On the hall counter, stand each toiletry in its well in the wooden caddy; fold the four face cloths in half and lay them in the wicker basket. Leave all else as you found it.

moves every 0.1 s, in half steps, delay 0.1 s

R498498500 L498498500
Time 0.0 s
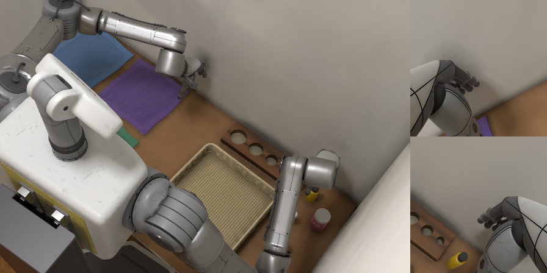C558 R604831423500600500555500583104t509490633i525612635m507613635r489613631e554815330 L512838509500600500445500417104t509510633i525388635m506387635r489387631e415762508

B500504500
B500515500
B500530500
B500544500
B500555500
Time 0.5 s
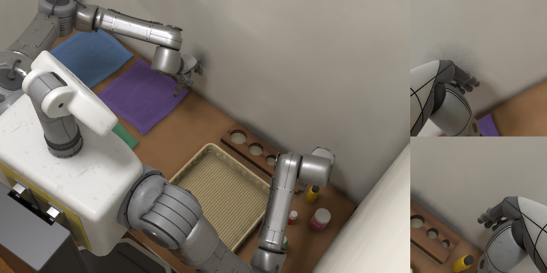C558 R599831427499600500555500583104t509490633i525612635m507613635r489613631e549815334 L506838513499600500445500417104t509510633i525388635m506387635r489387631e410762511

B500561500
B500563500
R503500494 B500560500
B500554500
B500543501
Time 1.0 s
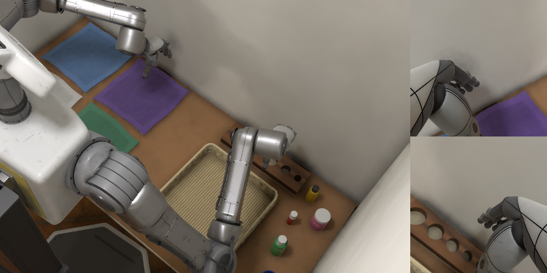C558 R571830445500600500555500583104t509490633i525612635m507613635r489613631e524815350 L479838531500600500445500417104t509510633i525388635m506387635r489387631e385762528

B500530501
B500515500
L505498493
hold
hold
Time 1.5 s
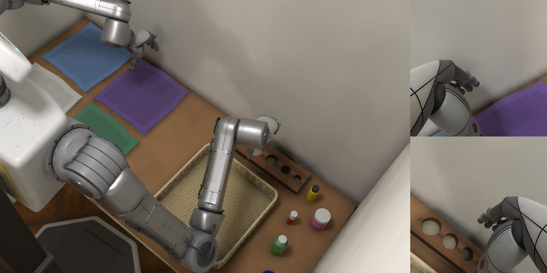C558 R562831451500600500555500583104t509490633i525612635m507613635r489613631e512815358 L470838537500600500445500417104t509510633i525388635m506387635r489387631e374762535

hold
hold
hold
hold
hold
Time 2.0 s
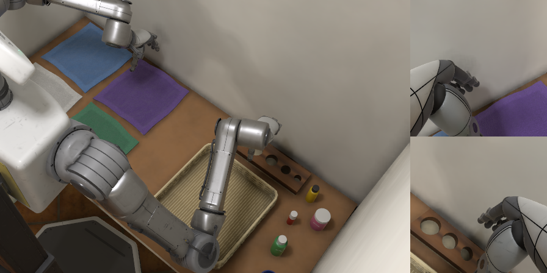C558 R563831451500600500555500583104t509490633i525612635m507613635r489613631e513815358 L470838537500600500445500417104t509510633i525388635m506387635r489387631e374762535

R514498490500502500500t500501500i500499500m500499500r500499500
R527500483500506500500t501504501i500496501m500496500r500496500
R545502474500508500500t501507501i500493501m500492500r500492500
R557504467500510500500t501509500i500491500m500490500r500490500
R567508463500512498500t502510500i500490500m500489500r500489500
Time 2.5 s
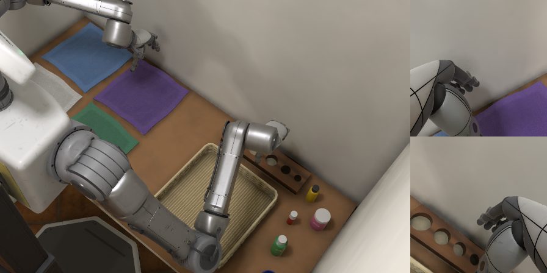C558 R570831447499600500559501581095t510496634i525606636m506607635r489607631e514813356 L470838537500600500445500417104t509510633i525388635m506387635r489387631e374762535

R572512460500512498500t502510500i500491499m500489500r500489500
R574518458500512498500t502510500i500490500m500489500r500489500
R574520460500512500500t501505500i500491500m500495500r500495500
R572522460500512498500t501504500i500495500m500495500r500495500
R572524462500512498500t501504500i500497500m500496500
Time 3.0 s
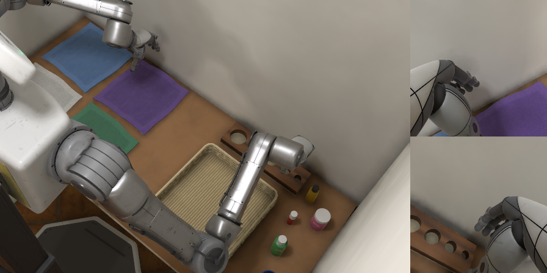C558 R589836437499600500567501574066t512509634i525591636m506592635r489592631e518810354 L471838537500600500445500417104t509510633i525388635m506387635r489387631e374762535

R569532464500512498500t499500500i500500499m500499500
R567536467500510498500t500508500i500495500m500498500
R558540470500510498500t500501500i500499500m500499500
R549538474500508498500t500505500i500497500m500498500
R536532480500506498500t500498500i500502500m500499500
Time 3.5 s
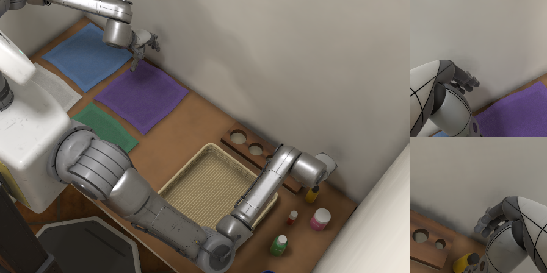C558 R607846428499600500574500568058t513514634i525587635m506589635r489590631e521807355 L471838537500600500445500417104t509510633i525388635m506387635r489387631e374762535

R525524486498504498500t500499500m500501500
R512512492m500501500
hold
hold
hold
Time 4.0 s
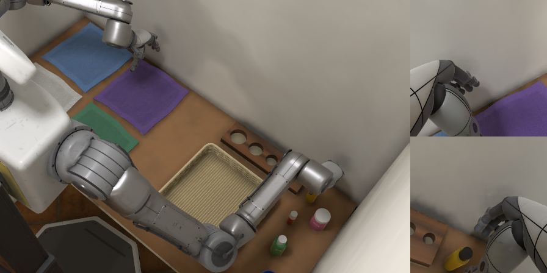C558 R612850426500600500575500566059t512513634i525589635m506589635r489590631e523806357 L471838537500600500445500417104t509510633i525388635m506387635r489387631e374762535

hold
R496496501
R494494501
hold
hold
hold
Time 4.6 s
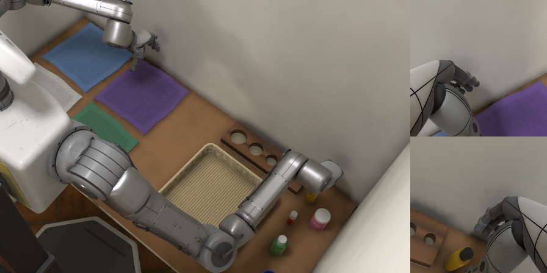C558 R612850426500600500575500566059t512513634i525589635m506589635r489590631e523807357 L471838537500600500445500417104t509510633i525388635m506387635r489387631e374762535

R498516500t501503500i500497500m500497500r500497500
R498534502t501505500i500495500m500495500r500495500
R496544501i500495500m500495500r500495500
R496544499t500504500i500498500m500499500r500496500
R496544499t501514498i500493499m500496499
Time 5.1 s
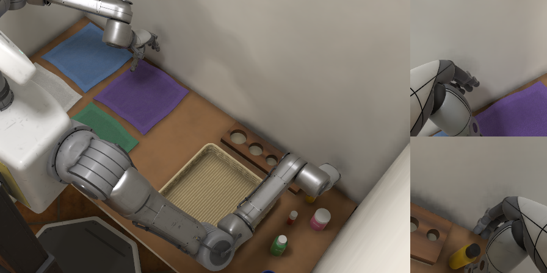C558 R612857426500600500575500566050t513518634i525584635m506584635r489585631e522808359 L471838537500600500445500417104t509510633i525388635m506387635r489387631e374762535

R498540500t500499500i500499500m500499500
R498524500t500507499i500495500m500496500
Rt499494501i500502501m500500501
R496498499i500502500
Rm500501500
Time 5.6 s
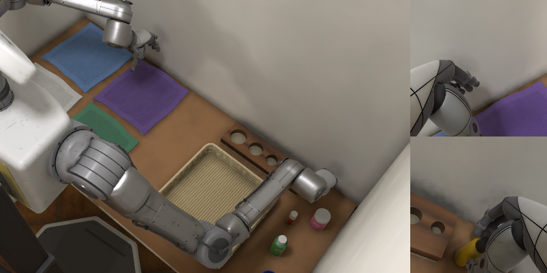C558 R612864426500600500575500566042t514523634i525581636m506582636r489583631e520809361 L471838537500600500445500417104t509510633i525388635m506387635r489387631e374762535

Rt500502500i500497500m500497500r500498500
Rt501506500i500493500m500494500r500495500
Rt502510500i500490500m500491500r500491500
Rt502510500i500490500r500490500
Rt501504500i500495500m500494500r500495500
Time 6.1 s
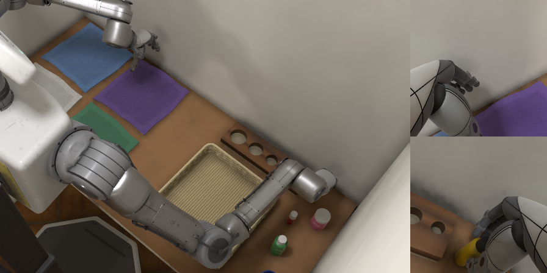C558 R612864426500600500575500566031t515527634i525574635m506575636r489576631e520809361 L471838537500600500445500417104t509510633i525388635m506387635r489387631e374762535

Rt501504500i500496500m500495500r500495500
Rt500505499i500498499m500498499r500494500
Rt501512496i499495498m500498498
Rt501512496
Rt501512497i499493499m500495499r500498500
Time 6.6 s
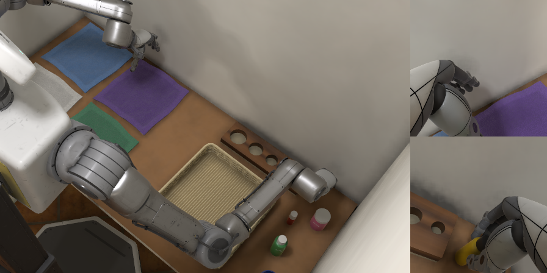C558 R612864426500600500575500566024t515531634i525571635m506573635r489567631e520809361 L471838537500600500445500417104t509510633i525388635m506387635r489387631e374762535

Rt500510498m500494499r500498500
Rt500510498i499491498
Rt500512497
Rt501513497
Rt501513497i500493498
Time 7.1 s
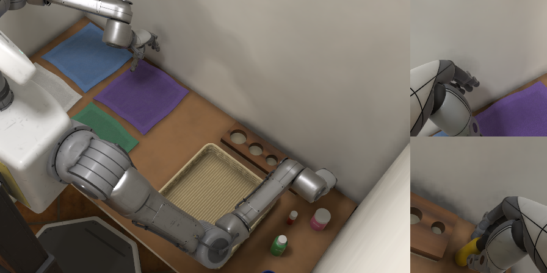C558 R612864426500600500575500566024t515531634i525569635m506572636r489565631e520810361 L471838537500600500445500417104t509510633i525388635m506387635r489387631e374762535

R498494500t501513496
R498484500t501513496i499493498
R498470500t500513496m500495498
R496454501t500513497
R491444505t500514497
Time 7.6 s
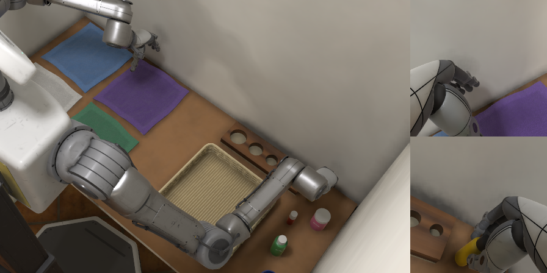C558 R612861426500600500575500566023t515531634i525569635m506572636r489565631e520809360 L471838537500600500445500417104t509510633i525388635m506387635r489387631e374762535

R478452522502500500500t501516496i499491498m500494498
R462468540t501516496
R454482553t501515496
R454490555t500513496i499492497
R452498554t500511497i499493498m500495498
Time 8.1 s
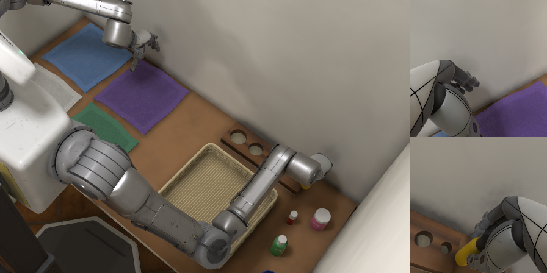C558 R604852435500600501575500566023t515532634i525569636m506572636r489565631e519810360 L470838537500600500445500417104t509510633i525388635m506387635r489387631e374762535

R452500550t500510497i499494498
R453504547t500511497
R458506541t500512497i499493498
R468506533t500514496
R477504524t500515496i499492498m500495498
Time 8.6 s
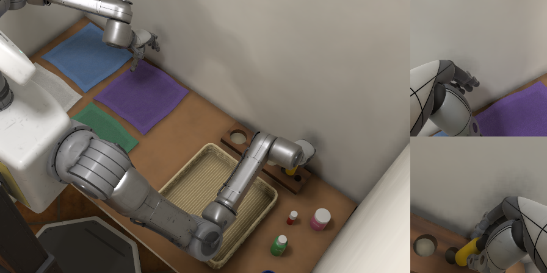C558 R594854447500600501575500566023t515531634i525569635m506572635r489565631e515815367 L470838537500600500445500417104t509510633i525388635m506387635r489387631e374762535

R486502512t500515496
R493500503t500515496
Rt500514496m500494498
Rt500514496
Rt500514496
R498500498t500514496
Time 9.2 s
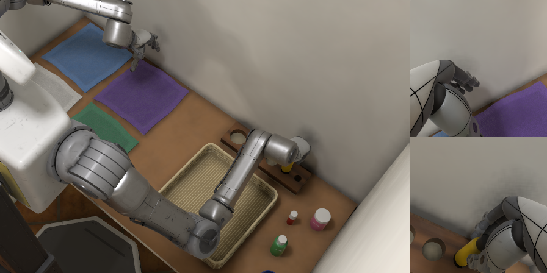C558 R592855449500600501575500566023t515531634i525570636m507572635r489565631e513816369 L471838537500600500445500417104t509510633i525388635m506387635r489387631e374762535

R500504498t500514496
R500508498t500513496
R498508500t500513496
R496508499t500513496
R496508499t500514496
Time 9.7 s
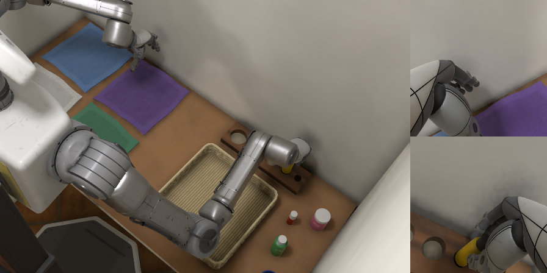C558 R592857449500600501575500566023t515531634i525569636m507572635r489565631e513816369 L471838537500600500445500417104t509510633i525388635m506387635r489387631e374762535

R498508500t500515496
R498510500t500515496
R496508499t500515496
R496508499t500515496i499491497
R498508500t500514496
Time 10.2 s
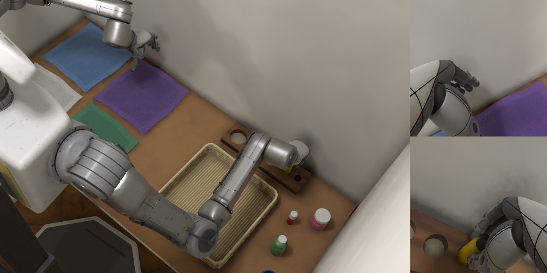C558 R592860449500600501575500566023t515531634i525569636m507572635r489565631e512817369 L471838537500600500445500417104t509510633i525388635m506387635r489387631e374762535

R498510500t500514496
R496508499t500515496
R496508499t500516496
R498508500t500516496
R498510500t500516496
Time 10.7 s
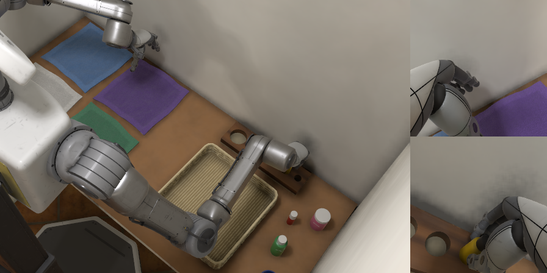C558 R592863449500600501575500566023t515531634i525569635m507571635r489565631e511817370 L470838537500600500445500417104t509510633i525388635m506387635r489387631e374762535

R498498500t500516495
Rt500516495
Rt500516495
R498498498t500516496
Rt500516496
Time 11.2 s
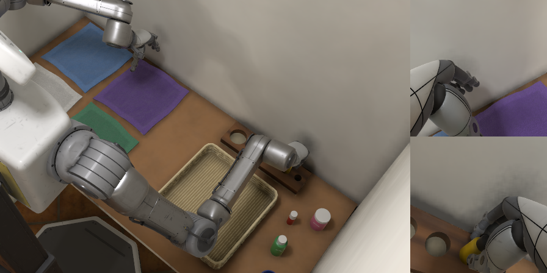C558 R592863450500600501575500566023t515531634i525569635m507572635r489565631e512817370 L471839537500600500445500417104t509510633i525388635m506387635r489387631e374762535

Rt500516496
Rt500513496i499493498m500495498
Rt500505499i500497500m500498500
Rt500499500i500501500m500501500
Rr500501500
Ri500501500m500501500r500502500
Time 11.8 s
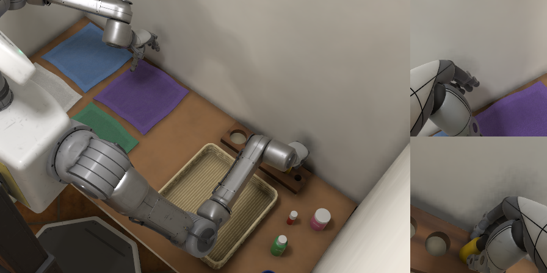C558 R592863449500600501575500566025t515530634i526570635m507572636r489565631e512817370 L470838537500600500445500417104t509510633i525388635m506387635r489387631e374762535

Rt500499500i500501500m500501500
Rt500498500i500503500m500503500r500503500
Rt499494500i500508500m500506500r500508500
Rt499491500i500510500m500508500r500514500
hold
Ri499504500r500508500
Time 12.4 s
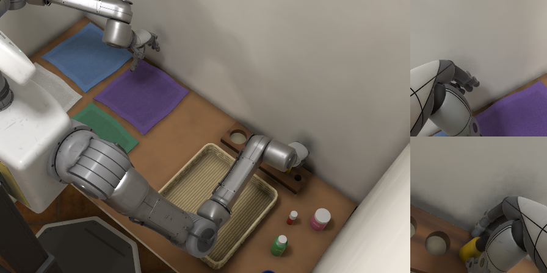C558 R592863449500600501575500566038t514524634i526578635m507579636r489574631e512817370 L471838537500600500445500417104t509510633i525388635m506387635r489387631e374762535

Rt500499500
R496496499
R496484499
R498470500
R498454500
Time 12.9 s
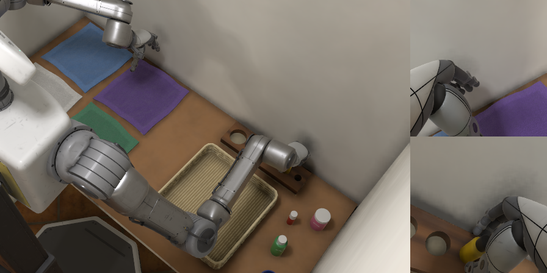C558 R592862449500600501575500566046t514520634i525582635m507582636r489582631e512817369 L471838537500600500445500417104t509510633i525388635m506387635r489387631e374762535

R496444497
R497442483
R500448465
R502462445
R500476433
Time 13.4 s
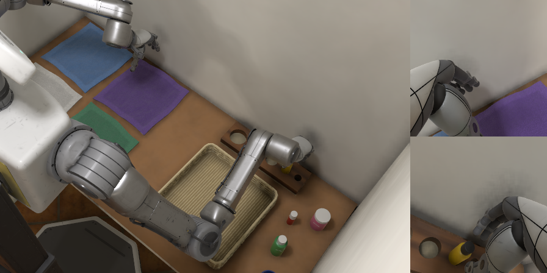C558 R592849446500600501575499566046t514520634i525582635m507582636r489582631e514815365 L470838537500600500445500417104t509510633i525388635m506387635r489387631e374762535

R501486427
R501492427
R501496427
R501500427
R499504427
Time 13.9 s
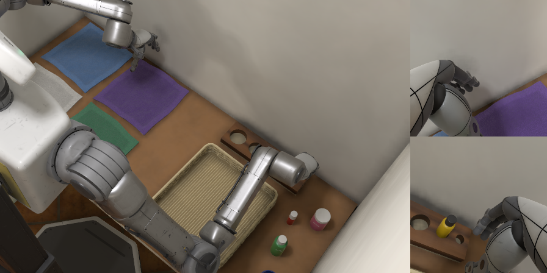C558 R593846428500600501575499566046t514520634i525582635m507582636r489582631e512813351 L470838537500600500445500417104t509510633i525388635m506387635r489387631e374762535

R499506427
R498508433498500500500
R496510440
R498510453
R498508465
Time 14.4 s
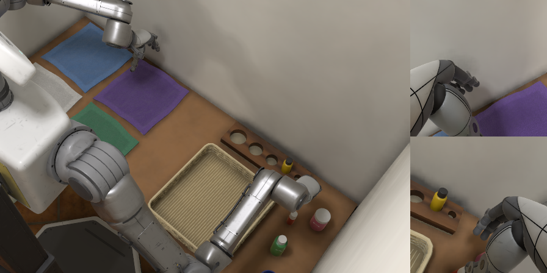C558 R593848411500600500575500566046t514520634i525582635m507582636r489582631e508811338 L470838537500600500445500417104t509510633i525388635m506387635r489387631e374762535

R497504481
R497500493
hold
hold
R496514497t501503500i500497500m500496500r500497500
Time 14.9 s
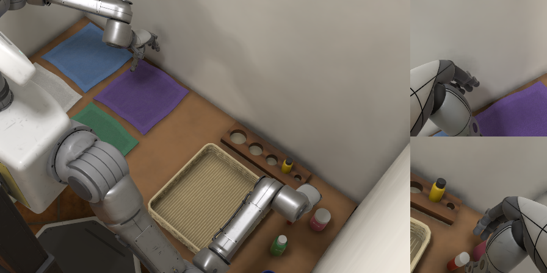C558 R593850406500600500575500566046t514520634i525582635m507582636r489582631e506810335 L471838537500600500445500417104t509510633i525388635m506387635r489387631e374762535

R495532495t500504500i500498500m500499500
R495544493t501509499i500495499m500497499r500497500
R497544495t500501500i500498500m500499500
R496542499t500504500i500497500m500497500
R498538502t499497500i500501500m500499500
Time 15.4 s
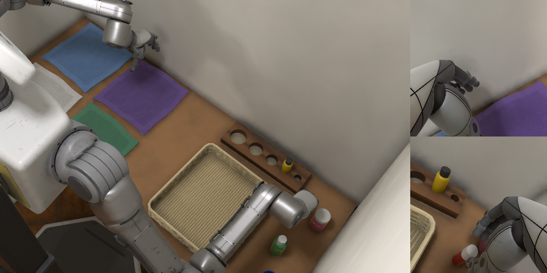C558 R593859405500600500575500566036t515526634i525578635m507579635r489579631e504812336 L471838537500600500445500417104t509510633i525388635m506387635r489387631e374762535

R498524500i500501500
hold
hold
hold
hold
hold
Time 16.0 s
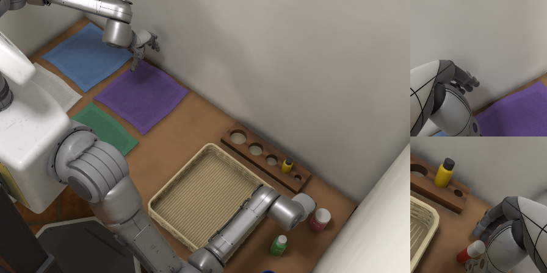C558 R593864405500600500575500566039t514523634i525578635m507578635r489579631e503814337 L470838537500600500445500417104t509510633i525388635m506387635r489387631e374762535

R498498498
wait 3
Rt500503500i500497500m500497500r500496500
Rt501506500i500494500m500493500r500493500
Rt501509500i500491500m500490500r500490500
Rt502510500i500490500m500489500r500489500
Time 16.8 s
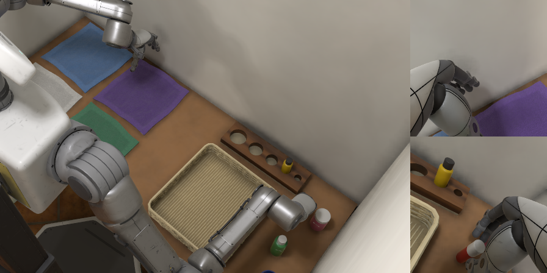C558 R593864405500600500575500566033t515526634i525575635m507575635r489575631e503814337 L471838537500600500445500417104t509510633i525388635m506387635r489387631e374762535

Rt501509500i500496500m500495500r500495500
Rt500502500i500495500m500496500r500496500
Rt500499500i500499500m500499500r500496500
Rt500504498i500496499m500497499
Rt501512496i499495498m500496498
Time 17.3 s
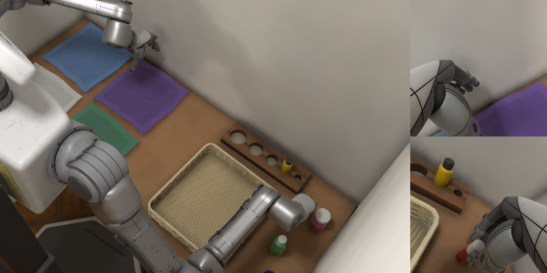C558 R593864405500600500575500566018t516533634i525566635m507566636r489565632e503814337 L470838537500600500445500417104t509510633i525388635m506387635r489387631e374762535

Rt501513496
Rt500508498r500498500
Rt500507499m500495499
Rt500507499
Rt500508498i500496499
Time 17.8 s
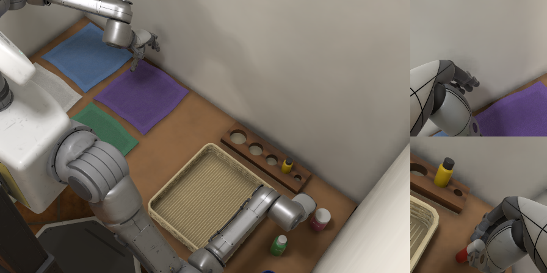C558 R593864405500600500575500566016t516534634i524566635m507566635r489561632e503814337 L471838537500600500445500417104t509510633i525388635m506387635r489387631e374762535

Rt500508497
Rt500508497
Rt500508498
R498490500t500508498
R498478502t500508498m499496498
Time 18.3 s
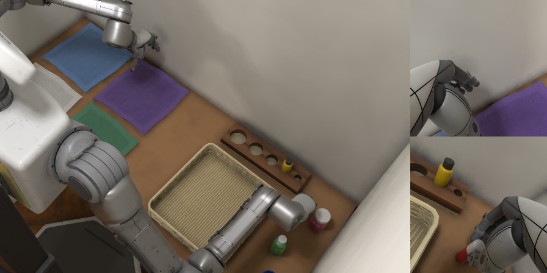C558 R593864405500600500575500566015t516534633i525566635m507566636r489561632e503814337 L471838537500600500445500417104t509510633i525388635m506387635r489387631e374762535

R499464504t500508498
R502454511t500508498
R510452524t500508498
R517462542t500508498
R520472556t500508498
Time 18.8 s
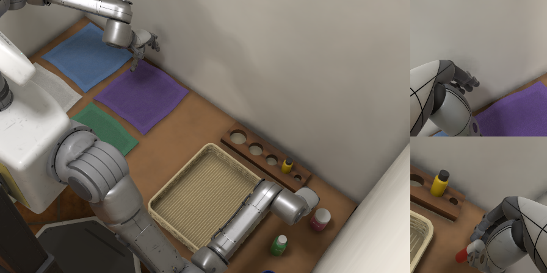C558 R594856407500600500575500566015t516534634i525566635m506565636r489560632e506812337 L470838537500600500445500417104t509510633i525388635m506387635r489387631e374762535

R522482561t500508498
R519488562t500508498
R515494564t500508498
R511498565t500508498
R508500567t500508498
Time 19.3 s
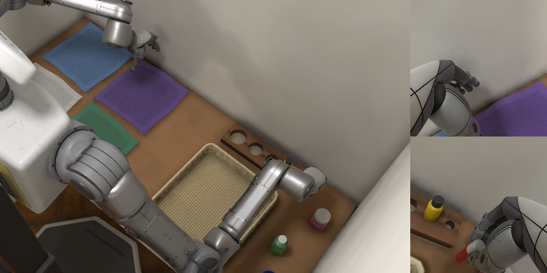C558 R600852423500600500575500566015t516534634i525566635m506565636r489560632e514811350 L471838537500600500445500417104t509510633i525388635m506387635r489387631e374762535

R507502564t500508498
R504504558t500508498
R499506549t500508498
R500506536t500508498
R498504522t500508498
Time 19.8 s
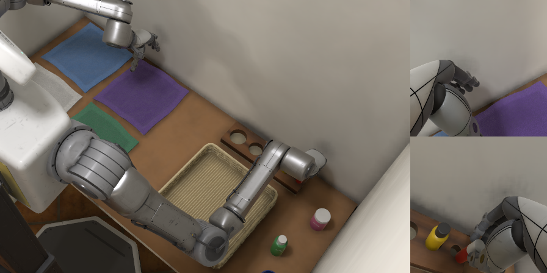C558 R602854438500600500575500566015t516534634i525566635m506565636r489560632e518812363 L471838537500600500445500417104t509510633i525388635m506387635r489387631e374762535

Rt499508498
Rt499508498
Rt499508498
Rt499508498
R498500500t499508498
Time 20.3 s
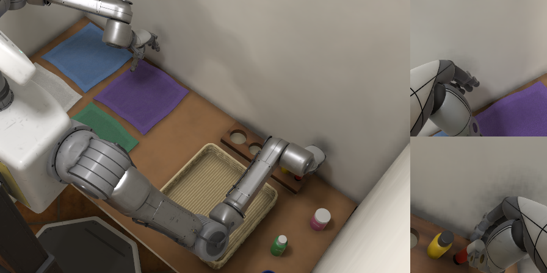C558 R602854441500600500575500566015t516534634i525566635m506565636r489560632e518812366 L471838537500600500445500417104t509510633i525388635m506387635r489387631e374762535

R498504500t499508498
R498506500t499508498
R498506498t499508498
R498508498t499508498
R496510499t499508498m500495498
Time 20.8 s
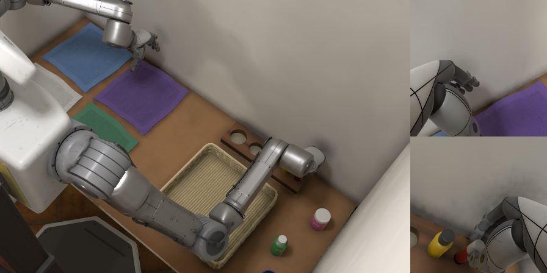C558 R602856441500600500575500566015t516534634i525566635m506565636r489560632e518812366 L471838537500600500445500417104t509510633i525388635m506387635r489387631e374762535

R496510499t499508498
R498508500t499508498
R498508500t499508498
R496508499t499508498
R496508499t499508498
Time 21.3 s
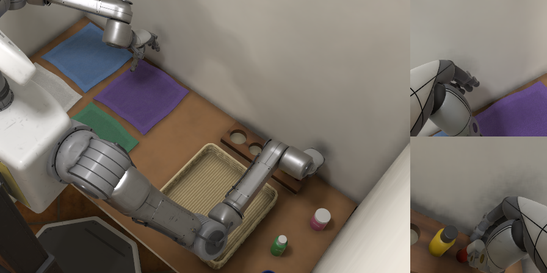C558 R602859441500600500575500566015t516534634i525566635m506565636r489560632e518813367 L471838537500600500445500417104t509510633i525388635m506387635r489387631e374762535

R496508499t499508498
R498510500t499508498
R498510500t499508498
R498506500t499508498
Rt499509498
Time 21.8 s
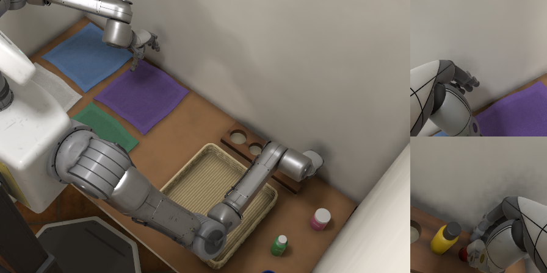C558 R602862441500600500575500566015t516534634i525565635m506565635r489560632e517813367 L470838537500600500445500417104t509510633i525388635m506387635r489387631e374762535

R498496500t499511497i499496499
Rt499511497i499495499
R498498500t499511497i499494499m500494498r500499500
Rt499511497
Rt499511496m500494497
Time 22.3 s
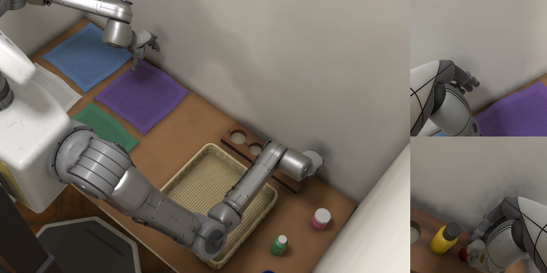C558 R603862441500600500575500566015t516534634i525565635m506565636r489560632e517813367 L471838537500600500445500417104t509510633i525388635m506387635r489387631e374762535

Rt499512497
Rt499508498i500496499m500496498
Rt500502500i500499500m500499500
Rt500499500i500501500m500501500r500501500
Rm500501500
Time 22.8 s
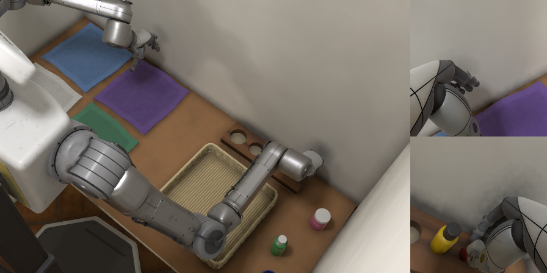C558 R602862441500600500575500566017t516533634i525566636m506566636r489560632e517813367 L470838537500600500445500417104t509510633i525388635m506387635r489387631e374762535

Rt500499500i500501500m500501500r500502500
R496498499i500502500m500501500r500502500
Rt499497500i500504500m500504500r500504500
Rt499493500i500508500m500509500r500510500
Rt498490500i500510500m500511500r500510499
Rt499493500i500508500r500514500
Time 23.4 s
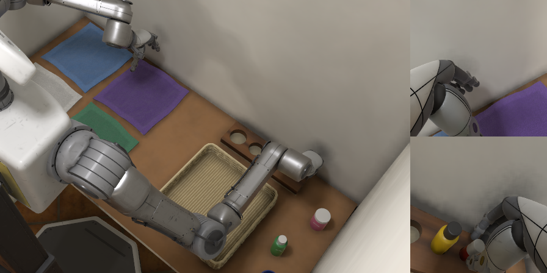C558 R602862441500600500575500566029t515528634i525572636m506573635r489568631e517813367 L471838537500600500445500417104t509510633i525388635m506387635r489387631e374762535

hold
hold
hold
hold
R498494500t500499500i500502500m500502500r500502500
R498484500t499496500i500505500m500505500r500505500
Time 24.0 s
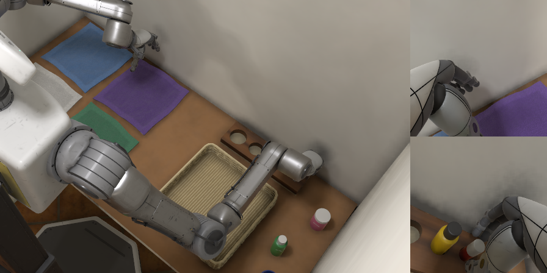C558 R602862441500600500575500566040t514522634i525579636m506579635r489579631e517813367 L471838537500600500445500417104t509510633i525388635m506387635r489387631e374762535

R498470500t499492500i500508500m500508500r500508500
R496456497t498490500i500510500m500510500r500510500
R500450490498500498500t498489500i500510500m500510500r500511500
R505454472496502497500t499493500r500507500
R512464455496506497500
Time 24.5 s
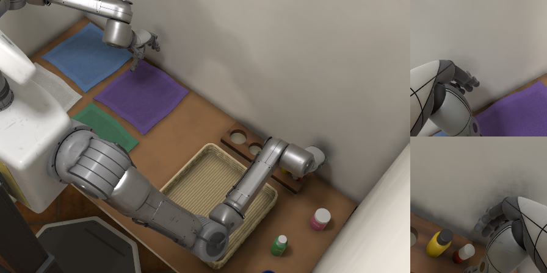C558 R603853440501600499575500566065t512510634i525591636m506591636r489592632e518812365 L470838537500600500445500417104t509510633i525388635m506387635r489387631e374762535

R513474448496508497500
R516482442494508497500
R516486442495506495500
R517492440495506495500
R517498440494506497500
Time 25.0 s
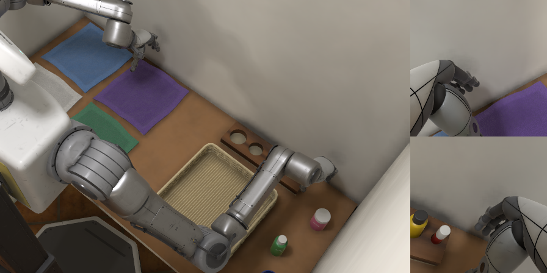C558 R607849426504600495579500561069t512508634i525593636m506593636r489594631e519810357 L471838537500600500445500417104t509510633i525388635m506387635r489387631e374762535

R517500440496506497500
R516504442496506497500
R518504442496506497500
R516506446494506497500
R512508455
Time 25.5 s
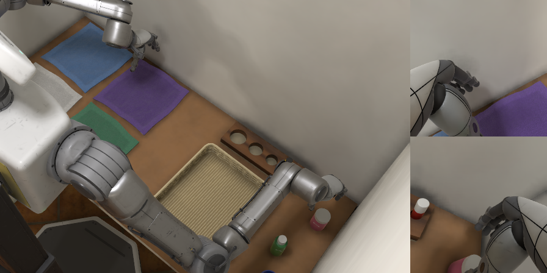C558 R613850411506599492582500557069t512508634i525593636m506593636r489594631e518808350 L471838537500600500445500417104t509510633i525388635m506387635r489387631e374762535

R508508465498502498500
R507506475498502498500
hold
hold
hold
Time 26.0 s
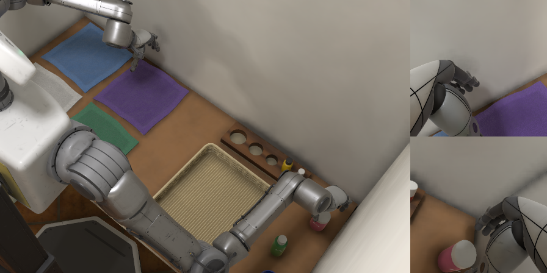C558 R615852404507599490583500555069t512508634i525593636m506593636r489594631e518807346 L471838537500600500445500417104t509510633i525388635m506387635r489387631e374762535

hold
R496514499m500499500
R498532500t500502500r500499500
R498542498t500507500i500497500m500498500
R498542500t500501500i500501500m500499500
R496542499t500505500i500497500m500498500
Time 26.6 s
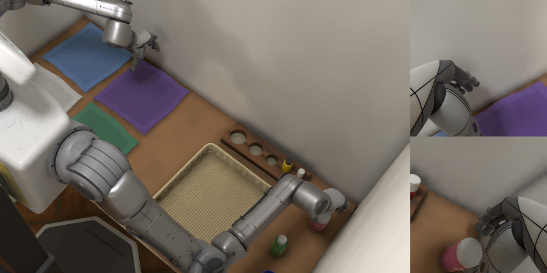C558 R615857404507599490583500556066t512511634i525593636m506592636r489593631e517809348 L470838537500600500445500417104t509510633i525388635m506387635r489387631e374762535

R496538499500502500500t500497500i500501500m500501500
R496522497m500501500
R498506498i500501500
hold
hold
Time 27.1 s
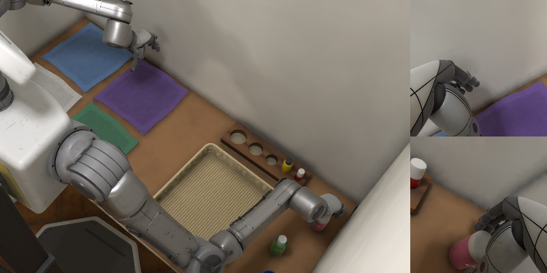C558 R615865404506599490584500555066t512510634i525592636m506592636r489593632e515810350 L471838537500600500445500417104t509510633i525388635m506387635r489387631e374762535

Rt500501500i500499500m500498500r500499500
Rt501504500i500496500m500495500r500495500
Rt501507500i500493500m500491500r500492500
Rt502510500i500490500m500490500r500490500
Rt502510500i500489500m500495500r500490500
Rt501503500i500495500m500495500r500495500
Rt500499500m500499500r500496500
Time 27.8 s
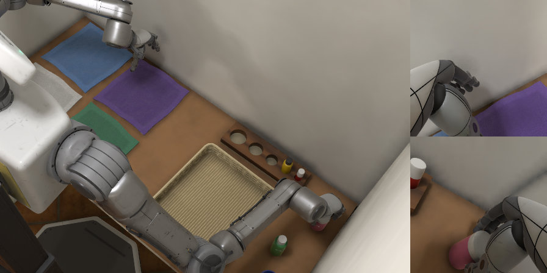C558 R615865404507599490584500555046t513519634i525582636m506582636r489582632e515810350 L471838537500600500445500417104t509510633i525388635m506387635r489387631e374762535

Rt500506499i500496499m500497499r500495500
Rt501514497i499492498m500496498
Rt501520496i499489498m500494498
Rt501518496i499490498
Rt501519496i499488497m500492498r500498500
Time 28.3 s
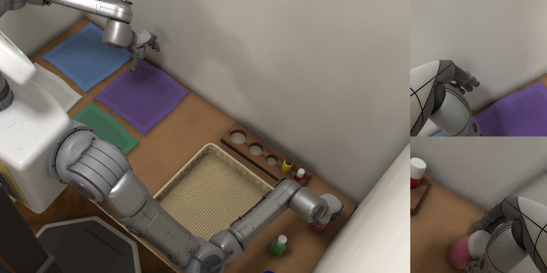C558 R615865404506599490584500555042t514522634i525579635m506580635r489575632e515810350 L471838537500600500445500417104t509510633i525388635m506387635r489387631e374762535

Rt501518496
Rt501518496
Rt501519496i499488498
Rt501519496m500492499
Rt501519496
R496494499t501519496
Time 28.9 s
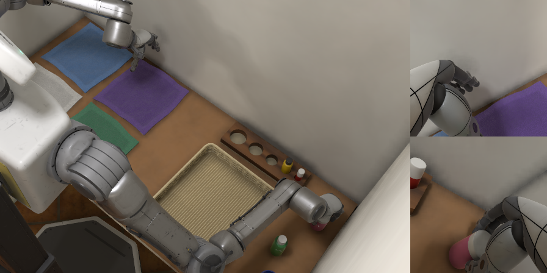C558 R615865404506599490584500555041t514522634i525578635m506580635r489573632e515810350 L471838537500600500445500417104t509510633i525388635m506387635r489387631e374762535

R496482501t501517497i498489498m500493498
R493464503t500516497i499490498
R486446510t500515497i499491498m500494498
R475436516t500514497i499492498
R460436529502504500500t500513498
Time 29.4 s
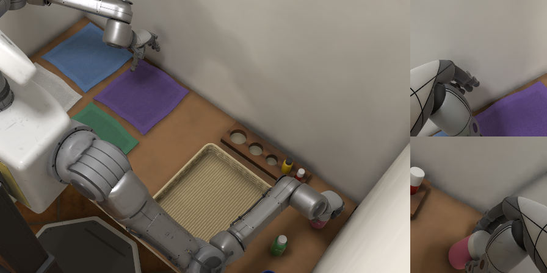C558 R614860405507599490584500555042t514521634i525578635m506580636r489573632e516810349 L471838537500600500445500417104t509510633i525388635m506387635r489387631e374762535

R448444542502506500500t500513498m500495499
R440458550500508500500t500514498
R436468554500510500500t500515497m500494499
R433482557500512502500t500515497
R435490559500512502500t500515497
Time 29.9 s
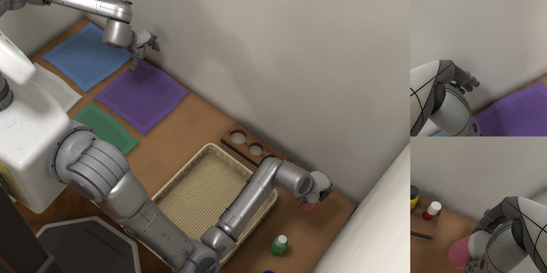C558 R601847415507599490587499550042t514521634i525578635m506580636r489573632e511813350 L470838537500600500445500417104t509510633i525388635m506387635r489387631e374762535

R436494564500512500500t500514497
R436498564500514500500t500514497
R437498566500514500500t500514498i499492499
R441496567500514500500t500514497
R443498569500514502500t500515497m500494498
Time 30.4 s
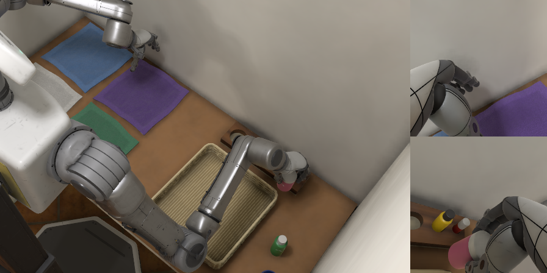C558 R586846431505599490592499539042t514521634i525578635m506580636r489573632e504821362 L471838537500600500445500417104t509510633i525388635m506387635r489387631e374762535

R445498569500512502500t500514497
R449498572498512500500t500513497
R453502573500512500500t500513498
R462512577500512500500t500514498
R470524576500510500500t500516497i499491498
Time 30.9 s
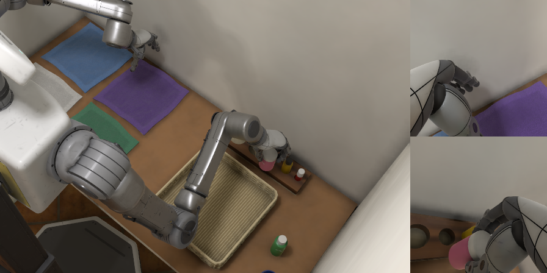C558 R572847450504599489596500528042t514521634i525578635m506580635r489573632e498824380 L470838537500600500445500417104t509510633i525388635m506387635r489387631e374762535

R480532569500508500500t500516497e497494560
R485532560500506500500t500515497i499492498
R492526545500504500500t500515497
R494516533502504500500t500515498
R495508515t500515497
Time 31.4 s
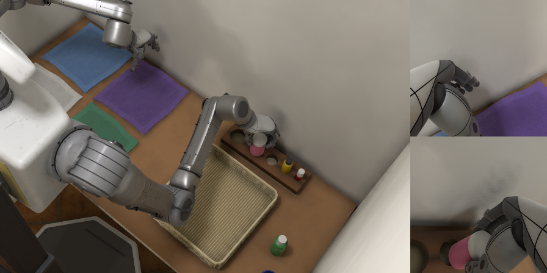C558 R568855467502599488598500521042t514521634i525578635m506579635r489573632e496824394 L470838537500600500445500417104t509510633i525388635m506387635r489387631e374762535

Rt500515497
R498498498t500515497
Rt500515498
Rt500515498
Rt499515498
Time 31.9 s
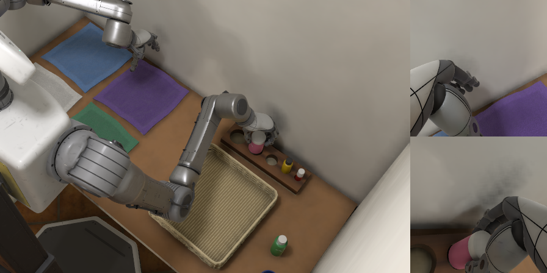C558 R567856469502599489598500520042t514521634i525578635m506580635r489573632e496823396 L470838537500600500445500417104t509510633i525388635m506387635r489387631e374762535

Rt499514497
R498498498t499513497i499493499m500495499
Rt499512498i499494499
Rt499512498
Rt499513498i499493499
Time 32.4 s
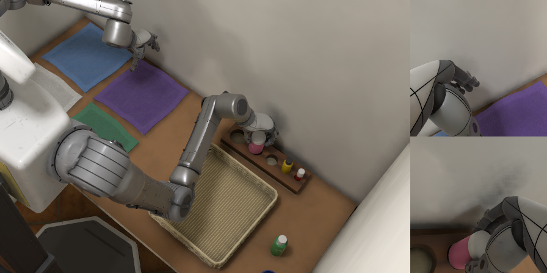C558 R567856469502599489598500520042t514521634i525579635m506580636r489573632e496823396 L470838537500600500445500417104t509510633i525388635m506387635r489387631e374762535

Rt499513498
R500498498t499513498
R503502496t499513498
R505506495t499512498
R503508496t499512498
R500508498t499511498
R498508500t499511498
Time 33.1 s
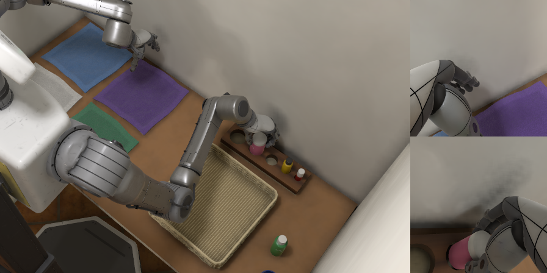C558 R568858469502599488598500520042t514521634i525578635m506580636r489573632e496823395 L470838537500600500445500417104t509510633i525388635m506387635r489387631e374762535

R498512498t499511498i500494499
R498510500t499511498
R498508500t499511498
R498508500t499511498
R498508498t499511498
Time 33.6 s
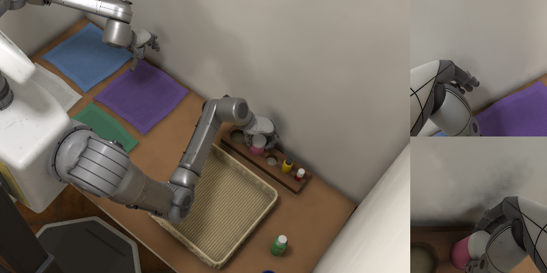C558 R568861469502599488598500520042t514521634i526578635m506580636r489573632e496824395 L470838537500600500445500417104t509510633i525388635m506387635r489387631e374762535

R498508498t499512498i499494499
R498508498t499512498
R498510498t499512498
R498506498t499512498
R498498498t499512498
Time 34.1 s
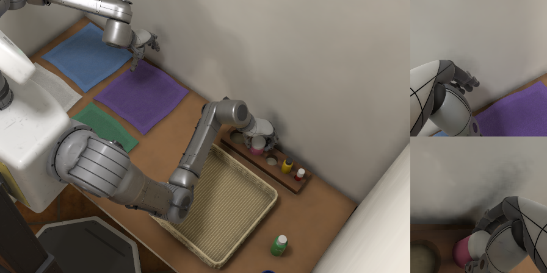C558 R568863469502599489598500520042t514521634i525578635m506580636r489573632e495824395 L470838537500600500445500417104t509510633i525388635m506387635r489387631e374762535

Rt499512498
Rt499512498
Rt499512498
Rt499512498
Rt499512498
Rt499512498
Rt499506499i500497499m500498499
Rt500499500i500501500m500501500
Rr500501500
Ri500501500m500501500
Rt500499500i500501500m500501500r500502500
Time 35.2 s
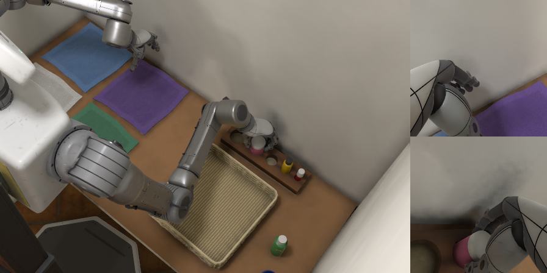C558 R568863469502599489598500520045t513519634i526580635m506581636r489574632e495824395 L470838537500600500445500417104t509510633i525388635m506387635r489387631e374762535

Rt500499500i500502500m500502500r500502500
Rt499495500i500506500m500505500r500506500
Rt499493500i500509500m500508500r500512500
Rt499495500r500513500
Ri499504500
Rm500501500
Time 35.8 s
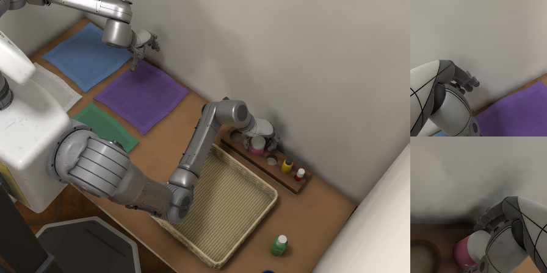C558 R568863469502599489598500520060t512512634i526589635m506589636r489587632e495824395 L470838537500600500445500417104t509510633i525388635m506387635r489387631e374762535

hold
R498486498
R498470498
R497450495
R495434491
R493430470500496500500
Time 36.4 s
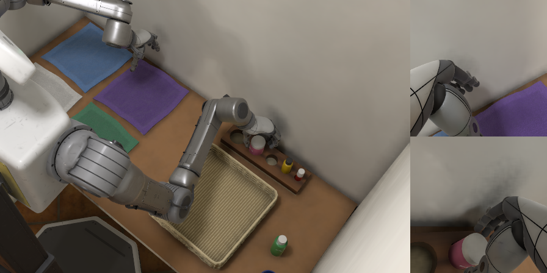C558 R568858468502599489598500520061t512512634i525589635m506589636r489589632e496824395 L470838537500600500445500417104t509510633i525388635m506387635r489387631e374762535

R492438444502490500500
R490452421502488500500
R492462409502486500500
R496472406502486502500e501504415
R501482405502484502500e502500409
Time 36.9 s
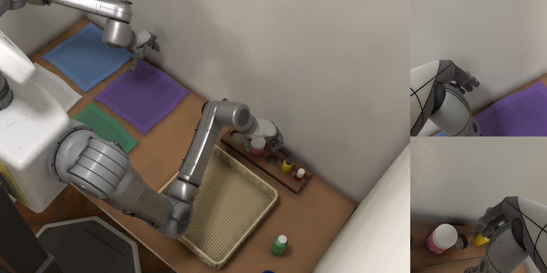C558 R566844454504600491596499528061t512512634i525589635m506589636r489589632e495826383 L470838537500600500445500417104t509510633i525388635m506387635r489387631e374762535

R509488404504484503500
R515492405504484503500
R521492406504484503500
R523492407502484500500
R525492407502484500500
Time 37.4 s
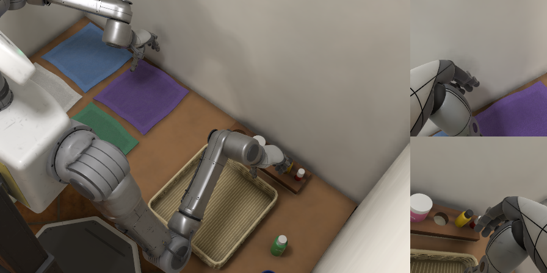C558 R569841430503600494591500542061t512512634i525589635m506589636r489589632e495824359 L470838537500600500445500417104t509510633i525388635m506387635r489387631e374762535

R527494407504484503500
R525496407504484503500
R523496407504484501500
R521496406504484501500
R516500407502484502500
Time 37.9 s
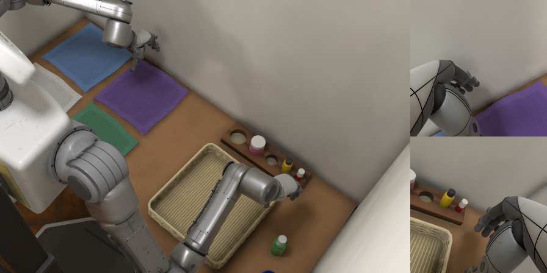C558 R576840406502600497584500555061t512512634i525589635m506589636r489589632e494818336 L471838537500600500445500417104t509510633i525388635m506387635r489387631e374762535

R511506413502486502500
R508514420502488502500
R506516434502490500500
R502514452502492500500
R499508471
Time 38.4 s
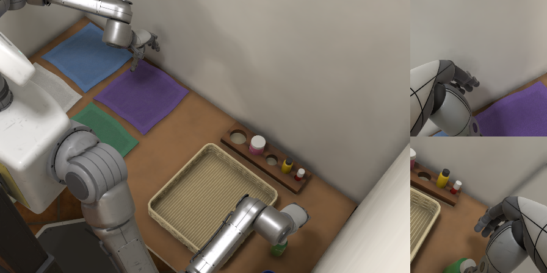C558 R580843385500600499576500565061t512512634i525589635m506589636r489589632e491809319 L470838537500600500445500417104t509510633i525388635m506387635r489387631e374762535

R498502487
hold
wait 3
R496498499
hold
hold
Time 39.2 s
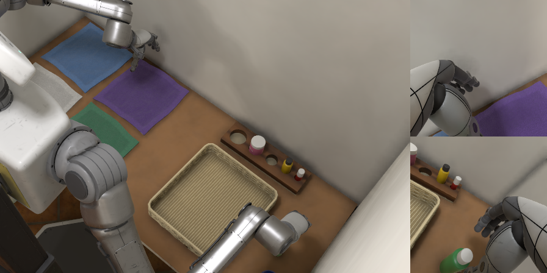C558 R580844382500600500575500566061t512512634i525589635m506589636r489589632e489807317 L471838537500600500445500417104t509510633i525388635m506387635r489387631e374762535

R496500499t500501500m500499500
R496518499t500502500i500499500r500498500
R496540499t500508500i500496500m500498500
R496552499t500501500i500499500m500499500
R498552500t500507499i500496499m500497499
R496552499t500498500i500501500m500499500
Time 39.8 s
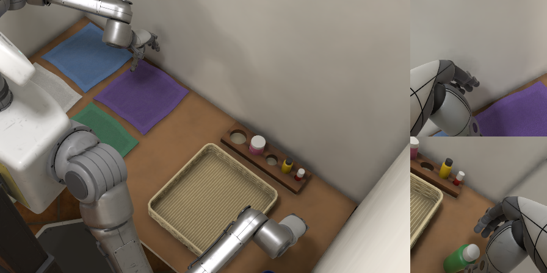C558 R580851382500600500575500566054t513517634i525587635m506588636r489588632e488810318 L470838537500600500445500417104t509510633i525388635m506387635r489387631e374762535

R496548499
R496528499i500502500
R498510500
R498498500t500499500
hold
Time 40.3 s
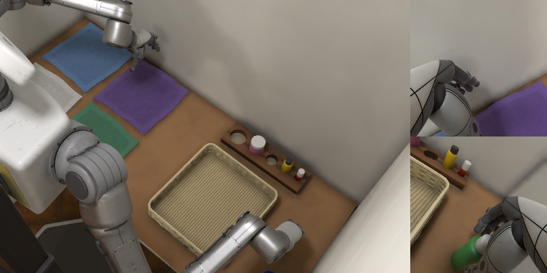C558 R580861382500600500575500566056t513515634i525587635m506587635r489588632e485812321 L471838537500600500445500417104t509510633i525388635m506387635r489387631e374762535

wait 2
Rt501504500i500497501m500496500r500496500
Rt501507500i500493501m500493500r500493500
Rt502510500i500490500m500490500r500490500
Rt502511500i500489500m500489500r500489500
Rt501504500i500494500m500495500r500494500
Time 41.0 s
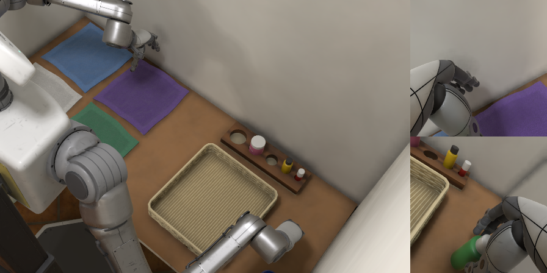C558 R580861382500600500575500566044t514521634i525581636m506580636r489581632e485812321 L471838537500600500445500417104t509510633i525388635m506387635r489387631e374762535

Rt500498500i500495500m500499500r500496500
Rt500506499i500497499m500497499r500496500
Rt501515497i500494498m500495498
Rt502521495i499492498m500494498
Rt501519495i499491498
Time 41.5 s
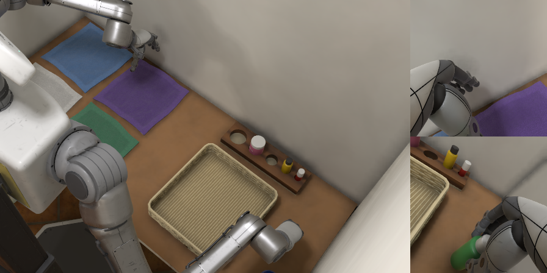C558 R580861382500600500575500566034t514525634i525574635m506576636r489572632e485812321 L471838537500600500445500417104t509510633i525388635m506387635r489387631e374762535

Rt501513497i499492498m500493498r500498500
Rt501512497m500492498
Rt500512497
Rt501513497
Rt501514497
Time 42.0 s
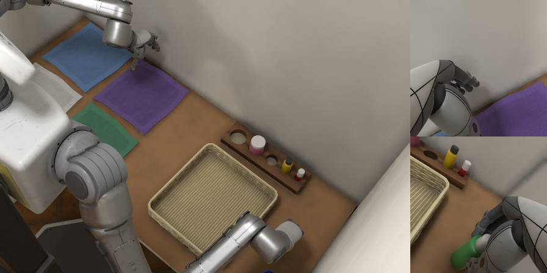C558 R580861382500600500575500566032t515526634i525573635m507576636r489569632e485812321 L471838537500600500445500417104t509510633i525388635m506387635r489387631e374762535

Rt501514497m500494498
Rt501514497i499493499
R498488500t501514497
R498472500t501514497
R498452502t501514497
R497434506t501513497
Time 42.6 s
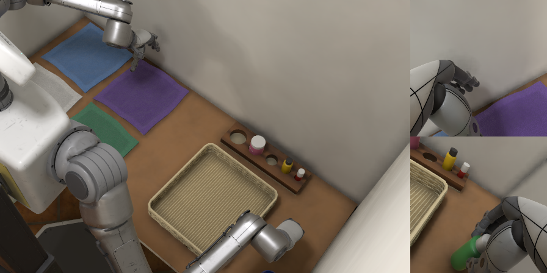C558 R580858382500600500575500566033t515526634i525573635m507576636r489569632e486811320 L471838537500600500445500417104t509510633i525388635m506387635r489387631e374762535

R493430519t501515497m500493498
R486434542500498500500t501517496i499492498
R482448566t501519495i499491497m500492497
R482462580500496500500t501518496m500492498e531518544
R481478586t501517496
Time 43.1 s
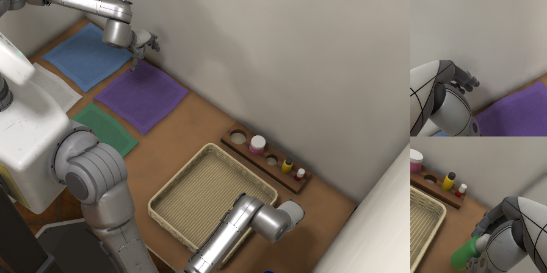C558 R577843392500600500574500567032t515526634i525573635m507576636r489569632e491810320 L470838537500600500445500417104t509510633i525388635m506387635r489387631e374762535

R479488586t501518496
R477494585502498500500t501518496
R474496587502496500500t501518495i499491498
R474496587t501517495
R478496588500498500500t501517496i499492498
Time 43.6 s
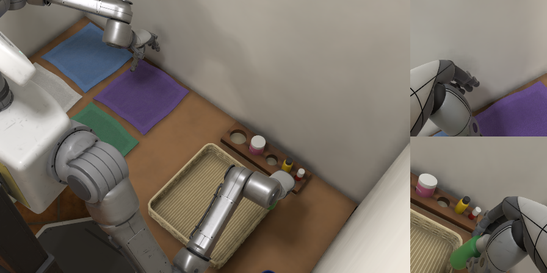C558 R572841414500600500573500569032t515526634i525573635m507576636r489569632e496816334 L471838537500600500445500417104t509510633i525388635m506387635r489387631e374762535

R484498589500498500500t501516496
R491498588t501516496
R501498587502496500500t501516496
R513500586t501516496
R524504583t501517496i499491498
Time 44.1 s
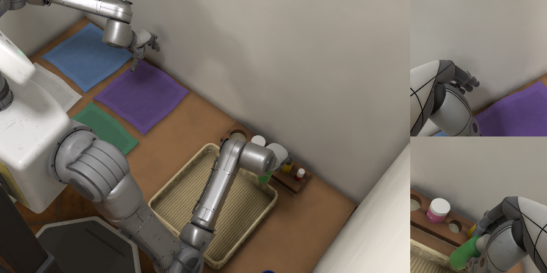C558 R571841437500600500571500570032t515526634i525573635m507576636r489569632e502819351 L470838537500600500445500417104t509510633i525388635m506387635r489387631e374762535

R530512581500498498500t501517496
R532522571500496498500t501517496m499491497
R530532558t501516496
R523534543t501516496
R515530527t501516496i499492498m500492497
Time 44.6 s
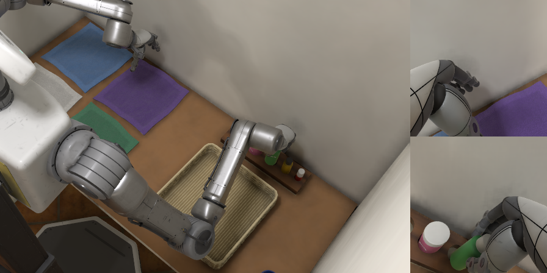C558 R579847456499600500570500572032t515526634i525573635m506576636r489569632e510818368 L471838537500600500445500417104t509510633i525388635m506387635r489387631e374762535

R508520514t501516496
R501508504t501516496
R498500500t501517496i499491498
Rt501517496m500491497
Rt501517496
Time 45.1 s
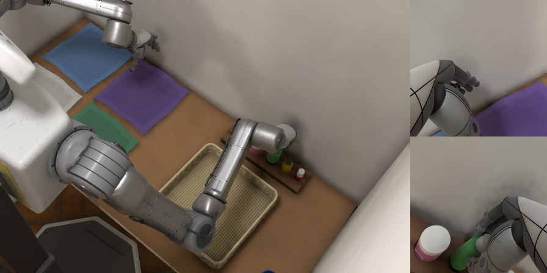C558 R581851459500600500570500572032t515526634i525573635m506576636r489569632e510818373 L470838537500600500445500417104t509510633i525388635m506387635r489387631e374762535

R498500498t501517496
R498502498t500517496
R496506497t500517496
R496508497t500517496i499492498m500492497
R496508497t500516496
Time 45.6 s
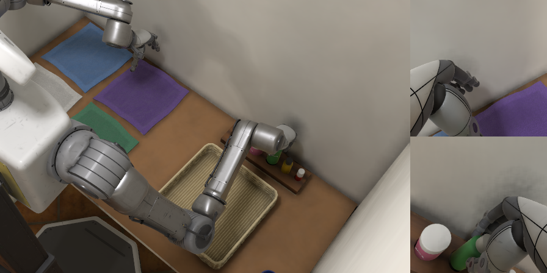C558 R581853459500600500570500572032t515526634i525573635m507576636r489569632e510818372 L470838537500600500445500417104t509510633i525388635m506387635r489387631e374762535

R498508500t500516496
R498508500t500516496
R498508500t500517496
R498508498t500517496
R498508500t500517496
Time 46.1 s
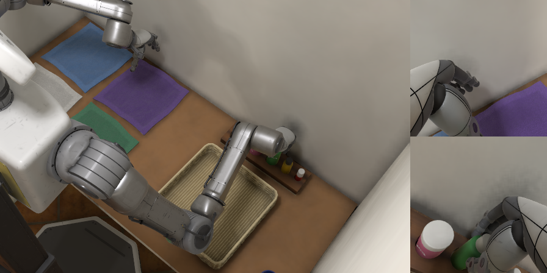C558 R581856458500600500570500572032t515526634i525573635m507576635r489569632e509819372 L470838537500600500445500417104t509510633i525388635m506387635r489387631e374762535

R498508500t500517496
R496508499t500517496
R496510497t500517496
R498508500t500517496
R498506500t500517496
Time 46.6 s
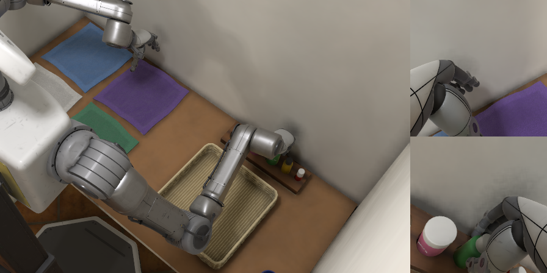C558 R581859458500600500570500572032t515526634i525573635m507576635r489569632e508819372 L470838537500600500445500417104t509510633i525388635m506387635r489387631e374762535

R498496500t500517496
Rt500518496
Rt500517496
Rt500518496
Rt500518496
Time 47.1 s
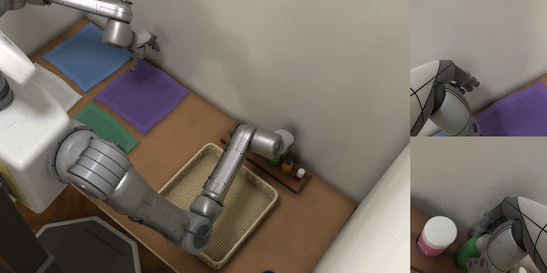C558 R581859459500600500570500572032t515526634i525573635m507575635r489569632e508819373 L471839537500600500445500417104t509510633i525388635m506387635r489387631e374762535

Rt500518496
Rt500512497i499494498m500494498
R498498500t500504500i500498500m500498500
Rt500499500i500501500m500501500
Rr500501500
Ri500501500m500501500r500502500
Rt500500499i500501500m500501500
Rt500497500i500503500m500503500r500504500
Rt499493500i500509500m500507500r500509500
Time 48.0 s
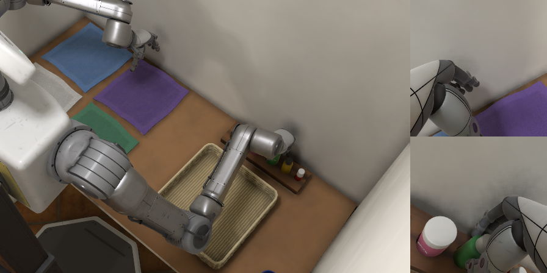C558 R581859459500600500570500572036t514524634i525575635m507578636r489571632e508819373 L470838537500600500445500417104t509510633i525388635m506387635r489387631e374762535

Rt499493500r500512500
Rt499496500r500511500
hold
hold
R496494499
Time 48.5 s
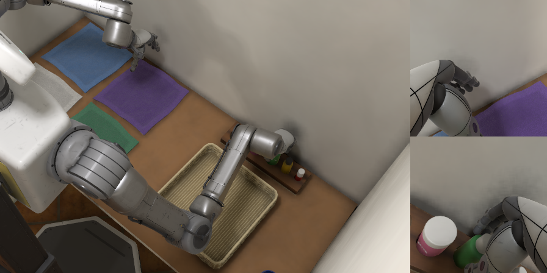C558 R581859458500600500570500572051t513517634i525584635m507585636r489584632e508819373 L470838537500600500445500417104t509510633i525388635m506387635r489387631e374762535

R496478499
R496460497
R497438495
R494426487500502500500
R484430463500504500500
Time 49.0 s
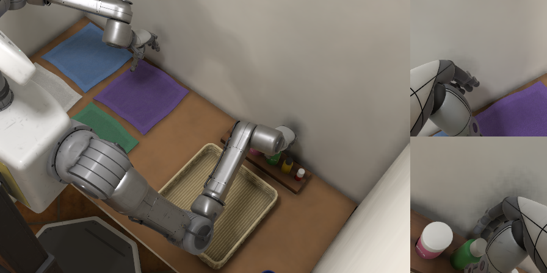C558 R580852458500600500570500572051t513517634i525584635m507585636r489585632e510819372 L470838537500600500445500417104t509510633i525388635m506387635r489387631e374762535

R475446437498506502500t500499500i500502500m500501500r500501500
R470460417498508502500t499495500i500505500m500505500r500505500
R469472411498510500500t499492500i500508500m500508500r500508500
R474486408500512500500t498490500i500510500m500510500r500510500
R478494405500512502500t498490500i500510500m500510500r500510500
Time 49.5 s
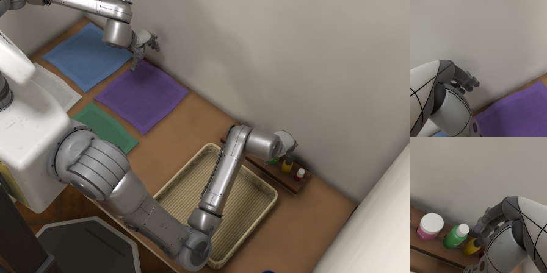C558 R575839443501600500574500567060t512513634i525589635m507589636r489590632e507819359 L470838537500600500445500417104t509510633i525388635m506387635r489387631e374762535

R483498403500510502500
R487498402498512500500
R493500403498512500500
R495500404498512500500
R499498404500512500500
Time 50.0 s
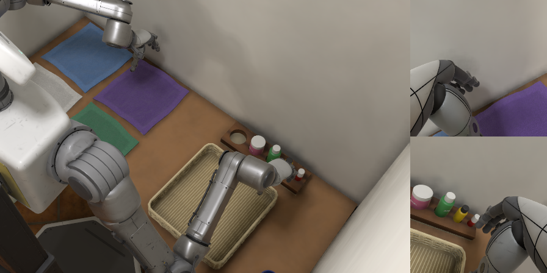C558 R572839418500600500581500559080t511503634i525599636m507599636r489599632e496819341 L470838537500600500445500417104t509510633i525388635m506387635r489387631e374762535

R499498404500512500500
R499498404500512502500
R499498402498512502500
R499496404498512500500
R497498404498510500500
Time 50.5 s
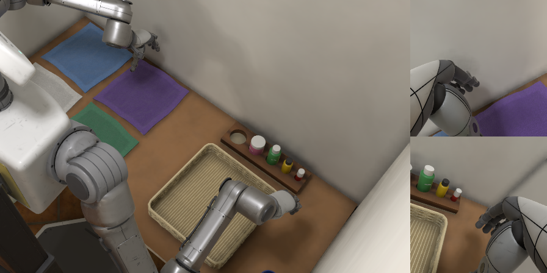C558 R572839393500600500587500550080t511503634i525599636m507599636r489599632e487815326 L470838537500600500445500417104t509510633i525388635m506387635r489387631e374763535

R494498406500510500500
R492500405500510500500
R486508406500510500500
R484516408500510500500
R484524418498510498500
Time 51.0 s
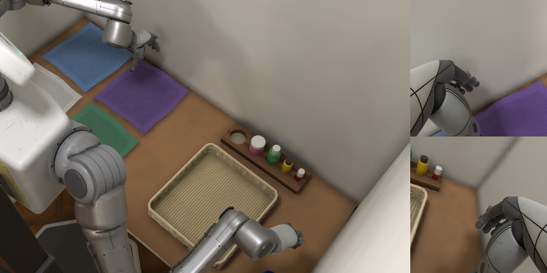C558 R571839369500600500591500542080t511503634i525599636m507599636r489599632e475810314 L470838537500600500445500417104t509510633i525388635m506387635r489387631e374763535

R486528430498508500500
R487524447498506500500
R491516462
R493508481
hold
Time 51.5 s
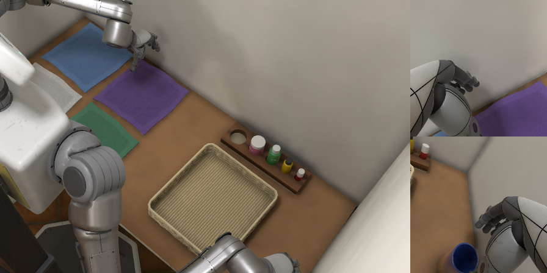C558 R568845352500600500593500537080t511503634i525599636m507599636r489599632e465808308 L470838537500600500445500417104t509510633i525388635m506387635r489387631e374763535

hold
R498500500t500499500e501508508
R498514500t500502500i500498500m500498500r500498500
R500532502t500504500m500499500
R499542504502500500500t500500499i500499500r500500499
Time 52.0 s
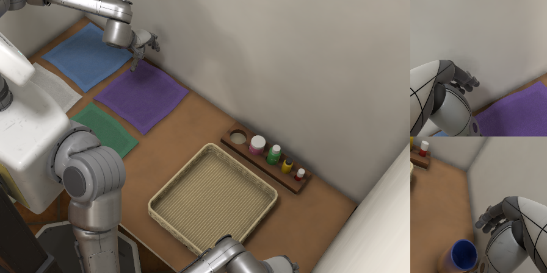C558 R568847351500600499593500537080t511503634i525598636m507599636r489599632e464808309 L471838537500600500445500417104t509510633i525388635m506387635r489387631e374763535

R500542502t500499500r500499500
R498542502t500506500i499495500m500497499
R498538502t500501500i500499500m500499500r500499500
R498524502
hold
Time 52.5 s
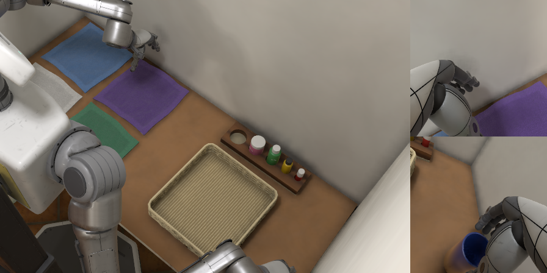C558 R568858352499600500593500537072t512508634i525594636m507596635r489597632e463812313 L471838537500600500445500417104t509510633i525388635m506387635r489387631e374763535

Rt500499500i500501500
hold
Rt500502500i500499500m500498500r500498500
Rt501506500i500495500m500495500r500495500
Rt501509500i500492500m500492500r500491500
Rt502510500i500489500m500490500r500490500
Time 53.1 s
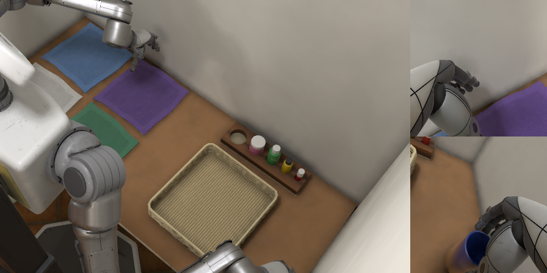C558 R568860352500600500593500537069t512509634i525593636m507594636r489594631e463812314 L470838537500600500445500417104t509510633i525388635m506387635r489387631e374763535

Rt500501500i500499500m500497500r500494500
Rt500505500i500498500m500499500r500495500
Rt500511499i499496499m500499499
Rt501520498i499489499m499494499r500497500
Rt501517498i499490499r500498500
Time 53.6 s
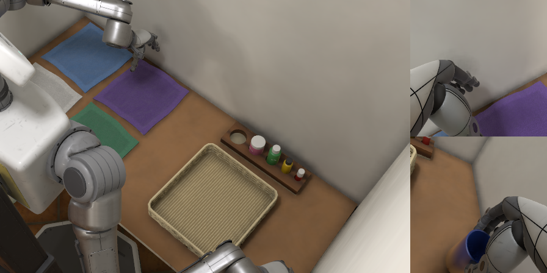C558 R568860352500600500593500537053t513518634i525586635m507588635r489584631e463812314 L470838537500600500445500417104t509510633i525388635m506387635r489387631e374763535

Rt501517497i500489499m500492499r500497500
Rt501517497i499488499m500491499r500496500
Rt501518497
Rt501518497
Rt501518497
Rt501517497i500490499m500493499
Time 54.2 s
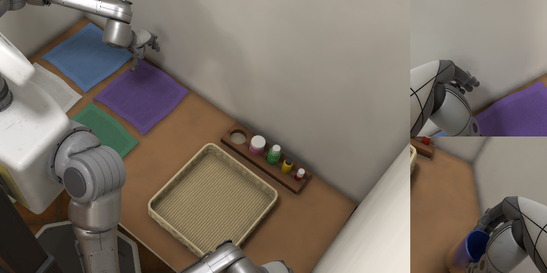C558 R568860352500600500593500537051t513518634i525584636m506586636r489579631e463812314 L470838537500600500445500417104t509510633i525388635m506387635r489387631e374763535

Rt500516497i500491498
Rt500515498i499492499m500494499
R498496500t500514498
R498482502t500514498i499493499
R495462503t500514498
R492440509t500514498
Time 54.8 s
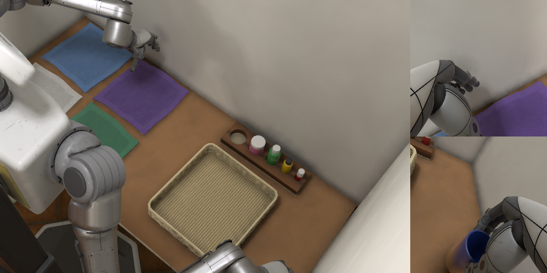C558 R568859352500600500593500537051t513518634i525584635m507586636r489579631e463812313 L471838537500600500445500417104t509510633i525388635m506387635r489387631e374763535

R487428518t500514498
R481430537t500514498
R477438559t500514498
R475452575t500514498
R473466583t500514498
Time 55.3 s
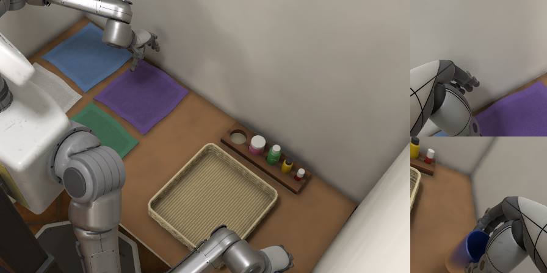C558 R565843360500600500593500536051t513518634i525584635m507586636r489579631e465811312 L470838537500600500445500417104t509510633i525388635m506387635r489387631e374763535

R472480587t500514498
R472490588t500514498
R472496590t500514497
R472498590t499514497
R472498590t499515498
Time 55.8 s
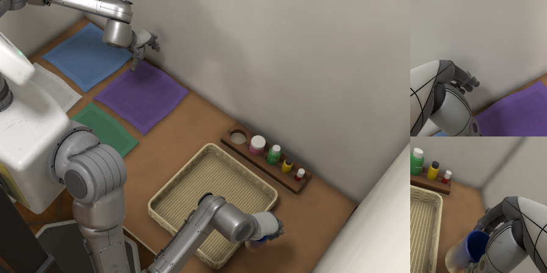C558 R559839382500600500593500536051t513518634i525584635m507586636r489579631e469818323 L471838537500600500445500417104t509510633i525388635m506387635r489387631e374763535

R472498590t500516498i499491499
R472496588t500517497
R474496589t500517497
R474498589t499516497
R476498591t499515497
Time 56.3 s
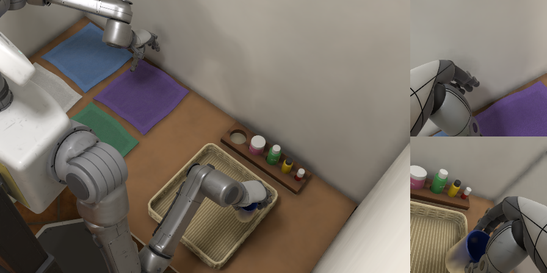C558 R552839406500600500593500536051t513518634i525584635m506586636r489579631e473825339 L470838537500600500445500417104t509510633i525388635m506387635r489387631e374763535

R478498592t499515497
R480496590t499515498
R482496590t499515498i500492499
R484498591t499516498
R488498591t499516497
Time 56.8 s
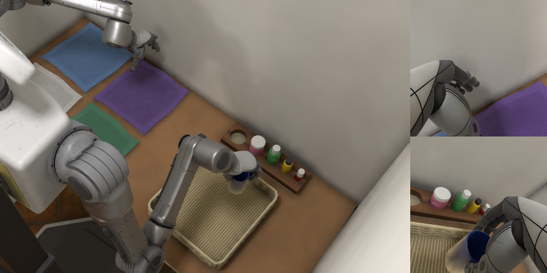C558 R547839429500600500593500536051t513518634i525584635m506586636r489579631e477830359 L470838537500600500445500417104t509510633i525388635m506387635r489387631e374763535

R490498592t499515497i499492499e526500574
R496496593t499515497e542492560
R500498591t499514498e544488561
R505502588t499515498e532490569
R507506589t499515498e524490573
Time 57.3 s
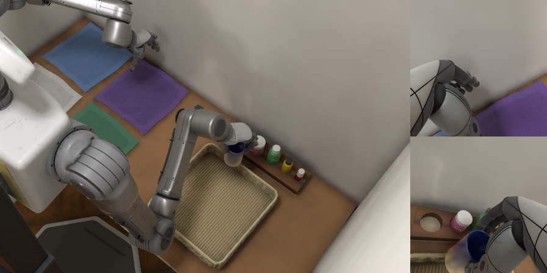C558 R546839454500600500593500536051t513518634i525584635m507586636r489579631e485829376 L470838537500600500445500417104t509510633i525388635m506387635r489387631e374762535

R513510590t499515497e522486573
R517516586t499515497e532482561
R522528571t499515497e533482544
R525538553t499515498e523486530
R518538534t499516498i499491499e510492522
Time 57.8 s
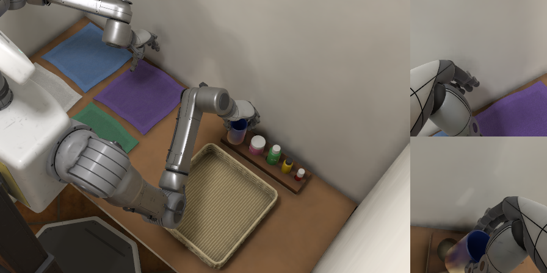C558 R550843476500600499593501536051t513518634i525584635m507586636r489579631e492826392 L470839537500600500445500417104t509510633i525388635m506387635r489387631e374763535

R513530521502500498500t499516498e504496513
R505516507t499516497
R500504500t498515497i499492499
Rt498515497
Rt498515498
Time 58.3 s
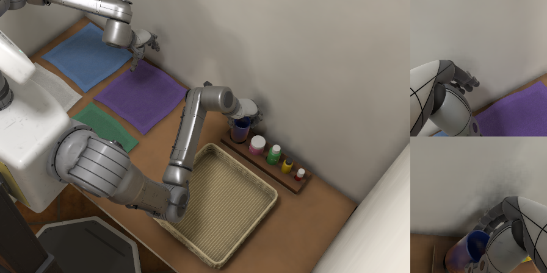C558 R553850482500600500593500536051t513518634i525584635m507586636r489579631e493825395 L470838537500600500445500417104t509510633i525388635m506387635r489387631e374762535

Rt498515498
Rt498515497
Rt498515497
R501498496t498515497
Rt498515498
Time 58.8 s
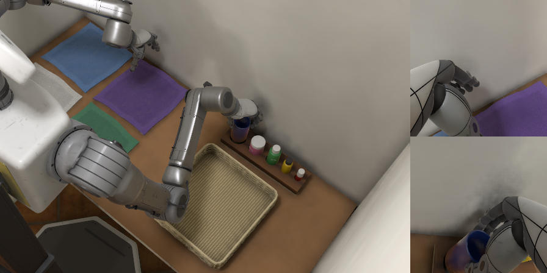C558 R553850481500600500593500536051t513518634i525584635m507586636r489579631e493825395 L470838537500600500445500417104t509510633i525388635m506387635r489387631e374762535

Rt498516498m501493498
Rt498516497
R498496500t498516497
R498498500t498515498m500494499
R496500497t498515498
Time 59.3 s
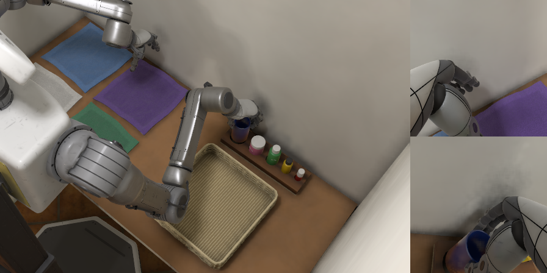C558 R553850481500600500593500536051t513518634i525584635m507586635r489579631e493825395 L470838537500600500445500417104t509510633i525388635m506387635r489387631e374762535

R497504495t498515498
R496508497t498515497
R496510497t498515497
R498508498t498515497
R498508498t498515498
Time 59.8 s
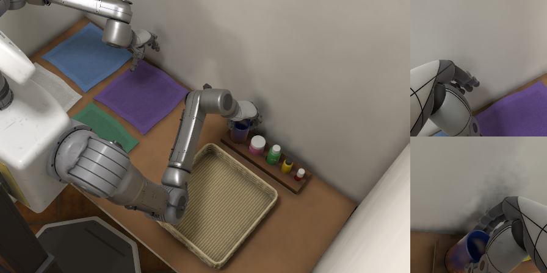C558 R553853481500600500593500536051t513518634i525584635m507586636r489579631e492825394 L470838537500600500445500417104t509510633i525388635m506387635r489387631e374762535

R498508500t498515498
R498510500t498516497
R500508500t498516497
R498508498t498515497
R498508498t498515497
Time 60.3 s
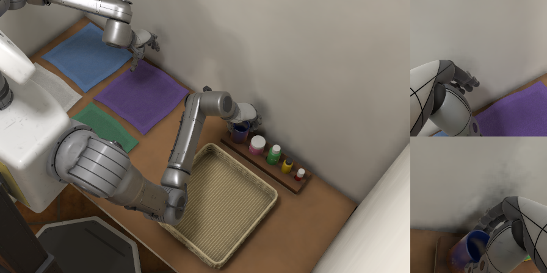C558 R553856481500600500593500536051t513518634i525584635m507586636r489579631e492825394 L470838537500600500445500417104t509510633i525388635m506387635r489387631e374762535

R498510498t498515497
R498508498t498515498
R498506498t498516498i499491499
Rt498516497
Rt498516497
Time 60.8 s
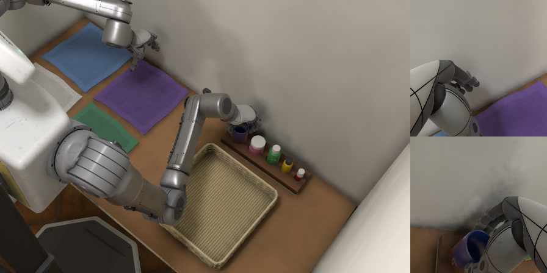C558 R553858481500600500593500536051t513518634i525584635m507586635r489579631e491826393 L470838537500600500445500417104t509510633i525388635m506387635r489387631e374762535

Rt498516497
Rt498516497
R500498498t498516498
Rt498516498
Rt498516498
Rt498516497i500492499
Rt499510498i500495499m500496499
Rt500502500i500499500m500499500
Rt500499500i499501500m500501500r500501500
hold
Rt500499500i500501500m500501500r500502500
Ri500501500m500502500r500502500
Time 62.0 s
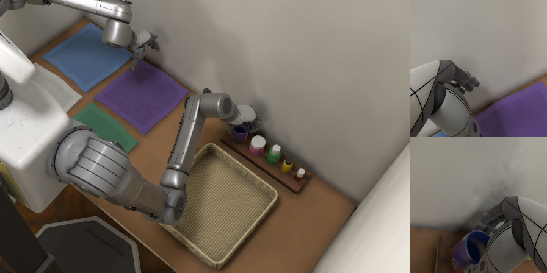C558 R553858481500600500593500536055t513515634i525585635m507587636r489581631e491826393 L470838537500600500445500417104t509510633i525388635m506387635r489387631e374762535

Rt499497500i500505500m500504500r500505500
Rt499492500i500508500m500507500r500510500
Rt499493500m499505500r500511500
Rt499496500m499502500r500508500
hold
hold
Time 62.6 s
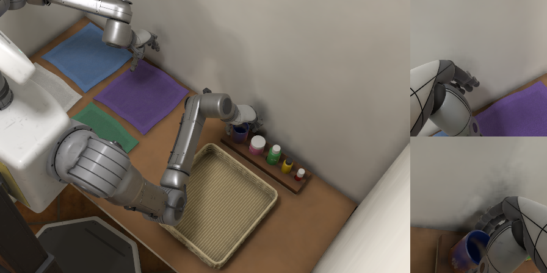C558 R553858481500600500593500536069t512508634i525593635m507593636r489593631e491826393 L470838537500600500445500417104t509510633i525388635m506387635r489387631e374762535

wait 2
R498486500 L494502499t500497501i500503501m500503500r500503500
R496470499 L492506501t501494501i500506501m500506500r500506500
R492450499 L486512501500502500500t501491500i500509500m500509500r500509500
R484440499 L484514501t502490500i500510500m500510500r500510500
R461446503500494500500e505496507 L479516502502502500500t502491499i500509499m500511500r500511500
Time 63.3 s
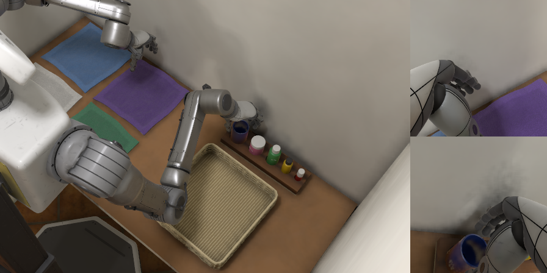C558 R552851481500600500593500536069t512508634i525593635m506593636r489593631e492825394 L469840537500600500444500417090t510502634i525396636m506395635r489394631e373763535

R435462509500490500500t500502500i500498500m500498500r500498500e511498494 L479518502502502498500t502491500i500510500m500511500r500511500
R421476512498486500500t501505500i500495500m500495500r500495500e503500494 L479520502500504498500t502490500i500510500m500511500r500511500
R418484518500486502500t501508500i500491500m500492500r500492500e491502503 L480520500t502489500i500511500m500511500r500511500
R418490526500484502500t502510500i500494500r500495500e499498504 L479518502500502500500t502489500i500511500m500511500r500511500
R421496531500484502500t501504500i500495500m500495500r500495500e505498509 L479520502502502500500t500496500i500502500m500501500r500505500
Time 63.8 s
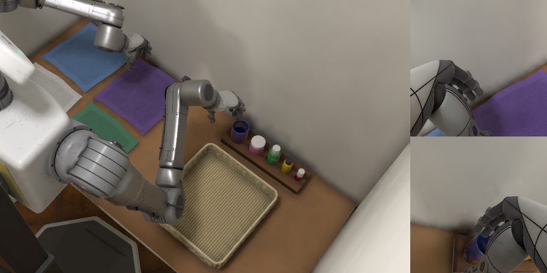C558 R535843484500600500589499545057t513514634i525587635m506587636r489587631e491826393 L464846538500600500442500418058t513486634i525412635m506412635r489412631e368765535

R423500533500484500500t501503500i500496500m500495500r500495500e495500515 L479520502t501483498i499509499m500505499r500504500
R425504535500484500500t499500500i500499500m500499500e486500520 L481520503500502498500t500501500i500502500m500502500
R424508537500482500500t500507499i500496499m500498499e503494517 L479518502500504498500t500499500i500503500m500504500r500502500
R426512538502482500500t500502500i500498500m500499500e509492516 L479518502t500492499i500506499m500503500
R430516538502482500500t500504500i500497500m500498500e499496518 L479520502t500500501i501500500m500501500
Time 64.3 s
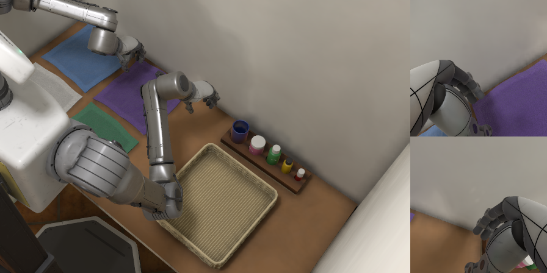C558 R515844494501600500581499558045t514521634i525581635m506582635r489582631e490825396 L459851540501600501440501420045t514480634i524419635m506418635r489418631e363767535

R430518540502482500500t500509499i499494500m500496500e502494521 L481518503500502500500
R430522540502482500500t500499500i500501500m500499500e512490522 L479518502t499506501i500496501
R434526539502482500500i500502500m500501500e508492524 L479518502502502500500
R436530539502482500500e511488528 L479520502502502500500
R439536536502484500500e509488528 L481518503500504500500
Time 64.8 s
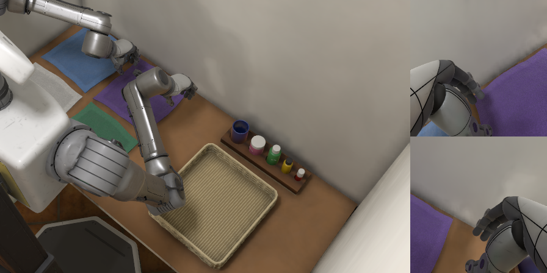C558 R498850505502600501571498570043t514522634i525581635m506581635r489582631e491824401 L454856541501600502439502421044t514479634i525419636m506419635r489418631e359769534

R450540532500488500500e508488526 L483516503
R457542527500490502500e514486525 L486516500500502498500
R468536521502492502500e513488521 L486512500
R480526511502494502500 L490508498
R489512504
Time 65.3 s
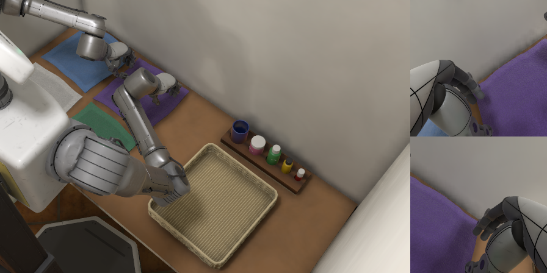C558 R486861513502600501564498577045t514520634i525581635m506581635r489582631e494821407 L449861542502600501437502422044t514479634i525419636m506419635r489418631e355770533

L498500498
hold
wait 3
L501496496
R503498496
L501496496
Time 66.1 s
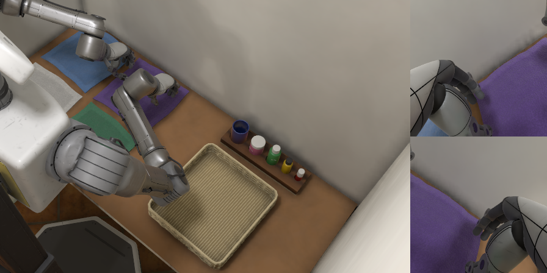C558 R485862513501600502563498577045t514520634i525581635m506581635r489582631e493821408 L449861542502600501437502422044t514479634i525419636m506419635r489418631e355770533

hold
hold
hold
R498516498 L500514498
R498532498 L500530498502502500500
R500538498 L500540498
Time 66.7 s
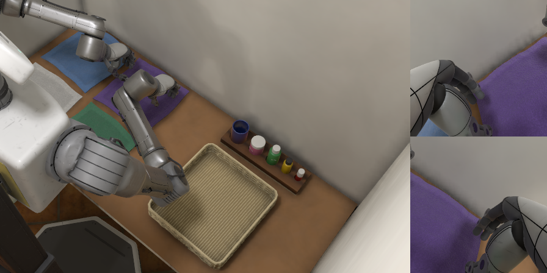C558 R485864513501600501563498577045t514520634i525581635m506581635r489582631e493821407 L449863542502600501437502422044t514479634i525419636m506419635r489418631e355771533

R502536498 L500540498
R501538496 L500540498
R501536496500498500500 L502536498500500500500
R501522496 L501524496
hold
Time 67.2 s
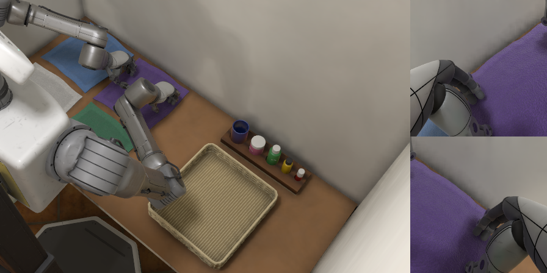C558 R485874513501600501563498578045t514520634i525581635m506581635r489582631e491822406 L450873542501600502437502423044t514479634i525419636m506419635r489418631e358777530

hold
L500496498
R500498498
R500502498 L500500498
R500504498 L500502498
R500506498 L500504498
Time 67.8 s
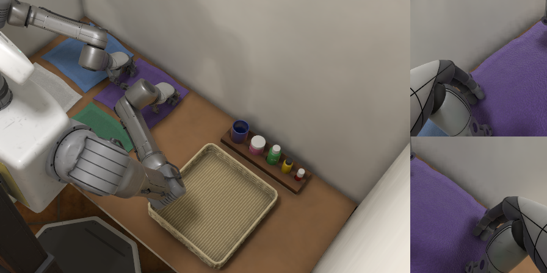C558 R485875513501600501563498578045t514520634i525581635m506581635r489582631e491822406 L449874542501600502437502423044t514479634i525419636m506419635r489418631e358778530

R500506498 L500504498
R500506498 L500506498
R500504498 L500506498
R500504498 L500504498
R500506498 L500504498
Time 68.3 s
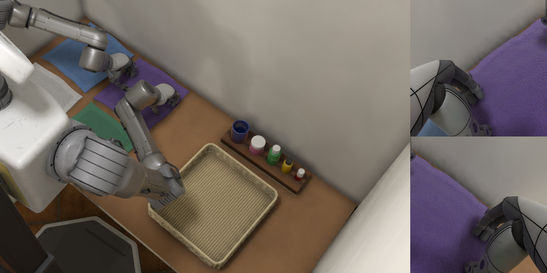C558 R485876513501600501563498578045t514520634i525581635m506581635r489582631e490822406 L449876542501600502437502423045t514480634i525419636m506419635r489418631e358779529

L500506498
hold
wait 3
Rr500497500 Lt500499500i500501500r500503500
Rt501510499i500495500m500497500r500494500 Lt501492499i500505499m500502500r500507500
Rt502520497i499490499m500495499 Lt501485497i500509498m500504499r500506500
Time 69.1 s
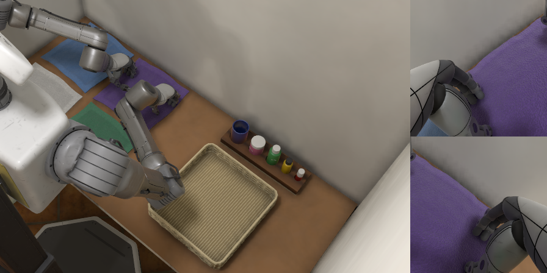C558 R485876513501600501562498578045t514520634i525581635m506581635r489581631e490822407 L449876542501600502437502423044t514480634i525419636m506419635r489419631e359779529

Rt502528493i499486497m500492498 Lt502479496i499511498m500505499
Rt502527493i499485497m500491498r500497500 L500504498t502473493i499513497m500507498r500502500
Rt501515496m500492499r500495500 Lt501479494i499511498m500507499r500503500
Rt498500501i500496500r500495500 L499502496t500490497m500506499r500504500
R497502493t498495502i500498500m500496500r500495500 L497502493t498503502i500503500m500504500r500505500
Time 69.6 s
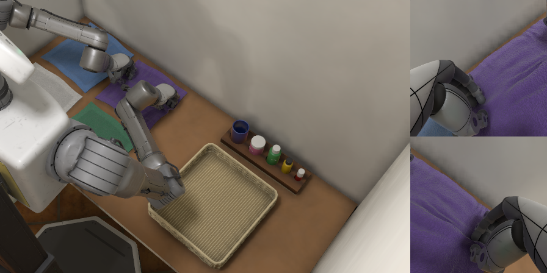C558 R486877514501600501563498578009t518546629i524569634m506574634r489574631e490822406 L450877543501600502437502423009t518454628i524432633m506426633r489426631e359779529

Rt498494502m500497500r500496500 L497504495t497508504i500500501m500502501r500505500
R499506496500500500500t498494502i500499500r500496500 L497504495t497509504i501499501r500504500
Rt498494502m500498500 Lt498508503r500503500
Rt498494502i500501500 L497506495r500502500
Rt498493502i500501501m500499501 Lt498506502i500498501m500502501r500502500
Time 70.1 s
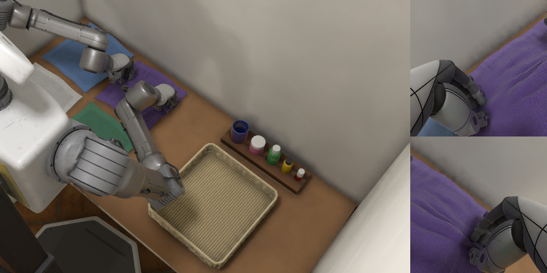C558 R486877514502600502562497578015t517539632i524569634m507572634r489567631e490823406 L450877542502600502437503423013t517460632i524433634m506428634r489433631e359779529

Ri500502501 Lt498507502m500501501
Rm500500501r500501500 Li500497501r499500500
Rt498492502i501503501m500501500r500503500 Lt498508502i501496501m500500501r500496500
Rt498491502i501504501m500502500r500506500 L497506495t498511502i501494501m500498501r500493500
R499506496t498491502i501505501r500507500 Lt498511502i501493501r500493500
Rt498489502i500506501 Lt498512502
R499504496t498488502m500502501 Lt498512502i500494501m500498501r500498500
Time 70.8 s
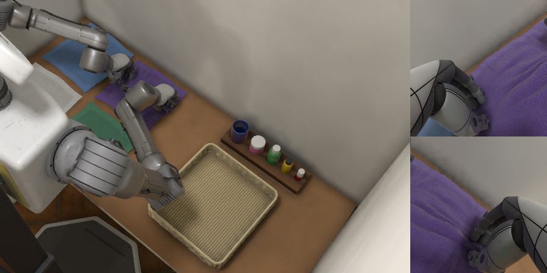C558 R486876513502600502563497578019t516536633i525570635m507572635r489573631e490823406 L450876542502600502437503423019t516464633i525430635m506428635r489427631e359779529

Rt498487502i500506501m500502501 Lt498513502m501497501
Rt498487502i501506501m500502501 L497506495t498514502i500495501
Rt499496501i501501500m500501500r500496500 Lt499505501i500498500m500499500r500503500
Rt500503500i500497500m500499500r500493500 Lt500498500i500501500m500501500r500506500
Rt501511497i499493498m500497499 Lt500491498i500505499m500503499
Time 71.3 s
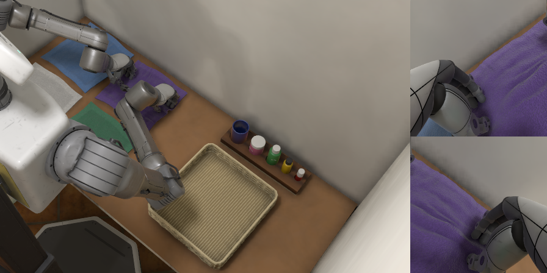C558 R486876513502600502563498578025t516532633i525573635m506573635r489573631e490823406 L450876542502600502437503423024t516467633i525427635m506427635r489428631e359779529

Rt501517495i499489497m500495499 L496504497t501484496i499509498m500505499
Rt502524492i499486496m500493498 Lt502477492i499513496m500508498
R500504498t501519493i499489497m500494498 L498504498t502479492i499512497m500508498r500501500
R499504496t500512495i499491497m500494498r500498500 L499504496t500488495r500502500
Rt499508497i499492498m500495499 Lt499494498i499506499
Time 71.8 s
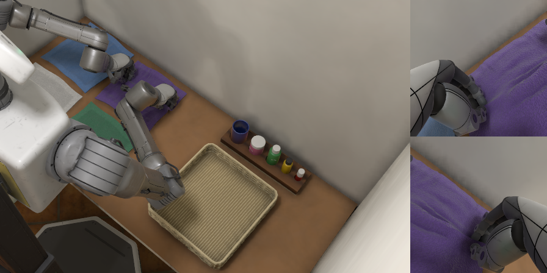C558 R486877514502600502562498578003t518547629i524565633m507568634r489568631e490823406 L450877542502600502437503423000t519450629i524435633m507433633r489432631e359779529

R499506496t499505499i499493499m500497500r500497500 L497504495t499498500i499505499m500502500r500503500
Rt499502500i500495499 Lt498502502i500503500m500500501
Rt499499501i500497499r500498500 L497506495t498505503i500502500r500503500
R499506496t498497502i500498500m500499501r500498500 Lt498507503i500501500
Rt499500500i500497499m500498500 Lt498506502m500500501r500502500
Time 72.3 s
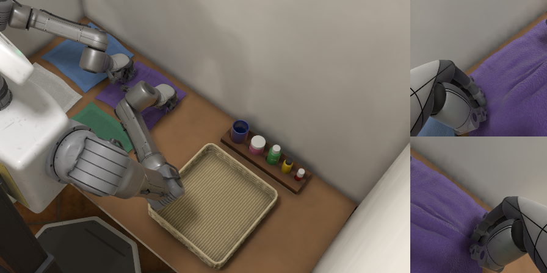C558 R486877513502600502563497578004t518546631i524565634m507567634r489564631e490823406 L450877542502600502437503423001t518453631i524435634m507435634r489436631e359779529

Rt499502499i500496499 Lt498506502
Rt500510496i499491498m499495499r500499500 Lt499498499i500504499m500501500r500501500
Rt501517493i499487496m499493498 Lt500489496i499509498m500504499
Rt501517493 L497506495t501482492i499512496m500506498
Rt501517493i498487495m500494498r500498500 Lt501483492i499512495
Rt501517493m500494498 Lt501485493i498513495m499505498r500501500
Rt501517492i498486495m500493498 Lt500491496i498511496r500502500
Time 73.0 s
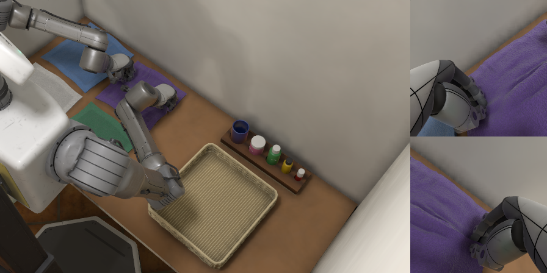C558 R486876513502600502563497578001t518547631i525564635m506565634r489562632e490823406 L450877542502600502437503423000t520446628i525438634m507439633r489438631e359780529

Rt501517492r500498500 Lt500491496
Rt501517492i498485495 Lt497515506i501496502m501496503
Rt501518492m500493497 Lt498511506i501500501m501499503r500504500
Rt501518492 Lt498509505i501501501r500505500
Rt501518491i498485494m500493497 Lt500502502i500502501m500502501r500505500
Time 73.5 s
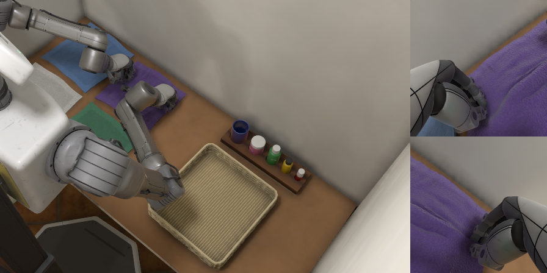C558 R486876513502600502562497578000t518547631i524564635m506564634r489560632e490823406 L450877542502600502437503423000t518453632i525438634m506440634r489440631e359780529

Rt501518491i498484494r500499500 Lt500500502i500502501m500503501r500506500
Rt501518491 Li500503500m500503501
Rt501518491 Lt500498501i500505500m500504500
Rt501518491 Lt500497500i500505500m500505500
Rt501518491 L498498498500500500500i500506500m500501500
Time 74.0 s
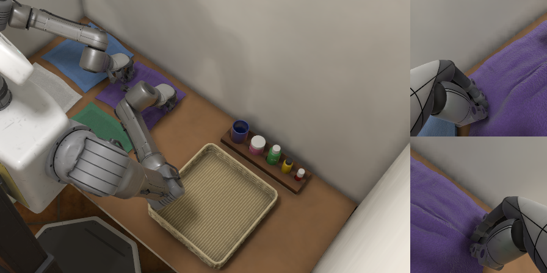C558 R486876513502600502562497578000t518547631i524564635m507563634r489560632e490823406 L450876542502600502437503423000t518453635i525441636m507443636r489448632e359779529

Rt501518491 L495494493i500507499
Rt501518491 L494492491t499504499i500501499m500499499r500493500
Rt501519491 L494484491502500500500t499508498i500496498m500495499r500491500
Rt501519491 L497482493t498511498i499492499m500492499r500491500
Rt501519491 Lt498511499i500489500m500489500r500491499
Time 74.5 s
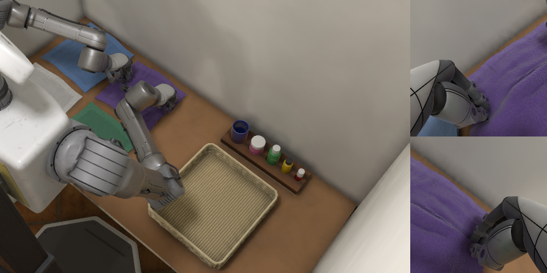C558 R486876514502600502563497578000t518547631i524563635m507563634r489559632e490823406 L449875541502600503437503423000t517456635i525443636m507442635r489443631e357779529

Rt501519491 Lt498511501i500488501m500489501r500491500
Rt501519491 Lt498510500i500489500m500489500r500490500
Rt501519491 Lt498510500i500489500m500489500r500488500
Rt501519491 Lt498511500i500489500m500489500r500488500
Rt501519491 Lt498510500i500490500m500490500r500487500
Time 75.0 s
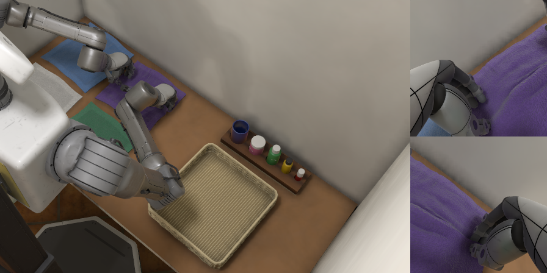C558 R486876514502600502562497578000t518547631i524564635m507563634r489559632e490823406 L449873541502600503437504423031t515473634i525426635m507425635r489428631e357778530

Rt501519491
Rt501519491 Lr500495500
Rt501519491
Rt501519491 L500502498500498498500
Rt501519491 L501504496503498496500
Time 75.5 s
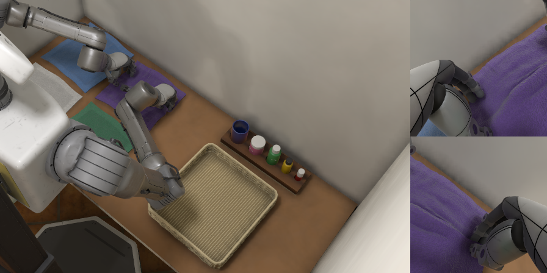C558 R486876514502600502563497578000t518547631i524564635m507563634r489559632e490823406 L449873541502600503437504423051t513483634i525416635m507415635r489415631e357778530

Rt501519491 L501504496
Rt501519491 L501502496502500498500
Rt501519491
Rt501519491 L499500496
Rt501519491
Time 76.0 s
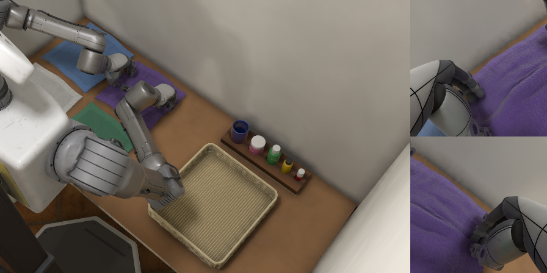C558 R486876514502600502563497578000t518547631i524564635m507563634r489559632e490823406 L449874541504600505438506422051t513483634i525416635m507415635r489415631e356780529

Rt501519491
Rt501519491 L500500498
Rt501519491 L500502498
Rt501519491 L500504498
Rt501519491 L502506498
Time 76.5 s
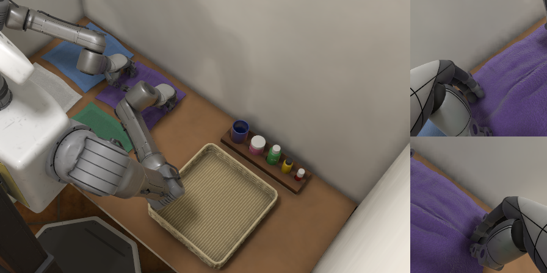C558 R486876514502600502563497578000t518547631i524564635m507563634r489559632e490823406 L449875541504600505438506422051t513483634i525416635m507415635r489415631e356780529

Rt501519491 L502506498
Rt501519491 L500506498
Rt501519491 L500506498
Rt501519491 L500508498
Rt501519491 L500506498
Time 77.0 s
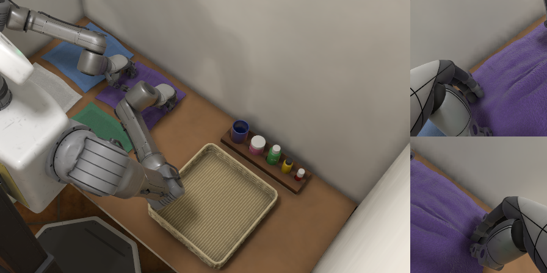C558 R486876513502600502562497578000t518547631i524564635m507563634r489559632e490823406 L449876541504600505437506422052t513483634i525416635m507415635r489415631e357780528

Rt501519491
Rt501519491
Rt501519491
Rt501519491 L500504498
Rt501519491 Lt500499501
Rt501519491
Rt501519491
Rt501519491
Rt501519491
Rt501519491 L498506498500500500500t500499500
Rt501519491 L500506498498500500500
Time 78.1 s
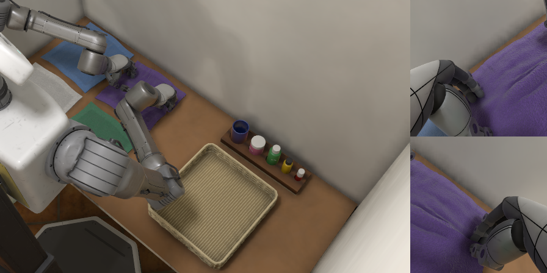C558 R486876513502600502563497578000t518547631i524564635m507563634r489559632e490823406 L449876541503600504437505422052t513483634i525416635m507415635r489415631e357780529

Rt501519491
Rt501519491 Lt501497500i500503500m500502500r500503500
Rt501519491 Lt501492499i499504500r500505500
Rt501519491 Lt501482497i499509499m500504499r500505500
Rt501519491 Lt502473495i499513498m500507499r500504500
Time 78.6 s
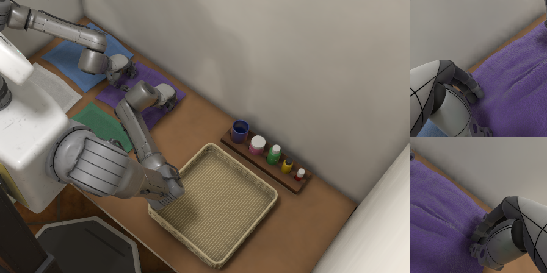C558 R486876513502600502563497578000t518547631i524564635m507563634r489559632e490823406 L449876541503600503437504422049t513483634i525418635m507417635r489418631e358780529

Rt501519491 Lt503470493i499514497m500508499r500503500
Rt501519491 Lt502477494i499511498m500508499r500505500
Rt501519491 L500502498t499492498i500506499m500507499r500507500
Rt501519491 L498504498t498504502i500501500m500504500r500507500
Rt501519491 Lt497508503i501499501r500506500
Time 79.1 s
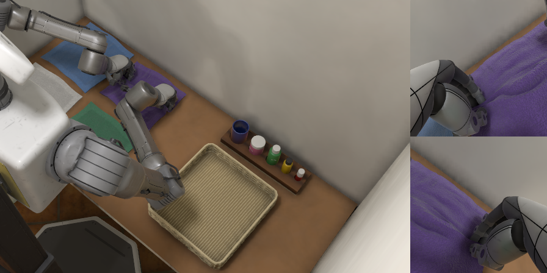C558 R486876514502600502563497578000t518547631i524563635m507563634r489559632e490823406 L449877541503600503437505422010t518455629i524432633m507425634r489425631e358780529

Rt501519491 L499504496t498509503m500502501
R499508496t501519491 L499506496500500502500t498508503i501498502r500502500
Rt501519491 Lr500502500
Rt501519491 Lt498507502i500497501r500501500
Rt501519491 Lt498509502i500495501m500500501r500498500
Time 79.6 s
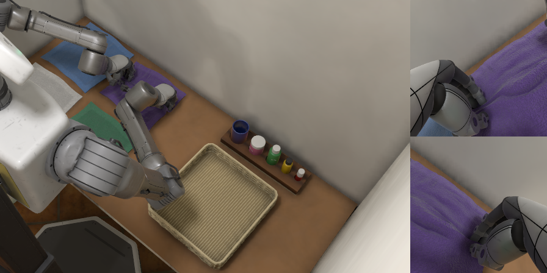C558 R486876514502600502562497578000t518547631i524564635m507563634r489559632e490823406 L450877541503600504437505422015t517461632i524433634m507427635r489432631e358781528

Rt501519491 Lt498512502i501492501m500498500r500493500
Rt501519491 L496506497t498514502i501491501m500497500r500492500
Rt501519491 Lt497514502i501491501
Rt501519491 Lt497515502i501492501m500497501
Rt501519491 Lt497516503i501493502
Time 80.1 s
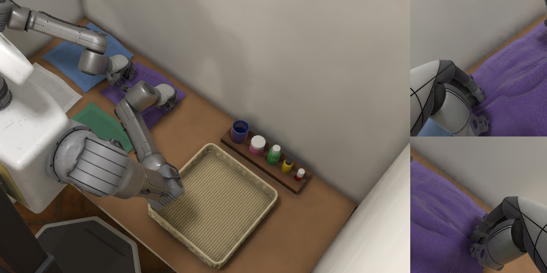C558 R486876514502600502562497578000t518547631i524564635m507563634r489559632e490823406 L449877541503600503437505422023t516466632i525427634m507426634r489424631e358780528

Rt501519491 Lt497517503i500493501m500497502
Rt501519491 Lt498508502i500499501m500500501r500502500
Rt501519491 L496506497t499500501i500502500r500505500
Rt501519491 Lt500493499i500507499m500502499r500505500
Rt501519491 Lt501487497i499510498m500504499r500504500
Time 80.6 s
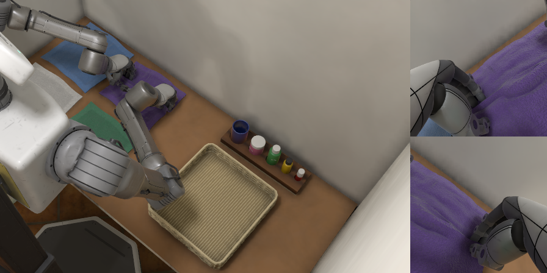C558 R486876514502600502562497578000t518547631i524564635m507563634r489559632e490823406 L450876541503600503437504422027t516468633i525425636m507425635r489427631e358780529

Rt501519491 Lt501482495i499512497m500507498r500503500
Rt501519491 Lt502479493i499512496m500507498
Rt501519491 Lt501482494i499511497m499508498r500503500
Rt501519491 Lt500487495i499510497
Rt501519491 L497506495t500488496m500506499r500503500
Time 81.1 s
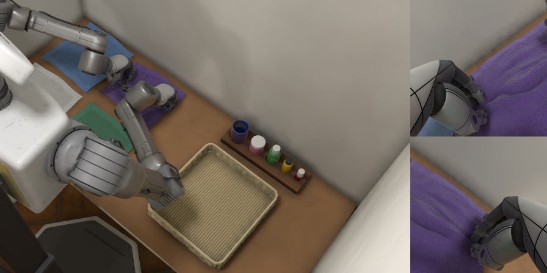C558 R486876514502600502563497578000t518547631i524563635m507563634r489559632e490823406 L450877541503600503437505422006t518454630i524434634m506430634r489432631e358780528

Rt501519491 Lt500490496m500505499r500503500
Rt501519491 Lt499494498i499508498m500504500r500503500
Rt501519491 Lt499498499i499506499m500502500
Rt501519491 Lt499493497i499509498m500504499
Rt501519491 Lt500490496i499510497r500501500
Rt501519491 Lt501486494i499512496m500506498
Rt501519491 Lt501485494i498513496
Rt501519491 Lt501485494r500501500
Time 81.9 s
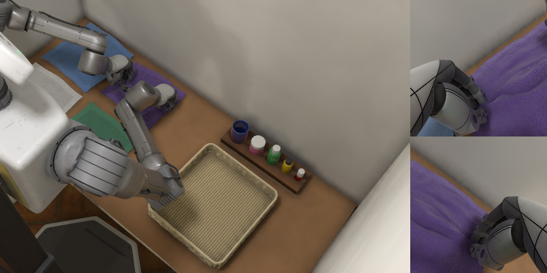C558 R486876514502600502562497578000t518547631i524563635m507563634r489559632e490823406 L449877541504600504437505422004t518454631i524434634m507434634r489436631e358781528

Rt501519491 Lt501484494m500506499
Rt501519491 Lt501484493i499514495r500501500
Rt501519491 Lt501484493m500506498r500501500
Rt501519491 Lt501483493i498515495m499507498r500502500
Rt501519491 Lt501483493
Rt501519491 Lt501483492i498515495
Rt501519491 Lt501483492r500501500
Rt501519491 Lt501482492i499516495
R499504496t501519491 L496504497t501483492
R499496496t501519491 L499496496t501482492m500507498
R499486494t501519491 L499486496500498502500t501482492m500508498r500501500
R501472494t501519491 L501472496t501481491m500508497
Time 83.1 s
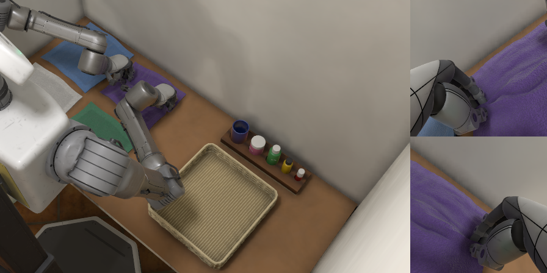C558 R486876513502600502563497578000t518547631i524563635m507563634r489559632e490823406 L449876541503600503437505422002t518454631i525435635m506435635r489439631e357780529

R503460494500498500500t501519491 L503458496500498502500t502480491i497515494r500502500
R503452494t501519491 L505452495t502480491
R505452493t501519491 L507452495t502480491i497516494
R507452495t501519491 L507452493t502480491
R507452493t501519491e517490507 L507452493t502480491
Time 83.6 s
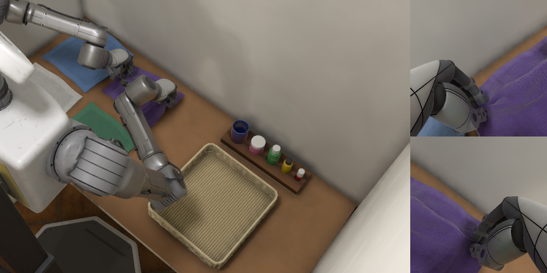C558 R486867512502600502562497579000t518547631i524563635m507563634r489559632e492822405 L450867541502600503438504421002t518454632i525436635m506436635r489441631e357775531

R506452491t501519491 L507450493t502480491m500508497
R506452489t501519491 L506452489t502480491
R506452487t501519491 L506452487t502480491
R507454485t501519491 L509454483t502480491
R507456481t501519491 L509454483t502480491
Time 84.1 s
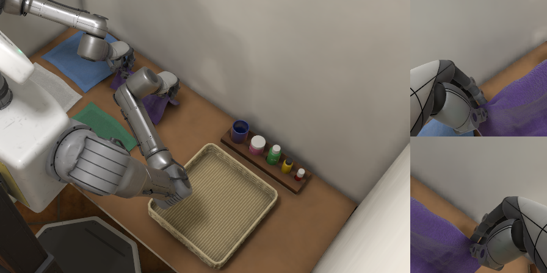C558 R488855511502600502562498579000t518547631i524563635m507563634r489559632e496821405 L452855539502600503438504421002t518454632i525436635m507436635r489441631e356769534

R507456481t501519491 L507454481t502480491
R508456479t501519491e518492499 L506456479t502480491
R506456477t501519491 L508456475t502480491
R507456475t501519491 L510456475t502480491
R507460475t501519491 L508458475t502480491
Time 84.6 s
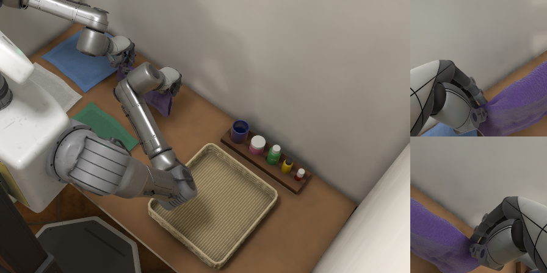C558 R490843506502600502562497579000t518547631i524563635m507563634r489559632e499820404 L454843534502600503438504421002t518454632i525436635m507436635r489441631e358763536

R507464475t501519491 L507462475t502480491
R506468479500502500500t501519491 L506468479498502502500t502480491
R505476483t501519491 L505478483t502480491
R502484488t501519491 L504484489t502480491
R501492492t501519491 Lt502480491
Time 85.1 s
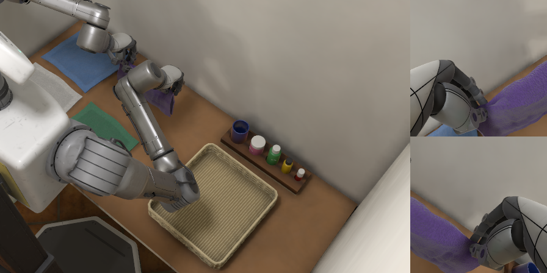C558 R491835501501600502562497578000t518547631i524563635m507563634r489559632e501819402 L456835529502600502438503422002t518454632i525436635m507436635r489441631e360760537

Rt501519491 L501496496t502480491
Rt501519491 Lt502480491
Rt501519491 Lt502480491
Rt501519491 Lt502480491
Rt501519491 Lt502480491
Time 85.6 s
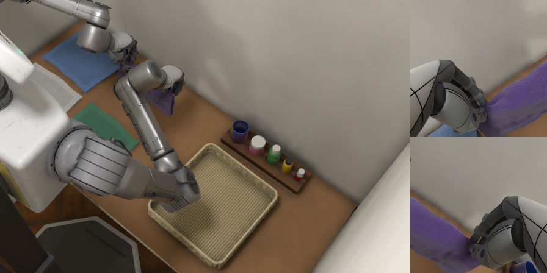C558 R492834500502600502562498578000t518547631i524563635m507563634r489559632e501819402 L456834528502600502438503422002t518454632i525436635m507436635r489441631e360759537

Rt501519491 Lt502480491
Rt501519491 Lt502480491
Rt501519491 Lt502480491
Rt501519491 Lt502480491
Rt501519491 Lt502480491
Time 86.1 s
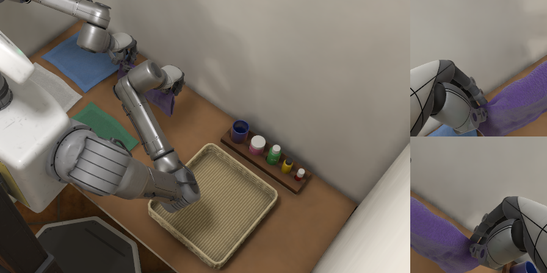C558 R492834500502600502562498578000t518547631i524563635m507563634r489559632e501819402 L456834528502600502438503422002t518454632i525436635m507436635r489441631e360759537

Rt501519491 Lt502480491
Rt501519491 Lt502480491
Rt501519491 Lt502480491
Rt501519491 Lt502480491
Rt501519491e517490507 Lt502480491
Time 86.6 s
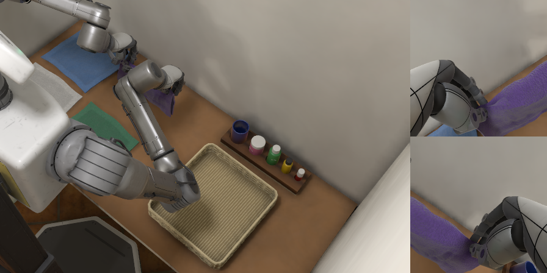C558 R492834500501600502562498578000t518547631i524563635m507563634r489559632e501819402 L456834528502600502438503422002t518454632i525436635m507436635r489441631e360759537

R498498500t501519491e553468511 Lt502480491
Rt501519491e584444517 Lt502480491
Rt501519491e596426519 Lt502480491
Rt501519491e593418523 Lt502480491
Rt501519491e585412527 Lt502480491
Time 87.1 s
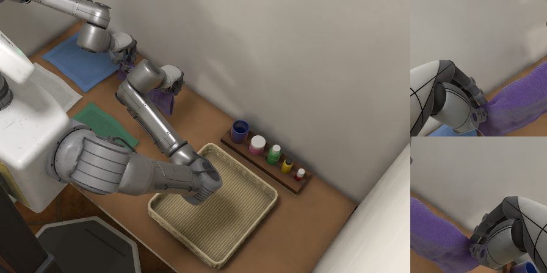C558 R491834500502600502563497578000t518547631i524563635m507563634r489559632e515810404 L456834529502600502438503422002t518454632i525436635m507436635r489441631e360759537

Rt501519491e578408532 Lt502480491
Rt501519491e569404537 Lt502479491
Rt501519491e558402539 Lt502480491
Rt501519491e549398543 Lt502479491r500501500
Rt501519491e541394546 Lt502479491
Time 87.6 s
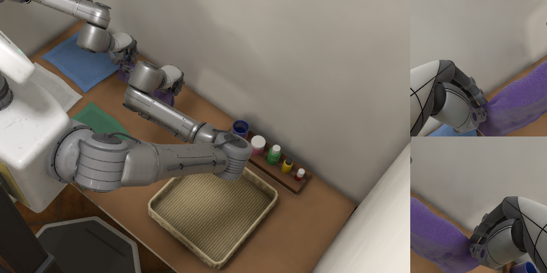C558 R491834500502600502563497578000t518547631i524563635m507563634r489559632e534787412 L456834528502600502438503422001t518454632i525436635m507436635r489441631e360759537

R501496494t501519491e531402540 L499498496t502479491
R505496485t501519491e521436518 L503496484502500498500t502479490i498517493m499509496
R509496471t501519491e516472491 L509498471t502479490
R514498454t501519491 L516498454t502479490
R519496440t501519491 L521496441t502479490
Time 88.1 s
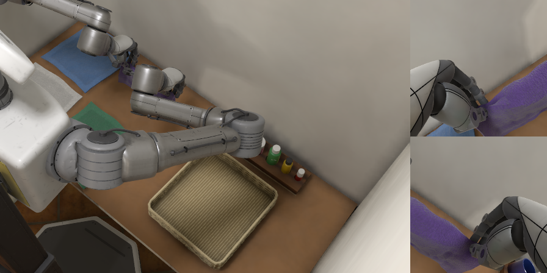C558 R493834497502600502563497578000t518547631i524563635m507563634r489559632e542768418 L457834525502600503438504422001t518454632i526436635m506436635r489442631e362760537

R522498431t501519491 L522496431t502479490i496517494
R523498427498502500500t501519491e525492441 L525496427500502500500t502479490
R523498427t501519491e525486439 L525498427t502479490
R523496429t501519491e523486437 L525498429t502478490r500501500
R523498427t501519491e520486432 L523498427t502478490i497517493
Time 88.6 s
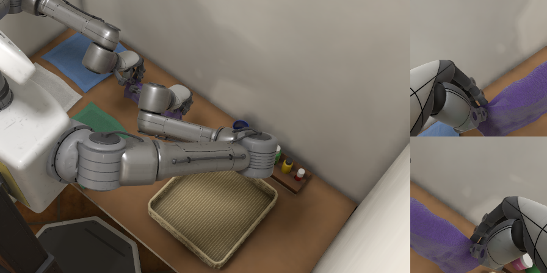C558 R499833479502600502563498577000t518547631i524563635m507563634r489559632e548766403 L464834508502600503437504422001t518454632i525437636m506436635r489442631e373765534

R523498427t501519491e519484430 L523498427t502478490m500510496
R523496427t501519491e517480428 L525496427500502500500t502478490
R523498427500502500500t501519491e515478427 L525498427t502478490
R523498427t501519491e511476427 L523498427t502478490
R523498429t501519491e509474426 L523498429t502478490e574494474
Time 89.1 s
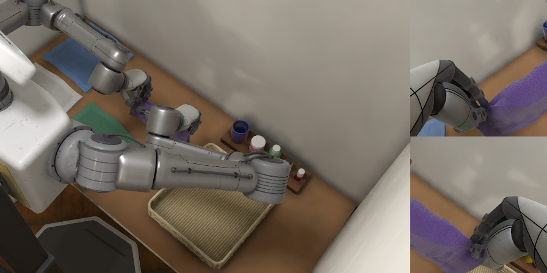C558 R505833460502600502564497577000t518547631i524563635m507563634r489559632e552762384 L471833489502600503436504423001t518454633i525437636m507436636r489443631e388772529

R520496434t501519491e506470434 L520496434t502478490e581470480
R516498442t501519491e511446463 L518496442t502478490e576462481
R513498450t501519491e517402517 L515498448500502500500t502478490e567468477
R512496455t501519491e518374556 L514498454t502478490e559472478
R514496458t501519491e510384559 L511496459t502478490e555474475
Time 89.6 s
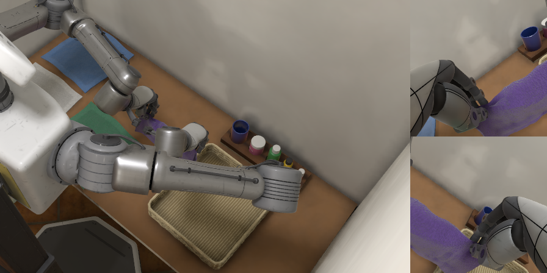C558 R511833445502600503564497577000t518547631i524563635m507563634r489559632e555749373 L476833473503600503436504423001t518454633i525437636m507436636r489443631e407767523

R516496458498502500500t501519491e504414537 L511496459t502478490e553474475
R517496450t501519491e500436512 L515496452t502478490e561468468
R516496444t501519491e498452489 L516496446t502478490e559472464
R513496451t501519491e499470473 L514496454t502478490e544488467
R510498465t501519491 L508498467t502478490
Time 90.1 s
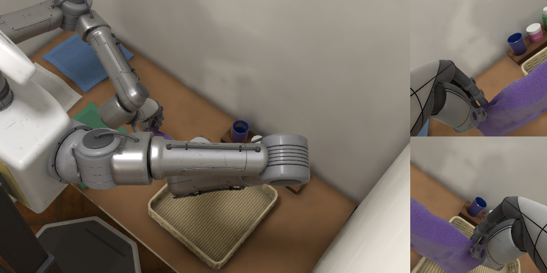C558 R515832432502600502564497576000t518547631i524563635m507563634r489559632e556729379 L480833462503600503436504424001t518454633i525437636m507436636r489443631e422760515

R503498482t501519491 L503498484500500498500t502478490
R499498496t501519491 Lt502478490
Rt501519491 Lt502478490
Rt501519491 Lt502478490
Rt501519491 Lt502478490
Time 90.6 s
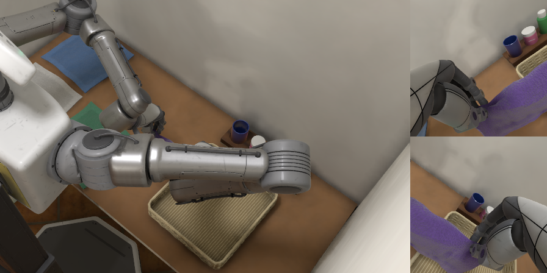C558 R516832429502600502564497577000t518547631i524563635m507563634r489559632e556727374 L482833459503600503436505424001t518454633i525437636m507436636r489443631e426760512

Rt501519491 Lt502478490
Rt501519491 L496500497t502478490
R494498499t501519491 L494500499t502478490
R494498501t501519491 Lt502478490
Rt501519491 Lt502478490
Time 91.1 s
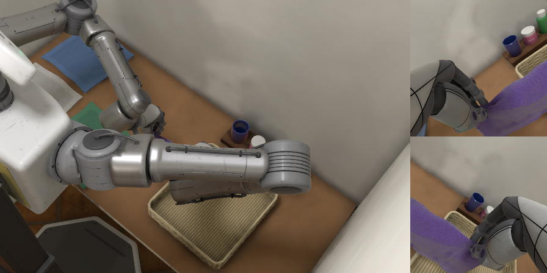C558 R516832429502600502564498576000t518547631i524563635m507563634r489559632e556727374 L481833458503600503436505424001t518454633i525437636m507436636r489443631e426760512

Rt501519491 Lt502478490
Rt501519491 Lt502478490
Rt501519491 Lt502478490
Rt501519491 Lt502478490
Rt501519491 Lt502478490
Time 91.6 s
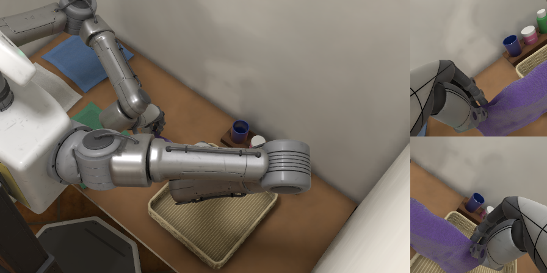C558 R516832429502600502564497576000t518547631i524563635m507563634r489559632e556727374 L481833458503600503436505424001t518454633i525437636m507436636r489443631e426760512

Rt501519491 Lt502478490
Rt501519491 Lt502478490
Rt501519491 L496498501t502478490
R495498503t501519491 L495498503t502478490 B500500498
R494498511t501519491 L493498507500498500500t502478490 B499499496
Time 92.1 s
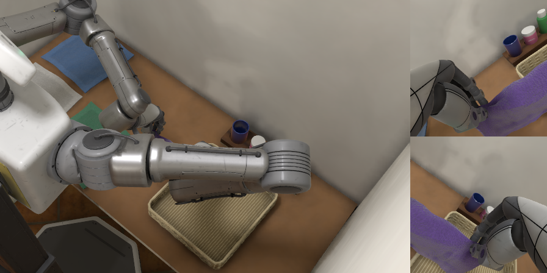C558 R516832429502600502564498576000t518547631i524563635m507563634r489559632e556727374 L481833459503600503436505424001t518454633i525437636m507436636r489443631e426760512

R493498517500498500500t501519491 L490498512t502478490 B498499493
R493498519500496498500t501519491 L489498516500496500500t502478490 B497499490
R490496523500494498500t501519491 L487498518500494500500t502478490 B497498488
R488496530500494500500t501519491 L484498522500494500500t502478490 B497498486
R489498537500494500500t501519491e501496539 L481498527502494500500t502478490 B496497484
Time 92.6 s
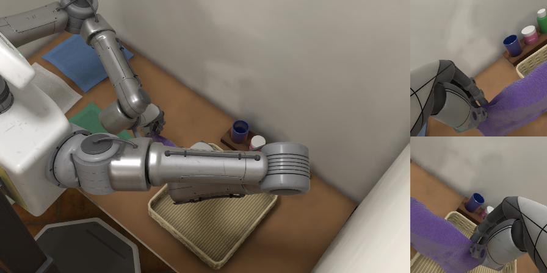C558 R516832429502600502564497577000t518547631i524563635m507563634r489559632e556728373 L481833459503600503436505423001t518454633i525437636m507436636r489443631e427759512

R489500541500492500500t501519491e500496545 L480498531500492500500t502478490 B496497482
R486498542502492500500t501519491e498498544 L478498533500492500500t502478490 B495497480
R486496544502492500500t501519491e498496546 L478498535500492500500t502478490 B495497479
R483498548500492500500t501519491 L475500538502490500500t502478490 B494497477
R483496550500490498500t501519491 L475498538500490500500t502478490 B494497477
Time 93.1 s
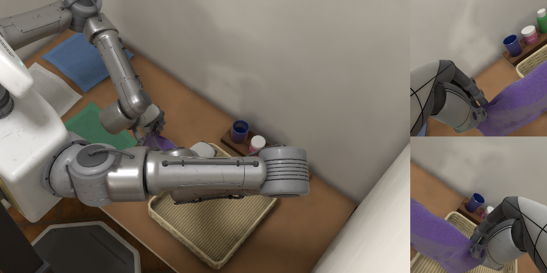C558 R516832429502600502565497576000t518547631i524563635m507563634r489559632e554727371 L481833459503600504436505424001t518454633i525437636m507436636r489443631e429759513

R485498552500490500500t501519491 L475500540500490500500t502478490 B494497476
R484498554500490500500t501519491 L474498542500490500500t502478490 B494496476
R484498554500490500500t501519491e497494552 L474498542500490500500t502478490 B494496475
R484498554500490498500t501519491e496494558 L474498542502490500500t502478490 B494496475
R483498552500490500500t501519491e495496552 L475498540502490500500t502478490 B494497475
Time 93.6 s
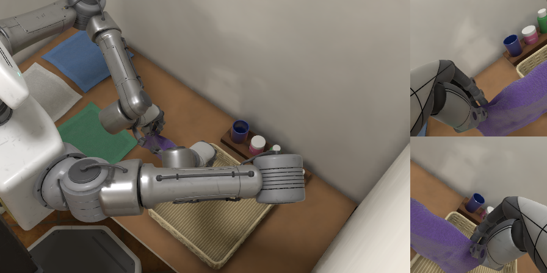C558 R516832430502600502564498576000t518547631i524563635m507563634r489559632e552727367 L481833459503600503436505424001t518454633i525437636m507436636r489443631e432757514

R483496552502490500500t501519491e496494548 L475498538500490500500t502478490 B494497476
R485496550502490500500t501519491 L475498538500490500500t502478490e465502528 B495497477
R485496548500492498500t501519491 L475498538500492500500t502478490e465500528 B495497478
R486500544500492500500t501519491 L478500535500492500500t502478490e471498523 B495497479
R487498540500492500500t501519491 L482498531500492500500t502478490 B495497481
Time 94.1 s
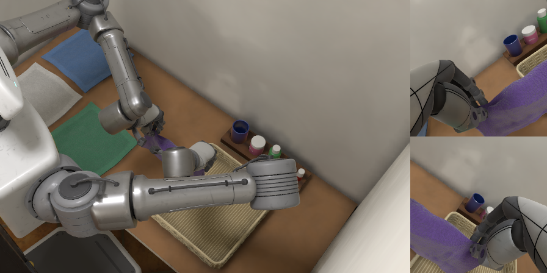C558 R516832430502600502564497576000t518547631i524563635m507563634r489559632e548726364 L481833459503600504435505424001t518454633i525437636m507436636r489443631e434757514

R487498536500494500500t501519491 L483498527500492500500t502478490 B496497483
R490496533500494500500t501519491 L484498523500494500500t502478490 B496498485
R491498529500494500500t501519491 L484498522502494500500t502478490 B497498486
R492498523t501519491 L486498520t502478490 B497498489
R493498517502498498500t501519491 L489498514500496500500t502478490 B498499491
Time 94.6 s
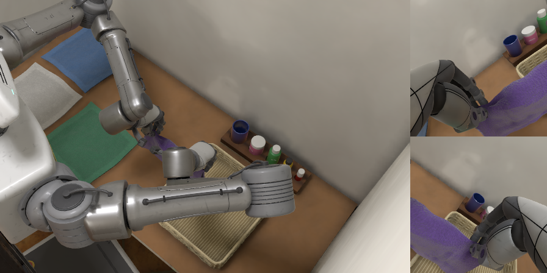C558 R516832429502600502564498576000t518547631i524563635m507563634r489559632e545726360 L481833459503600504436505424001t518454633i525437636m507436636r489443631e436755514

R494498511502498498500t501519491 L494500509t502478490 B498499494
R495498507500498500500t501519491 L495500505t502478490
Rt501519491 Lt502478490
Rt501519491 Lt502478490
Rt501519491 Lt502478490
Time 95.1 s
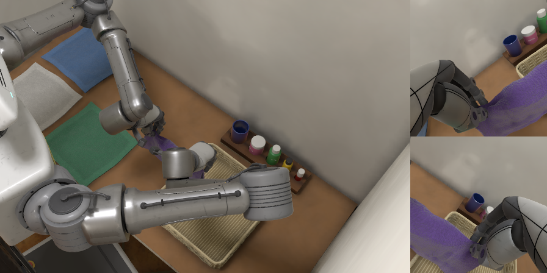C558 R516832429502600502565497576000t518547631i524563635m507563634r489559632e544726359 L481833459503600504436505424001t518454633i525437636m507436636r489443631e437755514

Rt501519491 Lt502478490
Rt501519491 Lt502478490
Rt501519491 Lt502478490
Rt501519491 Lt502478490
Rt501519491 Lt502478490
Rt501519491 Lt502478490
Rt501519491 Lt502478490
Rt501519491 Lt502478490
Rt501519491e505528472 Lt502478490
Rt501519491e508564445 Lt502478490
Rt501519491e505584424 Lt502478490
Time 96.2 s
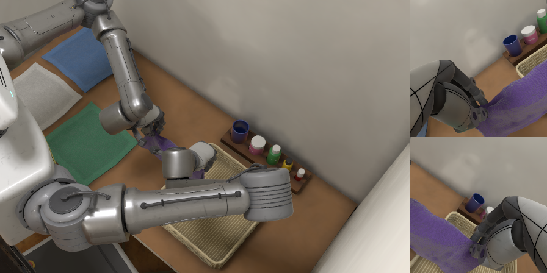C558 R516832429502600502565497576000t518547631i524563635m507563634r489559632e545728357 L481833459503600504436505424001t518454633i525437636m507436636r489443631e437755514

R498498498t501519491e499590425 Lt502478490
Rt501519491e490598433 Lt502478490
Rt501519491e483600436 Lt502478490
Rt501519491e478596441 Lt502478490
Rt501519491e471598448 Lt502478490
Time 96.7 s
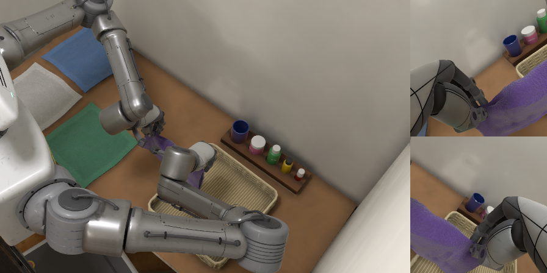C558 R516832429502600501565498576000t518547631i524563635m507563634r489559632e544751339 L481833459503600504436505424001t518454633i525437636m507436636r489443631e437755514

Rt501519491e464602453 Lt502478490
Rt501519491e457604458 Lt502478490
Rt501519491e449604465 Lt502478490
Rt501519491e440606471 Lt502478490
Rt501519491e432608480 Lt502478490
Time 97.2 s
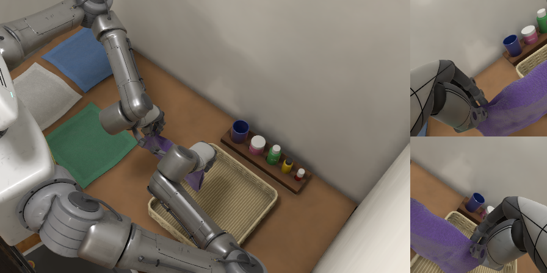C558 R516832429501600502564498576000t518547631i524563635m507563634r489559632e534777327 L481833459503600504436505424001t518454633i525437636m507436636r489443631e437755514

Rt501519491e423608488 Lt502478490
Rt501519491e415606497 Lt502478490
R498498502t501519491e408604506 Lt502478490
Rt501519491e400600517 Lt502478490
Rt501519491e391596529 Lt502478490
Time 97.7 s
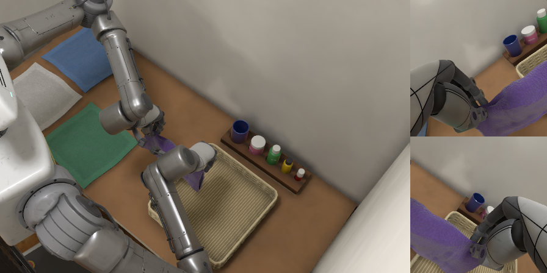C558 R516832429501600502564498576000t518547631i524563635m507563634r489559632e514804324 L481833459503600504436505424001t518454633i525437636m507436636r489443631e437755514

Rt501519491e385588541 Lt502478490
R496498501t501519491e404566540 Lt502478490
Rt501519491e449532525 Lt502478490
Rt501519491 Lt502478490
Rt501519491 Lt502478490
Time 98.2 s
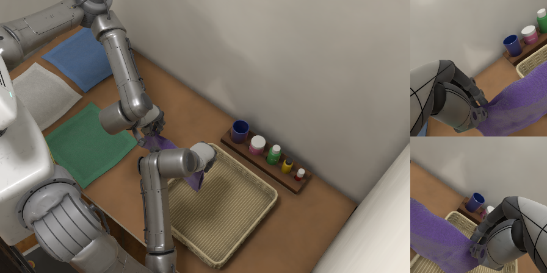C558 R516832429501600502565498576000t518547631i524563635m507563634r489559632e490822331 L481833459503600504436505424001t518454633i525437636m507436636r489443631e437755514

Rt501519491 Lt502478490
Rt501519491 Lt502478490
Rt501519491 Lt502478490
Rt501519491 Lt502478490
R498498500t501519491 Lt502478490
Rt501519491 Lt502478490
R501498494t501519491 L501498494t502478490
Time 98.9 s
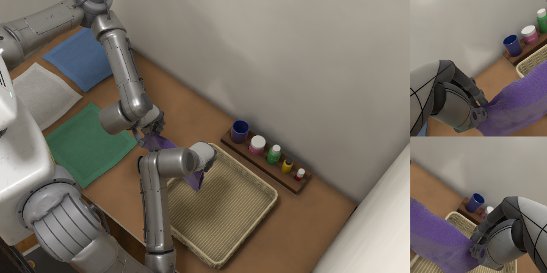C558 R516832429502600502565497576000t518547631i524563635m507563634r489559632e490822331 L481833459503600504436505424001t518454633i525437636m507436636r489443631e437755514

R506498487t501519491 L506496487t502478490e518490489
R512498478t501519491 L512496476t502478490e534480478
R518498467t501519491 L518496469t502478490e540482471
R521496459t501519491 L521494459t502478490e543486465
R524496456t501519491 L522494457t502478490e545482461
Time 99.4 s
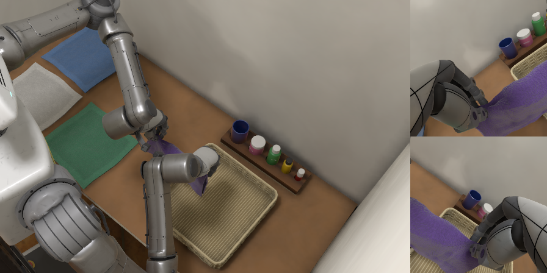C558 R519832424502600502565497576000t518547631i524563635m507563634r489559632e490821327 L484832454503600504436505424001t518454633i525437636m507436636r489443631e443752510

R522498455t501519491 L522496455t502478490e547484455
R522498455t501519491 L520496455t502478490e542486457
R518498454t501519491 L519496453498500500500t502478490e543480453
R518496454500500498500t501519491 L519496453t502478490e539484454
R517498452t501519491 L517498452t502478490
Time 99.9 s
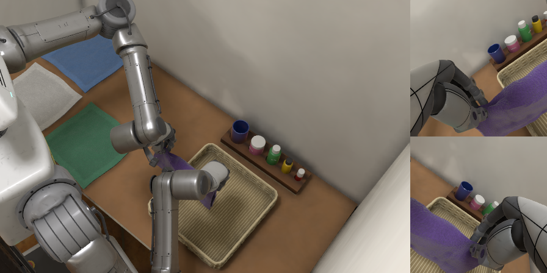C558 R525832412502600502565497576000t518547631i524563635m507563634r489559632e491818315 L490832442503600503436505424001t518454633i525437636m507436636r489443631e454748498

R517498452t501519491 L517496452t502478490
R515498452t501519491 L515498452t502478490
R515496452t501519491 L512498453t502478490
R511500451t501519491 L511500451t502478490
R509502451t501519491 L511500451t502478490
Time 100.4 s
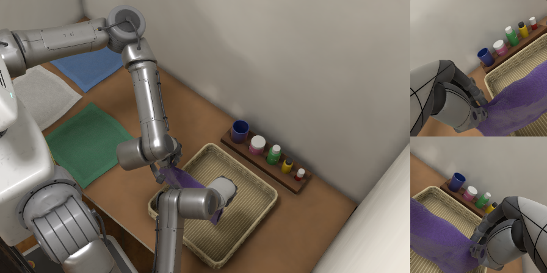C558 R530832400502600502564497576000t518547631i524563635m507563634r489559632e489813302 L495832429503600503436504424001t518454633i525437636m507436636r489443631e462749487

R507504450t501519491 L507504450t502478490
R504508452t501519491 L505508450t502478490
R504514454t501519491 L502514454t502478490
R503522460t501519491 L503522460t502478490
R505532474t501519491 L504532476t502478490
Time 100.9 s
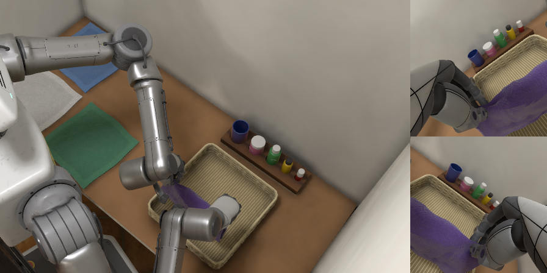C558 R532834387502600502564497576000t518547631i524563635m507563634r489559632e484808289 L497834416503600503436504424001t518454633i525437636m507436636r489443631e467753475

R507540497t501519491 L507540497t502478490
R510542514t501519491 L510542514t502478490e491528505
R514542523t501519491 L512542522t502478490
R518536526500500500500t501519491 L517538527498500500500t502478490
R519532528t501519491 L521534528498500502500t502478490
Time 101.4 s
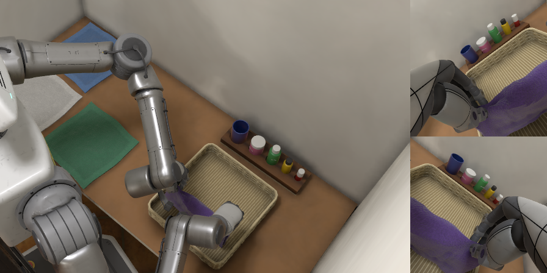C558 R536845388502600502564497576000t518547631i524563635m507563634r489559632e480810289 L501845417503600503436504424001t518454633i525437636m507436636r489443631e466759472

R523526530498500502500t501519491 L523526529498500502500t502478490
R523520530t501519491 L523520530496500501500t502478490
R520512526498500502500t501519491 L517514527496500501500t502478490
R513508521t501519491 L513508521498500502500t502478490
R506504511t501519491 L508502514t502478490
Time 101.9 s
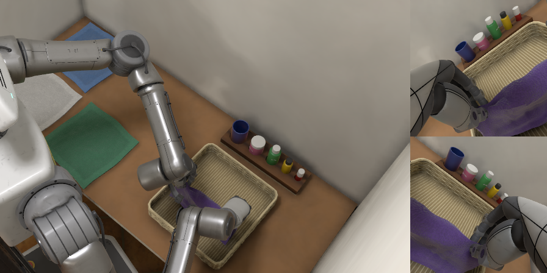C558 R542851395500600500564500576000t518547631i524563635m507563634r489559632e485813297 L506851424500600500436500424001t518454633i525437636m507436636r489443631e464761476

Rt501519491 Lt502478490
Rt501519491 Lt502478490
Rt501519491 Lt502478490
R498496502t501519491 Lt502478490
Rt501519491 Lt502478490
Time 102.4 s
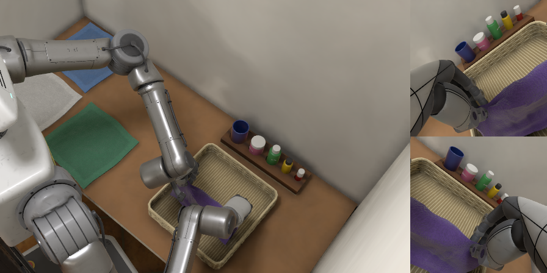C558 R542852396500600501564499576000t518547631i524563635m507563634r489559632e486813299 L507852425500600500436500424001t518454633i525437636m507436636r489443631e463761477

Rt501519491m499493497 Lt502478490
Rt501519491 Lt502478490
Rt501519491 Lt502478490
Rt501519491 Lt502478490
Rt501519491 Lt502478490
R500500502t501519491 L500500502t502478490
R501504506t501519491 L501504506498500502500t502478490
R503506509498500500500t501519491 L503506509t502478490
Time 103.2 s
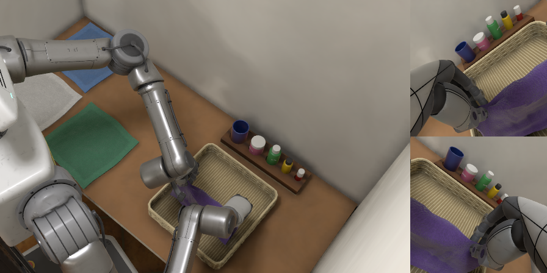C558 R542852396500600501564499576000t518547631i524563635m506562634r489559632e486813299 L508852425500600500436500424001t518454633i525437636m507436636r489443631e463761477

R505506509t501519491 L503506509t502478490
R505504507t501519491 L503504507t502478490
R503504507500500502500t501519491 L505504507t502478490
R503504507t501519491 L505504509t502478490
R503504509t501519491 L503506509t502478490
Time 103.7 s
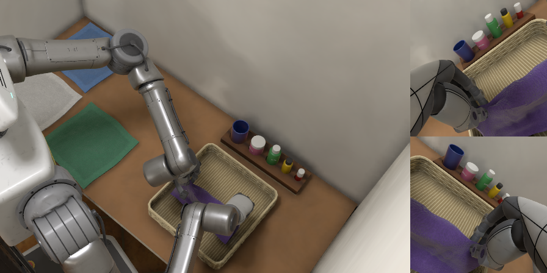C558 R544854398500600500564500576000t518547631i524563635m506562634r489559632e488814302 L509854427499600499436499424001t518454633i525437636m507437636r489443631e463762478

R503506509t501519491 L503506509498500500500t502478490
R503506509498500500500t501519491 L503506509t502478490
R505504507t501519491 L505504509t502478490
R505504507t501519491 L505506509500500502500t502478490
R505504509t501519491 L503506509t502478490
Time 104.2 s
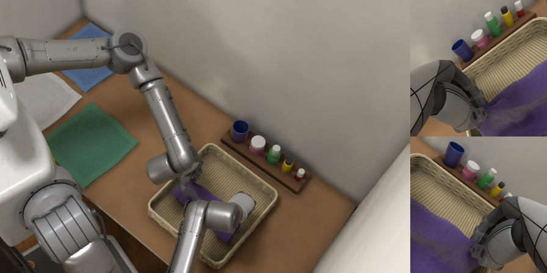C558 R546856400499600499564502577000t518547631i524563635m506562634r489559632e489814304 L511856429499600498435498424001t518454633i525437636m507437636r489443631e462762479

R503504509t501519491 L503506509t502478490
R503504509498500502500t501519491 L503504509t502478490
R503506507t501519491 L503504507498500500500t502478490
R505504507t501519491 L503504507t502478490
R505504509t501519491 L505506509t502478490
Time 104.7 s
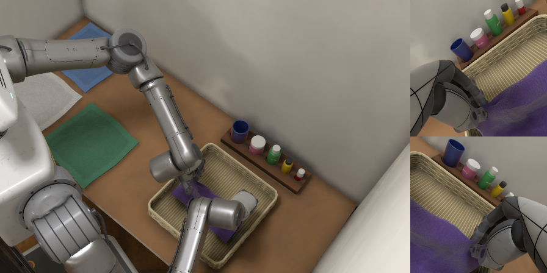C558 R547857402498600498564503577000t518547631i524563635m506562634r489559632e491815307 L512857431498600498435497424001t518454633i525437636m507437636r489443631e462763480

R503504509t501519491 L505506509t502478490
R503504509t501519491 L503506509500500502500t502478490
R503504507498500500500t501519491 L503504507t502478490
R505506507t501519491 L503504507498500500500t502477490
R505506507500500502500t501519491 L505504509498500500500t502477490
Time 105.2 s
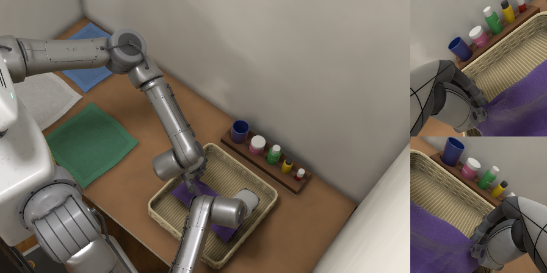C558 R549859404498600497564503576000t518547631i524563635m506562634r489559632e492815309 L514859433497600497435496424001t518454633i525437636m507437636r489443631e461764480

R505504509500500502500t501519491 L505506509t502477489r500501500e493510505
R505504509t501519491 L503504507t502477489i497518493
R503504509t501519491 L503504507t502477489
R503504509t501519491 L505504509498500500500t502477489
R503504507498500500500t501519491 L505506509t502477489
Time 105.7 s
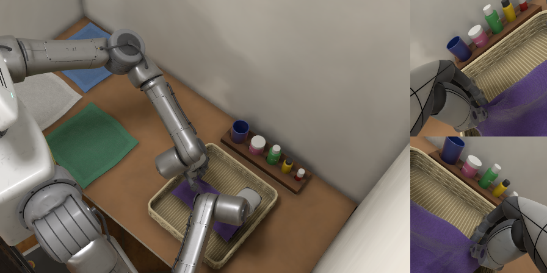C558 R550861406497600496564505576000t518547631i524563635m506562634r489559632e493815312 L516861435497600497435495424001t518454633i525437636m507436636r489444631e460765481

R505504507t501519491 L503506509t502477489
R505504509t501519491 L503506507500500502500t502477489
R505504509t501519491 L503504509t502477489
R503504507500500502500t501519491 L505504507t502477489
R503504507t501519491 L503504507498500500500t502477489
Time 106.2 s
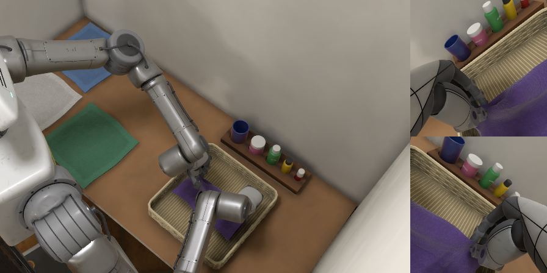C558 R552863408497600496564505576000t518547631i524563635m506562634r489559632e494816314 L517863437496600496436494424001t518454633i525437636m507436636r489444631e460766481

R503504509498502502500t501519491 L503504507t502477489
R505504509t501519491 L505504509498500500500t502477489
R505504509t501519491 L505504509t502477489
R503504509t501519491 L505506509t502477489
R503506507t501519491 L503506509t502477489
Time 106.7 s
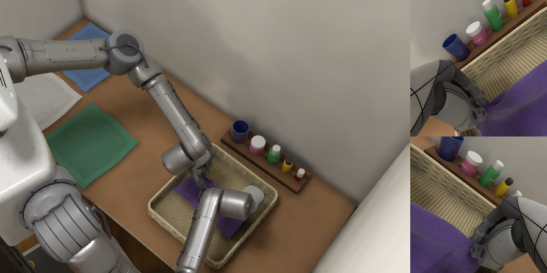C558 R554864410496600494565507576000t518547631i524563635m506562634r489559632e496816317 L519865439496600495436493424001t518454633i525437636m507436636r489444631e459767482

R505506507498500500500t501519491 L503504509498500502500t502477489
R505504509t501519491 L503504509t502477489
R505502509498500502500t502519491 L505504509t502477489
R505504507t502519491 L505506509t502477489
R503504507t502519491 L505504507t502477489
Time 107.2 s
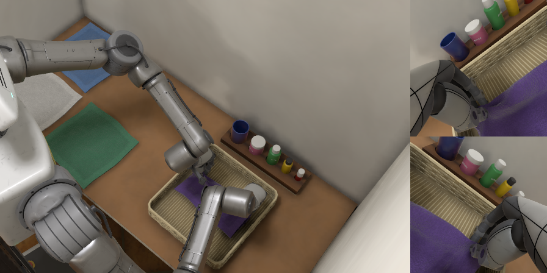C558 R555866412495600493565508576000t518547631i524563635m506562634r489559632e497816320 L520866441495600493436492424001t518454633i525437636m507437636r489444631e459768482

R503504507t502519491 L503504507498500502500t502477489
R505504509t502519491 L503504507t502477489
R505504509498500500500t502519491 L505506509t502477489
R505504509t502519491 L505504509t502477489
R505504509498500502500t502519491 L503504509t502477489
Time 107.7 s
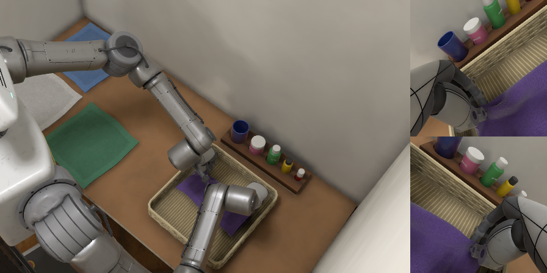C558 R557868414494600493565509576000t518547631i524563635m506562634r489559632e498816323 L522868443494600492436490424001t518454633i525437636m507437636r489444631e458769482

R503504509t502519491 L503504509498500500500t502477489
R503504509t502519491 L505504507498500502500t502477489
R505504507t502519491 L505504509t502477489
R505504507500500500500t502519491 L505504509t502477489
R505504507t502519491 L503504509t502477489
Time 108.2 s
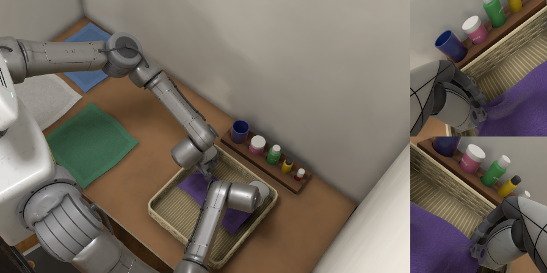C558 R559870416493599492565511576000t518547631i524563635m506562634r489559632e500816326 L524870445493599491436489424001t518454633i525437636m507437636r489444631e458770481

R503504509498500502500t502519491 L503504507498500500500t502477489
R503504509t502519491 L503506507498500502500t502477489
R503502507t502519491 L503504507t502477489
Rt502519491 Lt502477489
Rt502519491 L498498502t502477489
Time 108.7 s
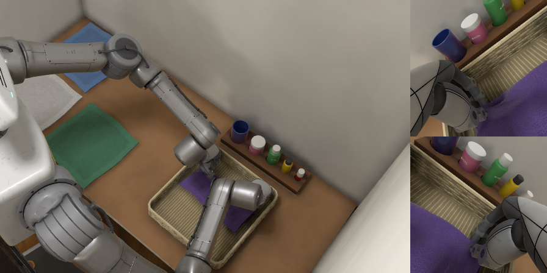C558 R560872418492599490564512576000t518547631i524563635m506562634r489559632e501815329 L525872447492599490436487424001t518454633i525437636m507437636r489444631e458771481

Rt502519491 Lt502477489
Rt502519491 Lt502477489
Rt502519491 Lt502477489
R498498502t502519491 Lt502477489
Rt502519491 L498498502t502477489
Rt502519491 Lt502477489
Rt502519491 Lt502477489
Rt502519491 Lt502477489
R498498502t502519491 Lt502477489
Rt501519492m500494498 Lt502477489
Rt500510496i499491497m500498499r499503500 Lt501487493i498511495m500505497r500495500
Rt498493500i500503499m500506500r500510500 Lt498505499i499498498m500496499r500487500
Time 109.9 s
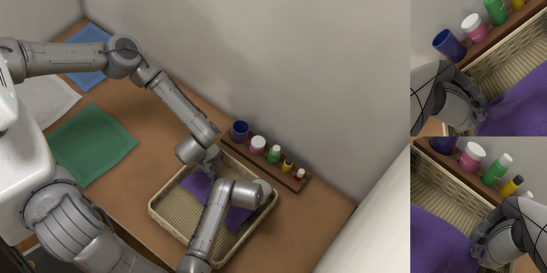C558 R561872418492599491564512576000t518547632i524563635m506562634r489559632e501815329 L526872447492599490436487424001t518454633i525437636m507437636r489444631e458771481

Rt497481502i501510500m500512500r500511499 Lt497517502i499490500m500489500r500483500
Rt496479503i501512501m500512501r500510499 Lt497519502i499488500m500488500
Ri501509501r500508500 Lt497516502i500490501r500492500
Rt499495501m500502501 Lt499506500i500496500m500498500r500497500
hold
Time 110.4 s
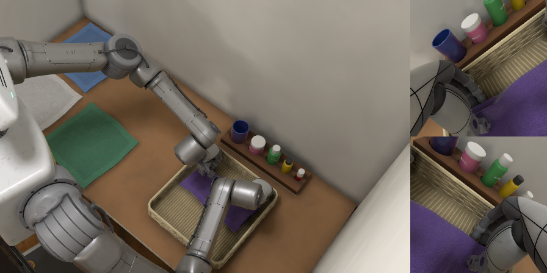C558 R561872418492599491564512576032t515527634i525574636m506575635r489572631e501815329 L526872447492599490436487424031t515472634i524425635m507425635r489426631e458771481

R498496502 Li500501500
R498488502 L498488502502500498500
R499476504502498498500 L499476504503500496500
R499464504505498497500 L501462506505502495500
R499456504507500495500 L501452504507502493500
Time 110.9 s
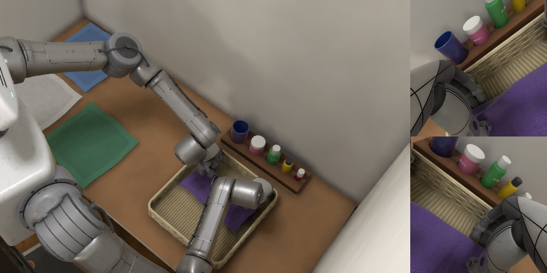C558 R561869419493599491564511576032t515526634i525575635m506575636r489575631e502815329 L526870448493599492436489424032t515474634i525425635m507425635r489425631e458769482

R498450502507500493500 L497442504507500493500
R496446501507500493500t500499500m500501500r500501500 L493438503507500493500t500502500i500498500m500498500r500498500
R491444505507500495500t499496500i500504500m500504500r500504500 L489438506507500495500t499505500i500494500m500494500r500494500
R489444506507500495500t499493500i500507500m500508500r500508500 L486440508507500495500t499508500i500491500m500491500r500491500e498468520
R486446508t499492500i500508500m500508500r500508500 L482444511
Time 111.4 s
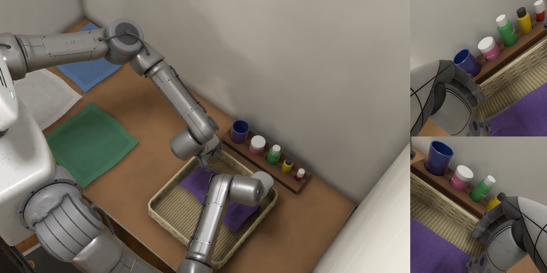C558 R561857420498600498564503577034t514525634i525576635m506576636r489576631e502814325 L526856449499600498435498424036t514476634i525423635m507423635r489423631e459759486

R482448509502500498500 L475448516502500498500
R475452514 L468454521r500499500
R471456517 L461458524
R466460522 L455466526
R461464524 L454470530
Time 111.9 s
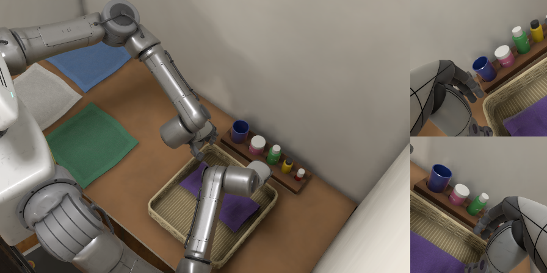C558 R556845423500600500564500577050t513518634i525584635m506584636r489584631e503813326 L519843453501600500435501424049t513482634i525416635m507416635r489416631e456750495

R461470524 L456478529
R464476520 L459482525
R471484515 L466488520
R478488510 L475492516
R487494506 L486496508
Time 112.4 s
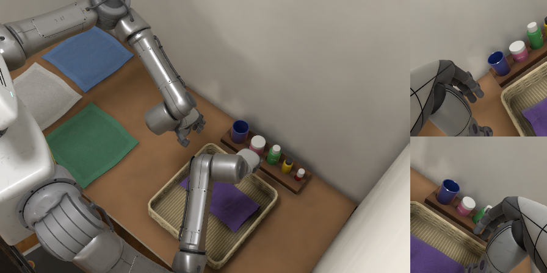C558 R548838428500600500564500577050t513518634i525584635m506584636r489584631e502814330 L509838460501600500435500424049t513482634i525416635m507416635r489416631e450745504

hold
hold
hold
L494498501498498502500
L485500505491492503500
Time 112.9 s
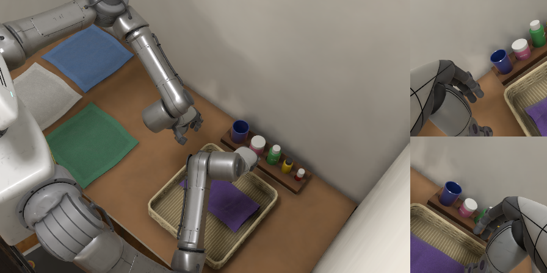C558 R546838429499600500564501577050t513518634i525584635m506584636r489584631e502815331 L508838461500600500435500424049t513482634i525416635m507416635r489416631e449744505

L469504513477480504500e470504529
L454506520460464507500e449500550
L441498526443446510500e423504566
L436486527431432510500e401500576
L440470530424420507500e385496577
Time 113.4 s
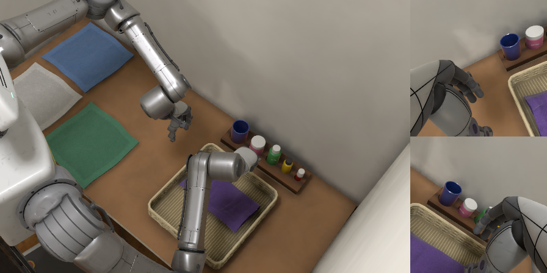C558 R546838429499600500564501577050t513518634i525584635m506584636r489584631e502815331 L500838463498597474456476414050t513482634i525416635m507416635r489416631e439744514

L451448534420410504500e371494573
L466430545420404502500e363492565
L480420557425404499500e363488553
L490416569434410496500e373486538
L495422572444420496500e388486527
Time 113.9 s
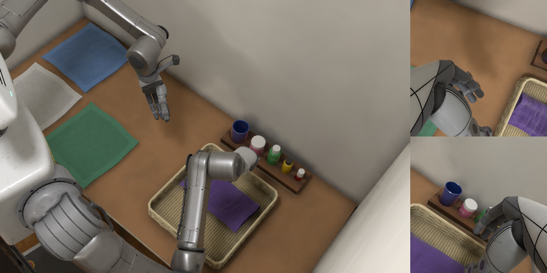C558 R546837429499600500564501577050t513518634i525584635m506584636r489584631e502815330 L491824472537562431519422441050t513482634i525416635m507416635r489416631e407742531

L497434564456436496500e410488516
R500498498 L498452548470456497500e444488508
L499474526484478497500e473494503
Le492504501
hold
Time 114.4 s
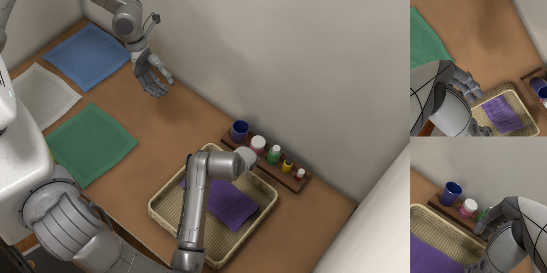C558 R546837429499600500564501577050t513518634i525584635m506584636r489584631e502815331 L491809486571538441536408484050t513482634i525416635m507416635r489416631e388737536

hold
hold
hold
L498498498500498500500
L499498496
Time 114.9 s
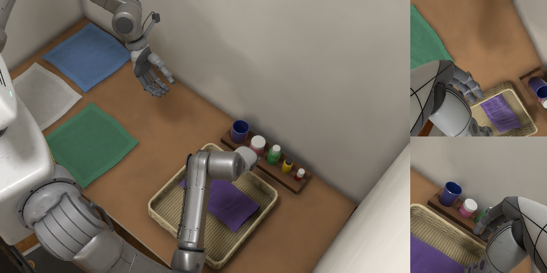C558 R546837429499600500564501577050t513518634i525584635m506584636r489584631e502815331 L491808487572538441536408485050t513482634i525416635m507416635r489416631e387738536

hold
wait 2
L501498496
L505498485492496497500
L510496467479488492500
L517494450464476487500
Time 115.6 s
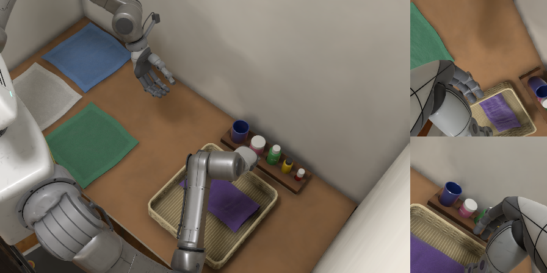C558 R546837429499600500564501577050t513518634i525584635m506584636r489584631e502815331 L492808485573536442536407487050t513482634i525416635m507416635r489416631e387739535

L525490441448462485500
L529486442434450484500e477582490
L530482459426438485500e470590485
L525486484419426488500e459602477
L514500513416418495500
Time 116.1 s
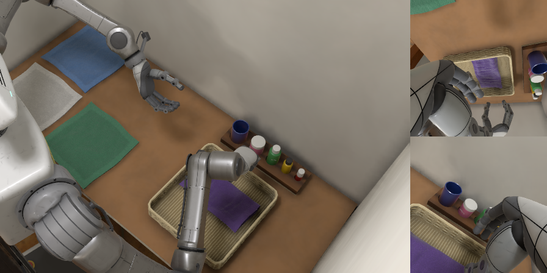C558 R546837429499600500564501577050t513518634i525584635m506584636r489584631e502815331 L500804474593503463519411542050t513482634i525416635m507416635r489416631e383755534

L497520540418414502500
L480540557423414509500e437604456
L463554560433420512500e437592454
L451564556443428514500
L452560544455440514500
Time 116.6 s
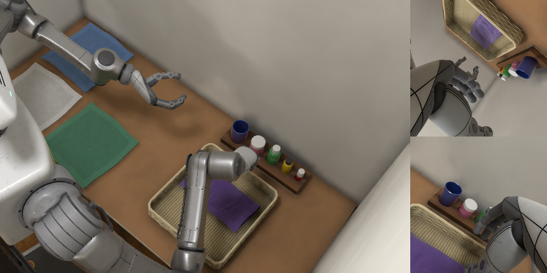C558 R546837429499600500564501577050t513518634i525584635m506584636r489584631e502815331 L499811487594506535471458586050t513482634i525416635m507416635r489416631e369778525

L460550531469456513500
L473530515482474507500e481526480
Le490518488
L496502499
hold
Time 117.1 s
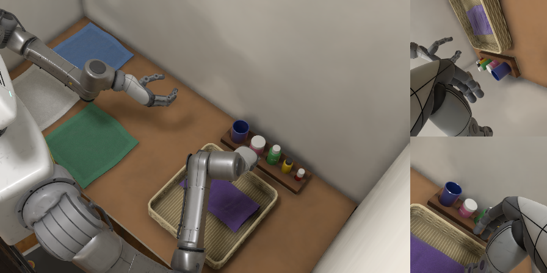C558 R546837429499600500564501577050t513518634i525584635m506584636r489584631e502815331 L490822495576525559446476580050t513482634i525416635m507416635r489416631e361787519

hold
hold
L504490503496494499500
L514478513487482496500e512520488
L526462525471466491500e519544473
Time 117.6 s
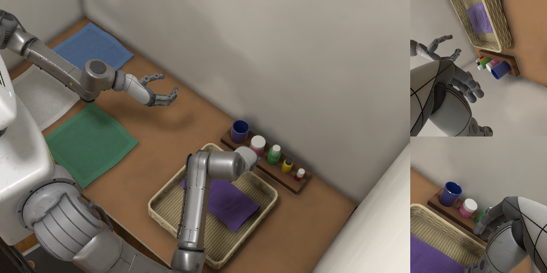C558 R546837429499600500564501577050t513518634i525584635m506584636r489584631e502815331 L491821496574526561443477579050t513482634i525416635m507416635r489416631e361787519

L528454537455450488500e526564458
L520456548441436490500e533578443
L500466555428428493500e538588425
L476486553417422497500e538594409
L454508543410422502500e538592399
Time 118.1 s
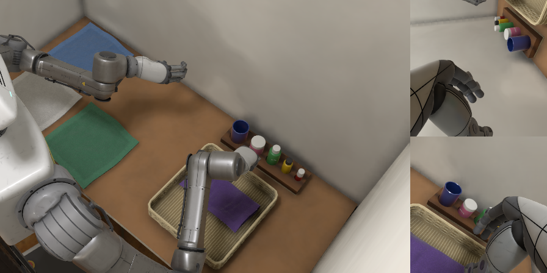C558 R546837429499600500564501577050t513518634i525584635m506584636r489584631e502815331 L493813508542556571410514542050t513482634i525416635m507416635r489416631e368803508

L437528525407428508500e540584391
L425540509413438511500e537572393
L424544495421448512500e534558398
L430540483433460512500e532544412
L441532479447470513500e529530430
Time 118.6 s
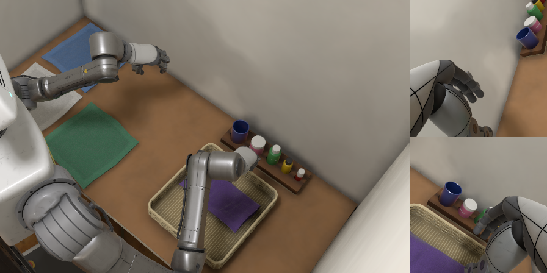C558 R546837429499600500564501577050t513518634i525584635m506584636r489584631e502815331 L476823511507597523404513476050t513482634i525416635m507416635r489416631e375823482

L457524480462480509500e523520453
L476512488479490506500e514508476
hold
hold
L498500500
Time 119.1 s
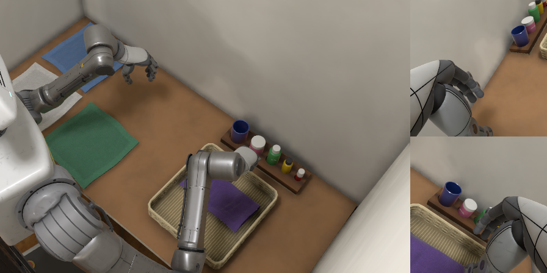C558 R546837429499600500564501577050t513518634i525584635m506584636r489584631e502815331 L468828506500600500407500464050t513482634i525416635m507416635r489416631e379827471

hold
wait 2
B501501505
B502502515
B504503529
B506505542
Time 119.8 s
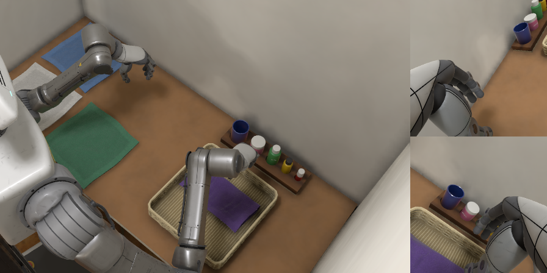C558 R545837433499600500562500578050t513518634i525584635m506584636r489584631e503815333 L465828509500600500408500461050t513482634i525416635m507416635r489416631e378827471

B507507554
B508508563
B509509571
R496496499500500498500 B510510576
B511510579
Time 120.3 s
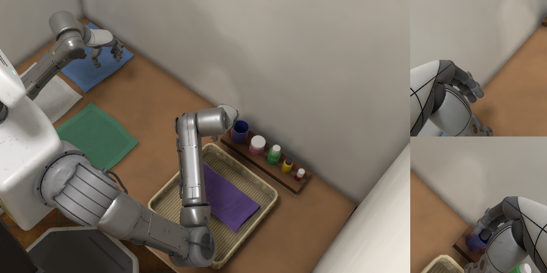C558 R531837470499600500544501590050t513518634i525584635m506584636r489584631e511815360 L436828526500600500418500443050t513482634i525416635m507416635r489416631e361827471

B511510580
B510510579
B509510574
B509508568
B508507559
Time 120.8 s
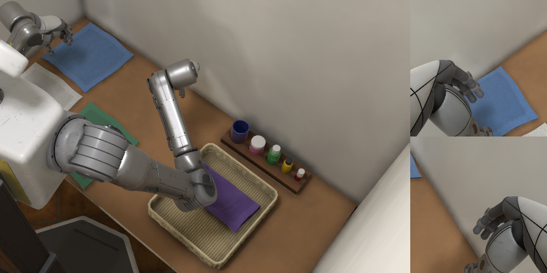C558 R501837511500600500518500598050t513518634i525584635m506584636r489584631e512815400 L395828539500600500437500422050t513482634i525416635m507416635r489416631e337827465

B507506549
B505505536
B503503524
hold
hold
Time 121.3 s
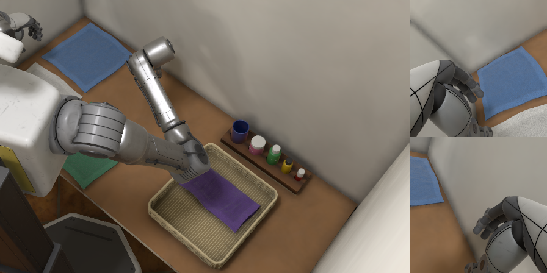C558 R482837528500600500504500600050t513518634i525584635m506584636r489584631e508815422 L373828541500600500448500414050t513482634i525416635m507416635r489416631e325827458

hold
hold
hold
hold
hold
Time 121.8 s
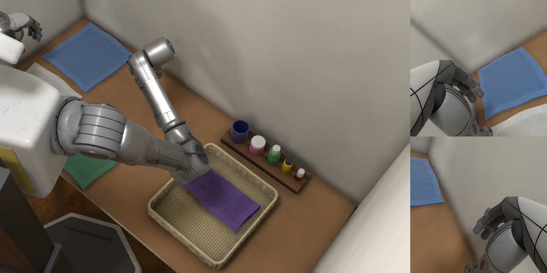C558 R483837527500600500504500600050t513518634i525584635m506584636r489584631e508815423 L374828541500600500448500414050t513482634i525416635m507416635r489416631e325827458

hold
hold
R486500501500506500500 L505506509
R468502507502512500500 L512514522500502500500
R451506514502518500500 L518524536
R438510519502522498500 L523530545502502498500
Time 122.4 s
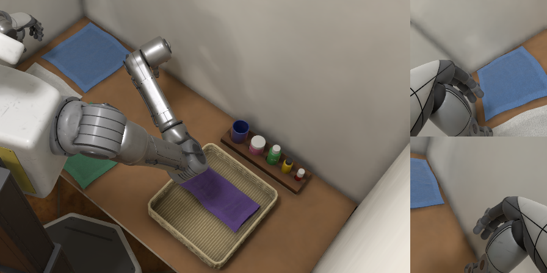C558 R480838528500600500508500600050t513518634i525584635m506584636r489584631e505816424 L375830543500600500448500415050t513482634i525416635m507416635r489416631e325827460

R431514524504524499500 L527536554502504498500
R426518527504524499500 L531538556
R428522530502522498500 L532538559502504498500
R429524532502520498500 L533538557504504499500
R431526534502520498500e443500545 L533538557
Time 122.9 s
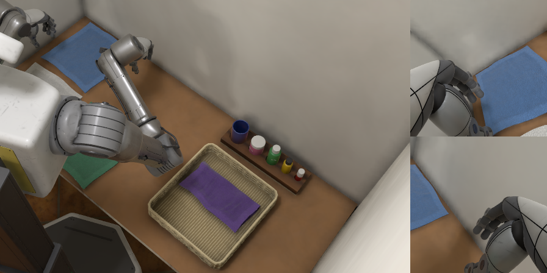C558 R463842535501600502528497596050t513518634i525584635m506584636r489584631e487822432 L382839557500600500445500416050t513482634i525416635m507416635r489416631e330825467

R433526537502518500500e466486553 L532538559504502499500
R436528539502516500500e485474560 L532538559502504498500
R440530540500514500500e491468563 L534538559502504498500
R442534540500514500500e481470562 L534538559504504499500
R446534541500512500500e460476554 L533538557
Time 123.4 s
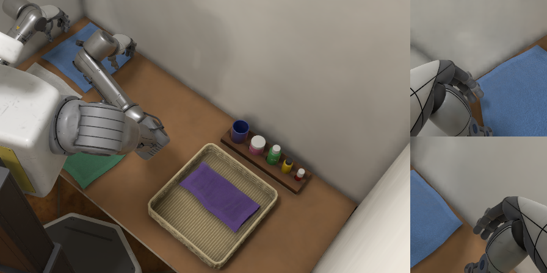C558 R446850545502600503543496590050t513518634i525584635m506584636r489584631e478818446 L390850573501600501443501418050t513482634i525416635m507416635r489416631e336821477

R452534540502510502500e450482542 L529534552502504498500
R457530535502506502500 L526530545
R467526527502504500500 L522524536
R476518518502504500500 L516516525504502499500
R488508508 L508506512
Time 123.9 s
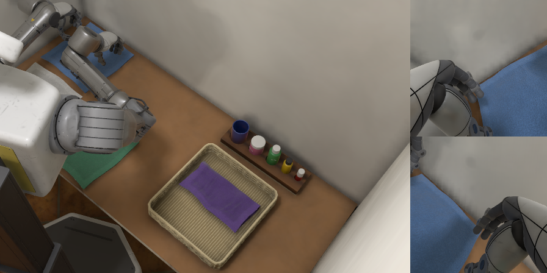C558 R434859556502600503550497587050t513518634i525584635m506584636r489584631e467813456 L397859586502600501441502419050t513482634i525416635m507416635r489416631e344815487

L504500503502500500500
hold
hold
R502498498
hold
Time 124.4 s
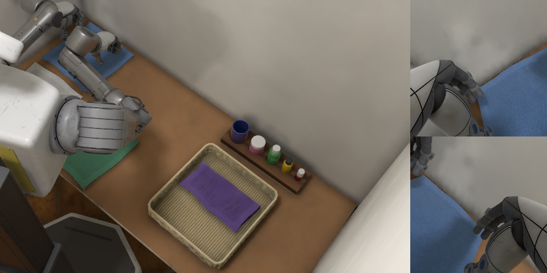C558 R432860557502600503551496586050t513518634i525584635m506584636r489584631e465813457 L398860588502600503440503420050t513482634i525416635m507416635r489416631e345814488

R504498499
hold
hold
hold
R500506498 L498504498
R498514500500502500500 L498512500
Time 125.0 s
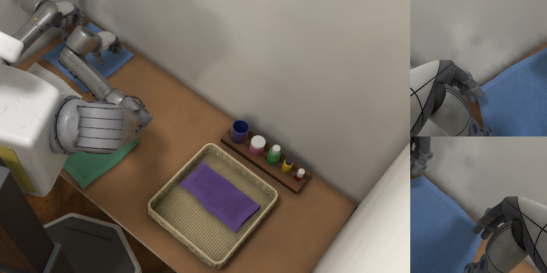C558 R433860557502600503551496586050t513518634i525584635m506584636r489584631e465813457 L398860588502600503440503420050t513482634i525416635m507416635r489416631e345814488

R494522499500504500500 L498522502500502500500
R494528499500504498500 L498528502
R494534499 L496534499500502500500
R496536499500502500500 L498536498e497496508
R498536498 L498534498e490492512
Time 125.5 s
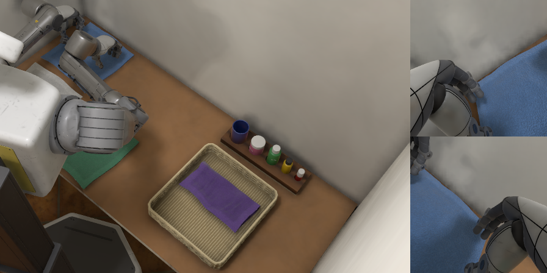C558 R432867558503600503553496585050t513518634i525584635m506584636r489584631e462813457 L397867589502600502439503420050t513482634i525416635m507416635r489416631e345814488

R500532498 L498530500
R500524498502500500500 L500522498
R501516496 L503516496
R501508496
hold
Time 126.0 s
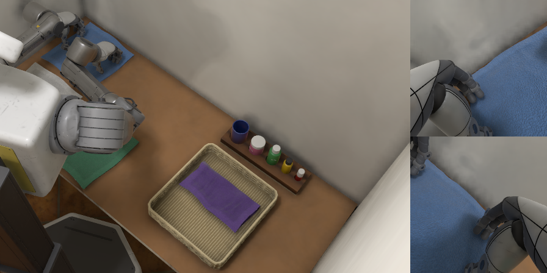C558 R431874558503600503554496584050t513518634i525584635m506584636r489584631e459814457 L397874589502600502439503421050t513482634i525416635m507416635r489416631e344813490

R502498498
L500498498
hold
R502500498 L500500498
R502504498 L500504498
R500506498 L503506496
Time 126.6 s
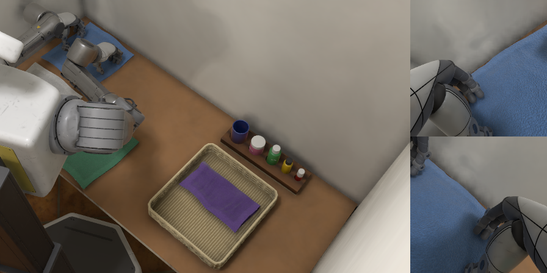C558 R431875558502600504554496584050t513518634i525584635m506584636r489584631e459814457 L397875589502600502439503421050t513482634i525416635m507416635r489416631e345813490

R500506498 L503506496
R501506496 L502506498
L500508498
R500504498 L500508498
Rt500499500
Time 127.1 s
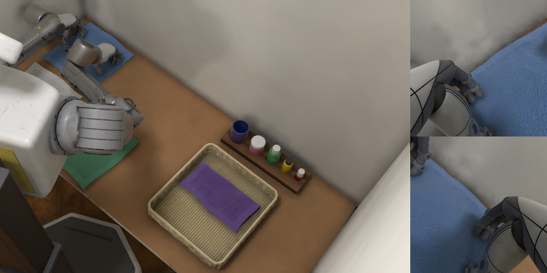C558 R431876558502600503553496584049t513519634i525584635m506584636r489584631e459813457 L397876589502600503439503421050t513482634i525416635m507416635r489416631e345813490

hold
R500506498
hold
Rt500502500i500498500m500498500r500498500 L501506496t500498500i500501500m500501500r500502500
Rt500505500r500495500 Lt500495500i500502500r500505500
Rt501513498i499493499m500496499r500494500 Lt501485498i500508499m500504499r500506500
Rt502522496i499489498m500494498r500495500 Lt502476495i499513498m500506499
Rt502526495i499488498m500493498r500497500 Lt502471493i499514497m500508498
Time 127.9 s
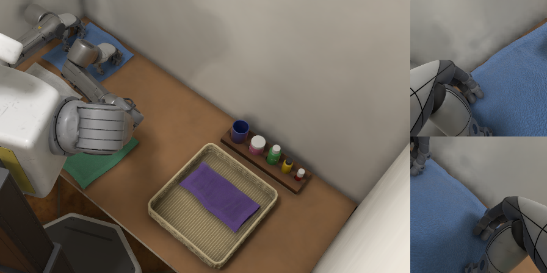C558 R431876557502600503553496585047t513519634i525581635m506582636r489580632e459813457 L397876589501600502439503421048t513482634i525419635m507417635r489420631e346812490

Rt502522494i499489498m500492498r500496500 Lt502473493i499512498m500508499r500503500
Rt500510497i500494499m500494499r500495500 L500504498t500489498m500507500r500505500
R503502496t498499501i500497500m500496500r500494500 Lt498502502i500504500r500507500
R501502494t497492503i500499500m500498501r500495500 L497504493500500500500t497508504i500501501m500504501r500507500
R501504494t498492503i500500501r500496500 L497506493t497509504i501500501r500505500
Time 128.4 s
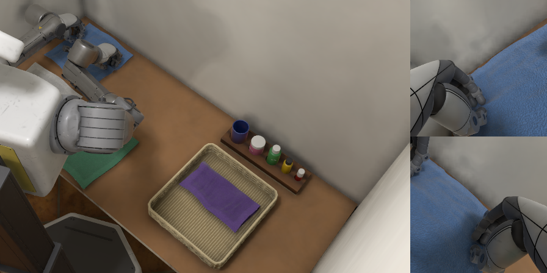C558 R431877558502600504553496584012t518543629i524570633m506573633r489573632e459814457 L398877590502600503439504421010t518455629i524432634m506426634r489426631e346813490

Rt498492503i500501501 L497508493t498507502r500504500
R501506496m500499501r500498500 Lt498506502r500503500
Rt498493503 Li500499501
Rt498493502m500498501r500498500 L497510493t498506502
Lm500503500
Rt498491502i500502501m500499500r500501500 Lt498508502i501497500m500502500r500498500
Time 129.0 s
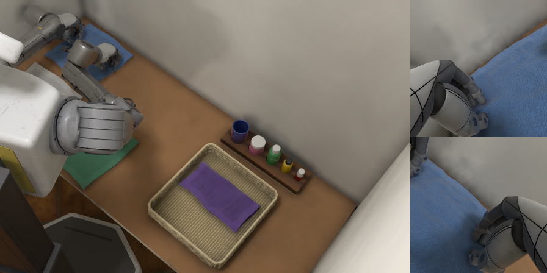C558 R431876558503600504553495584017t517539632i524570634m506573635r489568632e459813457 L398876590503600504439505421016t517462632i524432635m507426635r489433631e346813490

Rt498489502i500505501m500502500r500506500 Lt498511502i501494500m500499500r500493500
Rt498487502i501506501m500503500r500509500 Lt498513502i501492501m500498500r500491500
Rt498486502i501507501m500503500 Lt498514502m500498500r500492500
R501506494t497485503i501506501m500504501 L497508493t497515502i500493501m500498501
Rt497483503i501506501 Lt497516502i500493501m500498501
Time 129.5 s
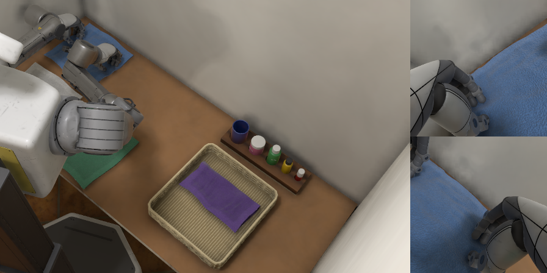C558 R431876558503600504553495584022t516535632i525573635m506574635r489576632e458813457 L398876589502600504439504421022t516465632i525428635m507425635r489424631e346813490

R501506496t497482503 Lt497517502i500493501
Rt497482502i500505501m501503501 Lt497517502i501494501m500498501
Rt497481501 Lt497517502
Rt498489502i500499500m500499500r500498500 Lt498509502i501499501m500500501r500502500
Rt499498501i500497499r500495500 Lt499501501i500502500m500501500r500505500
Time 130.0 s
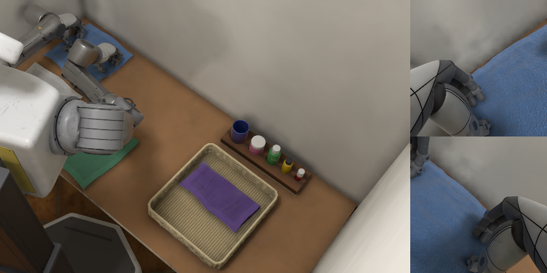C558 R431876558502600504554495584032t515529633i525578636m507576635r489576632e458813457 L398876590502600503439504421030t515471633i525424635m506425635r489423631e346813490

Rt500508499i499493498m500497499r500495500 Lt500490498i499507498m500503499r500506500
Rt501516496i499489497m500495498r500496500 Lt501481495i499513497m500507498r500505500
R501506496t502522493i499487497m500493498 Lt502478493i499514496
Rt502523492i499489497m500493498 Lt502478493i499511497m500508498r500502500
Rt500515495i499491498m500494499r500498500 Lt500487495i499509497m500507498r500503500
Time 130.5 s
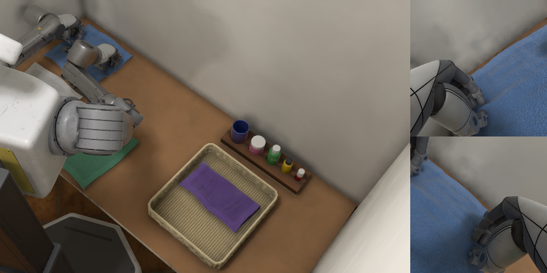C558 R431877558502600504553496584007t518546629i524567633m507571634r489570632e458814457 L398877589502600503439504421005t518454629i524434633m506429634r489430631e346813490

R501504496t499508497i499492498m500494499r500497500 Lt499491497i499508498m500506499r500503500
Rt499508497i499491498m499494499r500497500 L497506493t499491497i499508498m500506499r500503500
Rt499509497i499490498m499494499r500497500 Lt500490496i499510497m500506499r500503500
Rt500509497i499489497m500494499r500497500 Lt500489496i499511497m500506499r500503500
Rt499509497m500494499r500497500 L497508495t500489496r500503500
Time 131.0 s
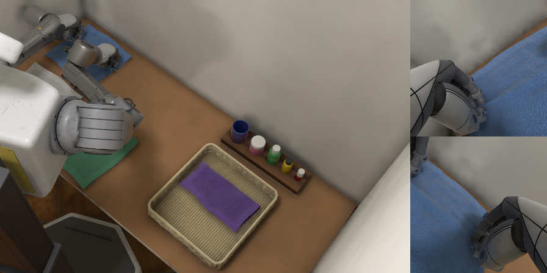C558 R431877558503600504553495584000t519551629i524565634m506567634r489566631e458813457 L398877589503600503439504421001t519452629i524435633m507434633r489434631e346813490

Rt500510496i499489496m500493498r500497500 Lt500489496i499512497m500505499
Rt500511495i499488496r500497500 Lt500488495m499506499r500502500
Rt500512495i499487496m500493498 Lt500487495i499513496r500502500
Rt500512495 Lt500486494i499514495m499506498r500502500
Rt500512495m500492498r500499500 Lt501486494m500506498r500502500
Rt500513494i498487495r500498500 Lt501486493
Rt500513494m499492497 Lt501486493
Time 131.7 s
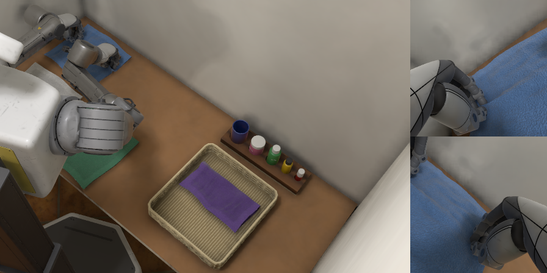C558 R431876558503600504554495584000t519551630i525563634m507565635r489561632e458813457 L398877590503600504439504421000t519452630i525436634m506437634r489439632e346813490

Rt500513494i498486495 Lt501485493
Rt500513494 Lt501485493
Rt500513494m500492497 Lt501485493m500506498r500501500
Rt500514494m500491497r500499500 Lt501485493i498514495
Rt500514494 L499508494t501485493
R501504494t501514494 L499504492t501485493
R501498494t501515493i498485495r500499500 L499500492t501485493
R501492494t501515493 L499492494t501485493
R503486494498500502500t501514493m499491497 L501484494t501485493i498515495
R503480494t500513494i498487495m499491497r500499500 L501478494t501484493m499506498
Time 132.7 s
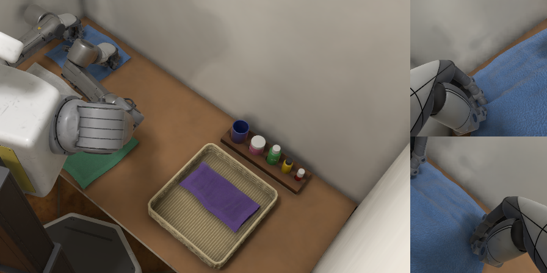C558 R431876558503600504554495584000t519553630i525560635m507563635r489559631e459814457 L398876589502600503439504421000t518452630i525436634m507438634r489440632e345813490

R503474496t500514494m500492497r500498500 L501474496t501484493r500501500
R503474496498500500500t500514493i497486494 L501472496t501483493i497514495m500506498
R501474496t501514493m500495498 L503472496t501483493i497515495r500502500
R501476496t501514493i497485494r500499500 L503476496t501483492m500507497
R502478498500500502500t501514493 L502480498t501482492
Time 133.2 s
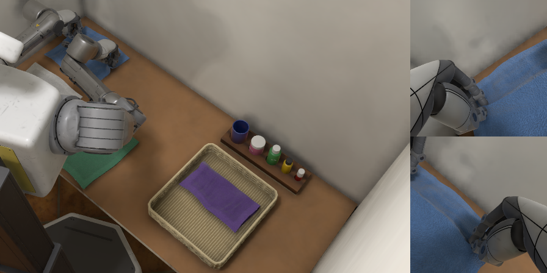C558 R432870557502600502553497584000t520554630i525561635m506558634r489557631e460814457 L398870589502600503439504421000t518452631i525437635m507438634r489441632e344813489

R502484498t501514493 L502482498t501482492i497516494r500501500
R502488498t501515493i496485494 L500486498t501481492
Rt501515493r500499500 L501492496t501481491m500507497
Rt501515493m500495498 Lt501481491m500508497r500501500
Rt501515492i497484493 Lt501481491
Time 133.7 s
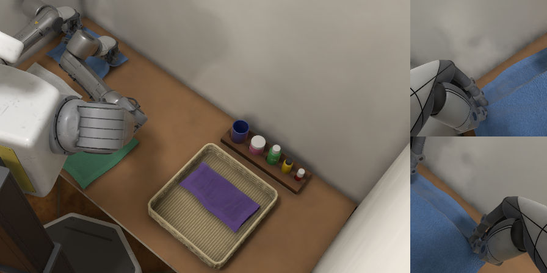C558 R432867558501600502553498585000t520554630i525561635m506558634r489556632e461814457 L398867589502600503439503421000t518452631i525437636m507439635r489443632e343813489

Rt501515492m500494497 L500498498t502481491i497517493m499508497
R501496496t501515492i497483493 L500496498t502480491
R501488496t501515492 L500488498t502480491
R501478496t501515492 L501476496t502480491r500501500
R503466496500502500500t501515492 L501464496t502480491
R503458496t501515492 L503454496t502480491
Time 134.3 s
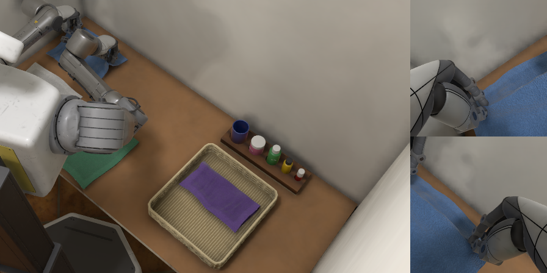C558 R432865557501600502553498584000t520555630i526561635m506558634r489555632e462814457 L398865589502600503439504421000t518452632i526438636m506439635r489444632e343813489

R503452496t501515492e510490512 L505446497t502480491
R503448494t501515492 L505442495t502480491m500509496
R505446493t501515492 L507442493t502480491
R506446491t501515492 L508442489t502480490
R508448487500498498500t501515492 L509444483t502480490
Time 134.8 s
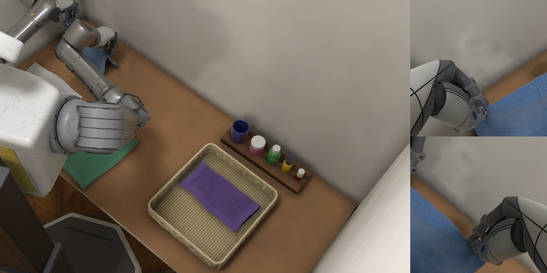C558 R433853557501600502554498584000t520555630i526561635m506557634r489555631e464812458 L399852588502600503439504421000t518452632i526438636m507439635r489444632e341812491

R511450482t501515492 L510446477500498500500t502480490
R514454476500498500500t501515492 L513450470500496500500t502480490
R517456475500496500500t501515492 L516456464500494500500t502480491
R519458471500494500500t501514492m500498499 L518460458500494500500t502480491
R522462467500494500500t501514492e532500493 L518464456500494500500t502480490
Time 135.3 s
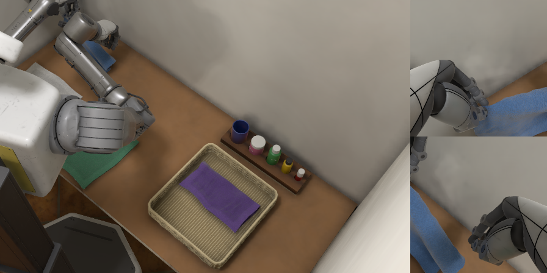C558 R435840552502600503552497585000t520555630i526561635m506554632r489555631e468813457 L401839582502600503441504419000t518452632i526438636m507439635r489444632e341813489

R519472471t501514492e535498496 L515474462500496500500t502480490
R511486484498498500500t501514493 L508488477t502480490
R503496494t501514493 Lt502480490
Rt501514493 Lt502480491
R500498498t500510496i496486495m500499500 Lt502480491
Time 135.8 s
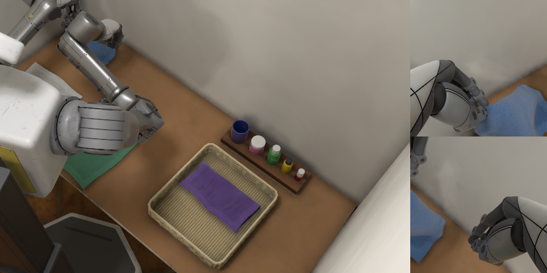C558 R439835547502600502550497587000t520555630i526561635m506554632r489555631e474813455 L404834575502600503444504417000t518452632i526438636m507439635r489444632e342816486

Rt500501499i497492497m500502501 Lt502480490
Rt499493502i499497499m500504502 L501496496t502480490
Rt498491502i500498500 Lt502480490i496518493
Ri500498500 Lt502480490
Lt502480491
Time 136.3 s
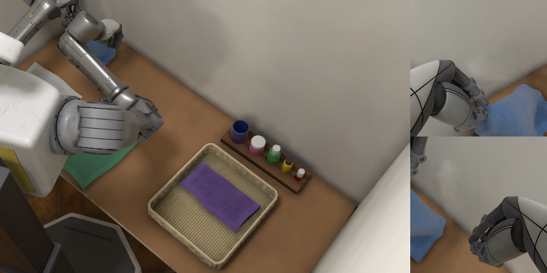C558 R439835547502600502550497587000t519550631i526561636m506557634r489555631e474813455 L404834575502600503444504417000t518452632i526438636m507439635r489444632e342816486

Rt499492502i500499500m501501501 Lt502479490r500501500
Rt499497502i500496500m501498501 Lt502479490
Rm500497501 Lt502479490
R498498498t499496500i500504499m500504500r500508500 L501498496t502479490
R498502502502496500500t499493500i500510500m500509500r500512500e509494506 L497502495500498500500t502479490
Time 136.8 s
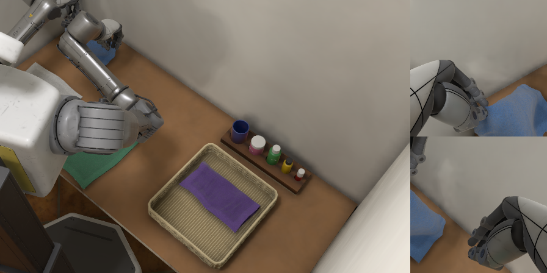C558 R439835547502600502550497587000t517542634i526557636m507557635r489555631e474813455 L404834575502600503444504417000t518452632i525438636m507439635r489445632e342816486

R495504505502492500500t498490500i500513500m500512500r500512500e518488511 L491508494500494500500t502479490
R496508509500488500500t498490500i499512500m500512500r500510500e524484514 L485514495500492500500t502479490
R494508513500486500500t498489500i499511500m500512500r500511500e522484516 L483516495500490500500t502479490
R491512515500484500500t498489500i500511500m500511500r500512500e516486513 L481520493500490500500t502479490
R491512517500482500500t498489500i500511500m500511500r500512500 L479522490500488500500t502479490
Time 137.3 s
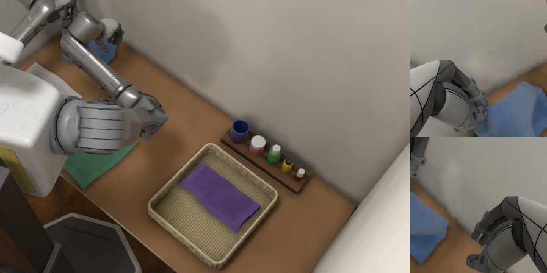C558 R438836550502600503543497590027t515529634i525573635m507573635r489572631e478811457 L401837575502600503448504415000t518452632i525438636m507439635r489445632e341817484

R491512517502482500500t498489500i500511500m500511500r500511500 L477522492502488500500t502479490
R491512517502482502500t498489500i500511500m500511500r500511500 L477522492500488502500t502479490
R489514516502482502500t499492500i500508500m500508500r500508500 L477522492500488502500t502479490
R489512516500482500500t499495500 L479522492500488500500t502479490
R491514517500482500500 L477522492500488500500t502479490
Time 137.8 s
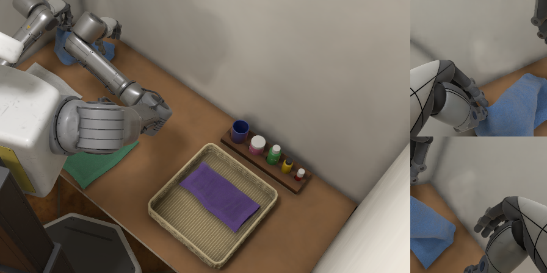C558 R435840555501600503528497596061t512513634i525590636m507589635r489590632e480809459 L395843573501600503457503410000t518452632i525438636m507439635r489445632e340820478

R491512517502482500500 L477520492500488500500t502479490
R493512517502482500500 L477522492500488500500t502479490
R491510515502482500500 L479522492500488500500t502479490e485504491
R491510515502484502500 L479520494500488502500t502479490e485502493
R492510513500486502500 L481518495500490502500t502479490e489502494
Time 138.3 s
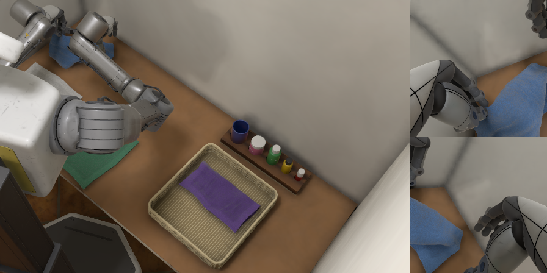C558 R433844560501600503512497599064t512511634i525591636m507591635r489591631e481807461 L390849572502600503467503406000t518452632i525438636m507439635r489445632e338823474

R494508509500488500500 L487514494500494500500t502479490e491502496
R495504505502490500500 L491508494500496500500t502479490e488498500
Lt502479490e491498503
R500498500 L498498498502498500500t502479490
Lt502479490
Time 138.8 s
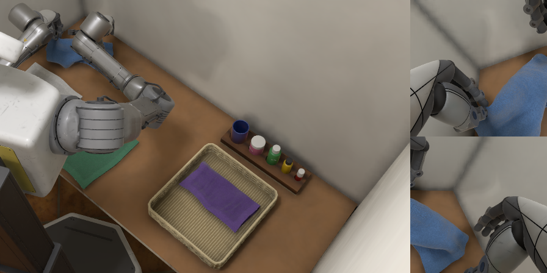C558 R431846562500600504502496600064t512511634i525591636m507591635r489591631e481805463 L386852571501600503473503404000t518452632i525438636m507439635r489445632e335823472

R500498498 Lt502479490
Lt502479490
Lt502479490
R499498496 Lt502479490
Lt502479490
Lt502479490
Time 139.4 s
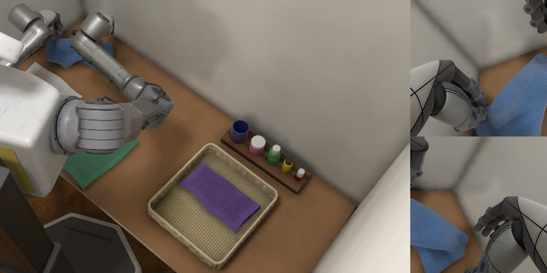C558 R431846562500600504503496600064t512511634i525591636m507591635r489591631e481805463 L386852571501600504473504404000t518452632i525438636m507439635r489445632e335823472

Lt502479490
Lt502479490
Rr500501500 Lt502479490
R500500502t500498500i500503500m500503500r500503500 Lt502479490
R497502508500498500500 Lt502479490
R495506517500494500500t500498500i500502500 Lt502479490
R492510525500492500500 Lt502479490
R492514531500490500500 Lt502479490
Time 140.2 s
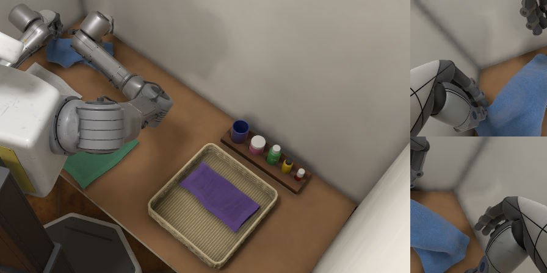C558 R430847564500600504501496600069t512509634i525594636m507594635r489594631e480805464 L386852571501600504473504404000t518452632i525438636m507439635r489445632e335823472

R490516533500490500500 Lt502479490
R490522531500490500500 Lt502479490
R491526527502492500500 Lt502479490
R494530523502492500500 Lt502479490
R493532519502492500500 Lt502479490
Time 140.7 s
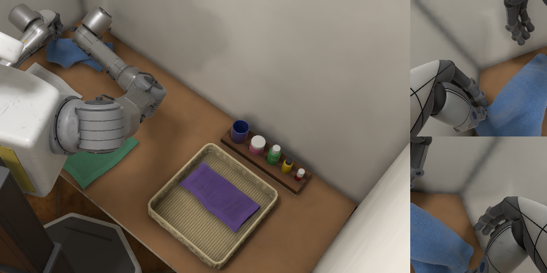C558 R428853573500600503492497600069t512509634i525594636m507594635r489594631e475801469 L386853571501600504473504404000t518452632i525438636m507439635r489445632e335823472

R498536514500494500500 Lt502479490
R498540510500496500500 Lt502479490
R499540506502496500500 Lt502479490
R499540504 Lt502479490
R498538502502498500500 Lt502479490
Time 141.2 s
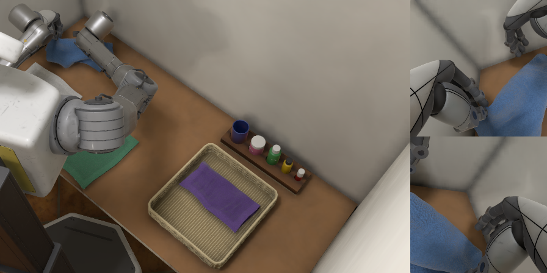C558 R426863577500600503487497599069t512509634i525594636m507594635r489594631e469800472 L386853571501600504473504404000t518452632i525438636m507439635r489445632e335823472

R500536500500498500500 Lt502479490
R500528498 Lt502479490
R502520498 Lt502479490
R500510498 Lt502479490
Lt502479490
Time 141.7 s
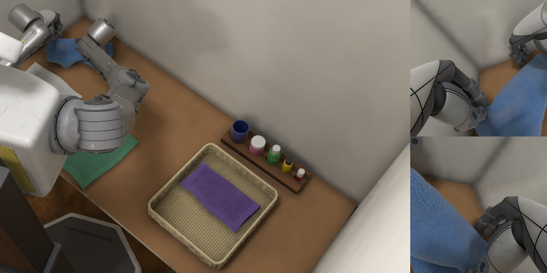C558 R426872578500600503486497599069t512509634i525594636m507594635r489594631e463800472 L386853571501600504473504404000t518452632i525438636m507439635r489445632e335823472

R501498496 Lt502479490
Lt502479490
Lt502479490
Lt502479490
Rt500501500i500499500m500498500r500498500 Lt502479490
Rt501504500i500496500m500495500r500495500 Lt502479490
Lt502479490
Rt501504500i500496500m500495500r500495500 Lt502479490
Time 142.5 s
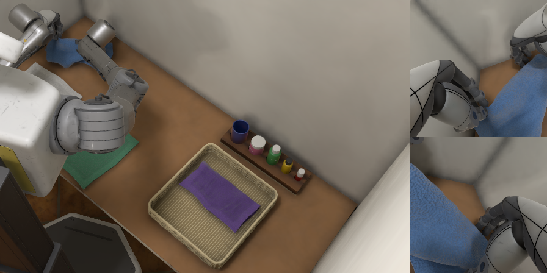C558 R426873578500600503486497599064t512511634i525591636m507591635r489591631e462800472 L386852571501600504473504404000t518452632i525438636m507439635r489445632e335823472

Rt501504500i500496500 Lt502479490
Rt500501500i500499500m500499500r500496500 Lt502479490
Rt500507500i500496500m500498500r500495500 Lt502479490
Rt500501500i500499500m500499500r499500500 Lt502479490
Rt500504500i500497500m500498500r500498500 Lt502479490
Rt500501500r500498500 Lt502479490
Rt501504500i500495500m500495500r500495500 Lt502479490
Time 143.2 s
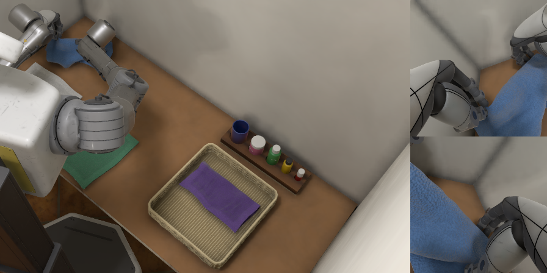C558 R426873578500600503486497599053t513517634i525586636m507586635r488585632e462800472 L386852571501600504473504404000t518452632i525438636m507439635r489445632e335823472

Rt501505500i500495500m500495500r500495500 Lt502479490
Ri500495500m500495500 Lt502479490
Rt500504499m500499499r500496500 Lt502479490
Rt501511498i500493499m500497499r500495500 Lt502479490
Rt501516497i499490498m500495499 Lt502479490
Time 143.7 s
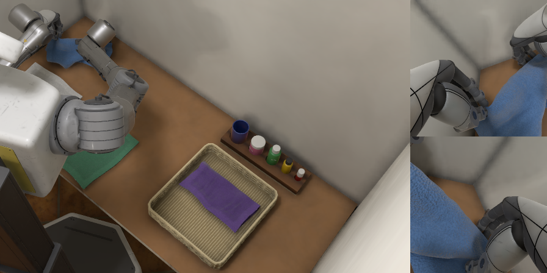C558 R426873578500600503486497599041t514522634i525579636m507580635r489579632e462800472 L386852571501600504473504404000t518452632i525438636m507439635r489445632e335823472

Rt501514497r500497500 Lt502479490
Rt500511498i499493499m500495500r500497500 Lt502479490
Rt500507498i500495499m500495499r500496500 Lt502479490
Rt499506499i500495500m500495500r500496500 Lt502479490
Rt499505499i500496500m500495500r500496500 Lt502479490
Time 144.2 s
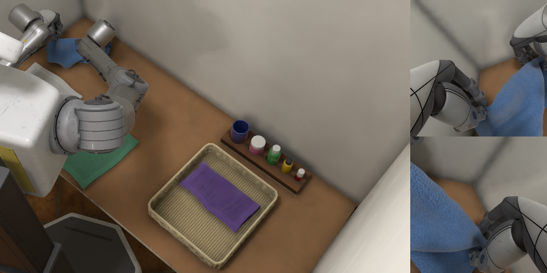C558 R426873578500600503486497599015t517540631i524568634m507574634r489572632e462800472 L386852571501600504473504404000t518452632i525438636m507439635r489445632e335823472

Rt499505499i500496499r500497500 Lt502479490
Rt500506498i500495498m500495499r500496500 Lt502479490
Rt500507499i500495499 Lt502479490
Rt500507498r500497500 Lt502479490
Rt500507498i499495499m500496499 Lt502479490
Rt500507498i499494498m500495499r500498500 Lt502479490
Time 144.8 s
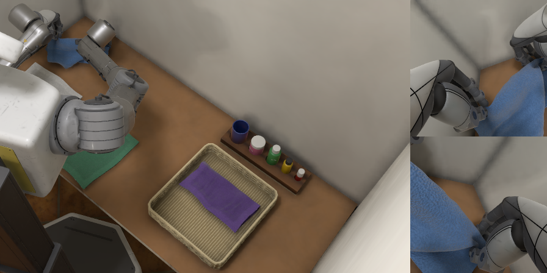C558 R426873578500600503486497599009t517542631i524565634m507569635r489565632e462800472 L386852571501600504473504404000t518452632i525438636m507439635r489445632e335823472

Rt500507498 Lt502479490
Rt500507498i500493498 Lt502479490
R501496496t500508497m499495498r500499500 Lt502479490
R503488494t500508497r500499500 L500494498500498500500t502479490
R505478493t500508497e520494503 L498492498500496500500t502479490
R506468491t500508498r500499500 L497488495500494500500t502479490
R508462489t500507498m500496499 L497486495500492500500t502479490
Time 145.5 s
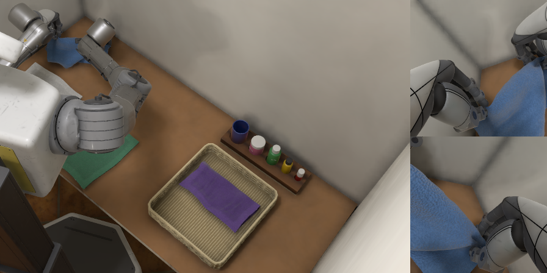C558 R426870577500600503486497599007t518543631i525564634m506567634r489563632e465800472 L386852571501600503475504403000t518452632i525438636m507439635r489445632e335823472

R509458485500502502500t500508498i499493498 L499482494500492500500t502479490
R511454484t500508498m500495499r500499500 L499480494500492500500t502479490
R509454481500502502500t500508498 L499482492498494500500t502479490
R510456479500504500500t500509497i499492497r500499500 L501482492498494502500t502479490
R510458477500504500500t500509497i499491497m500495498r500499500 L503480492t502479490
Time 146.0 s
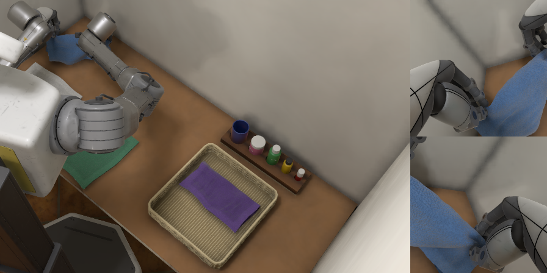C558 R429859574499600503487497599006t518543632i525565635m506567635r489562632e474801470 L385848570501600503481503402000t518452632i525438636m507439635r489445632e336824472

R508456477500504500500t500509497r500499500 L504478491500496500500t502479490
R510456475500506500500t500509497 L504478491t502479490
R509458473500506500500t500509497 L506478491t502479490
R509462471500506500500t500509496 L506478489t502479490
R509462471500508500500t500509496e521498494 L508478487500502502500t502479490
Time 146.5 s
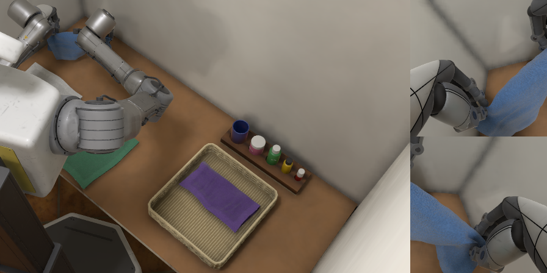C558 R431849568499600504492496600006t518543632i525564635m507567635r489561632e480802466 L386843568501600502484503401000t518452632i525438636m507439635r489445632e338824472

R512464470498508500500t500509497 L510478488500504500500t502479490
R512466468498508500500t500509497m500495498 L511478486500504500500t502479490
R513468464500508502500t500509497 L511480484500504500500t502479490
R513468464500508500500t500509497 L513478482500506500500t502479490
R515468462500508500500t500509497 L515480482500506500500t502479490
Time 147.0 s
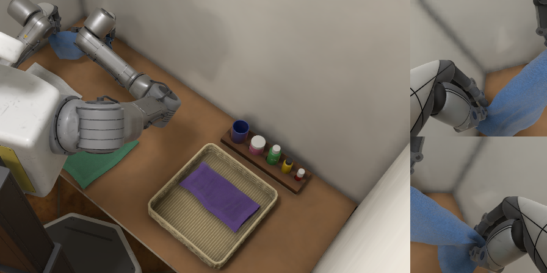C558 R434840560499600504500496600006t518543632i525564635m507566635r489561632e486803463 L389838565501600502480503402000t518452632i525438636m507439635r489445632e339824472

R513472462498510500500t500509497 L515480482500506500500t502479490e499496508
R513474462498510500500t500510497 L516480480500508500500t502479490e487494514
R513474462500510500500t500510497 L516480480500508500500t502479490e488494512
R513478464500510500500t500509497 L516484480500508500500t502479490
R512482466498510500500t500510496m499495498r500499500 L515484482500508500500t502479490
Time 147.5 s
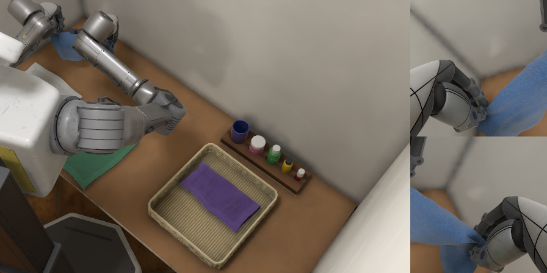C558 R437834551500600504508496600006t518543632i525564635m507566635r489561632e490806458 L393833561501600503474503403000t518452632i525438636m507439635r489445632e337823473

R511486472t500510496 L513488484500506500500t502479490
R507490481500504500500t500510496 L510490490500504500500t502479490
R504494491t500510496 Lt502479490
Rt500510497 L500496498500502500500t502479490
Rt500510497 L498498498t502479490
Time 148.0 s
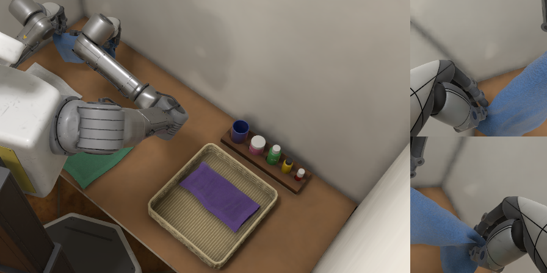C558 R439831546500600504513496599006t518543632i525564635m506566635r489560632e492808455 L395831558501600503470503405000t518452632i525438636m507439635r489445632e338823474

Rt500510497 Lt502479490
Rt500510496i498491497 Lt502479490
Rt500510496m500495498 Lt502479490
Rt500510496 Lt502479490
Rt500510496 Lt502479490
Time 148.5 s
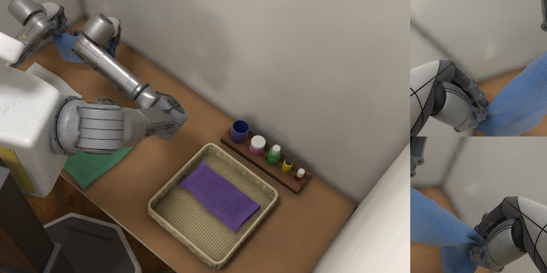C558 R439831546500600503513497599006t518543632i525564635m506566635r489560632e492808455 L395831558501600503470503405000t518452632i525438636m507439635r489445632e338823474

Rt500510496 Lt502479490
Rt500510496 Lt502479490
Rt500510496 Lt502479490
Rt500510496 Lt502479490
Rt500510496 Lt502479490
Rt500510496 Lt502479490 B499500498
Rt500510497 Lt502479490 B497499490
Rt500510497 Lt502479490 B494497477
Rt500510497 Lt502479490 B491495464
Rt500510496 Lt502479490 B487494452
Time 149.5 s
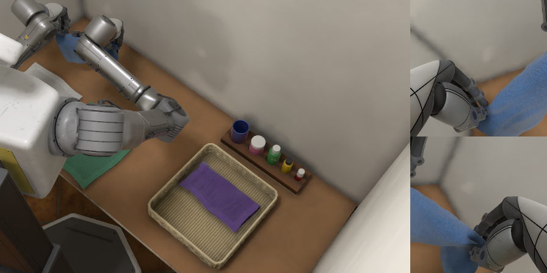C558 R443831544500600503516497599006t517543632i525564635m506566635r489560632e493808451 L400831557501600502467503406000t518452632i525438636m507439635r489445632e340823474

Rt500510496 Lt502479490 B484492441
Rt500510496 Lt502479490 B482491433
Rt500510496 Lt502479490 B480491427
Rt500510496 Lt502479490 B479491422
Rt500510496 Lt502479490 B478491419
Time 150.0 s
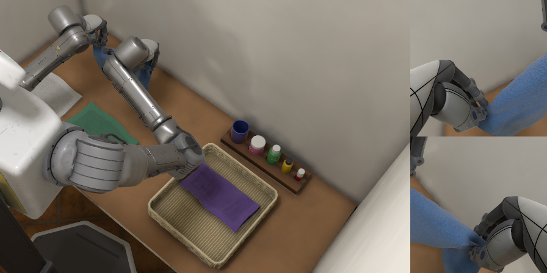C558 R475831521500600503536497593006t517543632i525564635m506566635r489560632e504808419 L436831543502600502448503415000t518452632i525438636m507439635r489445632e359823475

Rt500511497 L498498498t502479490 B478490419
R498498498t500511497 Lt502479490 B479491422
Rt500511497 Lt502479490 B481491426
Rt500511496m500495499r500499500 Lt502479490 B482492433
Rt501511496i499491498 Lt502479490 B484493441
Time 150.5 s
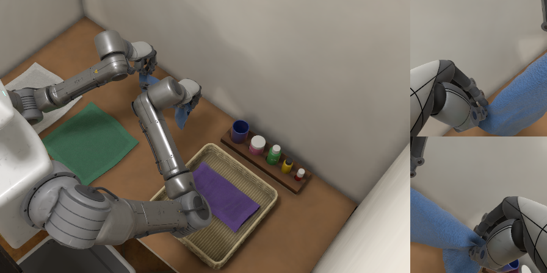C558 R507831481501600503561497579006t517543633i525564635m506565635r489560632e507808376 L476831514502600502426503433000t518452632i525438636m507440635r489445632e383823470

Rt501511495i499491497 Lt502479490 B487494452
Rt501512496i499490497m500494498 Lt502479490 B491495464
Rt501513496r500499500 Lt502479490 B494497478
R498498502498502500500t501513496i498491497 Lt502479490 B497499490
R498498502t501513495 Lt502479490
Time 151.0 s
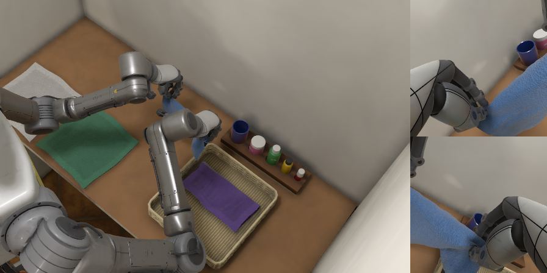C558 R520831455502600503572497569005t517542633i526563635m507565635r489559632e503808352 L494831493502600502416503445000t518452632i525438636m507440635r489445632e396823464

Rt501513495i498490497m499494498r500499500 Lt502479490
Rt501513495 Lt502479490
Rt501513495 Lt502479490
Rt501514495r500499499 Lt502479490
R498498498t501514495m500494498 Lt502479490
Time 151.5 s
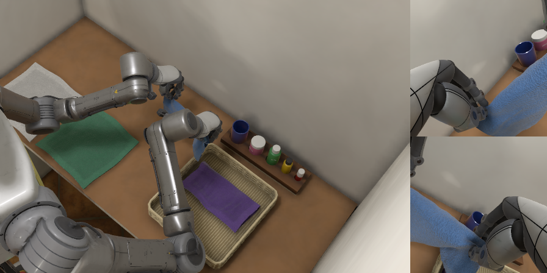C558 R520831455502600502573497568005t517542633i525562635m506564635r489558632e503807352 L494831493502600501416503446000t518452632i525438636m507440635r489445632e396823464

Rt501514495 Lt502479490
Rt501514495r500499500 Lt502479490
Rt501514495 Lt502479490
Rt501514495 Lt502479490
Rt501514495 Lt502479490
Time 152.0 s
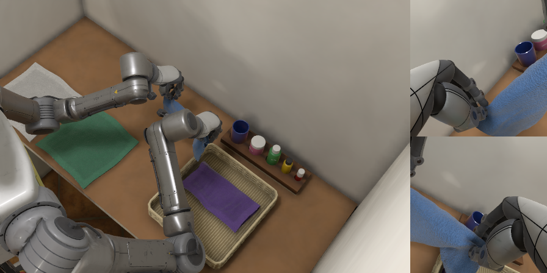C558 R520831455502600502573497568005t517542633i525562635m507564636r489558631e503807352 L494831493502600501416503446000t518452632i525438636m507440635r489445632e396823464

Rt501514495 Lt502479490
Rt501514495 Lt502479490
Rt501514495e491506505 Lt502479490
Rt501514495e459528515 Lt502479490
Rt501514495e428546526 Lt502479490
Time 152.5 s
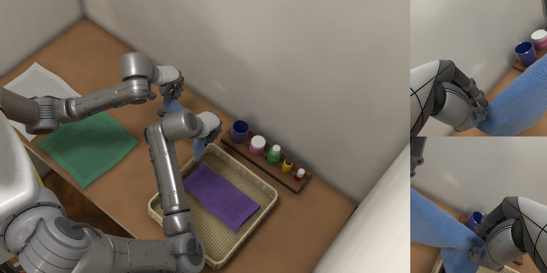C558 R520831455502600502573497568005t517542633i525562635m507564636r489557631e502808352 L494831493502600501416503446000t518452632i525438636m507440635r489445632e396823464

Rt501514495e411550533 Lt502479490
Rt501514495e406544540 Lt502479490
Rt501514495e405534544 Lt502479490
Rt501514495e406526548 Lt502479490
Rt501514495e426516542 Lt502479490
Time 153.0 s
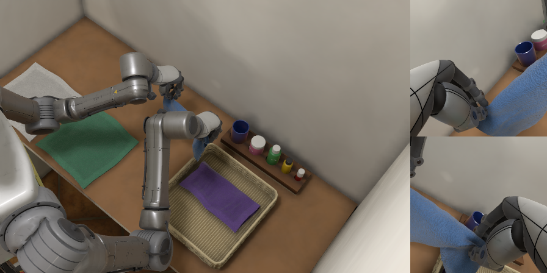C558 R520831455501600502573497568005t517542633i525562635m507564636r489557631e481819360 L494831493502600501416503446000t518452632i525438636m507440635r489445632e396823464

Rt501514495 Lt502479490
Rt501514495 Lt502479490
Rt501514495 Lt502479490
Rt501514495 Lt502479490
Rt501514495 Lt502479490
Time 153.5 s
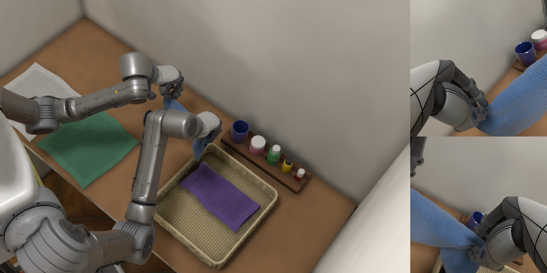C558 R520831455502600502573497568005t517542633i525562635m507564636r489557631e471821365 L494831493502600501416503446000t518452632i525438636m507440635r489445632e396823464

Rt501514495 Lt502479490
Rt501514495 Lt502479490
Rt501514495 Lt502479490
Rt501514495 Lt502479490
R499498496t501514495 L499498496t502479490
R496498487t501514495 L496498487t502479490
R494496477t501514495e510504477 L492496476t502479490
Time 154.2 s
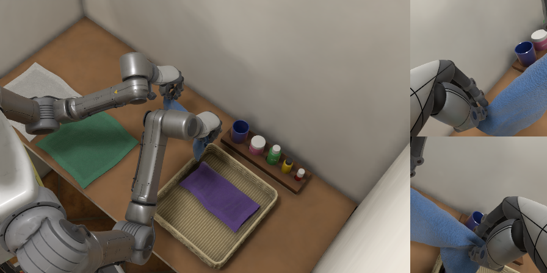C558 R520831455502600502573497568005t517542633i525562635m507564636r489557631e471821365 L494831492503600501416503446000t518452632i525438636m507440635r489445632e396823464

R490496464500498500500t501514495e523504461 L487496461500498500500t502479490e490502498
R490494454500496500500t501514495e533504449 L484496451500496500500t502479490e485502505
R489496447t501514495e535506441 L486496443t502479490e489504496
R492496444500496500500t501514495e536502435 L485496438500498500500t502479490
R492496442t501514495e534500435 L485496438500496500500t502479490e498508479
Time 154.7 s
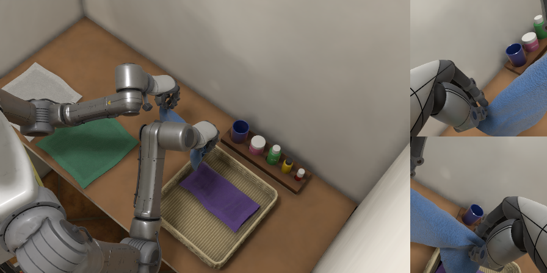C558 R518831445503600502572497569005t517542633i525562635m507564636r489557631e476823354 L491831481503600502417503444000t518452632i525438636m507440635r489445632e393824462

R492496442500496502500t501514495e523502441 L487496437500496500500t502479490e496502497
R494498442500496502500t501514495 L489496437500496502500t502479490e500502498
R496496442500496500500t501514495 L490498439500496502500t502479490e504498501
R498496443500496500500t501514495 L491498437500496500500t502479490e506498503
R498496443500496500500t501514495 L493498438500496500500t502479490e509500497
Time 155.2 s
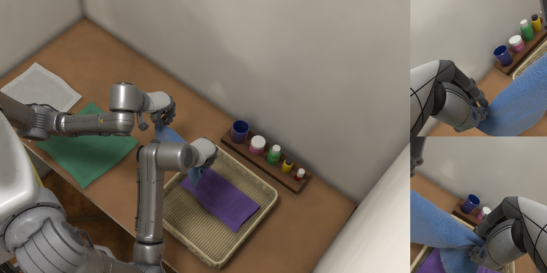C558 R517830430503600503569496572005t517542633i525562635m507564636r489557631e480824338 L488830466503600502420503441000t518452632i525438636m507440635r489445632e392825459

R500498443500494502500t501514495 L493498438500496500500t502479490e514498500
R500498443500494502500t501514495 L495496436500496502500t502479490e517496497
R502498443500496500500t501514495 L495498438500496502500t502479490e519500483
R504498442498496500500t501514495 L497500437498496500500t502479490e520506467
R506498442498494500500t501514495 L499500437498494500500t502479490e519508461
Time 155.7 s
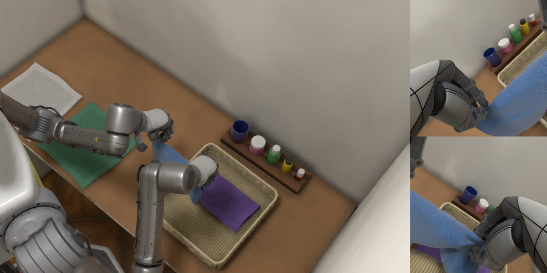C558 R517830416502600503566496575005t517542633i525562635m507563636r489557631e478825325 L487830449502600503422503438000t518452632i525438636m507440635r489445632e395825458

R506498444500494500500t501514495 L499498437500494500500t502479490
R506498444500494500500t501514495 L501498437500496502500t502479490
R508500445500494500500t501514495 L501500439500496502500t502479490
R510500445500494500500t501514495 L503500440500494500500t502479490
R510500445500494500500t501514495 L503500438500494500500t502479490
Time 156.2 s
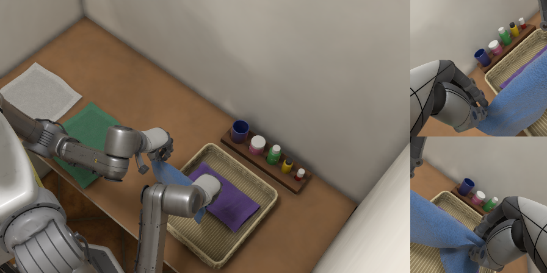C558 R519830401502600503562497578005t517542633i525562635m507563636r489557631e477823310 L488830433502600502425503434000t518452632i525438636m507440635r489445632e400827447

R514500446498494500500t501514495 L505500438500494500500t502479490
R516502446498494500500t501514495i498490496 L509502439498494500500t502479490e527496464
R517504448500494500500t501514495 L512506441498494500500t502479490e533490486
R519508451500494500500t501514495 L514510444500494500500t502479490e542484505
R521514451500494500500t501514495 L514512444500494500500t502479490e545480512
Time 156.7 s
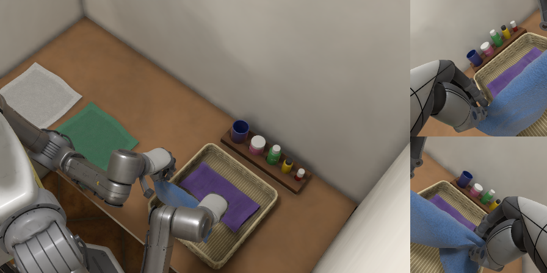C558 R524831387502600503558497582005t517542633i524562635m507563636r489557631e476819295 L491831417502600502429503430000t518452632i525438636m507440635r489445632e406826437

R520520455500494500500t501514495 L513520450500494500500t502479490e541480511
R513534470t501514495 L508534469t502479490e523488518
R506550489t501514495 L504550489t502479490e501498518
R505556505t501514495 L505556507498500500500t502479490e487504516
R507556516t501514495 L508556514t502479490e485504516
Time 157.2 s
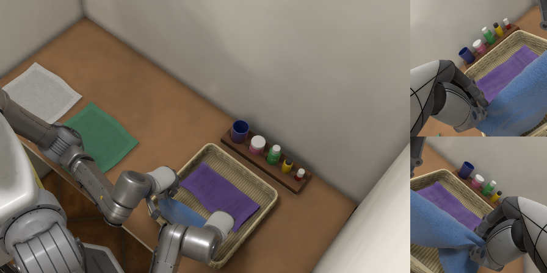C558 R528840379502600503555497584005t517542633i524563635m507563636r489557631e472816285 L494840408502600503431503427000t518452632i525438636m507440635r489445632e413823441

R516548525498500500500t501514495 L516550525498500502500t502479490e497496528
R525540531t501514495 L525542533498500502500t502479490e505492531
R528530535498500502500t501514495 L528530535496500501500t502479490e508492526
R526520535t501514495 L526520535t502479490
R521510530498500502500t501514495 L521510530498500500500t502479490
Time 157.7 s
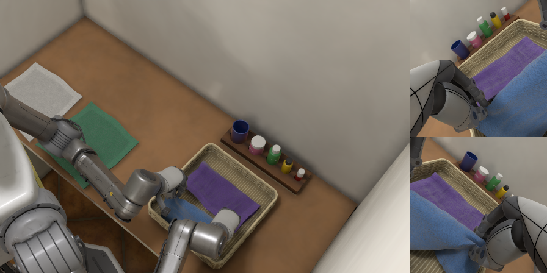C558 R534852387500600501555499584005t517542633i524563635m507563636r489557631e473819292 L500852415500600501432501427000t518452632i525438636m507440635r489445632e412822447

R515504521t501514495 L514506523t502479490
R506500511t501514495 L506502511t502479490
Rt501514495 L499498504500500500500t502479490
Rt501514495 Lt502479490
Rt501514495 Lt502479490
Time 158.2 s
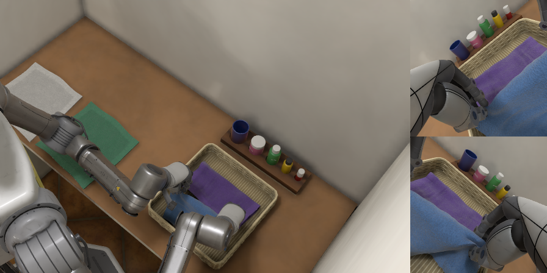C558 R537853390500600500555500583005t517542633i524562635m507563636r489557631e477820297 L503853419500600500432500427000t518452632i525438636m507440635r489445632e413821449

Rt501514495 Lt502479490
Rt501514495 Lt502479490
Rt501514495 L497500504t502479490
R498498502t501514495 Lt502479490
Rt501514495 Lt502479490
R498498502t501514495 Lt502479490
Rt501514495 Lt502479490
Rt501514495 Lt502479490
R498500502t501514495 L497500504t502479490
R501504504t501514495 L501506506t502479490
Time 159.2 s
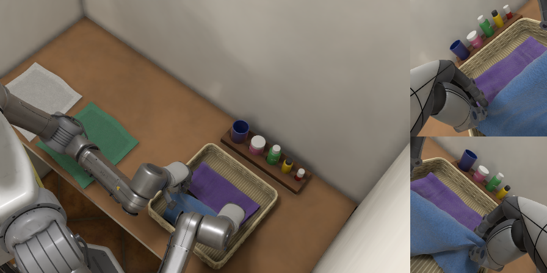C558 R537853391500600500555500583005t517542633i524562635m507563636r489557631e477820298 L503853420500600500432500427000t518452632i525438636m507440635r489445632e413821449

R505512509498498502500t501514495 L505512509498500502500t502479490
R508516514t501514495 L508516514t502479490
R509520518496500501500t501514495 L511520518496500501500t502479490
R511522520496500501500t501514495 L513522519496500501500t502479490
R513522521496500501500t501514495 L513522521495500503500t502479490
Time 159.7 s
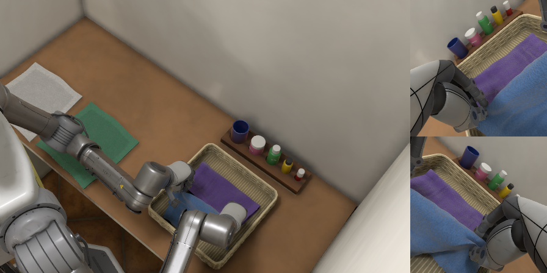C558 R539857393499600498555502584005t517542633i524562635m507563636r489557631e479820301 L505857422499600499432498427000t518452632i525438636m507440635r489445632e413821450

R513522519496500501500t501514495 L513522519t502479490
R515522519496500501500t501514495 L513522521498500502500t502479490
R513522521495500503500t501514495 L513522521495500503500t502479490
R515520521t501514495 L515522521495500503500t502479490e512490512
R515520521495500503500t501514495 L515520521495500503500t502479490
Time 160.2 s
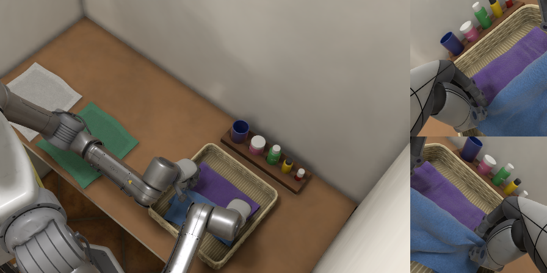C558 R543863398496600494554507584005t517542633i524562635m507563635r489557631e483820308 L509863427495600495432493427000t518452632i525438636m507440635r489445632e415820451

R515518521t501514495 L515518521t502479490
R513516519496500501500t501514495 L513516519498500502500t502479490
R509512516496500501500t501514495 L509514516498500502500t502479490
R506510511t501514495 L508510512498500502500t502479490
R505504509t501514495 L505506509498500502500t502479490
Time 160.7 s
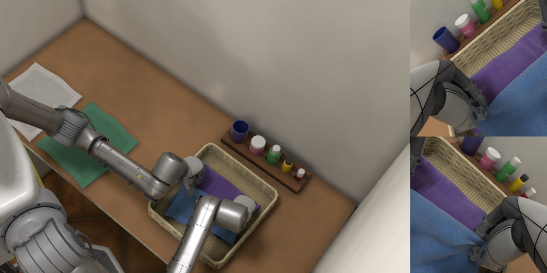C558 R547868403494599490554511583005t517542633i524562635m507563635r489557631e487820315 L513868432493599492432489428000t518452632i525438636m507440635r489445632e417818453

Rt501514495 Lt502479490
Rt501514495 Lt502479490
R496498499t501514495 Lt502479490
Rt501514495 Lt502479490
Rt501512496i499492497m500496498r500501500 Lt502479490
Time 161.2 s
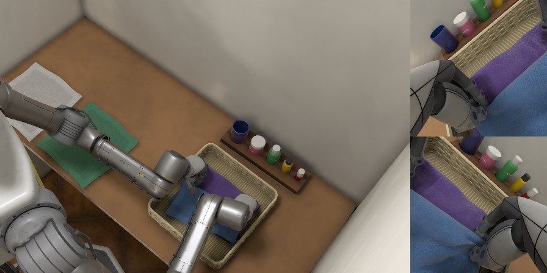C558 R548869404494599490554512583005t517542633i524562635m507563635r489557631e487820316 L514869433492599491432488428000t518452632i525438636m507440635r489445632e418818453

Rt499502499i500500499m500502499r500508501 Lt502479490
Rt498490500i500508500m500508500r500509500 Lt502479490
Rt498486501i500511500m500510500r500513500 Lt502479490
Rt498486501i500510500m500509500r500510499 Lt502479490
Ri500505500m500504500r500508500 Lt502479490
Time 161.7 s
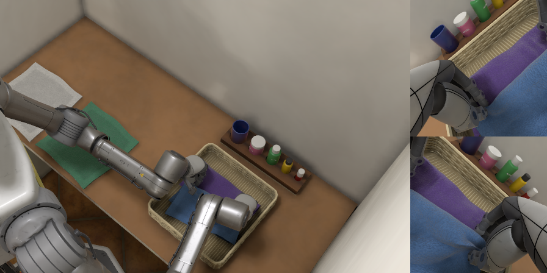C558 R548869404494599490554512583020t516534634i524569635m507570635r489567631e487820316 L514869433492599491432488428000t518452632i525438636m507440635r489445632e418818453

Rt500498500 Lt502479490
Rm500499500 Lt502479490
Rt500498500i500502500m500502500r500503500 Lt502479490
Rt499494500i500506500m500506500r500506500 Lt502479490
Rt499491500i500509500m500509500r500509500 Lt502479490
Lt502479490
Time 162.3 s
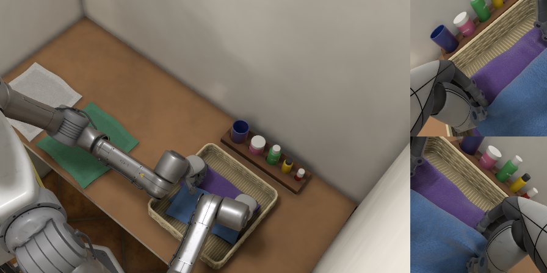C558 R548869404494599490554512583036t514525634i524576635m507577635r489577631e487820316 L514869433492599491432488428000t518452632i525438636m507440635r489445632e418818453

Lt502479490
Lt502479490
Lt502479490
Lt502479490
R498494502 Lt502479490
R500486502 Lt502479490
R500476502 Lt502479490
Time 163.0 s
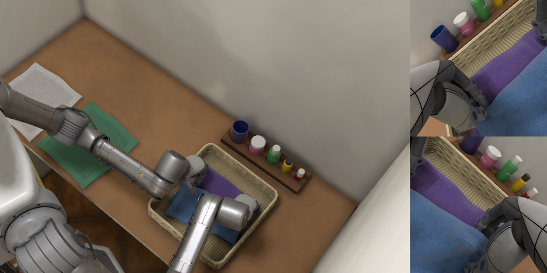C558 R548869404494599490554512583049t513518634i525583635m507583635r489584631e487820316 L514869433492599491432488428000t518452632i525438636m507440635r489445632e418818453

R500466502 Lt502479490
R500460502 Lt502479490
R498454502 Lt502479490
R496452497502500498500 Lt502479490
R497452491507500497500 Lt502479490
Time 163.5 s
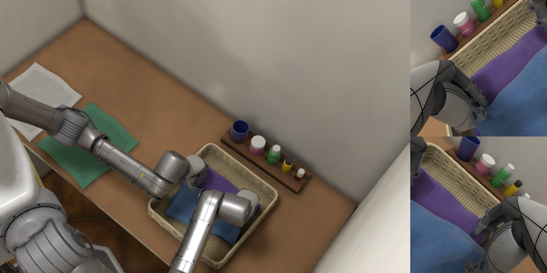C558 R548861404494599490554511583049t513518634i525583635m507583635r489584631e490818316 L514869433492599491432488428000t518452632i525438636m507440635r489445632e418818453

R499456486509500495500 Lt502479490
R499462484509500494500 Lt502479490
R497470485509500494500 Lt502479490
R498478487507502495500 Lt502479490
R497486491505502497500 Lt502479490
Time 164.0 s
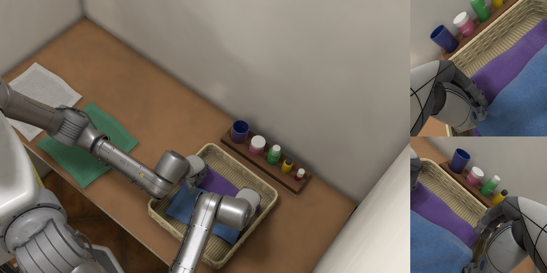C558 R549851401499600498555503584049t513518634i525583635m507583635r489584631e489818310 L514869433492599491432488428000t518452632i525438636m507440635r489445632e418818453

Lt502479490
Lt502479490
Lt502479490
Lt502479490
Lt501483492i497515494m499506497r500498500
Lt499497498i499504497m500498499r499491500
Lt497515501i500492499m500489500r500487500
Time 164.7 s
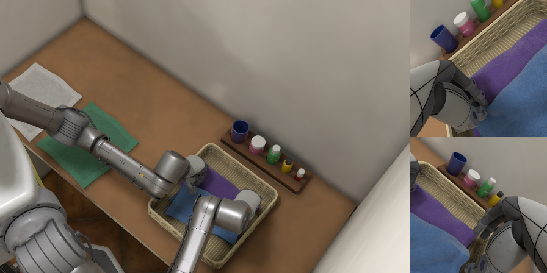C558 R549849400500600500555500583049t513518634i525583635m507583635r489584631e488818308 L514869433492599491432488428000t518452632i525438636m506440635r489445632e418818453

Lt496521502i500488499m500486500r500483500
Lt496523502i500487500m500488500r500487500
Lt498511501i500493500m500494500
Lt500503500m500499500
hold
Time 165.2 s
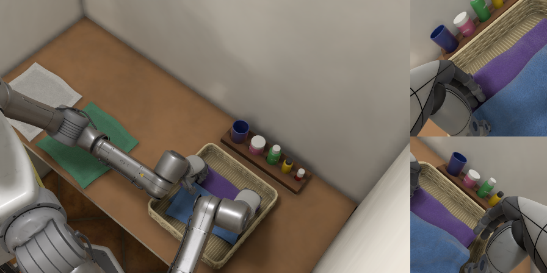C558 R549849400500600500555500583049t513518634i525583635m507583635r489584631e488818308 L514869433492599491432488428034t514475634i525425635m506425635r489425631e418818453

L498492502t500502500i500497500m500497500r500496500
L499482504t499506500i500493500m500493500r500493500
L499468504t499507500m500493500r500493500
L501456504
L499446504
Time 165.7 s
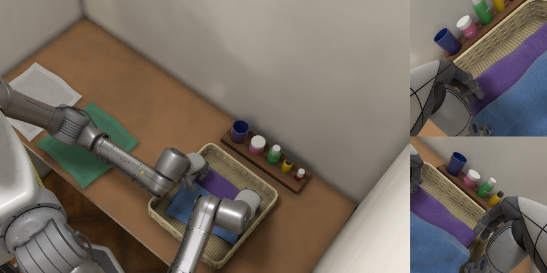C558 R549849400500600500555500583049t513518634i525583635m507583635r489584631e488818308 L514865433492599491432488428045t514480634i525418635m506419635r489418632e418817454

L495440503502504498500m500499500e511488518
L489440502502510498500
L486442501505516497500
L484448501505520495500
L482458501505522495500
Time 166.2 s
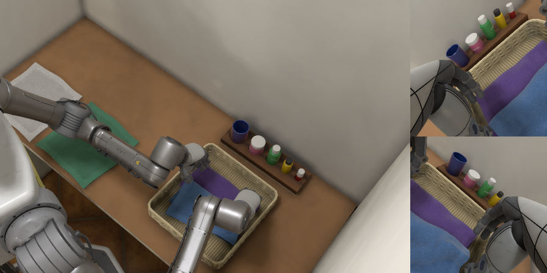C558 R549849400500600500555500583049t513518634i525583635m507583635r489584631e488818308 L513851434494600494426491433047t513481634i525418635m506417635r489417632e419816458

L482468499503522494500
L480474498503522494500
L478480496503522494500
L478484496503522494500
L478488496503522494500e482492533
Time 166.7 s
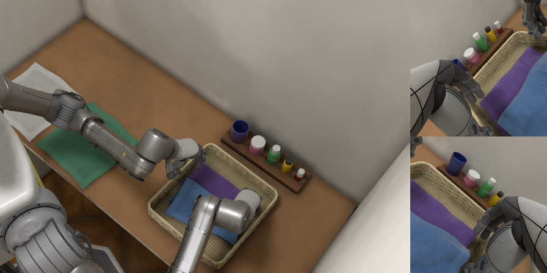C558 R549849400500600500555500583049t513518634i525583635m507583635r489584631e488818308 L508843434498600499414498449047t513481634i525418635m506417635r489417632e414815466

L480490497503520494500
L482494497503516494500
L485496495501512496500
L490498498500508498500
hold
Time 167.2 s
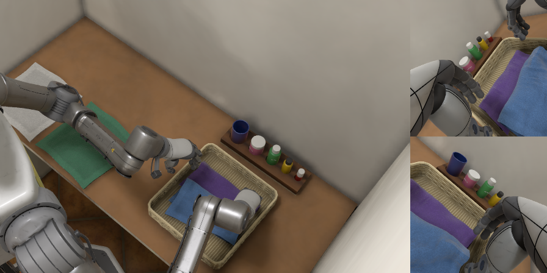C558 R549849400500600500555500583049t513518634i525583635m507583635r489584631e488818308 L505842433503600501407503462047t513481634i525418635m506417635r489417632e409814472

hold
L496498497500504500500t500501500i500499500m500499500r500499500
L495498491500510500500
L497500485500516498500
L497502481500520500500
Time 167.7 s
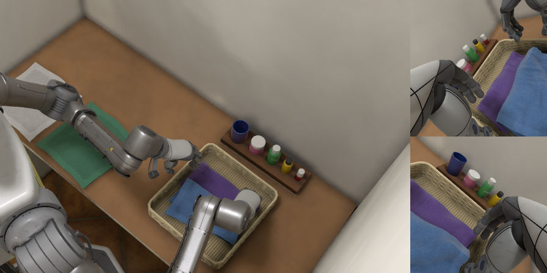C558 R549849400500600500555500583049t513518634i525583635m507583635r489584631e488818308 L504842431503600501405503468049t513482634i525417635m506417635r488416632e409814473

L496504479500524500500
L496504477498524500500
L496506477498526500500
L496508477498526498500
L496510477500526498500
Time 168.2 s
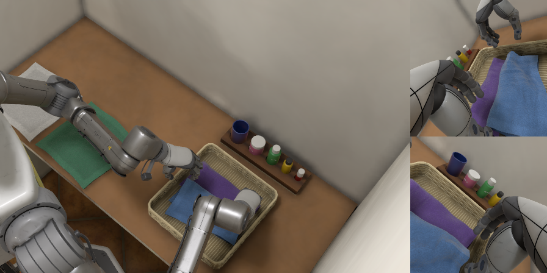C558 R549849400500600500555500583049t513518634i525583635m507583635r489584631e488818308 L504844426503600500401503489049t513482634i525417635m506416635r488416632e409812476

L496512477500526500500
L496514475500526500500e507486516
L496516475498526500500e507486516
L496516477498524500500
L496518479498524500500
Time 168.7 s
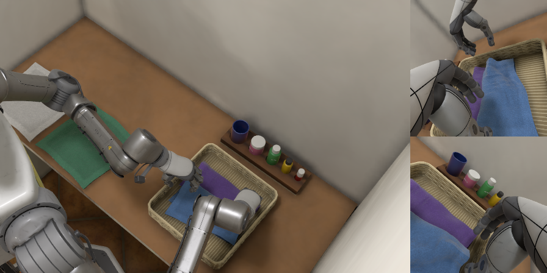C558 R549849400500600500555500583049t513518634i525583635m507583635r489584631e488818308 L504848419504600500401504512049t513482634i525417635m506416635r488416632e410810479

L496518479500526500500
L496520477500526500500
L496520477498526500500
L496522477498526500500
L496526477500526500500
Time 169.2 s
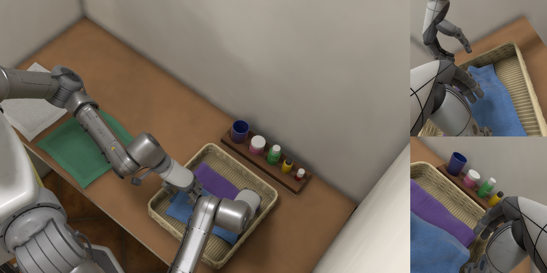C558 R549849400500600500555500583049t513518634i525583635m507583635r489584631e488818308 L503853413503600499406503534049t513482634i525417635m506416635r488416632e412807481

L498530477500524500500
L497542481498522500500
L497552485498518500500
L495554491
L496550497500504498500
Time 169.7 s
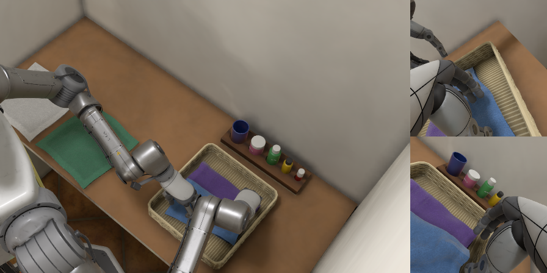C558 R549849400500600500555500583049t513518634i525583635m507583635r489584631e488818308 L503864408503600498415503552049t513482634i525417635m506416635r488416632e415806481

L496542499
L498530500e501504492
L498514500e502500498
L498504502
hold
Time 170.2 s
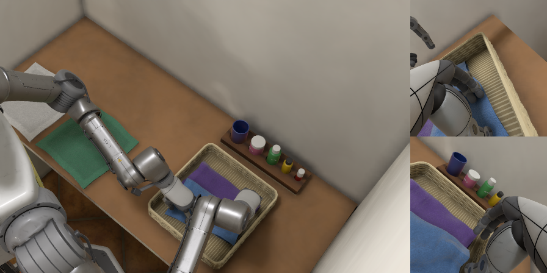C558 R549850400500600500555500583049t513518634i525583635m507583635r489584631e488818308 L503872408503600498415504553049t513482634i525417635m506416635r488416632e414808478

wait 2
L498500502
L500502502
L500504502
L498504502
L496506499
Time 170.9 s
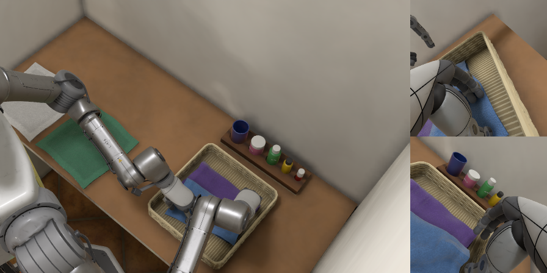C558 R549849400500600500555500583049t513518634i525583635m507583635r489584631e488818308 L504873408503600498415504553049t513482634i525417635m506416635r488416632e414809477

L498506500
L498506500
L498506502i500500501
L498506502
L498506502t500500501m500499501
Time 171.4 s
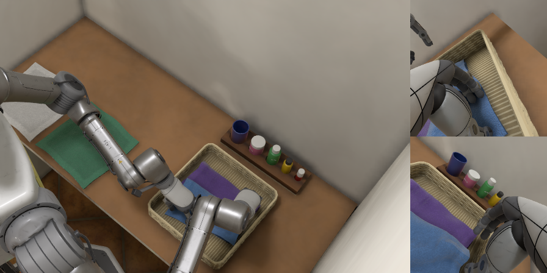C558 R549849400500600500555500583049t513518634i525583635m507583635r489584631e488818308 L504875408504600498415504553049t513482634i525417635m506417635r488416632e413809477

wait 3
Lt500498500i500502500m500501501r500502500
Lt500496499i500503499m500501500r500505500
L496504501t501489498i499507499m500503500r500506500
Lt501482497i499509498m500504499r500505500
Lt501484497i499508499m500505499r500503500
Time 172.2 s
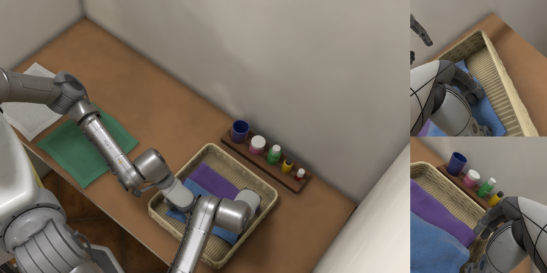C558 R549849400500600500555500583049t513518634i525583635m507583635r489584631e488818308 L504875408504600498415504553044t514479634i525420635m506418635r489420632e413809477

L496506501t500488498i500507499m500506499r500504500
Lt499496499m500505500r500505500
Lt499501501i500501501r500505500
Lt498504502r500504500
L498504502t498505502m500501501r500504500
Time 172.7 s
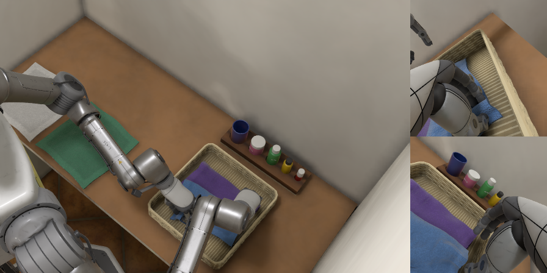C558 R549849400500600500555500583049t513518634i525583635m507583635r489584631e488818308 L504875408504600498415504553020t517463631i524430634m506424634r489426632e413809477

L498506502i501499500m500502501
L496506501t499504501r500504500
Lm500501501
Lt499505501i500498501m500500501r500500499
Lt499507501i500496501m500499501r500496499
Lt499508501i500495501m500498501r500493500
Lt499508501
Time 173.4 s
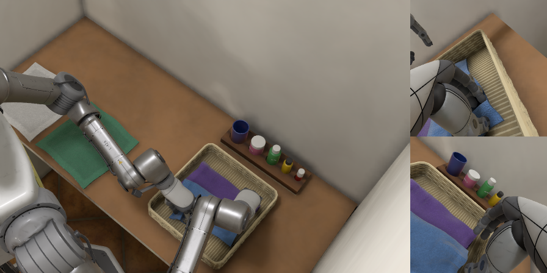C558 R549849400500600500555500583049t513518634i525583635m507583635r489584631e488818308 L504875408504600498415505553025t516468633i525428635m506426634r489429631e413809476

Lt499507501i500497500m500498501r500495500
Lt499503501i500501500m500500501r501500500
Lt500499501m500499501r500504500
L496506501t500493499i500505499m500501500r500506500
Lt501486497i499508498m500503500
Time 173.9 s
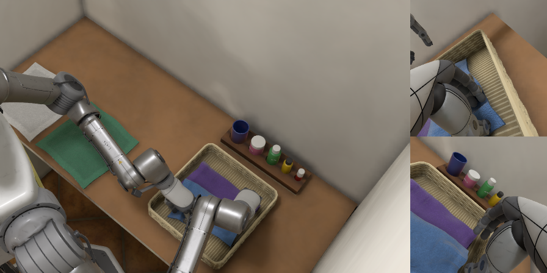C558 R549849400500600500555500583049t513518634i525583635m507583635r489584631e488818308 L504875408504600498415504553029t515471634i525426635m506425635r489426631e413809476

Lt501485496i499509498m500504499r500504500
L498504502t500489497m500504500
L496504501t500493498i500505499m500504500r500503500
Lt499495499r500503500
L496506501t499495499i500504499m500503500r500503500
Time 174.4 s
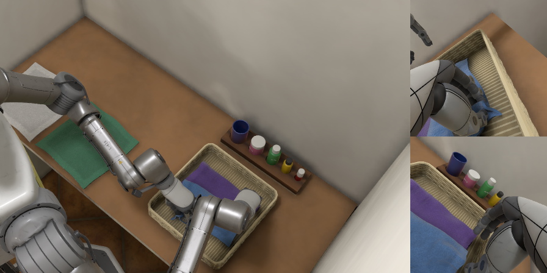C558 R549849400500600500555500583049t513518634i525583635m507583635r489584631e488818308 L504875408504600498415504553009t518457631i524435633m506430634r489431631e413809476

Lt499495499i500504499m500503500r500503500
Lt499495498
Lt499496499r500503500
Lt499495499m500502501
Lt499495498i499504499
Lt500494498i499505499m500503500
Lt500494498r500502499
Lt500493498i500506499m500503500
Lt500493498r500502500
Lt500493497r500502500
Lt500492497i499506498m500503500
Lt500492497r500502500
Lt500492497
Lt500492497
Lt500492497
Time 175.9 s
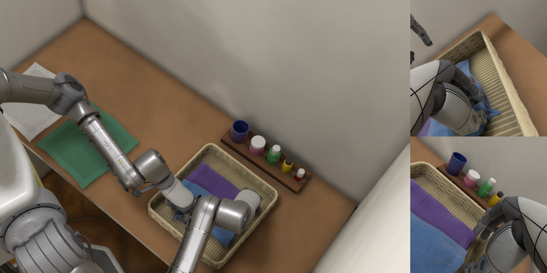C558 R549849400500600500555500583049t513518634i525583635m507583635r489584631e488818308 L504875408504600498415505553005t518457632i524437634m506434634r489436632e413810476

Lt500492497
L498498502500500500500t500492497
L498496502500500502500t500492497
L497496504t500492497
L497488506499500504500t500491497
L499478508502502502500t500491497
L504472511502504502500t500491497i499506498m500503499r500501499
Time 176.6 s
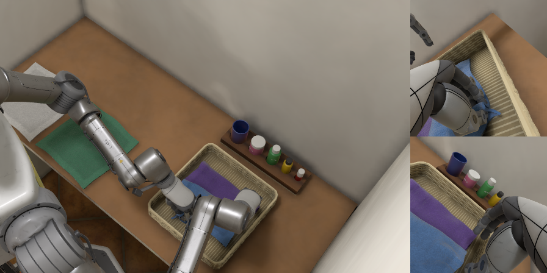C558 R549849400500600500555500583049t513518634i525583635m507583635r489584631e488818308 L504874408503600498415504553005t518457632i524437634m506434634r489437632e414809477

L506470513500506502500t500491497i499507498r500501500
L509476520500508502500t500491497r500501500
L512484526500508500500t500491497
L513490529500508500500t500491497r500501500
L513494529500508500500t500491497
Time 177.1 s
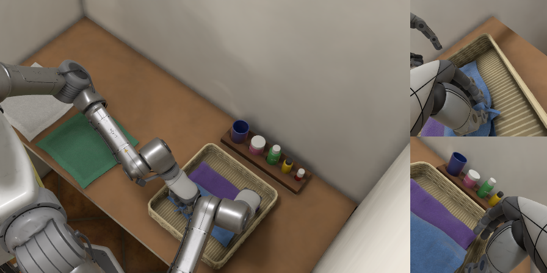C558 R549849400500600500555500583049t513518634i525583635m507583635r489584631e488818308 L506868413501600498418502557004t518456632i524437634m506435634r489438632e418802483

L515494529500510500500t500491497
L512496526500508500500t500491497m500503500
L505504519498506500500t500491497
L497514508t500490497i500508498r500501500
L492520499500502500500t500490497m500503499
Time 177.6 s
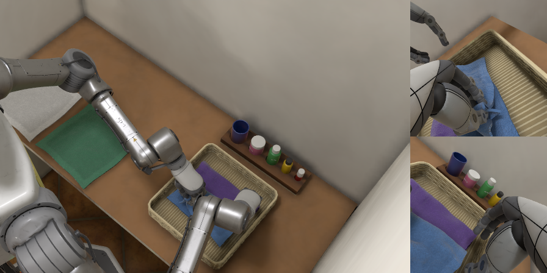C558 R549849400500600500555500583049t513518634i525583635m507583635r489584631e488818308 L510868419501600498422502563004t518456632i524437634m506435635r489439632e422795487

L489520492t500489496r500501500
L491518492t501489496i499509497m500504499r500502500
L493512495t501489496
L494506497t501489496
Lt501488496m500504499
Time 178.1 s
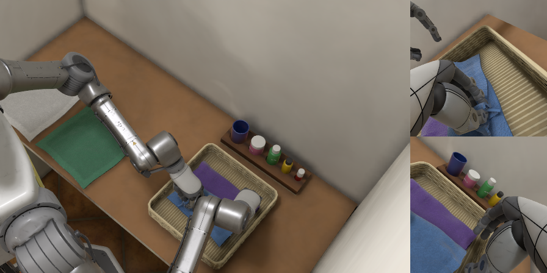C558 R549849400500600500555500583049t513518634i525583635m507583635r489584631e488818308 L508873418501600498423502564003t518456633i525438635m507436635r489441632e421798485

Lt501488496i498509497
Lt501488495
Lt501488495m500504498r500501500
L498494502t501488495i499510497
L500486502t501488496
L501478504t501487496
L503472507t501487496
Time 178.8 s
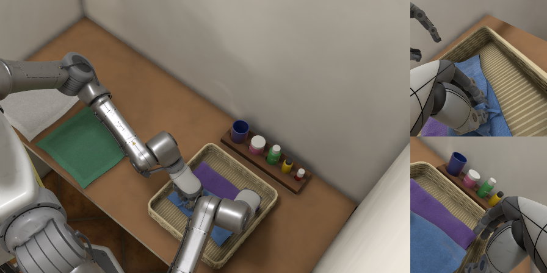C558 R549849400500600500555500583049t513518634i525583635m507583635r489584631e488818308 L508872418501600498423502564003t517457633i525438635m507437635r489442632e421797486

L505468509t501487495
L504466511t501487495m499505498r500501500
L507468516t501487495i498510496
L511472520t501487495
L512474524t501487495
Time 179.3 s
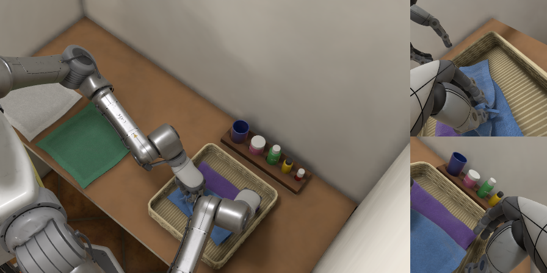C558 R549849400500600500555500583049t513518634i525583635m507583635r489584631e488818308 L510864421501600498423502564003t518456633i525438636m506436635r489443632e422793489

L514478527t501487495
L514480527t501487495e514470515
L512482524t501487495e514472513
L505494515t501487495e507486505
L497510504t501487495e503502496
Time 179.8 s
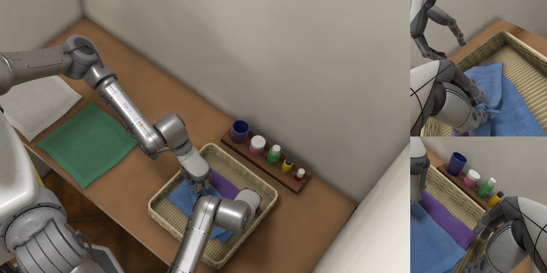C558 R549849400500600500555500583049t513518634i525583635m507583635r489584631e488818308 L514859427501600498423502564003t518456633i525438635m506437635r489443632e425786493

L491522492t501487495e498514489
L488528488t501487495e497520485
L487530483t501487495e495524483
L485528481500500498500t501487495e495524483
L483526479t501487495
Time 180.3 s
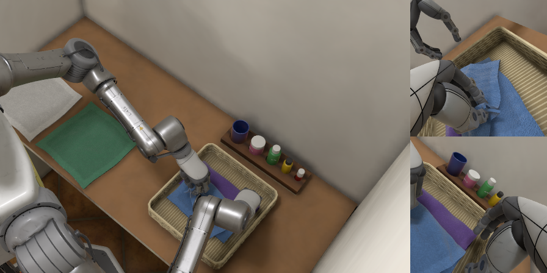C558 R549849400500600500555500583049t513518634i525583635m507583635r489584631e488818308 L513865426501600498423502564003t518456633i525438635m506437635r489443632e424789491

L483522481t501487495
L481520480t501487495
L485516481500500498500t501487495
L487512483t501487495
L490506488t501487495
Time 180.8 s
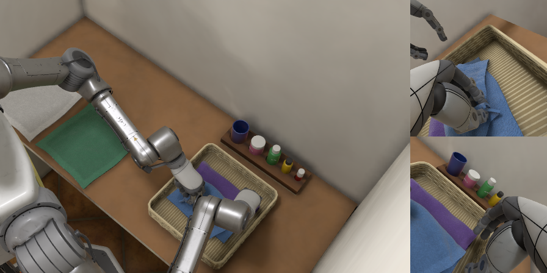C558 R549849400500600500555500583049t513518634i525583635m507583635r489584631e488818308 L509871421502600498423503564003t518456633i525438635m506437635r489443632e421796487

L493502495t501487495
Lt501487495
L496500499t501487495
Lt501487495
Rt500499500i500501500m500501500r500501500 Lt501487495
R492496501502500498500t499495500i500505500m500505500r500505500 L498498502t501487495
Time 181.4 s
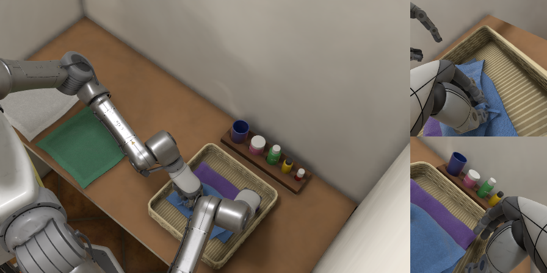C558 R549849400500600500555500583049t513518634i525583635m507583635r489584631e488818308 L508872419502600498423503564003t518456633i525438635m506437635r489443632e420797486

R487498502505500497500t499492500i500508500m500508500r500508500 Lt501487495
R484500501507500497500t498490500i500510500m500510500r500510500 Lt501487495
R479502502507502495500t498489500i500511500m500511500r500511500 Lt501487495
R475502502507502493500t498489500i500511500m500511500r500511500 Lt501487495
R473504503509502494500t498489499i500511500m500511500r500511500 Lt501487495
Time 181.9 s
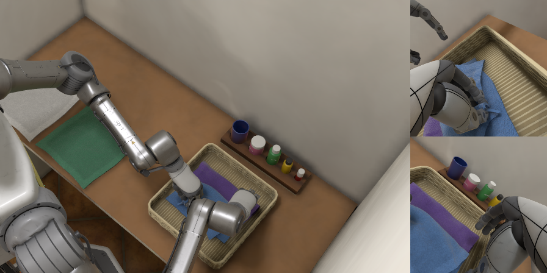C558 R546850401503600504556495583075t511505634i525597635m507596635r489597632e484819307 L508872419502600498423503564003t518456633i525438635m506437635r489443632e420797486

R473508503509502494500t498489499i500510500m500511500r500511500 Lt501487495
R475510504509502494500t498489499m500511500r500510500 Lt501487495
R477512502509500494500i500504500r500507500 Lt501487495
R477514502509500494500i500504500 Lt501487495
R477516502509502494500 Lt501487495
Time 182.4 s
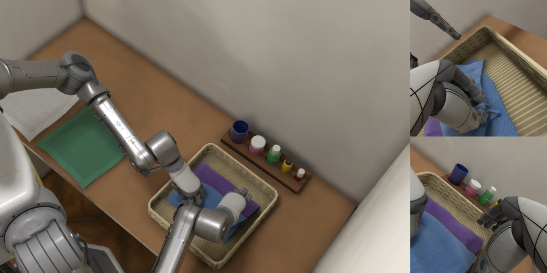C558 R540852402509599513556485581104t509490633i525610635m507612636r489612632e474823305 L508872419502600498423503564003t518456633i525438635m506437635r489443632e420797486

R479518502509502494500 Lt501487495
R481522503509502494500 Lt501487495
R483526503509502494500 Lt501487495
R486528501507502495500 Lt501487495
R489528502505502497500 Lt501487495
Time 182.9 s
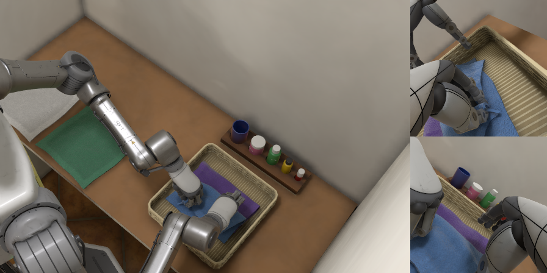C558 R536858403514597520557475579104t509489633i525612635m507613636r489613632e464826303 L508872419502600498423503564003t518456633i525438635m506437635r489443632e420797486

R492528501505502497500 Lt501487495
R494526501 Lt501487495
R494526501503500496500 Lt501487495
R494524501 Lt501487495
R494518499502502498500 Lt501487495
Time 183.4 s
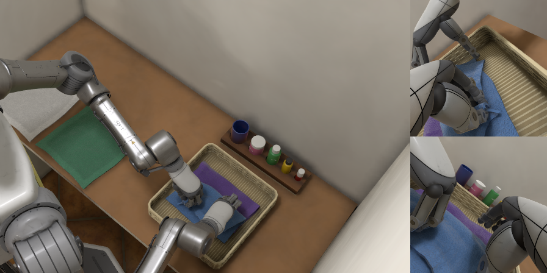C558 R535866403517596523557472577104t509489633i525612635m507613636r489613632e458828304 L508872419502600498423503564003t518456633i525438635m506437635r489443632e420797486

R496510499 Lt501487495
R498506500 Lt501487495
Lt501487495
Lt501487495
Lt501487495
Lt501487495
Lt501487495
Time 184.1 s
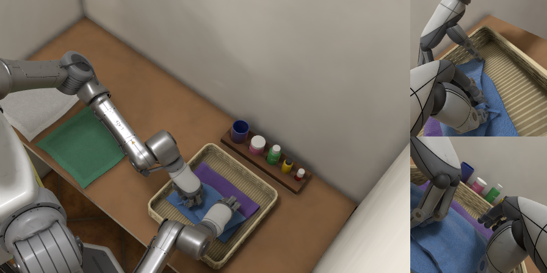C558 R534868403517596524557471577104t509489633i525612635m507613636r489613632e456829305 L508872419502600498423503564003t518456633i525438635m506437635r489443632e420797486

Lt501487495
Lt501487495
Lt501487495
Lt501487495
R498502500 Lt501487495
R498508500 Lt501487495
R498510500 Lt501487495
R498506500 Lt501487495
R498504500 Lt501487495
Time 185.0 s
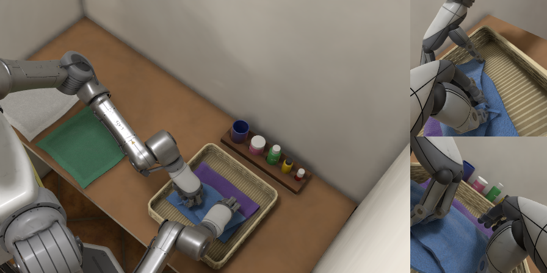C558 R534870403517596524557471577104t509489633i525612635m507613636r489613632e455829305 L508872419502600498423503564003t518456633i525438635m506437635r489443632e420797486

Lt501487495
R498502500 Lt501487495
Lt501487495
Lt501487495
R498500500 Lt501487495
Lt501487495
R498502500 Lt501487495
R500502498 Lt501487495
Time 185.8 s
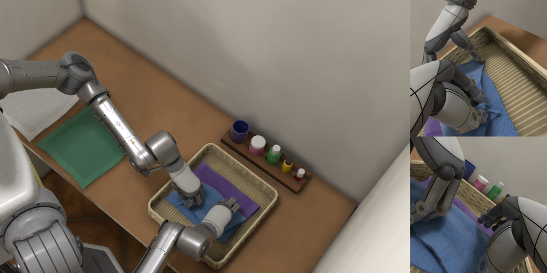C558 R534871403517596524557471577104t509490633i525612635m507613636r489613632e455829305 L508872419502600498423503564003t518456633i525438635m506437635r489443632e420797486

R505502497 Lt501487495
R507502493 Lt501487495
R509500494t500501500 Lt501487495
R509500494 Lt501487495
R509500494 Lt501487495
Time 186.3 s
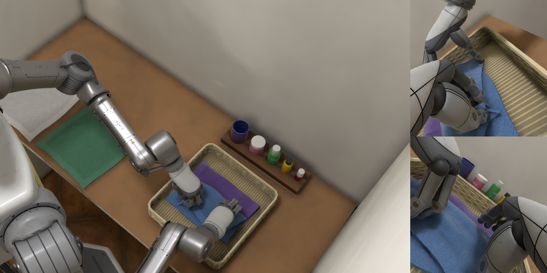C558 R536871402517596523557471577104t509490633i525612635m507613636r489613632e457828305 L508872419502600498423503564003t518456633i525438635m506437635r489443632e420797486

R510500492 Lt501487495
R510502492 Lt501487495
R509502494 Lt501487495
R509500494t500499499 Lt501487495
R509500494 Lt501487495
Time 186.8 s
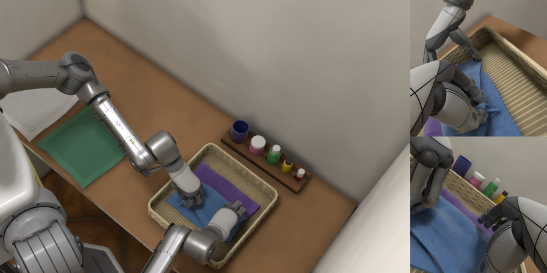C558 R539871401517596523557471577104t509491633i525612635m507613636r489613632e459828304 L508872419502600498423503564003t518456633i525438635m506437635r489443632e420797486

R509500494 Lt501487495
R509500494t500501500 Lt501487495
R509500494t500502501 Lt501487495
R509500494t500503501 Lt501487495
R509500494 Lt501487495
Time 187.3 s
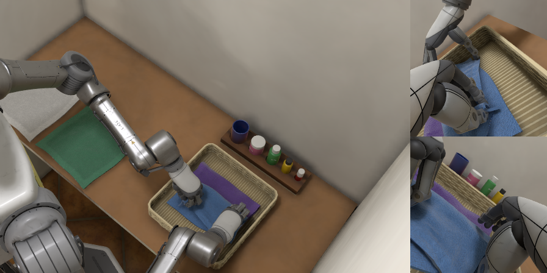C558 R542871399517596523558471577104t509492633i525612635m507613636r489613632e461827302 L508872419502600498423503564003t518456633i525438635m506437635r489443632e420797486

R509500494t500502500 Lt501487495
R507500493 Lt501487495
R505500495 Lt501487495
Lt501487495
Lt501487495
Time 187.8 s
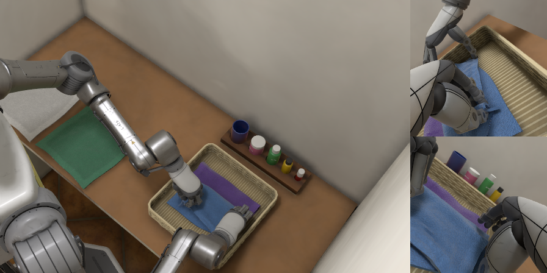C558 R544871397517596524557471577102t509494633i525612635m507613636r489613632e463826301 L508872419502600498423503564003t518456633i525438635m506437635r489443632e420797486

Lt501487495
Lt501487495
Lt501487495
Lt501487495
Lt501487495
Lt501487495
Lt501487495
Lt501487495
Lt501487495
Lt501487495
Lt501487495
Lt501487495
Lt501487495
Lt501487495
Lt501487495
Lt501487495
Lt501487495
Lt501487495
Lt501487495
Lt501487495
Lt501487495
Lt501487495
Lt501487495
Lt501487495
Lt501487495
Lt501487495
Lt501487495
Lt501487495
Lt501487495
Lt501487495
Lt501487495
Lt501487495
Lt501487495
Lt501487495
Lt501487495
Lt501487495
Lt501487495
Lt501487495
Lt501487495
Lt501487495
Lt501487495
L493498495t501487495
L490498488t501487495
L486498485t501487495
L486498485t501487495
L490498490t501487495
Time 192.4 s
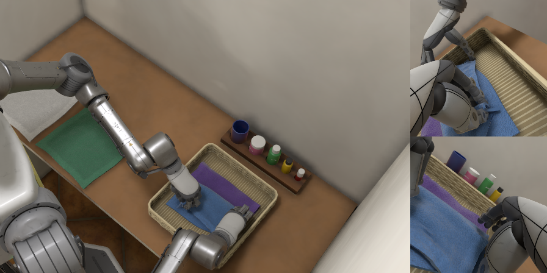C558 R544871397517596524557471577102t509494633i525612635m507613636r489613632e463826301 L506872417502600498423503564003t518456633i525438635m506437635r489443632e419798486

L493500495t501487495
Lt501487495
Lt501487495
Lt501487495
L498498500t501487495
Lt501487495
Lt500492497i499506498m500502499r500496500
Lt498507500i500495500m501493501r500487501
Lt496520501i500484500m501484501r500482500
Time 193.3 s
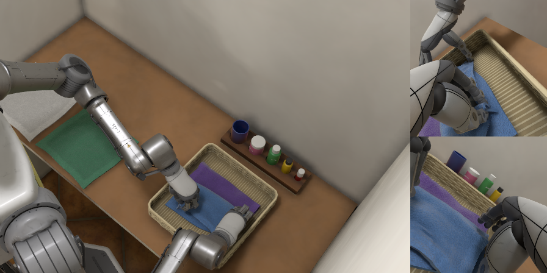C558 R544871397517596524557471577102t509494633i525612635m507613636r489613632e463826301 L505872416502600498423503564003t518456633i525438635m506436635r489442632e418799485

Lt496523501i500482500m500484500r500481499
Lt497518501i500486500r500487499
Lt499508500
Lt500502500i500499500
hold
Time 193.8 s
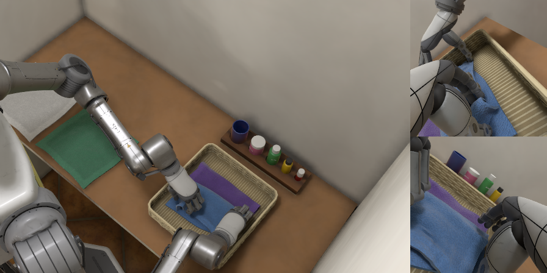C558 R544871397517596524557471577102t509494633i525612635m507613636r489613632e463826301 L505872416502600498423503564045t514480634i525419635m506419635r489419631e418799485

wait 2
R498494500 L498488500
R498488500 L498474502
R498480502 L495456503
R498470502t500497501 L491444503
R498462502t499496500 L488436508500492500500
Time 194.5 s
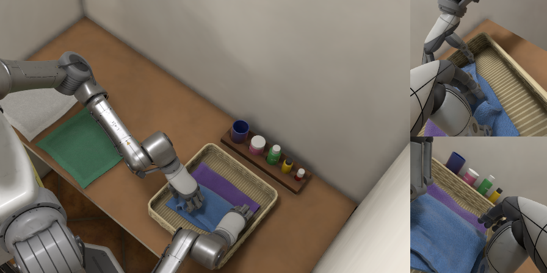C558 R544870397517596524557471577102t509494633i525612635m507613636r489613632e464826301 L505867416502600498423503564045t514480634i525419635m506419635r489419631e418798487

R496462499t500500501i500498501m500499500 L487438514500480500500r500499500
R498460502t501509501i500495501m500496500r500496500 L487448516500472500500t499504500i500496500m500496500r500496500
R498460502498500500500t502513501i500491501m500493500r500493500 L489460518500470500500t499507500i500492500m500493500r500492500
R499460506495498503500i500491500m500490500r500490500 L489470518500472500500t498510500i500490500m500490500r500490500
R498462510491498506500t501508499m500489500r500490500 L488476520500470500500t499509500i500491500m500491500r500491500
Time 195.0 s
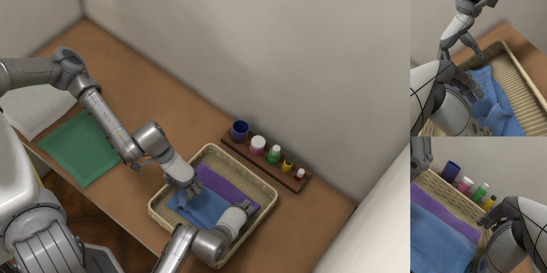C558 R544860398517596523557471577091t510499635i524604637m507609635r489609632e466824299 L503853420503600498413503550052t513483634i525415636m506415635r489415631e413798490

R500462514489500506500t500502500m500489500r500489500 L488476520500470500500
R499464518488500508500t501504500i500498499m500495500r500496500 L486476522500470500500
R498464520488500508500i500498499m500496500r500496500 L484474523502472498500
R499466518490500508500i500498500r500497500 L481474527502470500500e480510500
R497466520491500506500i500497500m500498500 L476472532500470500500e479506504
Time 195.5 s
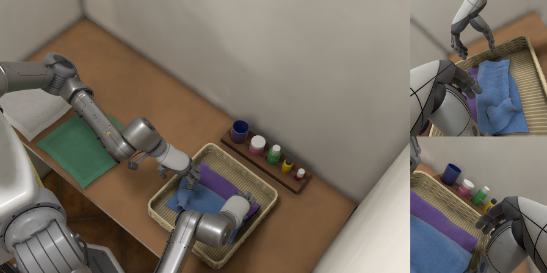C558 R544851401511598515558482579074t511507634i524598636m507596635r489597632e475822303 L500847425503600499403503525069t512492634i525407636m506406635r489406631e406803489

R494466521491500505500t500501500i500499500 L471472536500470500500
R492466523493500505500t500499500i500501500 L466472541500470500500
R492466525493500505500t500500499i500499500 L462472542502472500500
R492468525493500505500t500502500i500499500m500499500 L459474548502472500500
R489472527493500505500t500509500i500495500m500497500 L456478551502470500500
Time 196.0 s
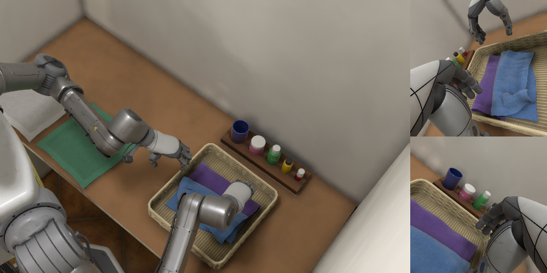C558 R543843406506600508559490580072t512508634i524597636m507594636r489594632e483821309 L493840435503600500400503498069t512492634i525406636m506406635r489406631e398805490

R490476525495500503500t500499500i500498500m500499500 L456480551500472500500
R490476523495500503500m500501500 L457484547500476500500e463496516
R491480519t499495500 L465486538502480500500
R493484515m500501500 L472490530502486502500
R497492508 L483494517500492502500
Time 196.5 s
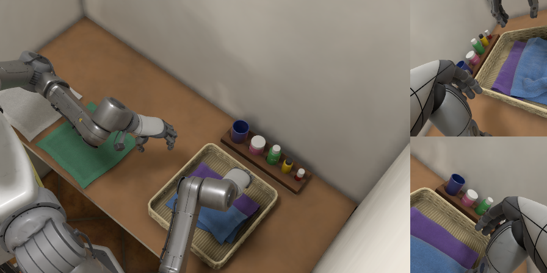C558 R541837412503600503559496580069t512508634i524593636m507594636r489594632e488820317 L483836447504600501403504475069t512492634i525406636m506406635r489406631e387806493

R498496502
hold
L498500498502500500500
L498500498
hold
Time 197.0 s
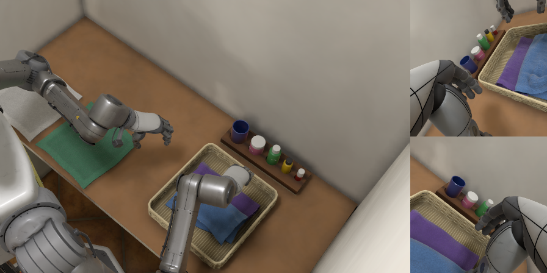C558 R540836413503600503559496580070t512508634i524593636m507594636r489594632e489820318 L481835450503600501404503472069t512492634i525406636m506406635r489406631e385806494

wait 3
R498498498 L498498498
hold
L498498498
hold
hold
L505498495t500502500i500497500m500497500r500498500
L512498488500500498500t499506500i500494500m500494500r500494500
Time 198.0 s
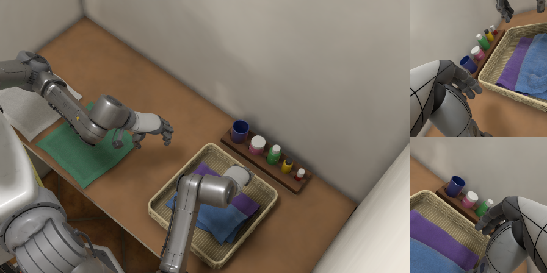C558 R540836413503600503559496580070t512508634i524593636m507594636r489594632e489820318 L481835449503600501404503472069t512492634i525406636m506406635r489406631e386806494

L520500481501498496500t499509500i500491500m500491500r500491500
L527502476t498511500i500490500m500490500r500489500
L531502473501498496500t498511499i500492500m500489500r500490500
L534502471501498496500t499509499i500494500m500490500r500491500
L532506471501498494500i500494499r500494500
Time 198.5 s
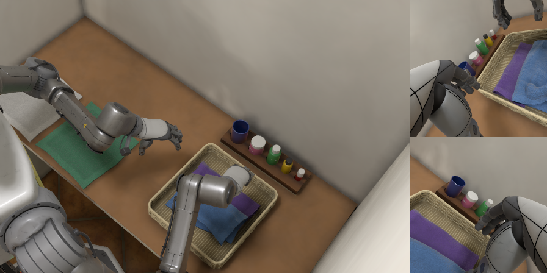C558 R540836413503600503559496580070t512508634i524593636m507594636r489594632e489820318 L488836444505600502405506470097t509506634i525393636m506392635r489392631e392808489

L532508469501498494500e535508476
L532510469503498494500e533506475
L532510471503498494500e531508473
L529512473501498494500e527510472
L529514473501498494500e525510474
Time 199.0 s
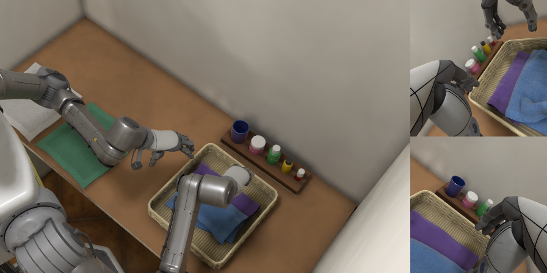C558 R540836413503600503559496580070t512508634i524593636m507594636r489594632e489819318 L497838437509599503406510469104t509510633i525388635m506387635r489387631e400811482

L529516473501498494500e525508472
L529516473501498492500e523508472
L529518473501498492500
L527520474503498492500
L527522472503498492500
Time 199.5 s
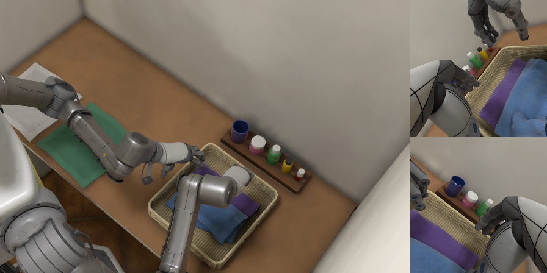C558 R540836413503600503559496580070t512508634i524593636m507594636r489594632e489819318 L505843430515599505407515467104t509510633i525388635m506387635r489387631e406814475

L525522472501498492500
L525524476501498492500
L524526478502498490500
L522530478504498491500e512506476
L518532479504498491500e510504477
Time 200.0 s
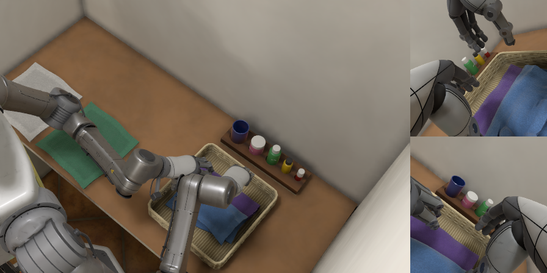C558 R541836413503600503559496580070t512508634i524593636m507594636r489594632e489819318 L513850424521597508409522465104t509510633i525388635m506387635r489387631e410816467

L516534480504500491500e508506477
L513536484501500492500e504508476
L510540488501498494500e504508478
L508540491501498496500
L503540494501500496500
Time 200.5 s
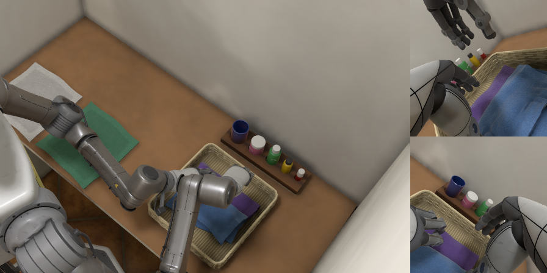C558 R541836413503600503559496580070t512508634i524593636m507594636r489594632e489819318 L517860419527596511411529465104t509510633i525388635m506387635r489387631e412818461

L500536498
L500528500
L500518500
L498508500
hold
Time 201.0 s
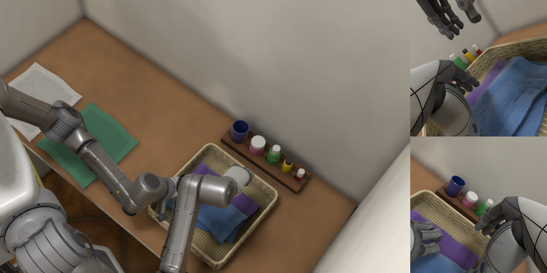C558 R541836413503600503559496580070t512508634i524593636m507594636r489594632e489819318 L518867419528595511411530465104t509510633i525388635m506387635r489387631e411820458

hold
hold
hold
L498498502t500501500
L497498504
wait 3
L496500499
L496504499
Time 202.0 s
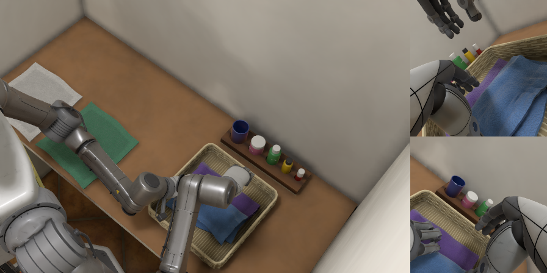C558 R541836413503600503559496580070t512508634i524593636m507594636r489594632e489819318 L518867419528595511411530465104t509511633i525388635m506387635r489387631e411820458

L496508499
L496508501t500499500
L493508503
L491506505
L487504506
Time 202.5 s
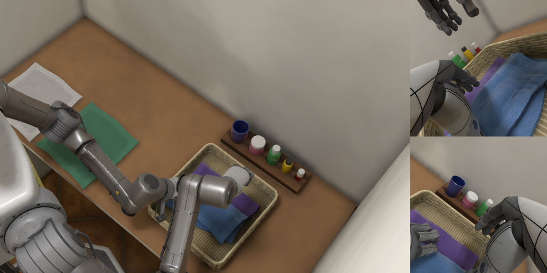C558 R541836413503600503559496580070t512508634i524593636m507594636r489594632e489819318 L518869419528595511411530465104t509510633i525388635m506387635r489387631e410820457

L484502507
L484500509
L484500509t500502499e494498513
L484502509
L484500507t500503499
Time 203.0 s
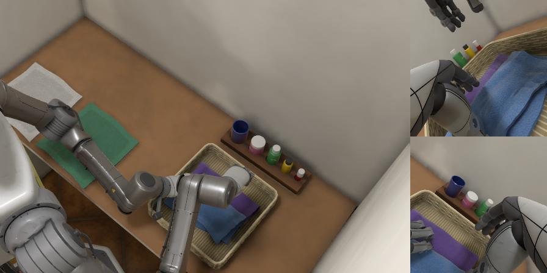C558 R541836413503600503559496580070t512508634i524593636m507594636r489594632e489819318 L515869421528596510411530465104t509508633i525388635m506387635r489387631e408820459

L484500507t499504498
L484500507t499506497
L484500507t499506497
L484500507
L484500507t500502499
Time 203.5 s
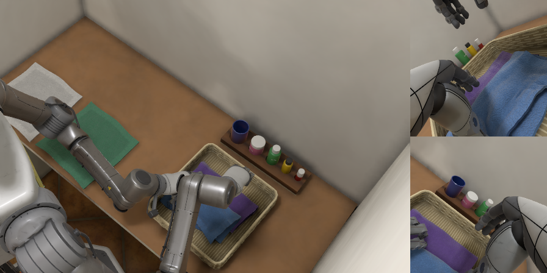C558 R541836413503600503559496580070t512508634i524593636m507594636r489594632e489819318 L511869422528595511411530465104t509512631i525388635m506387635r489387631e405821462

L487500506
L489500504t500501500
L491500503
hold
hold
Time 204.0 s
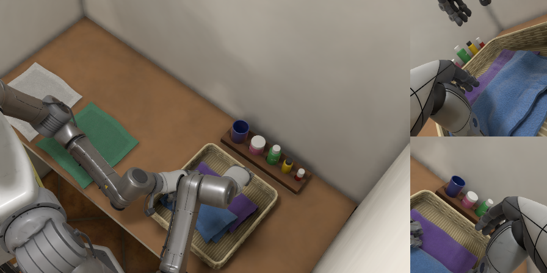C558 R540836413503600503559496580070t512508634i524593636m507594636r489594632e489819318 L509870423528595511411530465104t509512631i525388635m506387635r489387631e403821463

hold
L498486502500500500500t501496502i500506501m500504500r500503500
L500470502t501492502i500510501m500507500r500507500
L502450502500500502500t502489502i500512500m500510500r500510500e516488515
L500436502499500504500t502490501i500511500m500510500r500510500e521484520
L495426507497498508500i500504500m500511500r500510500
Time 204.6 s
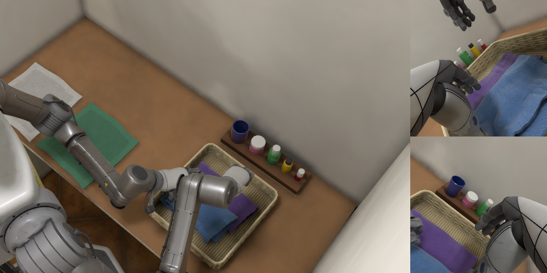C558 R540836413503600503559496580070t512508634i524593636m507594636r489594632e489819318 L509864424527596510411529465093t509506633i525398636m506394635r489394631e404820464

L489424514496496511500i500504500m500505500r500505500
L482424519496494513500t498512498i500503500m500505500r500505500
L475428526495492515500t499501500i500504500m500502500r500503500e515484521
L468436533493490517500t500491501i500506500m500504500e510484524
L461444538493488517500t501495500i500501500m500501500e502488523
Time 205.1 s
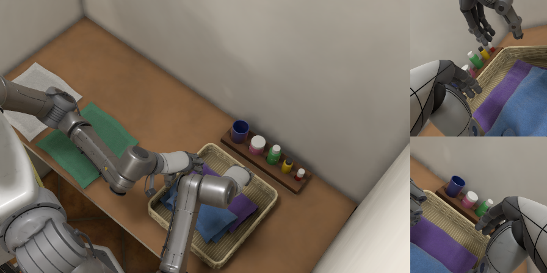C558 R540836413503600503559496580070t512508634i524593636m507594636r489594632e489819318 L506846427517598507410519460083t509505634i525406635m506405635r489405631e407817469

L457456539493488515500t501497499i500499500e493492517
L457466537496488511500t500500499e487496516
L464478532496490509500t501497500e488498512
L471488523497492508500e490500508
L483494513t500492500i500504500m500502500
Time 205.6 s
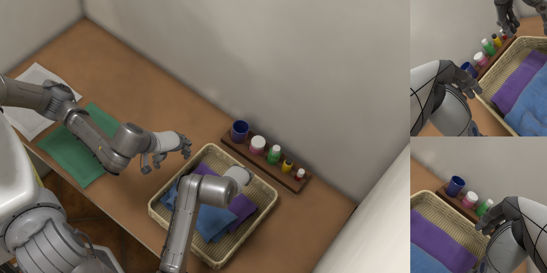C558 R540836413503600503559496580070t512508634i524593636m507594636r489594632e489819318 L496836437505600503413506451073t511496634i525407635m506406635r489405631e404815474

Lt500499500i500499500m501500500
Lt500499500i500499500m500501500
Lt500501500m500499500
Lt500499500
hold
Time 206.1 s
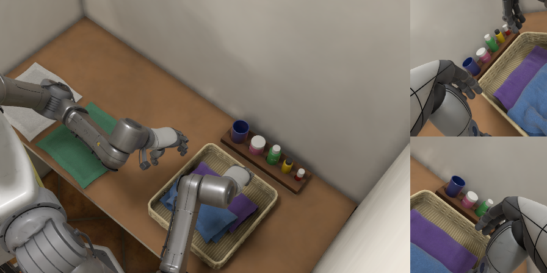C558 R541836413503600503559496580070t512508634i524593636m507594636r489594632e489820318 L494835438503600502414504450070t512493634i525407636m506407635r489405631e403815475

R494502497t501503500i500498500m500496500r500497500
R490510490t501506500i500494500m500493500r500493500
R483520483t502509500i500491500m500490500r500491500
R476528475500500502500t502511500i500490500m500489500r500490500
R472538473t502510500i500489500m500489500r500489500
R473544471500502500500t502510500i500489500m500489500r500489500
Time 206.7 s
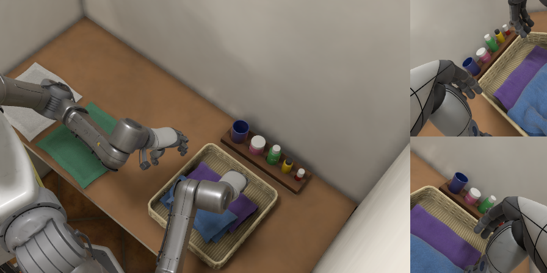C558 R538840410502600503559496580052t513517634i524585636m507584636r489585632e485821314 L494835438503600502414504450069t512492634i525407636m506406635r489405631e404815475

R474548473t501509500i500494500m500494500r500494500
R474550475t501507500i500494500m500495500r500495500
R478554478t500503500r500497500
R480556478500502500500t500499500i500498500m500499500
R481556480t500505499i500496499m500497499
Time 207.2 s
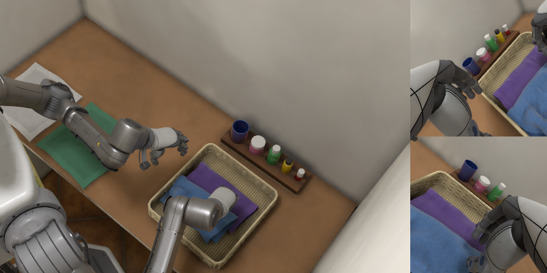C558 R532853403502600503560496580028t515529634i524573636m507572636r489573632e475824307 L494835438503600502414504450069t512492634i525407636m506406635r489405631e404815475

R482556485500502500500t500501500i500499500m500499500
R486554489t500502500i500498500m500499500
R491554492i500501500m500501500
R496544497
R498532498
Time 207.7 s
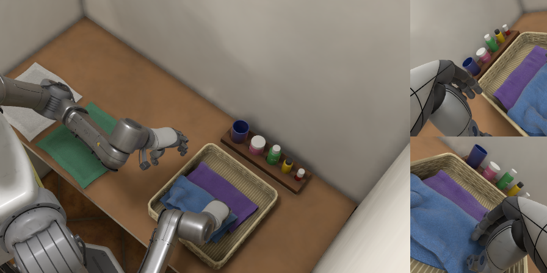C558 R528868399502600503561497579024t515530634i524570636m507571635r489572632e466826304 L494835438503600502414504450069t512492634i525407636m506406635r489405631e404815475

R498520500
hold
hold
hold
hold
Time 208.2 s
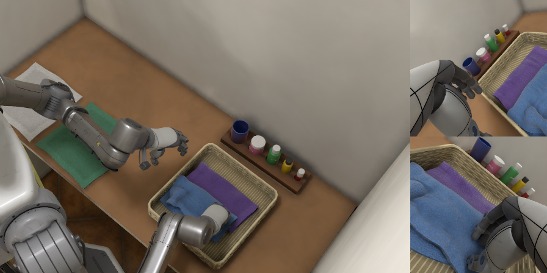C558 R528873399502600503561496579025t515530634i524571635m507571635r489572632e465827304 L494835438503600502414504450069t512492634i525407636m506406635r489405631e404815475

hold
R498498502
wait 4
R498502500
hold
R498504500
R498504500
R498504500i501500500
R498504500
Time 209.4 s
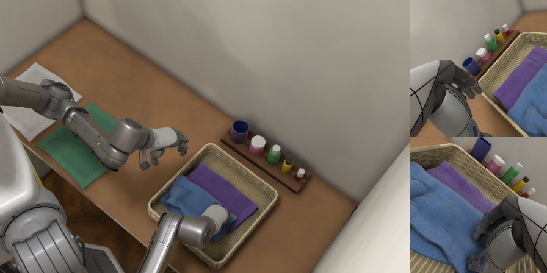C558 R528874399502600503561496579025t515530634i524571635m507571635r489572632e465827304 L494835438503600502414504450069t512492634i525407636m506406635r489405631e404815475

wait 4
R501502496r500499499
R505502495m499500501
R508502491t500500501
R510502488i499501501
R513504486r500501501
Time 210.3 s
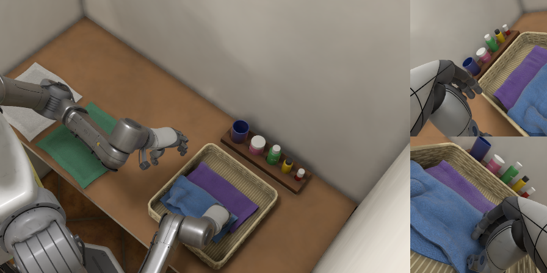C558 R529874399502600503561496579024t515531634i525571635m506571636r489571631e465826304 L494835438503600502414504450069t512492634i525407636m506406635r489405631e404815475

R513504484t500499500
R513502486t500498500
R513502486m501500500
R513504486
R510502488t500498500i500500499
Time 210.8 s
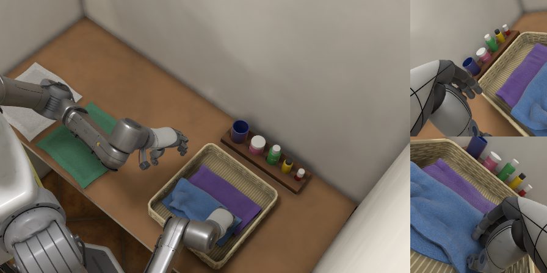C558 R533874396502600503561496579024t515531634i524571636m506571636r489572632e467825302 L494835438503600502414504450069t512492634i525407636m506406635r489405631e404815475

R508502489
Ri501500499m500500499
Rt500498500
hold
hold
Rt500502499i499500500r500497500
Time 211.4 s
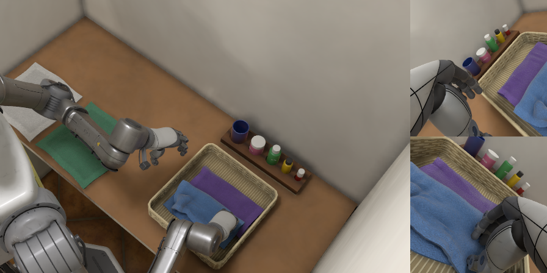C558 R534874395502600503561496579025t515530634i525571635m507571635r489572632e468825301 L494835438503600502414504450069t512492634i525407636m506406635r489405631e404815475

Rt500507499i499498500m500499500r500495500
Rt501512497i499495499m499497499
R500502498t501513497i499494499
Rt500509498
Rt499501500i500499500m500499500r500499500
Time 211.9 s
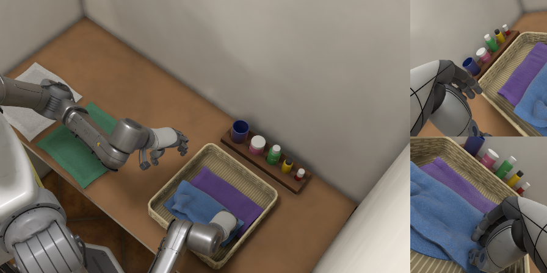C558 R535874394502600503561496579011t517541631i524567634m506569634r489567632e469825301 L494835438503600502414504450069t512492634i525407636m506406635r489405631e404815475

Rt499497501r500498500
R498502498t499496502i501501501m500499501 L498500498
Rt499495502i500502501 L506506491503500496500
Rr500499500 L513512484503502494500
Ri500501500r500498500 L521520475505502493500
L526528468506502489500
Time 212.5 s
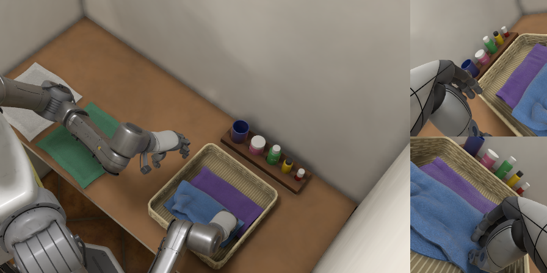C558 R535874394502600503561496579014t517538633i524567635m506568635r489565632e469825301 L496837436506600503413507450069t512492634i525407636m506406635r489405631e404816473

Rt499497501 L527536464506504487500
L526542466506504487500
L526546470506504487500e505506483
L525550476506504487500e502504486
L522554480506504487500e499506486
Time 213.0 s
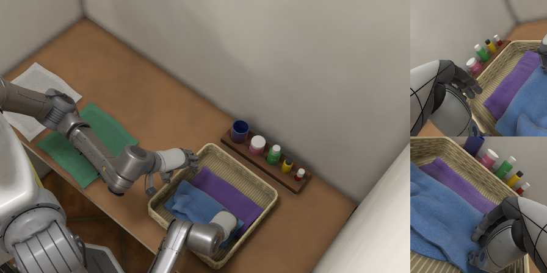C558 R535874394502600503561496579014t516537633i524567635m506568635r489564632e469825301 L504847428516598510413519454069t512492634i525407636m506406635r489405631e406818467

Ri500501501 L517558483504504487500e495510485
L512560488504504487500e492510486
L510560492504502489500e493510484
Rr500499500 L509558494e497508483
L507550493e503506484
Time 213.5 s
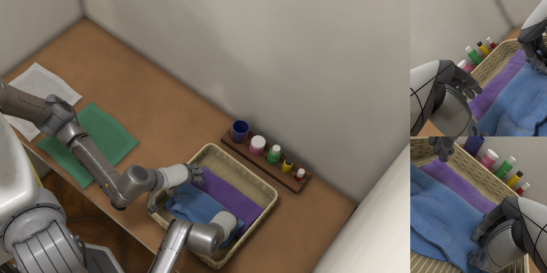C558 R535874394502600503561496579014t516537634i524567635m506568635r489564632e469824301 L509863424526596514415530457069t512492634i525407636m506406635r489405631e405820463

L505538495
L502526498
Rm500499500 L500512500
hold
hold
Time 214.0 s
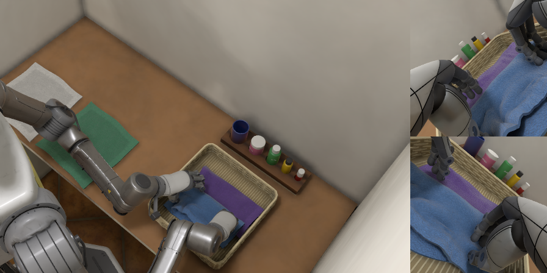C558 R535874394502600503561496579014t516537634i524567635m506568635r489563632e469825301 L510870424526595513415530457069t512492634i525407636m506406635r489405631e406821460

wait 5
L498500500
L498504500
L498506500
L498506500
hold
hold
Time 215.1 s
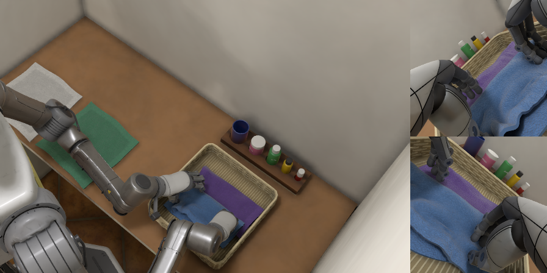C558 R535874394502600503561496579014t516537634i524567635m506568635r489563632e469824301 L510871424526596513415529457069t512492634i525407636m506406635r489405631e406821460

hold
hold
L498500502
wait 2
L496500501
L493502503
L489502504
L487500504t500502499
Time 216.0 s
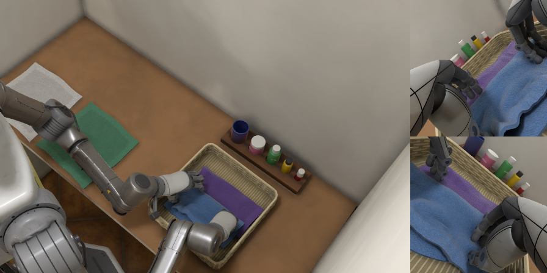C558 R535874394502600503561496579014t516537634i524567635m506568635r489563632e469825301 L510871424526596513415529457068t512490634i525407636m506406635r489405631e405821460

L485502505
L485502505t499504500
L487500506t499504500
L487500506t499505500
L485500505t499505500
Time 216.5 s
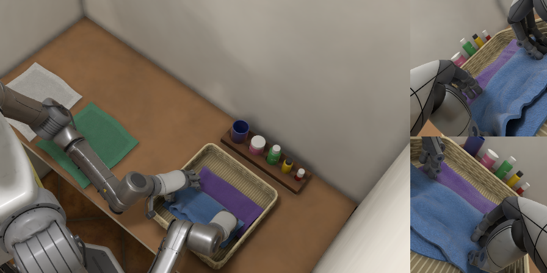C558 R535874394502600503561496579014t516537634i524567635m506568635r489563632e469825301 L507871425526596513415529457067t512490634i525407636m506406635r489405631e403822461

L485502505t499505500
L487502504t499506500
L491500503
hold
Lt500501500
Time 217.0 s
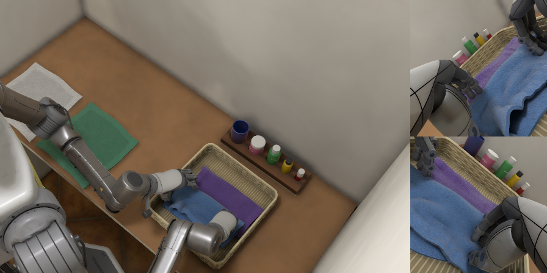C558 R535874394502600503561496579014t516537634i524567635m506568635r489563632e469825301 L504872425526596513415530457071t511494634i525407636m506406635r489405631e400822462

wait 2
L496494499t500500501
L494488497500498500500
L493482495t500499500
L492476488500496500500t500496500i500502500m500501500r500503500
L489474484t500489500i500505500m500503500r500506500
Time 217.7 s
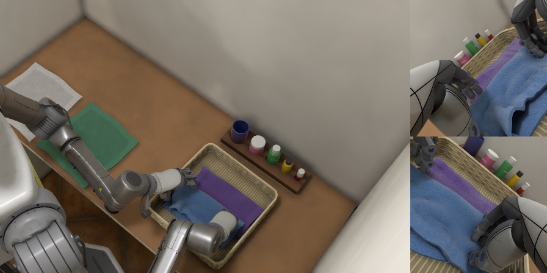C558 R535874394502600503561496579014t516537634i524567635m506568635r489563632e469825301 L503869425526596514415529456070t511493634i525407636m506406635r489405631e400823462

L488474478t501484499i500509500m500505500
L491476472t500502500i500498500m500499500r500498500
L493478468
L502484468e518502481
L512494470r500498500e524498480
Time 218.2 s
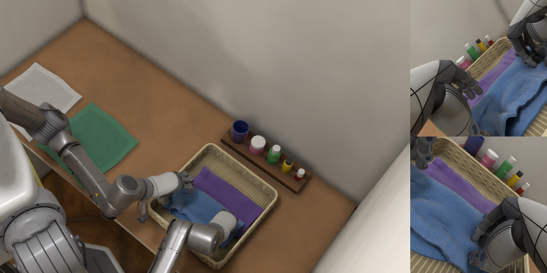C558 R535874394502600503561496579014t516537634i524567635m506568635r489563632e469825301 L501863418526596514416529455066t512490634i525408636m506407635r489407631e400824458

L521498471i500499500
L527500476
L523510484
L518522493
L512528502
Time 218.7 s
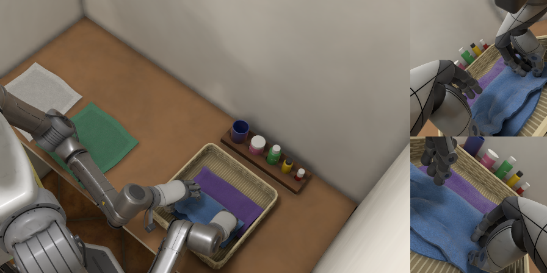C558 R535874394502600503561496579014t516537634i524567635m506568635r489563632e469824301 L507865412526596514416529455069t512492634i525407636m507406635r489406631e406824452

L506526509
L504522511
L504516511
L503508507
hold
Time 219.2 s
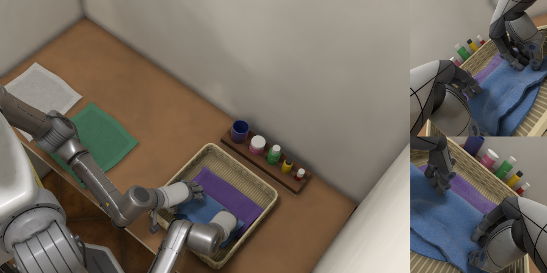C558 R535874394502600503561496579015t516537634i524567635m506568635r489563632e469824301 L510871414526596514416529455069t512492634i525407636m507406635r489406631e407824451

hold
L498498502
L495498503
L495498507e500498510
L490500510500498498500e498498514
L488500512e494500513
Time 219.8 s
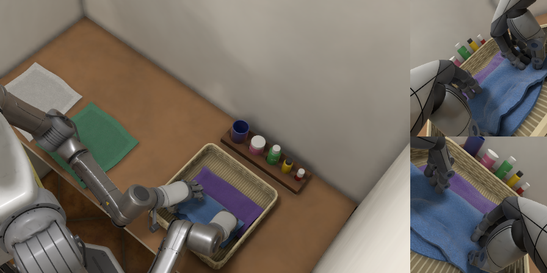C558 R535874394502600503561496579014t516537634i524567635m506568635r489563632e469824301 L509871415526596514416530455069t512492634i525407636m507406635r489406631e407823452

L486498512
L483498513
L481500513
L481500513
L484498511
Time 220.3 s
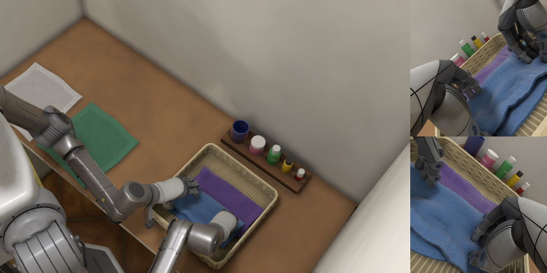C558 R535874394502600503561496579015t516537634i524567635m506568635r489563632e469825301 L506871418526595514416530454069t512492634i525407636m507406635r489406631e403824455

L484498511
L482498509
L484498507
L487498506
L491500506
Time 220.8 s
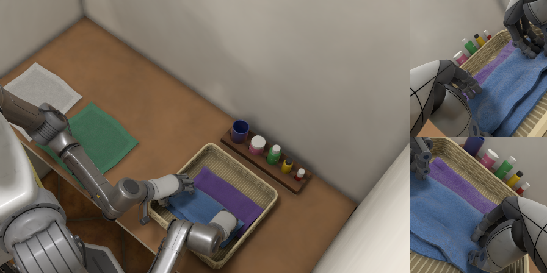C558 R535874394502600503561496579015t516537634i524567635m506568635r489563632e469825301 L502871421526595514416530454069t512492634i525407636m507406635r489406631e400824458

L493500503
hold
hold
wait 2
R496492497 L495488495
R496480497t498492501i501507501m500506501r500507501 L492478490500502500500
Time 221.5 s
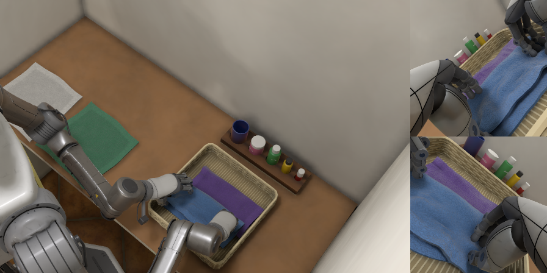C558 R535874394502600503561496579015t516537634i524567635m506568635r489563632e469825301 L501871421526595514416530454069t512492634i525407636m507406635r489406631e398824459

R498466500t497480501i501518501m500517501r500516501 L492466490e505496505
R497454504t496475500i500524500m500522500r500528500 L495456493e509494508
R497444508t497480499i500519499m500518499r500522499 L496446497498500502500e511492508
R497440508t498489499m500511499r500515498 L496442501e511494508
R494440509r500506499 L494442513497498506500e510492510
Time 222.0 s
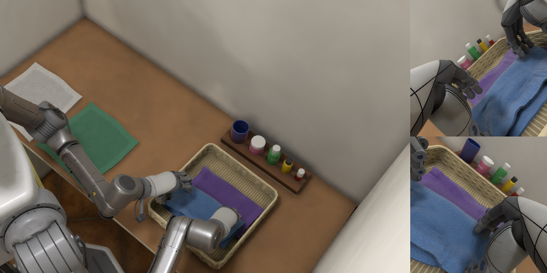C558 R534865395502600503561496579061t512513634i525591636m506589635r489588632e471824300 L500862419526596514416529455069t512492634i525407636m507406635r489406631e399824460

R490442510498502500500 L492446521494496511500e510492512
R484442511 L489448528493494515500e512490514
R481442513500502500500 L486450532493494515500
R479444515500502500500 L484450534491494515500
R477446514500504500500 L482452533491494515500
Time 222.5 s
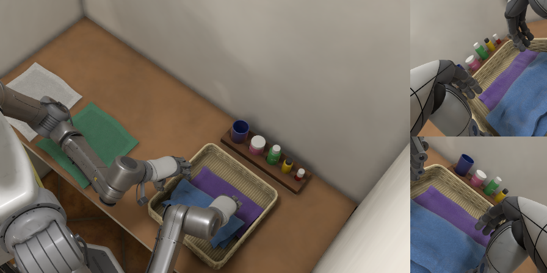C558 R532851397502600503562496578069t512508634i525594635m506594635r489594631e474823302 L498848425517598509415519451069t512492634i525406636m507406635r489406631e401822463

R473452515 L480458533494492513500
R473458514500504500500 L481464529494492511500
R478468512 L484472523494494509500e508492512
R482478509500502500500 L487480518497496508500
L492490511
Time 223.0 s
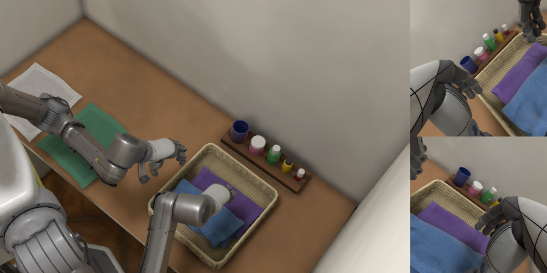C558 R526839401503600503565496576069t512508634i525594635m506594635r489594631e475824307 L493838432505600503417506445069t512492634i525406636m507406635r489406631e402820466

R494496501 L495496503500498502500
L498498500
R498498500
B500500501
B499502508
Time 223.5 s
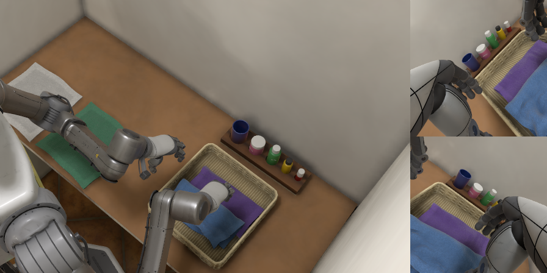C558 R525838401503600503565496576069t512508634i525594635m506594635r489594631e475824307 L492837433503600502417504444069t512492634i525406636m507406635r489406631e403820466

B498506522
B497511539
B496515553
B495518563
B495519571
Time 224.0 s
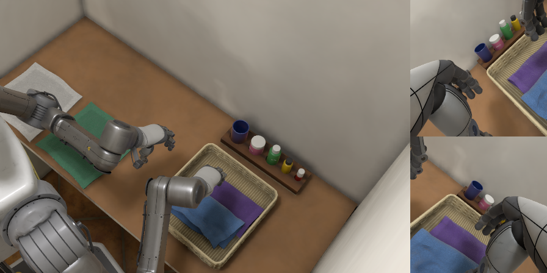C558 R519838417502600503557496582069t512508634i525594635m506594635r489594631e478824319 L482837445503600503423504436069t512492634i525406636m507406635r489406631e390820469

B494520575
B494520574
B494519568
B495516559
B496512547
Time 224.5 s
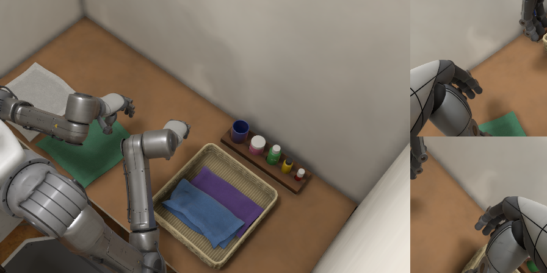C558 R493838454502600503535496594069t512508634i525594635m506594635r489594631e479824348 L451837472502600503442504419069t512492634i525406636m507406635r489406631e356820472

B498508533
B499504516
hold
hold
hold
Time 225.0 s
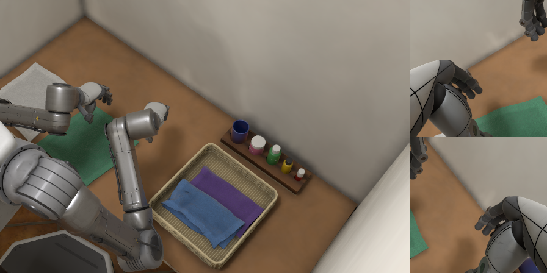C558 R481838466501600503525496597069t512508634i525594635m506594635r489594631e477824360 L437837480502600503451504413069t512492634i525406636m507406635r489406631e342820470

hold
hold
R484498497500502500500t500502500i500499500m500499500r500499500 L485500503500502500500t500501500i500501500m500501500r500501500
R471500493500506500500t500503500i500498500r500498500 L475502506500506500500t500498500i500502500m500502500r500503500
R453502488500510500500t500509500i500495500m500498500 L462506509500510500500m500501500
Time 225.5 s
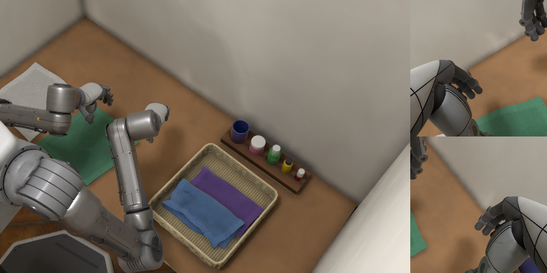C558 R480838466501600504525496597069t512509634i525594635m506594635r489594631e477824360 L437837480502600503450504413069t512492634i525407636m507406635r489406631e342820470

R441502488500512500500t500501500i500499500m500500501r500498500 L451510514500512500500t500501500i500501500m500501500r500501500
R433508486500514500500i500499500m500498500 L444518517500512500500t500499500i500501500m500501500
R429514485500516500500i500501500m500499500 L442522516498512500500t500496500i500503500m500502500e422488515
R430520483498516500500 L445528515498512500500t500501499i500501500m500501500
R430524483498514500500 L447532515500514500500t500501500
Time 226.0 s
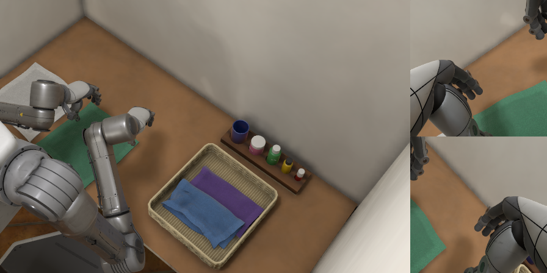C558 R466840463501600504536496593064t512511634i525591635m506592635r489592631e463829359 L425841484502600503442504419065t512490634i525409636m506409635r489408631e325818473

R433530486500514500500 L451536514500514500500t500501500i500499500
R435536486500516500500e442510486 L454538510500512500500t500499500
R439540487500516500500e472504487 L456544508500510500500
R445544488500514500500e484502489 L458548507500508500500
R453552492500512500500e486500489 L464550506500508500500
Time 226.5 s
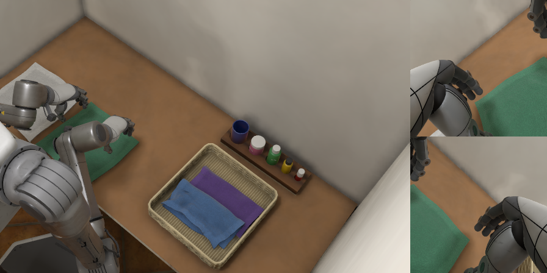C558 R449848459502600503549496587064t512511634i525591635m506592635r489592631e449832356 L412851487502600502433503426064t512490634i525409636m506409635r489408631e307815473

R456558494500512502500e497500493 L471552503500508500500
R467564494500510502500e501498492 L477556502
R476566496500508500500e494500491 L484558501500504500500
R487564496 L490556498
R494556497 L496550497
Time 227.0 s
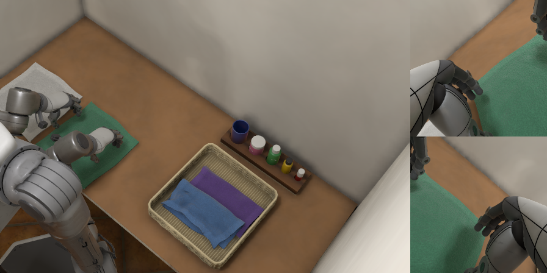C558 R439864458502600502558497582064t512511634i525591635m506592635r489592631e447832353 L405865489502600502429503430064t512490634i525409636m506409635r489408631e298813470

R499546496 L500538498
R501532496 L500526498
R500516498 L500514498
R500504498
hold
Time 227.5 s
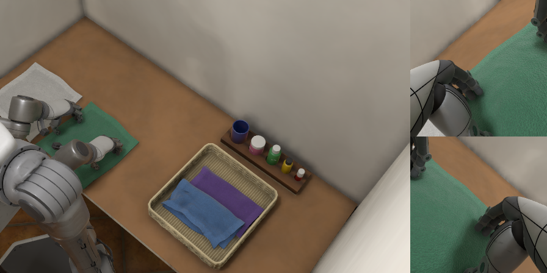C558 R438875458503600502558497581064t512511634i525591635m506592635r489592631e446832351 L405875489502600502428503430064t512490634i525409636m506409635r489408631e298815466

hold
hold
hold
R502498498 L503498496
hold
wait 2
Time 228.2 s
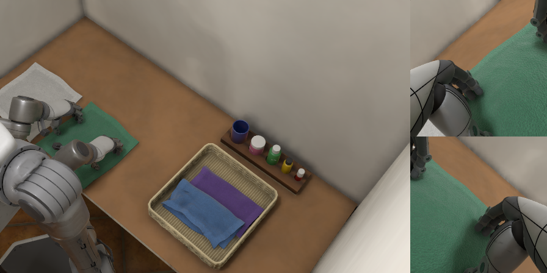C558 R439875458502600503558497581064t512511634i525591635m506592635r489592631e446832351 L405875488502600502429503430064t512490634i525409636m506409635r489408631e298816466

Le502508486
L502498498e505528450
Le509544416
Le516548401
Le524544397
Le533540396
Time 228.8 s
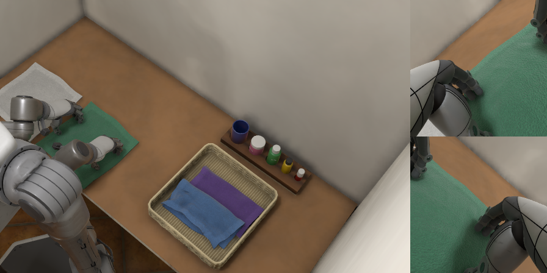C558 R439875458502600503558497581064t512511634i525591635m506592635r489592631e446832351 L405875489502600502428503430064t512490634i525409636m506409635r489408631e300823452

L498500498e530528420
Le518514458
hold
hold
hold
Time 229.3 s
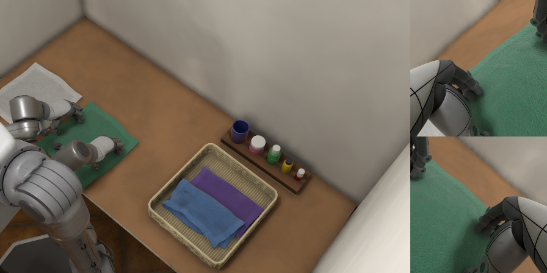C558 R439875458502600503558497581064t512511634i525591635m506592635r489592631e446832351 L405875488502600502428503430064t512490634i525409636m506409635r489408631e305829436

hold
R500502498 L500500498
R500504498 L500504498
R500506498 L500506498
R500508498 L500508498
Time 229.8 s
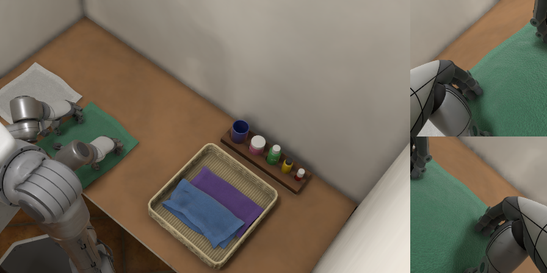C558 R439875458502600503558496581064t512511634i525591635m506592635r489592631e446832351 L405876488502600502429503430064t512490634i525409636m506409635r489408631e305829436

R500508498 L500506498
R500506498 L498508498
R500508498
L500506498
R500506498t500499500
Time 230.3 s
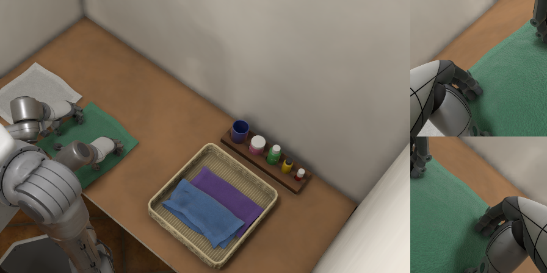C558 R439876458502600502558497581064t512511634i525591635m506592635r489592631e446832351 L405876488502600502428503430064t512490634i525409636m506409635r489408631e306829436

hold
L498504498t500499500m500499500
Rt500501500i500499500m500499500r500499500 Lt500498500i500501500m500501500r500501500
Rt500503500i500498500r500496500 Lt500497500r500504500
Rt501511500i500494500m500497500r500494500 Lt501489500i500506500m500503500r500507500
Rt501519499i499490500m500495500 Lt501481498i500510499m500505499
Rt502523498i499489499m500494499r500497500 Lt501477498i499511499m500507499
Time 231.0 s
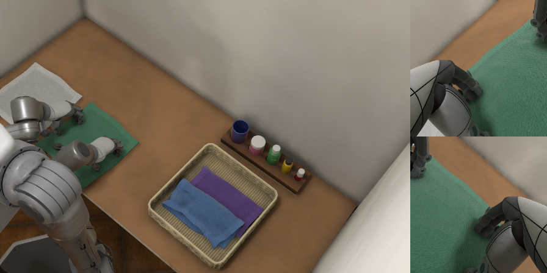C558 R439876458502600502558497581062t512511634i525588635m506590635r489587631e446832351 L405876488502600502428503430062t512489634i525412636m506410635r489413631e306829436

Rt502523497i499490499m500493499r500497500 L502506500t502477497i499510499m500507499r500503500
Rt501519497i500492499m500493499r500495500 Lt501481497i499509499m500507500r500505500
Rt501513498m500493500r500493500 Lt501486498m500506500r500507500
Rt500505500r500493500 Lt500492499i500505500m500505500r500507500
Rt499501500m500495500r500494500 Lt499499500m500504500r500506500
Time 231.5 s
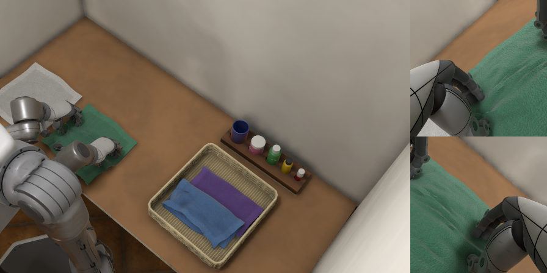C558 R439876458502600502558497581033t515530632i524576634m506582635r489580631e446832351 L406876489502600502428503430031t516469632i524423634m506420634r489420632e306829436

R498506498t499500500i500500501r500496500 L496504497t499501501i501501500r500505500
Rt499499500m500497500r500497500 L496506497t499502501
Rt499498501i500501500 Lt499503501m500502500r500502500
Rt499497501r500498500 Lt499504501r500502500
Li500500501r500501500
Ri501502501r500501500 Lt499505501r500499500
R498504498t499496501m500499500r500504500 Li500499501m500500501r500496500
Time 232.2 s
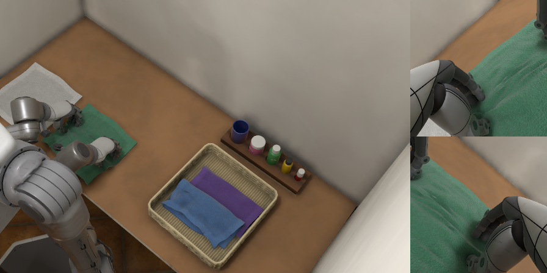C558 R439876458502600503558496581033t515529633i524575634m506580635r489573631e446832351 L406876489503600502429503430030t515469633i525424635m506421635r489428631e306829436

Ri500501500m500496500 Li501500500
R498506498t500502501i500499500m500498500r500499500 L496508497t499499501i500503500m500501500r500502500
Rt500509499i499495499m500497499 Lt500494499i500506499m500503499
Rt501515497i499492499m500495499 L496506497t500492499i499507499
Rt501517496i499490498m500493499r500498500 Lt501486496i499511497m500506498r500502500
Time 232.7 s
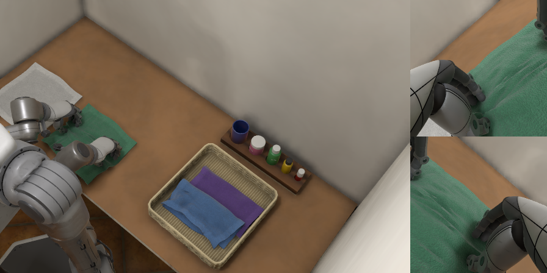C558 R439876458502600503558497581030t515530633i524573635m506579635r489574631e446832351 L406876489503600502429504430029t516468633i525425635m506422635r489427631e306829436

R500504500t501516495i500492498m500494499r500498500 Lt501486496m500506499
Rt500513496i500494499m500494499r500496500 Lt501487496i499509497m500505499r500502500
Rt499507498i500495499m500494499r500496500 L498506500t500491498i499508499m500504500r500502500
R499504496t499504499 L496506497t499494499i499507499r500502500
R499504496t499502500i500498500r500497500 Lt499495499i499507499m500503500r500502500
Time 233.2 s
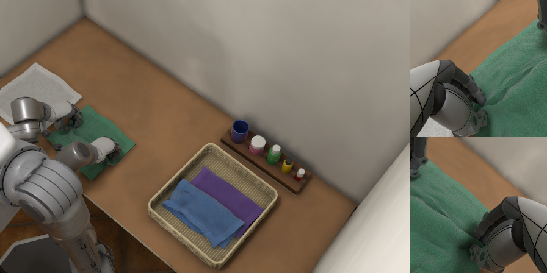C558 R439877458503600503558496581008t518545630i524565633m507574634r489570632e446832351 L406877489503600502428504430010t518456630i524432634m506428634r489430631e306829436

Rt498499501i500499500m500496500 Lt499497500m500503500r500503500
Rt498498501r500497500 Lt499498500i500506499
R499506496t499505499i500496499m500494499 L494508497t499495498i499508498m500504499r500502500
Rt500507498i500495499 Lt500494498i499509498m500505499r500502500
Rt500508498i499495499m500494499 Lt500492497m500506499
Rt500508497i499494498m500493498r500498499 Lt500492497i499509497
Rt500508497 Lt500492497i499510497r500501500
Rt500509497i499493498r500497500 Lt500492497r500501500
R499504496t500508497m499493499 Lt500492497
Rt500508497 Lt500492497m500506499r500501500
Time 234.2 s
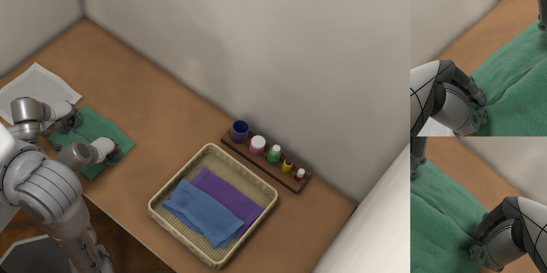C558 R439877458503600503558496581007t518545631i524564634m507572634r489566632e446832351 L406876489503600503429504430007t518455631i524434635m507430635r489435631e306829436

R499506496t500509497 L494508497t500492497
Rt500509496i499492498m500493498 Lt500492497
Rt500510496r500498499 Lt500491497i499509497
Rt500510496 Lt500491497r500501500
Rt500510496 Lt500491497
Rt500510496m499493498 Lt500491497i499510497
Rt500510496 Lt500491496
Rt500510496 Lt500491496
R499504496t500510496 L494506497t500491496m499507498r500501500
Rt500510496m500493498 Lt500491497
R499502496t500510496 L494504497t500491497
Rt500511496i499492497r500498500 Lt500490496
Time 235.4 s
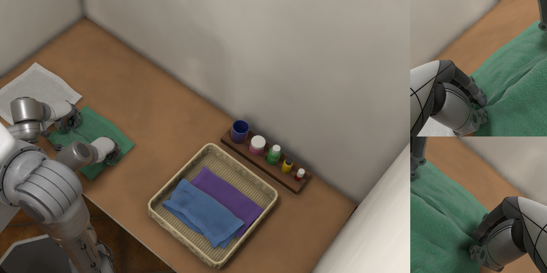C558 R439876458503600503558496582004t518545631i524564635m506566633r489565631e446832351 L406876489503600503428504430006t518455631i525435635m506431635r489437632e305829436

R499500496t500511496m500498500 L496504497t500490496
Rt500511496i499491497 L496502497t500490496
Rt500511496r500498500 Lt500490496
Rt500511496m500497499r500498499 Lt500490496
Rt500511496i499490497r500497499 Lt500490496i499510497
R498498498t500511496 L496500497t500490496
Rt500511496 Lt500490496r500501500
R498494498t500512495m500497499 L496496497t500490496
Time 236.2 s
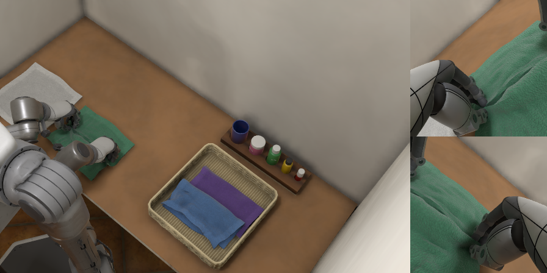C558 R439876458502600503558496581003t518546632i524564635m506565634r489562631e445832351 L406876488503600502428503430005t518455631i525436635m506432635r489437632e305829436

R500492498t501512495i499489496 L496492499t500489496m500506498
R500486498t501512495 L498488500t500489496
R500482498t501512495 L500482498t500489496
R500478498t501512495i499490497 L500478498t500489496
R499476496t501512495 L498476498t500489496i498509497r500501500
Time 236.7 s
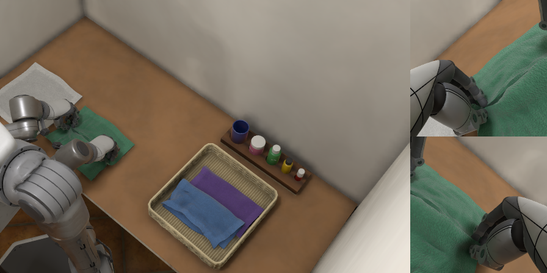C558 R439873458502600503558497581002t518546632i524563635m506565634r489562631e445832351 L405873488502600502429503430004t518455632i525437635m506433635r489438632e305829436

R499476496t501512495r500499500 L498476498t500488496
R498478498t501513495m500496499 L498476498t500488496
R500480498t501513495 L498480500t500488496i499510497
R500484498t501513495i498490496r500499500 L500484500t501488495m500506498
R500490498t501513495i498489496 L500490498t501488495i499511496r500501500
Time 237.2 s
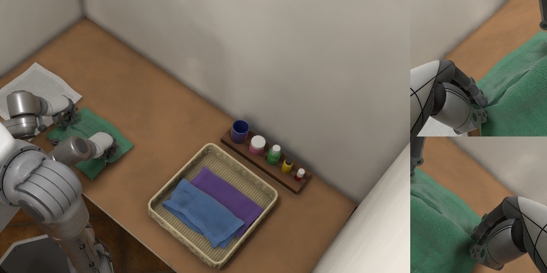C558 R439868458502600503558496581002t518546632i525563635m507564634r489561631e445832351 L405868488502600502428503430004t518455632i525437635m506433635r489439632e305828437

Rt501513495 Lt501487495
Rt501513495 Lt501487495
Rt501513495 Lt501487495
Rt501513495r499499500 Lt501487495
Rt501513494 Lt501487495
Rt501513494 Lt501487495
Rt501513494 Lt501487495
Rt501513495 L498500500t501487495
Rt501513495 Lt501487495
Rt501513495 Lt501487495
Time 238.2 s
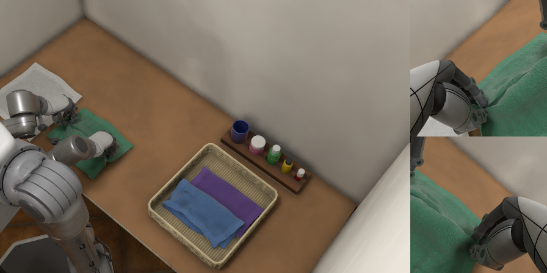C558 R439867458502600503558496581002t518546632i524563635m507564634r488559631e444832352 L405867488502600502429503430003t518455632i525437635m506434635r489440632e305828438

Rt501513495 Lt501487495
R500496498t501513495 L500494498t501487495
R500486498t501513495 L500484498t501487495
R500472498t501513494e505500507 L500472498t501487495
R500458498500502502500t501513494e512500512 L498458498t501487495
R500450498t501513494e527498521 L498448498t501487495
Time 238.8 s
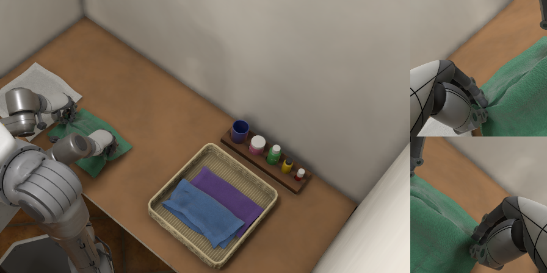C558 R439863458502600503558496581002t518546632i524563635m507564635r488559631e445832352 L405864488502600502429503430003t518455632i525437635m506434635r489440632e305828438

R500444498t501513495e532498526 L498442500t501487495
R500440498t501514495e520500526 L500438500t501487495
R500438498t501514495e505502527 L500436500t501487495
R504438499t501513494 L502438498t501487495
R506438499500498500500t501513494m500496498 L504438499500498500500t501487495
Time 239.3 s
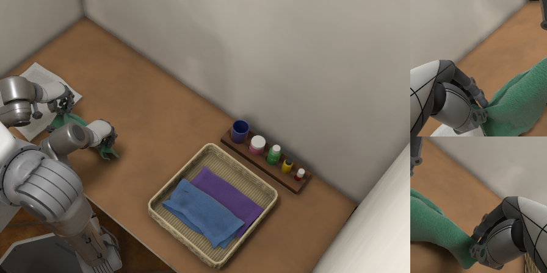C558 R439849458501600503559497581002t518546632i524563635m507564635r488559631e449832358 L405849488502600502429503430003t518455632i525437635m506434635r489440632e307828442

R512440500t501513494 L511440498t501487495
R520444500500496500500t501514495 L517442497500496500500t501487495m500506498
R530450501500494500500t501514495 L523448496500494502500t501487495
R542458505500492500500t501514495 L534458494500492502500t501487495
R552468505500490500500t501513495e532494516 L540470491500490500500t501487495r500501500
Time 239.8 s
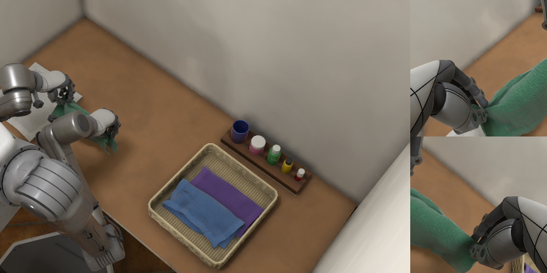C558 R444835458501600503556497583002t518546632i524563635m507564634r488559631e451832365 L409834488502600502431503428003t518455632i525437635m507434635r489440632e316828448

R558476506500488500500t501513495e537494509 L544478492500488500500t501487495e563504511
R558482506500486500500t501513495e544490502 L546482492500486500500t501487495e560500517
R559488509500486498500t501513495 L546486490500486500500t501487495e554492528
R559490509500486498500t501514494i499488496m499496499 L546490490502486500500t501487495e547488535
R560494507500488498500t501514494 L546494490502486500500t501487495e544484538
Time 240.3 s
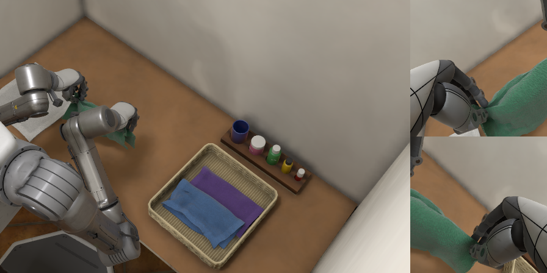C558 R459830461501600503545497589001t518546633i524563635m507564634r488559631e462830367 L421830486502600502440503420003t518455632i525438635m507434635r489441632e331829452

R560496507500486500500t501514495 L546496490500486500500t501487495e545486530
R560498507502486500500t501514495m500496499r500499500 L547498488500486500500t501487495e550490513
R560498507502486500500t501514494 L547498486500486500500t501487495e557494498
R558498506500486500500t501514494i498487496m500496499 L549498486500486500500t501487495
R558498506500486500500t501515494 L549498486500486498500t501487495
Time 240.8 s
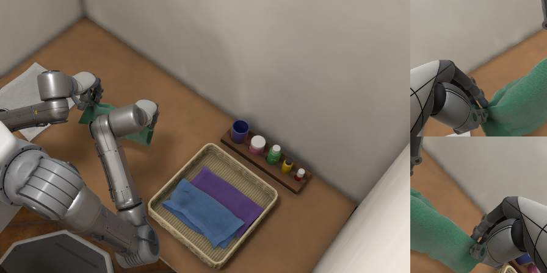C558 R475830463500600503534497594001t518546633i525563636m506563635r488558631e475825363 L434829484501600503451503413003t518455632i525438635m507434635r489441632e344826457

R558498506502486498500t501515494m500496498r500499500 L549498486500486498500t501487495
R560498507502486498500t501516494m500496498 L547498486500486500500t501487495
R559498509500486500500t501516493 L548498484500486500500t501487495e556486494
R557498508500486500500t501516493 L548498484500486498500t501487495e551480509
R552498507502486498500t501516493m500496498 L545498488500486498500t501487495e545476522
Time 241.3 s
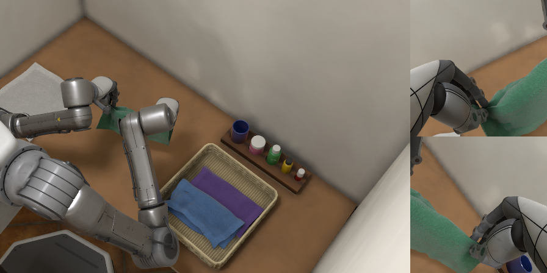C558 R490830465500600502521498598000t518546633i525562636m506562634r488557631e487819361 L447829480501600503462503407003t518455632i526438635m507434635r489441632e359824453

R544498504502488498500t501516493 L537498488500488500500t501487495e540476525
R532496504500492500500t501516493 L528498491500490500500t501487495e533480520
R520496502500494500500t501516493 L518498493500494500500t501487495e522486512
Rt501516493 Lt501487495e511492506
Rt501516494 Lt501487495
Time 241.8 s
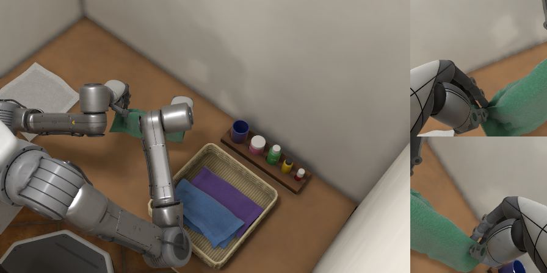C558 R500830466500600503513497599000t518546633i525562636m506562634r488557631e494814359 L456829478500600503470503405002t518455632i526438635m507434635r489441632e368819458

R496498499t501516494 L496498499t501487495
Rt501516493 Lt501487495
Rt501516493i498487495m500495498r500499500 Lt501487495
Rt501516493 Lt501487495
R496500499t501516493 L496498499t501487495
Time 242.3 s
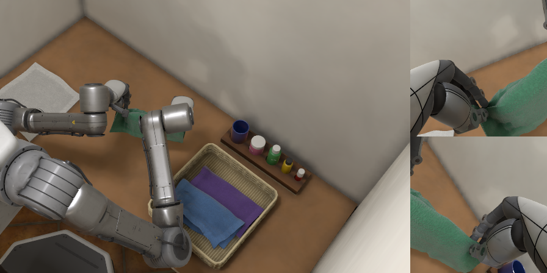C558 R500830466500600503513497599000t518546633i526562636m506562634r488557631e494813359 L456829478501600503470503405002t518455632i526438635m507434635r489441632e369818458

R494500499t501516493i497487495 Lt501487495
Rt501516493 Lt501487495
Rt501516493 Lt501487495
Rt501516493 Lt501487495
Rt501516493 Lt501487495
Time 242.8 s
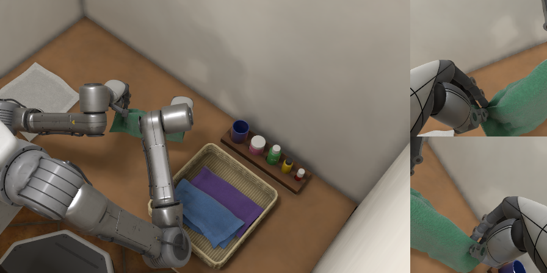C558 R500830466500600503513497599000t518546633i526562636m506562634r488556631e494814359 L455829478501600503470503405002t518455632i526438635m507434635r489441632e368818458

Rt501516493 Lt501487495
Rt501516493 Lt501487495
Rt501516493 Lt501487495 B501498494
Rt501516493 Lt501487495 B503495481
Rt501516493 Lt501487495 B505491465
Rt501516493 Lt501487495 B507487450
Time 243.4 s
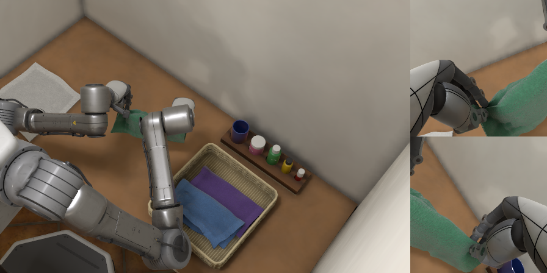C558 R502830464500600503515497599000t518546633i526562636m506562634r488556631e495814356 L458829477501600503468503405002t518455632i526438635m507434635r489441632e371818458

Rt501516493 Lt501487495 B509484439
R500498498t501516493 Lt501487495i498511496 B510482431
Rt501516493 Lt501487495 B510481426
Rt501516493 Lt501487495 B510481426
Rt501515493 Lt501487495 B509482430
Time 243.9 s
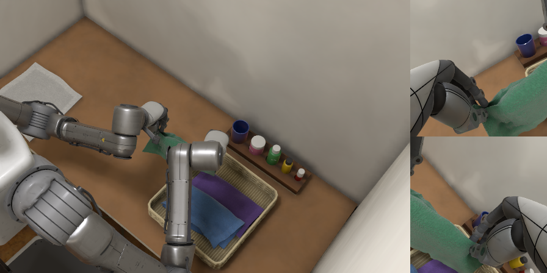C558 R528830434501600503536497593000t518546633i526562636m506562635r488556631e497813330 L488830455501600503448503414002t518455632i525438635m507435635r489441632e398818457

Rt501515493 Lt501487494 B508484439
Rt501515494 Lt501487494m500505498 B507487450
Rt501516494 Lt501487494 B505491465
Rt501516494 Lt501487495 B503495481
Rt501516493 Lt501486495
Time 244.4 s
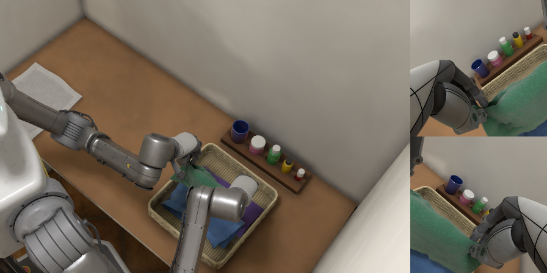C558 R545830401501600503554497584000t518546633i526562636m506562634r488556631e493814306 L510829430502600503432503426002t518455632i525438635m507436635r489441632e422818450

Rt501515493 Lt501486495
Rt501515493 Lt501487495
Rt501515493 Lt501487494
Rt501516494 Lt501486494
Rt501516494 Lt501486494
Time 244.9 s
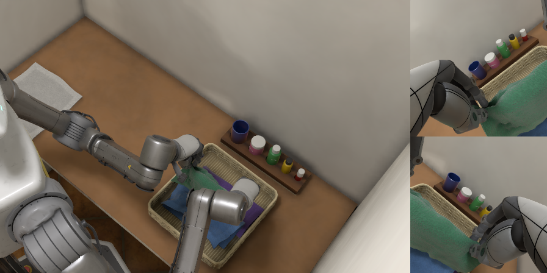C558 R545830400501600503555497583000t518546633i526562636m506562634r488556631e493814305 L510829429502600502432503427002t518455632i526438635m507436635r489441632e423818449

Rt501516494 Lt501486495
Rt501515493 Lt501486495
Rt501515493 Lt501486495
Rt501515493 Lt501486494m500505498r500501500
Rt501516494 Lt501486494
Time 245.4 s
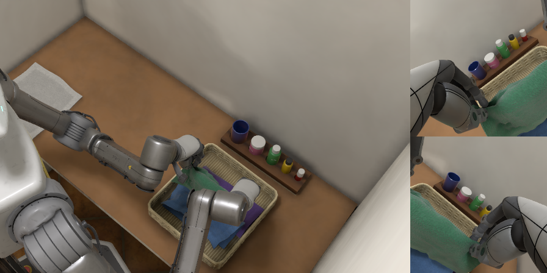C558 R545830400501600503555497583000t518546633i526562636m506562634r488556631e493814305 L510829429502600502432503427002t518454633i526438635m507435635r489441632e423818449

Rt501516494 Lt501486494
Rt501516494 Lt501486494
Rt501516493 Lt501486494
Rt501515493 Lt501486494
R494500497t501515493 L494502497t501486494
R491504494t501516493 L491506494t501486494e500498510
R488510490t501516494 L488512490t501486494e500496520
R486516487t501516494 L486516487t501486494e497498518
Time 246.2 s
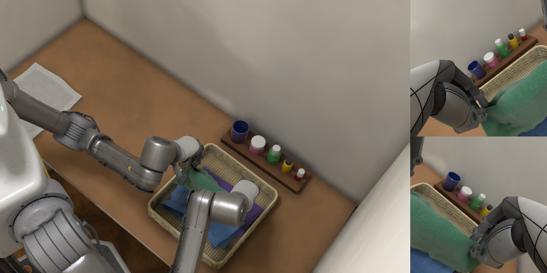C558 R545831399501600503555497583000t518546633i526562636m506562634r488556631e493814305 L510830428502600502432503427002t518454632i526438635m507435635r489442632e423819450

R486522487t501516493 L484524487t501486494e491504505
R486526489t501515493 L486528489t501486494
R489530492t501515493 L489532492t501486494
R494532497t501516493 L496532499t501486494
R501532504t501516494 L499534504t501486494
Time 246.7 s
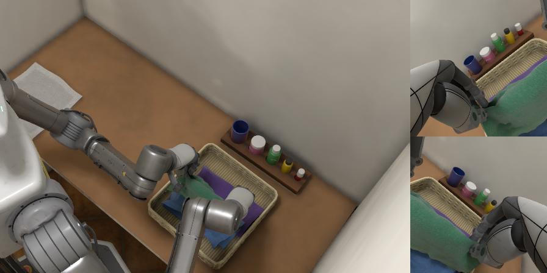C558 R542837396501600503555497583000t518546633i526562636m506562634r488556631e487816301 L507837425502600502432503427002t518455632i526438635m507435635r489442632e421820451

R503534507t501516494 L503534507t501486494
R506532509498500500500t501516493 L505532509t501486494
R508528514t501516493 L508528514498500500500t501486494
R511524518498500500500t501515493 L511526518498500502500t501486494
R515522521498500502500t501516493 L514524523498500502500t501486494e505494515
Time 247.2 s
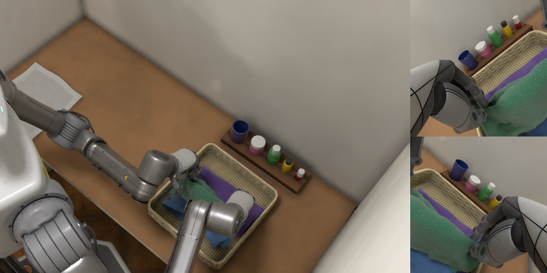C558 R544846398501600502555498584000t518546633i526562636m506562635r488556631e486817303 L509846427502600502432503427002t518455632i526438635m507436635r489442632e418821452

R517520521496500501500t501516493 L516522523498500502500t501486494
R515522521t501516493 L516522523496500501500t501486494
R515522521498500502500t501516493 L513522521496500501500t501486494
R515522521498500502500t501516493 L513522521498500502500t501486494
R515522521496500501500t501516493 L513522521498500502500t501486494
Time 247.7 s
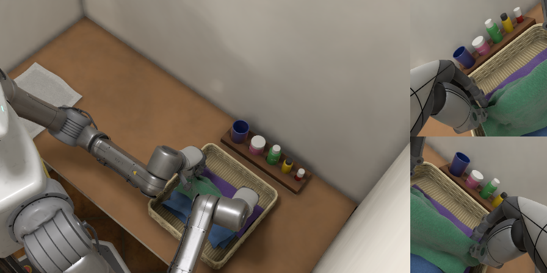C558 R548852403499600499555501584000t518546633i526562636m506562634r488556631e489818310 L513852433499600499432499427002t518455632i526438635m507436635r489442632e419820454

R515522521496500501500t501516493 L515522521497500504500t501486494
R515522521496500501500t501516493 L515524521495500503500t501486494
R515522521498500502500t501516493 L515522521t501486494
R515522521498500502500t501516493 L515522521498500502500t501486494
R515522521496500501500t501516493 L515522521498500502500t501486494
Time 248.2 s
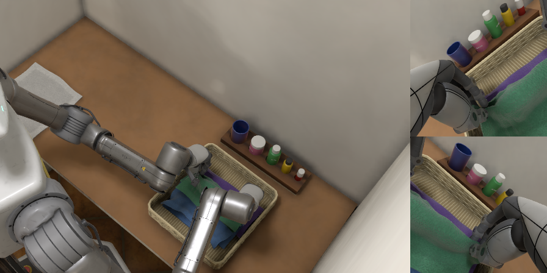C558 R552859408497600496555505584000t518546633i526562636m506562634r488556631e492818317 L517859438496600496432495427002t518455632i526438635m507436635r489442632e421819456

R515522521496500501500t501516494 L515522521495500503500t501486494
R515522521496500501500t501516494 L515522521t501486494
R515520521498500502500t501516493 L514520523496500501500t501486494e516488511
R517520521498500502500t501516493 L514522523496500501500t501486494
R515520519496500501500t501516493 L515520521498500502500t501486494
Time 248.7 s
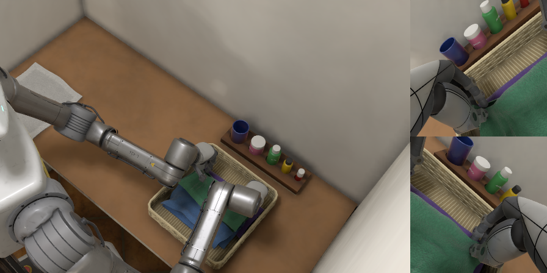C558 R557865414495600493554509583000t518546633i526562636m506562634r488556631e496817325 L522865443494600493432491427002t518455633i526438635m507436635r489442632e423817457

R513518519t501516493 L513518519498500502500t501486494
R509514516498502500500t501516493 L509514516t501486494
R506508511t501516493 L506510511t501486494
R503504507500500500500t501516493 L501506506500500500500t501486494
Rt501516493 Lt501486494
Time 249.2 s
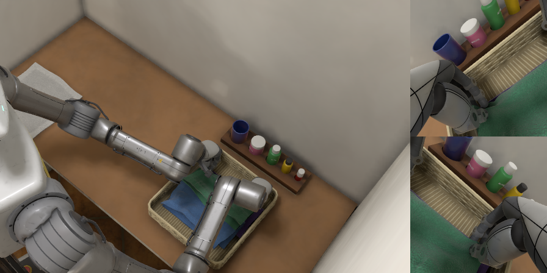C558 R561870418494599490555512583000t518546633i526562636m506562634r488556631e498816331 L526870447492599491432488427002t518455632i526438635m507436635r489442632e426815458

Rt501516493 Lt501486494
Rt501516493 Lt501486494
Rt501516493 Lt501486494
Rt501516493 L498498502t501486494
Rt501516493 Lt501486494
Rt501513495i498490496m500497499r500502500 Lt501489496i498509497m500504499r500498500
Rt499500498i499499498m500503500r500509501 Lt499500499i499500499m500498500r500492500
Rt497486501i499509500m500510501r500516500 Lt497513501i499491500m500492500r500487500
Rt497481501i499512500m500512501r501512500 Lt497518501i500488500m500490500r500491499
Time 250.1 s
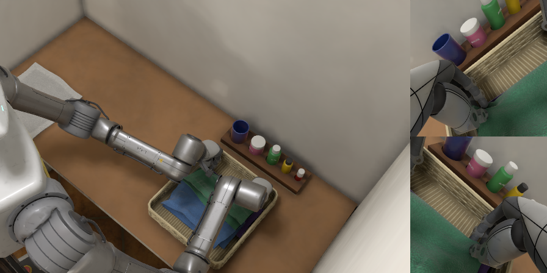C558 R561870418494599490554512583001t518546633i526563636m507563634r488559631e499816332 L526870448492599491432488427003t518456633i525438635m507436635r489439631e426815458

Rt497481502i499512500m500510501r500510500 Lt497519502i500488501m500491500r500490500
Rt498491501i500506500r500505500 Lt498510501i500494501m500496501
Rm500501500 Lt500502500m500499500
hold
R498492500i500499500 L498492502i500501500
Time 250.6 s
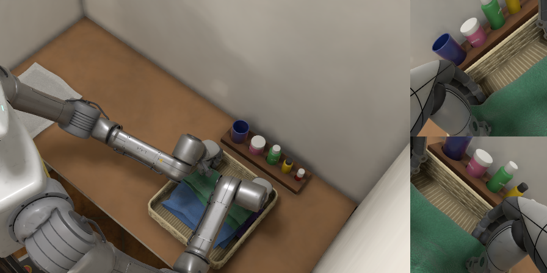C558 R561870418494599490554512583033t514526635i525575635m507575635r488575631e499816332 L526870448492599491432488427034t514475634i525425636m507425635r489425631e426815458

R500482502498500500500 L500482502t500499500
R500468502 L500470502500502500500
R498458502500500500500 L498458502
R496448499502500498500 L496448499502500498500
R494442497505500497500 L494442497503500496500e506492511
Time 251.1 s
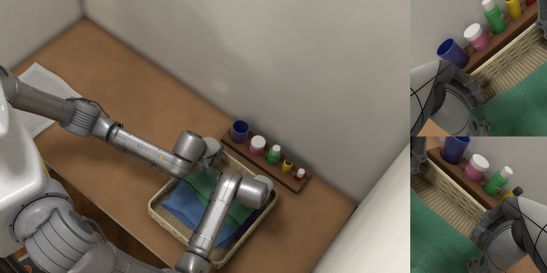C558 R561865418494599490554512583032t514526635i525574635m507575635r488575631e500815331 L526865448492599491432488428031t515473634i525426636m507425635r489425631e427814459

R489442492507500495500 L491442494505500495500e504494513
R486444489507500495500 L485444491507500495500
R478446484507500495500 L478446484507500495500
R473448481507500495500 L473450479505500495500
R466456476507500497500t500498500i500503500m500503500r500503500 L466456476505500495500t499504500i500496499m500496500r500496500
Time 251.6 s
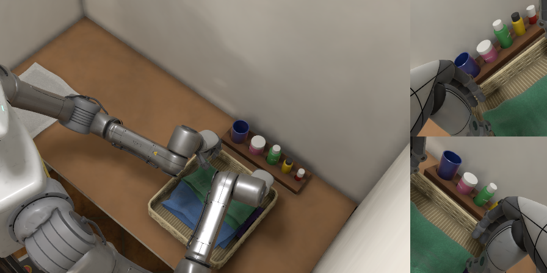C558 R559851416498600495555505583032t514526635i525574635m507575635r488575631e500815325 L524851446496600496431495427031t515473634i525426636m507425635r489425631e426814461

R462462473507500497500t499497499i500504500m500504500r500504500 L462462475505500495500
R456470472505500497500t500498500i500502500m500502500r500503500 L458470474505502497500i500497500
R454474474502502498500t499496500i500504500m500504500r500504500 L456476474505502497500t499505500i500495500m500496500r500496500e484508501
R454480474502502498500t500498500i500502500m500502500r500502500 L456480474t499503500
R456486474502502498500t499495500i500505500m500505500r500505500 L459486477502502498500t499506500i500494500m500494500r500494500
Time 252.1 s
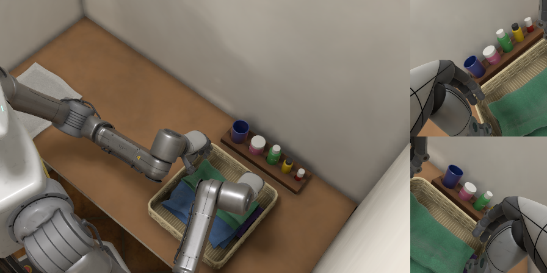C558 R549842410501600501555499583039t514523634i525578635m507578635r488579631e494817315 L515842440501600501431501428040t514478634i525421635m507421635r489420631e421817460

R461492477t500499500i500501500m500501500r500501500 L465492482t500502500i500498500m500498500r500498500
R471494483500502500500t499496500i500504500m500504500r500504500 L472496485502502500500t499504500i500496500m500496500r500496500
R481496491t499494500i500506500m500506500r500506500 L481496491t499506500i500494500m500494500r500494500
Rt499491500i500509500m500509500r500509500 Lt499507500i500493500m500493500r500493500
Ri500507500 Lr500495500
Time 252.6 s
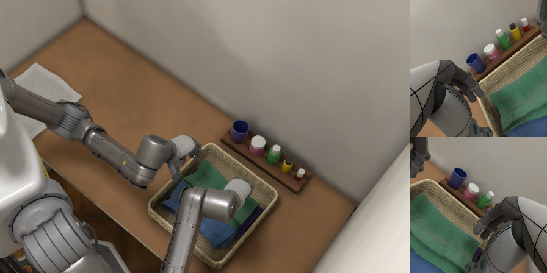C558 R541840404502600502557497582051t513518634i525584635m507584635r488585631e487818310 L507840435502600502430503429054t513484634i525414635m507414635r489414631e417820459

hold
hold
B500500503
B500500510
B500500522
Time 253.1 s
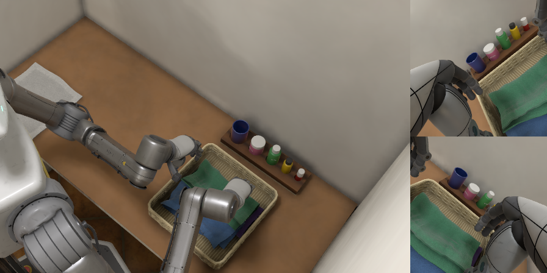C558 R541840405502600502557497582064t512511634i525591635m507591635r488591631e488818310 L507840435502600502430503429063t512489634i525409635m507409635r489409631e417820459

B500499534
B499499545
B499499555
R496498499 B499500564
B500499571
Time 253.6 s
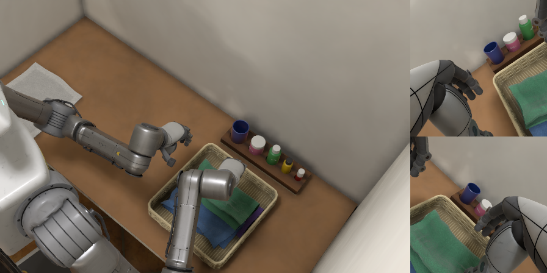C558 R536840423501600502545498589064t512511634i525591635m507591635r488591631e495818322 L498840449501600502440503420063t512489634i525409635m507409635r489409631e405820461

B500499576
B499499580
B499499583
B499499582
B500499580
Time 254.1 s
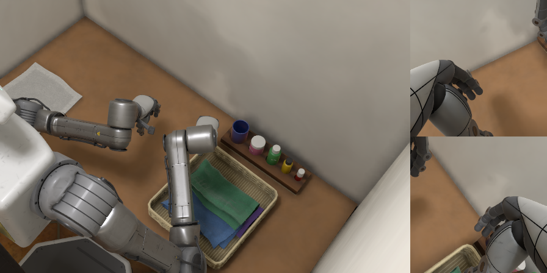C558 R517840460501600502519498598064t512511634i525591635m507591635r488591631e505818351 L473840474501600503464503407063t512489634i525409635m507409635r489409631e381820460

B499499576
B499499571
B499499565
B500499556
B500500546
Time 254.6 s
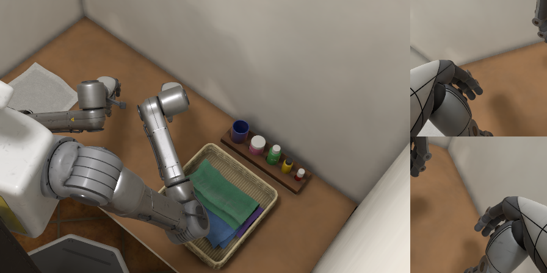C558 R490840488500600502493498600064t512511634i525591635m507591635r488591631e507818381 L444840491500600503490503401063t512489634i525409635m507409635r489409631e358820453

B500500534
B500500523
B500499511
L498498498
hold
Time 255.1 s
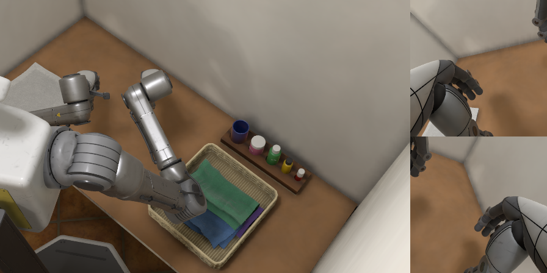C558 R476840498500600502482498598064t512511634i525591635m507591635r488591631e506818393 L430840496500600503501503400063t512489634i525409635m507409635r489409631e350820449

hold
hold
hold
hold
hold
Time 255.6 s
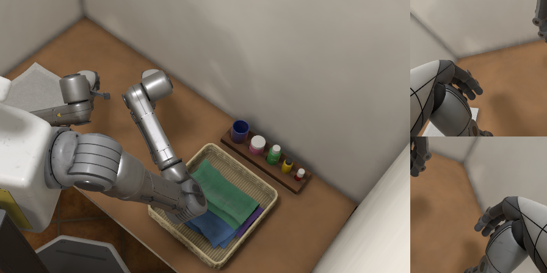C558 R476840498500600502482498598064t512511634i525591635m507591635r488591631e506818393 L430840496500600503501503400063t512489634i525409635m507409635r489409631e350820449

R504498491500502500500 L484500501500502500500
R511496482500504500500 L468504507500504500500t499504500i500496500m500496500r500496500
R517494473500508500500 L450508509500508500500t499507500i500493500m500493500r500493500
R522494467500510500500 L437512513500510500500t499507500i500493500m500493500r500493500
R525496462500510500500 L428518516500510498500e417500499
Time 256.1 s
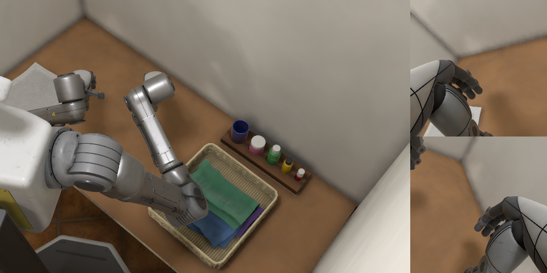C558 R479839495500600503485497599064t512511634i525591635m507591635r488591631e506818390 L425841497499600503498503400070t512492634i525406635m507406635r489405632e344820449

R530494459500510500500 L424526515500512498500
R530496457500512500500 L424532515500512500500
R530496457500512500500 L427536513500512500500
R530498457500512500500 L430538514500510500500
R530496457500512500500 L431542512500510500500e421486486
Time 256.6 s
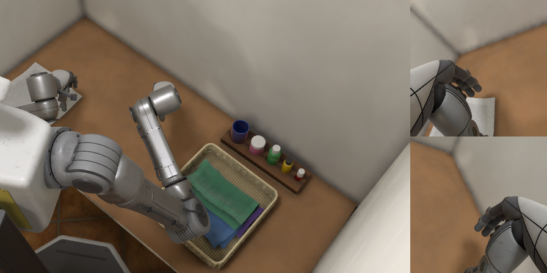C558 R487839485500600503495497600064t512511634i525591635m507591635r488591631e508818378 L407848501500600503487503401078t511496634i525402635m507402635r489401632e322820446

R528498456500512500500 L433544512500512500500e423484486
R528498456500512498500 L433548510500512500500e428484483
R528500456500514498500 L437554509500510498500e438486481
R528498456500514500500 L446558507500508498500e449488479
R524500458498512500500 L465560504500506500500e473496481
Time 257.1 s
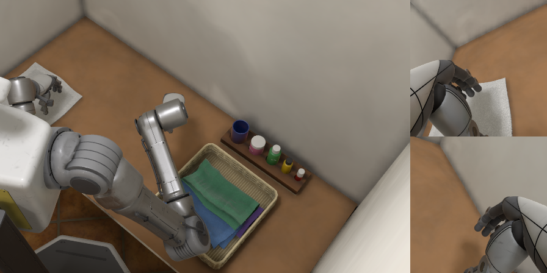C558 R495839474500600504506496600064t512511634i525591635m507591635r488591631e508817365 L390860504500600502478502403079t511496634i525402635m507402635r489401632e303816442

R523498463498510500500 L481560503e493504482
R517498471500508500500 L494550501e504508487
R514500478500506500500 L498536500e506508491
R506498487 L500518498
L498506498
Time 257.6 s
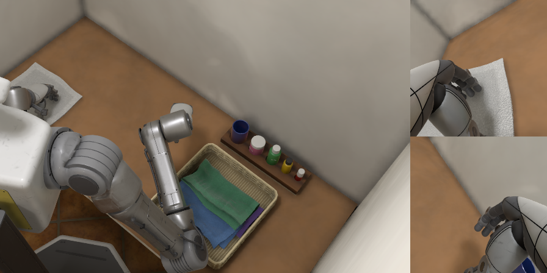C558 R500839466500600503514497599064t512511634i525591635m507591635r488591631e506816356 L385874505500600502475502403079t511496634i525402635m507402635r489401632e300817438

hold
hold
hold
hold
L500502498
hold
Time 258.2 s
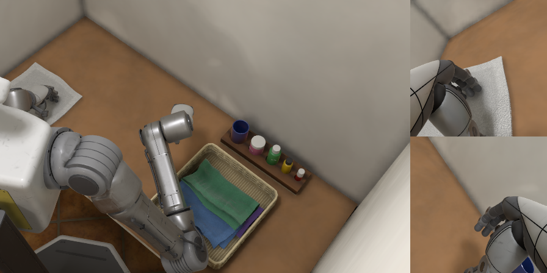C558 R500839465500600503515497599064t512511634i525591635m507591635r488591631e506816356 L385875505500600502475502403079t511496634i525402635m507402635r489401632e301817437

L498504498
L498502500
L498502500
L498502500
L500502498
L505502495
L514502492m499499501
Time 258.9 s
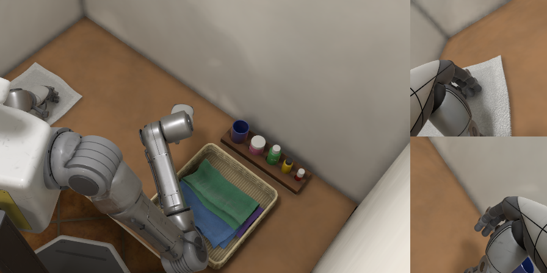C558 R500839465500600503515497599064t512511634i525591635m507591635r488591631e506816356 L385876505500600502475502403079t511497634i525402635m507402635r489401632e301817437

L524502488502498498500
L533502486
L540502481500496498500
L542502481500496500500m501500500
L544504479500496500500
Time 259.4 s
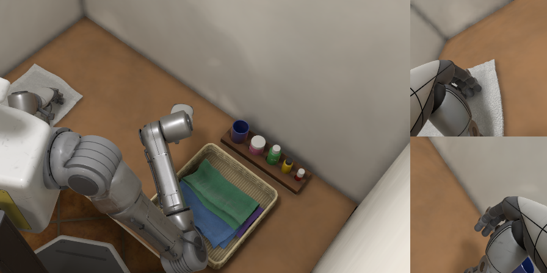C558 R500838465500600503515497599064t512511634i525591635m507591635r488591631e506816356 L391876503501600503476503403080t511497634i525402635m505401636r489401632e306820436

L544502479500496498500
L544502479500496498500t500499500m501500499
L542504479500496498500
L542502479500496498500m501501500
L542502479502494500500t500499500m501501500
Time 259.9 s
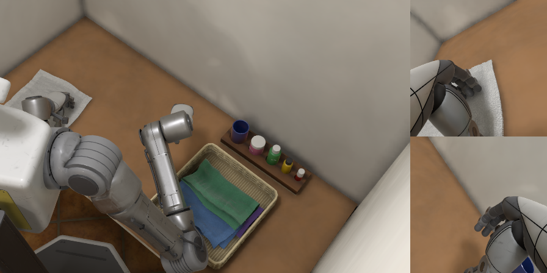C558 R500839465500600503515497599064t512511634i525591635m507591635r488591631e506816356 L401876499501600502479502402080t511497634i525402635m506401635r489401632e316824435

L544504479m501501500
L542504479500496498500t500499500
L543502477500494498500
L543502477
L545504477502496498500
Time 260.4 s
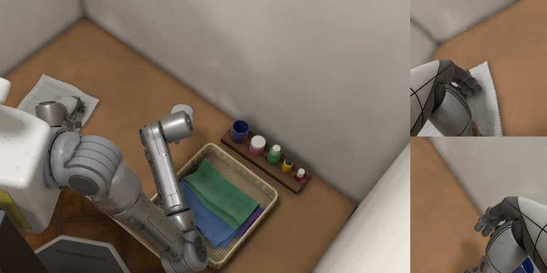C558 R500839465500600503515497599064t512511634i525591635m507591635r488591631e506816356 L411876495500600502483502401079t511496634i525401635m507401635r489401632e326827433

L542504479500496498500
L540504479500494498500i500500501m500500501
L543502477502494498500
L543504475502494498500
L543504477
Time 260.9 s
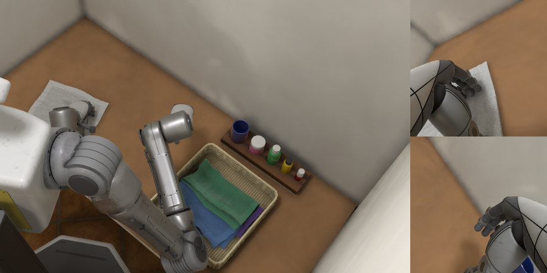C558 R500839465500600503515497599064t512511634i525591635m507591635r488591631e506816356 L421876490500600503487503401079t511496634i525401636m507401636r489401632e336828430

L543504477500496498500m500501500
L543504477500494498500t500501501
L543504477500494498500
L543502475500494498500i501501499
L543504475i500499500r500501500
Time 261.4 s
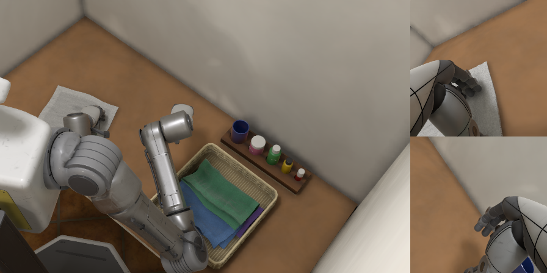C558 R500839465500600503515497599064t512511634i525591635m507591635r488591631e506816356 L431876486500600503490503400078t511496634i525401636m506401636r489401632e346829428

L541504475502494498500t500495500i500501500m500502500r500504500
L541502477502494498500t500488500i499504501m500503500
L543502475502494498500t500484499i500508500m500505499
L541502477500494498500t500488499m500505499r500502500
L541502477500494498500t500493499m500505499r500504500e539492499
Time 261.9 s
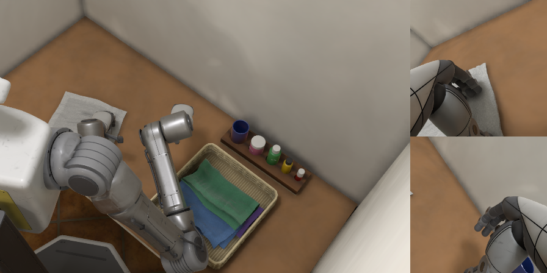C558 R500839465500600503515497599064t512511634i525591635m507591635r488591631e506816356 L442876480500600503494503400067t512488635i524405636m506404635r489405632e356828425

L531502483t500497499i500505499m500506500r500507500e526490515
L518502489t499500500i500504500m500506501r500508500e512490526
L519502487502496500500t499501500r500507500e513488529
L498498500500500500500i500502500m500504500r500506500e502500500
L491498503t499501501i500503500m500504500
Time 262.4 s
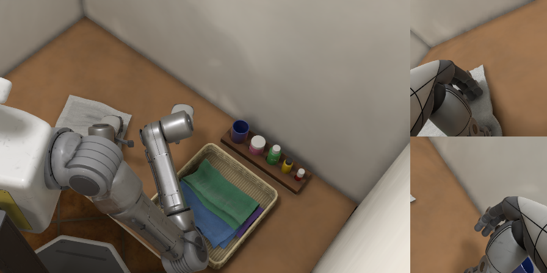C558 R500839465500600503515497599064t512511634i525591635m507591635r488591631e506816356 L448876477500600503498503400053t514480633i524411636m506411636r489414632e362826428

Lr500503500
Lt500498500i500502500m500502500
Li500502500m500503500r500502500
Rt500501500 Lt500498500i500502500r500502500
R492500501t500502500i500499500r500498500 L496494499t500499500m500502500r500501500
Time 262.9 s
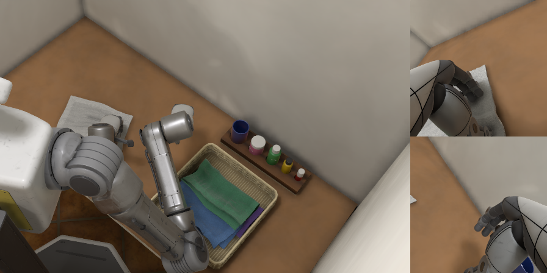C558 R500839465500600503515497599064t512511634i525591635m507591635r488591631e506816356 L448876478500600503497503400050t513481634i524414635m506415635r489418632e361827427

R479502504t500507500i500497500m500498500 L494484499t499502500i500499500m500499500r500496500e493496515
R464504508t500501500i500498500 L489474502500502500500t499506500i500497500m500496500r500492500e485494530
R453506512t500503500i500498500 L482464507500504500500t499507500m500495500r500492500e476492542
R445510513t500498500 L472464511500506500500e463490550
R438514515 L463468514500508500500e453490545
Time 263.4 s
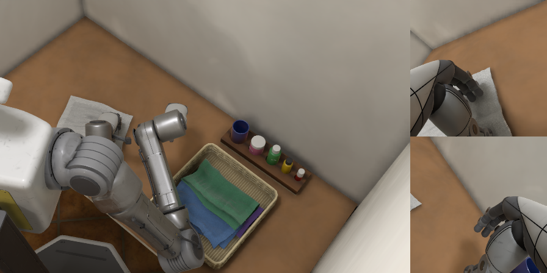C558 R495840467500600503515497599058t513515634i525589635m507589635r488590631e503819359 L446872478500600503496503400056t513485634i524412635m506413636r489413632e358826431

R437518513 L455474514500508500500e450494532
R437518513 L452478516500510500500
R437520513i500501500 L451484516500510500500
R439522513500502498500 L448490517500510500500
R439524513 L448494517500510500500
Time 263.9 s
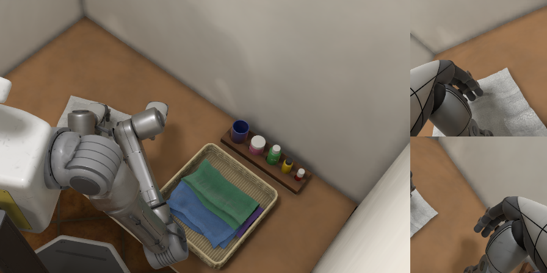C558 R479845471500600503515497599059t512514634i525588635m507589635r488590631e493825364 L435865482500600503487503401059t512487634i524412635m506411636r489411632e345825439

R439526513 L448496517500510500500
R441528514 L448498517500510500500e447498501
R443530512 L448502517500510500500
R445532513500502502500 L448502517500510500500
R445534513 L448504517500510500500
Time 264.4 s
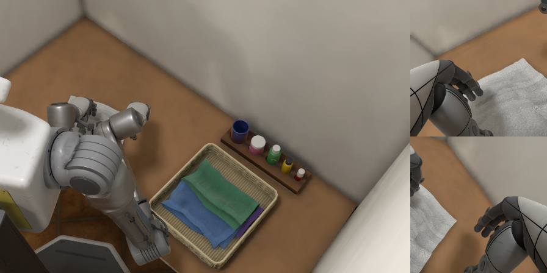C558 R464852475501600503516497599059t512514634i525589635m507589635r488590631e481829368 L422865487501600503479503402059t512487634i524412635m506411636r489411632e330824440

R445534513502502500500 L448504517500508500500
R445536513 L448506517500508500500e443484510
R449540511500502500500e483504515 L449510515500510500500e443482510
R455544510500502500500e507500519 L451514514500510500500e444480506
R468546509e506500513 L459522511500508500500
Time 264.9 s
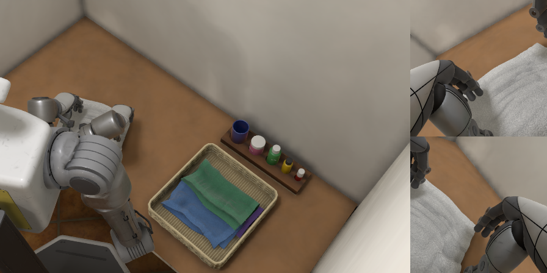C558 R450862479501600503518497598059t512514634i525589635m507589635r488590631e471832371 L409867492501600503470503405059t512487634i524412635m506411636r489411632e316821442

R479548504e495502503 L472530507500506500500
R490544500 L483532503500504500500
R496534499 L490524500
R498520498 L494514499
R498508498 L498506500
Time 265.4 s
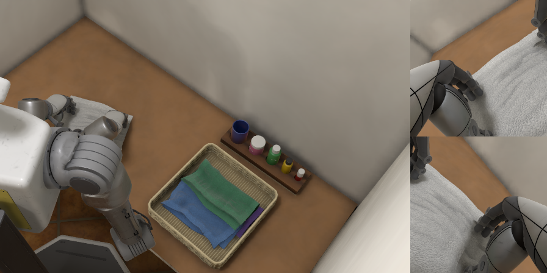C558 R445873480501600503518497598059t512514634i525589635m507589635r488590631e471832372 L402874494501600502465503406059t512487634i524412635m506411636r489411632e309819441

hold
hold
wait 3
R502498498 L502498498
hold
hold
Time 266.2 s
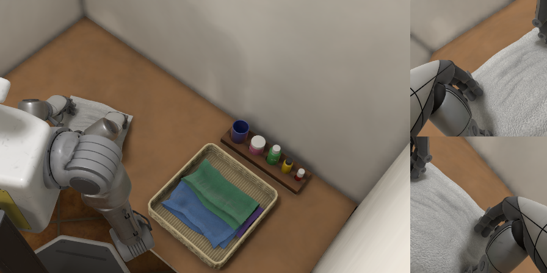C558 R445874480501600503518497598059t512514634i525589635m507589635r488590631e471832372 L402875494501600503466503406059t512487634i524412635m506411636r489411632e309819441

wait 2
R500502500 L500502498
R500506500 L500506498
R500506498 L500506498500502500500
R500506498 L500506498
R500506498 L498504498
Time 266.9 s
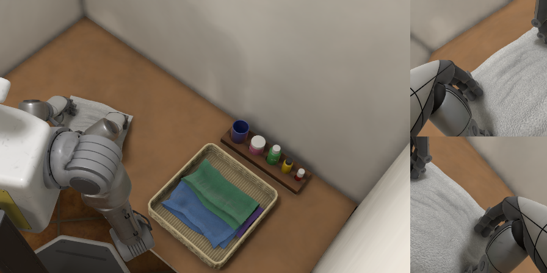C558 R445875480501600503518497598059t512514634i525589635m507589635r488590631e471832372 L402876494501600502465503406059t512487634i524412635m506411636r489411632e309819441

R500506498 L498506498
R500508498
Rt500499499
R500506498
Li501500500m501501500
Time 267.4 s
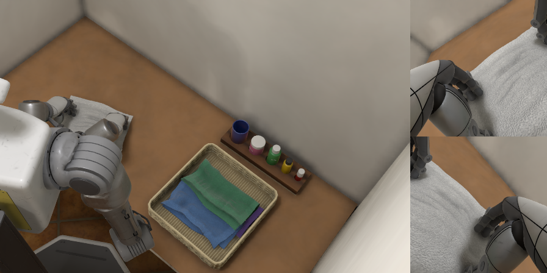C558 R445876480501600503518497598059t513513634i525589635m507589635r488590631e471832372 L402876494501600502465503406059t512487634i524412635m506411635r489411632e309819441

R500504498
hold
Rt500500501 Lt500499500
Rt500501501r500496500 Lt500498500i500501500m500501500r500503500
Rt500509500i500495500m500497500r500494500 Lt501490500i499505500m500503500r500506500
Rt501517498i499491499m500495499 Lt501483498i499509499m500505499
Rt501522497i499488499m500494499 Lt502478497i499512499m500507499r500504500
Rt502522497i499490499m500493499r500497500 L500506500t502478497i500510499m500507499r500503500
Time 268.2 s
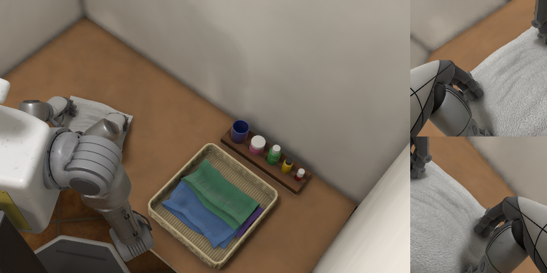C558 R445876480501600502518497598055t513515634i525585635m507587635r488584631e471832372 L402876494501600502465502406054t513485634i524415635m507413635r489416632e309819441

Rt501516497i500492499m500493499r500494500 L500504500t501484497i500509499m500507499r500506500
R500504498t500511498i500493499m500493499r500493500 Lt500491498i500507499m500507499r500507500
R501504496t499503500i500495500m500494500r500493500 Lt499498500i500505500r500507500
R501504496t499498501i500497500r500495500 L499504496t498503501i500502500m500504500r500505500
Rt498496501r500496500 Lt498505502r500504500
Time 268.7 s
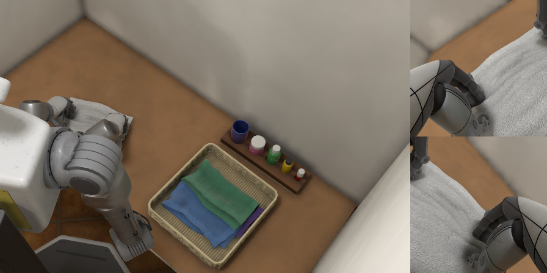C558 R445877481501600503518497598026t516535632i524576635m507578634r488577631e471832372 L402876495501600503465503406025t516465631i525425635m507421634r489424632e309819440

R501506496t499496501r500497500 Lt498506502m500503501
Rt499495501i500499500m500498500 L499506496i500501500r500502500
Rt498494501 Lt498506501m500502500r499500500
Rt498492502i501501501m500500501r500503500 Lt498508502i500498501m499500500r500497500
Rt498490502i501503500m500501500r500506500 Lt498510502i500496501m500499500r500493500
R499508494t498490502i501503500r500507500 Lt498511502
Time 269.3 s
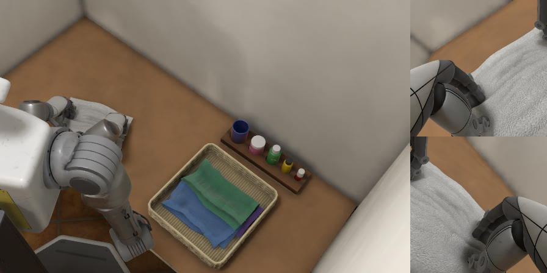C558 R445876481501600504518496598028t516533632i524576635m507577635r488574632e471832372 L402876495501600503465503406027t516467632i524425635m507422635r489426632e309819440

Rt498488502i500503500m500501500r500504500 L499506496t498512501i501495500
Rt498486502i500503501m500501501 Lt498514502m500499501
R501506496t497484502i500503501 Lt498514502i501495501
Rt498486503m500501501r500499500 L499504496t498511502r500501500
Rt499494501i500501500r500497500 Lt499505501i500499500m499500500r500503500
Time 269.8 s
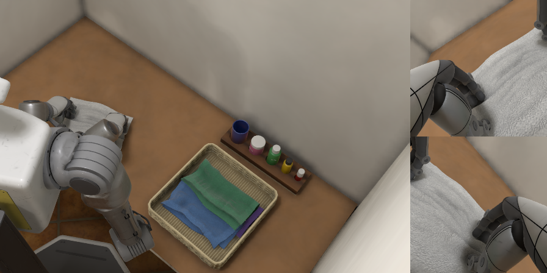C558 R445876481501600503518496598032t515529633i524577635m507578635r488579632e471832372 L402876495501600503465503406033t515471633i525422635m507422635r489421632e309819440

Rt500501501i500498500m500499500r500494500 L499506496t500497500i500503500m500502500r500506500
Rt500507499i500495499m500497499 Lt500491499i499506499m500503499
R501506496t500509498i500493499 Lt501489498i499507499m500504499
Rt501515496i499490498m500494499r500498500 Lt501484496i499510498m500507498
Rt501515496i499491498 Lt501483495i499509498m500507499r500502500
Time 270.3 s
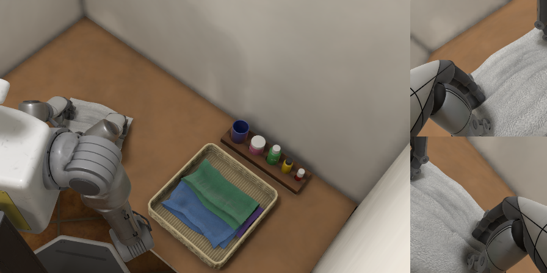C558 R445876480501600503518497598027t516532633i525574635m507576635r488573632e471832372 L402876494501600503465503407028t515469633i524427635m506423635r489427632e309819440

Rt500513496i499492498m500495499r500498500 Lt501486496i500507498m500506499
Rt500509498i500493499m500495499r500497500 Lt500492498i500506499m500506499r500503500
Rt499507498i500494499 Lt499495499i500506499
Rt499506499i500494499m500495500r500498500 L499504494t499495499m500505499r500503500
Rt499507498i499493498m500495499r500498500 L499506496t499494498i499506498m500506499r500503500
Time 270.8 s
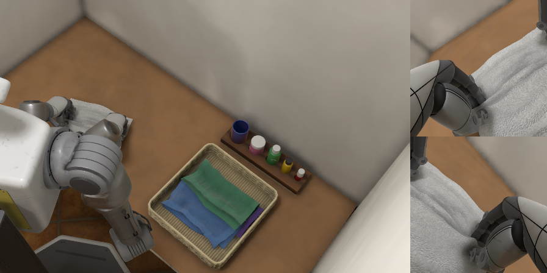C558 R445877481501600503518497598011t518543630i525569634m507573634r488570632e471832372 L402877495501600503465503406009t518455630i524433634m507428634r489430632e309819440

Rt500507498m499494499r500498500 Lt499494498
R499506496t500508497i499493498r500498500 Lt499494498m500506499
Rt500508498r500498500 Lt499494498i499506499
Rt500508498m500494499 Lt499494498m500506499r500501500
Rt500508497i499493498 Lt499494498
Rt500508497i499492498r500499500 L499508496t499493498i500507498m500507499r500502500
Rt500508497 Lt500493497
R501504496t500508497 Lt500492497
Rt500509497m500493498r500499500 L499506494t500492497i499507498m499507498
R500506498t500509497i500492498 Lt500492497
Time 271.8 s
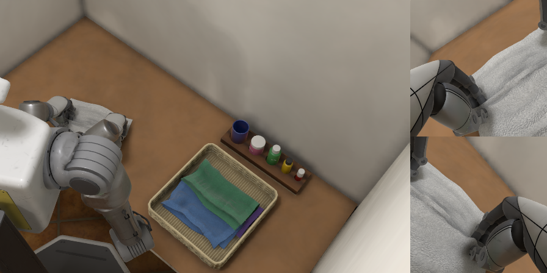C558 R445876481501600503518496598009t518544631i524567634m506570635r489565632e471832372 L402876495501600503465504406006t518454631i525434634m506429635r489435632e309819440

Rt500509497 Lt500492497r500501500
Rt500509497 Lt500492497
R499506496t500510497i499492498r500499500 Lt500492497
Rt500510497 Lt500492497
Rt500510496m500494498 Lt500492497i499508498
Rt500510496i499491497m500494498r500499500 Lt500492497
Rt500510496 Lt500492497m500505499
R499504496t500510496 Lt500492497r500501500
Rt500510496 L499504496t500492497
R498502498t500510496 Lt500491497i499508498
Rt500510496 L499502494t500491497
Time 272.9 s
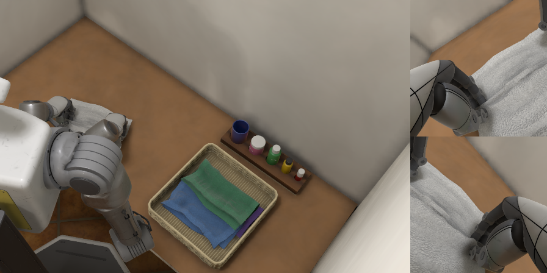C558 R445876481501600503518497598008t518544631i525566634m507569635r489564632e471832372 L402876495501600503465503406005t518454631i524434635m506433634r489437632e309820440

Rt500510496 Lt500491497i499509498m500505499
R501500496t500511496 L499502496t500491496i499509497r500501500
Rt500511496 L499502496500500500500t500490496i499510497m500506498
Rt500511496 Lt500490496
Rt500511496 Lt500490496r500501500
R500498498t500511496 L499500496t500490496
Rt500511496r500499500 L499498496t500490496
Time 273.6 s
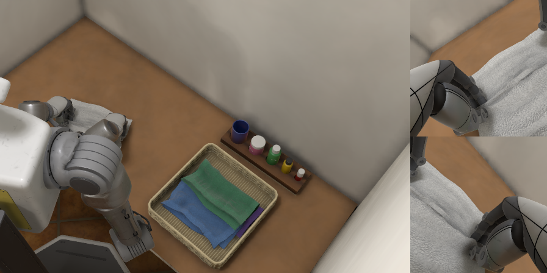C558 R445876480501600503518497598007t518544632i525566634m507568635r489564632e471832372 L402876494502600503465504406004t518454631i525435635m506434635r489438632e309820440

R500496498t500511496 L499496496t500490496
R498492498t500511496m500495498 L498494498t500490496
R498486498t500511496 L498488498t500490496
R500482498t500511496 L498482498t500489496
R500478498t500511496m499495499 L500478498t500489496
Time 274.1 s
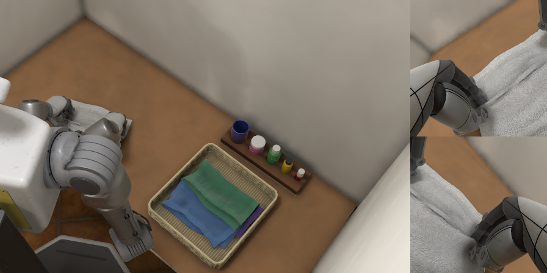C558 R445874480501600503518497598007t518544632i525566634m507567634r489563632e471832372 L402875494501600503465503406003t518454631i525435635m506435635r489438632e309819440

R500478498t500511496 L500476498t500489496
R500476498t500511496 L500476498t500489496m500505499r500501500
R500476498t500512495i499490497m500495498r500499500 L498476498t500489496i499510497
R498480498t500512495 L498480498t500489496m500505498
R498484498t500512495 L500484498t500488496m500506498
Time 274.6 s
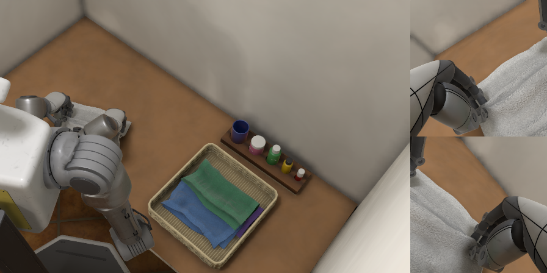C558 R445869480501600503518497598006t518544632i525566635m506566635r489562632e471832372 L402869494501600503465503406003t518454632i525435635m506435635r489439632e308819441

R500488498t500512495 L500488498t501488496r500501500
Rt500512495 Lt501488496i499510497
R500498498t501512495 Lt501488495i498511496
Rt501512495 Lt501487495m500507497r500501500
Rt501512495 Lt501487495
Rt501512495 Lt501487495
R500496498t501512495 L500496498t501487495
R500488498t501512495 L500488498t501487495
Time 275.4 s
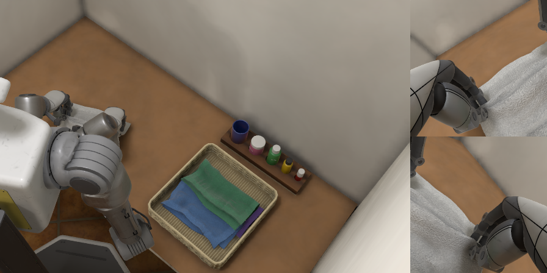C558 R445867480501600503518497598006t518544632i525565635m506566635r489562632e471832373 L402867494501600503465503406003t518454632i524435635m507436635r489441632e308818442

R500476498t501512495 L500476500t501487495e498492514
R500462498t501512495 L498462500t501487495i499512496e497488518
R500452498500502500500t501512495 L498452498t501487495e499488518
R500444498t501512495 L500444498t501487495e501490518
R500442498t501512495e508500526 L500440498t501487495e502490521
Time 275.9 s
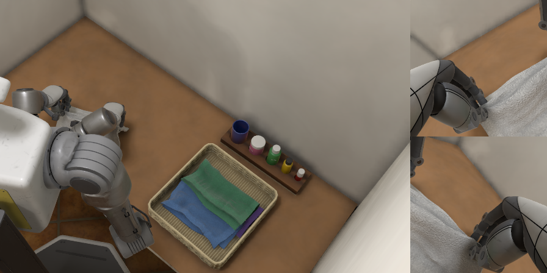C558 R445859480501600503519497598006t518544632i525565635m506566635r489562632e470832374 L402859494501600503465503406002t518454632i525435635m507436635r489441632e307817444

R502440498t501512495e521498532 L500438498t501487494e504488523
R502440500t501512495e518496536 L500440498500500502500t501487494
R504440503500498500500t501512495e510498536 L504440501500498502500t501487495
R508440503t501512495 L508440503t501487495
R513442506500496500500t501512495 L511442504500498500500t501486495
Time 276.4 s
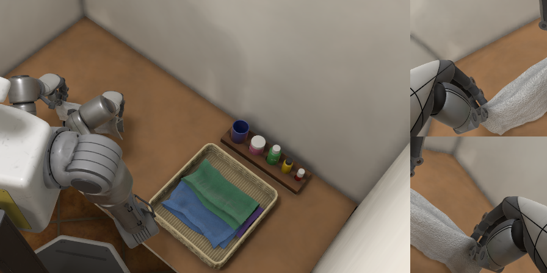C558 R446843481501600503518497598006t518544632i525565635m506566635r489562632e473832381 L402844494501600503466503406002t518455632i525436635m507436635r489441632e308814449

R520446512498496500500t501512495 L517444505500496500500t501486495
R529454521498492500500t501512496 L525454507500492500500t501487495
R536462527500488500500t501512496 L531464508500488502500t501486494r500501500
R543472530500486500500t501512495 L537472509500486502500t501486494
R547480531500484500500t501513495 L541478507502484500500t501486494
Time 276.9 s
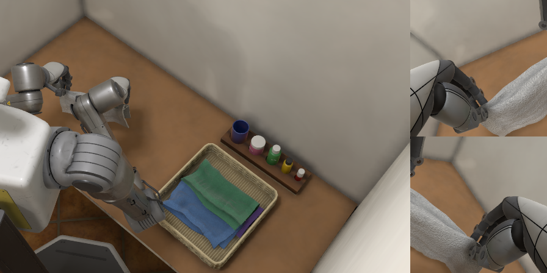C558 R452832486501600503511497599006t518544632i525565635m506566634r489562632e478830391 L408832496501600502472503404002t518454632i525436635m507436635r489441632e318813456

R550488529500484500500t501513495 L544486504502484500500t501486494e562500515
R550492525502484500500t501513495 L547492498500482500500t501486494e565500512
R553496524502482500500t501512495 L550496495500482500500t501486494
R555498520500482500500t501512495 L552498493502482500500t501486494
R556498516500484500500t501512495m500496499 L553500489502482500500t501486494
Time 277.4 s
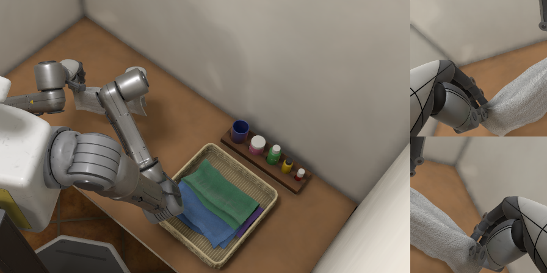C558 R466830493500600503496497600006t518544632i525565635m506565634r489562632e490825396 L420829497500600503487503401002t518454632i525436635m507436635r489442632e334814459

R554498514502484500500t501512495 L553500487500484500500t501486494
R551496511502484500500t501512495 L549498486500484500500t501486494
R543496508500486500500t501513495r500499500 L543498485500486500500t501486494
R532498504500490500500t501513495 L533498488502490498500t501486494e543496498
R522496502502492500500t501513495i498490497 L522498490500494498500t501486494e528494501
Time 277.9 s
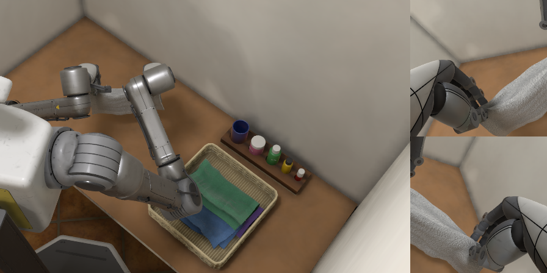C558 R479830497499600502482497598005t518544632i525565635m506565634r489561632e502820396 L434830494499600503501503400002t518455632i525436635m507436635r489442632e352814456

Rt501513495 L509498495500496498500t501486494
Rt501513495 Lt501486494
Rt501513495m500496499 Lt501486494
R498498498t501513495 Lt501486494
Rt501513495 L498498498t501486494
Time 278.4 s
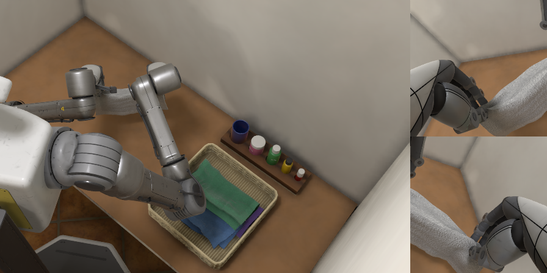C558 R481829497499600503480497598005t518544632i524565635m506564635r489561632e505818395 L436830494500600503503503400002t518455632i525436635m507436635r489442632e356814456

Rt501514495i499490497 Lt501486494
Rt501514495 L496498497t501486494
Rt501514495m500496498r500499500 Lt501486494
Rt501514494i499489496m500495498 Lt501486494
Rt501514494 Lt501486494
Rt501514494 Lt501486494
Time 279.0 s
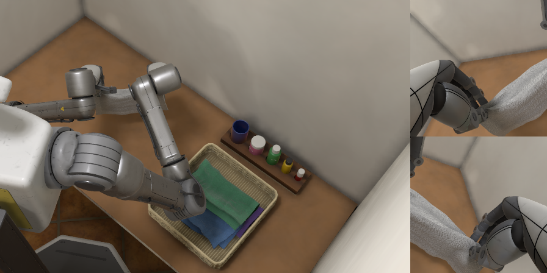C558 R481829497499600503480497598005t518544633i525564635m507564635r489560632e505818395 L436830493500600503503503400002t518455632i525436635m507436635r489442632e355814456

Rt501514494 Lt501486494
Rt501514495 Lt501486494
Rt501514495 Lt501486494
Rt501514495 Lt501486494
Rt501515494 Lt501486494
Rt501515494 Lt501486494
Rt501515494 Lt501486494
Rt501514494 Lt501486495 B500500497
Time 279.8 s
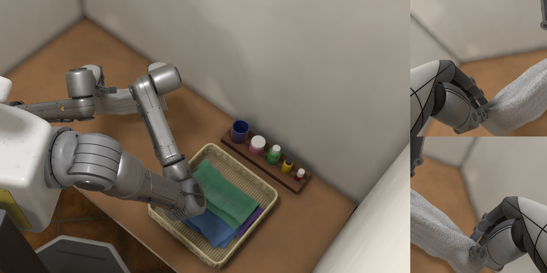C558 R481829497499600503480497598004t518544633i525564635m507564635r489560632e505818395 L436830493500600503503503400002t518455632i525436635m507436635r489442632e355814456

Rt501514494 Lt501486495 B500500489
Rt501514495 Lt501486494 B499500478
Rt501515495 Lt501486494 B498500466
Rt501515495 Lt501486494 B498500454
Rt501515494r500499500 Lt501486494 B498501444
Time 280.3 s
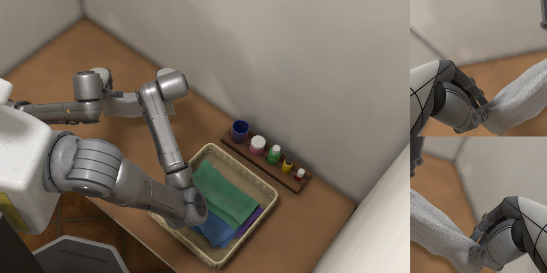C558 R490829490499600503487497599004t518544633i525564635m507564635r489560632e506818388 L444830490500600503496503400002t518455632i525436635m507436635r489442632e360814458

Rt501515494m500494498 Lt501486494 B497501436
Rt501515494 Lt501486494 B497501428
R496498499t501515494 Lt501486495 B497501423
Rt501515494 Lt501486495 B497501419
Rt501515494i498489497 Lt501486495 B496500418
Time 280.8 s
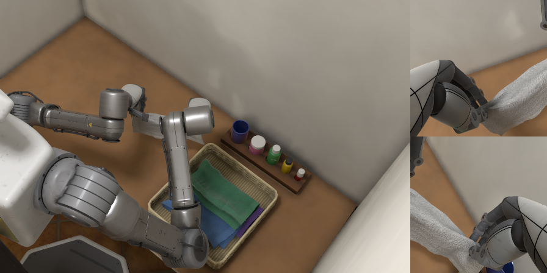C558 R515830462500600503512497599004t518544633i526564635m507564635r489559632e506818360 L471830472501600503472503404002t518454633i525436635m507436635r489442632e381814462

Rt501515494 Lt501486494 B496500417
Rt501515494r500499500 Lt501486494 B497501420
Rt501516494i497489496m499494498 Lt501486494 B497501424
Rt501516494 L496498501500500500500t501486494 B497501430
Rt501516494i497488496 Lt501486494 B497501437
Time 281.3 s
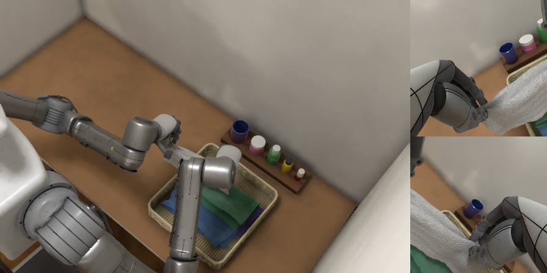C558 R535830422501600504539496592004t517544633i525563635m506563635r489558632e498818327 L496830445502600503446503416001t518454633i525436635m507436635r489442632e406814461

Rt501516494 L496498499t501486494 B498501446
Rt501517494r500499500 Lt501486495 B498500457
Rt501517493m500494498 Lt501486495 B499500468
R498498502498500500500t502517493 Lt501486495 B499500480
Rt502517493i498488496 Lt501486494i498512496m499507498
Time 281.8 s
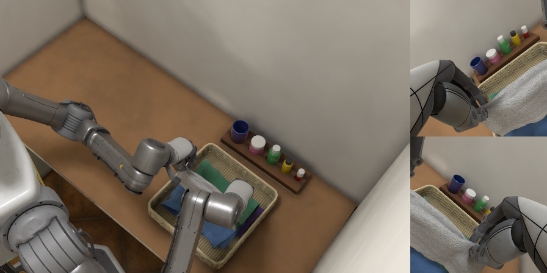C558 R541830397501600503554496584003t517544634i525563636m506562635r489557632e487818308 L506830426502600503433503426001t518454633i525436635m507436635r489442632e422814456

Rt502518493r500499500 Lt501486494r500501500
Rt502518493 Lt501486494
Rt502518493 Lt501485494
Rt502518493i498488495 Lt501485494i499512496
Rt502518493 Lt501485494
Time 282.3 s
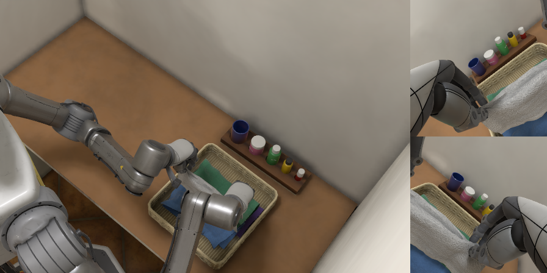C558 R541830397501600503554497584003t517543634i525563636m506562635r489556632e487818307 L506830426502600502432503426001t518454633i524436636m506437636r489443632e423814455

Rt502518493 Lt501485494m500507497
Rt502518493 Lt501485494i498512496
Rt502518493 Lt501485494r500501500
Rt502518493 Lt501485494
Rt502518493 Lt501484493
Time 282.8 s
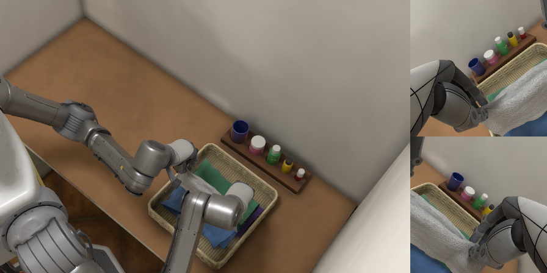C558 R541830397501600503554497584003t517544634i525563636m506562635r489556632e487818307 L506830426502600502432503426001t518454633i524437636m506438636r489443632e423814455

Rt502518493 Lt501484493i499512495
Rt502518493 Lt501484493
Rt502518493 Lt501484494
Rt502518493 Lt501484494
Rt502518493 Lt501484494i498512496
Rt502518493 Lt501484494
Rt502518493 Lt501484494
Rt502518493 Lt501484493
Rt502518493 Lt501484493i498513495m500508497
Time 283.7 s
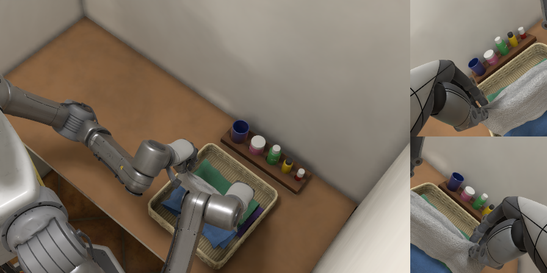C558 R541830397501600503554497584003t517544634i525563636m506562635r489556632e487818307 L506830426502600502432503426001t518454633i525437636m506437636r489444632e423814455

Rt502518493 Lt501484493
Rt502518493 Lt501484493
Rt502518493 Lt501484493
Rt502518493 Lt501484493
R496500497t502518493 L496500497t501483493
R493504493t502518493 L493504495t501483494
R488508488t502518493 L488510488t501483494
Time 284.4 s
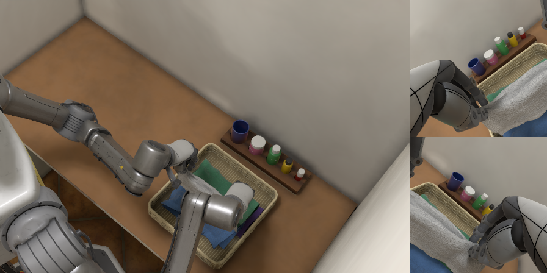C558 R541830396501600503554497584003t517544634i525563636m506562635r489556632e487818307 L506830425502600502432503426001t518455633i525437636m506438636r489444632e423814455

R485514483t502518493 L485514483500502500500t501483493
R481516478t502518493 L483516479t501483493r500501500
R482518476t502518493 L481518478t501483493
R480520474500502500500t502518493 L482520476t501483493
R480522474t502518493 L480520476t501483493
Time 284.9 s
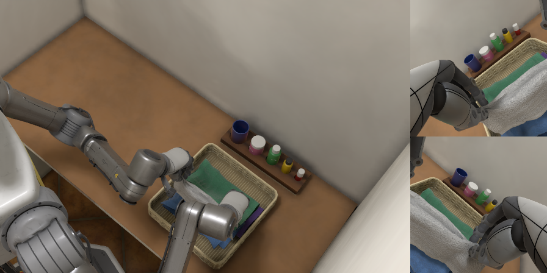C558 R538834391502600503554497584003t517544634i525563636m506562635r489556632e481819302 L503834420502600502432503427001t518454634i525437636m506438636r489444632e420816453

R478518476t502518493 L478520476t501483493
R478516476t502518493 L476518475t501483493
R478518478t502518493 L478518478t501483493
R481524480t502518493 L481522480t501483493e489508496
R488528490t502518493 L488528490t501483493e489504502
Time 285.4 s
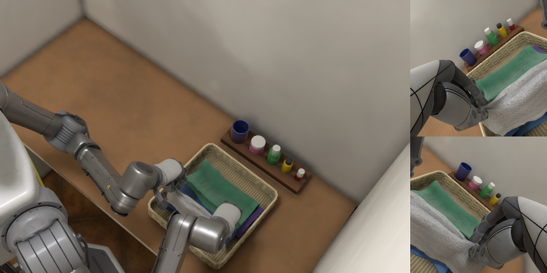C558 R533840385501600503555497584003t517544634i525563636m506562635r489556632e474820295 L498840414502600502432503427001t518454634i525437636m506438636r489445632e417819449

R498532502t502518493 L498532502t501483493
R506532511498500500500t502518493 L506532511t501483493
R511528516t502518493 L509530516498500500500t501483493
R513524519498500500500t502518493 L513526521t501483493
R515522521498500502500t502518493 L514522523498500502500t501483493
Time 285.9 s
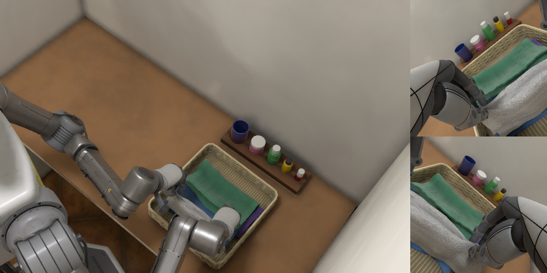C558 R534848386501600502555498584003t517544634i525563635m506562635r489556632e471822296 L499848415502600502432502427001t518454634i525437636m506438636r489445632e414820450

R516522523496500501500t502518493 L516520525495500503500t501483493
R518520524496500501500t502518493 L518522524t501483493
R516520523t502518493 L516522523498500502500t501483493
R516520523498500502500t502518493 L516522523497500504500t501483493
R516522523495500503500t502518493 L516520523495500503500t501483493e509492516
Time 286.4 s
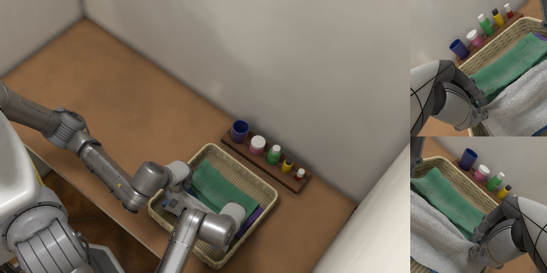C558 R539854392499600499555501584003t517543634i525563635m506562635r489556632e475822302 L504854421499600499432499427001t518454634i525437636m506438636r489445632e415819452

R518522524495500503500t502518493 L518520524495500503500t501483493
R518520524495500503500t502518493 L518520526495500503500t501483493
R516520523493502503500t502518493 L516520525495500503500t501483493
R516520523t502518493 L516520525495500503500t501483493
R518520526496500501500t502518493 L518520526495500503500t501483493
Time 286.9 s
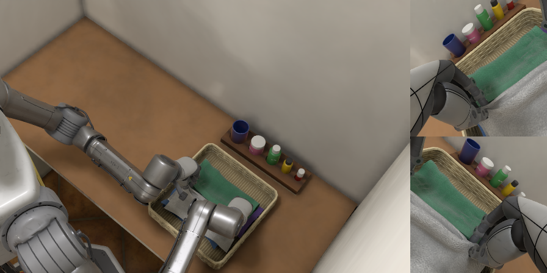C558 R543860398496600494555508583003t517543634i525562635m506562635r489556632e480822310 L509860427495600495432493427001t518454634i525437636m506438636r489445632e417818455

R520518526493500503500t502518493 L518520526495500503500t502483493
R518518524493500503500t502518493 L518520526495500503500t502483493
R518516524495500503500t502519493 L518516526495500503500t502483493
R516514523496500501500t502519493 L516512523495500503500t502483493
R513510519496500501500t502519493 L513510519t502483493
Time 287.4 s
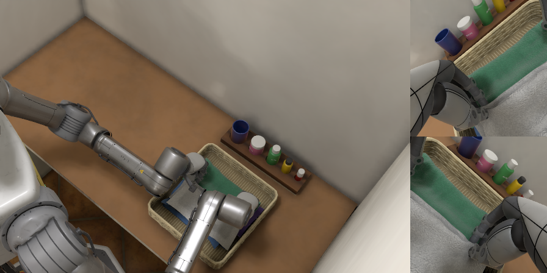C558 R549866404493599489554513583003t517543634i525562635m506562635r489556632e486821318 L514865433491599491432487428001t518454634i525437635m506438636r489445632e419816456

R510506514t502519493m500494498 L509508516498500502500t502483493
R506502509498500500500t502519493 L504504511t502483493
Rt502519493i499488496 Lt502483493
R500500502t502519492i499487496m500494497r500499500 Lt502483493
Rt502519492 Lt502483493
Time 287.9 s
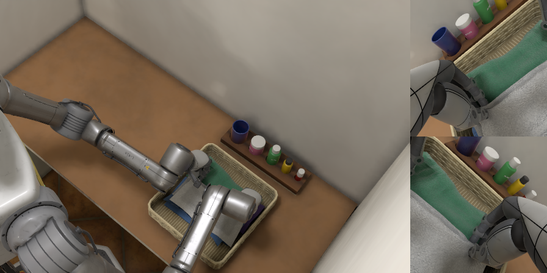C558 R551867407492599487554515583003t517543634i526562636m507562636r489556632e489820323 L516867436490599489432485428001t518454634i525438635m506438636r489445632e421815457

R498500500t502519492 Lt502483493
Rt502520492 Lt502483493
R498496500t502520492m499493497 L498496502t502483493
R498490500500500500500t502520492 L498490502t502483493
R498490500t502517494i497490496m500495498r500501500 L498490502t501486494i498511496m500506497r499499500e507492507
Rt500504497i498499498m500502499r500508500 L498494500t499499498i499502498m500499498r499492500
R498496502t498490500i499508500m500510500r500512500 Lt498513500i499492500m500491499r500488500
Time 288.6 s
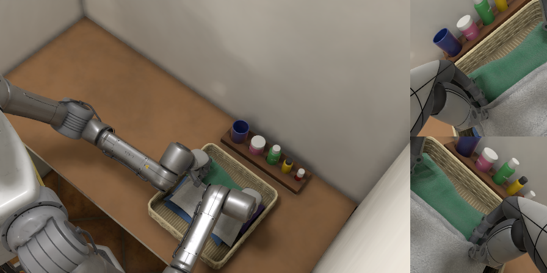C558 R551866407492599487554515583003t517543634i525562636m506561635r489556632e489820323 L516866436490599489432485428001t518455634i525438635m506438636r489444632e421814457

Rt497485500i500511500m500512500r500516500 Lt497517501i500489500m500489500r500484500
Rt497484500i500511500m500510500r500510500 Lt497518501i500489500m500490500r500490500
Ri500506500r500507500 Lt498509500i500495500m500495500r500493500
Rt499497500i500502500m500501500 Lt500502500m500499500
Ri500499500
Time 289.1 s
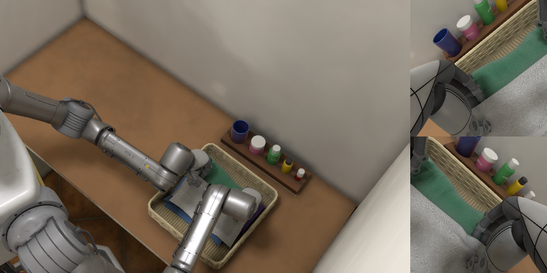C558 R551866407492599487554515583032t515526634i525574635m506574635r489573632e489820323 L516866436490599489432485428031t515474634i525426635m506426635r488427631e421814458

Rt500502501i500499500
Rt500501500
Rt500501500
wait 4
R496498501
hold
hold
hold
R498488502 L497488504
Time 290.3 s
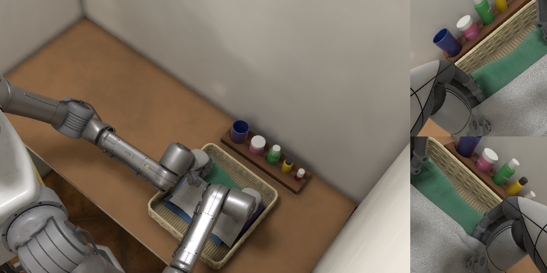C558 R551866407492599487554515583030t515528634i525574635m506574635r489574632e489820323 L516866436490599489432485428030t515472634i525426635m506426635r489426632e421814458

R500476502 L497476504
R502464500502500500500 L497464504
R500456498502500498500 L498456500502502498500
R496448497505500497500 L496450497505500497500
R492446497507500495500 L493446495505500495500
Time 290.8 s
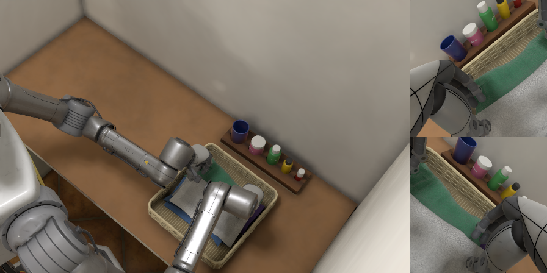C558 R551858407493599489554513583030t515528634i525574635m506574635r489574632e491819322 L516858437491599490432486428030t515472634i525426635m506426635r489426632e422813459

R487446494509500495500 L487444494505502493500
R484446489507500495500t500498500i500502500m500502500r500502500 L481446495507504493500t500502500i500498500m500498500r500498500e499496516
R478448488507500495500t499496500i500504500m500504500r500505500 L475450493507504493500t499504500i500496500m500495500r500495500e495496517
R474450487509502495500t500498500i500502500m500502500r500502500 L471452493507504493500t500502500i500499500m500498500r500498500
R468456484509502495500t499496500i500504500m500504500r500504500 L463458491507504493500t499504500i500497500m500497500r500497500
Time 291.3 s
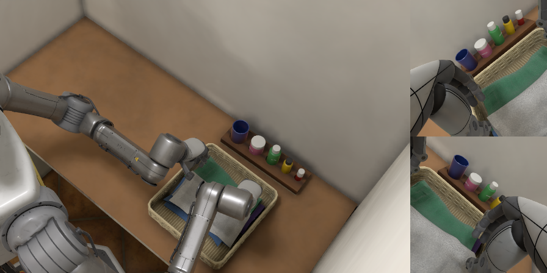C558 R548845405497600496555505583035t514525634i525576635m506576635r489577632e489819317 L513845435497600496430495429035t514475634i525424635m506423635r489423632e421813462

R465462482507502495500t500499500i500501500m500501500r500501500 L457462490507506495500t500502500r500499500
R462470483505502495500t499496500i500504500m500504500r500504500 L457470492505506495500t499505500i500495500m500495500r500495500
R466476486505502497500t500499500i500501500m500501500r500501500 L460476495505506497500t500501500i500499500m500499500r500499500
R472484489t499496500i500504500m500504500r500504500e481510493 L466484498502504498500t499504500i500496500m500496500r500496500
R479488492502500498500t499494500i500506500m500506500r500506500 L474490499502502498500t499506500i500494500m500494500r500494500
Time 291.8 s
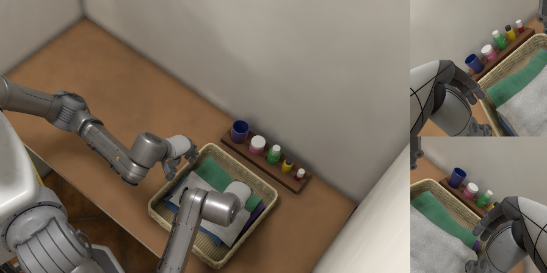C558 R540837401501600502557497582042t514522634i525580636m506580635r489581632e483821311 L503837433502600501426502432042t514479634i525420635m506420635r489419632e416814464

R489496496t498490500i500510500m500509500r500509500 L486494500t499509500i500491500m500491500r500491500
Rt499491500i500509500m500509500r500509500 Lt499508500i500492500m500492500r500491500
R498498500 L498498500
Li500497500
R498498500t501504500i500498500m500498500r500498500 L498500500t501496500i500502500m500502500r500502500
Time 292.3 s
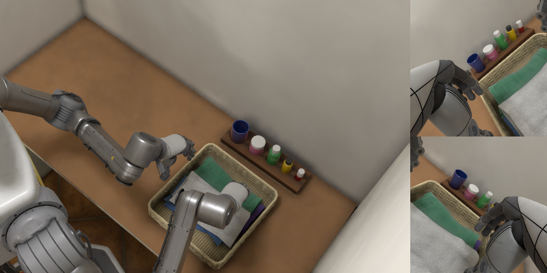C558 R538836400502600503557497582064t512511634i525591636m506591635r489592632e481822310 L501836433502600502426503433062t512488634i525410635m506410635r488408632e414815465

R503502505i500495500m500495500r500495500 L504504501i500501500m500501500r500505500
R511508508t501506500 L512510502500498500500t501491499i500504500m500502500r500507500
R518516513500498500500t501504500i500495500m500495500r500495500 L522516504500494500500t500499500m500502500r500501500e515492497
R522522514500496500500t501504500i500495500m500495500r500495500 L528524503500494500500t500497500i500505500m500505500r500502500
R526528515500496500500t501504500i500495500m500495500r500495500 L530530503500494500500t500497500i500505500m500505500r500505500
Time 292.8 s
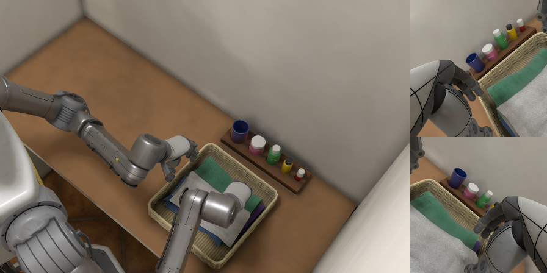C558 R542839402502600503556497583052t513517634i525585636m506585635r489586632e482822312 L505839434502600502428503431054t513482634i525413635m506412635r488413632e415815464

R524532512i500495500m500495500r500495500 L530534503500494500500i500506500m500506500r500507500
R522536512500498500500t501504500i500495500m500495500r500494500 L528536503500494500500t501497500i500505500m500505500
R520538512500498500500t501505500i500494500m500495500r500494500 L524538502500494498500t501496500i500506500m500506500r500506500
R519540507i500494500m500495500r500494500 L522540502500494498500t501493500m500505500r500506500
R517542507500498498500t501505500i500494500m500495500r500494500 L520542502t501491500i500505500m500506500r500506500
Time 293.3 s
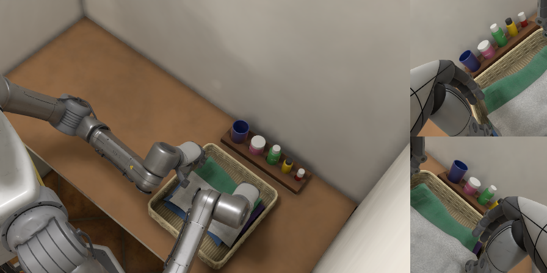C558 R548848405501600502554498584037t514523634i525577636m506577635r489577632e485821314 L513849434501600502432503427040t514477634i525422635m506421635r489422632e419814460

R509544504t501504500i500494500m500495500r500494500 L512544500t501491500i500504500m500505500r500506500e505500493
R504544503t501504500i500495500m500495500r500495500 L504546499498498498500t500497500i500505500m500505500r500506500e499504496
R498542502t501504500m500496500 L498544500t500498500i500505500m500505500
R498538502t501504500m500497500 L496538499t500499500i500505500m500505500
R496530499t500502500i500498500m500499500 L496530501t500497499i500501499m500501499
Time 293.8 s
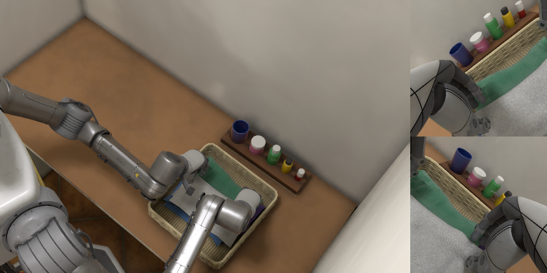C558 R551860406501600502553497585024t515529634i525569636m506570635r489569632e483822316 L515861434502600502433503426024t515469634i525429635m506429635r489431632e420815458

R496522497t500508498i499495498m500498499 L498522502t501490498i500504499m500502499
R498512500t500502500i500500499m500499500 Lt500499500i500501500m500501500
Ri500502500 L498502500t500497500i500503500m500502500r500503500
Ri501503501m500501501r500499500 Lt499505502i500498501m500500501r500500499
Rt500504499i500498500m500499500r500495500 Lt499500500i500499500r500502500
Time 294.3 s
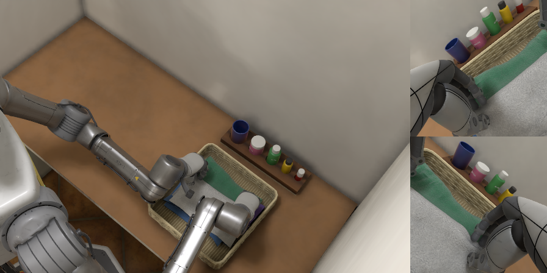C558 R551865406501600502553497585019t516533634i525568635m506568635r489569632e482823316 L515865434502600502433503426015t516464633i525433635m506432635r489432632e419816457

Rt500507498i500495499m500498499r500494500 Lt500495499i500503500m500502500r500504500
Rt500504499i500497499 Lt500494498r500505500
R496500499i500499500m500499500r500497500 L498500502t500497499i500502499
R496502499t499498501i500501501 L498502502r500502500
R498506500t499497501m500501501 L498504500t499502501i500499500
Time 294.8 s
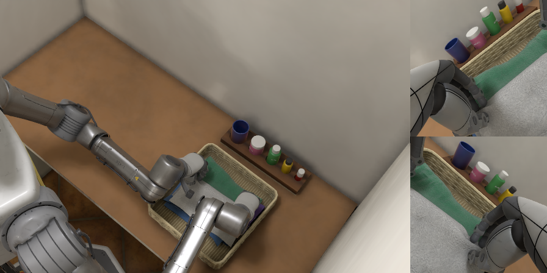C558 R551865405501600502553497585012t516537633i525565634m506567635r489563632e482823316 L515865434502600502433503426011t517461633i525435634m506434635r489437631e419816457

R498506502m501500500r500499500 L498506500
R498506502t500499500m500499500r500498500 L498506500t499502501i500499501
R498504502 L496506501
L496504501r500501500
R498500500 L498504502
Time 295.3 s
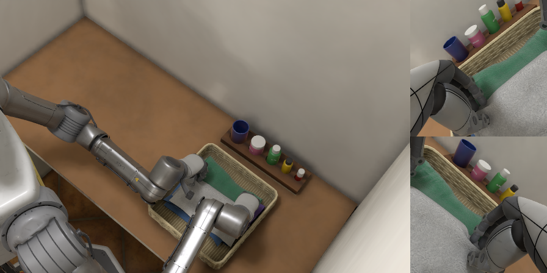C558 R551867406501600502553497585014t516535634i525565635m506566635r489561632e481823316 L515867434502600502433503426014t516464634i525433635m506434635r489437631e418816456

R498500500
hold
hold
R496500501
L496500499
hold
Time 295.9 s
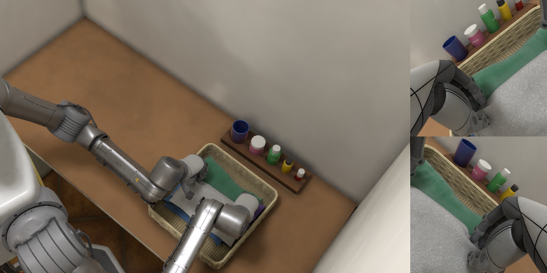C558 R551867406501600502553497585014t516535634i525565635m506566635r489560632e481823316 L515867434502600502433503426014t516464634i525434635m506434635r489438631e418816456

R498500500 L498502500t500501500
L498500502
hold
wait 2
R498490502m500501500r500501500 L498490500
R498480502t500498500i500502500r500504500 L498478500t500501500i500499500m500499500r500497500
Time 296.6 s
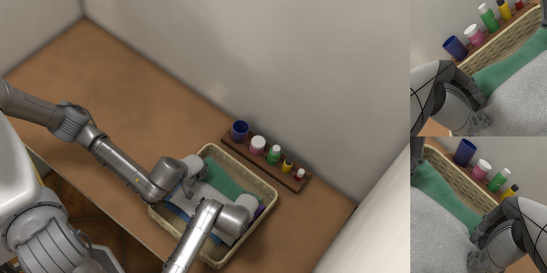C558 R551867406501600502553497585014t516535634i525565635m506566635r489560632e481823316 L515868434502600502433503426014t516464634i525434635m506434635r489438631e418817456

R498466500t499495500i500506500m500505500r500510500 L498464500t499505500i500496500m500496500r500491500
R498456500t500497500i500504500m500503500r500508500 L496454501t499503500i500498500m500498500r500493500
R496450499t499495500i500505500m500505500r500508500 L494448501t499505500i500496500m500495500r500492500
R494448499t500498500m500502500 L492446499502502500500t500502500i500498500m500498500r500497500e510490514
R492446497500502500500t499495500i500505500m500505500r500506500 L486444498502504500500t499505500i500495500m500495500r500495500e507490516
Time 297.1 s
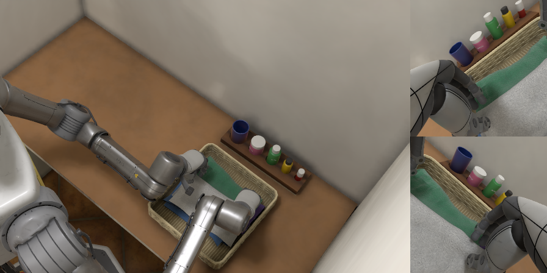C558 R551859406502600502553497585023t515531634i525570635m506570635r489570632e483822315 L515859434502600502433503426022t515468634i525430635m506430635r489430631e419816457

R489446494t500498500i500502500m500502500r500502500 L482446499500506500500t500502500i500498500m500498500r500498500e501492516
R486448489500502500500t499495500i500505500m500505500r500504500 L474450499500506500500t499505500i500496500m500496500r500496500e495496515
R480452486500502500500t500498500i500502500m500502500r500502500 L468452498500506500500t500502500i500498500m500498500r500498500e491498517
R475456483500504500500t499495500i500505500m500505500r500505500 L462456497500508500500t499505500i500495500m500495500r500495500
R471458483500504500500t500498500i500502500m500502500r500502500 L458462499500510500500t500502500i500498500m500498500r500498500
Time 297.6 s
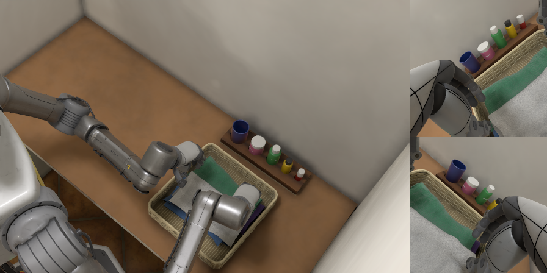C558 R548846403502600503555497584034t515526634i525576635m506576635r489576632e485821313 L510845434503600502430504429032t515474634i525425635m506425635r489424632e418815462

R467464480500504500500t499495500i500505500m500505500r500505500 L453468500502510500500t499505500i500496500m500496500r500496500
R463468477502504498500t500498500i500502500m500502500r500502500 L451472501502510500500t500502500i500498500m500499500r500499500
R460474475502504498500t499495500i500505500m500505500r500505500 L447476501502508500500t499505500i500495500m500495500r500495500
R460476475502504498500t500498500i500502500m500502500r500502499 L445478500500508498500t500501500i500498500m500498500r500498500
R458482472t499495500i500504500m500504500r500505499 L445482500502508498500t499504500i500496500m500495500r500495500e467502525
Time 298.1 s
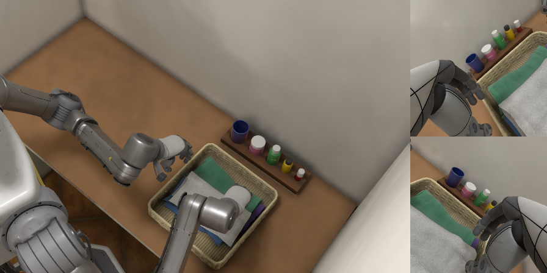C558 R540837398503600504558495581044t514521634i525581635m506581635r489581632e480822308 L499837434503600503424505435042t514478634i525420635m506420635r488420632e410816467

R456484472502504500500t500498500i500501500m500501500r500501500 L445484500502510498500t500502500i500499500m500499500r500499500
R460488473502504498500t499495500i500504500m500504500r500504500 L447488499502508498500t499505500i500496500m500496500r500496500
R464492475t500499500i500501500m500501500r500501500 L453492500500506498500t500501500i500499500m500499500r500499500
R471496481500502500500t499496500i500505500m500505500r500504500 L464496500500504500500t499504500i500496500m500496500r500496500
R478498486500502500500t499494500i500507500m500507500r500507500 L471498501500504500500t499506500i500493500m500494500r500493500
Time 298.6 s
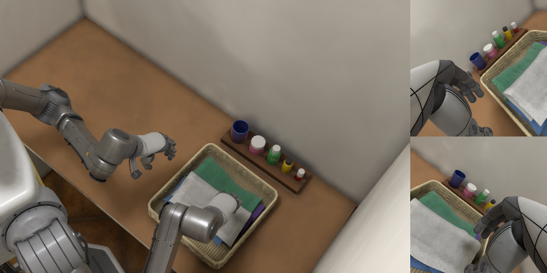C558 R530834391504600506560492580054t513516634i525586635m506586635r489586631e471823301 L486834434506600504420508441051t513483634i525416635m506415635r488415632e401817472

Rt498490500i500510500m500510500r500510500 Lt498510500i500490500m500490500r500490500
R494498499t498490500i500510500m500510500r500510500 L494498501t498511500i500489500m500489500r500489500
R498498500 Li500492500m500492500
hold
hold
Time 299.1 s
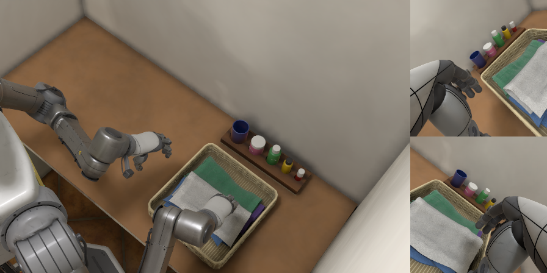C558 R527834389504600506561492579077t511505634i525598635m507598635r488598631e469824299 L482834434506600504419508442076t511495634i525403635m506403635r488402632e398818473

hold
hold
hold
hold
hold
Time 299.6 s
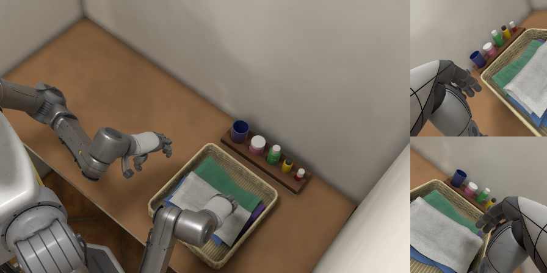C558 R528834389504600506561493579079t511504634i525599635m507599635r488599631e469824299 L482834434506600504419508442079t511496634i525401635m506402635r488401632e398818473

hold
hold
hold
hold
hold
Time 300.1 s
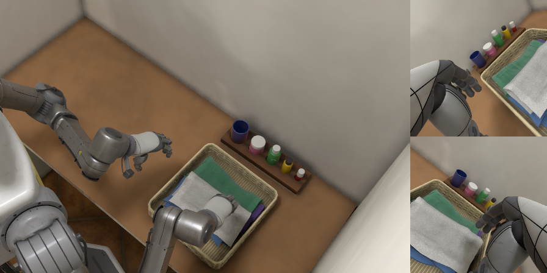C558 R528834389504600506561493579079t511504634i525599635m507599635r488599631e469824299 L482834434506600504419508442079t511496634i525401635m506402635r488401632e398818473

done
